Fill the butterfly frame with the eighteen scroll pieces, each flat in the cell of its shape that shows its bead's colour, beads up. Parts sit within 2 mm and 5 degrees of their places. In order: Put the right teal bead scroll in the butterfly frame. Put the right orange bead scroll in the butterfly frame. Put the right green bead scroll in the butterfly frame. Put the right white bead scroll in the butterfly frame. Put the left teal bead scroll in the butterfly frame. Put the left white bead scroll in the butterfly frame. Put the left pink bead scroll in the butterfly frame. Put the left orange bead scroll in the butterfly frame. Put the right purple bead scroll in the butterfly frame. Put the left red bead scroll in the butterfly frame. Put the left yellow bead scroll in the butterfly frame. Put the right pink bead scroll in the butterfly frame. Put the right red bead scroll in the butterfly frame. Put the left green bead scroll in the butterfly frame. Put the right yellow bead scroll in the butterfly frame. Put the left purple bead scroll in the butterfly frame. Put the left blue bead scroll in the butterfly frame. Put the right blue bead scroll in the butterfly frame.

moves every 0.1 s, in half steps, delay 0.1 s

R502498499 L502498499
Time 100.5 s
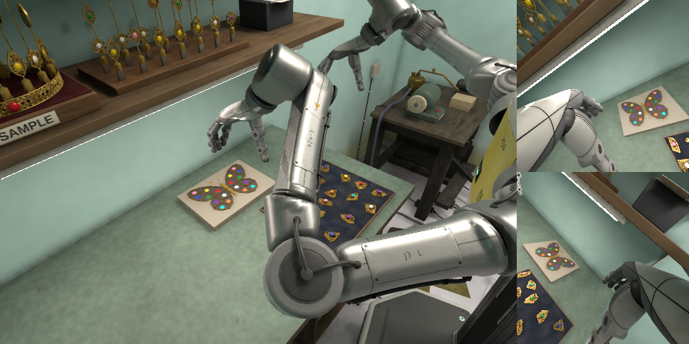C539 R557601475500600500412500547104t509490633i525612635m507613635r489613631e633578525 L486604399500600500588500453104t509510633i525388635m507387635r489387631e512598310

hold
R502500499 L502500499
Re499498503 Le500498500
hold
Re502488503 Le502492496
Re502488503 Le501490495
Re505482504 Le503486494
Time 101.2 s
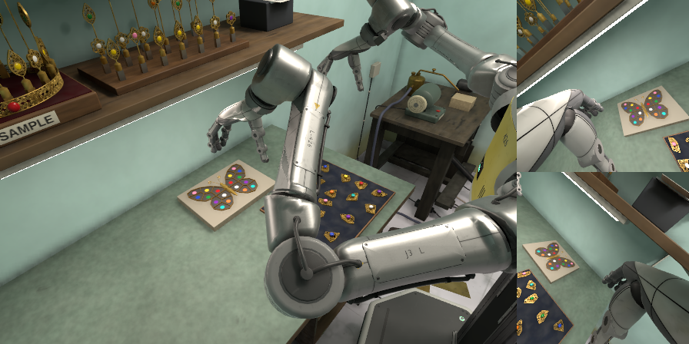C539 R557601475500600500412500547104t509490633i525612635m507613635r489613631e634577526 L486604399500600500588500453104t509510633i525388635m507387635r489387631e512597309

Re502486503 L503502498e503488494
R502500499e502482503 Le503486494
Re502484503 Le505486493
Re504482502 Le506484494
Re504480502 Le506484494
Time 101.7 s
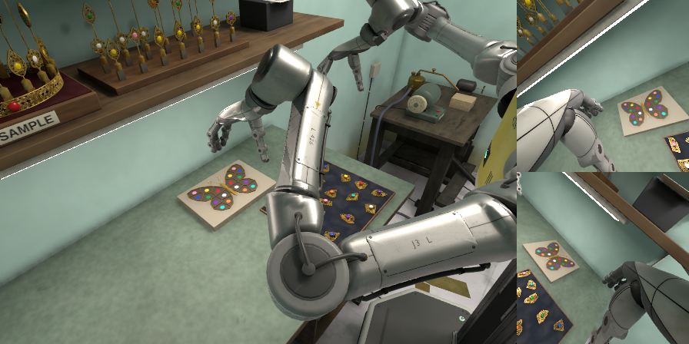C539 R557601475500600500412500547104t509490633i525612635m507613635r489613631e635570527 L486604399500600500588500453104t509510633i525388635m507387635r489387631e513592306

Re504480502 Le506484494
Re504482502 Le506484494
Re501482502 Le506484494
Re501484502 Le505486497
Re501486502 Le505486497
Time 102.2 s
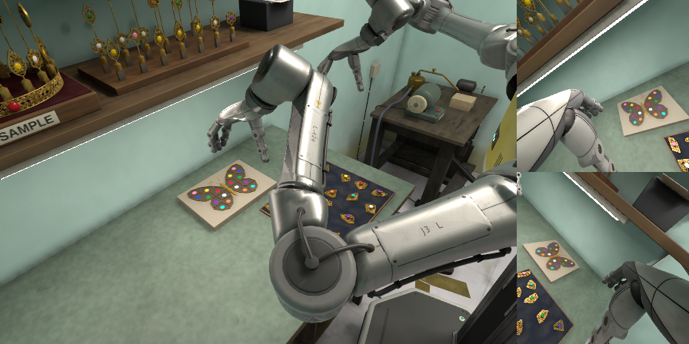C539 R557601475500600500412500547104t509490633i525612635m507613635r489613631e636566527 L486604399500600500588500453104t509510633i525388635m507387635r489387631e515588305

R503498498e500488500 Le503488498
R502496499e500490500 L502496499e504490500
R502496499e500494500 Le503494501
Re498492501
hold
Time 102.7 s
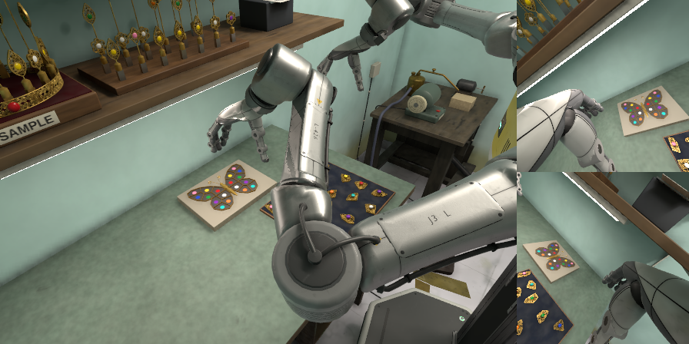C539 R557601475500600500412500547104t509490633i525612635m507613635r489613631e637562528 L486604399500600500588500453104t509510633i525388635m507387635r489387631e516585303

hold
hold
hold
Ri498500500m499491500r500498500
Ri496500500m498468493r499474500
Ri493500500m499444471r499442481
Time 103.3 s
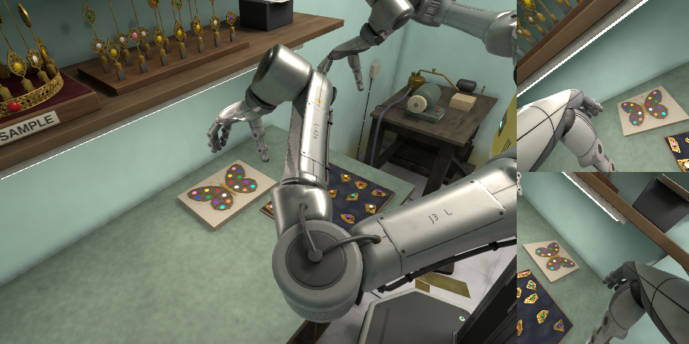C539 R557601475500600500412500547103t509490633i524612635m506606635r489611631e637561528 L486604399500600500588500453104t509510633i525388635m507387635r489387631e516584303

Ri494500499m501450453r500438454
Rm503471455r501463446
Ri498502499r502488465
hold
Rr501500493
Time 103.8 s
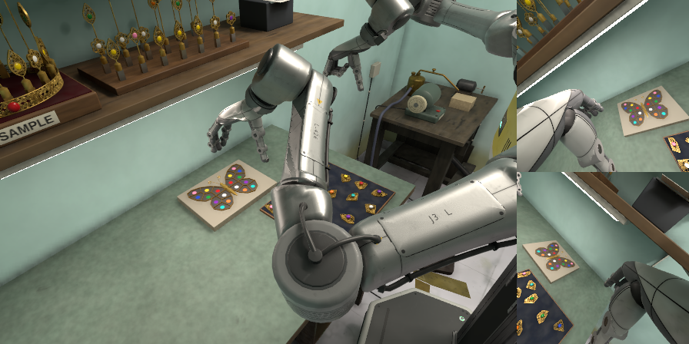C539 R557601475500600500412500547072t509490633i517609635m507548582r489543577e637561528 L486604399500600500588500453104t509510633i525388635m507387635r489387631e516584303

R503500498t501504501i500499500 L502498496
R507508496497498499500t501507501i500496501 L508502491
R512520493491496496500t502510501i500493500 L512508481
R522538490481494495500t502510500i500494499 L521518467
R530554485471492494500t502509500i500495499 L524526458
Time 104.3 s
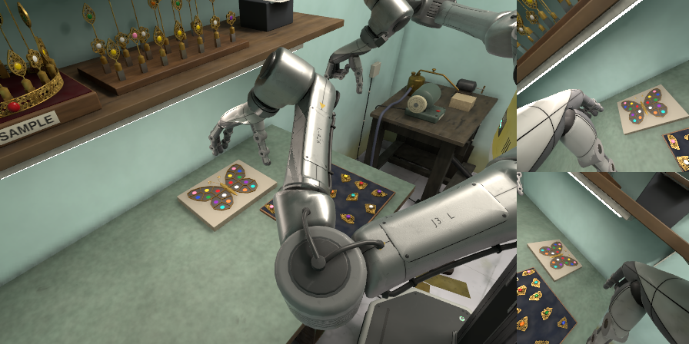C539 R558604474502600496411504545059t510499634i516601637m507547581r490544571e638563528 L488605397500600500588500453104t509510633i525388635m507387635r489387631e517585301

R543566478462490494500t502509497i500494499 L527526459
R549572472455490494500t502509494i500492496 L522520466
R554570469448494498500t503510491i500490493 L517512477
R554560469444498500500t503510491i500491490 L510508485
R549544472445506504500t502510494i500491492
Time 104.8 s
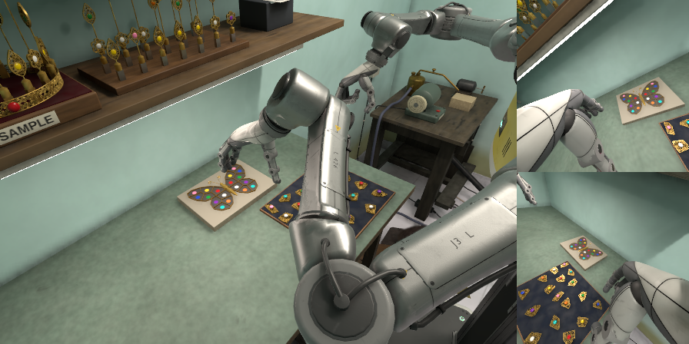C539 R570621466508591459408523533036t513515627i517588630m507547581r490544571e657574530 L493611388500600500588500453104t509510633i525388635m507387635r489387631e521588291

R542530476447512508500t502509497i501491495
R534514483448518509500i501490498
R526504492449524511500i501490500
R515492505450532513500t500502500i500495500
R507484517450538513500t500503500i500496500
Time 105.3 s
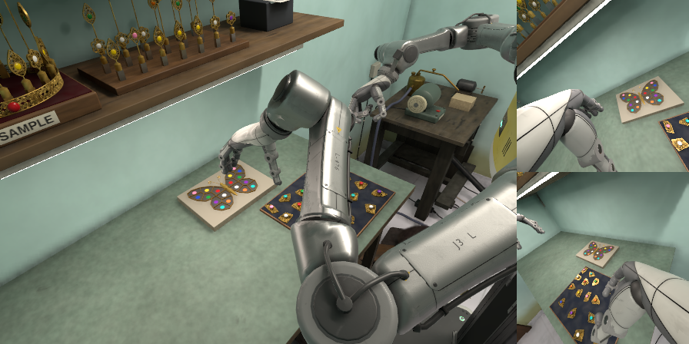C539 R578625460493563423411531533018t516525622i518573624m507547581r490544571e681582527 L493611388500600500588500453104t509510633i525388635m507387635r489387631e522588290

R499476531452544513500
R494472542454548512500t501504500
R491468556453552511500i500497499m500500499
R487466570453556511500t501508498i502491497m500500497r500500498
R486466584451560512500t500502500i500500501m499500500r499500500
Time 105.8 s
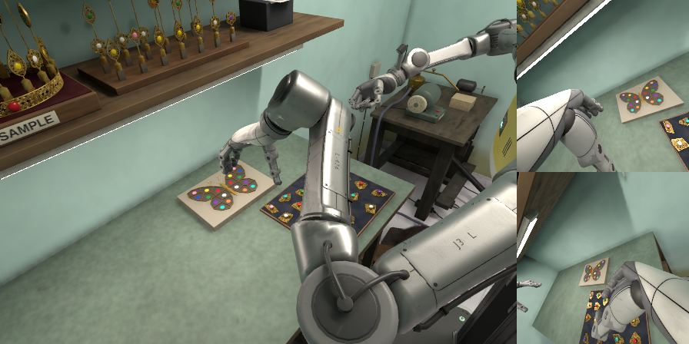C539 R575617471454526415426541553011t516530622i518569623m507547580r490544571e700586521 L493611388500600500588500453104t509510633i525388635m507387635r489387631e522588290

R488466595450562510500i499503501m500500501r500500501
R490466607448564509500
R495466616446568510500
R504472624442570512500
R513478631441572513500
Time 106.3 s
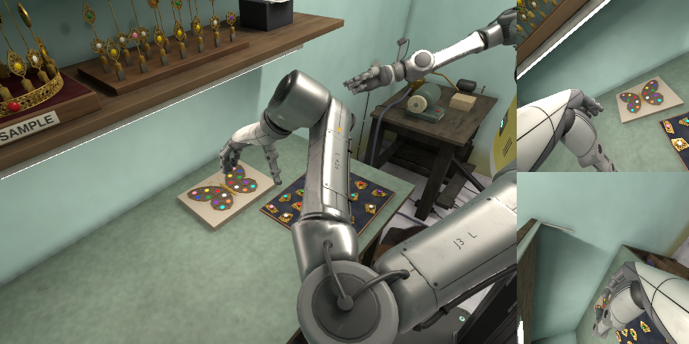C539 R570607500413488451456563563010t517532622i518570624m507547580r490544571e706576520 L493611388500600500588500453104t509510633i525388635m507387635r489387631e522588290

R525488631436572514500
R532494629433572516500
R543504623429572517500
R548514616427574521500
R553526601423574523500e499526498
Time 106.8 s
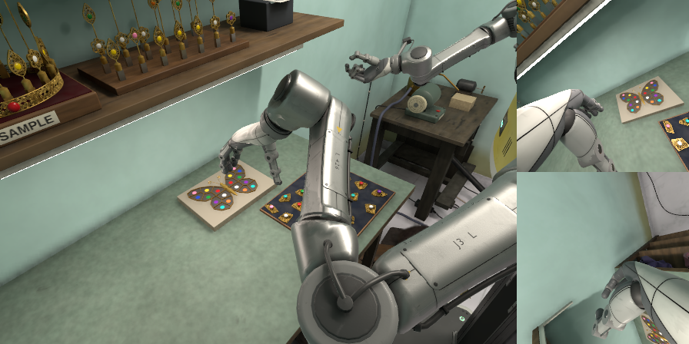C539 R578605537408469524479591537010t517532622i518570624m507547580r490544571e708569519 L493611388500600500588500453104t509510633i525388635m507387635r489387631e522588290

R557534583421574527500
R556544562419574528500
R555554544417572529500
R548560519415572528500
R541564495415570528500
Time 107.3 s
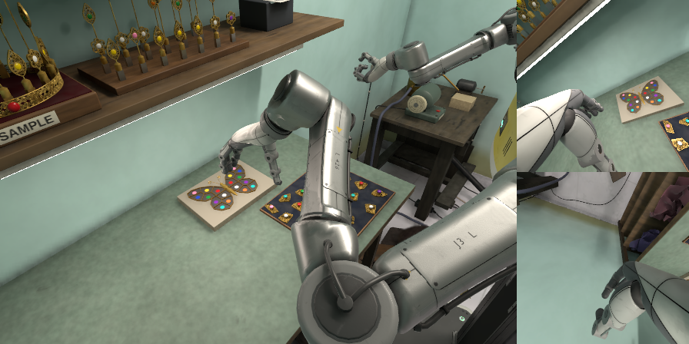C539 R594618558452495587464592486010t517532622i518570624m507547580r490544571e708575519 L493611388500600500588500453104t509510633i525388635m507387635r489387631e522588290

R530562469415570525500
R522560446416568523500
R509552423418564517500
R503544408419562512500e461552504
R497530398423556507500
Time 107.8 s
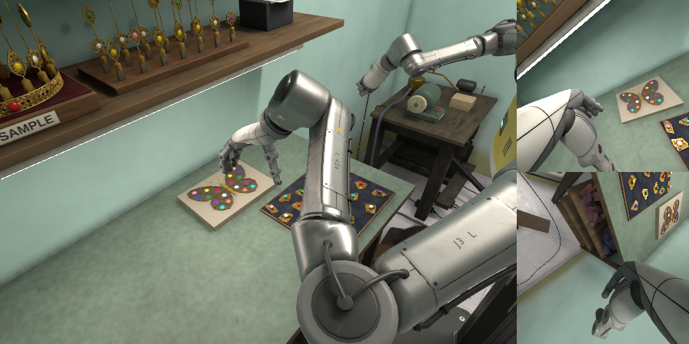C539 R602637546503558582430560460010t517532622i518570624m507547580r490544571e704586519 L493611388500600500588500453104t509510633i525388635m507387635r489387631e522588290

R492516394429548501500
R492504406443536498500
R493496423456526495500
R495494447470518496500
R498494469483510498500
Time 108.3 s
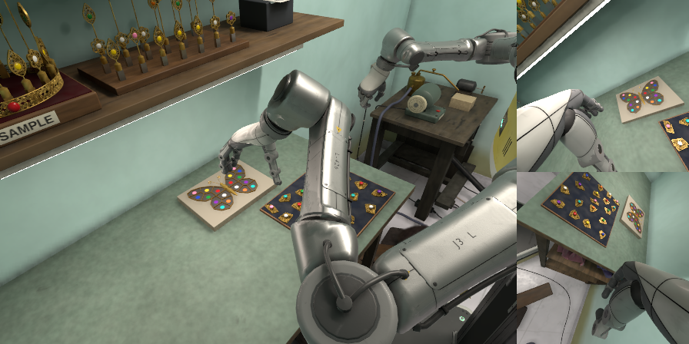C539 R602641521525589538417540462010t517532622i518570624m507547580r490544571e696594520 L493611388500600500588500453104t509510633i525388635m507387635r489387631e522588290

R501496486493504500500
R501496495497502499500
hold
hold
hold
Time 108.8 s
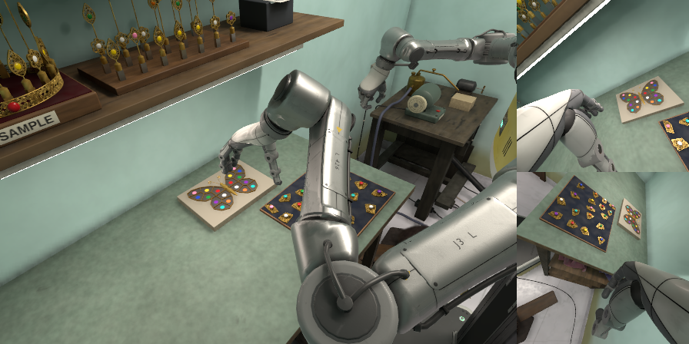C539 R602641518527591532416539463010t517532622i518570624m507547580r490544571e694594520 L493611388500600500588500453104t509510633i525388635m507387635r489387631e522588290

hold
L502498496
R502498496
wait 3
B501503500
B502510500
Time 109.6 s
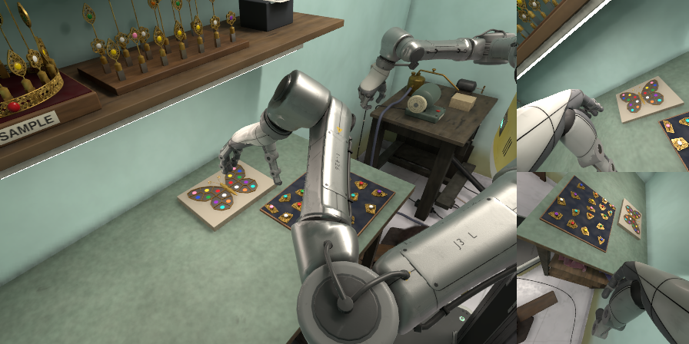C539 R602641518527591532416539463010t517532622i518570624m507547580r490544571e694594520 L493611388500600500588500453104t509510633i525388635m507387635r489387631e522588290

B504521500
L498500492 B507532500
B509542500
B511550500
B513557500
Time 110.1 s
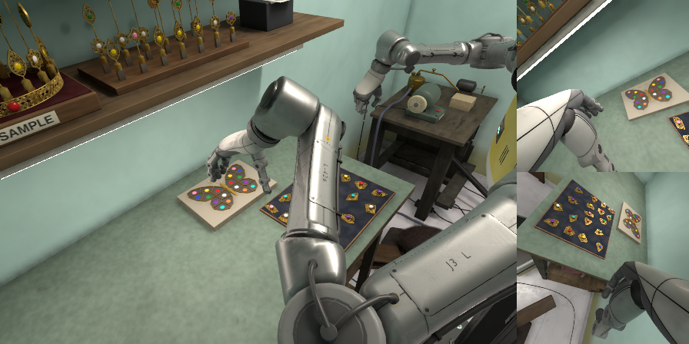C539 R594641508527591532416538463010t517532622i518570624m507547580r490544571e686595511 L485611378500600500588500453104t509510633i525388635m507387635r489387631e514588280

B514562500
B514566500
B515568500
B515568500
B515567500
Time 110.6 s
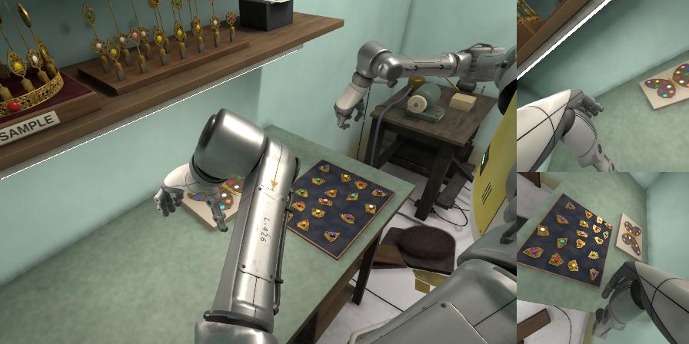C539 R572641483527591532416539463010t517532622i518570624m507547580r490544571e665594485 L464611353500600500588500453104t509510633i525388635m507387635r489387631e492588255

B514564500
R503498501 B513559500
B511552500
B509544500
B507535500
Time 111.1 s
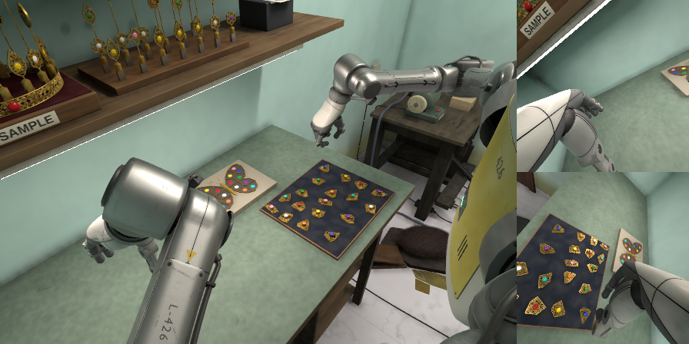C539 R550641458528590532416539463010t517532622i518570624m507547580r490544571e644594460 L442611327500600500588500453104t509510633i525388635m507387635r489387631e471588230

B506525500
B503514500
hold
hold
hold
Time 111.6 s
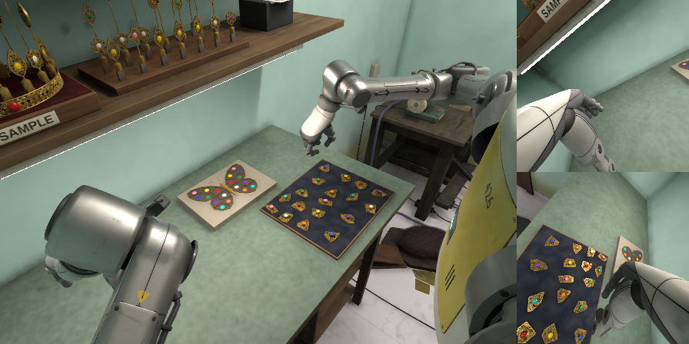C539 R543641449528590532416539463010t517532622i518570624m507547580r490544571e636594451 L434611318500600500588500453104t509510633i525388635m507387635r489387631e463588221

hold
hold
hold
hold
hold
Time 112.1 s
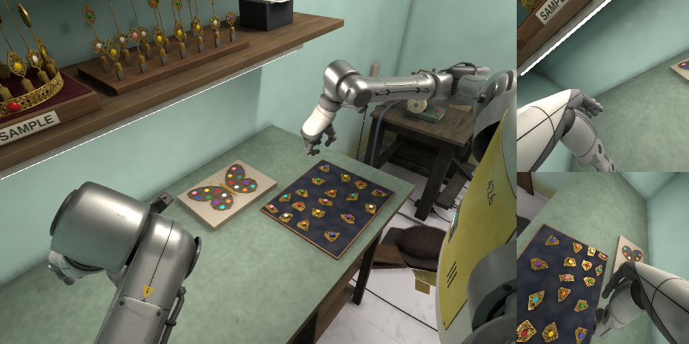C539 R543641449527591532416539463010t517532622i518570624m507547580r490544571e636594451 L435611319500600500588500453104t509510633i525388635m507387635r489387631e464588222

hold
R507504496498496501500
R512510493496490505500
R521520488491482508500
R532532484486474512500
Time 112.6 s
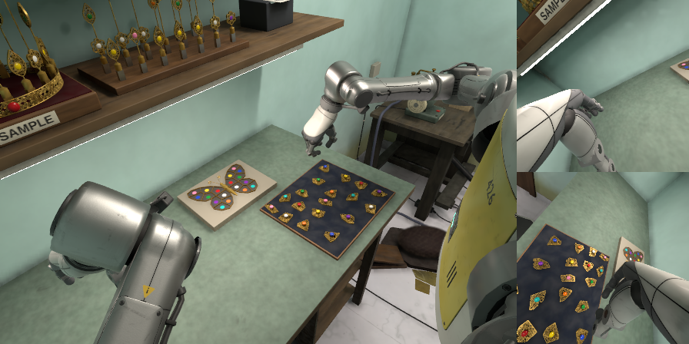C539 R544642449525591532416537459010t517532622i518570624m507547580r490544571e638594451 L435611319500600500588500453104t509510633i525388635m507387635r489387631e464588222

R540542482483466514500
R546548480478460515500
R546550480475458512500
R544550480475460512500
R544550480475460509500e518518483
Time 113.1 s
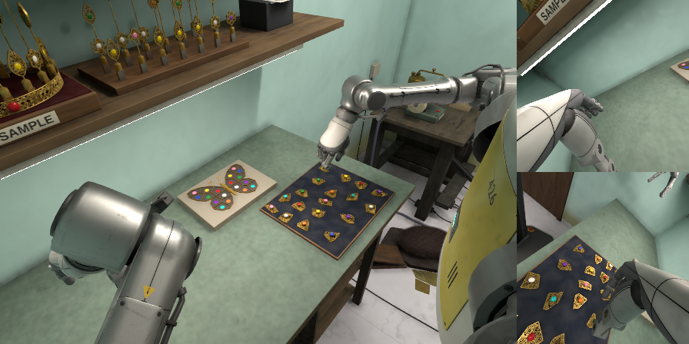C539 R554653444506598520430519431010t517532622i518570624m507547580r490544571e652594444 L435611319500600500588500453104t509510633i525388635m507387635r489387631e464588221

R544550480476458507500e504528486
R537546481477462504500e493528492
R534542483479466503500
R527534487482472501500
R521526488486478499500
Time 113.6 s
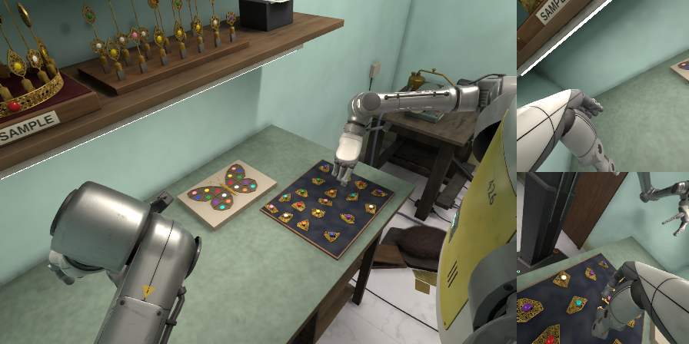C539 R563666438496600499458497409010t517532622i518570624m507547580r490544571e655599441 L435611319500600500588500453104t509510633i525388635m507387635r489387631e464588222

R514516492490486499500
R510508494495490499500
R507502496
hold
R501498497500500500500
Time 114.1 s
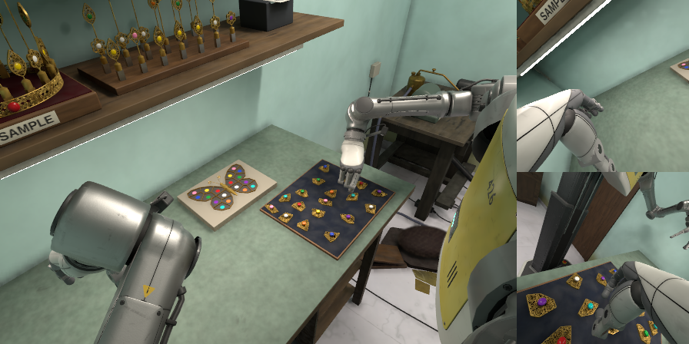C539 R567671436497599490469490405010t517532622i518570624m507547580r490544571e652602441 L435611319500600500588500453104t509510633i525388635m507387635r489387631e464588222

hold
R501500497t500502500i500498500
R503508498t501505500i501495500
R507516496
R510522494t501505500i501495500
R509524492t501505500i500495500
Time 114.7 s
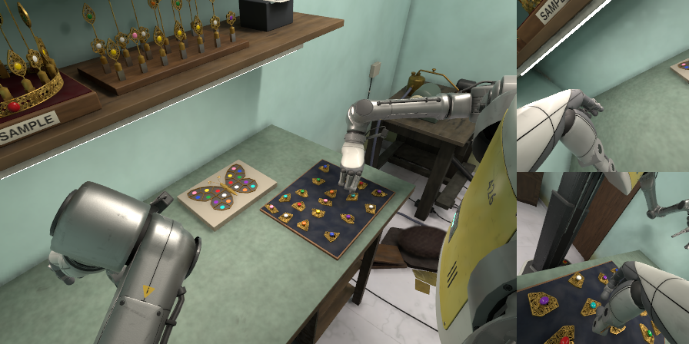C539 R567673436497599490470489405004t517536622i519566624m507547580r490544571e652603440 L435611319500600500588500453104t509510633i525388635m507387635r489387631e464588222

R508520493t501505500i500495500
R504514495t501505500i501495500
R503506498t501505500i501495500
Rt500501499i500498499
Rt500504498i500495497m500500498r500500498
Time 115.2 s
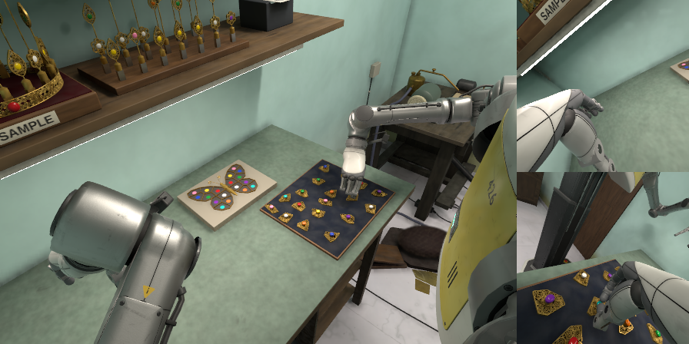C539 R568677435497599490469489405000t518541623i519561625m507547580r490544571e653605439 L435611319500600500588500453104t509510633i525388635m507387635r489387631e464588222

Rt501505498i501495497m500500496r500500497
Rr500500497
Rm500500497r500500497
Rm500500497r500500497
hold
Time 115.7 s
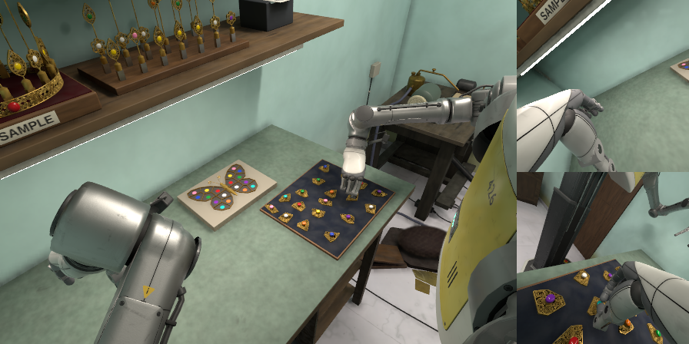C539 R569677435497599490469489405000t518541622i519561624m507547576r490544567e653605439 L435611319500600500588500453104t509510633i525388635m507387635r489387631e464588222

Rm500500497r500500497
hold
Rm500500497r500501497
R501492497
R501480497m500501498
R495466499500506500500t501505498r499501499
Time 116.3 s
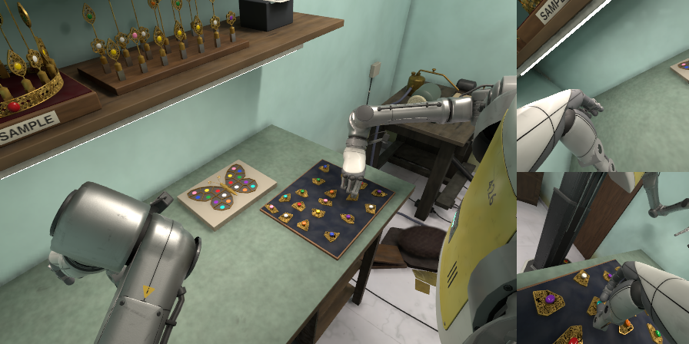C539 R569676435497599490469489405000t518541623i519561624m507547571r490545563e653605439 L435611319500600500588500453104t509510633i525388635m507387635r489387631e464588222

R485456502500514500500i500496498
R464456505500530500500t501503499i500497499m500500501r500500501
R445460509500544500500m500499502
R426474512501558502500r500499502
R414486515501568502500m500500502r500500502
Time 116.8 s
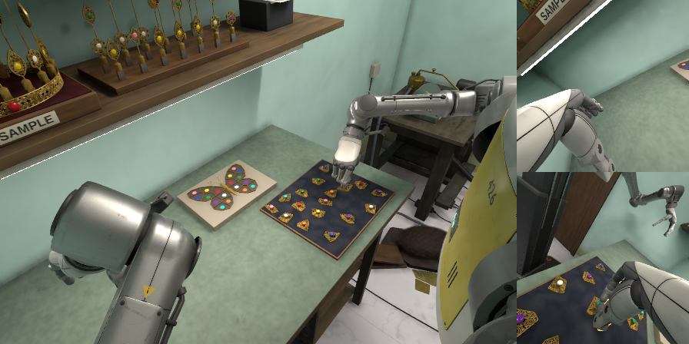C539 R560666437495600491447490416000t518541623i519561624m507547571r489545563e654602440 L435611319500600500588500453104t509510633i525388635m507387635r489387631e464588222

R409496515499574503500t501504498i501495498
R408498513499576503500
R408498513501574502500t501505498m500500499r500500499
R406496513502574503500t501506498i501494497r500500498e456586468
R406496513502574503500m500500498e437610451
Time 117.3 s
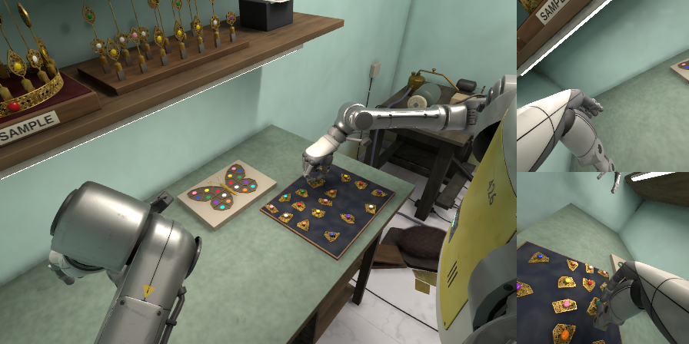C539 R536666442492600495407491465000t518541622i519561624m507548572r489545564e649611438 L435611319500600500588500453104t509510633i525388635m507387635r489387631e464588222

R407498512502576503500r500501498e417620439
R406498513503576501500e395616434
R406498513503576501500
R404498514503576501500
R407500512503574501500
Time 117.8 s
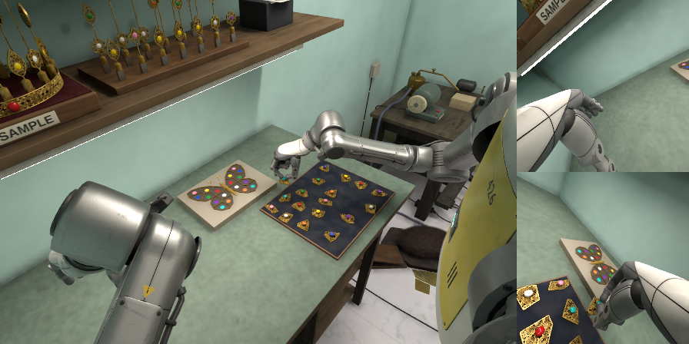C539 R511666446490600502405490531000t518541622i519561624m507548571r489546562e627639423 L435611319500600500588500453104t509510633i525388635m507387635r489387631e464588222

R414504510503568501500
R423506510504560500500
R437510506503550498500
R452514505502538499500
R469512502503526501500
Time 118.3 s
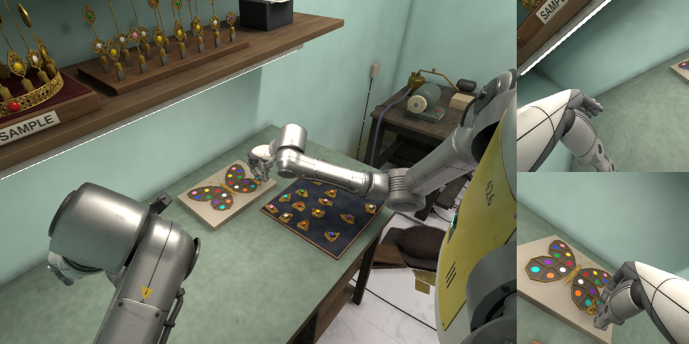C539 R491668449493600507434490575000t518541622i519561624m507548571r489546562e595650409 L435611319500600500588500453104t509510633i525388635m507387635r489387631e464588221

R482508501503516501500
R493504500502508499500t501505498m500500499
Rt501503499i501496498m499500500r500499501
Rm499500502r500499502
hold
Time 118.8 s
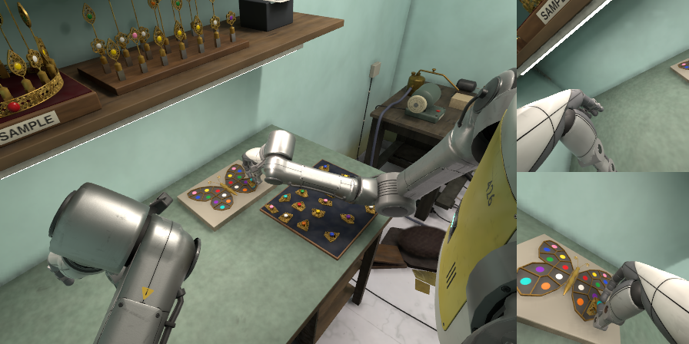C539 R488669450494599508442490581000t518541623i519561624m507548570r489545562e587650405 L435611319500600500588500453104t509510633i525388635m507387635r489387631e464588221

R503500501m500500502r500500502
R502502499501496502500
R503506498500494500500
R503512498500494500500
R504514500
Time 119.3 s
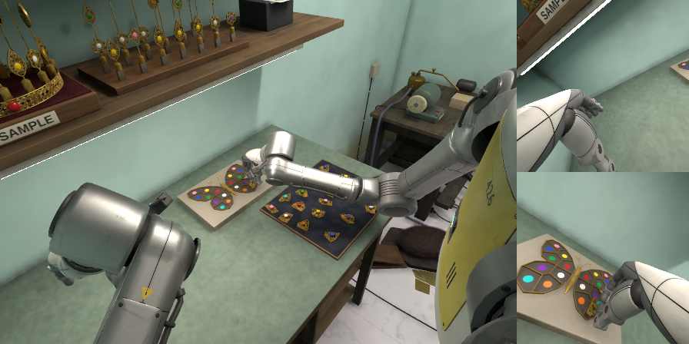C539 R488670450494599508440490579000t518541623i519561624m507547572r489545565e588650405 L435611319500600500588500453104t509510633i525388635m507387635r489387631e464588221

R503512501
R503510501
R502508499
R502504499
hold
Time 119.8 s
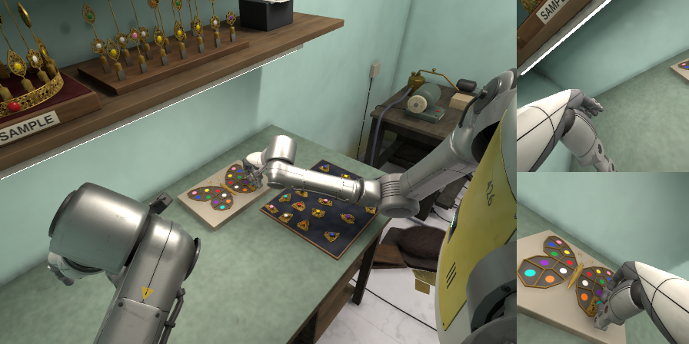C539 R488674450494599508439489579000t518541623i519561624m507547572r489545565e589651405 L435611319500600500588500453104t509510633i525388635m507387635r489387631e464588221

hold
Rt500502499i500498499
R502496499t500501500i500500501
R502494499t500499500i500501500
R505490497500498500500
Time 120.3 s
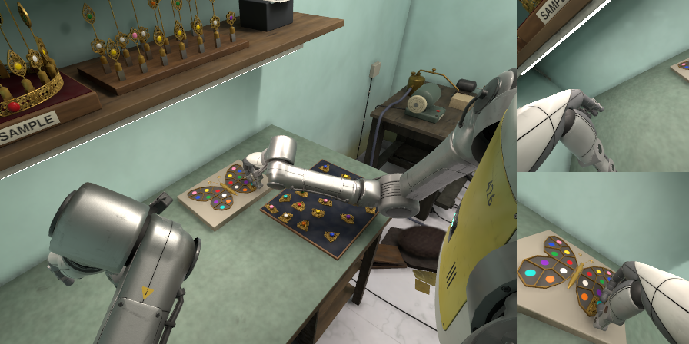C539 R488674449494599508439489579000t518541623i519561625m507547572r489545565e589651405 L435611319500600500588500453104t509510633i525388635m507387635r489387631e464588221

R515482487500492500500t500498500i500502499
R529476474500486500500t499495500i499504500m500500502r500499503
R549476453500474500500t499492500i499507500m500501504r500499505
R566480434500464500500t499493500i499506500r500499505e583504508
R580486422500456500500m500500502r500499503e603500510
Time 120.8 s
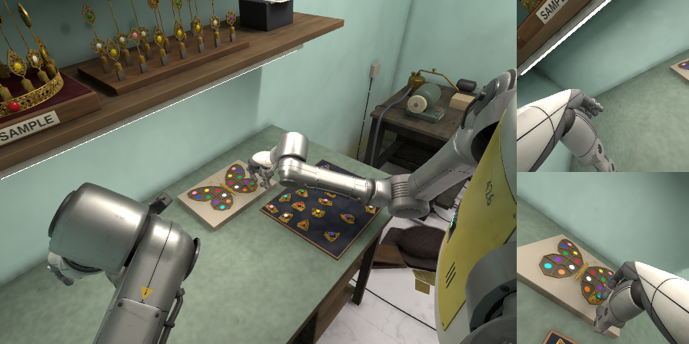C539 R495669442492599508429489570007t517535623i518567624m507548575r489544569e596652405 L435611319500600500588500453104t509510633i525388635m507387635r489387631e464588221

R585492414497452499500m500500502e611496508
R586498413497452499500m500500502r500500501e613488504
R583502415497452499500m500500502e610480506
R577508421497456499500e600476505
R567514432497462499500m500499501e585476504
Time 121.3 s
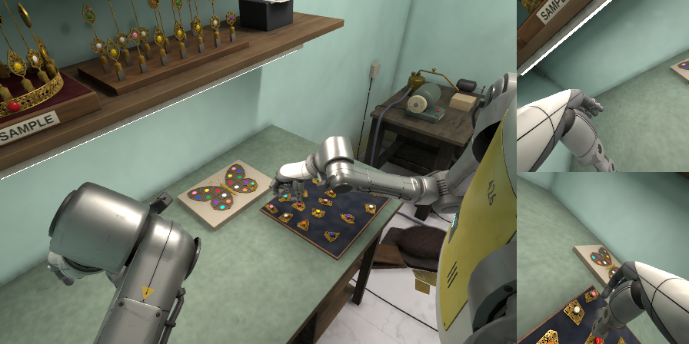C539 R516668421490599505407489535011t517532623i518570624m507548578r489544571e624650406 L435611319500600500588500453104t509510633i525388635m507387635r489387631e464588221

R552520447498470501500m500499501e568478502
R542524460500478500500m500499501e553482500
R526522473499486498500m500500501
R514516485497492499500
R508508493
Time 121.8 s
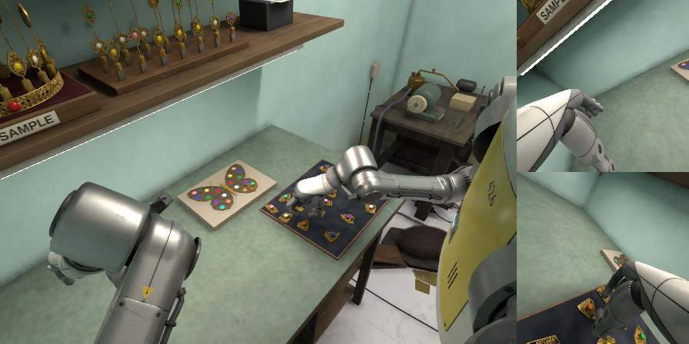C539 R526673409490599502402489515010t517532623i518570624m507547580r489544571e641645405 L435611319500600500588500453104t509510633i525388635m507387635r489387631e464588222

hold
hold
hold
R500508496t501504500i500496500
R499516491t501506500i500494500
R500518488
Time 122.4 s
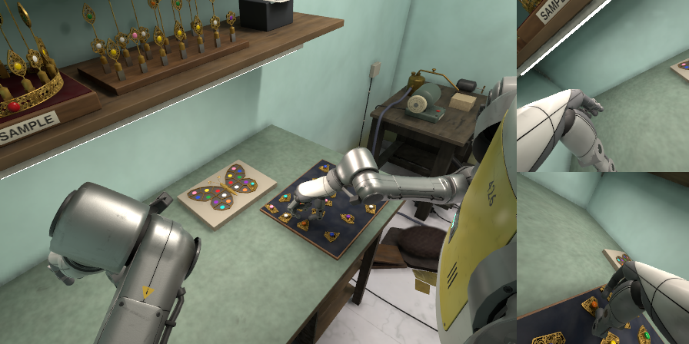C539 R527675408490599501402489514007t517534623i518568624m507547580r489544571e642645405 L435611319500600500588500453104t509510633i525388635m507387635r489387631e464588222

R500514488t501506500i501494500
Rt501506500i501494500
Rt501506500i501494500
Rt500502499i500498498
Rt501505498i501495497m500500498r500500498
Rt501505497i501495496m500500496r500500497
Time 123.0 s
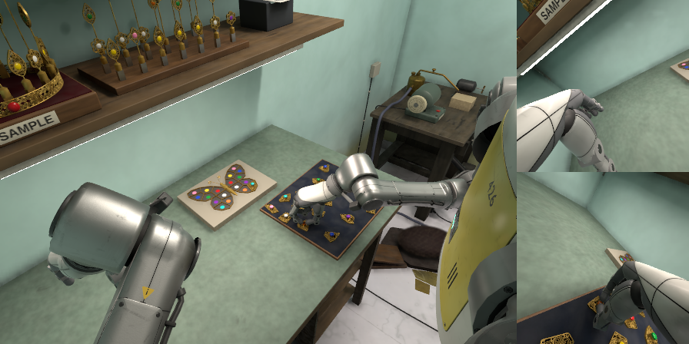C539 R526677407490599501402489514000t518541623i519561624m507547580r489544571e642646402 L435611319500600500588500453104t509510633i525388635m507387635r489387631e464588222

Rt501506498i501495498r500500497
Rm500500497r500500497
Rm500500497r500500497
Rm500500497r500500497
Rm500500497r500501497
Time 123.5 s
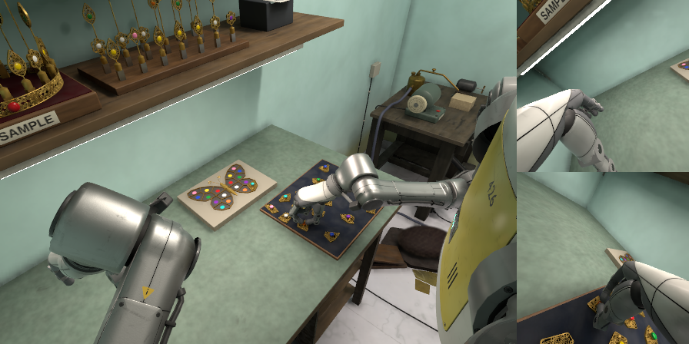C539 R526677407490599501402489514000t518541623i519561624m507547574r489544565e642646402 L435611319500600500588500453104t509510633i525388635m507387635r489387631e464588222

Rm500500497r500501497
R502492499
R500480500m500501498r500501498
R496466505500504500500
R488456511500512500500t500504498
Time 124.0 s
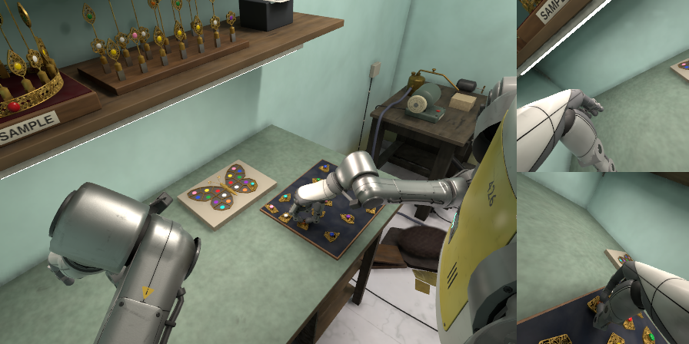C539 R526675407490599501402490515000t518541623i519562624m507548570r489545562e642646403 L435611319500600500588500453104t509510633i525388635m507387635r489387631e464588222

R474456522500526500500t500503499i500496499m500500501r500500501
R459462533500540500500m500499502r500499502
R445474545500552500500r500499503
R436486553502560499500m500500502
R432496555502564499500i501496498
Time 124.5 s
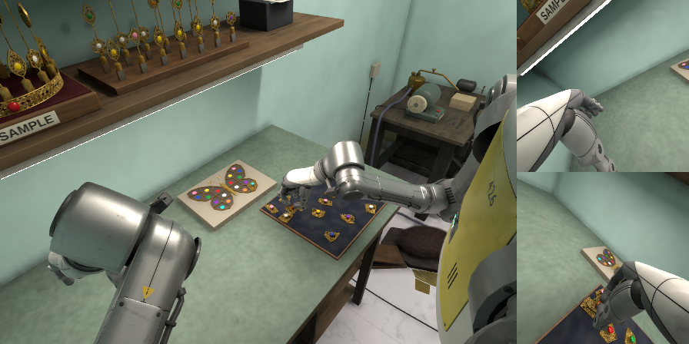C539 R516666415490599504411490545000t518541623i519561625m507547572r489545564e627652400 L435611319500600500588500453104t509510633i525388635m507387635r489387631e464588222

R431498556502566499500t501505498i501495498
R433498557502566499500t501506498m500500499r500500499
R432498558503566501500i501494497m500500498r500501498e373496483
R432498558503566501500e381478513
R433500557502564499500e386466535
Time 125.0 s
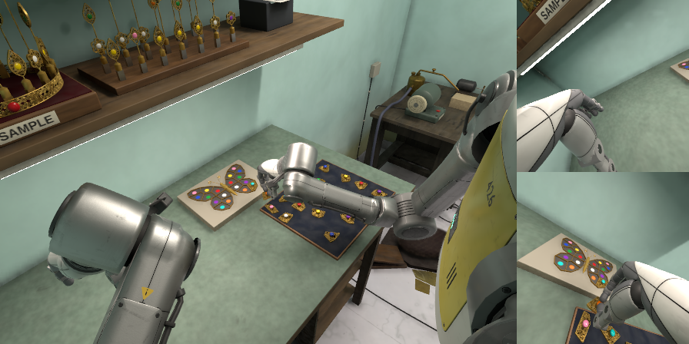C539 R498666430494600508451490587000t518541623i519561625m507548571r489545563e595657391 L435611319500600500588500453104t509510633i525388635m507387635r489387631e464588222

R439502554502560499500m500501499r500500499e394460536
R445506548503554501500e402462517
R456510539503544501500
R469514530502534499500
R479512519500522500500
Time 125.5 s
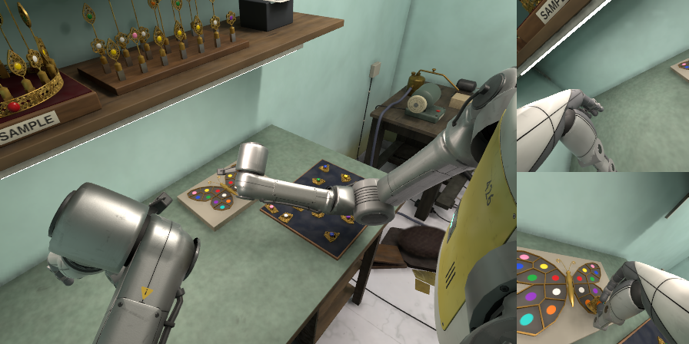C539 R484668443500599510496490599000t518541623i519561625m507549570r489545562e569648397 L435611319500600500588500453104t509510633i525388635m507387635r489387631e464588221

R488508511501512502500
R497504506501506502500
Rt501504498i501496498m500499501r500500501
Rm500499502r500500502
Rm500499502r500499502
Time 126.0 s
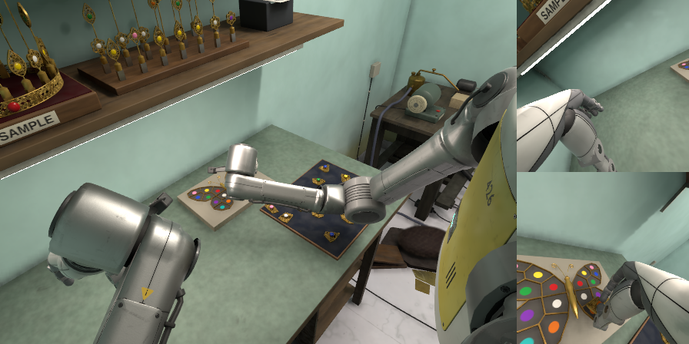C539 R481670445500599510505490599000t518541623i519561625m507548571r489545563e563646396 L435611319500600500588500453104t509510633i525388635m507387635r489387631e464588221

Rm500500502r500499502
hold
hold
R504498502
hold
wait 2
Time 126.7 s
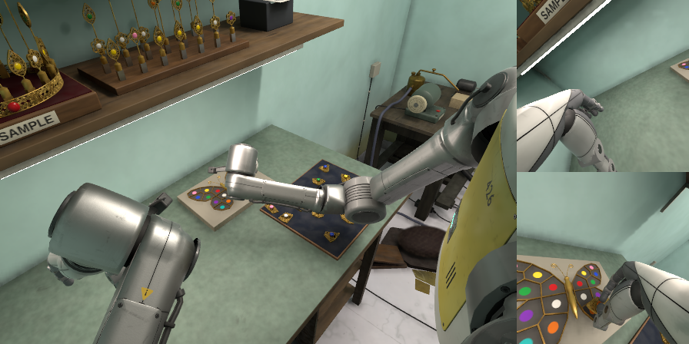C539 R481670445500599511505489599000t518541623i519561625m507548573r489544565e563646396 L435611319500600500588500453104t509510633i525388635m507387635r489387631e464588221

R502502499501500502500
R502508499502502503500
R503512501
R503512501
R503510501
R504510500
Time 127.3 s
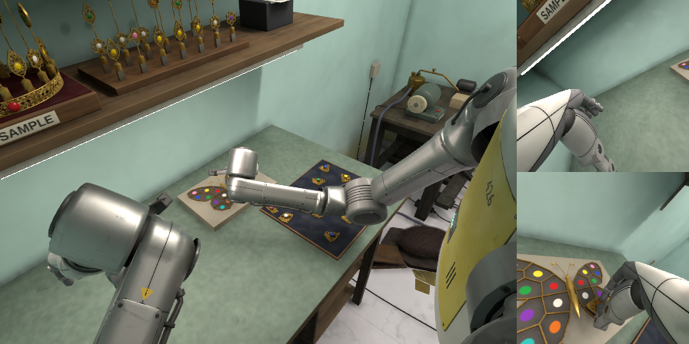C539 R481672445499599511506489599000t518541623i519561625m507548573r489544565e564646395 L435611319500600500588500453104t509510633i525388635m507387635r489387631e464588221

R504508500i500495498
R503504501
R503502501
R503500501r500500499
Ri501496498
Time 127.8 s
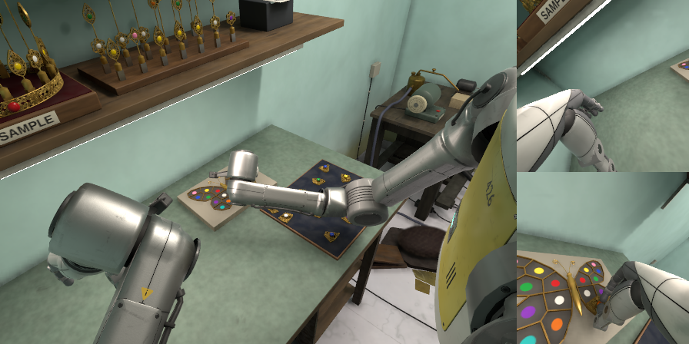C539 R481674445499599512506489599000t518541623i519561624m507548573r489544565e564647395 L435611319500600500588500453104t509510633i525388635m507387635r489387631e464588221

Rr500501500
Rt501503499i501497499r500500501
R503498501t500501500i500499500
R503496501t500499500i499500500r500499500
R503494501i500501500
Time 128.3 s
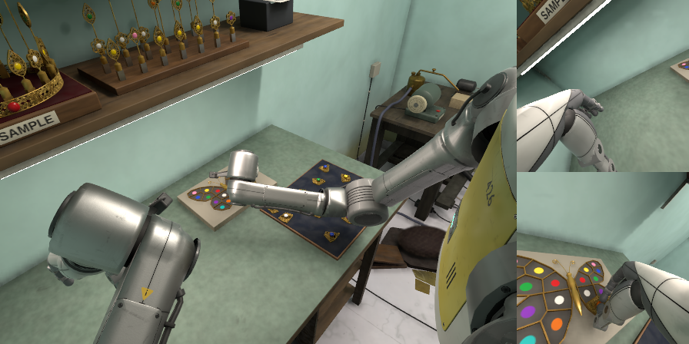C539 R481674445499599511506489599000t518541623i519561625m507548573r489545565e564647395 L435611319500600500588500453104t509510633i525388635m507387635r489387631e464588221

R507490500t500498500i500502500r500500499
R522482499500492500500t499496500i499504500m500500502r500500502
R545476497500484500500t499493499i499507499r500499505
R580476498500474500500t499493499i499507499m500501504r500499505e587528519
R609480497500464500500t499495500m500500502r500500504e625532525
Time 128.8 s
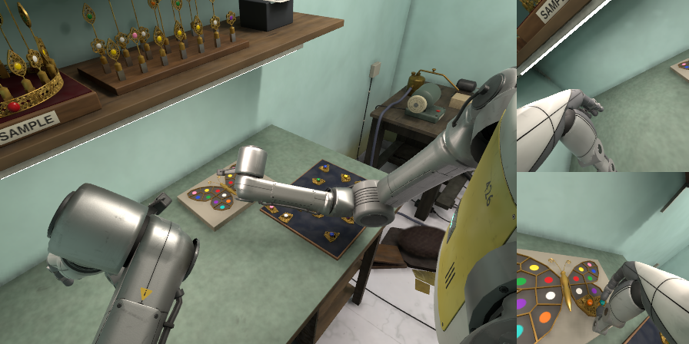C539 R490669445498599511496488599008t517534622i518568624m507548575r489543569e575650397 L435611319500600500588500453104t509510633i525388635m507387635r489387631e464588221

R629488495499456498500m499500502e652528523
R633496495499452498500m499500502e664518521
R624506495499456498500e661504516
R608514496499462498500m500500502e647492510
R588518496499470498500
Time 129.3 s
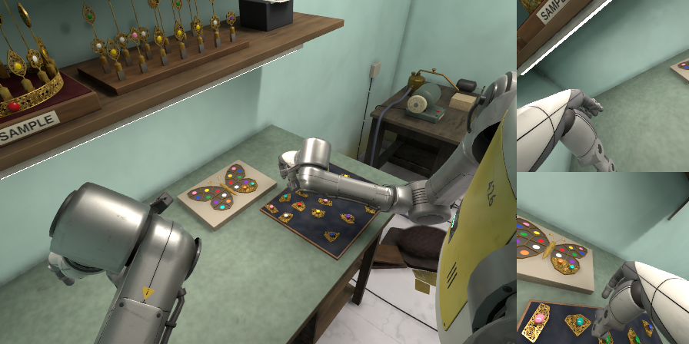C539 R518669443495599510461489591011t517531622i518570624m506548578r489544571e608654401 L435611319500600500588500453104t509510633i525388635m507387635r489387631e464588221

R567522496499476498500m500500502
R543520498499486498500m500499501
R523514500500492500500
R511508498
hold
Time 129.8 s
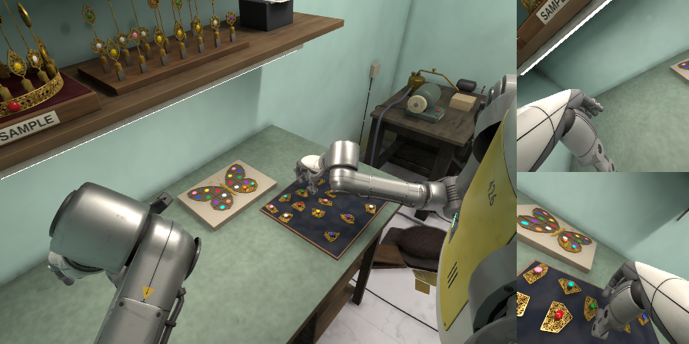C539 R531674443494599509447489584011t517531622i518570624m507547580r489544571e630651401 L435611319500600500588500453104t509510633i525388635m507387635r489387631e464588222

hold
hold
R496508498t500504500i500497500
R493516495t501505500i501495500
R493516495t501505500
R494512497t501505500i501495500
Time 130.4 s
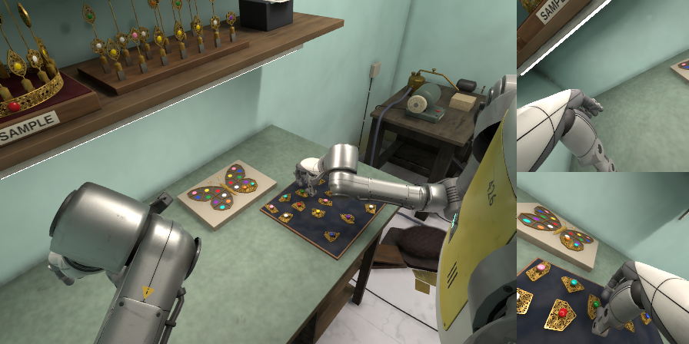C539 R530676442494599509447489584005t517535622i518567624m507546580r489544571e630652400 L435611319500600500588500453104t509510633i525388635m507387635r489387631e464588222

R496508498t501505500i500495500
Rt501505500i500495500
Rt501505500i500495500
Rt500502499i500498499
Rt500504498i501495497m500501498r500500498
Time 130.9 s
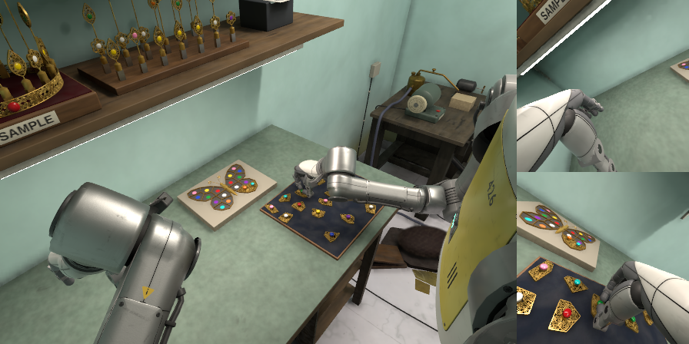C539 R529677442494599509447489584000t518540623i519563625m507546579r489544571e629652399 L435611319500600500588500453104t509510633i525388635m507387635r489387631e464588222

Rt500504498m500500496r500500497
Rt500505499i501495498r500500497
Rt500505498m500500497r500500497
Rt500505498m500500497r500500497
Rt500505498m500500497r500500497
R502498499t500505498m500500497r500501497
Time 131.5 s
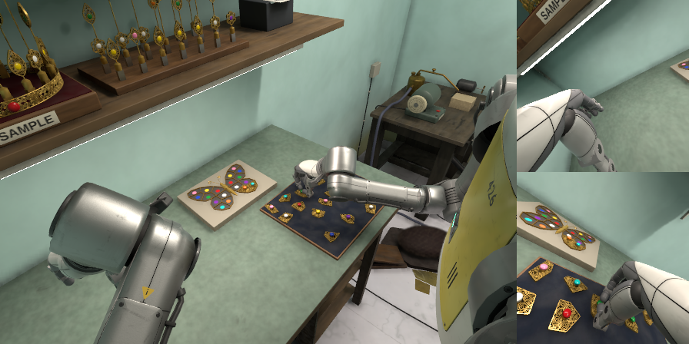C539 R529677442494599509447489584000t518541622i519562623m507547574r489544566e629652399 L435611319500600500588500453104t509510633i525388635m507387635r489387631e464588222

R502490499
R500480500t500505498m500501498r500501498
R495466503500494500500
R487458505500486500500e491484540
R470456512500472500500
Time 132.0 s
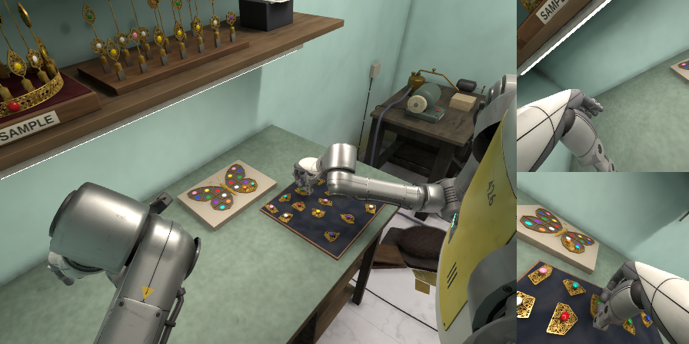C539 R528674442494599509446489583000t518541622i519561624m507548571r489545563e628652401 L435611319500600500588500453104t509510633i525388635m507387635r489387631e464588222

R455460521500456500500
R436472530500442500500
R425486534498432501500
R420494534498428501500
R420496534499426503500
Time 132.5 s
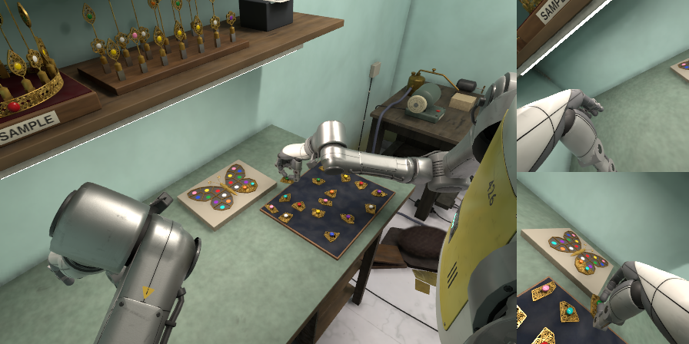C539 R515666447492600506417490554000t518541622i519561624m507548570r489545562e625641421 L435611319500600500588500453104t509510633i525388635m507387635r489387631e464588222

R420496534499426503500
R419496535499426503500
R419496535499428503500
R420496537499430503500e390428554
R425498534499434503500e378448529
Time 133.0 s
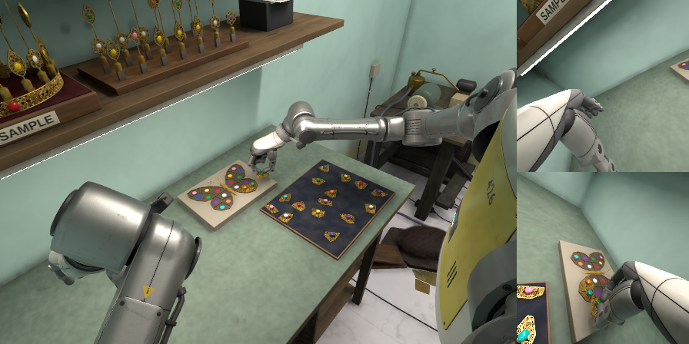C539 R494667456491600500401491492000t518541622i519561624m507548570r489545562e609619444 L435611319500600500588500453104t509510633i525388635m507387635r489387631e464588221

R433502527498442501500
R446508519498452501500
R460510514501462502500
R473510509501474502500
R484506505500484500500
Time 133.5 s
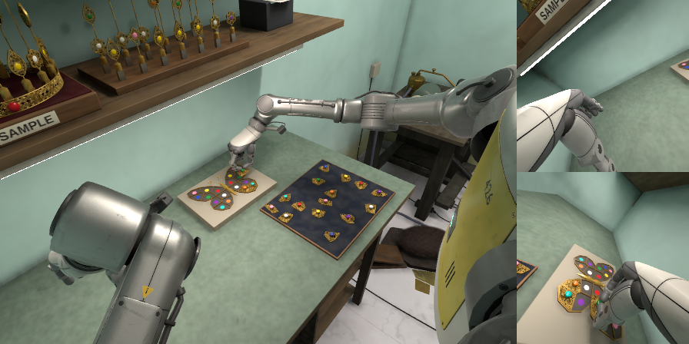C539 R477669463491599494418489444000t518541622i519561624m507548570r489545562e577609446 L435611319500600500588500453104t509510633i525388635m507387635r489387631e464588221

hold
hold
R502498499
R502498499
hold
R502502499501498502500
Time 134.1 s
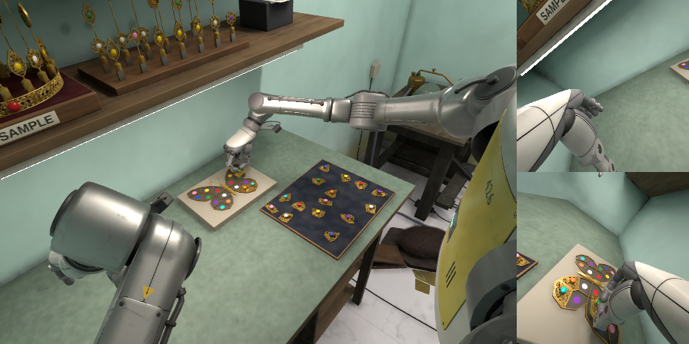C539 R475670464492599493420489441000t518541622i519561624m507548570r489545562e574609445 L435611319500600500588500453104t509510633i525388635m507387635r489387631e464588221

R502506496501496502500
R502510496500496500500
R502512499
R502510499
R503508498
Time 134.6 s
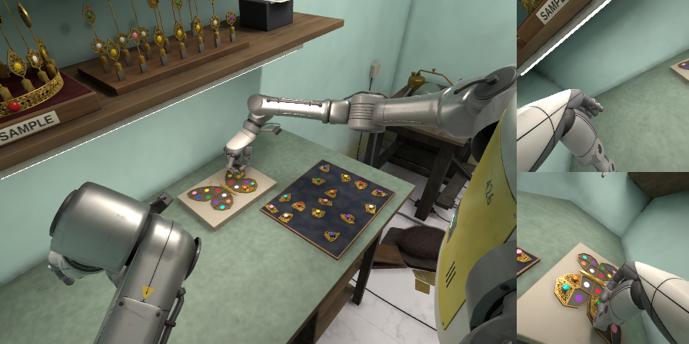C539 R475672464492599493422489439000t518541622i519561624m507548570r489545562e573609444 L435611319500600500588500453104t509510633i525388635m507387635r489387631e464588221

R502506496
R501504497
R502502499
hold
Rt500504499i501495498m500500499r500501499
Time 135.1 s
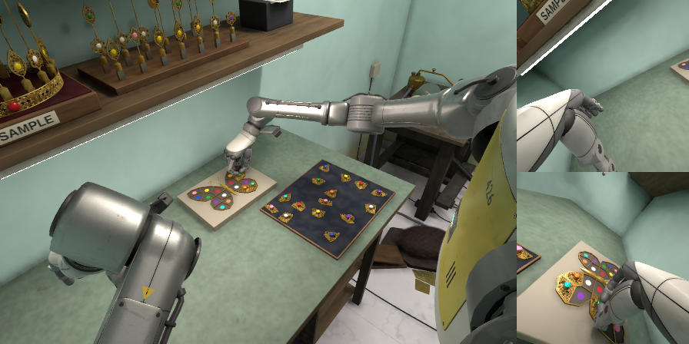C539 R475674464492599493422489439000t518541622i519562624m507548570r489545562e572610444 L435611319500600500588500453104t509510633i525388635m507387635r489387631e464588221

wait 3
R502500496
hold
hold
R502498496t500503499i501496498
R502496496t500501500i500499500
R503494498t500499500i500501500
R507488496500498500500
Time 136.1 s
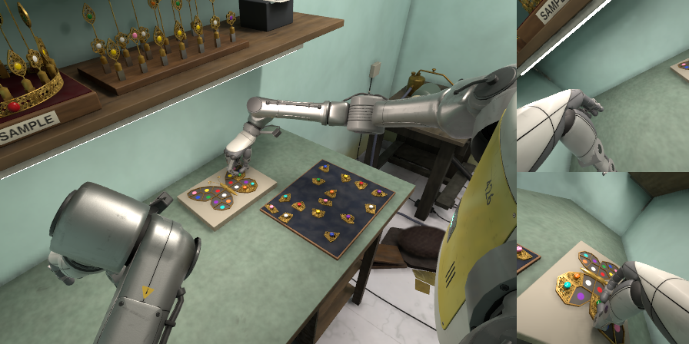C539 R475674463492599493422489439000t518541622i519561624m507548570r489546561e572610444 L435611319500600500588500453104t509510633i525388635m507387635r489387631e464588221

R520480491500490500500t500498500i500502500
R537474484500482500500t500497500i500502500m500500502r500499502
R565474472501468502500t499494500i499505500m500499506r500498505
R589478463500456500500t499492500i499507500m500500507r500499506
R607484457500446500500i499505500m500500506r500499506
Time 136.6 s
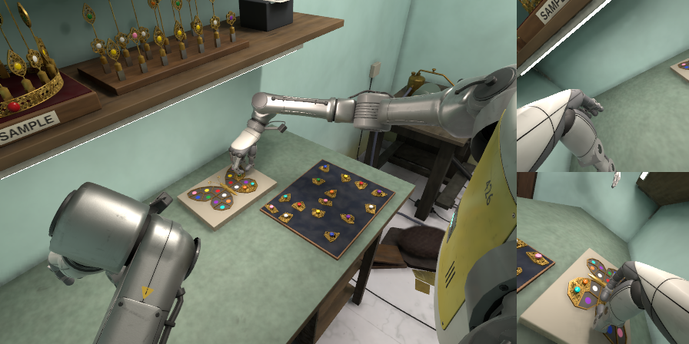C539 R482670460492599493430490429002t518538622i519565624m507547572r489545564e579609447 L435611319500600500588500453104t509510633i525388635m507387635r489387631e464588221

R615492452499442498500m500500505r500499505e558490517
R616498449499440498500e557490515
R618498448499440498500e555490512
R618500448496440498500
R621498449496438498500
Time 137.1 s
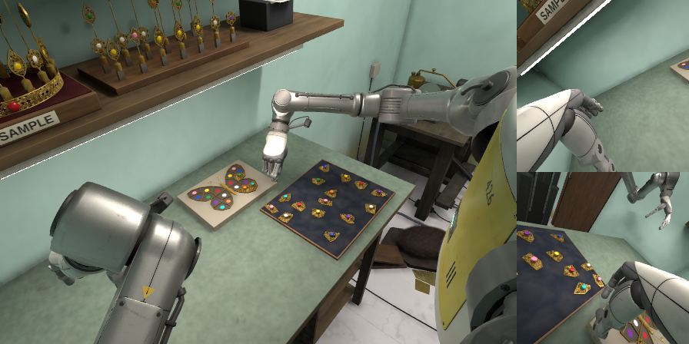C539 R511668448496600492473491404010t517532622i518570624m507547580r489543571e598608451 L435611319500600500588500453104t509510633i525388635m507387635r489387631e464588221

R621500449499438498500
R618500448499440498500
R618500448498440497500
R618498448498438497500
R618500448499440498500
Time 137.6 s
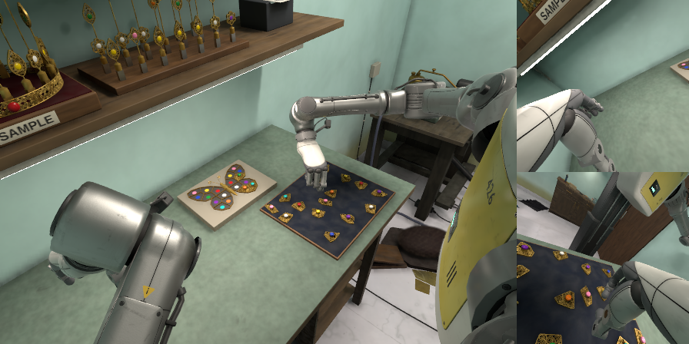C539 R542668435501600491526491404010t517532622i518570624m507547580r489543571e614604452 L435611319500600500588500453104t509510633i525388635m507387635r489387631e464588221

R614502450501442497500
R605506454501448497500e540476502
R590512460499454498500e526464508
R572520468498462497500e516474507
R553522476499472498500
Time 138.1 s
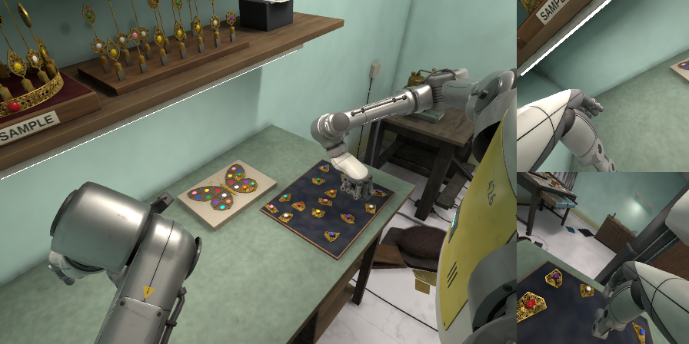C539 R569669423506600493568491428010t517532622i518570624m507547580r489543571e627597453 L435611319500600500588500453104t509510633i525388635m507387635r489387631e464588221

R537520484499482498500
R522514490499490498500
hold
hold
hold
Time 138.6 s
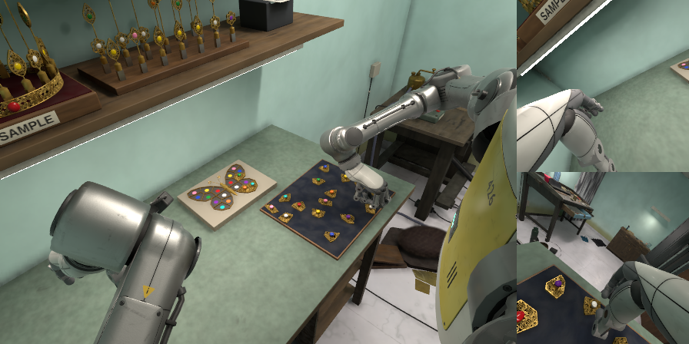C539 R578674420508599493578489439010t517532622i518570624m507547580r489543571e629596453 L435611319500600500588500453104t509510633i525388635m507387635r489387631e464588222

hold
hold
R501500497
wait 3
R505506501t500503500i500496500
R509514504t501505500i501494500
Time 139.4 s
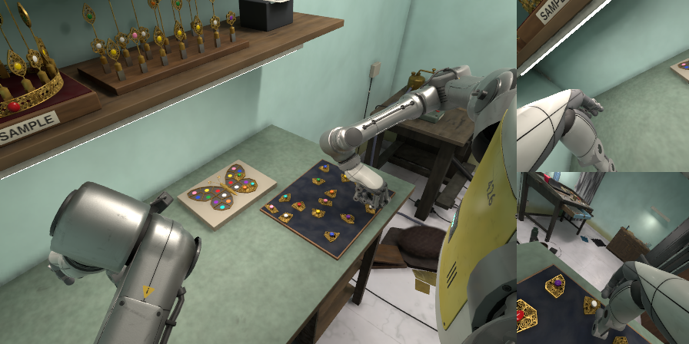C539 R578674420509599493578489439010t517532622i518570624m507547580r489543571e629597453 L435611319500600500588500453104t509510633i525388635m507387635r489387631e464588222

R510516506t501505500
R507512505t501505500i501494500
R505506501t501505500i500494500
Rt501505500i500494500
Rt500501500i500499499
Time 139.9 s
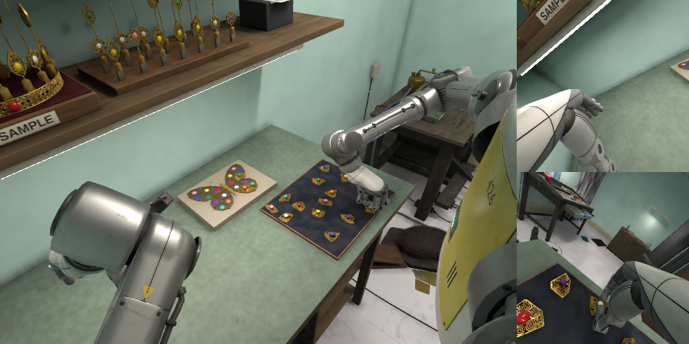C539 R579677421509599493578489439000t518539622i519562624m507547580r489543571e630598452 L435611319500600500588500453104t509510633i525388635m507387635r489387631e464588222

Rt500503498i501496497m500500499r500500499
Rt500505498i501495497m500500496r500500497
Rt500505498
Rm500500497r500500497
Rm500500497r500500497
Rt500505498m500500497r500500497
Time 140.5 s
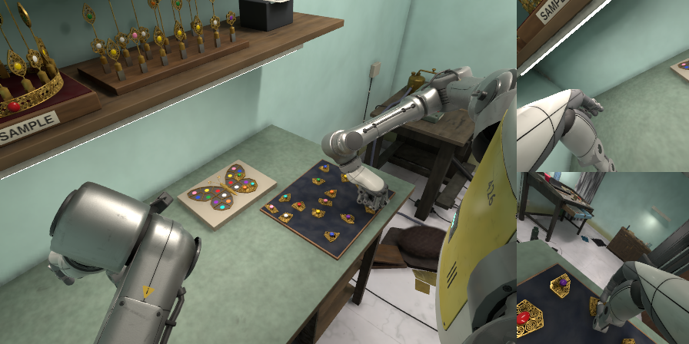C539 R579677421509599493578489439000t518539622i519560623m507547576r489543568e630597452 L435611319500600500588500453104t509510633i525388635m507387635r489387631e464588222

hold
Rt500505498m500500497r500501497
R502492499
R500480500
R496466500501506502500m500501498r500501499
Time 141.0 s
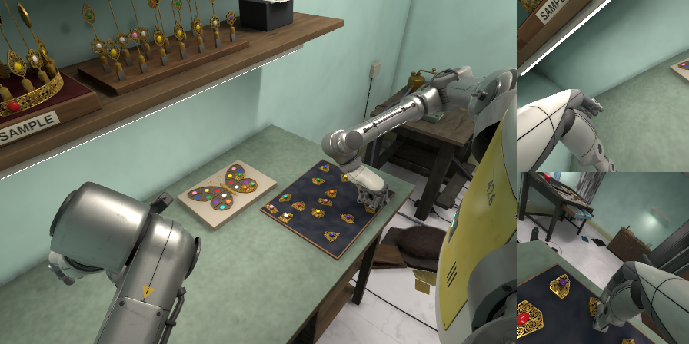C539 R579676421509599493578489439000t518539622i519560624m507547571r489544563e630597452 L435611319500600500588500453104t509510633i525388635m507387635r489387631e464588222

R488458503502514503500t500504499i500497499m500501499
R475456505505528504500t500503499i500498499m500501500r500501500
R459460510507542508500t500503499m500500502r500500502
R445474513509554508500t500502499m500500503
R437488515511564507500
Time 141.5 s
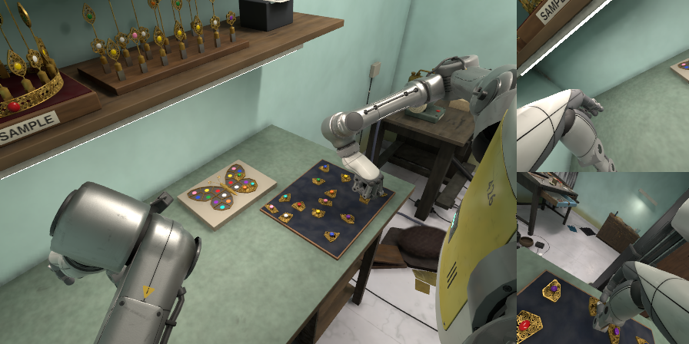C539 R572666423503600496562495422000t518540622i519560624m507548571r489545563e632590454 L435611319500600500588500453104t509510633i525388635m507387635r489387631e464588222

R433496516513568506500t500503499i501497499
R431498517513570506500t500504499
R431498517512570505500t500504499i501496498m500500499
R431498517512570505500t500505499i500495498m500500498r500500499
R428498516511570503500t500505499r500500498
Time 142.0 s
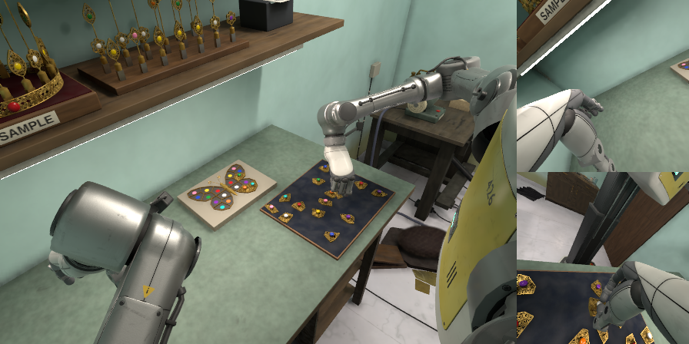C539 R554666428501600507506507400000t518540622i519560624m507548572r489545564e632590454 L435611319500600500588500453104t509510633i525388635m507387635r489387631e464588222

R427500517510570501500t500505498m500500498r500501498
R427500517509570499500t500505498
R428500516506570499500
R429498518504570500500
R429498518503568501500
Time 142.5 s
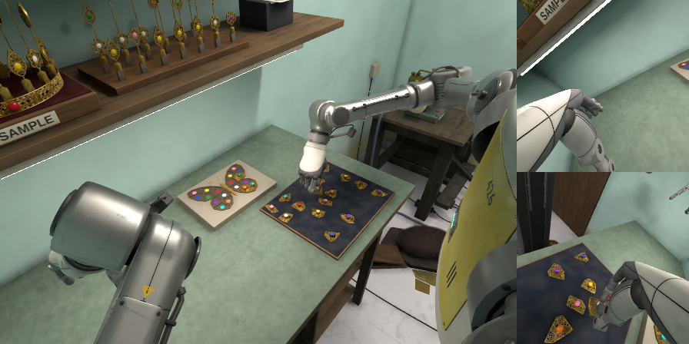C539 R536666433509599512447515416000t518540622i519560624m507548570r489546562e628596453 L435611319500600500588500453104t509510633i525388635m507387635r489387631e464588222

R428498519504568502500
R429500520502570503500
R430500519500570504500
R430500519500570504500e463562475
R430498519500570507500e459568468
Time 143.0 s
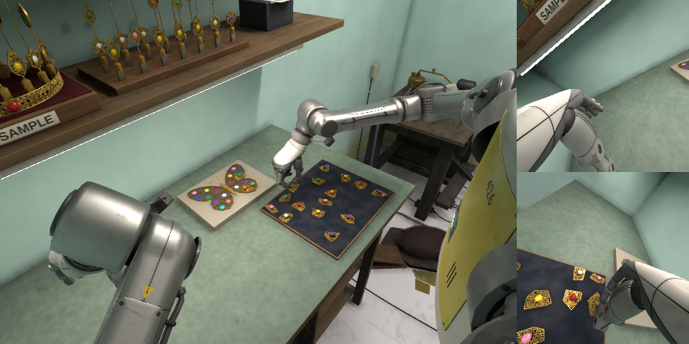C539 R517666438514599505408515463000t518540622i519560624m507548570r489546562e621607450 L435611319500600500588500453104t509510633i525388635m507387635r489387631e464588222

R430500519501570509500t500505498
R432500518503570510500t500505498
R431500517504570511500t500505498
R433498516504570511500t499505498
R433498516505568513500t499505498
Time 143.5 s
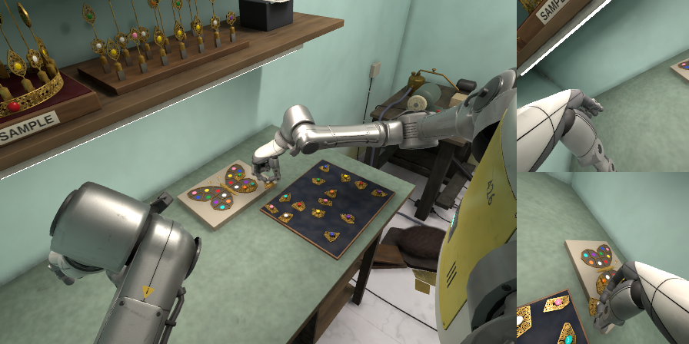C539 R499666443507600497403508524000t518540622i519560624m507548570r489546562e609623442 L435611319500600500588500453104t509510633i525388635m507387635r489387631e464588221

R433500516510568513500t499505498
R435502515511568512500t499505498
R438504513510564510500t499505498
R444510511512558509500t499505498
R454514508511548507500t499505498
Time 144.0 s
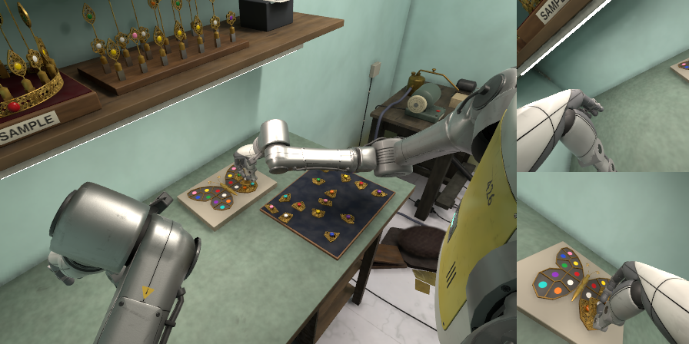C539 R481666448497600502433496574000t518540622i519560624m507548570r489546562e589636428 L435611319500600500588500453104t509510633i525388635m507387635r489387631e464588221

R464514505510536506500t499505498
R479512503506524503500t499505498
R488510503505516501500t499505498
Rt499504498
Rt499503499i501497499m500500501r500499501
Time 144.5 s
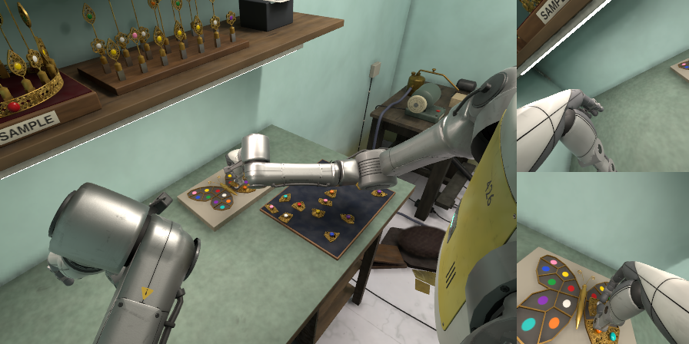C539 R474670450495599509454490588000t518540622i519560624m507548570r489546562e576639419 L435611319500600500588500453104t509510633i525388635m507387635r489387631e464588221

R502498499t499503499m500500502r500499502
Rt499503499m500500503
Rt499503499i500497498r500500502
R502502499500498500500t499503499
R504508500501496502500t499503498
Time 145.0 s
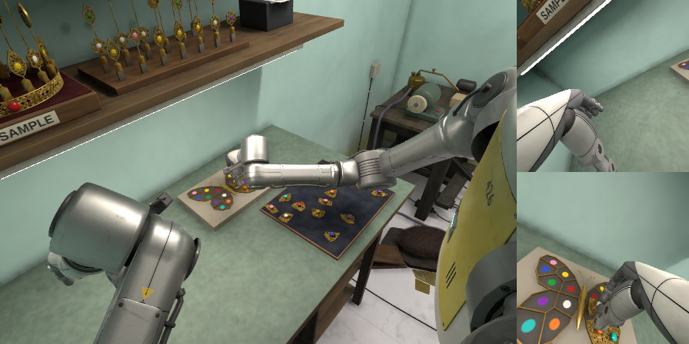C539 R474670450495599510454489588000t518540622i519560624m507548573r489545565e575639418 L435611319500600500588500453104t509510633i525388635m507387635r489387631e464588221

R504512500501496502500t499503499
R504512500t499503499
R503512501t499503499
R503510501t499503499
R502506499t499503499r500499500
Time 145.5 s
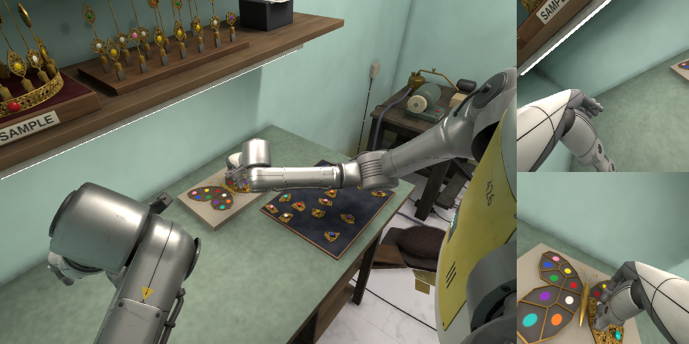C539 R474673450494599510452489587000t518540622i519560624m507548573r489545565e577640418 L435611319500600500588500453104t509510633i525388635m507387635r489387631e464588221

R502504499t499503499
R502502499t499503499
Rt499503499
Rt499503499
Rt499503499
Rt499502499i500498499
Rt500501500i500499500
R502496499t500499500i500501500
R502494499
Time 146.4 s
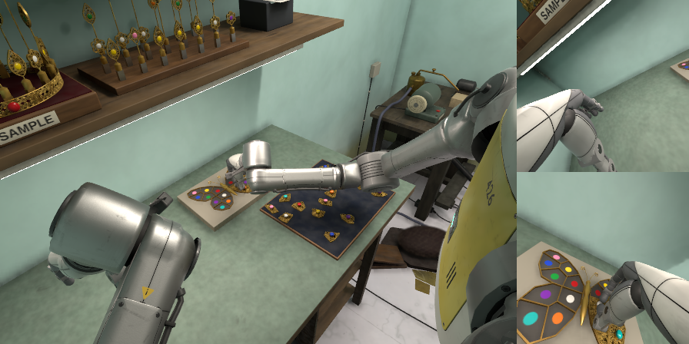C539 R474674450494599510452489587000t518540622i519560624m507548573r489544565e577640418 L435611319500600500588500453104t509510633i525388635m507387635r489387631e464588221

R506490499t500498500i500501500e498494508
R520482495498502501500t499496500i499504500m500500502r500500502
R540476489500508500500t499493500i499508500r500499504
R567474480500514500500i499508500m500500502r500499505
R591478471499518498500m499500502
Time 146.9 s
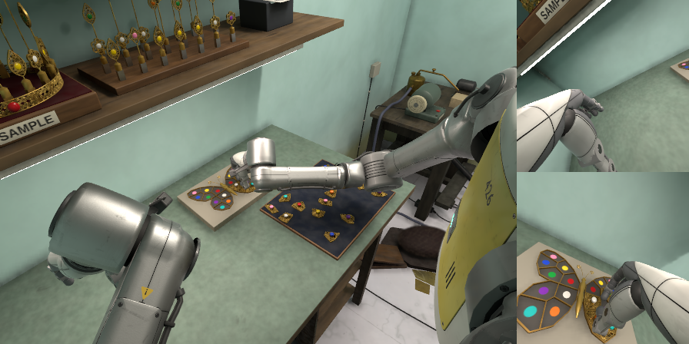C539 R479670448494599510455488589007t517534622i518567624m507548575r489544568e580641418 L435611319500600500588500453104t509510633i525388635m507387635r489387631e464588221

R610486467499522498500m499499505r500500502e566528483
R615496464499522498500m500500502e570526478
R607506469499522498500m500500502r500500501e567526473
R592514472499520498500m500500502e559522471
R574520476501516497500
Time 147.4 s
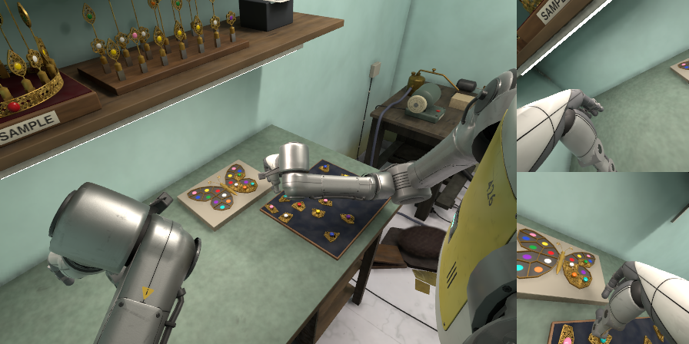C539 R506669439496599510472489595011t517532622i518570624m507547578r489543571e598648413 L435611319500600500588500453104t509510633i525388635m507387635r489387631e464588221

R558524481501512497500
R537522488499508498500
R522516494499504498500
hold
R504502500
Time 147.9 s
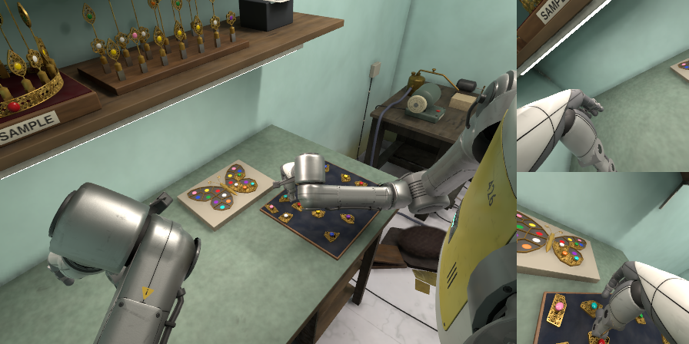C539 R516674436497599510479489597010t517532622i518570624m507547580r489543571e608651407 L435611319500600500588500453104t509510633i525388635m507387635r489387631e464588221

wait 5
R503498501
hold
hold
hold
R499508498t500504500i500496500
R495516499t501505500i501494500
R493516500t501505500
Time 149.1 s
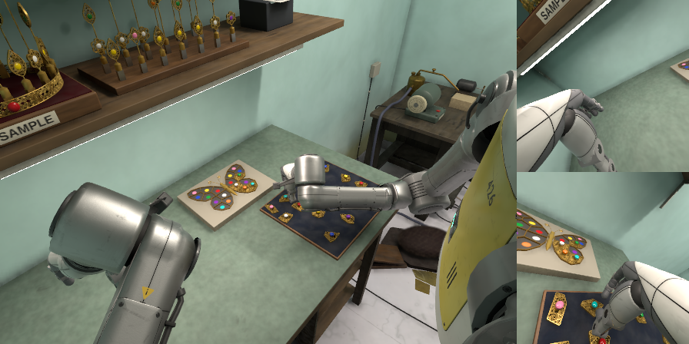C539 R516675436498599510479490597008t517534622i518569624m507547580r489543571e608651407 L435611319500600500588500453104t509510633i525388635m507387635r489387631e464588221

R493512500t501505500i501494500
Rt501505500i501494500
Rt501505500i500494500
Rt500501500i500498499
R502500499t500503498i500496497m500500499r500500499
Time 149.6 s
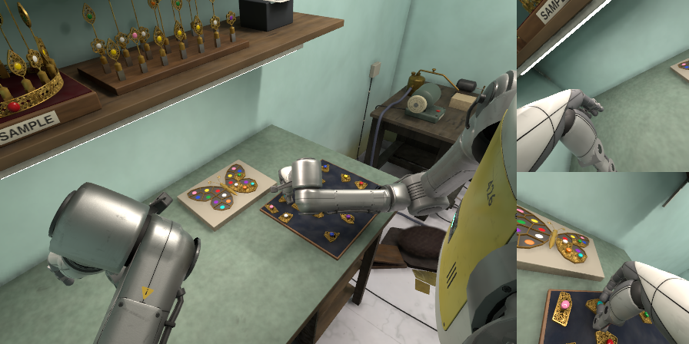C539 R515677436498599510479489597000t518540623i519562625m507547580r489543571e607652406 L435611319500600500588500453104t509510633i525388635m507387635r489387631e464588221

Rt500505498i501495497m500500496r500500497
Rt500504498
Rt500505498m500500497r500500497
Rt500505498m500500497r500500497
Rm500500497r500500497
hold
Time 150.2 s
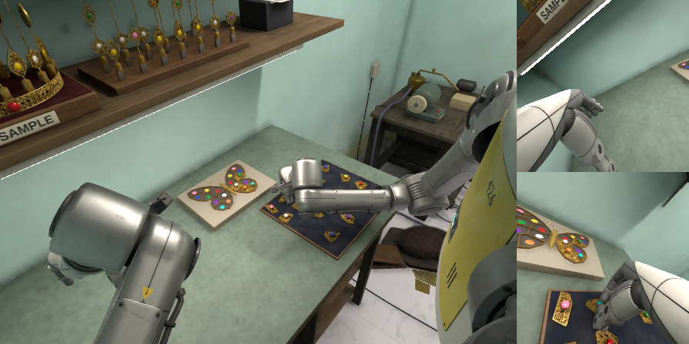C539 R515677436498599510479489597000t518540622i519561624m507547575r489543567e607652406 L435611319500600500588500453104t509510633i525388635m507387635r489387631e464588222

R502498499m500500497r500501497
R502490499
R502480499
R498466501497494499500t500504499m500501498r500501499e489492518
R493458500495486499500t500503499i500497499m500501500r500501500e488486528
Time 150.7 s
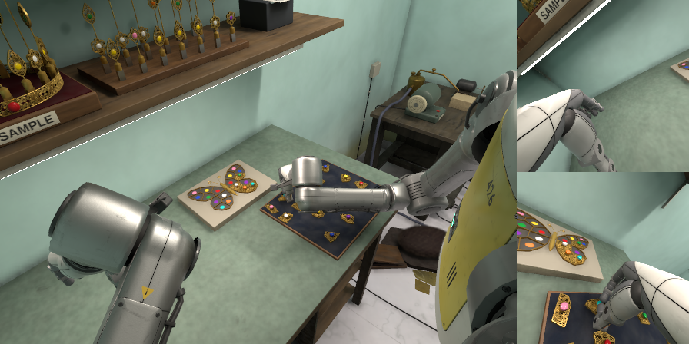C539 R515675436498599510479490597000t518540622i519561624m507547571r489544563e607652407 L435611319500600500588500453104t509510633i525388635m507387635r489387631e464588222

R480456498492470498500t500503499m500500501r500501501e490480538
R468462497488456495500t500503499m500500502r500500502
R459474496483440491500t500503499m500500502
R450484494482430489500
R445492492484426488500
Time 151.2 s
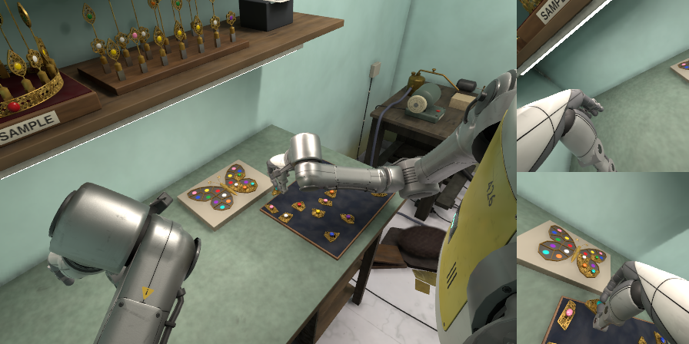C539 R507666434502600499444501583000t518540622i519561624m507548572r489545565e604646417 L435611319500600500588500453104t509510633i525388635m507387635r489387631e464588221

R445496492487426489500t500504499i501496498
R446498490490424490500t500504499m500500499r500500499
R446498490493424492500t500505499i501495498m500500498r500500498
R446496490495426496500t500505498
R447496489497426499500t500505498m500500498r500501498
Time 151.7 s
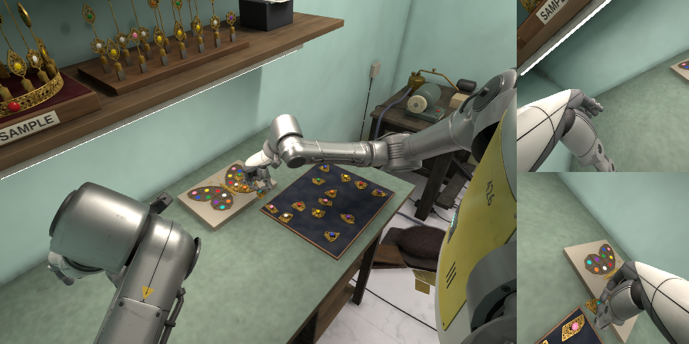C539 R493666432515599496406515530000t518541623i519561624m507548571r489545563e596634431 L435611319500600500588500453104t509510633i525388635m507387635r489387631e464588221

R449496488498424504500t500505498
R449498488500424507500
R449498488497426511500
R449498488494426513500
R451498491490426515500
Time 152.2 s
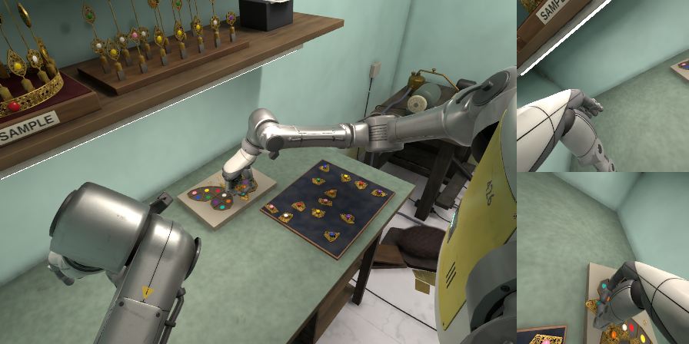C539 R479666429511599504407512464000t518541622i519561624m507548570r489546562e584623439 L435611319500600500588500453104t509510633i525388635m507387635r489387631e464588221

R452498493488428516500
R454502492488432516500
R458506492487440514500
R467512496487450510500
R475512496489462509500
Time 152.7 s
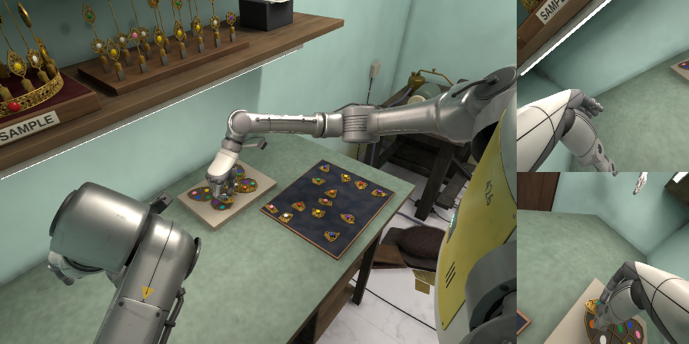C539 R466667427498600496444496417000t518541622i519561624m507548570r489546562e567615439 L435611319500600500588500453104t509510633i525388635m507387635r489387631e464588221

R485510497494474506500
R492508498497484502500
R499504498498492501500t500504498
Rt499503499i500497499m500500501r500499501
Rt499503499m500500502r500499502
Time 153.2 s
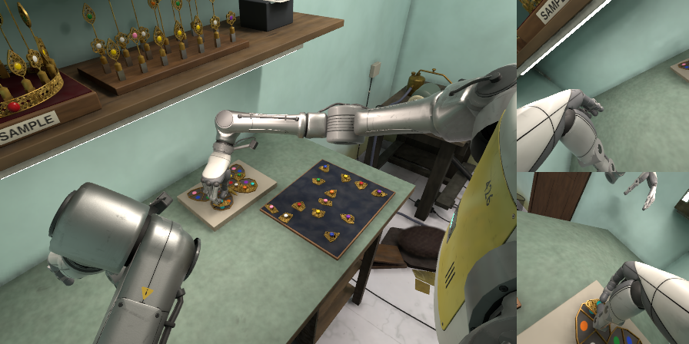C539 R463670426496599490460489409000t518540622i519561624m507548570r489546562e556612434 L435611319500600500588500453104t509510633i525388635m507387635r489387631e464588221

Rt500503499m500500503
Rt500503498i501497498r500500502
R504502500500496500500t500503499
R504508500500494500500
R503510498
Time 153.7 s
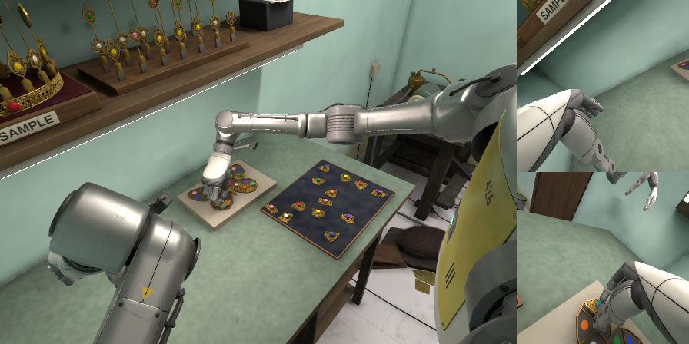C539 R463670426496599490461489408000t518540622i519561624m507548573r489545565e555612434 L435611319500600500588500453104t509510633i525388635m507387635r489387631e464588221

R503510498500498500500
R503510498
R502510499
R502508499t499503499i500497499m500500501
Rt499503499
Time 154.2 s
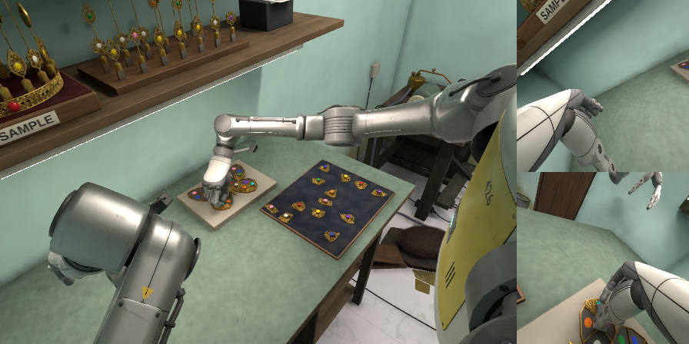C539 R463674426496599490462489408000t518540623i519560624m507548573r489545565e554612432 L435611319500600500588500453104t509510633i525388635m507387635r489387631e464588221

R503502498t499504498
Rt499504498
Rt500504498i501496498
Rt499504499i500497499
Rt499503499
R504498500t500501500i500499500
R503496501t500499500i500501500
R504494500
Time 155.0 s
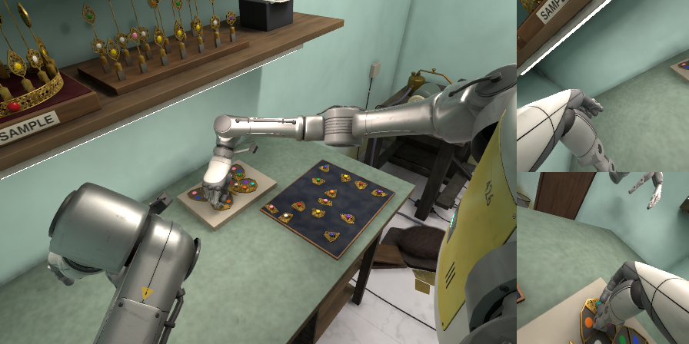C539 R463674426496599490462489408000t518540622i519561624m507547573r489545565e554612432 L435611319500600500588500453104t509510633i525388635m507387635r489387631e464588221

R506488499500498500500t500498500i500501500
R522482494500490500500t499496500i499504500m500500502r500499502
R544476488500480500500t499493500i499507500m500499504r500499504
R577476481500466500500t499493500i499507500r500499505
R602476476500454500500m500499503r500499504
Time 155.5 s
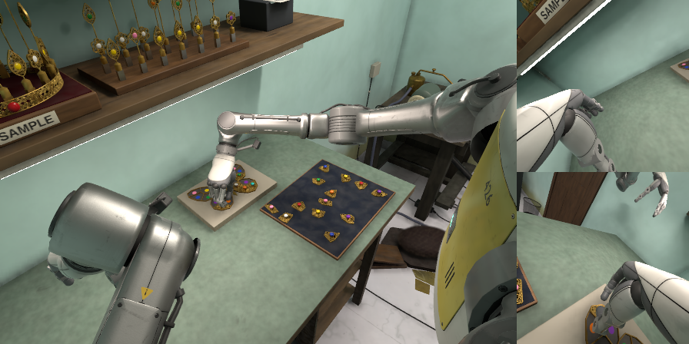C539 R469670425497599490472490405006t517535622i518567624m507547576r489544568e557612435 L435611319500600500588500453104t509510633i525388635m507387635r489387631e464588221

R621486470500446500500m500500502
R627494468499442498500m499500502
R619504471498444497500m499501502r500500501e550502519
R602512473498450497500e540502514
R582520478498460497500e529506506
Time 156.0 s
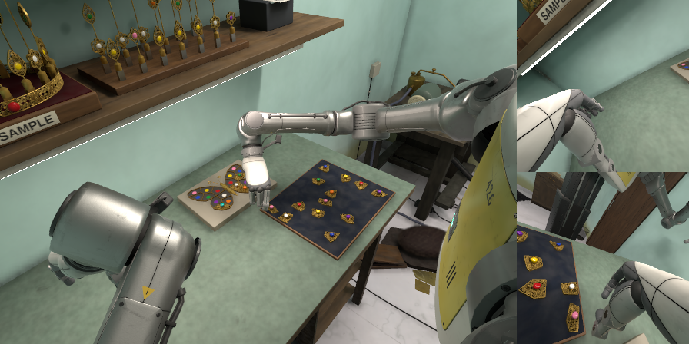C539 R499669417501600491518491402011t517531622i518570624m506547580r489543571e575615442 L435611319500600500588500453104t509510633i525388635m507387635r489387631e464588221

R562524483499470498500
R542520489499482498500
R524514493499490498500
R511506496
hold
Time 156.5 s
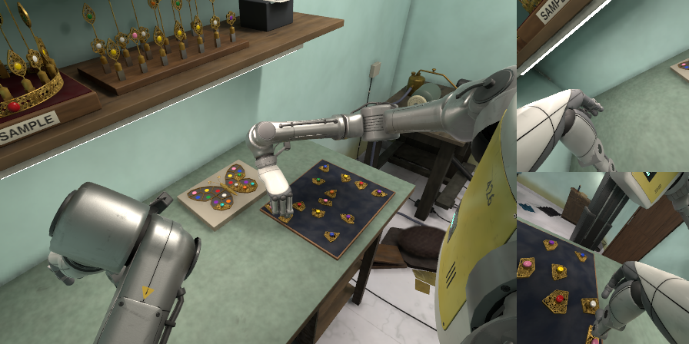C539 R511674414504599491537490408011t517531622i518570624m506547580r489543571e581616443 L435611319500600500588500453104t509510633i525388635m507387635r489387631e464588221

hold
hold
R507506500t501503500i501496500
R511514503t501505500i501494500
R514516504t501505500i501494499
R511512503t501505500i500494499
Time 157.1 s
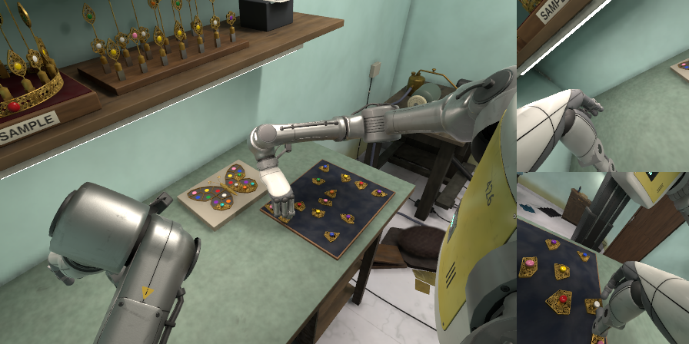C539 R512676415504599490537490408005t517535622i519566624m506547580r489543571e582617443 L435611319500600500588500453104t509510633i525388635m507387635r489387631e464588221

R507506500t501505500i500494500
Rt501505500i500495500
Rt501505500i500501500
R502500499t500501500i500498499
Rt500504498i501494497m500500498r500500498
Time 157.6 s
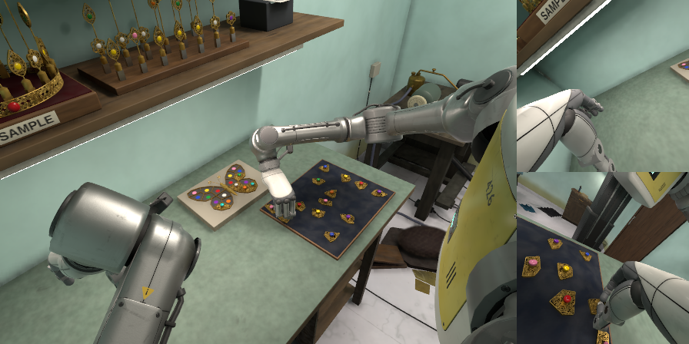C539 R513677415504599490537490408000t518541623i519562624m506547580r489543571e583618443 L435611319500600500588500453104t509510633i525388635m507387635r489387631e464588221

Rt500503498m500500496r500500497
Rt500504498r500500497
Ri500496498m500500497r500500497
Ri501495498m500500497r500500497
Rt500505498m500500497r500500497
R502498499t500505498m500500497r500500497
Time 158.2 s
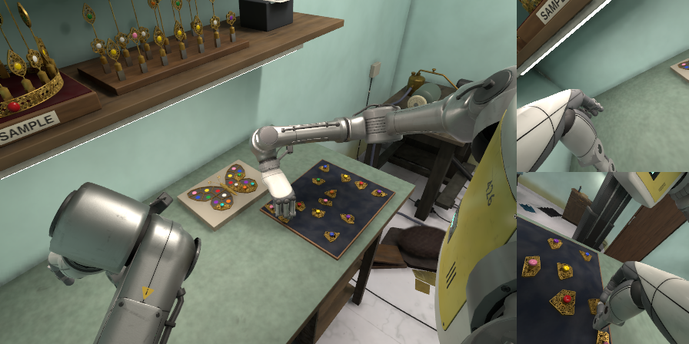C539 R513677415504599490537490408000t518540622i519561624m507547575r489543566e583618443 L435611319500600500588500453104t509510633i525388635m507387635r489387631e464588221

R502490499t500505498m500500497r500501497
R500480500t500504499m500500497
R498466501500504500500t500503499i500497499m500500499r500502499
R495458503500512500500m500500501r500501501
R488456507500528500500m500500502
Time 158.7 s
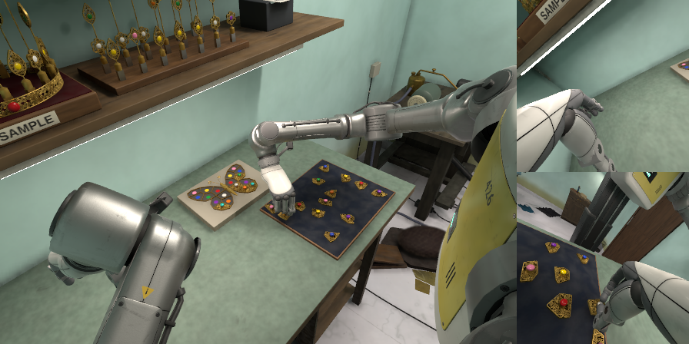C539 R513672415504599490535490407000t518540622i519561624m507547571r489545563e584616444 L435611319500600500588500453104t509510633i525388635m507387635r489387631e464588221

R481462511500542500500r500499502
R476474514498556501500
R471488517498566501500
R469496518500570500500
R469498518501570502500
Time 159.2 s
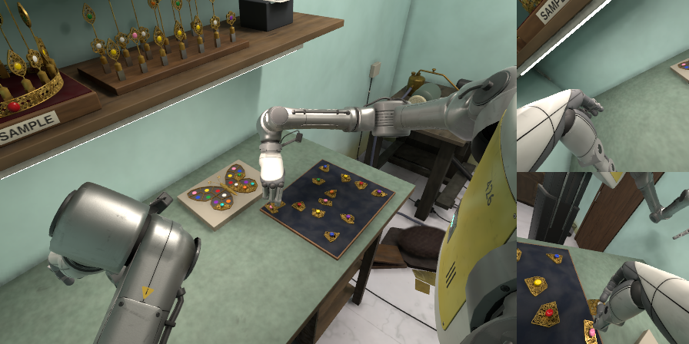C539 R506666418500599489490489401000t518540622i519561624m507547572r489544565e590615446 L435611319500600500588500453104t509510633i525388635m507387635r489387631e464588221

R469498518499570503500t500504498i501496498
R468500516499570503500t500505498i501495498m500500499r500501499
R468500516501570502500r500501498
R468500516501570502500m500501498
R468498516501570502500r500501498
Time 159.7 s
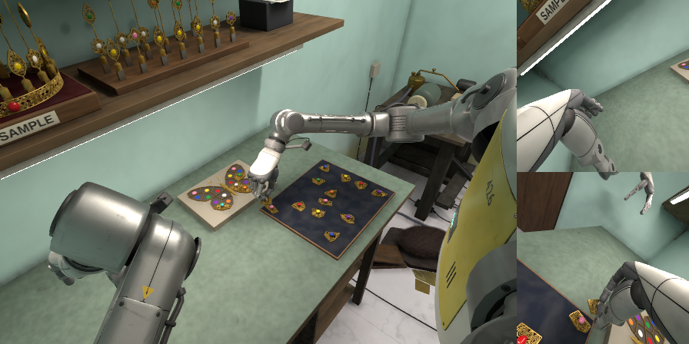C539 R497666423494600492434490425000t518540622i519561624m507547572r489545564e600619444 L435611319500600500588500453104t509510633i525388635m507387635r489387631e464588221

R467498514501570502500
R467498514501570502500
R467500514501570502500
R467500514502570503500e481568435
R467502514503572501500
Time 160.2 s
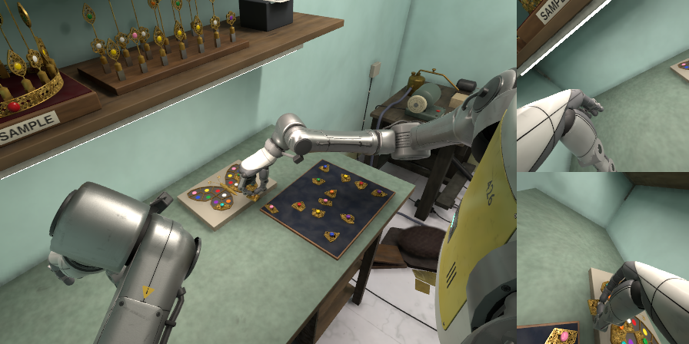C539 R488666428491599496403490478000t518540622i519561624m507548570r489546562e603629437 L435611319500600500588500453104t509510633i525388635m507387635r489387631e464588221

R467500514503572501500
R466500513503570501500
R466500513503570501500
R465500515503570498500
R465500515503570498500
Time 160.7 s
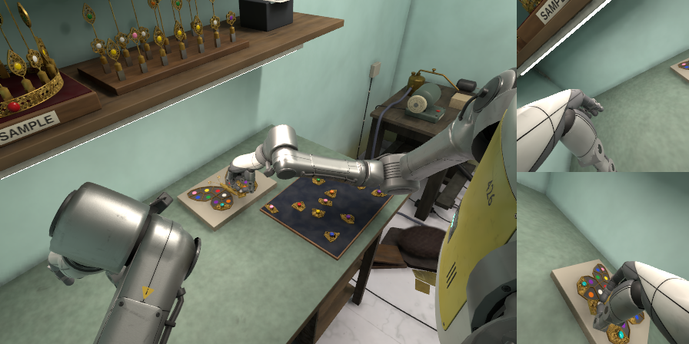C539 R478666433490599503409490540000t518540622i519561624m507548570r489546562e592644418 L435611319500600500588500453104t509510633i525388635m507387635r489387631e464588221

R464500514502572499500
R466500513502572499500
R466500513503570498500
R468502512503564498500e415478468
R471508510503556498500e427468493
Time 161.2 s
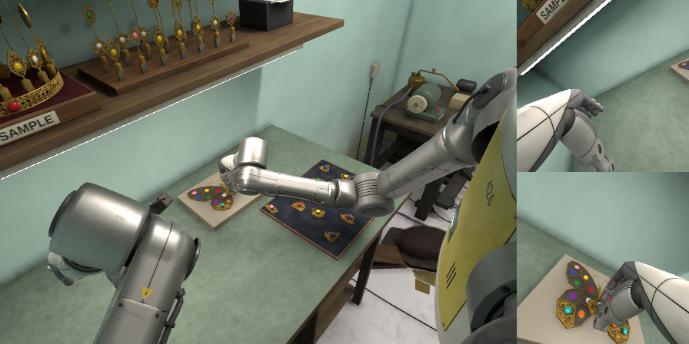C539 R469666437494600508449491586000t518540622i519561624m507548570r489546562e570647402 L435611319500600500588500453104t509510633i525388635m507387635r489387631e464588221

R478512510502546499500e442466508
R485514511502536499500e455470510
R491510508502524499500e467478503
R496508505500514500500
R498502501501508502500
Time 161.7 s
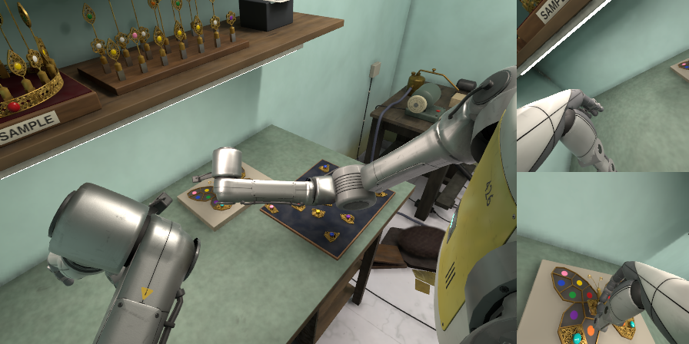C539 R464669439498599510481490598000t518540622i519561624m507548570r489546562e557640402 L435611319500600500588500453104t509510633i525388635m507387635r489387631e464588221

Rt500503499i500496498m500500501r500499501
R503498498500500500500m500499502r500499502
hold
R503500501m500500502r500499502
R503502501500496500500
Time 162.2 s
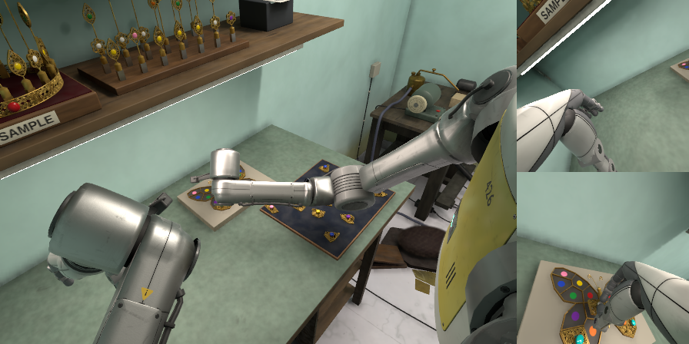C539 R464670439498599510483489598000t518540622i519561624m507547572r489545564e556639401 L435611319500600500588500453104t509510633i525388635m507387635r489387631e464588221

R503506501500494500500
R503510501
R504512502
R503512501
R503510501
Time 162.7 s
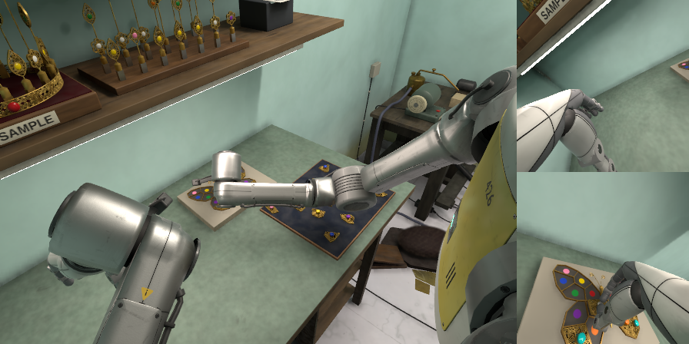C539 R464672440498599510480489597000t518540622i519561624m507548573r489544565e557640401 L435611319500600500588500453104t509510633i525388635m507387635r489387631e464588221

R503508501
hold
R503502501
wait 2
R503498501t500502499i500498499
Rt500500501i500499500
R504494500t500499500i500501500
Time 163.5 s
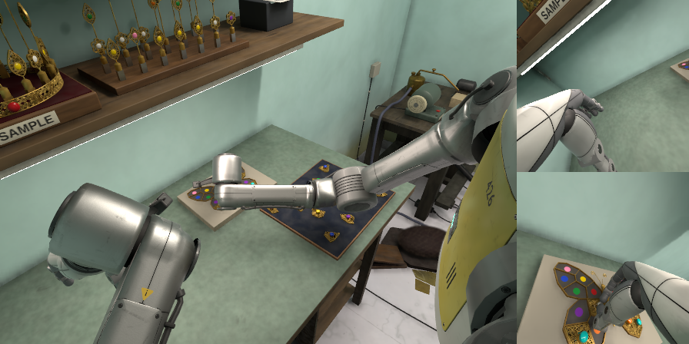C539 R464674440498599510480489597000t518539622i519560624m507548573r489544565e557640401 L435611319500600500588500453104t509510633i525388635m507387635r489387631e464588221

R506488499
R519482494500502500500t500498500i500503500m500500501r500500501
R539476487500504500500t499495500i499506500m500500502r500499503
R565476477500506500500t499493500i499508500m500500502r500499505
R588480468500510500500m500500502e555532491
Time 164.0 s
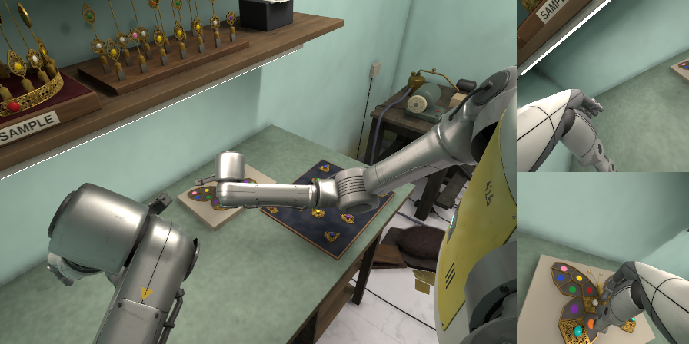C539 R467671438498599510482489598002t517537622i519564624m507548574r489544566e560642400 L435611319500600500588500453104t509510633i525388635m507387635r489387631e464588221

R605488463500512500500m500500502r500500503e568538486
R612494461499512498500m500500502e573538479
R604506464499512498500m500500502e568534475
R589514467499512498500m500500502e561528474
R572522473499510498500m500500502e552522477
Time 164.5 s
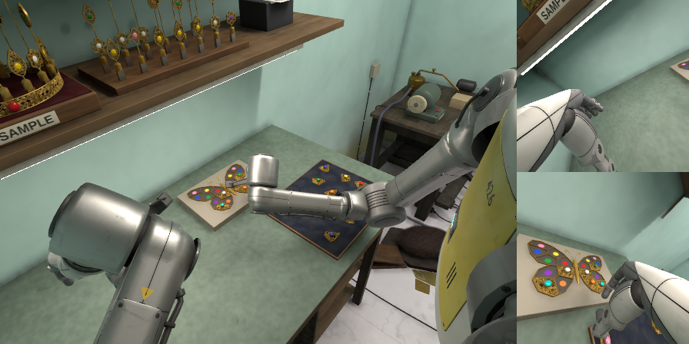C539 R492668429498599511491489599011t517532622i518570624m507547577r489543571e578652396 L435611319500600500588500453104t509510633i525388635m507387635r489387631e464588221

R555524480m500500502
R537522488501504497500m500500502
R521516493
R510508497
hold
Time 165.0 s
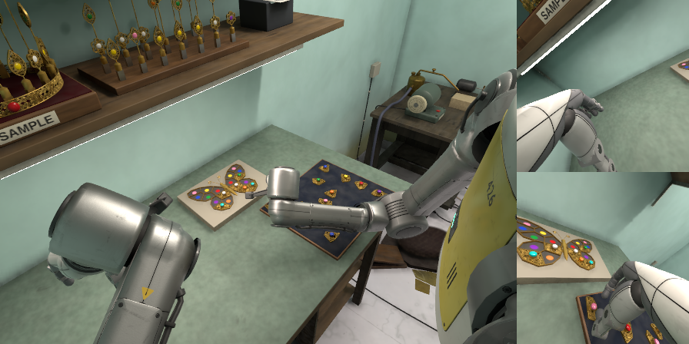C539 R505673424499599511496489599011t517531622i518570624m507547580r489543571e589656391 L435611319500600500588500453104t509510633i525388635m507387635r489387631e464588221

hold
R498506501t500502500i500498500
R494514501t501505500i501495500
R494516501t501505500i501495500
R496512500t501505500i500494500
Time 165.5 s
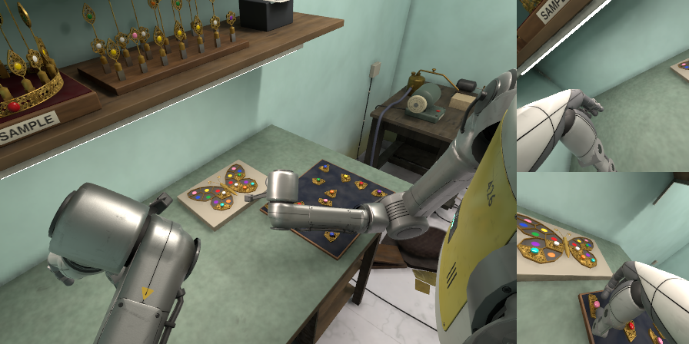C539 R504676424500599511496489599006t517534622i519567624m507547580r489543571e589656391 L435611319500600500588500453104t509510633i525388635m507387635r489387631e464588221

R498506501t501505500i500495500
Rt501505500i500495500
Rt501505500i501494500
Rt500501499i500498499
Rt500504498i501496497m500500499r500500499
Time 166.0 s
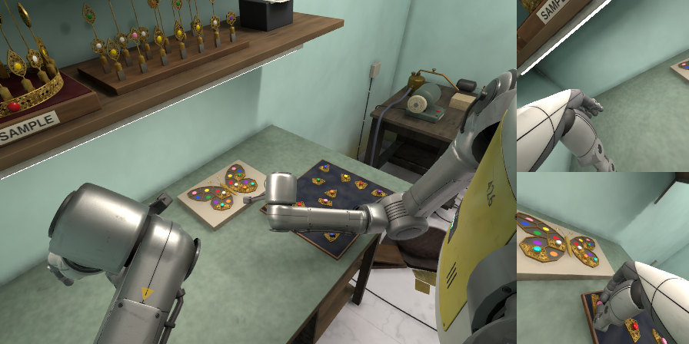C539 R503677424500599511496489599000t518540623i519561625m507547580r489543571e588656391 L435611319500600500588500453104t509510633i525388635m507387635r489387631e464588221

Rt500505498i501495497m500500496r500500497
hold
Rm500500497r500500497
Rm500500497r500500497
Rm500500497r500500497
hold
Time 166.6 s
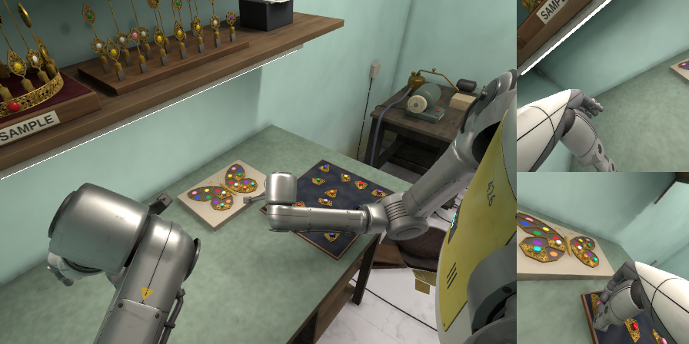C539 R503677424500599511496489599000t518540622i519561624m507547575r489543567e588656391 L435611319500600500588500453104t509510633i525388635m507387635r489387631e464588221

R503492501m500500497r500501497
R501480502
R493466504498494501500i500496498m500500497
R482458505500488500500t500503499i500497499m500500499r500501500
R463456512500474500500m500500501r500501501
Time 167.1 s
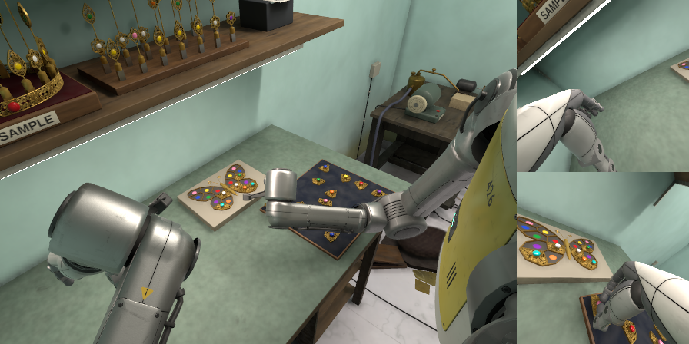C539 R502674424499599510495490599000t518540622i519561624m507548571r489544563e587656391 L435611319500600500588500453104t509510633i525388635m507387635r489387631e464588221

R444462518500460500500m500500502r500500502e475476553
R423474526500446500500m500500502e478470566
R411486530498438501500e482466568
R405494531499432503500i501497498e482462568
R405496531499432503500t501505499i501495498e480456569
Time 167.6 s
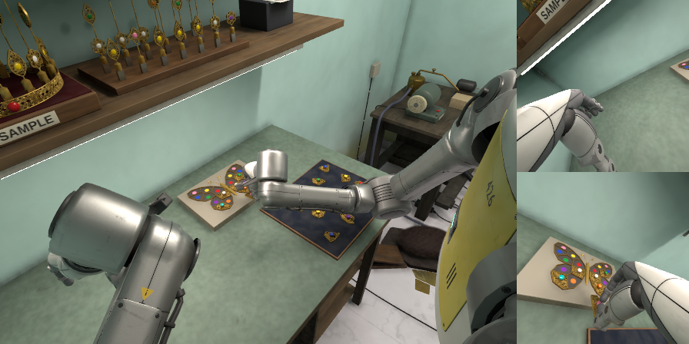C539 R486666429497599509458490590000t518540622i519561624m507547572r489545565e581649404 L435611319500600500588500453104t509510633i525388635m507387635r489387631e464588221

R405498531499432503500m500500499r500500499
R405498531499432503500t501506498r500501498
R405498531498432504500i501494497m500501498
R405498531498432504500
R411500530499438505500r500500499
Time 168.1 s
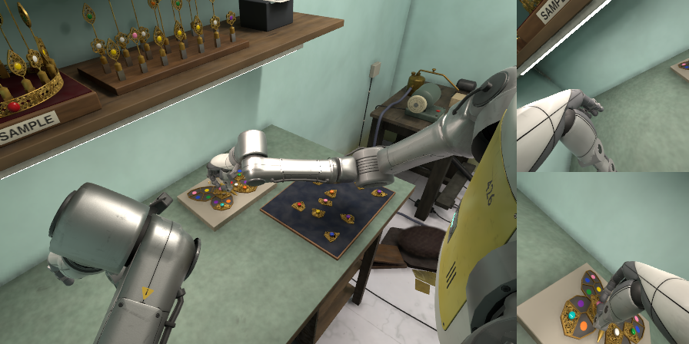C539 R460666437493600506414491550000t518541623i519561625m507548571r489545563e573636421 L435611319500600500588500453104t509510633i525388635m507387635r489387631e464588221

R424504528500444504500
R439508521499456503500
R453510518499466503500
R468510512499476503500
R482506508499486503500
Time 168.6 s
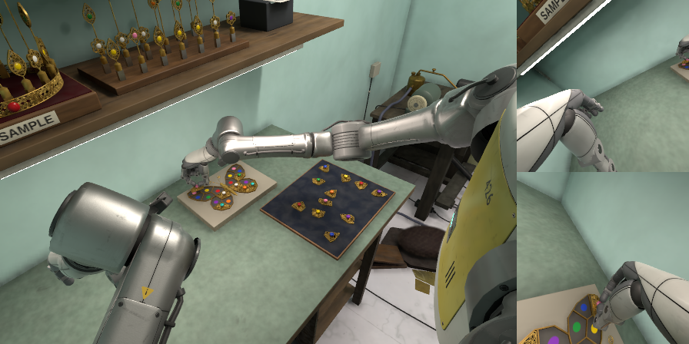C539 R441668443491600501401491507000t518541623i519561624m507548570r489545562e558620429 L435611319500600500588500453104t509510633i525388635m507387635r489387631e464588221

R495504503499494503500
R500500500t501504498i501495497m500500499
Rt500503499i500496498m500499500r500500501
R502498499500500500500m500499502r500500502
hold
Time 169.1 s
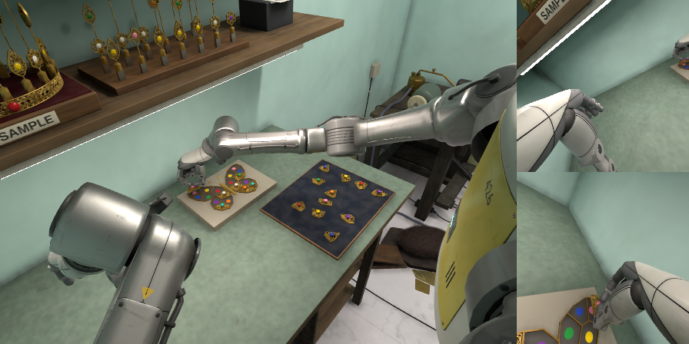C539 R438670444489599500401489501000t518540623i519561624m507548570r489545562e555618428 L435611319500600500588500453104t509510633i525388635m507387635r489387631e464588221

Rm500500502r500499502
R503502498500498500500
R503506498500496500500
R504510500
R503510498
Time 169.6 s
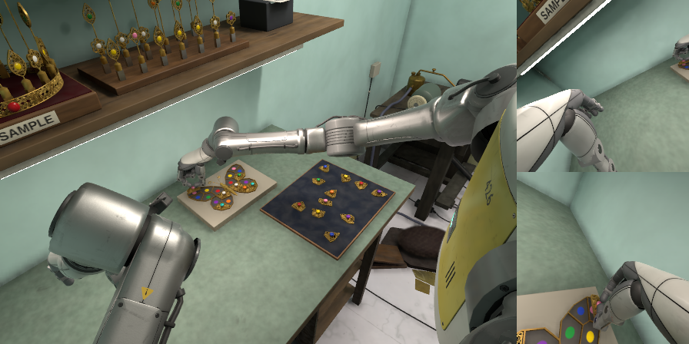C539 R438671444490599500401490499000t518540623i519561624m507547572r489544565e554618428 L435611319500600500588500453104t509510633i525388635m507387635r489387631e464588221

R503510498
R502508499
R503508501
R504504500
hold
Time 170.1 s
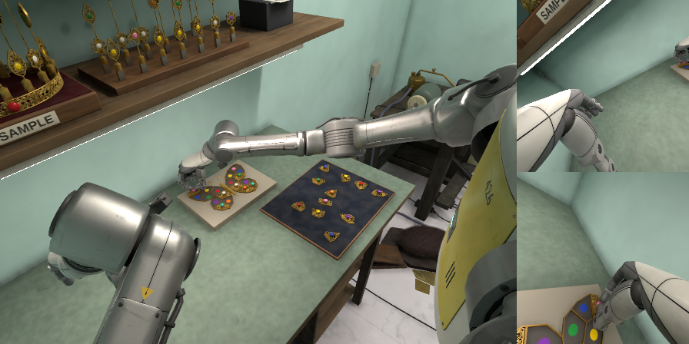C539 R438674444490599500401490499000t518540623i519561624m507547572r489544565e554618427 L435611319500600500588500453104t509510633i525388635m507387635r489387631e464588221

hold
R502500499
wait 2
R502498499i500498499m500500501
R502496499t500501500i500499500
R504492500t500499500i500501500m500500499
R507488500500498500500m500500499
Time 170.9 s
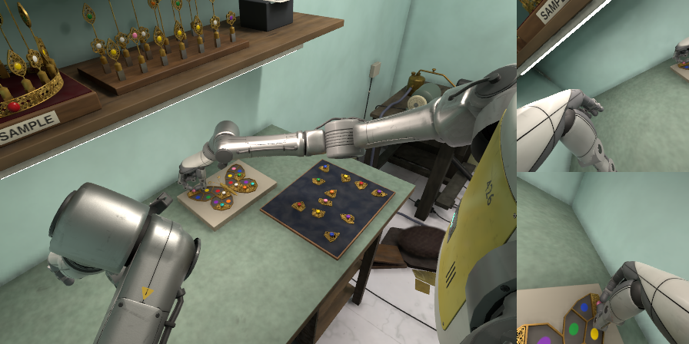C539 R438674444490599500401490499000t518541623i519561624m507547573r489544565e554618427 L435611319500600500588500453104t509510633i525388635m507387635r489387631e464588221

R522482499500490500500t500498500i500501500m499500500
R542476497500478500500t499496500i499504500m500499503r500499503
R572474498500462500500t499493500i499507500m500500506r500499505
R598478499498448501500t499493499i499508499
R616486498498438501500r500500503
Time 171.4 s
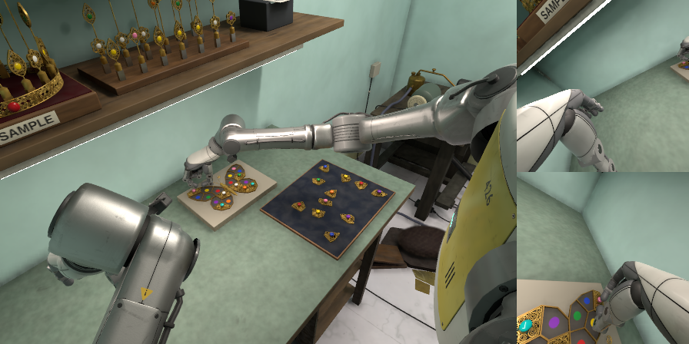C539 R446670444490599499402490484003t517536623i518565624m507547575r490543568e562617434 L435611319500600500588500453104t509510633i525388635m507387635r489387631e464588221

R627492496497432499500i500502500m499500502
R630496494499430498500r500500501
R630498494499428498500m500500502
R629498493496428498500
R629498493496428498500
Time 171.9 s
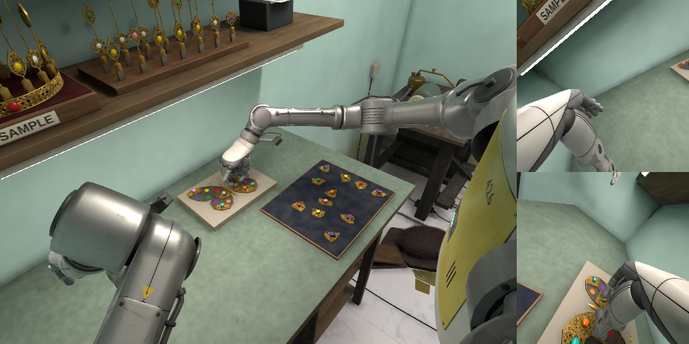C539 R478668443491599495427490432011t517532622i518570624m507547579r489543571e583612446 L435611319500600500588500453104t509510633i525388635m507387635r489387631e464588221

R630498494498428497500
R630498494498428497500e536476519
R629500493498430497500e538476518
R629500493498430497500
R629500493498430497500
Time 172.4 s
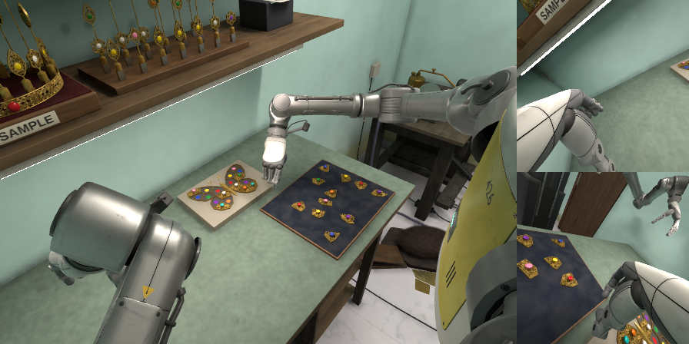C539 R511668441497599490481490402011t517532622i518570624m507547580r489543571e597607452 L435611319500600500588500453104t509510633i525388635m507387635r489387631e464588221

R625500493499430498500
R613506493501438497500
R598512494501446497500
R579520494500456496500
R560522496498466497500
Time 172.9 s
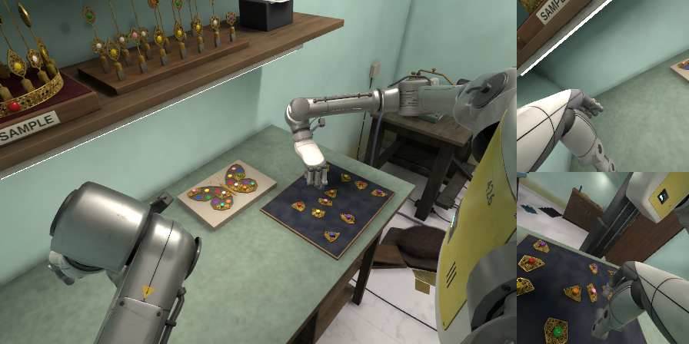C539 R541669440502600491537491407011t517532622i518570624m507547580r489543571e609602454 L435611319500600500588500453104t509510633i525388635m507387635r489387631e464588221

R540520498499478498500
R522514499501488497500
R511506498
hold
R503498498500500500500
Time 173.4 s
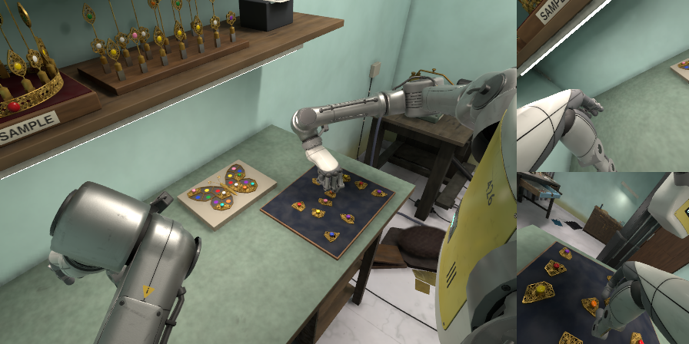C539 R550674439506599491553489416011t517532622i518570624m507547580r489543571e612603453 L435611319500600500588500453104t509510633i525388635m507387635r489387631e464588221

hold
R502500499t500501501i500498500
R504506500t501504501i501495500
R510514501i501494500
R513516502t501506500i500494500
R510512501t501506500i500494500
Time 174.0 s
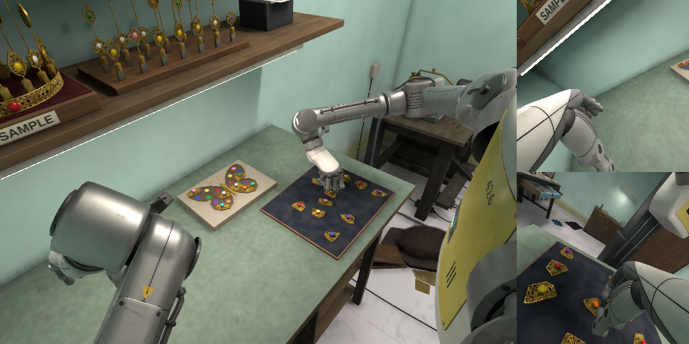C539 R551675439506599491553489416006t517535623i519566624m507547580r489543571e613603453 L435611319500600500588500453104t509510633i525388635m507387635r489387631e464588221

R506506499t501506500i500494500
Rt501506500i501494500
R502500499t500502499i500498499
Rt501506497i501495497m500500498r500500498
Rt501506497m500500496r500500497
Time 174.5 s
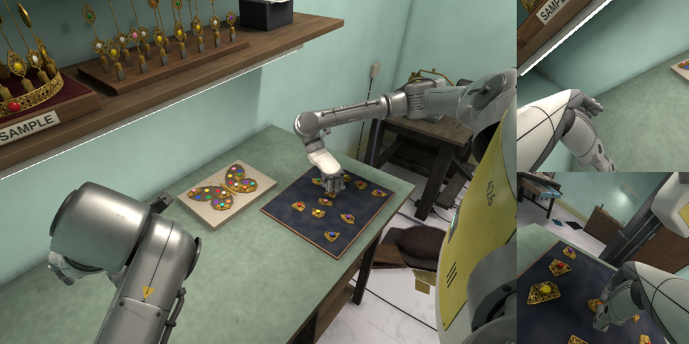C539 R552677440506599491553489416000t518540623i519561625m507547580r489543571e614604453 L435611319500600500588500453104t509510633i525388635m507387635r489387631e464588221

Rr500500497
Rm500500497r500500497
Rm500500497r500500497
hold
Rm500500497r500500497
R502498499
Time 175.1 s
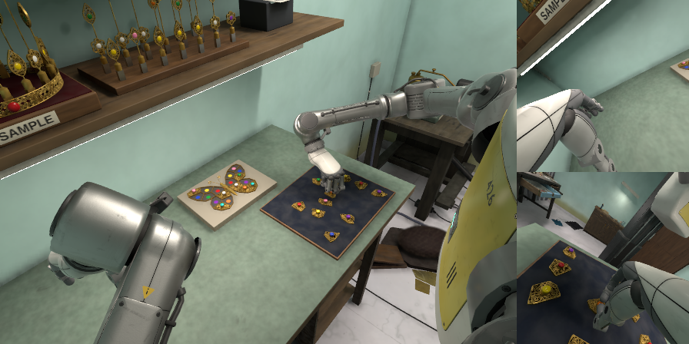C539 R552677440506599491553489416000t518540622i519561624m507547574r490543566e614604453 L435611319500600500588500453104t509510633i525388635m507387635r489387631e464588221

R502492499m500500497r500501498
R499480498
R492466498500506500500m500501498r500501499
R482458497500514500500t500504499i500497498r500501499
R458456494500528500500t500503499m500500501r500501501
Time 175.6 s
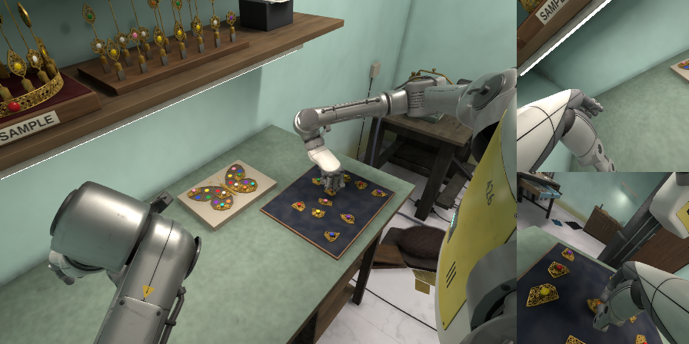C539 R551672440506599491550489414000t518540622i519561624m507548570r489545563e614601454 L435611319500600500588500453104t509510633i525388635m507387635r489387631e464588221

R433460492500542500500m500499502
R412474491498556501500m500499502r500500502
R397488490499564503500m500500502e463514496
R393496490501568502500
R392496488501570502500t500504499
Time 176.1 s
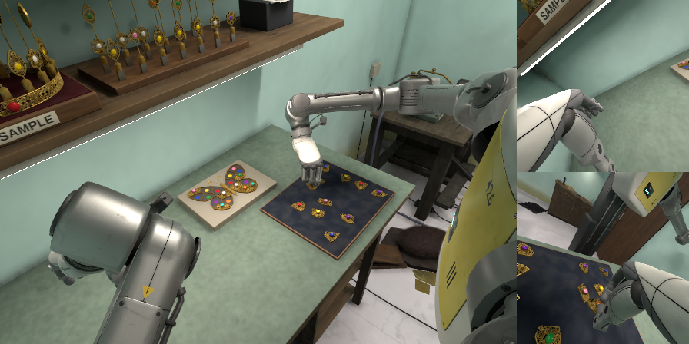C539 R533666438502599490514489402000t518540623i519561624m507547572r489545564e608602454 L435611319500600500588500453104t509510633i525388635m507387635r489387631e464588221

R392496488499570503500i501496498m500500499
R392498488499570503500t501505498i501495498r500500499
R390500489501570502500m500500498r500500498
R390498489502570503500m500501498
R392498488502570503500
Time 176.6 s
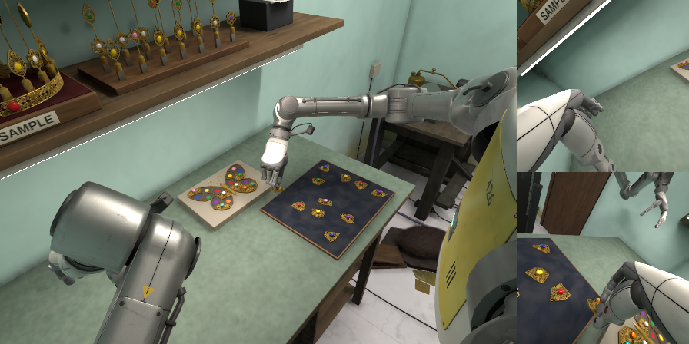C539 R504666436497599490454490412000t518540623i519561624m507547572r490545563e599608451 L435611319500600500588500453104t509510633i525388635m507387635r489387631e464588221

R395500489502570503500
R401504488502564503500
R411508489502556503500
R428512491502546503500
R445512492502538503500
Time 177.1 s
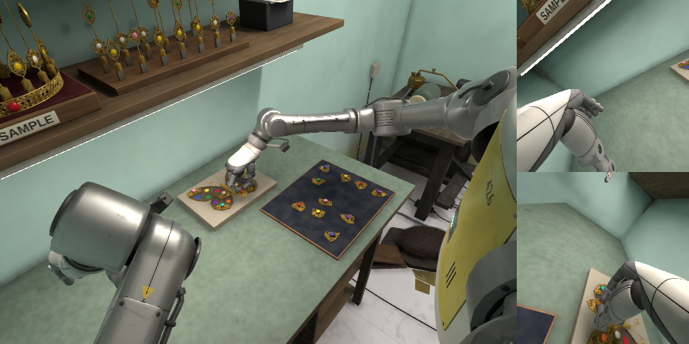C539 R477667434492600494413490451000t518540622i519561624m507548570r490545563e589615446 L435611319500600500588500453104t509510633i525388635m507387635r489387631e464588221

R464510493502526503500
R479508496502516503500
R492506498
Rt500504499i500496499
Rt500503499m500499501r500500501
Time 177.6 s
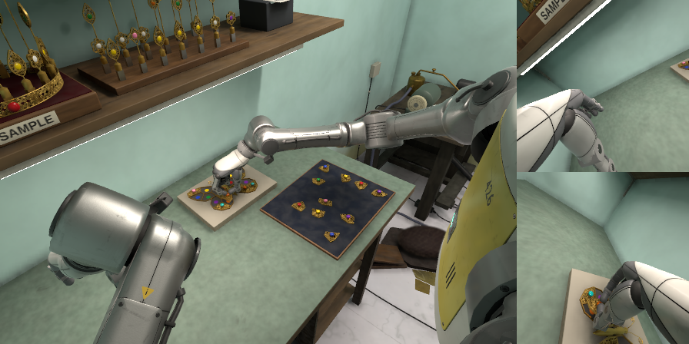C539 R468669433490599496405489470000t518540622i519561624m507548570r490545563e584621440 L435611319500600500588500453104t509510633i525388635m507387635r489387631e464588221

Rm500499502r500500502
R502500499i501497498
R502504499500494500500m499500502
R502508499500488500500
R502508499500488500500
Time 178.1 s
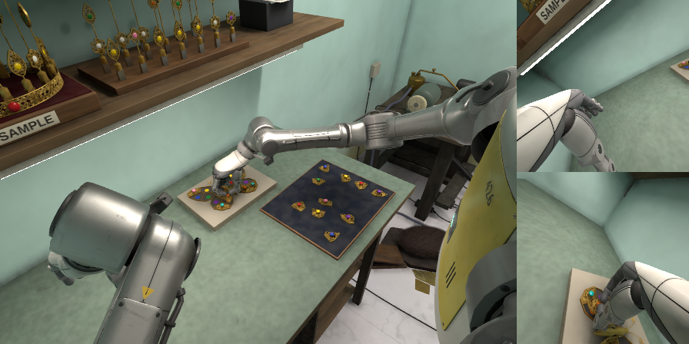C539 R468670433490599497406489468000t518540623i519561624m507547572r489545564e584621440 L435611319500600500588500453104t509510633i525388635m507387635r489387631e464588221

R502510499
R502510499
R502510499
R503506501
R503504501
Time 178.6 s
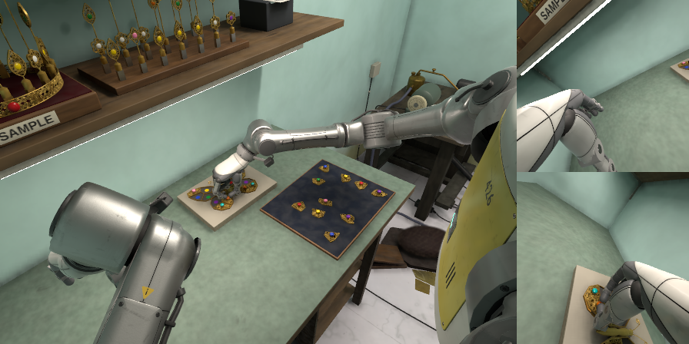C539 R468673433490599496408489463000t518540623i519561624m506547573r489545564e582621440 L435611319500600500588500453104t509510633i525388635m507387635r489387631e464588221

hold
R502500499
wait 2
R502498499t500502499i500498499
R502496499t500499500i500499500
R503492498i500501500
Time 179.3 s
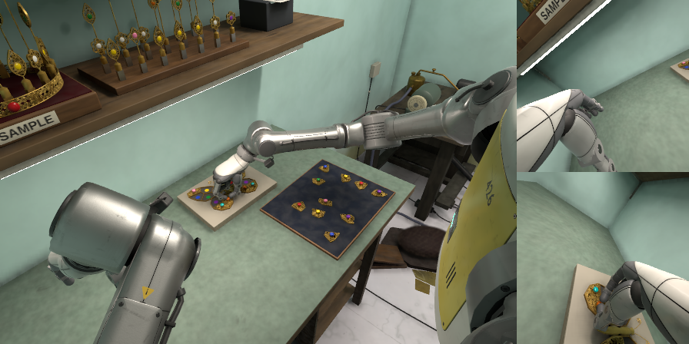C539 R468674433490599496408489463000t518540622i519561624m506547573r489545564e582621440 L435611319500600500588500453104t509510633i525388635m507387635r489387631e464588221

R506488499500498500500t500499500
R522482494500492500500t500498500i500503500m500500502r500499501
R542476489500482500500t499495500i499506500r500499504
R575476482500466500500t499492500i499508500m500500502r500499505
R603478478500454500500t499494500i499506500m500500502r500499505
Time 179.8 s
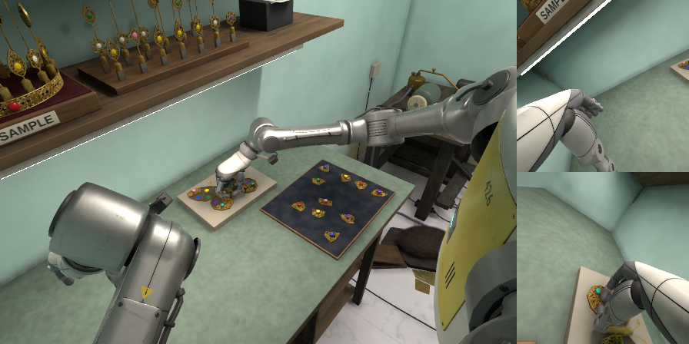C539 R472671432490599496410489458002t518538622i519564624m507547575r490544566e586619442 L435611319500600500588500453104t509510633i525388635m507387635r489387631e464588221

R623486473500446500500m500500502
R631492471499442498500m500500502
R634498469499438498500m500500502
R635500466498438497500m500500502
R635500466498438497500m500500502
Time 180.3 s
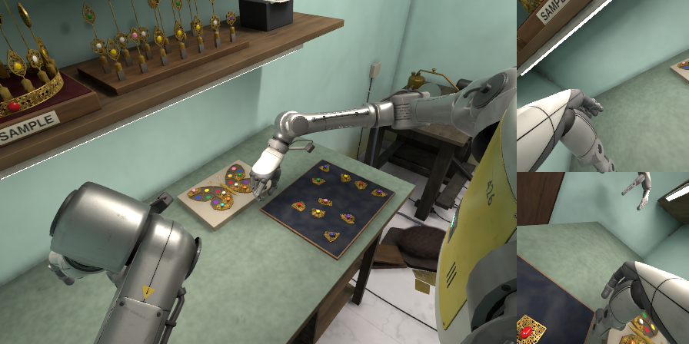C539 R502668425492599493439490421010t517532622i518570624m507547577r490543571e605610450 L435611319500600500588500453104t509510633i525388635m507387635r489387631e464588221

R636498468498438497500m500500502
R636500468498438497500
R632500468498440497500
R619506471499446498500e540470505
R602514473499452498500
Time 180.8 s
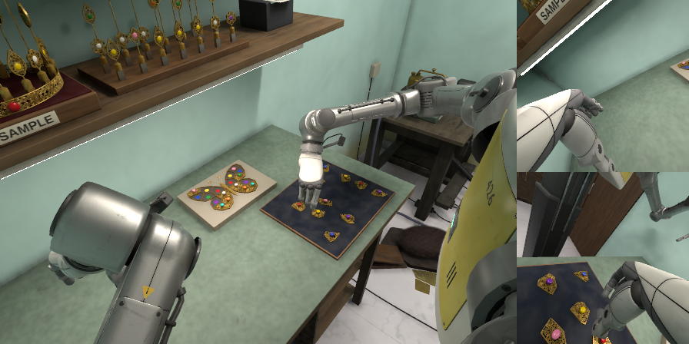C539 R537668417498600491488490401010t517532622i518570624m507547580r490543571e622602452 L435611319500600500588500453104t509510633i525388635m507387635r489387631e464588221

R583520480498462497500
R563522485498470497500
R540520489499480498500
R523516492
R511508496500496500500
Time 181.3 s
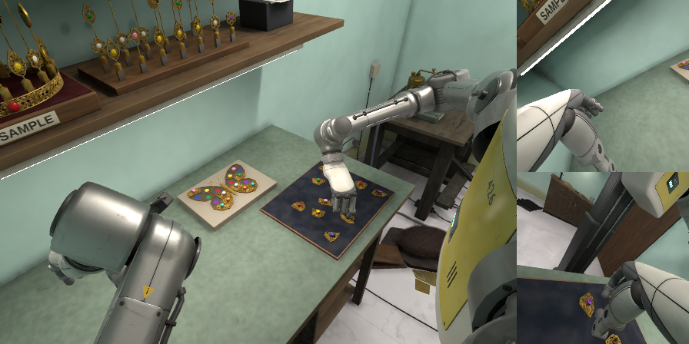C539 R556673412501599490519489402010t517532622i518570624m507547580r490543571e628599452 L435611319500600500588500453104t509510633i525388635m507387635r489387631e464588221

hold
hold
hold
R506506499t501504500i500496500
R512514497t501505500i500494500
R515516498t501505500
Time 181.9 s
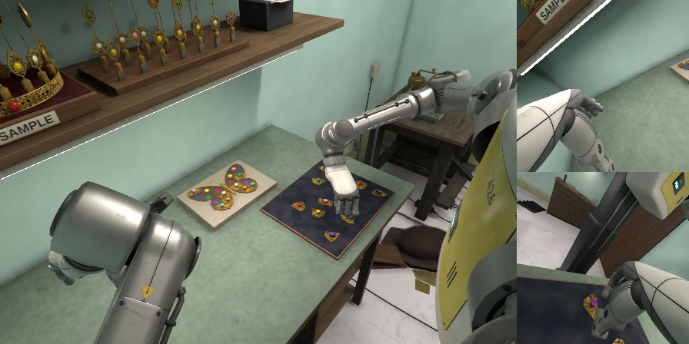C539 R558674412502599490521489403009t517532622i518569624m507547580r490543571e629599452 L435611319500600500588500453104t509510633i525388635m507387635r489387631e464588222

R511512498t501505500i501494500
R506506499t501505500i501494500
R503502498502500499500t501505500i501494500
Rt501505500i500499499
Rt500503499i500496498
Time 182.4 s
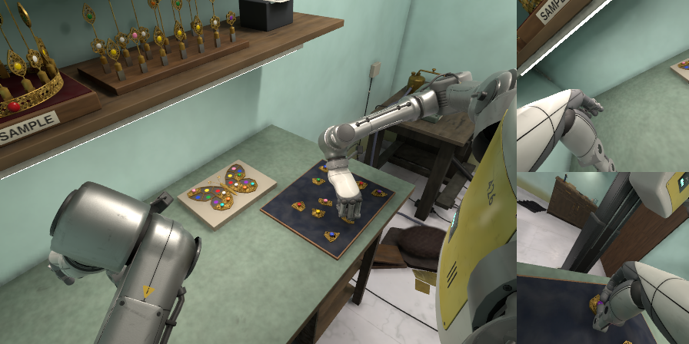C539 R560677412502599490521490403000t518540623i519562625m507547580r490543571e630600451 L435611319500600500588500453104t509510633i525388635m507387635r489387631e464588221

Rt501505497i501494496m500500497r500500497
Ri501494497
Rt500504498m500500496r500500497
Rm500500497r500500497
Rm500500497r500500497
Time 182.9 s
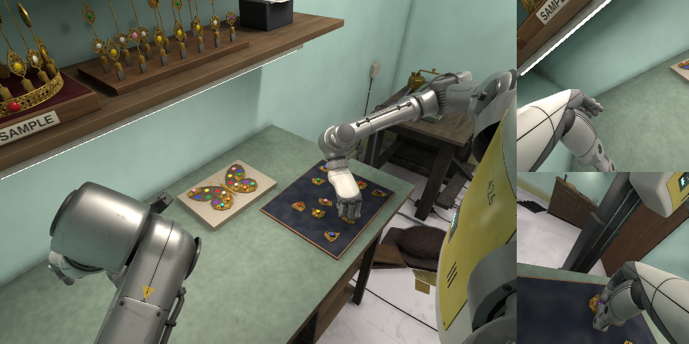C539 R560677412502599490521490403000t518540622i519561623m507547576r490543568e630600451 L435611319500600500588500453104t509510633i525388635m507387635r489387631e464588222

Rm500500497r500500497
R502498499
R502490499m500500497r500501498
R500480500
R494466501503506501500
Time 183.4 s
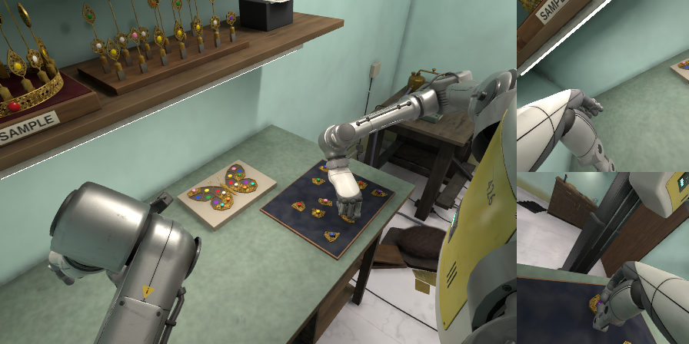C539 R560676412502599490521490403000t518540622i519561623m507547572r490544563e630600451 L435611319500600500588500453104t509510633i525388635m507387635r489387631e464588222

R485456506504514500500m500501498r499501499
R466456517510530501500
R447462528514544501500
R429474536519558501500
R416486543522568499500
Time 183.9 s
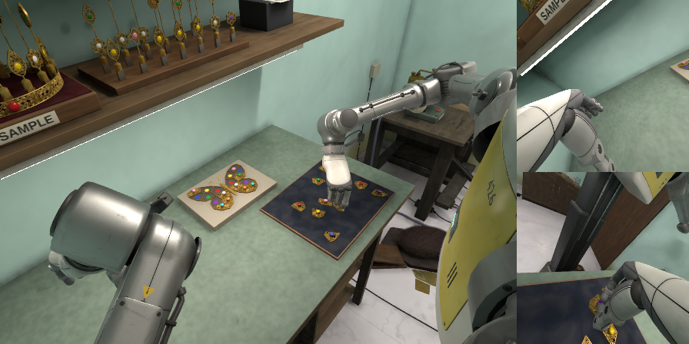C539 R551667417501600498496498400000t518540622i519561623m507548569r489545562e631594453 L435611319500600500588500453104t509510633i525388635m507387635r489387631e464588222

R409494546520574495500
R408498548518574495500
R408500548511574496500
R408498548508574498500
R409498550504574500500
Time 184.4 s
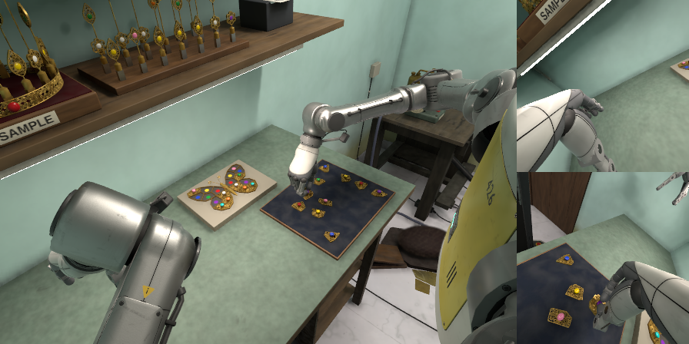C539 R528666430510599510437514424000t518540622i519561623m507548569r489545562e623598454 L435611319500600500588500453104t509510633i525388635m507387635r489387631e464588222

R410498552502572503500
R410498552500572507500
R412498551500574512500
R414500552500574516500
R416500551500572521500
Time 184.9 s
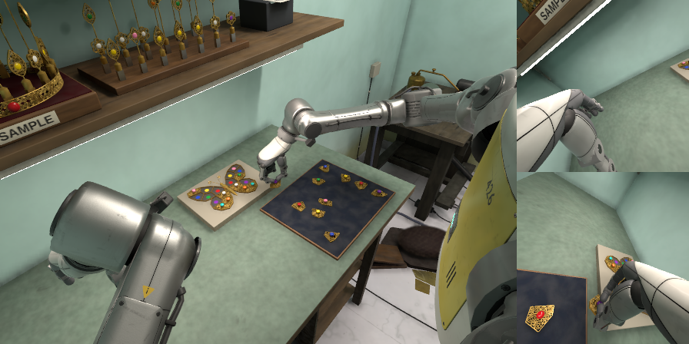C539 R504666443511599501403511478000t518540622i519561623m507548569r489545562e612609450 L435611319500600500588500453104t509510633i525388635m507387635r489387631e464588221

R423504547501568522500
R432510539505560520500
R444514530506550519500t500505498i501496498r500501499
R456514523506540515500
R471514514506526510500
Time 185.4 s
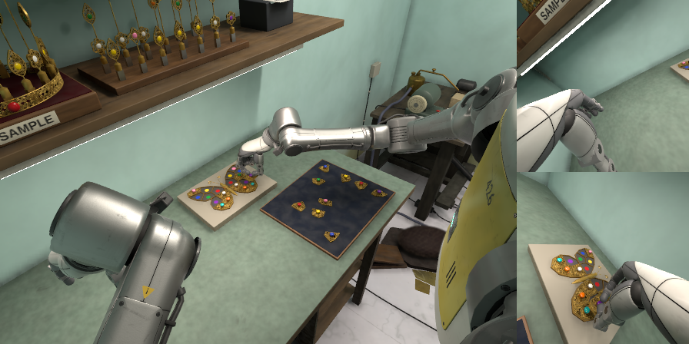C539 R485668454494600501405494531000t518540622i519561623m507548569r489546562e601625440 L435611319500600500588500453104t509510633i525388635m507387635r489387631e464588221

R483510507506516506500
R494506501
hold
R502500499501500502500
hold
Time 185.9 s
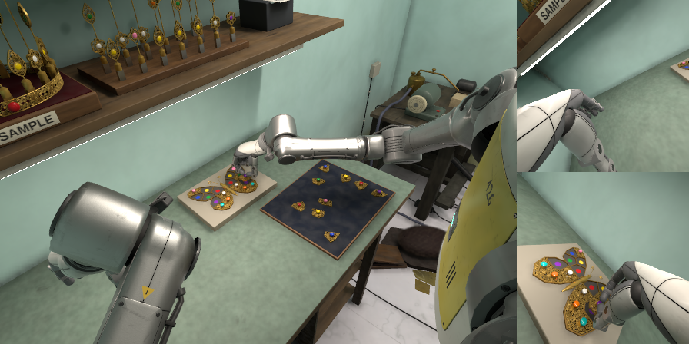C539 R482670456491599504409490540000t518540622i520561624m507548569r489546561e597631435 L435611319500600500588500453104t509510633i525388635m507387635r489387631e464588221

hold
R502502499500504500500
R503508498500506500500
R503512498
R502514499
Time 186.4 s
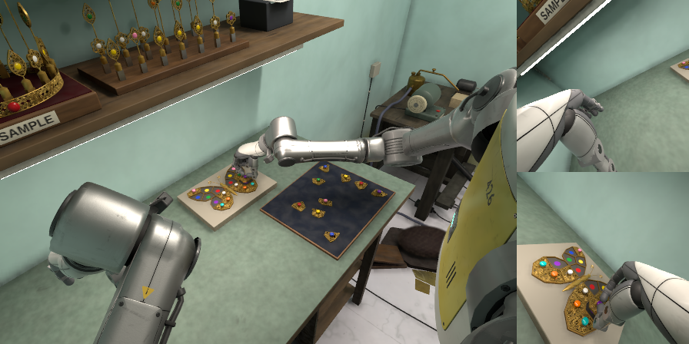C539 R482671456490599504410490542000t518540622i520561624m507548569r489546561e597632434 L435611319500600500588500453104t509510633i525388635m507387635r489387631e464588221

R502512499
R502510499
R502506499
R501504497
hold
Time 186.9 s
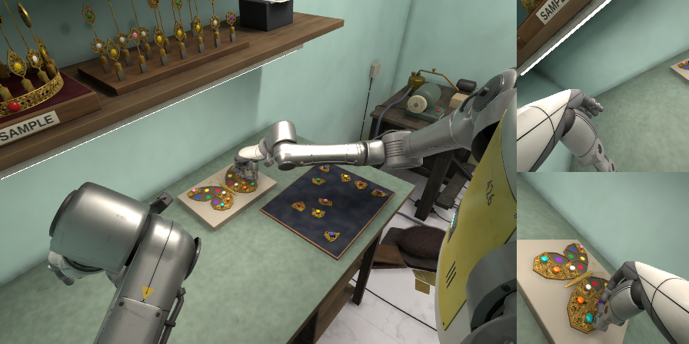C539 R482674456491599504410490542000t518540622i520561624m507548569r489546561e597633432 L435611319500600500588500453104t509510633i525388635m507387635r489387631e464588221

Rt500504498i500496499
Rt500504499i500497500m500500501r500499501
Rt500503499m500499502r500499502
Rt500502499i500498499
Rt500501499i500500499m500501500r500501500
R502498499t500499500m500501499r500501498
R503492501500502500500i500501500
R506488499t500498500i500501500m500500499r500500499
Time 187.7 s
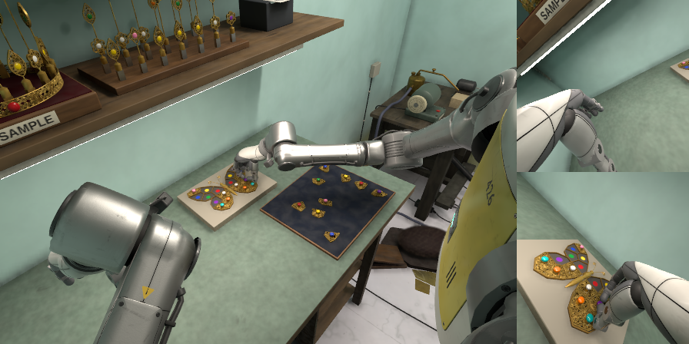C539 R482674456491599504410490542000t518540622i519561623m507548570r489546562e597633432 L435611319500600500588500453104t509510633i525388635m507387635r489387631e464588221

R521480497502508503500t500497500i500503500m500499501r500499501
R544476496505514509500t499494500i499506500m500501503r500498505
R574476492508524514500t499493500i499507500m500500506r501498507
R600480489513534518500m500500507
R621488486515544519500m500500504r500499505
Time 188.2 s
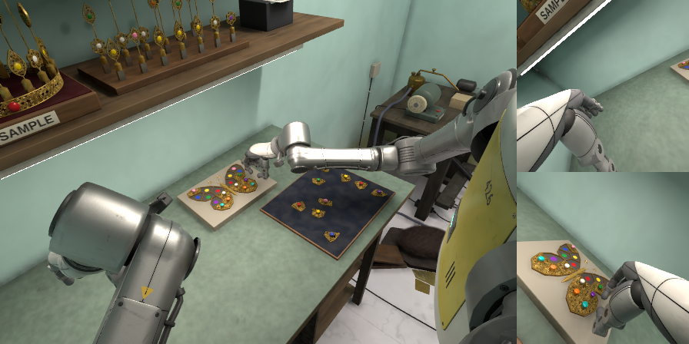C539 R492669455484598510418481553009t517533622i518568623m507548574r489544567e606637429 L435611319500600500588500453104t509510633i525388635m507387635r489387631e464588221

R630494485514548517500m500500502
R633500486514548513500m500500502
R631502487511548507500e577532405
R629502488506548503500e566524414
R629502488503548501500m500499501e555518420
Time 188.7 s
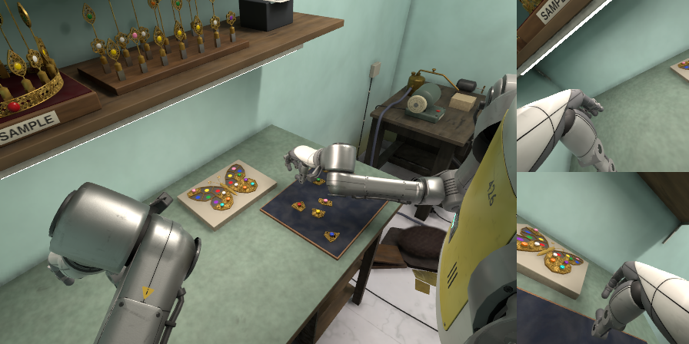C539 R525667452480594529449465578011t517531622i518570623m507548579r489543571e631649405 L435611319500600500588500453104t509510633i525388635m507387635r489387631e464588221

R630502490498550497500m500499501e545512426
R628500491492550493500m500499501
R628500494484548493500
R625502493480546493500e525504451
R614508494479542496500e521500460
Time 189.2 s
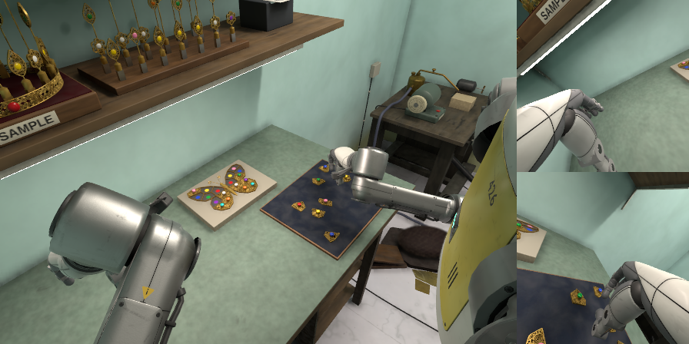C539 R558668450495596527485473595010t517531622i518570623m507547580r489543571e644652386 L435611319500600500588500453104t509510633i525388635m507387635r489387631e464588222

R599514496478538499500e517500465
R580520498483530498500
R561522497486522499500
R540520498490516499500
R522514499
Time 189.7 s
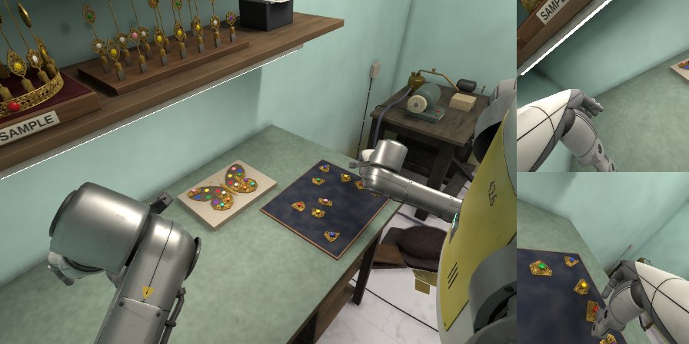C539 R579672449500599512511488599010t517531622i518570623m507547580r489543571e650651376 L435611319500600500588500453104t509510633i525388635m507387635r489387631e464588222

R511508498
R504502500499502498500
R502500499
hold
Rt500501500i500499500
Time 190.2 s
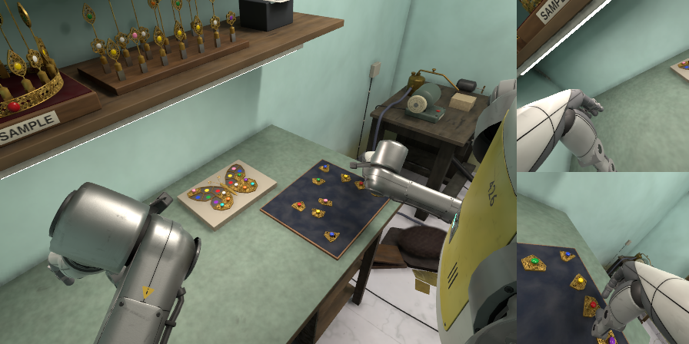C539 R581674448502599510514490598010t517531622i518570623m507547580r489543571e650651375 L435611319500600500588500453104t509510633i525388635m507387635r489387631e464588222

R497506499t500504500i500495500
R494514501
R492516502t501504500i501495500
R492514502t501504500i501495500
Rt501504500i501495500
Rt500504500i500495500
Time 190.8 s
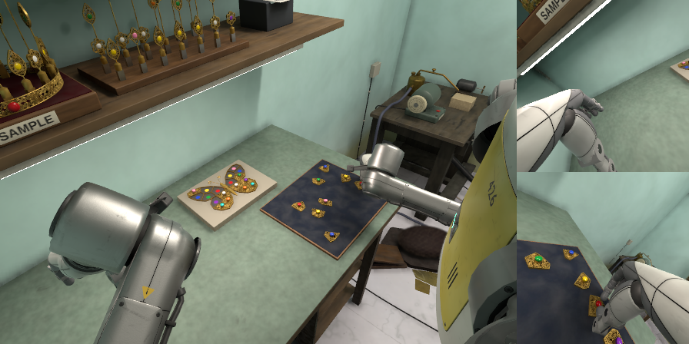C539 R579677449502599510514490598002t517536622i519564624m507547580r489543571e648652375 L435611319500600500588500453104t509510633i525388635m507387635r489387631e464588222

Rt501504500i499500500
Rt500499500i500499499
Rt500502499i501496498m500500499r500500499
Rt500503499i501494498m500500497r500500497
Rt500504499m500500496
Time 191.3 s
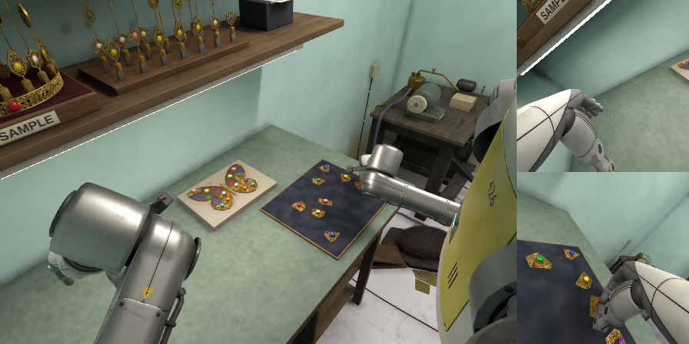C539 R579677449502599510514489598000t518539622i519560623m507547579r489543570e648652375 L435611319500600500588500453104t509510633i525388635m507387635r489387631e464588222

Rt500504499r500500497
Rm500500497r500500497
Rm500500497r500500497
Rm500500497r500501497
R502492499m500500497
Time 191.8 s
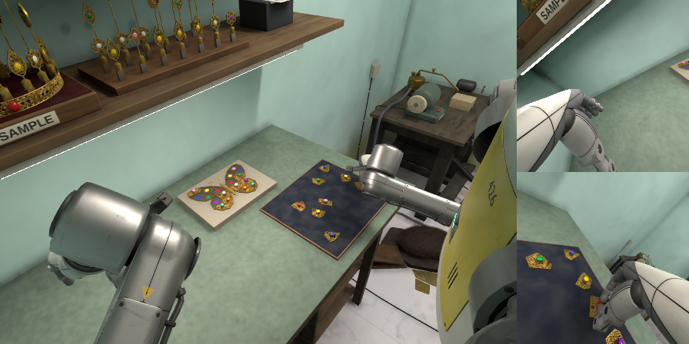C539 R579677449502599510514489598000t518539622i519560624m507547574r489543565e648652375 L435611319500600500588500453104t509510633i525388635m507387635r489387631e464588222

R500480500500498500500
R491466501500494500500m500501498r500501498e497498523
R478458499500488500500e492498534
R452458497500476500500e485498546
R427464498500462500500e476498555
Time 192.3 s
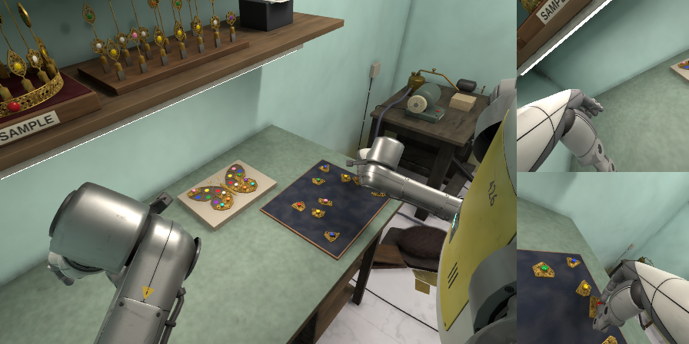C539 R576670449501599511508489599000t518539622i519559624m507548571r489545562e647652378 L435611319500600500588500453104t509510633i525388635m507387635r489387631e464588222

R400474498500448500500e472496567
R385488497498440501500e468492573
R378496496498436501500e465488575
R376498497499436503500e461486577
R376498497499436503500e456482580
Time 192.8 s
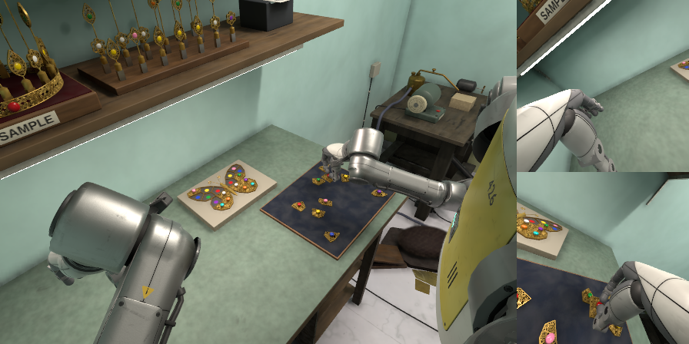C539 R548666448497599510460490591000t518539622i519559624m507548570r489545562e640650395 L435611319500600500588500453104t509510633i525388635m507387635r489387631e464588222

R378498496499436503500e450476582
R375498496499436503500e444470583
R375498496499436503500
R376496497498436504500
R376496497498436504500
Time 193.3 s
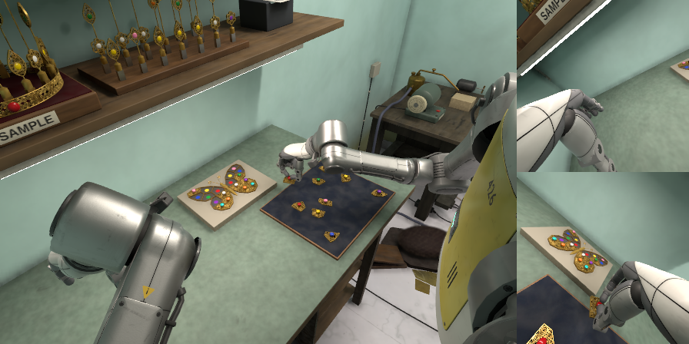C539 R515666447493600506417491555000t518539622i519559624m507548570r489545562e626644417 L435611319500600500588500453104t509510633i525388635m507387635r489387631e464588222

R376496497498436504500
R375496496499436503500
R373496497499436503500
R376496497499438503500
R386500499498442504500
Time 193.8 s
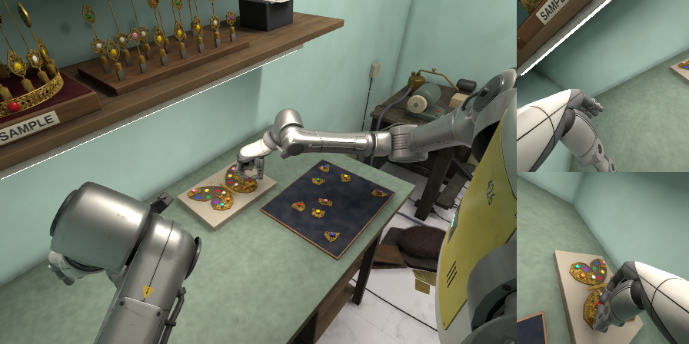C539 R482666446491600501400491501000t518539622i519559624m507548570r489545562e601630436 L435611319500600500588500453104t509510633i525388635m507387635r489387631e464588221

R400504498498448504500
R417508497499458503500
R435508496499468503500
R457508497499478503500
R475506501501486502500
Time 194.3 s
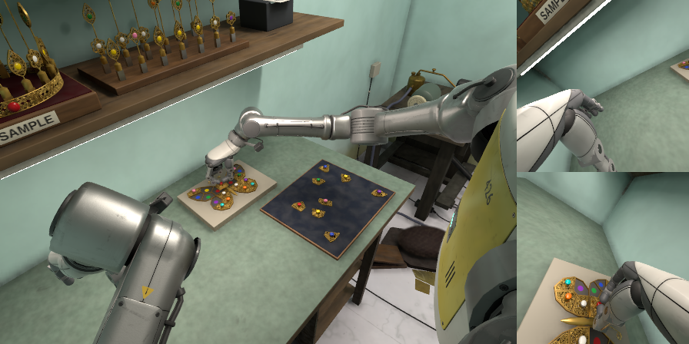C539 R460669446491600496408490463000t518539622i519559624m507548570r489545562e574617440 L435611319500600500588500453104t509510633i525388635m507387635r489387631e464588221

R490504499
hold
hold
hold
R503504498498500501500
R505508497497500499500
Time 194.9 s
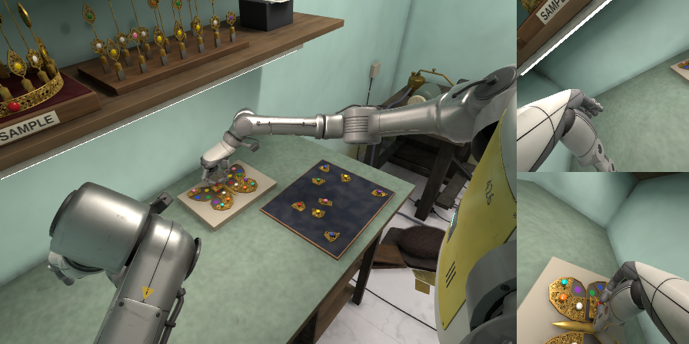C539 R457670446491599496409490459000t518539622i519559624m507548570r489545562e568615439 L435611319500600500588500453104t509510633i525388635m507387635r489387631e464588221

R503510498
R503510498
R503512498
R503510498
R502506499
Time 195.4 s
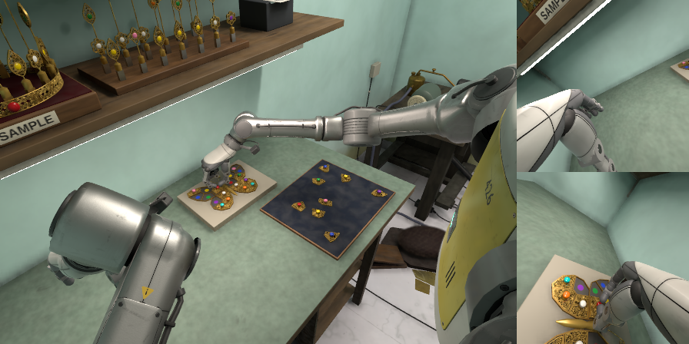C539 R458673445491599495409490459000t518539622i519559624m507548570r489545562e568617438 L435611319500600500588500453104t509510633i525388635m507387635r489387631e464588221

R502504499i500497498m500500499r500501500
Rt500503499m499500500r500501501
Rm500500501r500500501
Rt501504499i501496498m500500501
hold
Rm500500499r500500499
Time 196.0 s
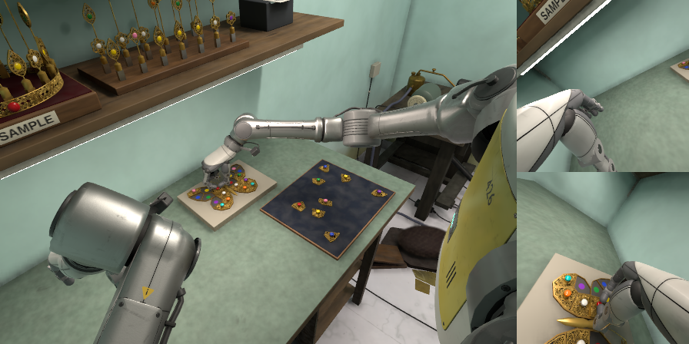C539 R458674445491599495409490459000t518539622i519560623m507548571r489545563e568617437 L435611319500600500588500453104t509510633i525388635m507387635r489387631e464588221

R502496499
R502492499
R502488499t500503499
R502484499t500502499i500498499m500500501r500500501
Rm500500502r500500502
Rm500500503
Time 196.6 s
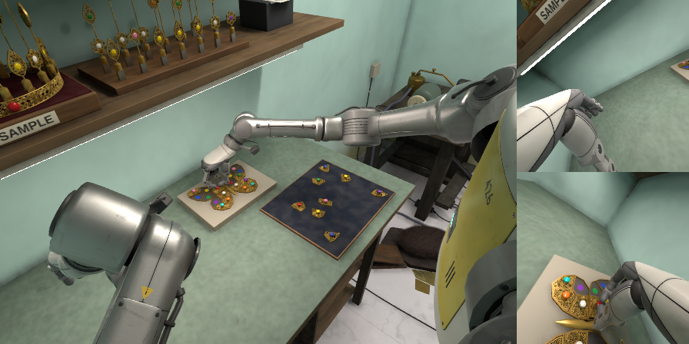C539 R457672445491599495409490459000t518539622i519560623m507548570r489545562e568616438 L435611319500600500588500453104t509510633i525388635m507387635r489387631e464588221

Rr500499502
hold
hold
R503500501
R502502503
R501506502
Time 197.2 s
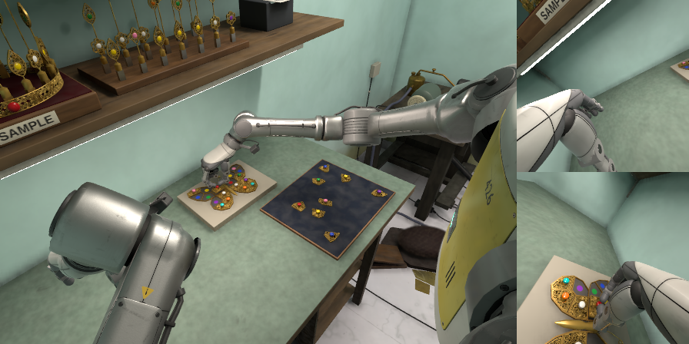C539 R457672445491599495409490459000t518539622i519560623m507547573r489544565e568616438 L435611319500600500588500453104t509510633i525388635m507387635r489387631e464588221

R502508499
R503508498
R503504501
hold
R503500498
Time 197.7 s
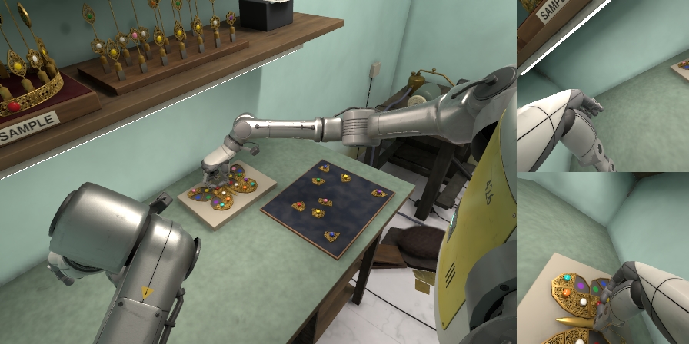C539 R457674446491599495409490459000t518539622i519560623m507548573r489544565e567617437 L435611319500600500588500453104t509510633i525388635m507387635r489387631e464588221

R503500498
hold
hold
R502496499t500501500i500499500
R502494499t500499500i500501500
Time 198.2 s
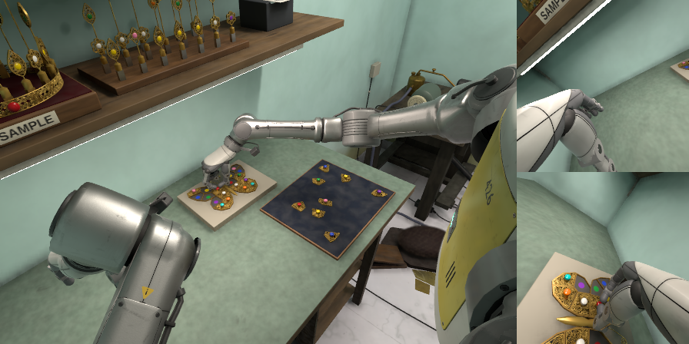C539 R457674446491599495409490459000t518539622i519560623m507548573r489544565e567617437 L435611319500600500588500453104t509510633i525388635m507387635r489387631e464588221

R503492501
R507488500t500498500i500502500
R520482502500496500500t499495500i499506500m500500502r500499503
R539476503500494500500t499492500i499509500m500499504r500499505
R569474509500488500500t499494500i499507500m500498504
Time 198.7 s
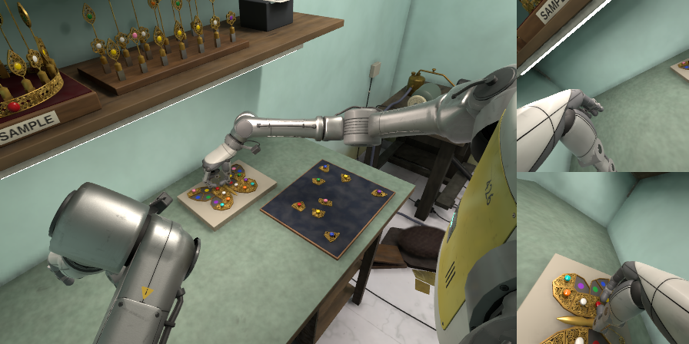C539 R459672446491599495410490458002t517537622i519563624m507548573r489544566e569616438 L435611319500600500588500453104t509510633i525388635m507387635r489387631e464588221

R595478512500484500500m500499504r500500503
R615486515500480500500m499501503
R622492515498478501500r500500501
R626498518497478499500m500501502
R626500518499478498500m500500501
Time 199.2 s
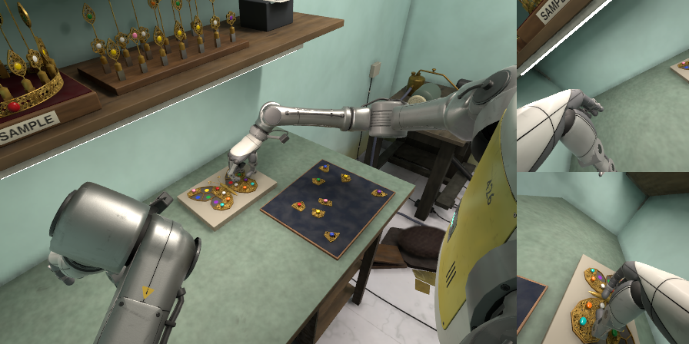C539 R483668449491599495417490446011t517531622i518570624m506547579r489543571e591615446 L435611319500600500588500453104t509510633i525388635m507387635r489387631e464588221

R627500517499478498500
R626498515499478498500
R626498515499478498500
R626500515497476499500
R626500518497478499500
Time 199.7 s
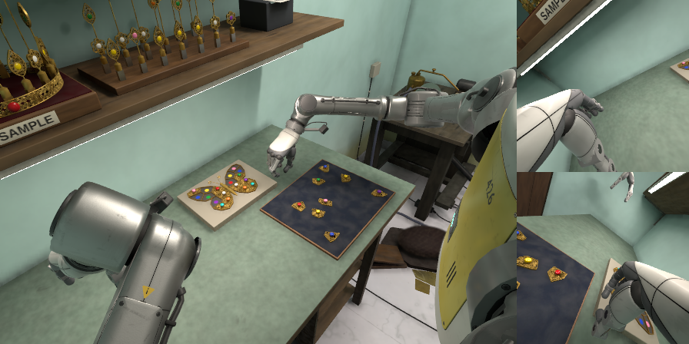C539 R515668454493600493428490431011t517531622i518570624m507547580r489543571e617610449 L435611319500600500588500453104t509510633i525388635m507387635r489387631e464588221

R626500518499478498500
R625500516499478498500
R621500514499478498500
R611506512500480500500
R597512511500482500500
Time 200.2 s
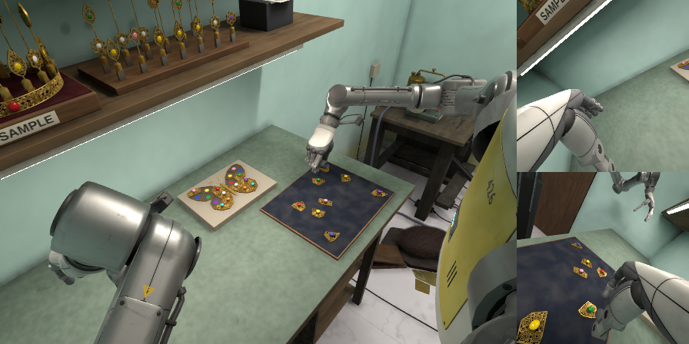C539 R547668458494599492443490418011t517531622i518570624m507547580r489543571e638601448 L435611319500600500588500453104t509510633i525388635m507387635r489387631e464588221

R577520509499486498500
R557522507499490498500
R537520504499494498500
R521514500
hold
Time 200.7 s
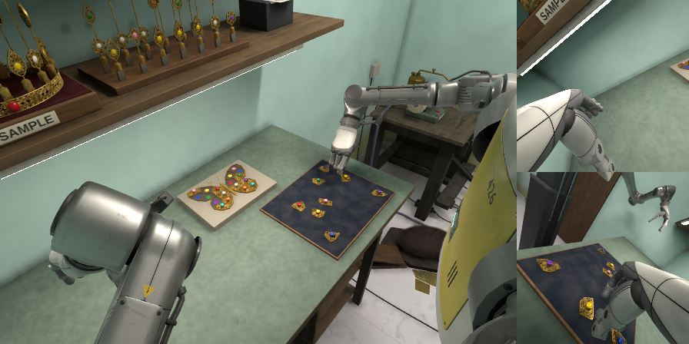C539 R565673461494599490453489413011t517531622i518570624m507547580r489543571e646598446 L435611319500600500588500453104t509510633i525388635m507387635r489387631e464588222

R503500498502498499500
hold
hold
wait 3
R500498496
hold
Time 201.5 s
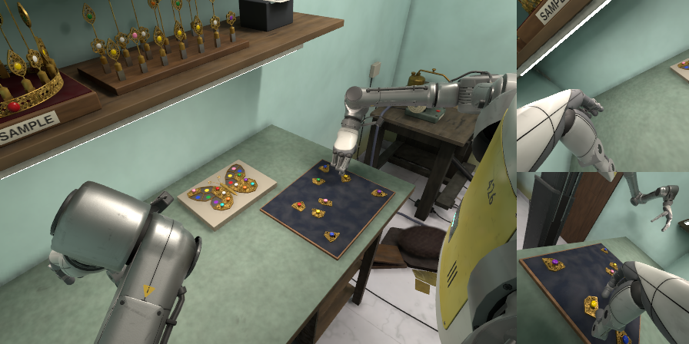C539 R566674461495599491454490412011t517531622i518570624m507547580r489543571e646598446 L435611319500600500588500453104t509510633i525388635m507387635r489387631e464588222

hold
hold
R504504495t500503500i500497500
R509512492t501504500i501495500
R511514491t501504500
R509512492t501504500i501495500
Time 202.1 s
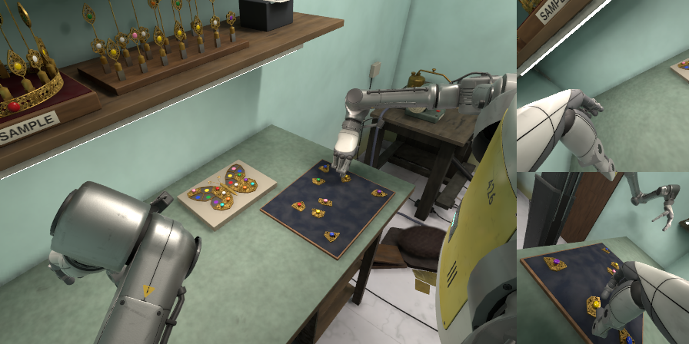C539 R567676460495599491454490412006t517534622i519567624m507547580r489543571e647599445 L435611319500600500588500453104t509510633i525388635m507387635r489387631e464588222

Rt501504500i500495500
Rt501504500i500495500
R501498497t501504500i500495500
Rt501504501i501495500
Rt500499500i500499499
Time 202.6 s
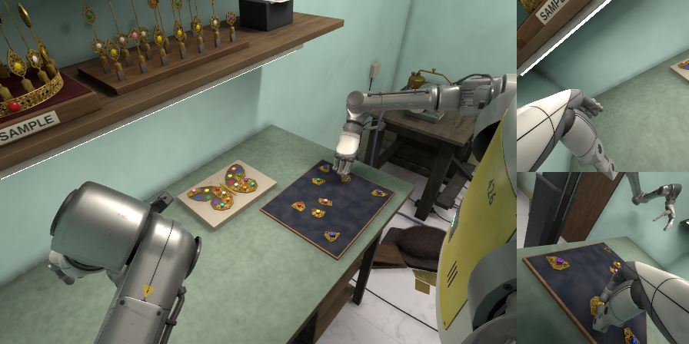C539 R568677459495599491454490412000t518539622i519561624m507547580r489543571e647600445 L435611319500600500588500453104t509510633i525388635m507387635r489387631e464588222

Rt500503499i500496498m500500499r500500499
Rt500505498i500496497m500500496r500500497
hold
Rm500500497r500500497
Ri501495498m500500497r500500497
R501496497m500500497r500500497
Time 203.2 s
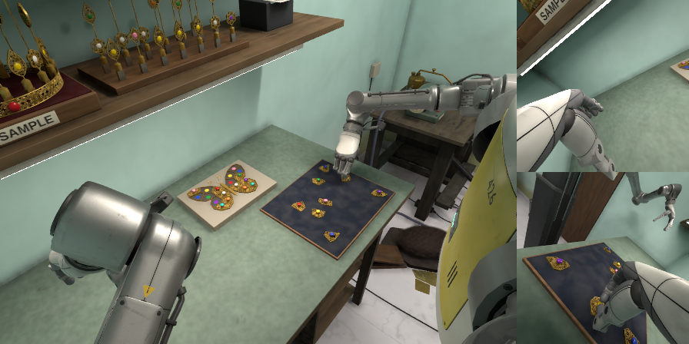C539 R568677459495599491454490412000t518539622i519560624m507547576r489543568e647600445 L435611319500600500588500453104t509510633i525388635m507387635r489387631e464588222

R501490497
R499480498500502500500m500500497r500501497
R491466496500504500500t500504498i500496498
R478456494500508500500t500503499i500497499m500501498r500502499e497478511
R452456493500516500500m500501501r500501501e486484512
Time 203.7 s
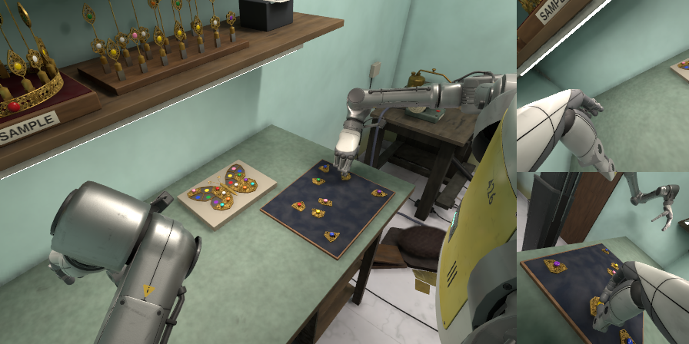C539 R567673459495599491452490413000t518539622i519560624m507547571r489544563e648598445 L435611319500600500588500453104t509510633i525388635m507387635r489387631e464588222

R425462490500524500500
R401474488500530500500m500500502r500500502
R385486485499536503500
R378494485499540503500
R377496483501540502500t500504498i501496498
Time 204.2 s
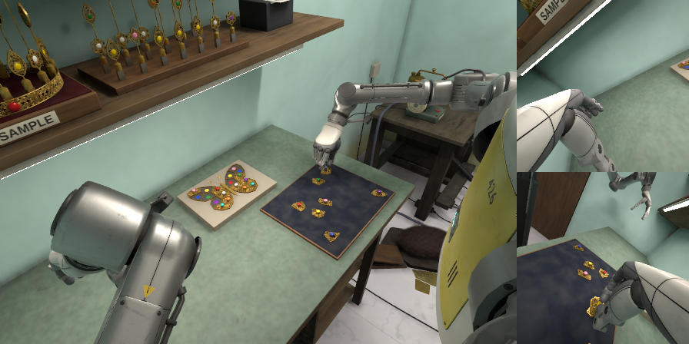C539 R546666457494599492434490425000t518540622i519560624m507548573r489545565e641599448 L435611319500600500588500453104t509510633i525388635m507387635r489387631e464588222

R377496483501540502500t500505498i501495498r500500499
R377496483502540503500m500500499r500500498
R377496483502540503500m500500498
R377498483501540502500r500500498
R375498484501540502500m500500498
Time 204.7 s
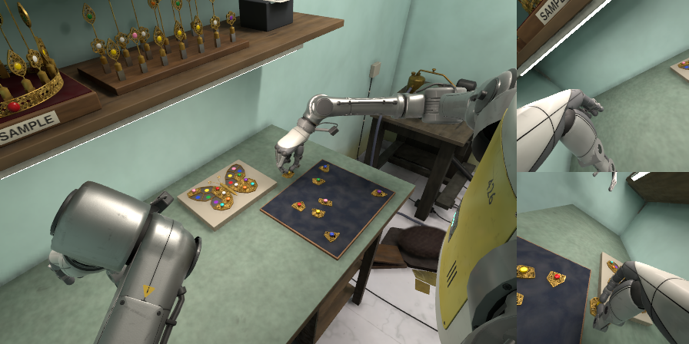C539 R514666454492599494412490453000t518540622i519560624m507548572r489545563e623609449 L435611319500600500588500453104t509510633i525388635m507387635r489387631e464588222

R375498484502540503500r500501499
R377498483504540502500
R377498483503540501500
R377498483503540501500
R380498484504538502500
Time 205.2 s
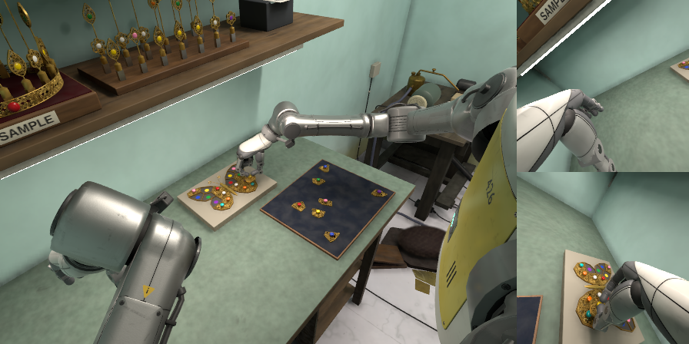C539 R482666450491600497401490486000t518540622i519560624m507548570r489546562e598620443 L435611319500600500588500453104t509510633i525388635m507387635r489387631e464588221

R390502485504536502500
R401508485503532501500
R420512489503528501500
R438514492503522501500
R459512493501514502500
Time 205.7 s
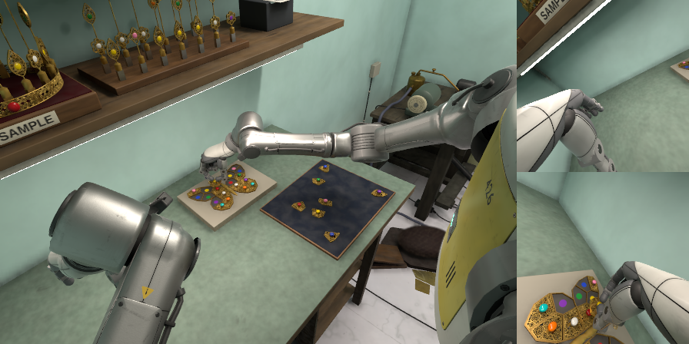C539 R453668447490600501402490518000t518540622i519560624m507548570r489546562e568627429 L435611319500600500588500453104t509510633i525388635m507387635r489387631e464587221

R476510495501508502500
Rt500504499
R500502500503502501500t500503499i500496498m500500501r500499501
Rt500503499m500500502r500499502
Rm500500503r500499502
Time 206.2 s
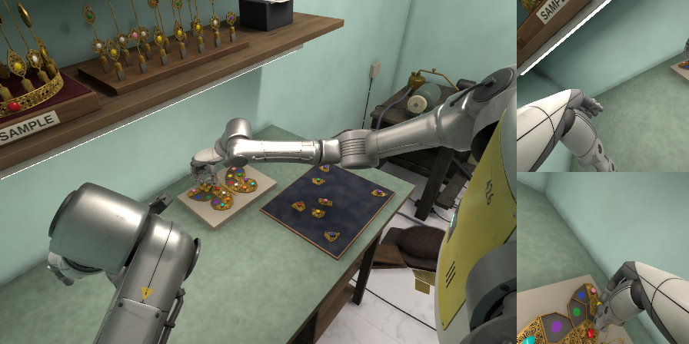C539 R448669446490599502403490523000t518540622i519560624m507548570r489546562e565627426 L435611319500600500588500453104t509510633i525388635m507387635r489387631e464587221

R502498499
hold
R503500501500496500500
R503504501500488500500
R503508501500486500500
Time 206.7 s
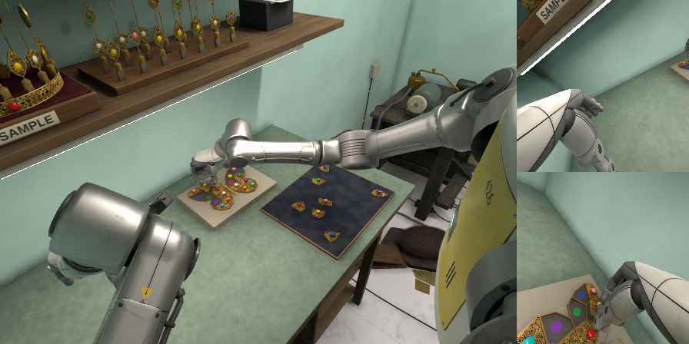C539 R448670446490599502403490522000t518540622i519560624m507547573r489545564e565627426 L435611319500600500588500453104t509510633i525388635m507387635r489387631e464587221

R504512500500490500500
R504512500
R503510501
R502508499
R502504499
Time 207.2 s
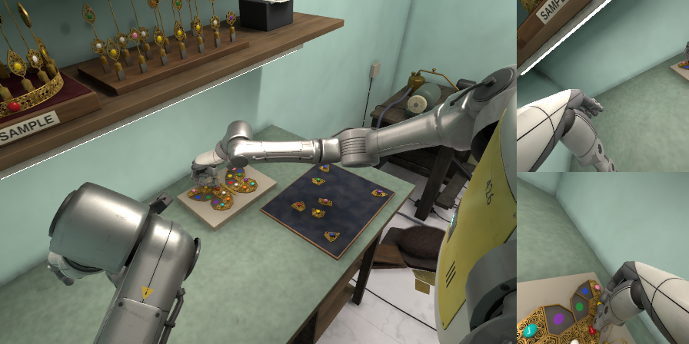C539 R448673447490599502402490515000t518540622i519560624m507547573r489545564e565626427 L435611319500600500588500453104t509510633i525388635m507387635r489387631e464588221

R503502498
hold
hold
R502498499i501497498r500500501
R502496499t500501500i500499500
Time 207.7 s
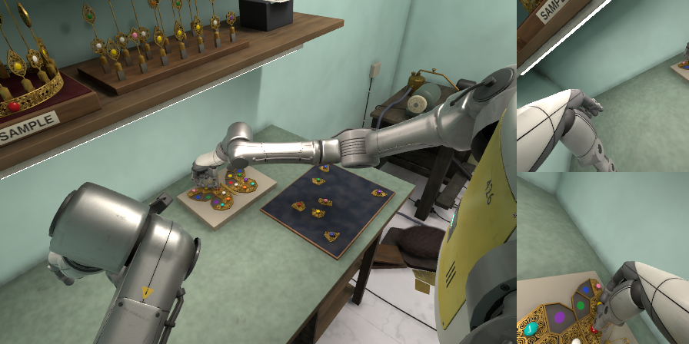C539 R448674447490599502402490515000t518540622i519560624m507547573r489545564e565627427 L435611319500600500588500453104t509510633i525388635m507387635r489387631e464587221

R502492499t500499500i500501500r500500499
R506488499500498500500r500500499
R521482497500490500500t500498500i500501500
R541476495500482500500t499496500i499505500m500500502r500499503
R570474490498468501500t499493500i499508500m500499504r500499505
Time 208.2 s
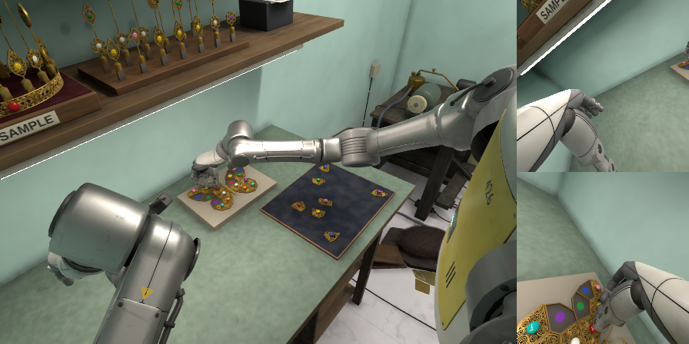C539 R449672446490599502401490512000t518539622i519561624m507548573r489545564e566626428 L435611319500600500588500453104t509510633i525388635m507387635r489387631e464588221

R594476487498456501500t499493500i499508499m500498504r500499506
R614486485500448500500t499496500m500499504
R622492483500442500500t500499500
R626498478497440499500m500501503r500500501
R626498478496440498500
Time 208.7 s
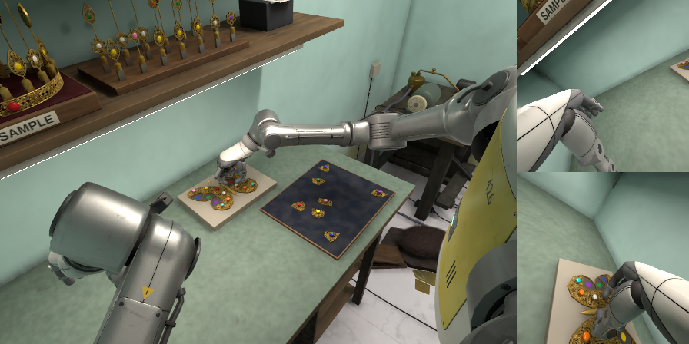C539 R473668442489599499404489474010t517531622i518570623m507546578r489544570e589621442 L435611319500600500588500453104t509510633i525388635m507387635r489387631e464588221

R626498478498440497500
R624498479499440498500
R624498479497438499500e560472516
R624498479496438498500
R624498479498440497500
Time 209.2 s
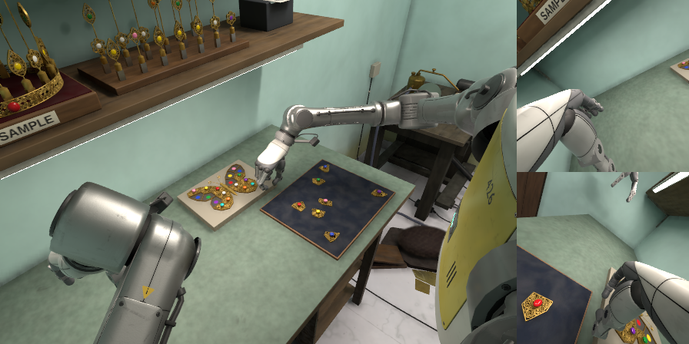C539 R505668437492599494430490429011t517532622i518570623m507547580r489544571e611611449 L435611319500600500588500453104t509510633i525388635m507387635r489387631e464588221

R622500479499442498500
R611506480499446498500
R594512483498454497500
R575520487498464497500
R559524489499472498500
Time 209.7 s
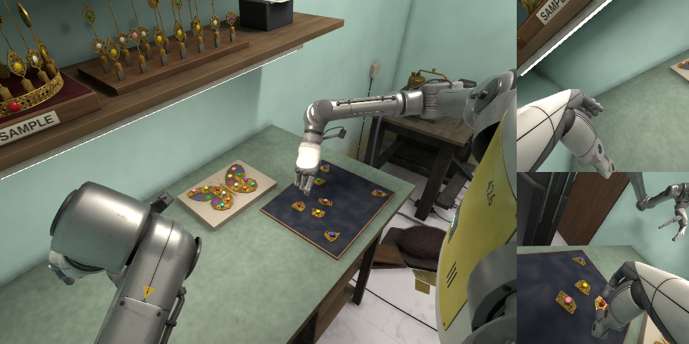C539 R534669432496599490471490405011t517532622i518570623m507547580r489544571e624604451 L435611319500600500588500453104t509510633i525388635m507387635r489387631e464588221

R537520492499482498500
R520512495499490498500
R510506497501494497500
hold
hold
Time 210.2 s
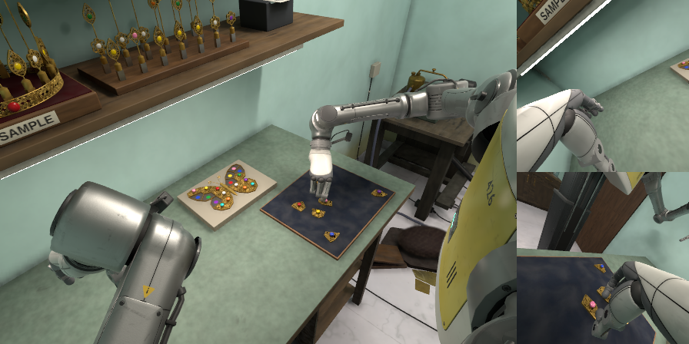C539 R543674431498599489486489402011t517532622i518570623m507547580r489544571e627604450 L435611319500600500588500453104t509510633i525388635m507387635r489387631e464588222

hold
R507506496t500503500i500497500
R511514496t501505500i501495500
R513516495t501505500
R511512496t501505500i501495500
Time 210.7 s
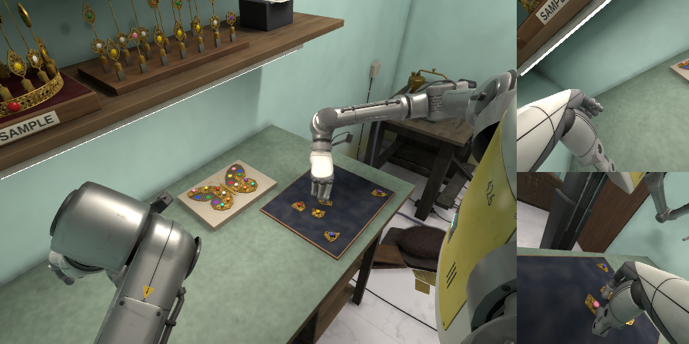C539 R545676430499599490486490401005t517535622i519567624m507547580r489544571e627605450 L435611319500600500588500453104t509510633i525388635m507387635r489387631e464588222

R508506498t501505500i500495500
Rt501505500i500495500
Rt501505500i500495500
Rt500501500i500499500
Rt500503498i500497498m500500499
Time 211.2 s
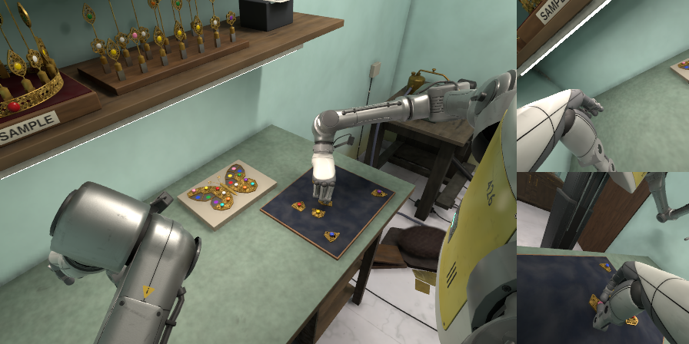C539 R546677430499599490486490401000t518541623i519561624m507547580r489544571e628605449 L435611319500600500588500453104t509510633i525388635m507387635r489387631e464588222

Rt500505498i501495497m500500496r500500497
Rt500504498i501496498
Rt500503499i500497499m500500496r500500497
Rm500500497r500500497
Rr500501497
R501498497
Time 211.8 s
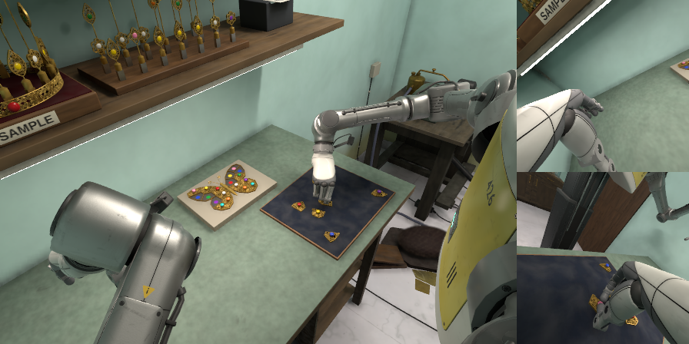C539 R546677430499599490486490401000t518541622i519561624m507547575r489544566e628605449 L435611319500600500588500453104t509510633i525388635m507387635r489387631e464588222

R501490497
R499480498500502500500
R491466505500506500500
R481458511500514500500
R457456525500528500500
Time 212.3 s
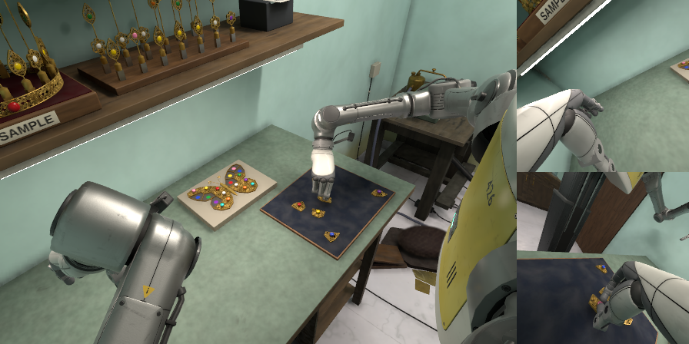C539 R544672431499599490483490402000t518541622i519561624m507547574r489545565e629604450 L435611319500600500588500453104t509510633i525388635m507387635r489387631e464588222

R432462542500544500500
R409474555498560501500
R393486563499568503500
R387496565501572502500e452518500
R386498566503574501500t500504499i501496498m500501499
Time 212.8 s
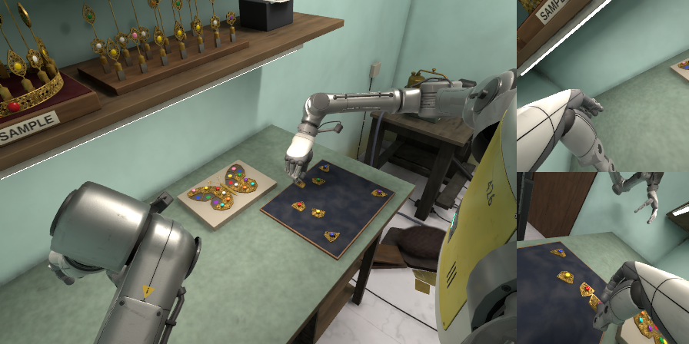C539 R523666444495599491441489420000t518541622i519561624m507547574r489545565e623604451 L435611319500600500588500453104t509510633i525388635m507387635r489387631e464588222

R386498566501576502500m500501498r500500499
R386498566502574503500t500505498i501495497m500501498r500501498
R386496566504574502500t500505498m500500498
R387498565504574502500m500500498r500501498
R394502561504568502500
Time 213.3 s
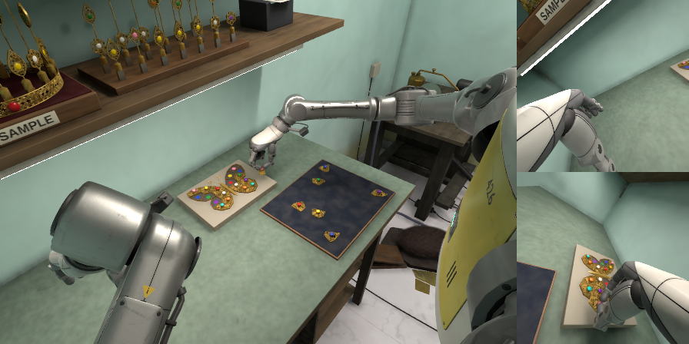C539 R493666462491600496404490473000t518541622i519561624m507548572r489546563e607609450 L435611319500600500588500453104t509510633i525388635m507387635r489387631e464588221

R405508552504560502500m500500498
R424512541504550502500
R442514531504540502500
R461512520505528501500
R476508511504516500500
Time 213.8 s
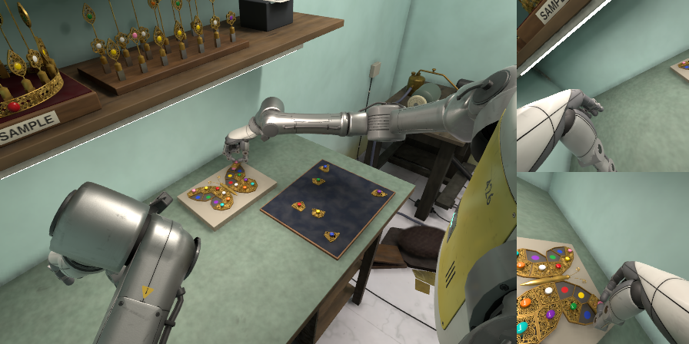C539 R472668474490599500402490518000t518541622i519562624m507548569r489546562e587617444 L435611319500600500588500453104t509510633i525388635m507387635r489387631e464588221

R491504505503508501500
R498500501t500505498i501495498
Rt500503499i500496499m499500502r500500501
Rr500499502
R502500499m500500503
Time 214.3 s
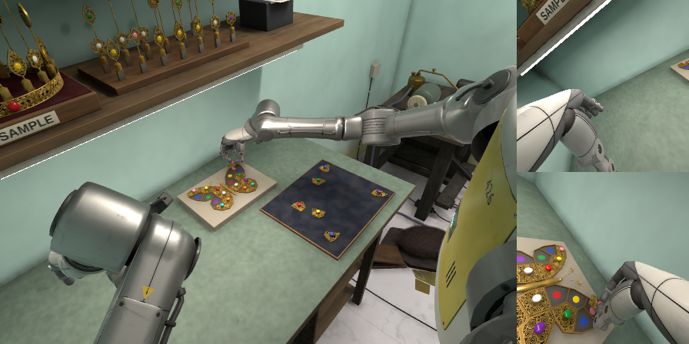C539 R470669475490599502403490523000t518541622i519561624m507548570r489546563e583619441 L435611319500600500588500453104t509510633i525388635m507387635r489387631e464588221

R503504498r500499502
R503506498500498500500
R502510496
R502512499
R502512499
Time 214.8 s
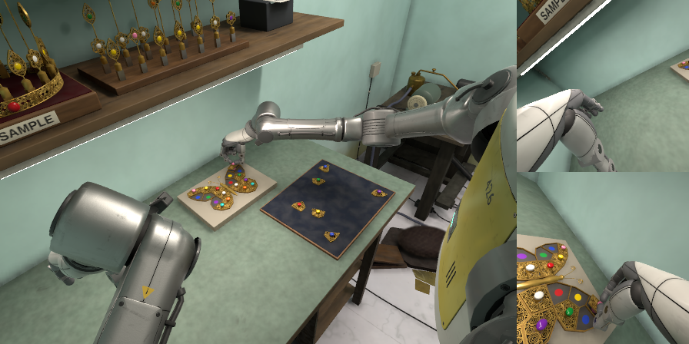C539 R470672475490599502403490522000t518541623i519561624m507548572r489545565e583620441 L435611319500600500588500453104t509510633i525388635m507387635r489387631e464588221

R502510499
R502506499
R502504499
hold
hold
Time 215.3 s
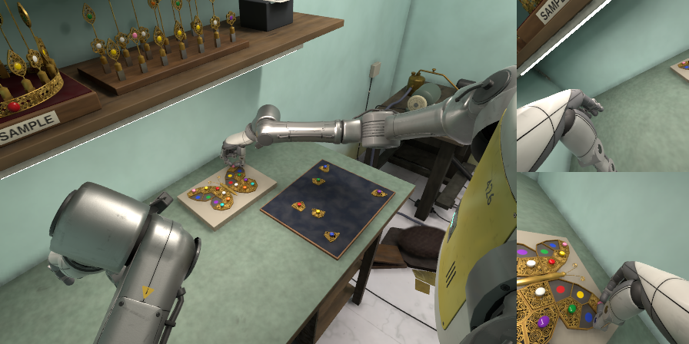C539 R470674475490599502403490523000t518541623i519561624m507548572r489545565e582620440 L435611319500600500588500453104t509510633i525388635m507387635r489387631e464588221

Rt500502499i500498499
R502496499t500499500i500499500
R503494498i500501500
R505488497t500499500
R517480486500504500500t500498500i500502500m500500501r500500501
R532474472500510500500t499496500i499504500m500500502r500499503
R557476451500516500500t499493500i499507500m500500502r500499504
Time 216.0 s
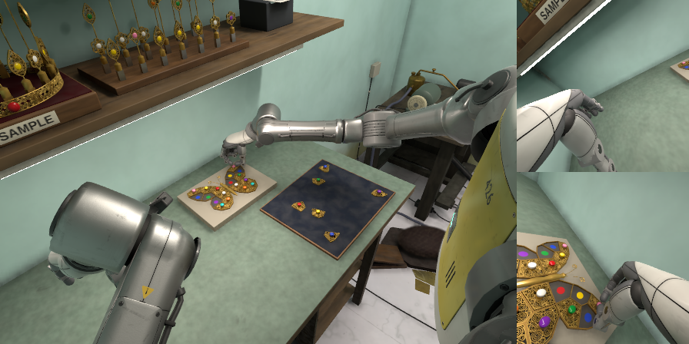C539 R471672474490599502403490524000t518539622i519562624m507548573r489545565e584621441 L435611319500600500588500453104t509510633i525388635m507387635r489387631e464588221

R576480436500522500500t499493500m499501503r500499504
R592486424500528500500m500500502r500500503
R600494417500530500500t500498500m500500502
R603500413499532498500m500500502
R602500412499532498500m500500502r500500501
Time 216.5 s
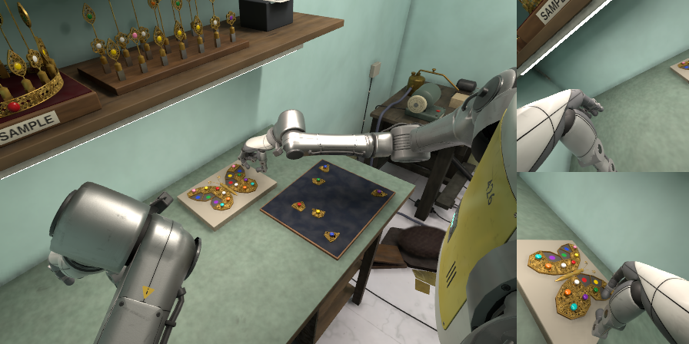C539 R490668458490599505410489543011t517532622i518569624m507548576r489544571e606632434 L435611319500600500588500453104t509510633i525388635m507387635r489387631e464588221

R601500414499530498500m500500502
R599504415499530498500m500500502
R590510423499528498500
R579516434499524498500m500499501
R562522448499518498500m500499501e540522449
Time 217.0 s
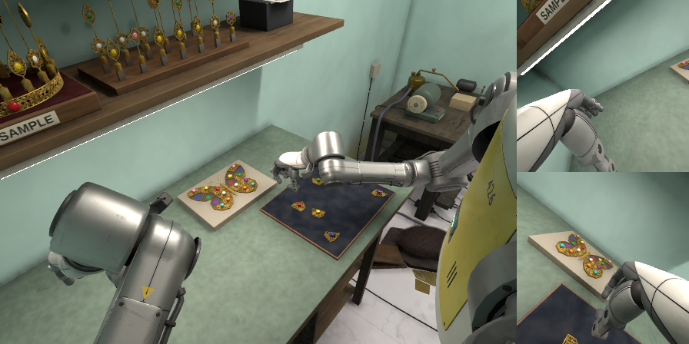C539 R515668437491599507425488566011t517531622i518570624m507548579r489544571e625644417 L435611319500600500588500453104t509510633i525388635m507387635r489387631e464588221

R548526459499514498500
R531522473499510498500
R517516486
R508508493
hold
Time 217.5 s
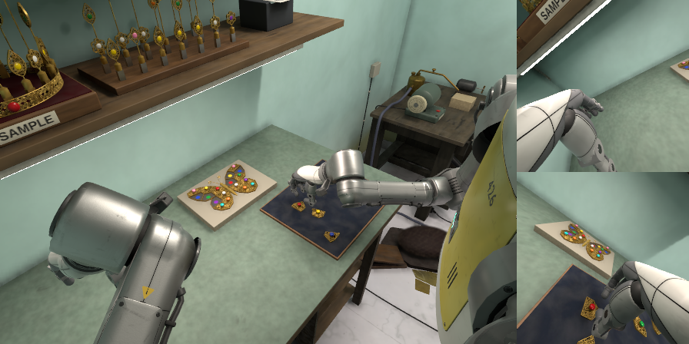C539 R526673428492599508434489574010t517531622i518570624m507547580r489544571e633648406 L435611319500600500588500453104t509510633i525388635m507387635r489387631e464588222

R502500499
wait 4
R503500501
hold
hold
hold
R498506497t501504500i501495500
R494514494t501505500i501494500
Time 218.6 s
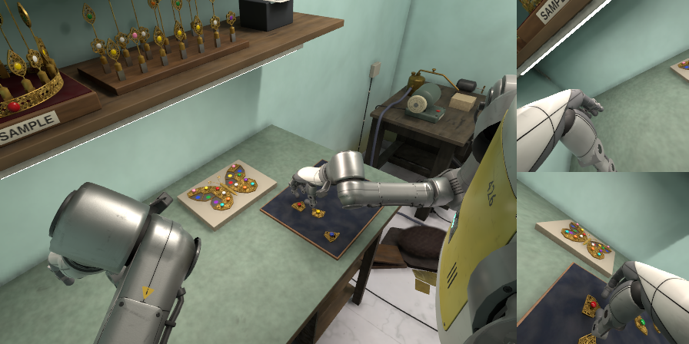C539 R526674428493599508433489574009t517532622i518569624m507547580r489544571e633648406 L435611319500600500588500453104t509510633i525388635m507387635r489387631e464588222

R493516492t501505500i501494500
R494512494500500500500t501505500i500494500
Rt501505500i500494500
Rt501505500i501494499
Rt500501500i500498499
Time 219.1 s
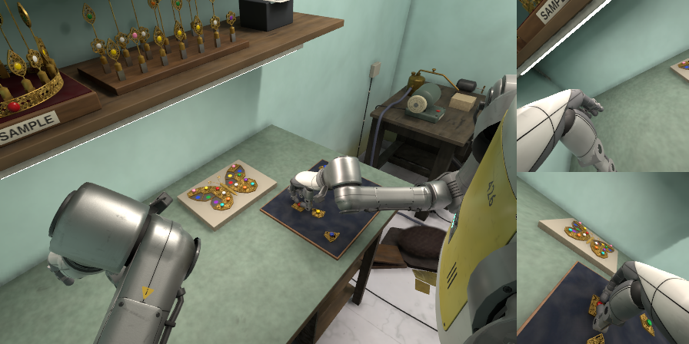C539 R525677426493599508433489574000t518539623i519561625m507547580r489544571e632649405 L435611319500600500588500453104t509510633i525388635m507387635r489387631e464588222

Rt500503498i501496497m500500499r500500499
Rt501505498i501495497m500500497r500500497
Rm500500496
Rr500500497
Rm500500497r500500497
Rm500500497r500500497
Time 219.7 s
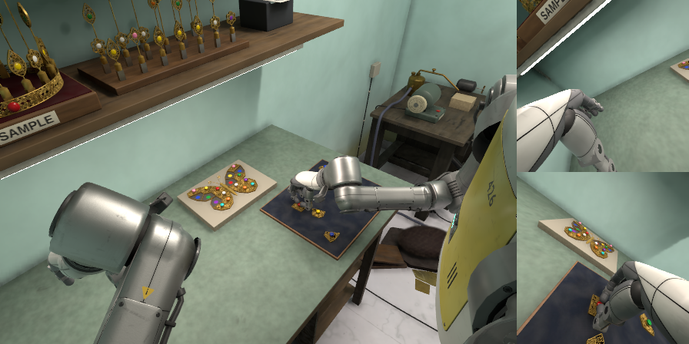C539 R525677427493599508433489574000t518539622i519560624m507547576r489544568e632649405 L435611319500600500588500453104t509510633i525388635m507387635r489387631e464588222

Rm500500497r500500497
Rm500500497r500501497
R502492499
R500480500m500501497r500501498
R495466503500496500500
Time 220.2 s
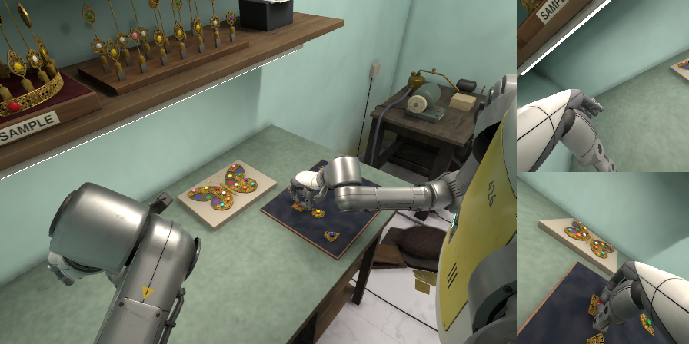C539 R525677426493599508433490574000t518540622i519560624m507547572r489544564e632649405 L435611319500600500588500453104t509510633i525388635m507387635r489387631e464588222

R486458508500488500500
R467456519500474500500e479470563
R447462528500460500500
R431476537500446500500
R421488543500438500500
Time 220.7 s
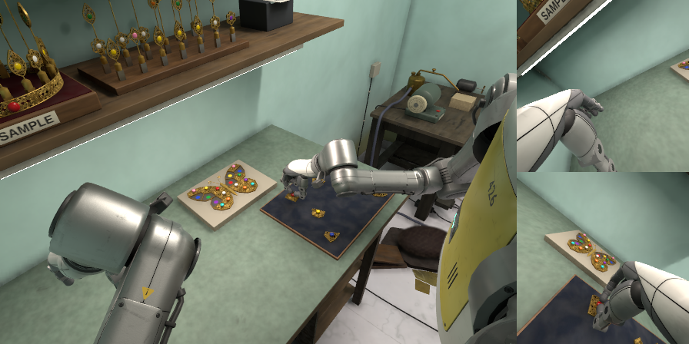C539 R518667430492599507422490561000t518540623i519560624m507548570r489545562e627644416 L435611319500600500588500453104t509510633i525388635m507387635r489387631e464588222

R416492546498436501500
R413494545498434501500
R413496545499434503500
R414496547499434503500
R414496547498436504500
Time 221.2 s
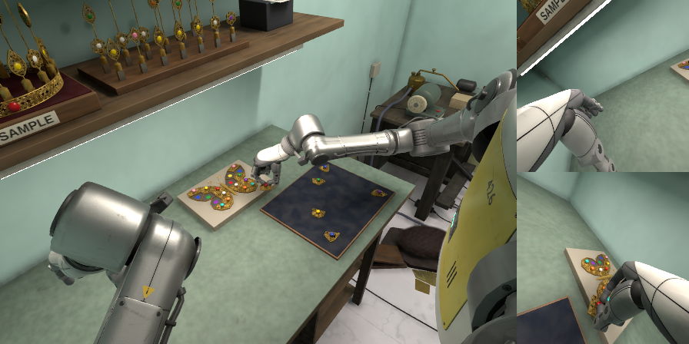C539 R496667441491600502401491509000t518540623i519560624m507548570r489545562e614625440 L435611319500600500588500453104t509510633i525388635m507387635r489387631e464588221

R415494549499438503500e384424543
R420498546499442503500e377446520
R429502536499448503500
R443506528499456503500
R455508519501466502500
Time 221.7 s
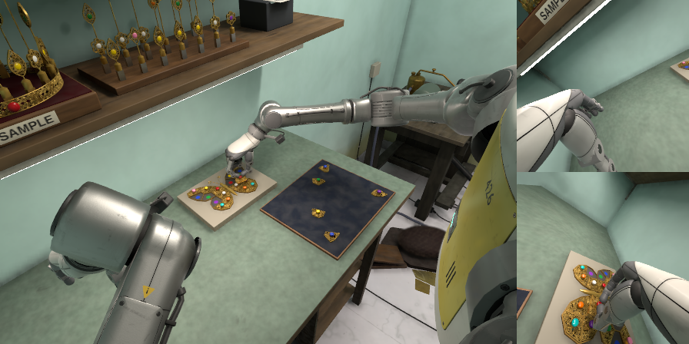C539 R475667453491600495410490457000t518540623i519560624m507548570r489545562e586608449 L435611319500600500588500453104t509510633i525388635m507387635r489387631e464588221

R472510511500476500500
R483506507500486500500
R493502504
R500500500503498501500
hold
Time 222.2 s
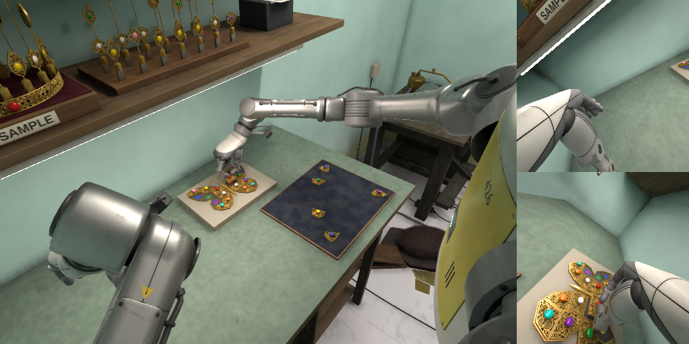C539 R467670456492599493420489440000t518540623i519560624m507548570r489545562e569606445 L435611319500600500588500453104t509510633i525388635m507387635r489387631e464588221

hold
hold
hold
R501496497
hold
hold
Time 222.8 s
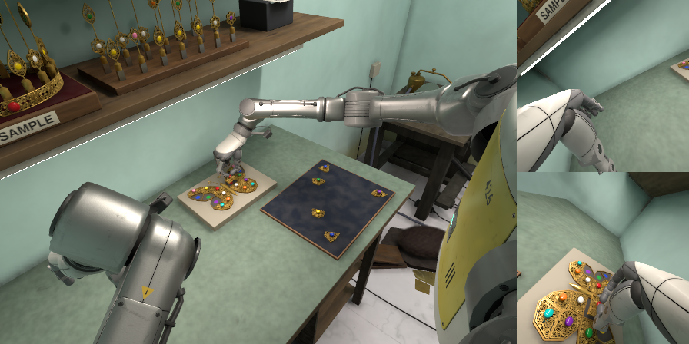C539 R467670456491599494421490440000t518540623i519560624m507548570r489545562e569606445 L435611319500600500588500453104t509510633i525388635m507387635r489387631e464588221

R503496498
hold
hold
R503504498t501506498i500496499r500501499
R505508497
R505510497
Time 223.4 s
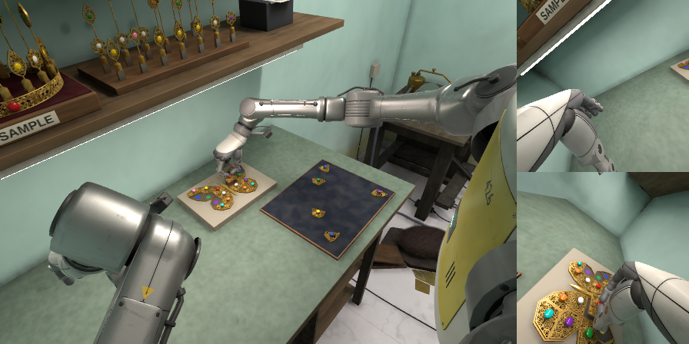C539 R467670456491599494421490440000t518540622i519560624m507548570r489545562e570606445 L435611319500600500588500453104t509510633i525388635m507387635r489387631e464588221

R503510498
R502512499t501504498i501494497
R502510499
R502506499
R502504496
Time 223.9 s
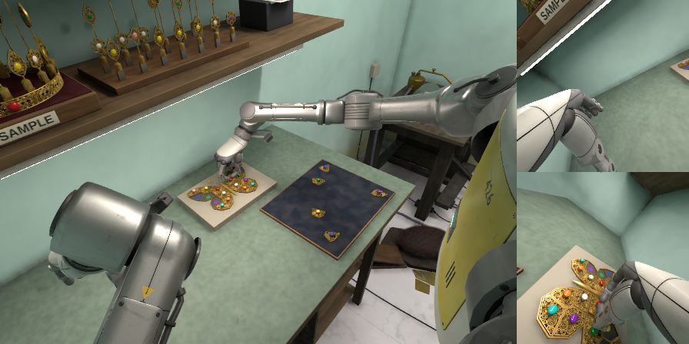C539 R468673456491599494421489440000t518540622i519560625m507548570r489546561e569607444 L435611319500600500588500453104t509510633i525388635m507387635r489387631e464588221

hold
hold
R503498498
R503494498
R502488499
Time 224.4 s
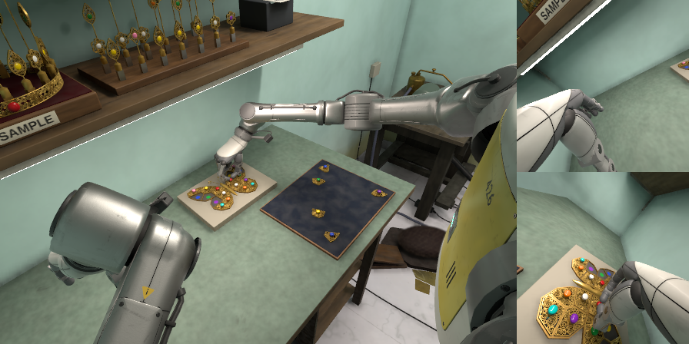C539 R468673456491599494421489440000t518540622i519560624m507548570r489546561e569608444 L435611319500600500588500453104t509510633i525388635m507387635r489387631e464588221

R502484499
hold
R503494498
hold
hold
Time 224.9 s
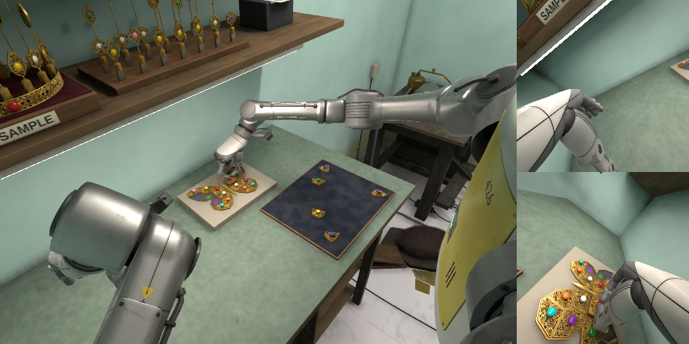C539 R468671456491599494421490440000t518540622i519560624m507548570r489546561e570607445 L435611319500600500588500453104t509510633i525388635m507387635r489387631e464588221

R502500499495496499500
R500504500490492499500
R501506497
R502508496497496499500
R503508498
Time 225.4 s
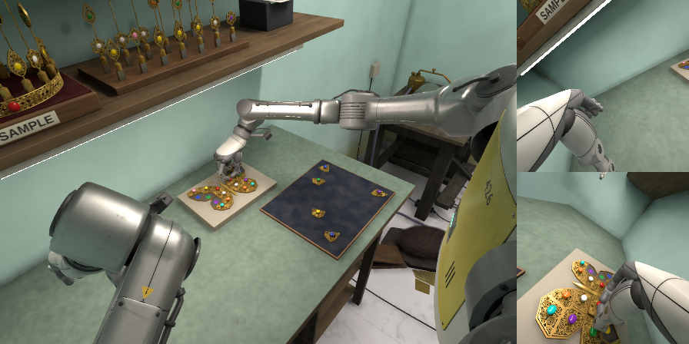C539 R467673456492599489423487438000t518540622i519560624m507548570r489546561e566607443 L435611319500600500588500453104t509510633i525388635m507387635r489387631e464588221

R502504499
hold
R503500498
hold
hold
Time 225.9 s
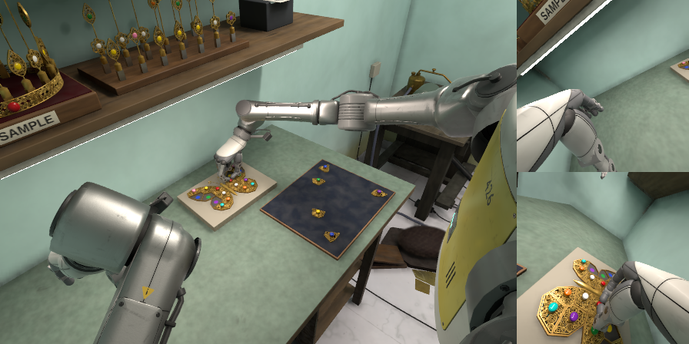C539 R468674456493599489423487437000t518540622i519560624m507548570r489546561e565607442 L435611319500600500588500453104t509510633i525388635m507387635r489387631e464588221

R503498498t501504498i501496498
R503496498t500501500i500499500
R503494498t500499500i500501500
R506488499
R521480497500492500500t500498500i500501500
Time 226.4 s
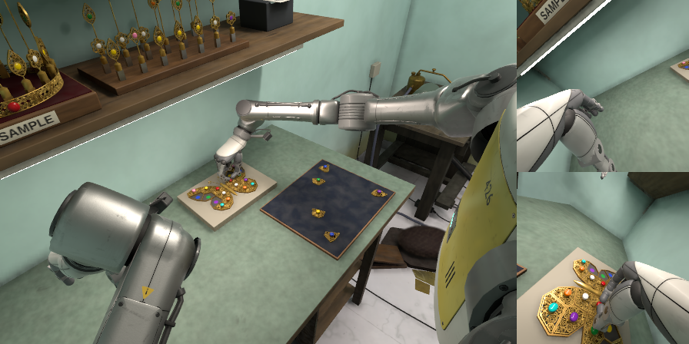C539 R468674456493599489423487437000t518540622i519560624m507548570r489546561e565607443 L435611319500600500588500453104t509510633i525388635m507387635r489387631e464588221

R543474498500482500500t499497500i499504500m500500502r500499503
R572476500501470502500t499494500i499507499m500499506r500499505
R597478500501460502500t499493500i499508499m500499507r500499506e550486527
R620484500501450502500t499495500m499500506r500499506e558484529
R629490500500444500500m499500505
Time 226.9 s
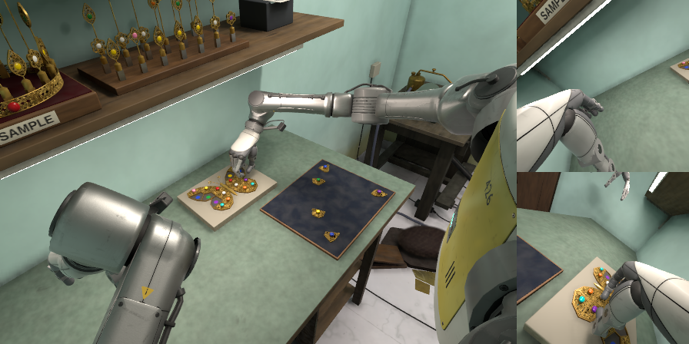C539 R484668456494599489440488421008t517533622i518568623m507547576r489545567e575605448 L435611319500600500588500453104t509510633i525388635m507387635r489387631e464588221

R633498499502444499500m500500502r500499503
R631498499502444499500m500500502
R631498499500444500500
R629500500500444500500
R617506500499450498500e547486510
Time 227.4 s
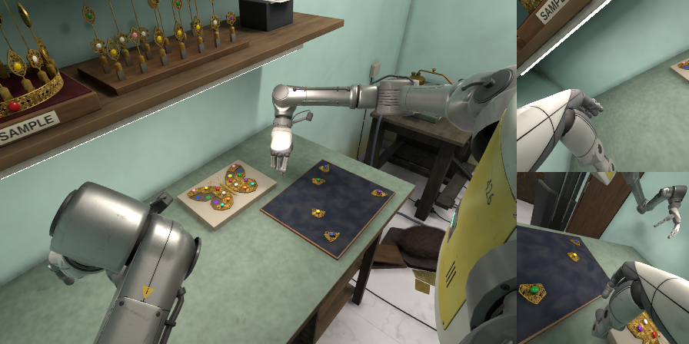C539 R518668456498599489486489402011t517531622i518570624m507547580r489543571e594602453 L435611319500600500588500453104t509510633i525388635m507387635r489387631e464588221

R600514498499456498500e538488506
R580520498499464498500
R562522499500474500500
R538518499500484500500
R524514498501490497500
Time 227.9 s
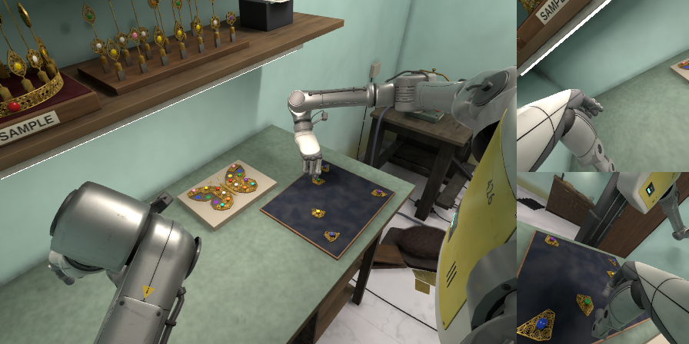C539 R539672456501599490518490402011t516531622i518570624m507547580r489543571e606600455 L435611319500600500588500453104t509510633i525388635m507387635r489387631e464588221

hold
R503500498500498500500
R501498497
hold
hold
hold
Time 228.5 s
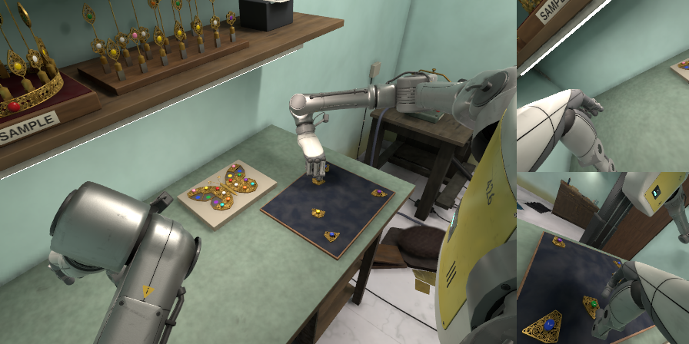C539 R541674456502599490521489403011t516531622i518570624m507547580r489543571e607600455 L435611319500600500588500453104t509510633i525388635m507387635r489387631e464588221

R506506499t500503500i500497500
R511512498t501505500i501495500
R512514497t501505500
R511512498t501505500i501495500
Rt501505500i500495500
R503500498t501505500i500495500
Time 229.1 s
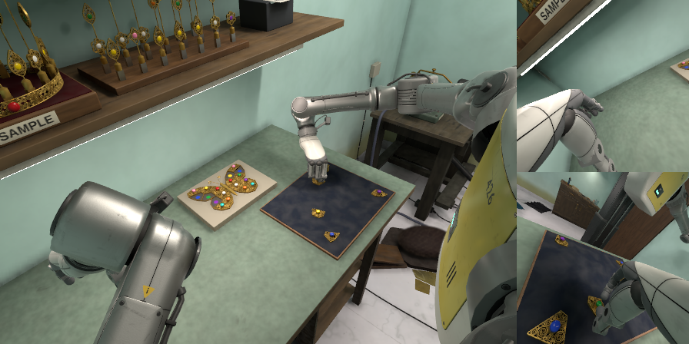C539 R543677456502599489521489403002t517537622i519564624m507547580r489543571e608601454 L435611319500600500588500453104t509510633i525388635m507387635r489387631e464588221

Rt501505500i500495500
Rt501505500i501495500
Rt500502499i500497498
Rt500505498i501495497m500500497r500500497
hold
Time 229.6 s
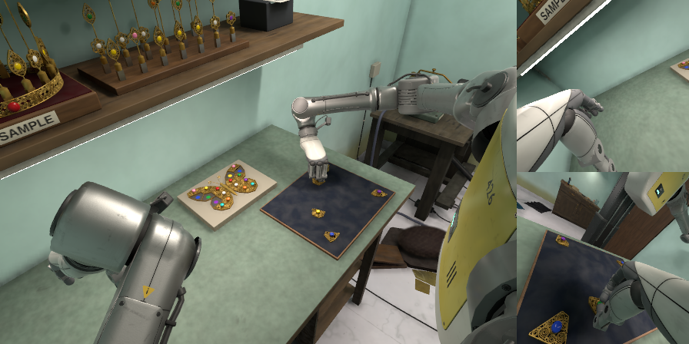C539 R543677456502599490521489403000t518541623i519561625m507547580r489543571e608601454 L435611319500600500588500453104t509510633i525388635m507387635r489387631e464588221

Rt501507498i501494498m500500496r500500497
Rt501506498m500500497r500500497
Rm500500497r500500497
Ri501494497m500500497r500500497
R502490499m500500497r500501497
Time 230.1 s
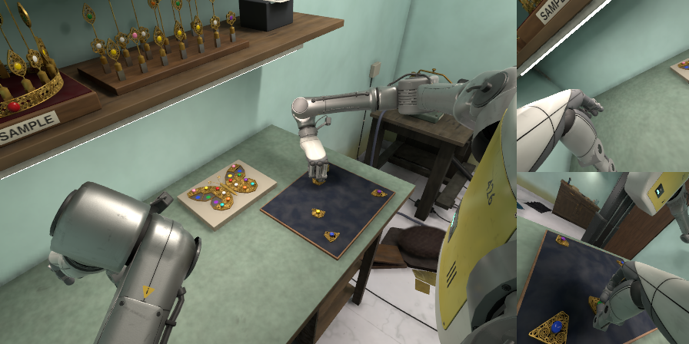C539 R543677456502599490521489403000t518541623i519561624m507547575r489543566e608601454 L435611319500600500588500453104t509510633i525388635m507387635r489387631e464588221

R501480497500502500500m500500497
R494466497503506501500i501495498m500501498r500501498
R483458494505512501500t501504498i501496498r500501500
R464456489510526501500m500500501
R444462484514542501500m500500502r500500502
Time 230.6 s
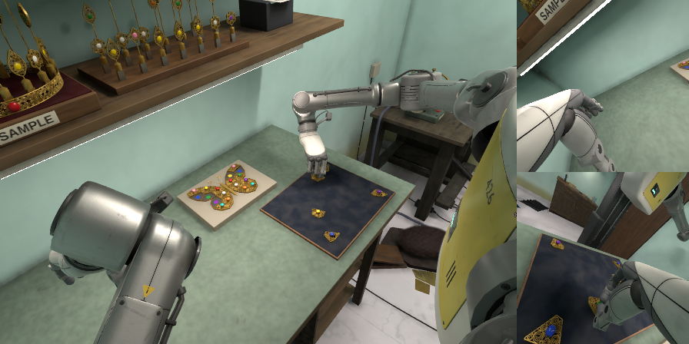C539 R542671456501600491517491402000t518541623i519561624m507548571r489545563e610598455 L435611319500600500588500453104t509510633i525388635m507387635r489387631e464588221

R425474481518554499500
R411486477520562498500e482500501
R405494476518568499500t500505499
R404496477517570497500t501505498
R402498478512568497500t501506498i501494497m500500499r500500499
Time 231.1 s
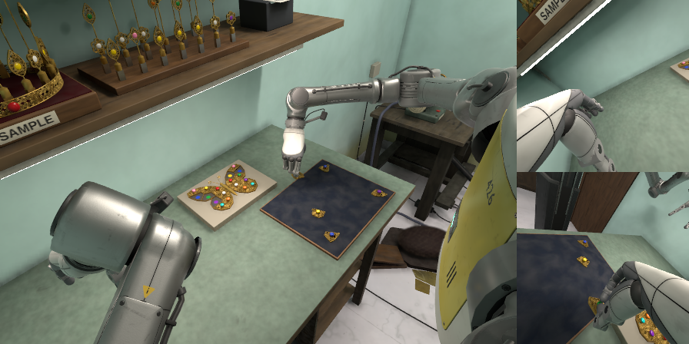C539 R522666452503600506469507405000t518541623i519561624m507548573r489545565e608597456 L435611319500600500588500453104t509510633i525388635m507387635r489387631e464588221

R402498478510568497500
R403498480506568499500m500500498r500501498
R403498480504568500500
R406500480501568502500
R406498480500568507500
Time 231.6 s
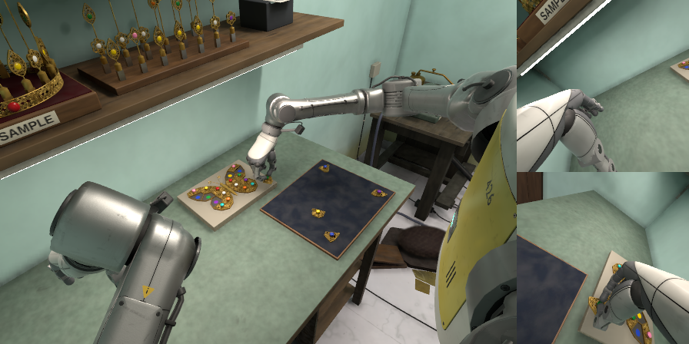C539 R497666447513599509421516440000t518541623i519561624m507548571r489546563e595603453 L435611319500600500588500453104t509510633i525388635m507387635r489387631e464588221

R407500482499568510500
R407498482499568514500
R408500481501568518500
R412500479502566520500
R417504481503562521500
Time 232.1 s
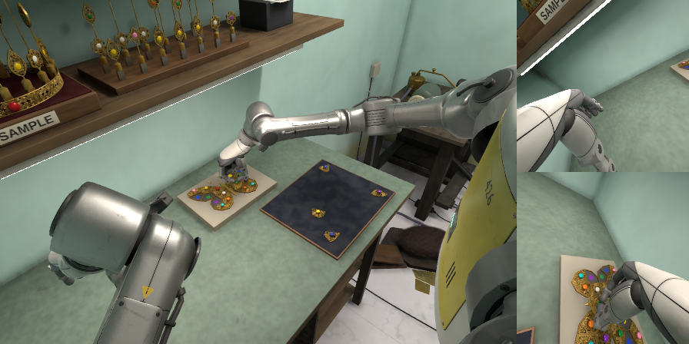C539 R472666443508600500400508496000t518541623i519561624m507548570r489546563e582614444 L435611319500600500588500453104t509510633i525388635m507387635r489387631e464588221

R427508482505556520500
R440514484507546517500
R454516487507536512500
R470514492508524509500
R484510493506514506500
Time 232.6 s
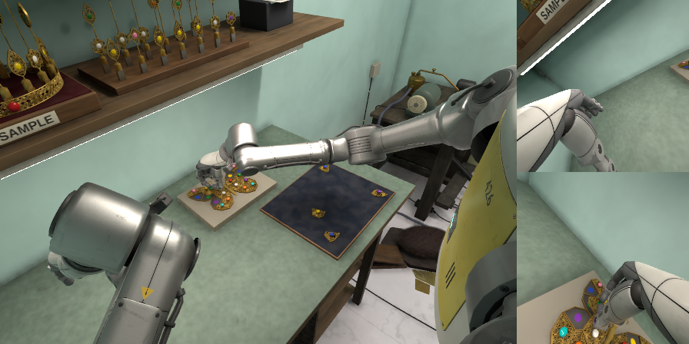C539 R454668439493600502409493541000t518541623i519561624m507548570r489546562e569627429 L435611319500600500588500453104t509510633i525388635m507387635r489387631e464588221

R495506496i500495498
R500502500501502502500t501505498
Rt501504498i501496498m500500501r500499501
Ri501496498m500500502r500499502
hold
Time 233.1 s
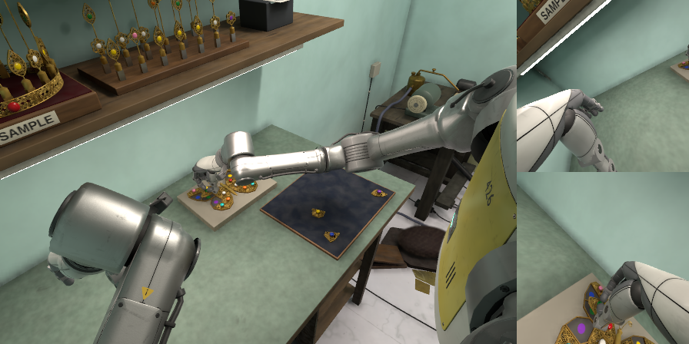C539 R451669438491599505412490546000t518541623i519561625m507548571r489545563e567629426 L435611319500600500588500453104t509510633i525388635m507387635r489387631e464588221

Rt501504499m500500502
hold
R503500501
hold
hold
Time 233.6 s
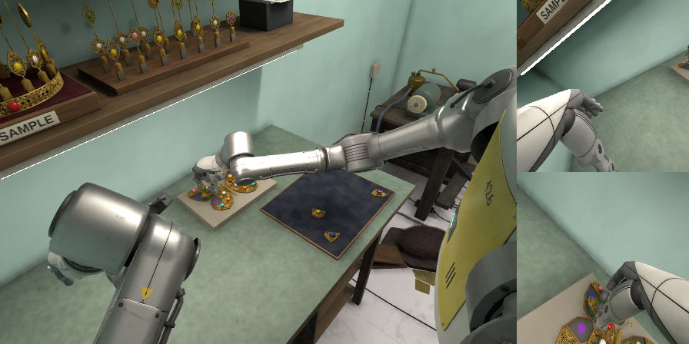C539 R451670438491599505412489546000t518541623i519561625m507547573r489545564e567629426 L435611319500600500588500453104t509510633i525388635m507387635r489387631e464588221

hold
R503502498
R503508498
R503510498
R502510499
R502510499
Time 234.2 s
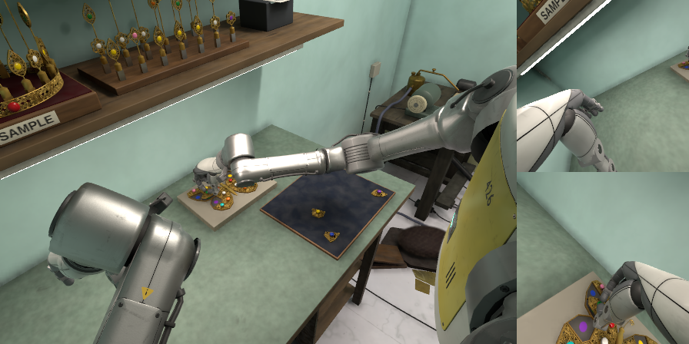C539 R451671438491599505412490546000t518541623i519561625m507547573r489545564e567630425 L435611319500600500588500453104t509510633i525388635m507387635r489387631e464588221

R503510501
R503508501
R503504501
hold
hold
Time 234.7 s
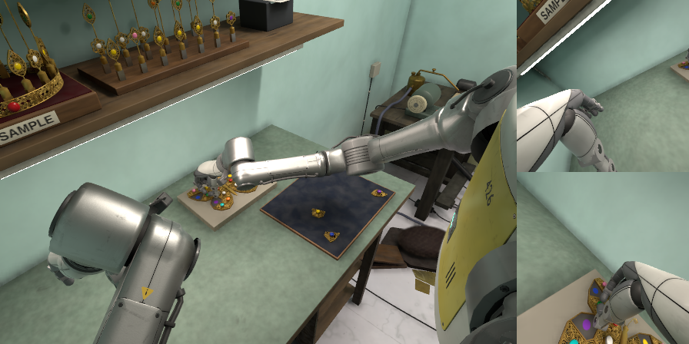C539 R451674438491599505412490546000t518541623i519561624m507547573r489545564e567631424 L435611319500600500588500453104t509510633i525388635m507387635r489387631e464588221

Rt500502499i500498499
R502496499t500499500i500499500
R503492498i500501500
R506488499t500499500
R523482496500506500500t500498500i500502500m500500501r500500501
R543478491500512500500t499495500i499505500m500500502r500499504
R573476483500520500500t499492499i499507499m500500502r500499505
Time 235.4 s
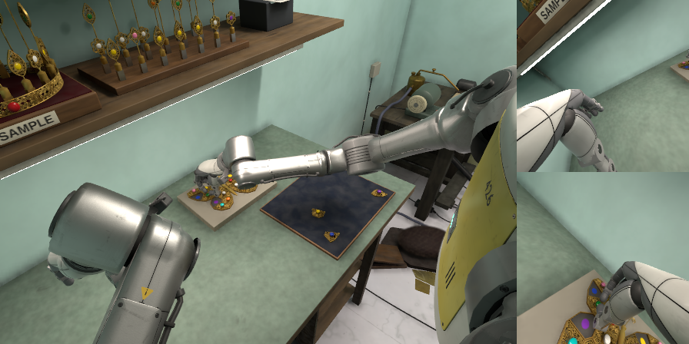C539 R453672438491599505413490547000t518540623i519562624m507547573r489545565e568631425 L435611319500600500588500453104t509510633i525388635m507387635r489387631e464588221

R603480478500528500500i499506499m500500502r500499504
R623486473500534500500m500500502r500500503e580540486
R633494470499536498500m500500502r500500502e583540480
R635498471499538498500m500500502e583540471
R637500470499540498500m500500502e582538462
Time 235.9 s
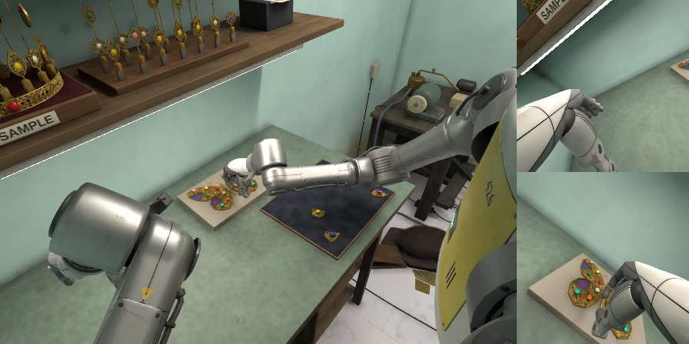C539 R478668432491599507427489567010t517532622i518570623m507547577r489544571e588640422 L435611319500600500588500453104t509510633i525388635m507387635r489387631e464588221

R637502470501540497500m500500502e580536459
R636502468500538496500m500500502e578532455
R634502469498538497500e578528451
R631502471499538498500e577522449
R620508472501534497500e572518452
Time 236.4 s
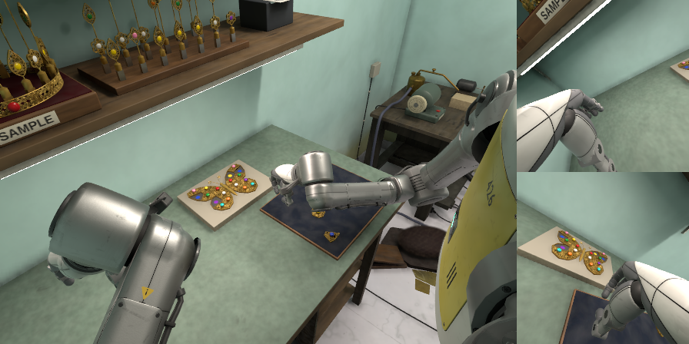C539 R513668424494599509454489588010t517532622i518570623m507547580r489544571e610649411 L435611319500600500588500453104t509510633i525388635m507387635r489387631e464588221

R604516477501530497500e565512456
R582522483501524497500
R563524485499518498500
R541522490499512498500
R525516495
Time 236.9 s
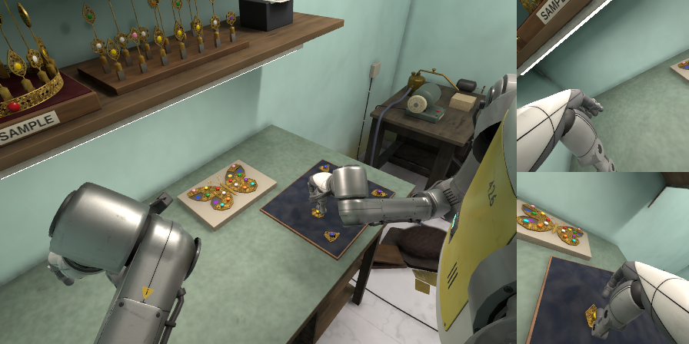C539 R538671419496599510477489597010t517532622i518570623m507547580r489544571e628652400 L435611319500600500588500453104t509510633i525388635m507387635r489387631e464588222

R511508498501502497500
hold
hold
hold
R499506498t500501500i500499500
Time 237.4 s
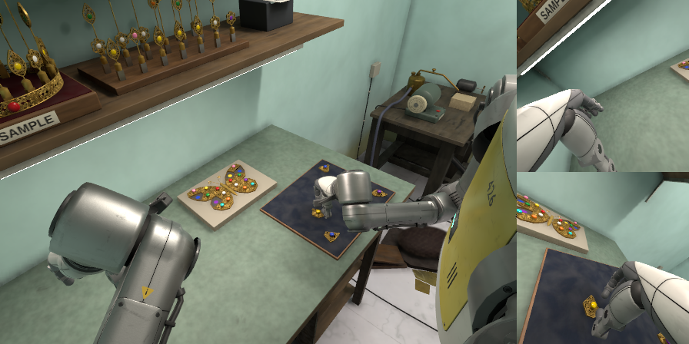C539 R541674418498599510479489597010t517532622i518570623m507547580r489544571e630652398 L435611319500600500588500453104t509510633i525388635m507387635r489387631e464588222

R495514499t501504500i501495500
R492516498
R495512499t500504500i500495500
R497506499t501504500i500495500
Ri500495500
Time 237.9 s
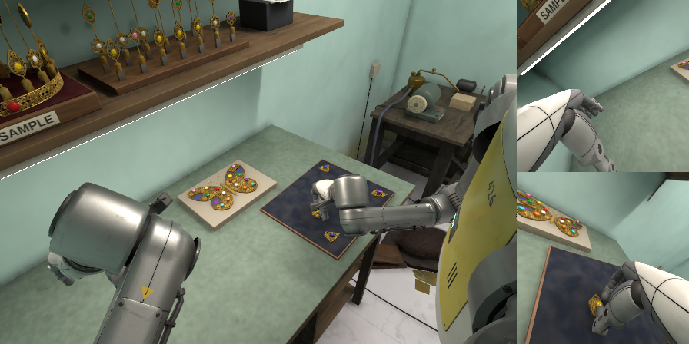C539 R539677418498599511479489597003t517536622i519565624m507547580r489544571e630653397 L435611319500600500588500453104t509510633i525388635m507387635r489387631e464588222

R502500499t501504500i501495500
Rt501504501i501495500
Ri500498500
Rt500501499i500497498
Rt500504498i501495497m500500497r500500497
hold
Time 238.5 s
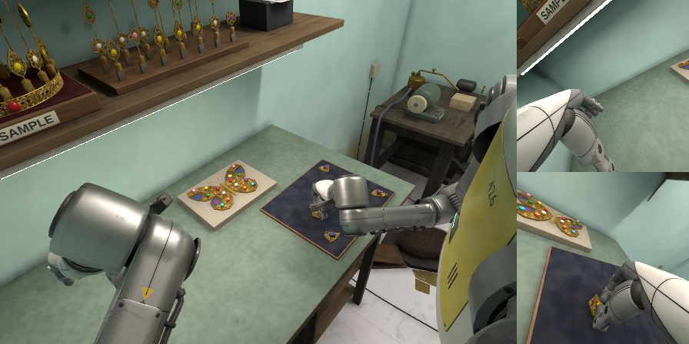C539 R539677418498599511479489597000t518539622i519560624m507547580r489544571e630653397 L435611319500600500588500453104t509510633i525388635m507387635r489387631e464588222

Rt500505498i501495498m500500496r500500497
Rm500500497r500500497
R502498499m500500497r500500497
R502490499m500500497r500500497
R501480502m500500497r500501497e491498512
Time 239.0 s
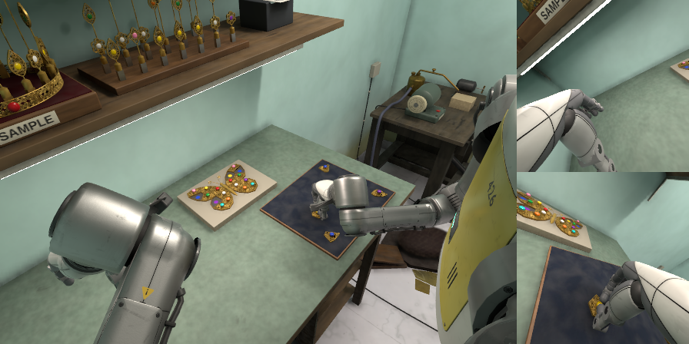C539 R539677418498599510479489597000t518539622i519560624m507547574r489544566e630653397 L435611319500600500588500453104t509510633i525388635m507387635r489387631e464588222

R494468506497494499500
R482458513495486499500m500501497r500501498
R463458528488472495500
R443462542483458494500e462472575
R423474555479444491500e456458592
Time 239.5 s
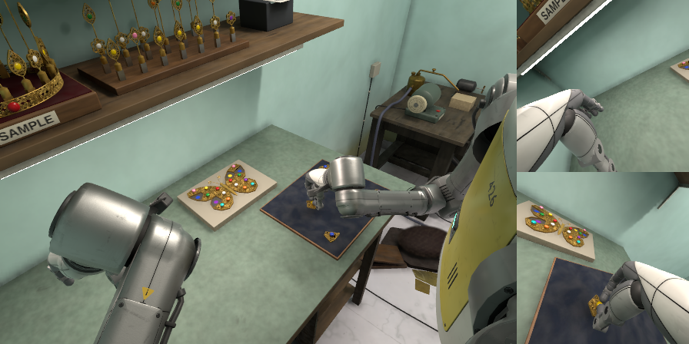C539 R531668423500600502461498592000t518539622i519560624m507548570r489545562e623650408 L435611319500600500588500453104t509510633i525388635m507387635r489387631e464588222

R410486561478436490500e449448601
R405494564482432489500
R403494565488430491500
R405494564493430495500
R404496562497430499500
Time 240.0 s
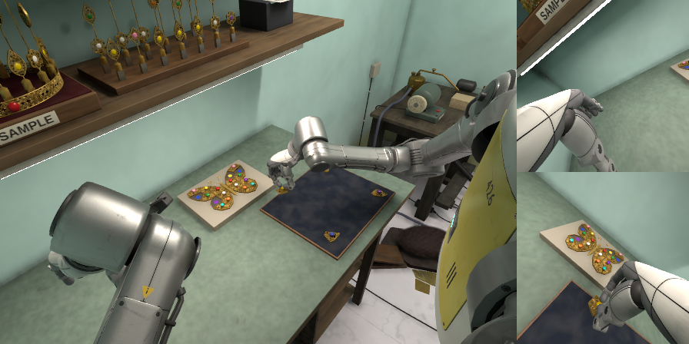C539 R510666437513599492420515558000t518539622i519560624m507548570r489545562e611638428 L435611319500600500588500453104t509510633i525388635m507387635r489387631e464588222

R406498561500430504500
R407498563502430511500
R409498562501430518500
R412498560501432522500
R420500557498438524500
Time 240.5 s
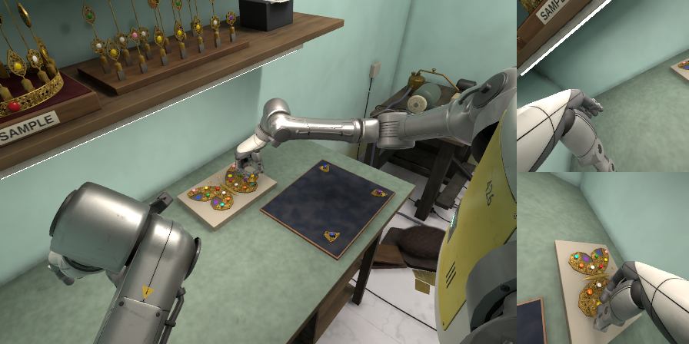C539 R485666453510600499400510499000t518539622i519560624m507548570r489545562e593622441 L435611319500600500588500453104t509510633i525388635m507387635r489387631e464588221

R430506554497444523500
R443512545496454521500
R454514533497464518500
R471512521496476514500
R483508510498486508500
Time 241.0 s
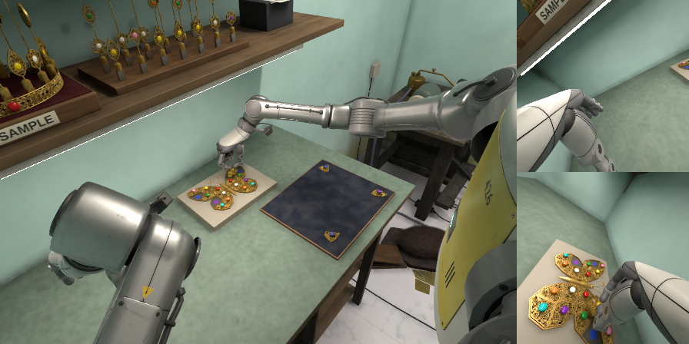C539 R468669465493600496410492458000t518539622i519560624m507548570r489545562e574612443 L435611319500600500588500453104t509510633i525388635m507387635r489387631e464588221

hold
hold
R503498501
hold
R502498499
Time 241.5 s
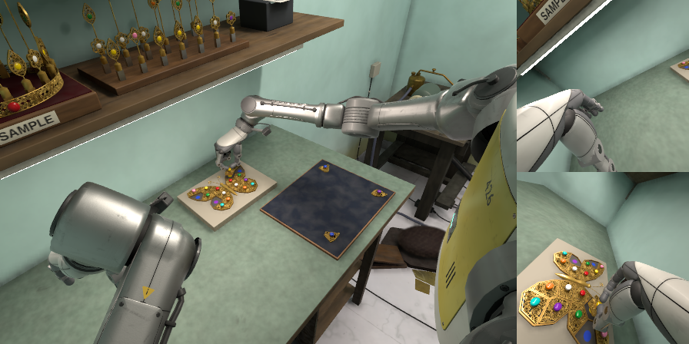C539 R466670466491599495412490454000t518539622i519560624m507548570r489545562e568611442 L435611319500600500588500453104t509510633i525388635m507387635r489387631e464588221

hold
hold
R503496498
hold
R502496496
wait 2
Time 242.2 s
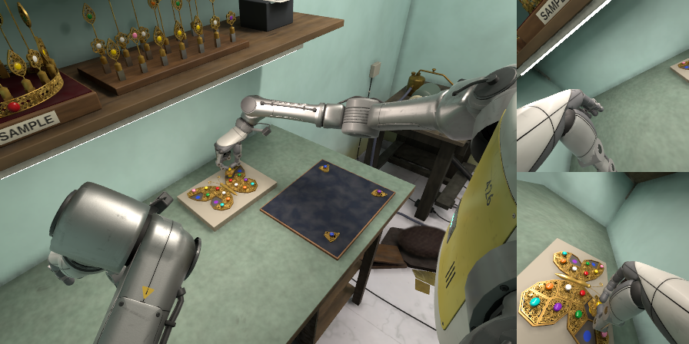C539 R466670466491599495412490454000t518539622i519560624m507548570r489545562e568611442 L435611319500600500588500453104t509510633i525388635m507387635r489387631e464588221

hold
R503502498
R503508498
R503512498
R503512498
R503510498
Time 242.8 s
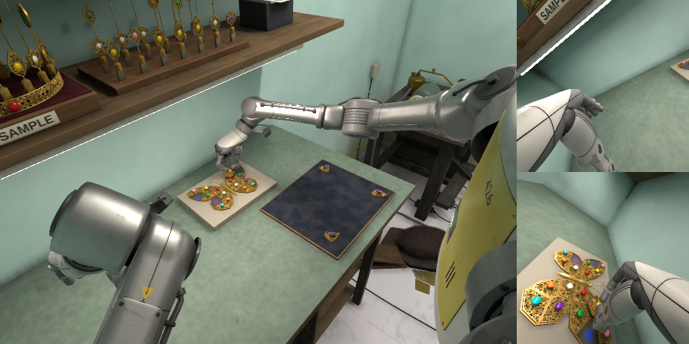C539 R466671465491599495412490454000t518539622i519560624m507548570r489545562e568612441 L435611319500600500588500453104t509510633i525388635m507387635r489387631e464588221

R501510497
R501506497
R503504498
Rt501504499i500497499m500500501r500501500
R503500498t501503499m500499502r500500501
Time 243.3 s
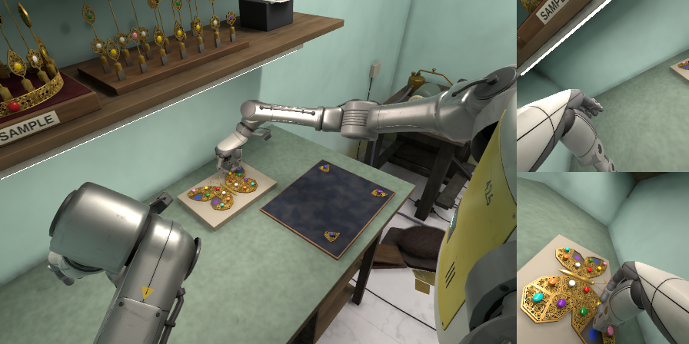C539 R466674465491599495412490454000t518540622i519560624m507548570r489545562e567612440 L435611319500600500588500453104t509510633i525388635m507387635r489387631e464588221

Rm500499503r500500502
hold
Ri501498499
R502498499t500501500i500499500m500500499r500500499
R503496498t500499500i500501500
R503492498
R506488499t500498500i500501500
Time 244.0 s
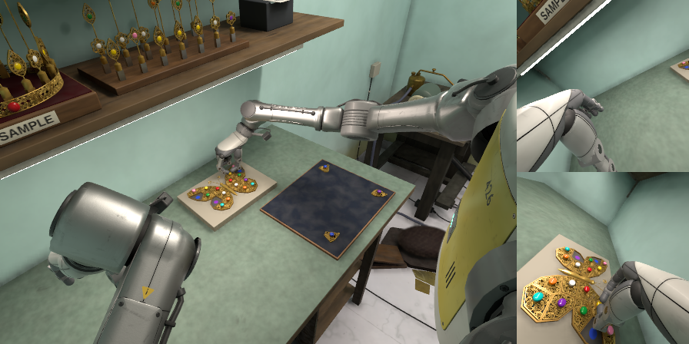C539 R466674465491599495412490454000t518540622i519560624m507547572r489545563e568612440 L435611319500600500588500453104t509510633i525388635m507387635r489387631e464588221

R520480495500494500500i500502500
R541476490500490500500t499495500i499506500m500500502r500499504
R569474483500482500500t499492500i499508499m499500506r500499506
R594478478498476501500t499494500m499500507r500499506
R613484476498470501500m500500502r500499504
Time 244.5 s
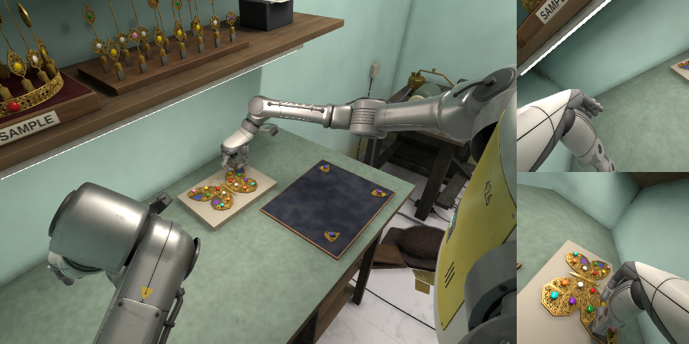C539 R474670463491600495415490448006t517534622i518566624m507547574r489544567e577613444 L435611319500600500588500453104t509510633i525388635m507387635r489387631e464588221

R623492473498468501500m500500502
R625496472499466498500m500500502
R625498472499466498500r500500501
R626500474497466499500m500500502
R626500474497466499500
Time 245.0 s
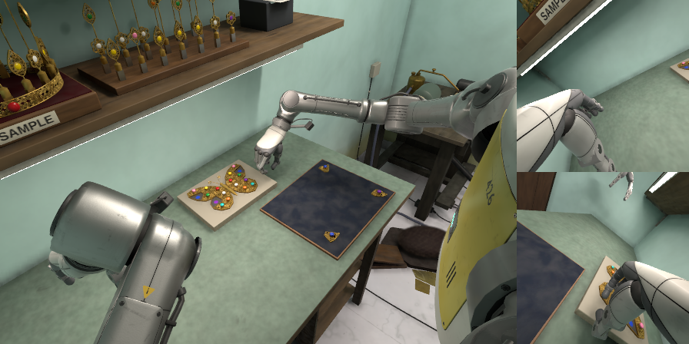C539 R505668457493600494433490427011t516531622i518570623m507547579r489543571e603613448 L435611319500600500588500453104t509510633i525388635m507387635r489387631e464588221

R626498471499466498500e582474506
R626498471499466498500
R626498471497466499500
R626500471496466498500
R625500472498466497500
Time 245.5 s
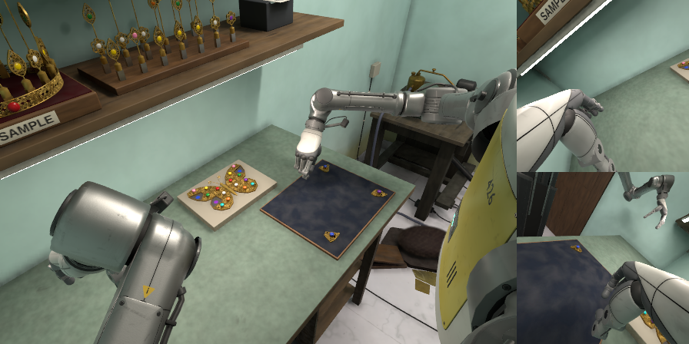C539 R537668450494599492457490410011t516531622i518570623m507547580r489543571e628607449 L435611319500600500588500453104t509510633i525388635m507387635r489387631e464588221

R625500472499466498500
R625500472499466498500
R622500471499466498500
R610506474499470498500
R595512477499474498500
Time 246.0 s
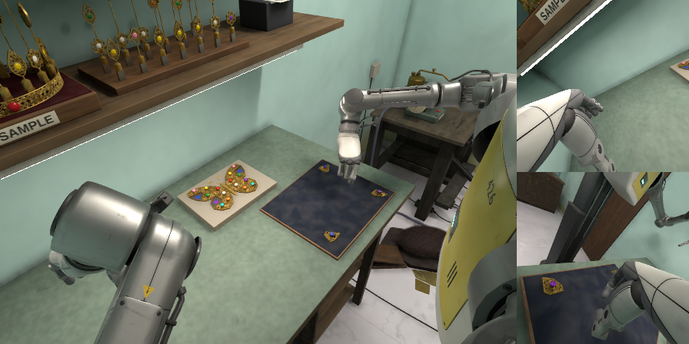C539 R569668443498600490486490401011t516531622i518570623m507547580r489543571e648596446 L435611319500600500588500453104t509510633i525388635m507387635r489387631e464588221

R575518482499480498500
R558522488499484498500
R537520492499490498500e508494498
R520514495
R509506495500498500500
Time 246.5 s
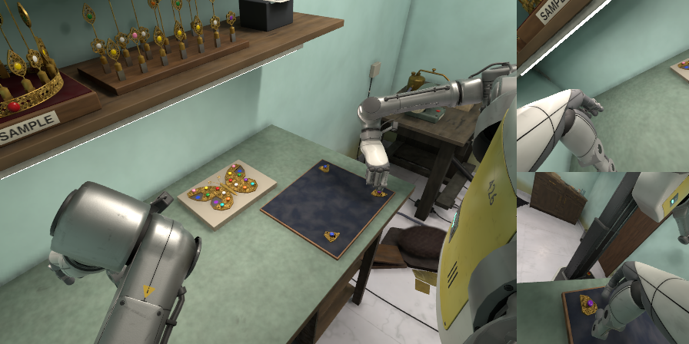C539 R587673439500599489503489401011t516531622i518570623m507547580r489543571e657591442 L435611319500600500588500453104t509510633i525388635m507387635r489387631e464588222

hold
R501498497
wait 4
R499498498
hold
hold
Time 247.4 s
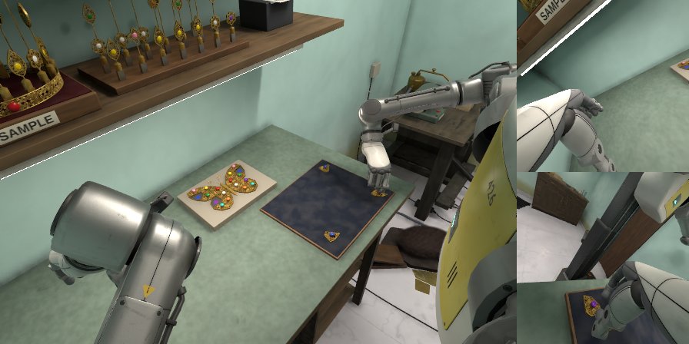C539 R588674439500599489503489401011t516531622i518570623m507547580r489543571e657591442 L435611319500600500588500453104t509510633i525388635m507387635r489387631e464588222

hold
R507506496t500503500i500497500
R511514496t501505500i500496500
R511516496i501496500
R510512497t501505500i501495500
Rt501505500
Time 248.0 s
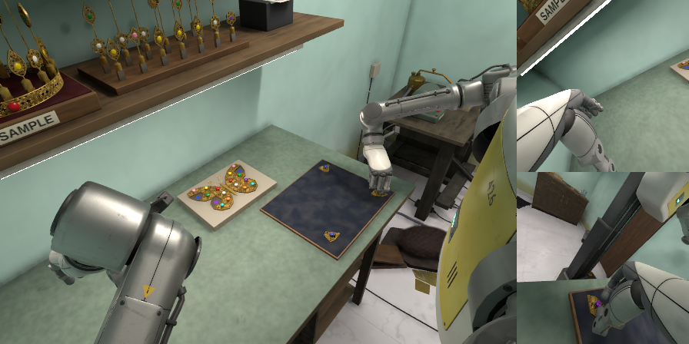C539 R590677438500599489503489401004t517536622i519566623m507547580r489543571e658592442 L435611319500600500588500453104t509510633i525388635m507387635r489387631e464588222

Rt501505500i500496500
Rt501505500i500495500
Rt501505500
Rt500501499i500499499
Rt500504498i500497498m500500498r500500498
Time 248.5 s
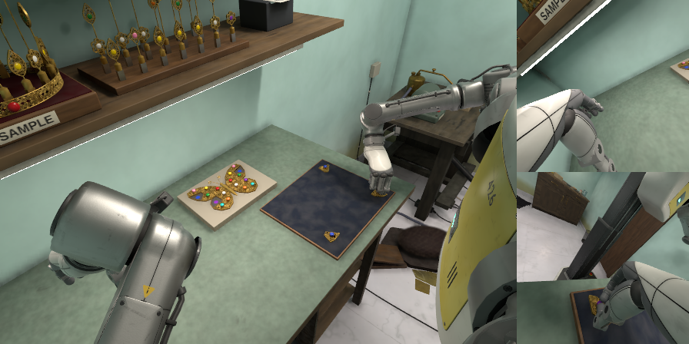C539 R590677438500599489503489401000t518541623i519562624m507547580r489543571e658592441 L435611319500600500588500453104t509510633i525388635m507387635r489387631e464588222

Rt500504498i501496497m500500496r500500497
Rt500505498i501495498r500500497
Rt500503499i501497499m500500497r500500497
Rm500500497r500500497
Ri500497499r500501498
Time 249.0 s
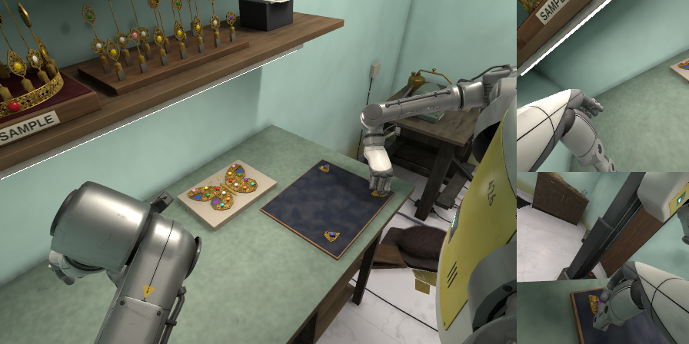C539 R590677438500599489503489401000t518541622i519562624m507547576r489543567e658592441 L435611319500600500588500453104t509510633i525388635m507387635r489387631e464588222

R503490498r500501498
R501480497r500501499
R489466497500504500500
R475458496500508500500
R447456496500518500500
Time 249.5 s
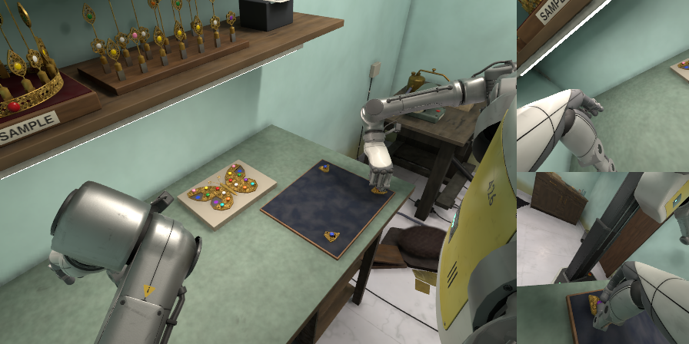C539 R589672438500599489502489401000t518541622i519562624m507547574r489544565e658590442 L435611319500600500588500453104t509510633i525388635m507387635r489387631e464588222

R418462494500528500500
R389474492500536500500
R373488492500542500500
R366494492499544503500
R365496490499546503500t500504499i501496498m500501499
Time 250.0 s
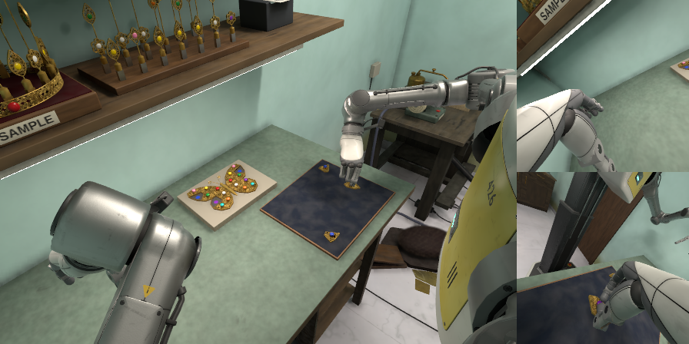C539 R563666437498599490473490404000t518541622i519562624m507547574r489544565e650595445 L435611319500600500588500453104t509510633i525388635m507387635r489387631e464588222

R365498490501546502500t500504499r500500499
R366498492501546502500t500505499i501495498m500501498r500501499
R364498493502546503500t500505498m500500498r500501498
R363498491500546504500t500505498m500500498r500501498
R363498491501546502500t500505498m500500498
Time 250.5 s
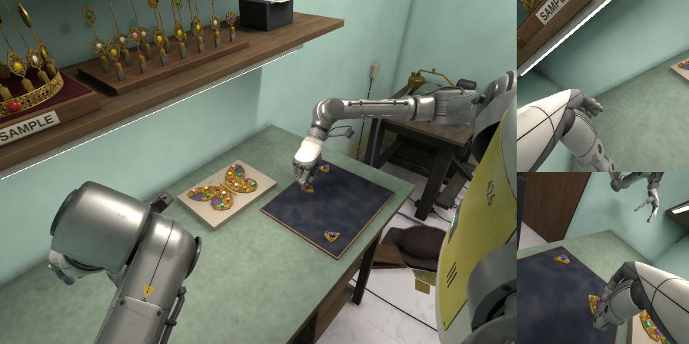C539 R528666436495600492438490423000t518541623i519561624m507548571r489545563e631609447 L435611319500600500588500453104t509510633i525388635m507387635r489387631e464588222

R363498491501544502500t500505498
R363498491502544503500
R365498490502546503500
R365498490502546503500
R368500491502544503500
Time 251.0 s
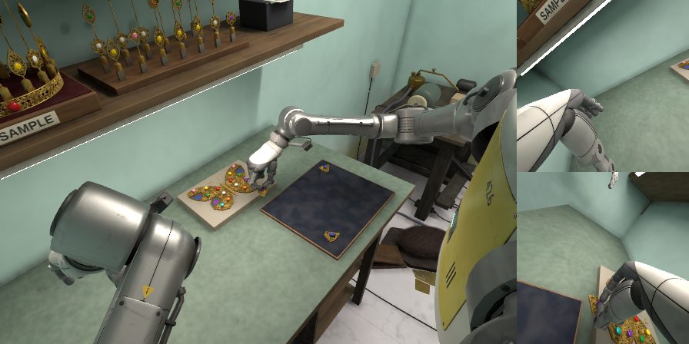C539 R492666434492599494412490453000t518541623i519561624m507548570r489546562e607620444 L435611319500600500588500453104t509510633i525388635m507387635r489387631e464588222

R378504492504542502500
R389508492504538502500
R410512492504530502500
R432514493503524501500
R456514495503518501500
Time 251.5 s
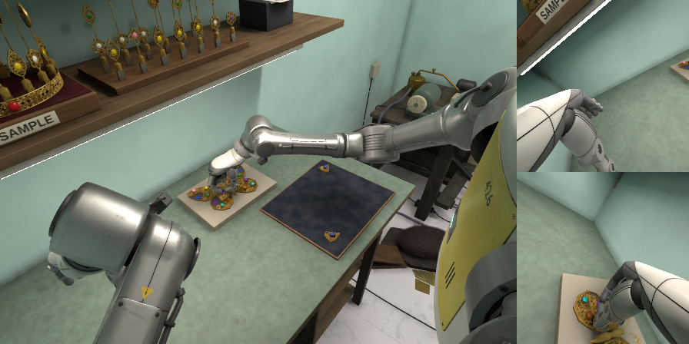C539 R463668433490600497402490483000t518541623i519562624m507548570r489546562e581628434 L435611319500600500588500453104t509510633i525388635m507387635r489387631e464588221

R474510499501510502500
R490506499501504502500
Rt500504498
Rt500503499i501497499m500500501r500500501
Rt500503499m500500502r500499502
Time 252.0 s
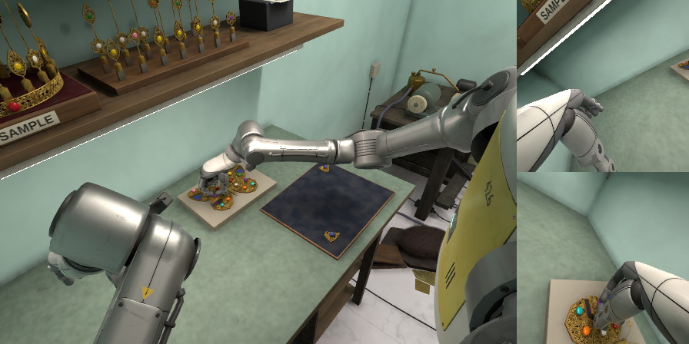C539 R458670432490599499401490490000t518541622i519561624m507548570r489546562e575630429 L435611319500600500588500453104t509510633i525388635m507387635r489387631e464588221

Rt500503499m500500503
Rt500503499i500497498
R503498501
hold
R504498502
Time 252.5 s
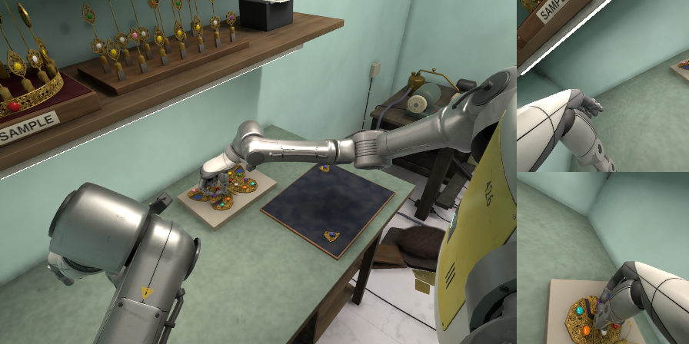C539 R458670432490599499401490490000t518541623i519561624m507548573r489545564e575630429 L435611319500600500588500453104t509510633i525388635m507387635r489387631e464588221

hold
hold
R502498499
R502502499
R502506496500502500500
R502508496
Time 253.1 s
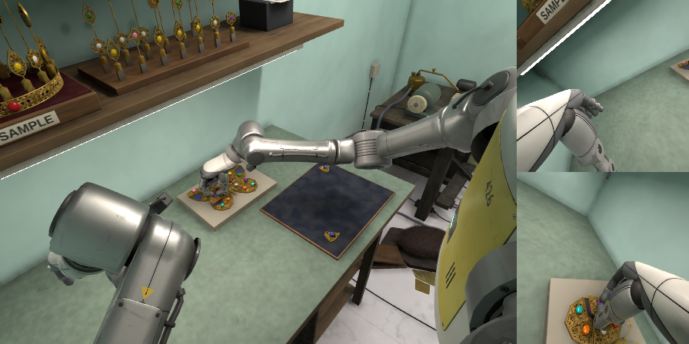C539 R458670433490599499401490490000t518541623i519561624m507548573r489545564e575630429 L435611319500600500588500453104t509510633i525388635m507387635r489387631e464588221

R503510498
R504510500
R502510499
R502508499
R502506499
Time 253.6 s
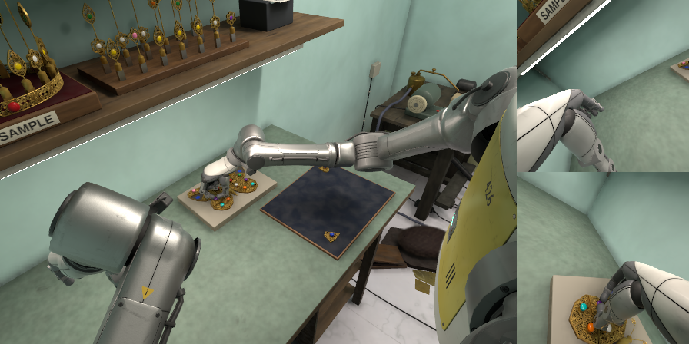C539 R458673432490599499401490490000t518541623i519561624m507548573r489545564e575631428 L435611319500600500588500453104t509510633i525388635m507387635r489387631e464588221

hold
hold
hold
Rt500502499i500498499
R503496501t500499500i500499500
R503494501i500501500
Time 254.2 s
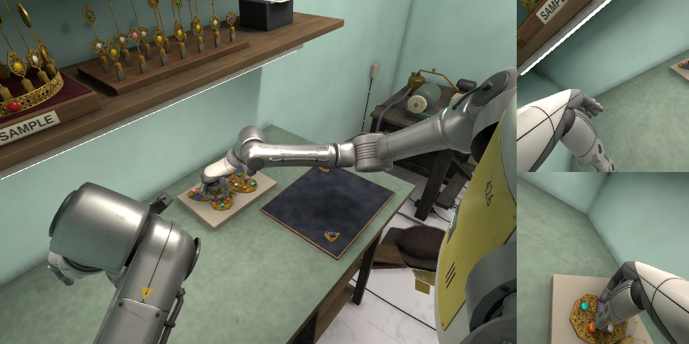C539 R458674432490599499401490490000t518541622i519562624m507548573r489545564e575631428 L435611319500600500588500453104t509510633i525388635m507387635r489387631e464588221

R505488501501502502500t500499500
R520482507501510502500t500498500i500502500
R541476516500520500500t499494500i499505500m500499503r500499503
R571476526500536500500t499492500i499508500m500498504r500499505e557530486
R595480537500550500500t499493500i499506500m500499505r500499505
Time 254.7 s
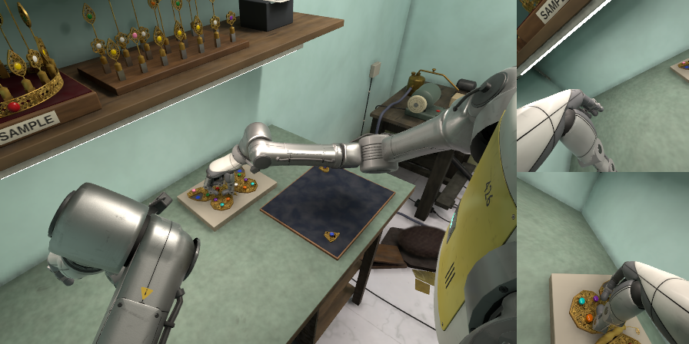C539 R464670435490599500401490500003t517537622i519566624m507547575r489544566e579633428 L435611319500600500588500453104t509510633i525388635m507387635r489387631e464588221

R615488544500560500500r500500504
R625494548500566500500m500501503
R628498551499568498500
R627500552499568498500
R627502552501568497500
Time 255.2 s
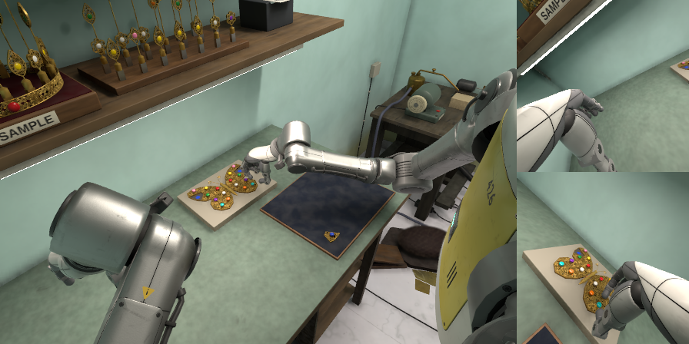C539 R494667447490599505416489553011t517532622i518570624m507547580r489544571e602644419 L435611319500600500588500453104t509510633i525388635m507387635r489387631e464588221

R627502552501568497500
R628500551501568497500
R626500550501568497500
R626502550501568497500
R623504549501568497500e522512469
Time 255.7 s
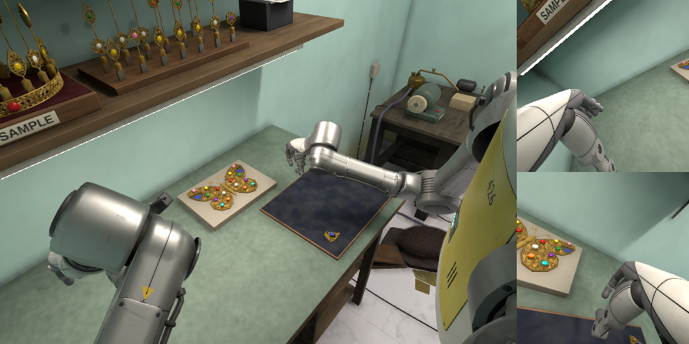C539 R526667461495599509461490591011t517532622i518570624m507547580r489544571e616651407 L435611319500600500588500453104t509510633i525388635m507387635r489387631e464588221

R612508546501562497500e517508477
R596516539501552497500e510508481
R575522531501540497500e506506483
R559524522501532497500e504504486
R538520515501522497500
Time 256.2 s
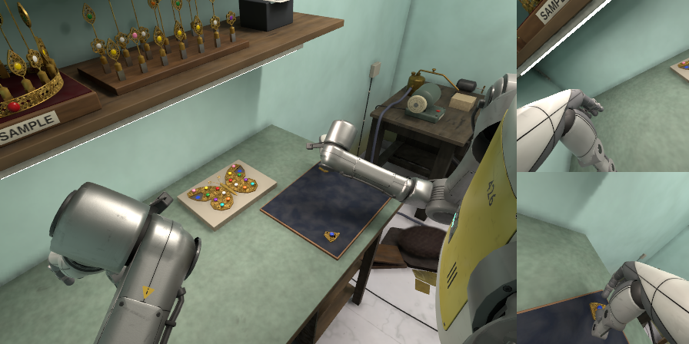C539 R551671471500599510506490599011t517532622i518570624m507547580r489544571e622654400 L435611319500600500588500453104t509510633i525388635m507387635r489387631e464588222

R521516509501512497500
R509508504
hold
hold
R497506499t500502500i500498500
R493514500t501505500i501495500
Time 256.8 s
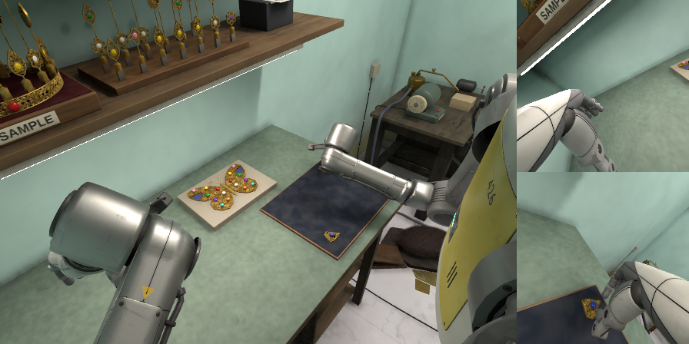C539 R555674473502599511514489598011t517532622i518570624m507547580r489544571e622654398 L435611319500600500588500453104t509510633i525388635m507387635r489387631e464588222

R491516501t501505500i501495500
R494512501t501505500i501495500
R496506500t501505500i500495500
Rt501505500i500495500
Rt501505500i500495500
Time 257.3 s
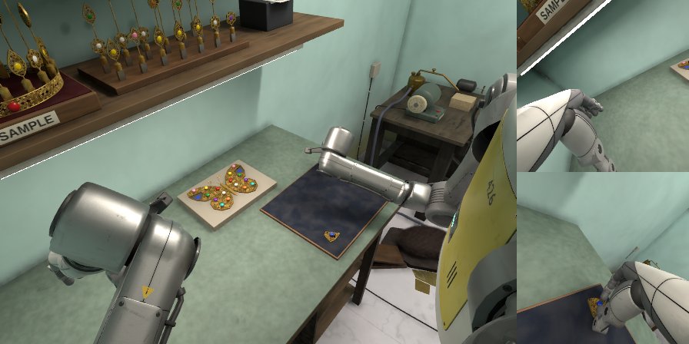C539 R553677473502599510514489598001t518538622i519564624m507547580r489544571e621654398 L435611319500600500588500453104t509510633i525388635m507387635r489387631e464588222

Rt500501499i500498499
Rt500504498i501496497m500500499r500500499
Rt500505498i501495497m500500496r500500497
hold
Rm500500497r500500497
Rm500500497r500500497
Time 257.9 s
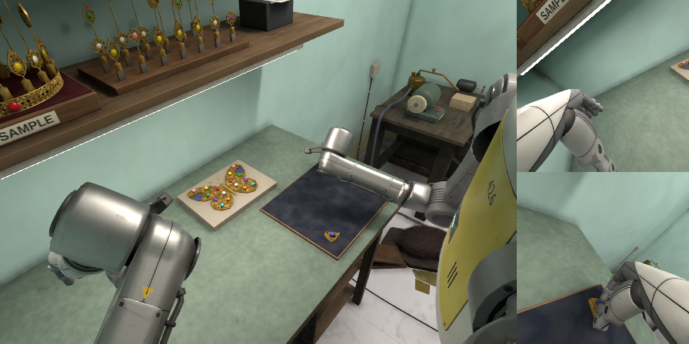C539 R553677473502599511514489598000t518541622i519561623m507547576r489544568e621654398 L435611319500600500588500453104t509510633i525388635m507387635r489387631e464588222

Rm500500497r500500497
R502498499
R502490499t500505498m500500497r500501497
R502480499
R494466497500494500500t500503499i501497499r500501498
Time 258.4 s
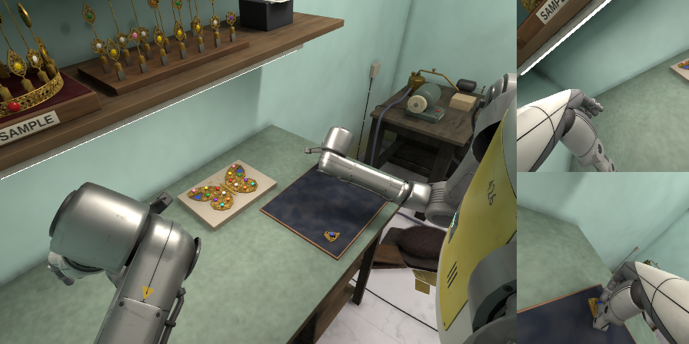C539 R553677473502599510514489598000t518541622i519561624m507547572r489544564e621654398 L435611319500600500588500453104t509510633i525388635m507387635r489387631e464588222

R480458493500486500500t500502499r500501500
R457456485500472500500m499500501r500500501
R432462479500458500500m499500502r500500502e491488533
R410474471498444501500t500503499i500498499m500500502e490486538
R395488466498434501500e489484541
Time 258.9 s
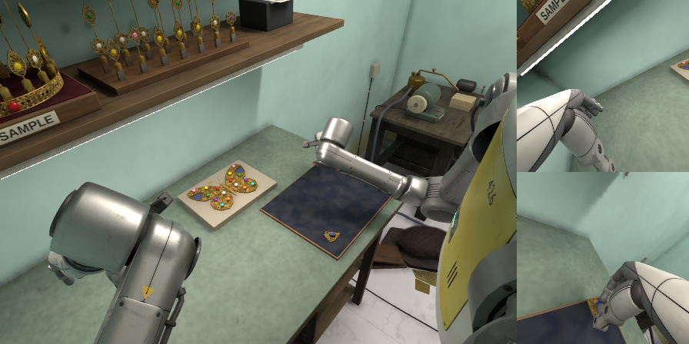C539 R542667470500599511490489599000t518540622i520561624m507547572r489545564e618652405 L435611319500600500588500453104t509510633i525388635m507387635r489387631e464588222

R389496463499430503500e484482541
R387496464499430503500t500504499i500497499
R388496465499430503500t500504499i500496498m500500499
R388498465499428503500t500504499r500500499
R387498464499428503500t500505498i501495497m500501498r500500498
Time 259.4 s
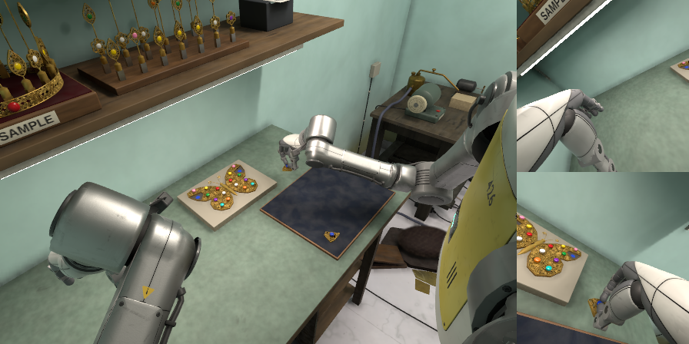C539 R515666462495600508439490579000t518541622i519561624m507547573r489545565e613647414 L435611319500600500588500453104t509510633i525388635m507387635r489387631e464588222

R387498464499428503500t500505498i501495498m500501498
R388496465499430503500t500505498
R386496466498430504500t500505498r500501499
R386496466498430504500
R385496465498428504500
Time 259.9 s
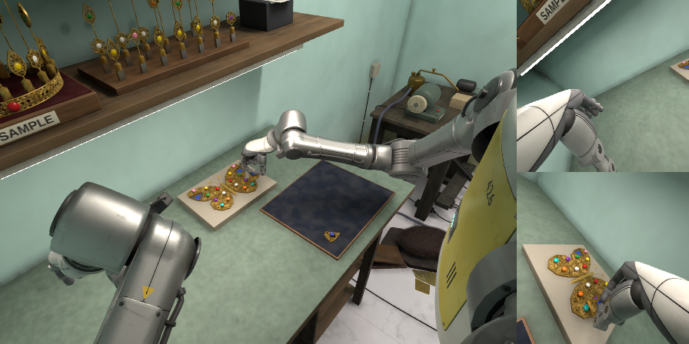C539 R485666452491600504404491527000t518541622i519561624m507548570r489545562e599637429 L435611319500600500588500453104t509510633i525388635m507387635r489387631e464588221

R387496464499428503500
R388496465499430503500
R397500469499438503500
R407504470498444501500
R423508475498454501500
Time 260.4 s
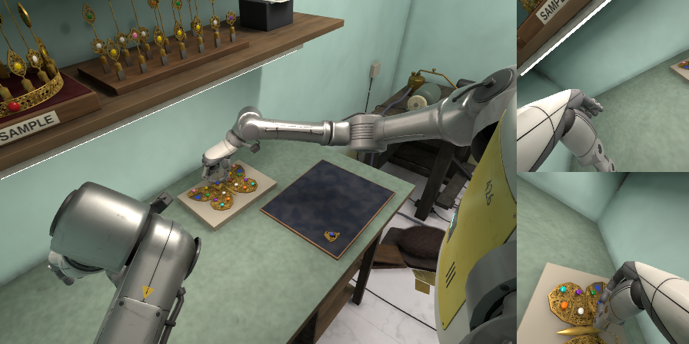C539 R454667443491600497408490462000t518541622i519561624m507548570r489546562e562616435 L435611319500600500588500453104t509510633i525388635m507387635r489387631e464588221

R440508479499464503500
R464508486501476502500
R481504490501484502500
hold
R501498497t500503499i500496498
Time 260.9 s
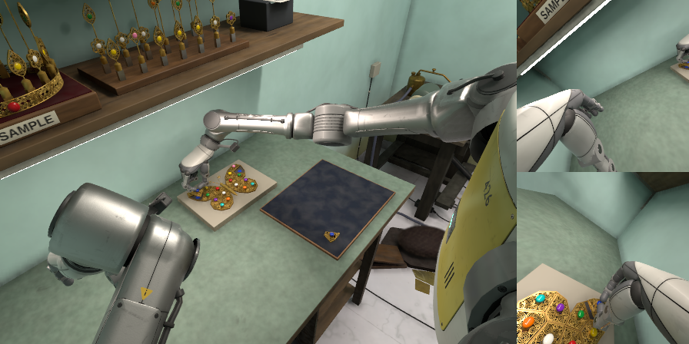C539 R442670439492599494420489441000t518541622i519561624m507548570r489546562e545608428 L435611319500600500588500453104t509510633i525388635m507387635r489387631e464588221

Rt500503499m500499501r500499501
Rt500503499m500499502r500499502
Rt500503499i501497499
Rt500503499m500500502r500499502
hold
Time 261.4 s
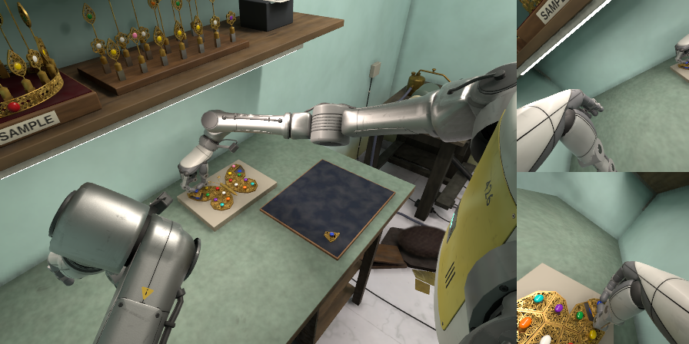C539 R441670439491599494421489440000t518541622i519561624m507547572r489545564e544607427 L435611319500600500588500453104t509510633i525388635m507387635r489387631e464588221

R506496499
hold
hold
hold
R503502498500502500500
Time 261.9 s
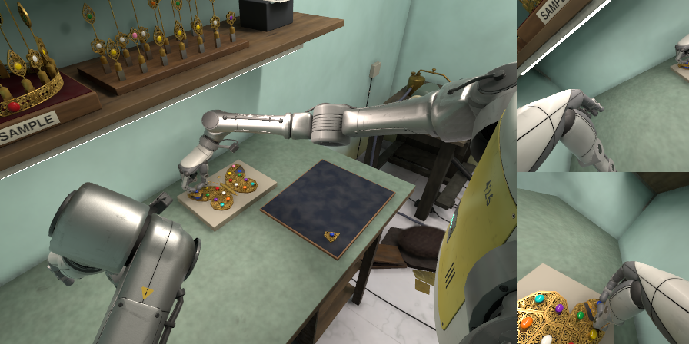C539 R442670439491599494421489440000t518541622i519561624m507547573r489544565e544608428 L435611319500600500588500453104t509510633i525388635m507387635r489387631e464588221

R505506497500504500500
R505510497
R503510498500502500500
R502510499
R503508498
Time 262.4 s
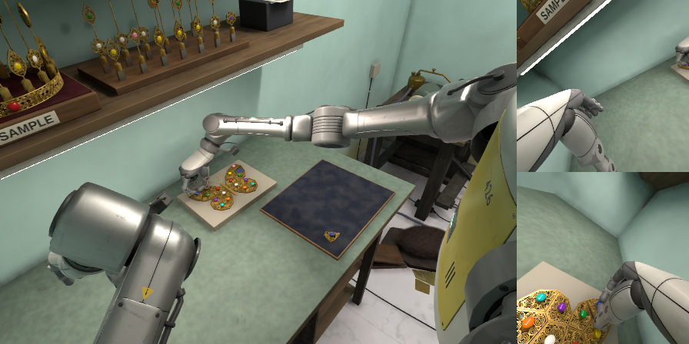C539 R442672438492599494419489442000t518541622i519561624m507547573r489544565e545609427 L435611319500600500588500453104t509510633i525388635m507387635r489387631e464588221

R503504498
R504504500
hold
hold
hold
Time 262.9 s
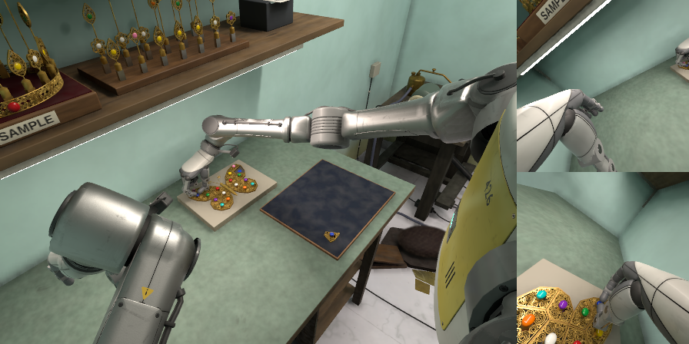C539 R442674439491599494419489442000t518541622i519561624m507547573r489544565e544609426 L435611319500600500588500453104t509510633i525388635m507387635r489387631e464588221

R505496497t500502499i500498499
Rt500499500i500499500
R505492497i500501500
R508488498500502500500t500499500
R522480494498508504500t500499500i500502500
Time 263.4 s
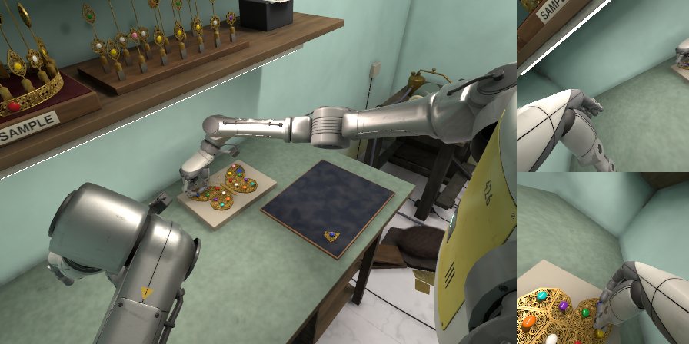C539 R442673438492599494419490442000t518540622i519561624m507547573r489544565e544609426 L435611319500600500588500453104t509510633i525388635m507387635r489387631e464588221

R540476486495514507500t499495500i499505500m500500503r500499503
R570478478494524513500t499492500i499507500m500500505r500499505
R592480468491534517500i499506500m500500505
R614488458490542519500m499500504r500500503
R622494451490546522500r500500502e671600464
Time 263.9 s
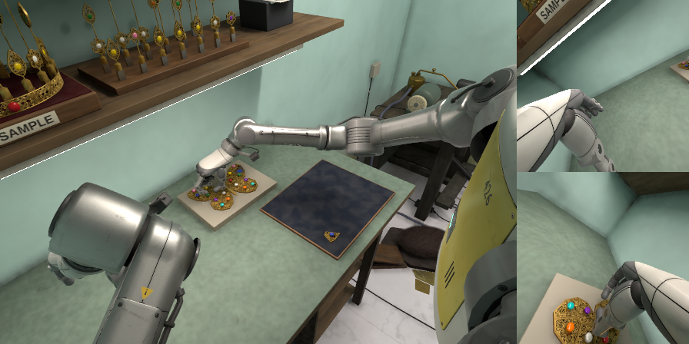C539 R457668433481598493411480460009t517533622i518569624m507547578r489543570e570622434 L435611319500600500588500453104t509510633i525388635m507387635r489387631e464588221

R626500446493546520500e661608423
R626500446496548516500
R623500445498548513500
R622500448498548508500i500500499
R622502448499548503500
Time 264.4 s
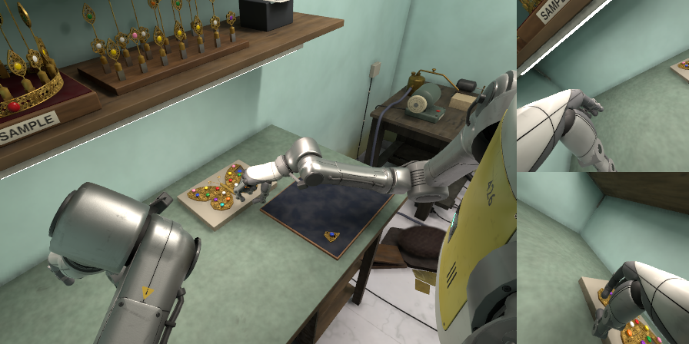C539 R488667420465594500406465500010t517532622i518570624m506547580r489543571e610648414 L435611319500600500588500453104t509510633i525388635m507387635r489387631e464588221

R621502449500550496500
R621500449499550491500
R620500452496550486500e559512358
R617500451493548483500e562496402
R614502453489548481500e560486436
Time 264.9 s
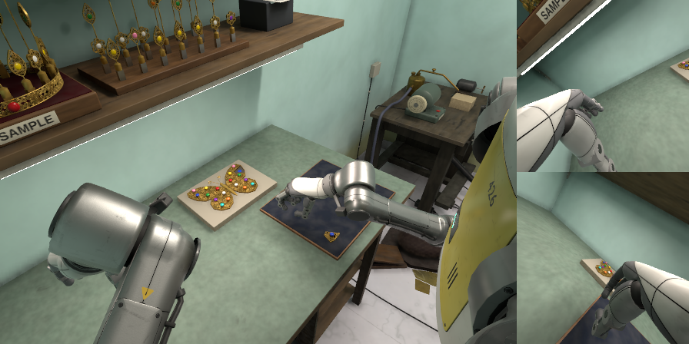C539 R519667407473595512414470541010t517532622i518570623m506547580r489543571e632658374 L435611318500600500588500453104t509510633i525388635m507387635r489387631e464588222

R605508458489544481500e555484455
R593514465490538483500e548482475
R575520471489530485500e539486475
R559524478491524489500e527488466
R538522485493516492500e514492469
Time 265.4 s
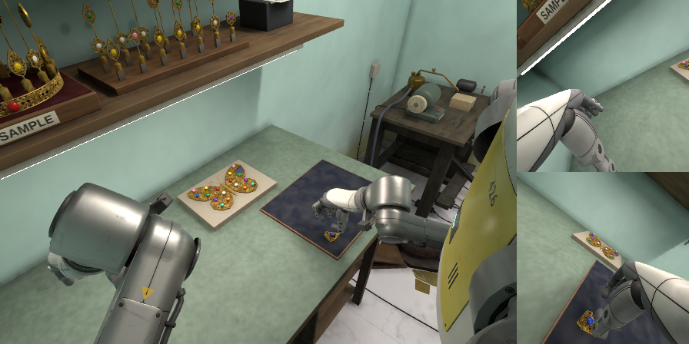C539 R543670398489599510430486570010t517532622i518570623m506547580r489543571e647653362 L435611319500600500588500453104t509510633i525388635m507387635r489387631e464588222

R521516493497508495500e507496480
R511510498
hold
R503500501
hold
hold
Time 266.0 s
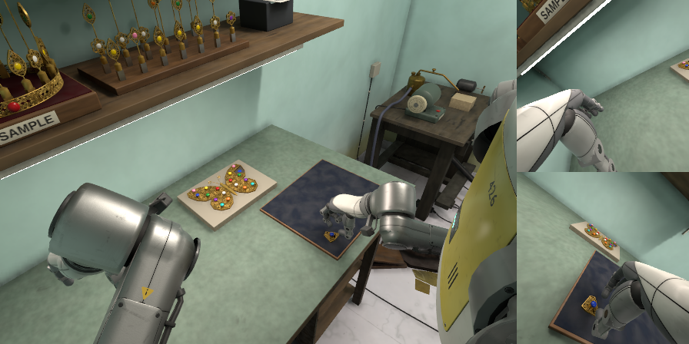C539 R547674396493599508433489574010t517532622i518570623m506547580r489543571e649652357 L435611319500600500588500453104t509510633i525388635m507387635r489387631e464588222

hold
hold
R501500502
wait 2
R503500501
hold
R500504500t501503500i500497500
R496510498t501505500i500496500e498502513
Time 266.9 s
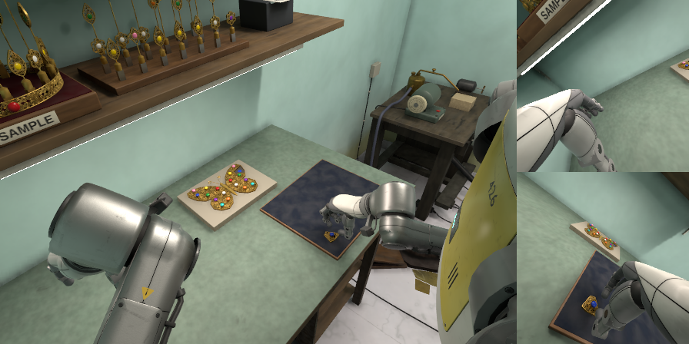C539 R547674396493599508433489574010t517532622i518570623m506547580r489543571e649652357 L435611319500600500588500453104t509510633i525388635m507387635r489387631e464588222

R494514494t501505500i500496500e498502517
R494514494t501505500i500495500e499502510
R497510495498500501500t501505500i500495500
R501504497t501505500i501495500
Rt501505500i501495500
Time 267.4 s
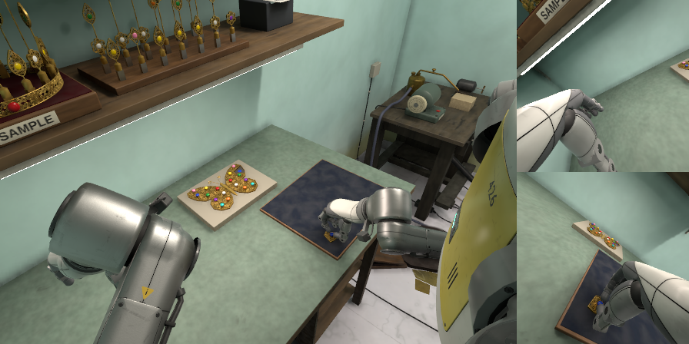C539 R545677395493599508433489574000t518540622i519564624m506547579r489543571e649652359 L435611319500600500588500453104t509510633i525388635m507387635r489387631e464588222

R503500501t501505500i500497500
Rt500502499i500497499
Rt501505498i501495497m500500497r500500497
Rt500504498
Rt501506498i501494497m500500497r500500497
Rm500500497r500500497
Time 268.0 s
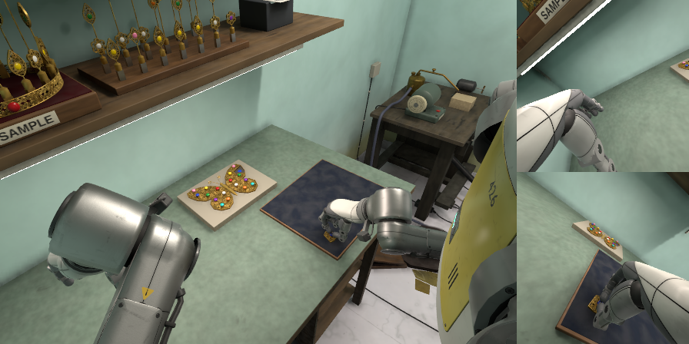C539 R545677395493599508433489574000t518542622i519562624m506547577r489543568e649652359 L435611319500600500588500453104t509510633i525388635m507387635r489387631e464588222

hold
Rm500500497r500500497
R503496501m500500497r500501497
R503488501
R498476504m500500497r500501498
R491464512500496500500t500504498i500495498m500501498r500501499
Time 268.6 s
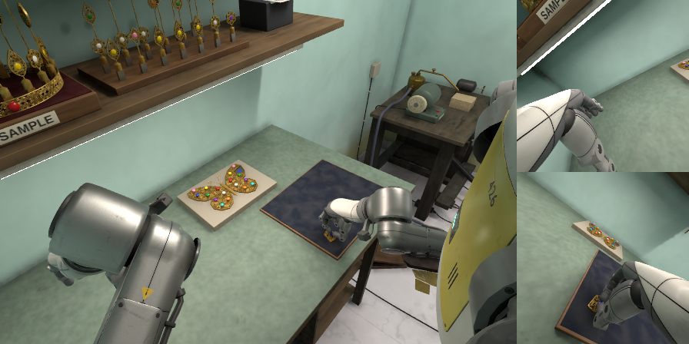C539 R545676395493599508433490574000t518542623i519562624m507547572r489544564e649652359 L435611319500600500588500453104t509510633i525388635m507387635r489387631e464588222

R476458527500488500500i500496499m500501500r500501500
R457458550500478500500m500500502r500500501
R440466572500468500500i501496498r500500502e442510628
R425480589500460500500m500500502e444496652
R414490600500456500500e446480658
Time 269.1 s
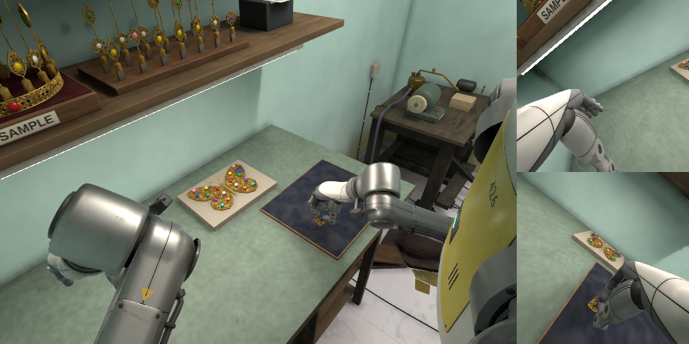C539 R536667405492599507423490563000t518542622i519562625m507547572r489545564e639656375 L435611318500600500588500453104t509510633i525388635m507387635r489387631e464588222

R411496602501456502500e446464651
R411496602501456502500i501494498e447452641
R411498602499456503500t501505498i501494497m500500499r500500499e445444633
R411496602499454503500m500500498e439436623
R411498602499454503500i501494497r500500498
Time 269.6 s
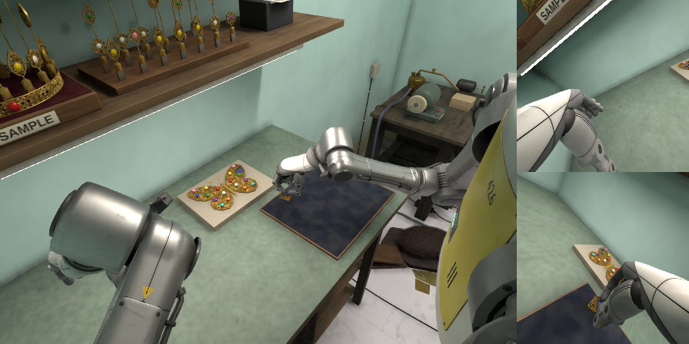C539 R513666430491600503404491528000t518542622i519562624m507548573r489545565e624646414 L435611319500600500588500453104t509510633i525388635m507387635r489387631e464588222

R411498602499456503500m500500498
R412498604499456503500
R414498600499458503500e396428569
R421502591501462502500
R433508576502468503500
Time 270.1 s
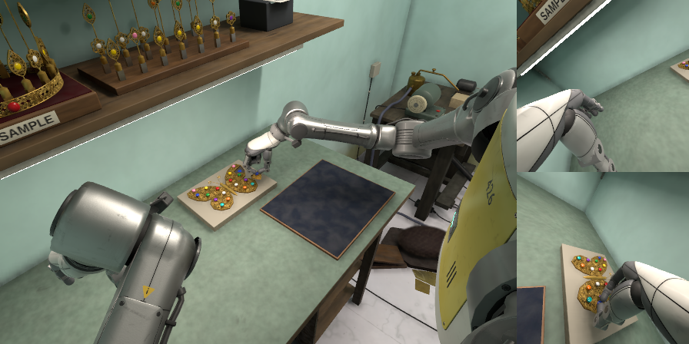C539 R489666457491600498401491488000t518542622i519562624m507548570r489545563e603626439 L435611319500600500588500453104t509510633i525388635m507387635r489387631e464588221

R447512560502474503500
R462514543501480502500
R477510527500488500500
R487506514502494499500
hold
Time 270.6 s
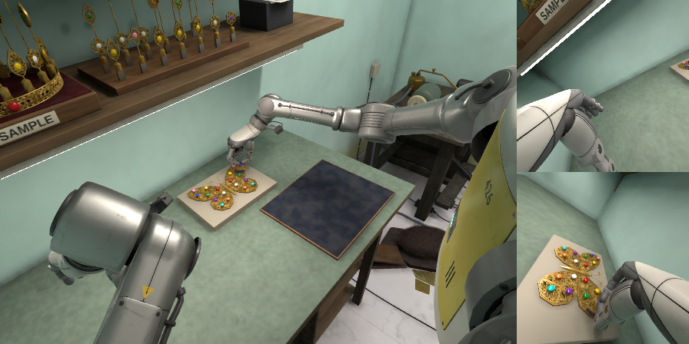C539 R476669471490599496406489467000t518542622i519562624m507548570r489545563e581616443 L435611319500600500588500453104t509510633i525388635m507387635r489387631e464588221

Rt500504499i500495498
R502498499501500502500i500496498m500500501r500500501
Rm500500502
Rm500500503r500500502
R502500499500498500500
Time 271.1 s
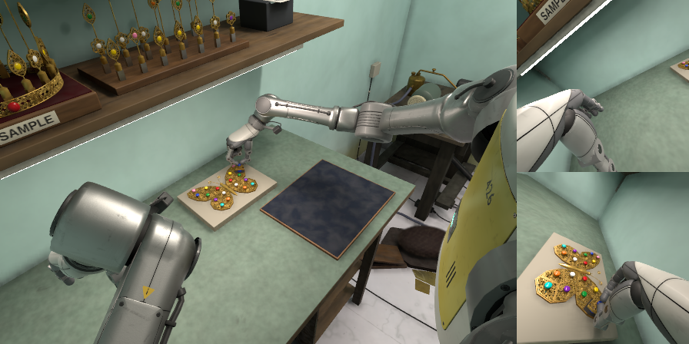C539 R475670472490599496407489466000t518542623i519562624m507547571r489545563e579616443 L435611319500600500588500453104t509510633i525388635m507387635r489387631e464588221

R503504498500492500500
R502508496500488500500
R502510496
R503510498
R503510498
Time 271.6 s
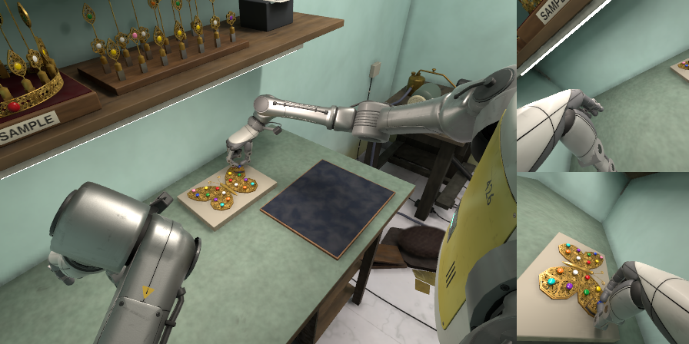C539 R475672472490599496409489460000t518542623i519562624m507547573r489545565e577615442 L435611319500600500588500453104t509510633i525388635m507387635r489387631e464588221

R502508499
R501506497
hold
R503500498
hold
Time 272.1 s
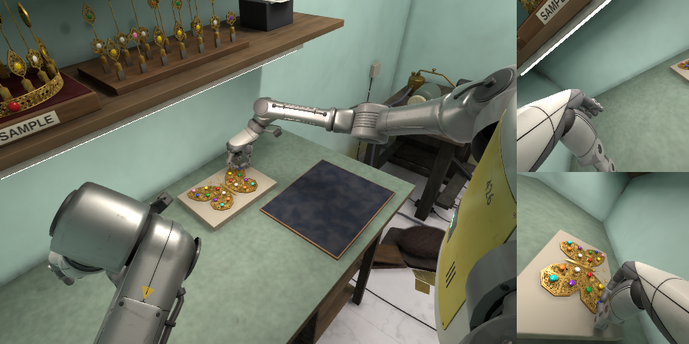C539 R475674472490599496409489460000t518542623i519562624m507547573r489545565e576616442 L435611319500600500588500453104t509510633i525388635m507387635r489387631e464588221

hold
Rt500503499
R502494499t500501500i500498500
R502484499t500499500i500501500
R502470499
R505450497t500498500i500502500
R509434499500506500500t499495500i499504500m500500502r500499503
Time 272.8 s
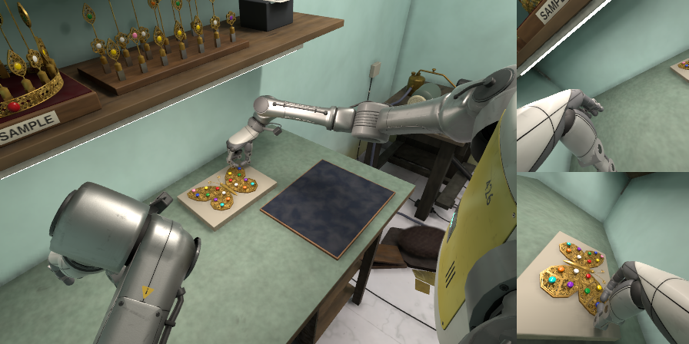C539 R475671472490599496409489460000t518541623i519563624m507548573r489545565e577615442 L435611319500600500588500453104t509510633i525388635m507387635r489387631e464588221

R519430505501518497500t499492500i499507500m500499504r500499505
R531438510501530495500t499490499i499509499m500498504r500499505
R544458516501544495500t498489499i499510499m500499504
R553478520500554493500t498491500
R556492521499556494500m500501503r500500501
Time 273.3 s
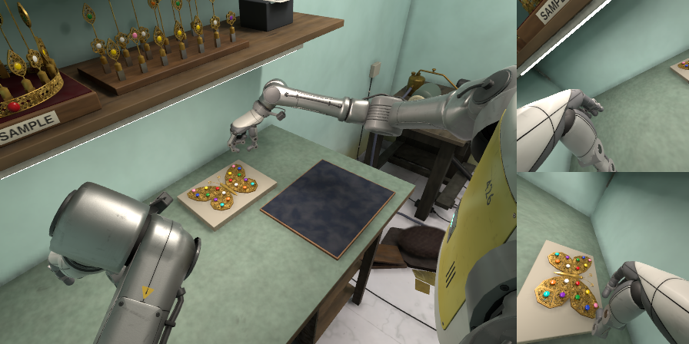C539 R481657474493600499402493480013t516530622i518573624m507546577r489544570e589613447 L435611319500600500588500453104t509510633i525388635m507387635r489387631e464588221

R549496518499552494500
R542500513500544496500
R531500510500534496500
R522500506500522496500
R514498504501514497500
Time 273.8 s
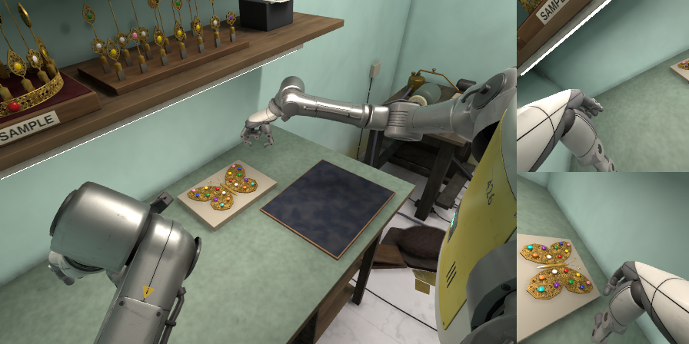C539 R493656479498600500403498522021t515525622i517577623m507547580r489544571e601618445 L435611319500600500588500453104t509510633i525388635m507387635r489387631e464588221

R507498500
hold
hold
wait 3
R501496497
hold
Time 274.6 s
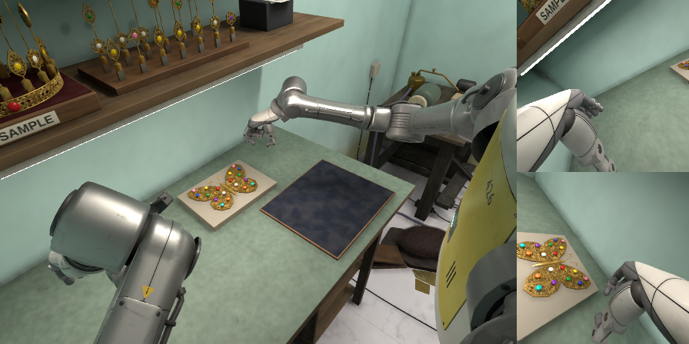C539 R495656480499600500404499528021t515525622i517577623m507547580r489544571e602619445 L435611319500600500588500453104t509510633i525388635m507387635r489387631e464588221

hold
hold
hold
hold
hold
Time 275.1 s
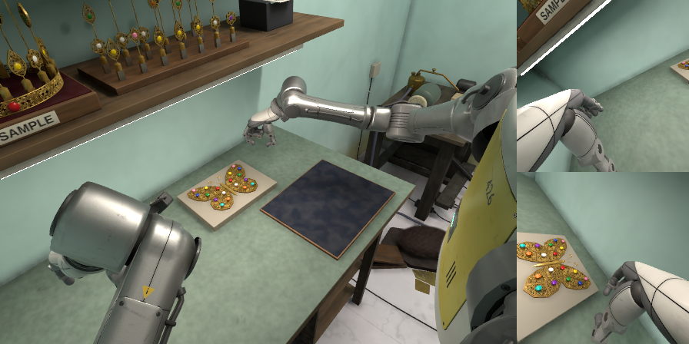C539 R495656479499600500404499528021t515525622i517577623m507547580r489544571e602619445 L435611319500600500588500453104t509510633i525388635m507387635r489387631e464588221

hold
hold
hold
hold
hold
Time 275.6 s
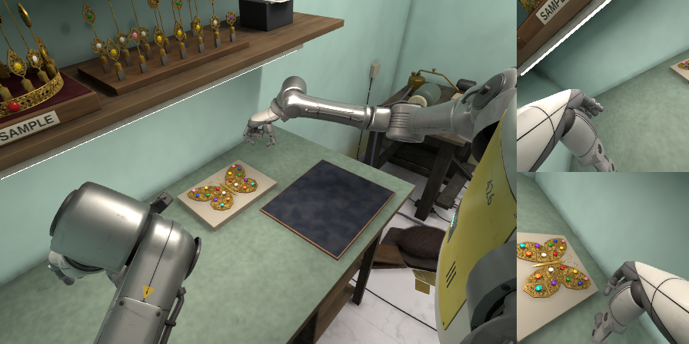C539 R495656479499600500404499528021t515525622i517577623m507547580r489544571e602619445 L435611319500600500588500453104t509510633i525388635m507387635r489387631e464588221

done
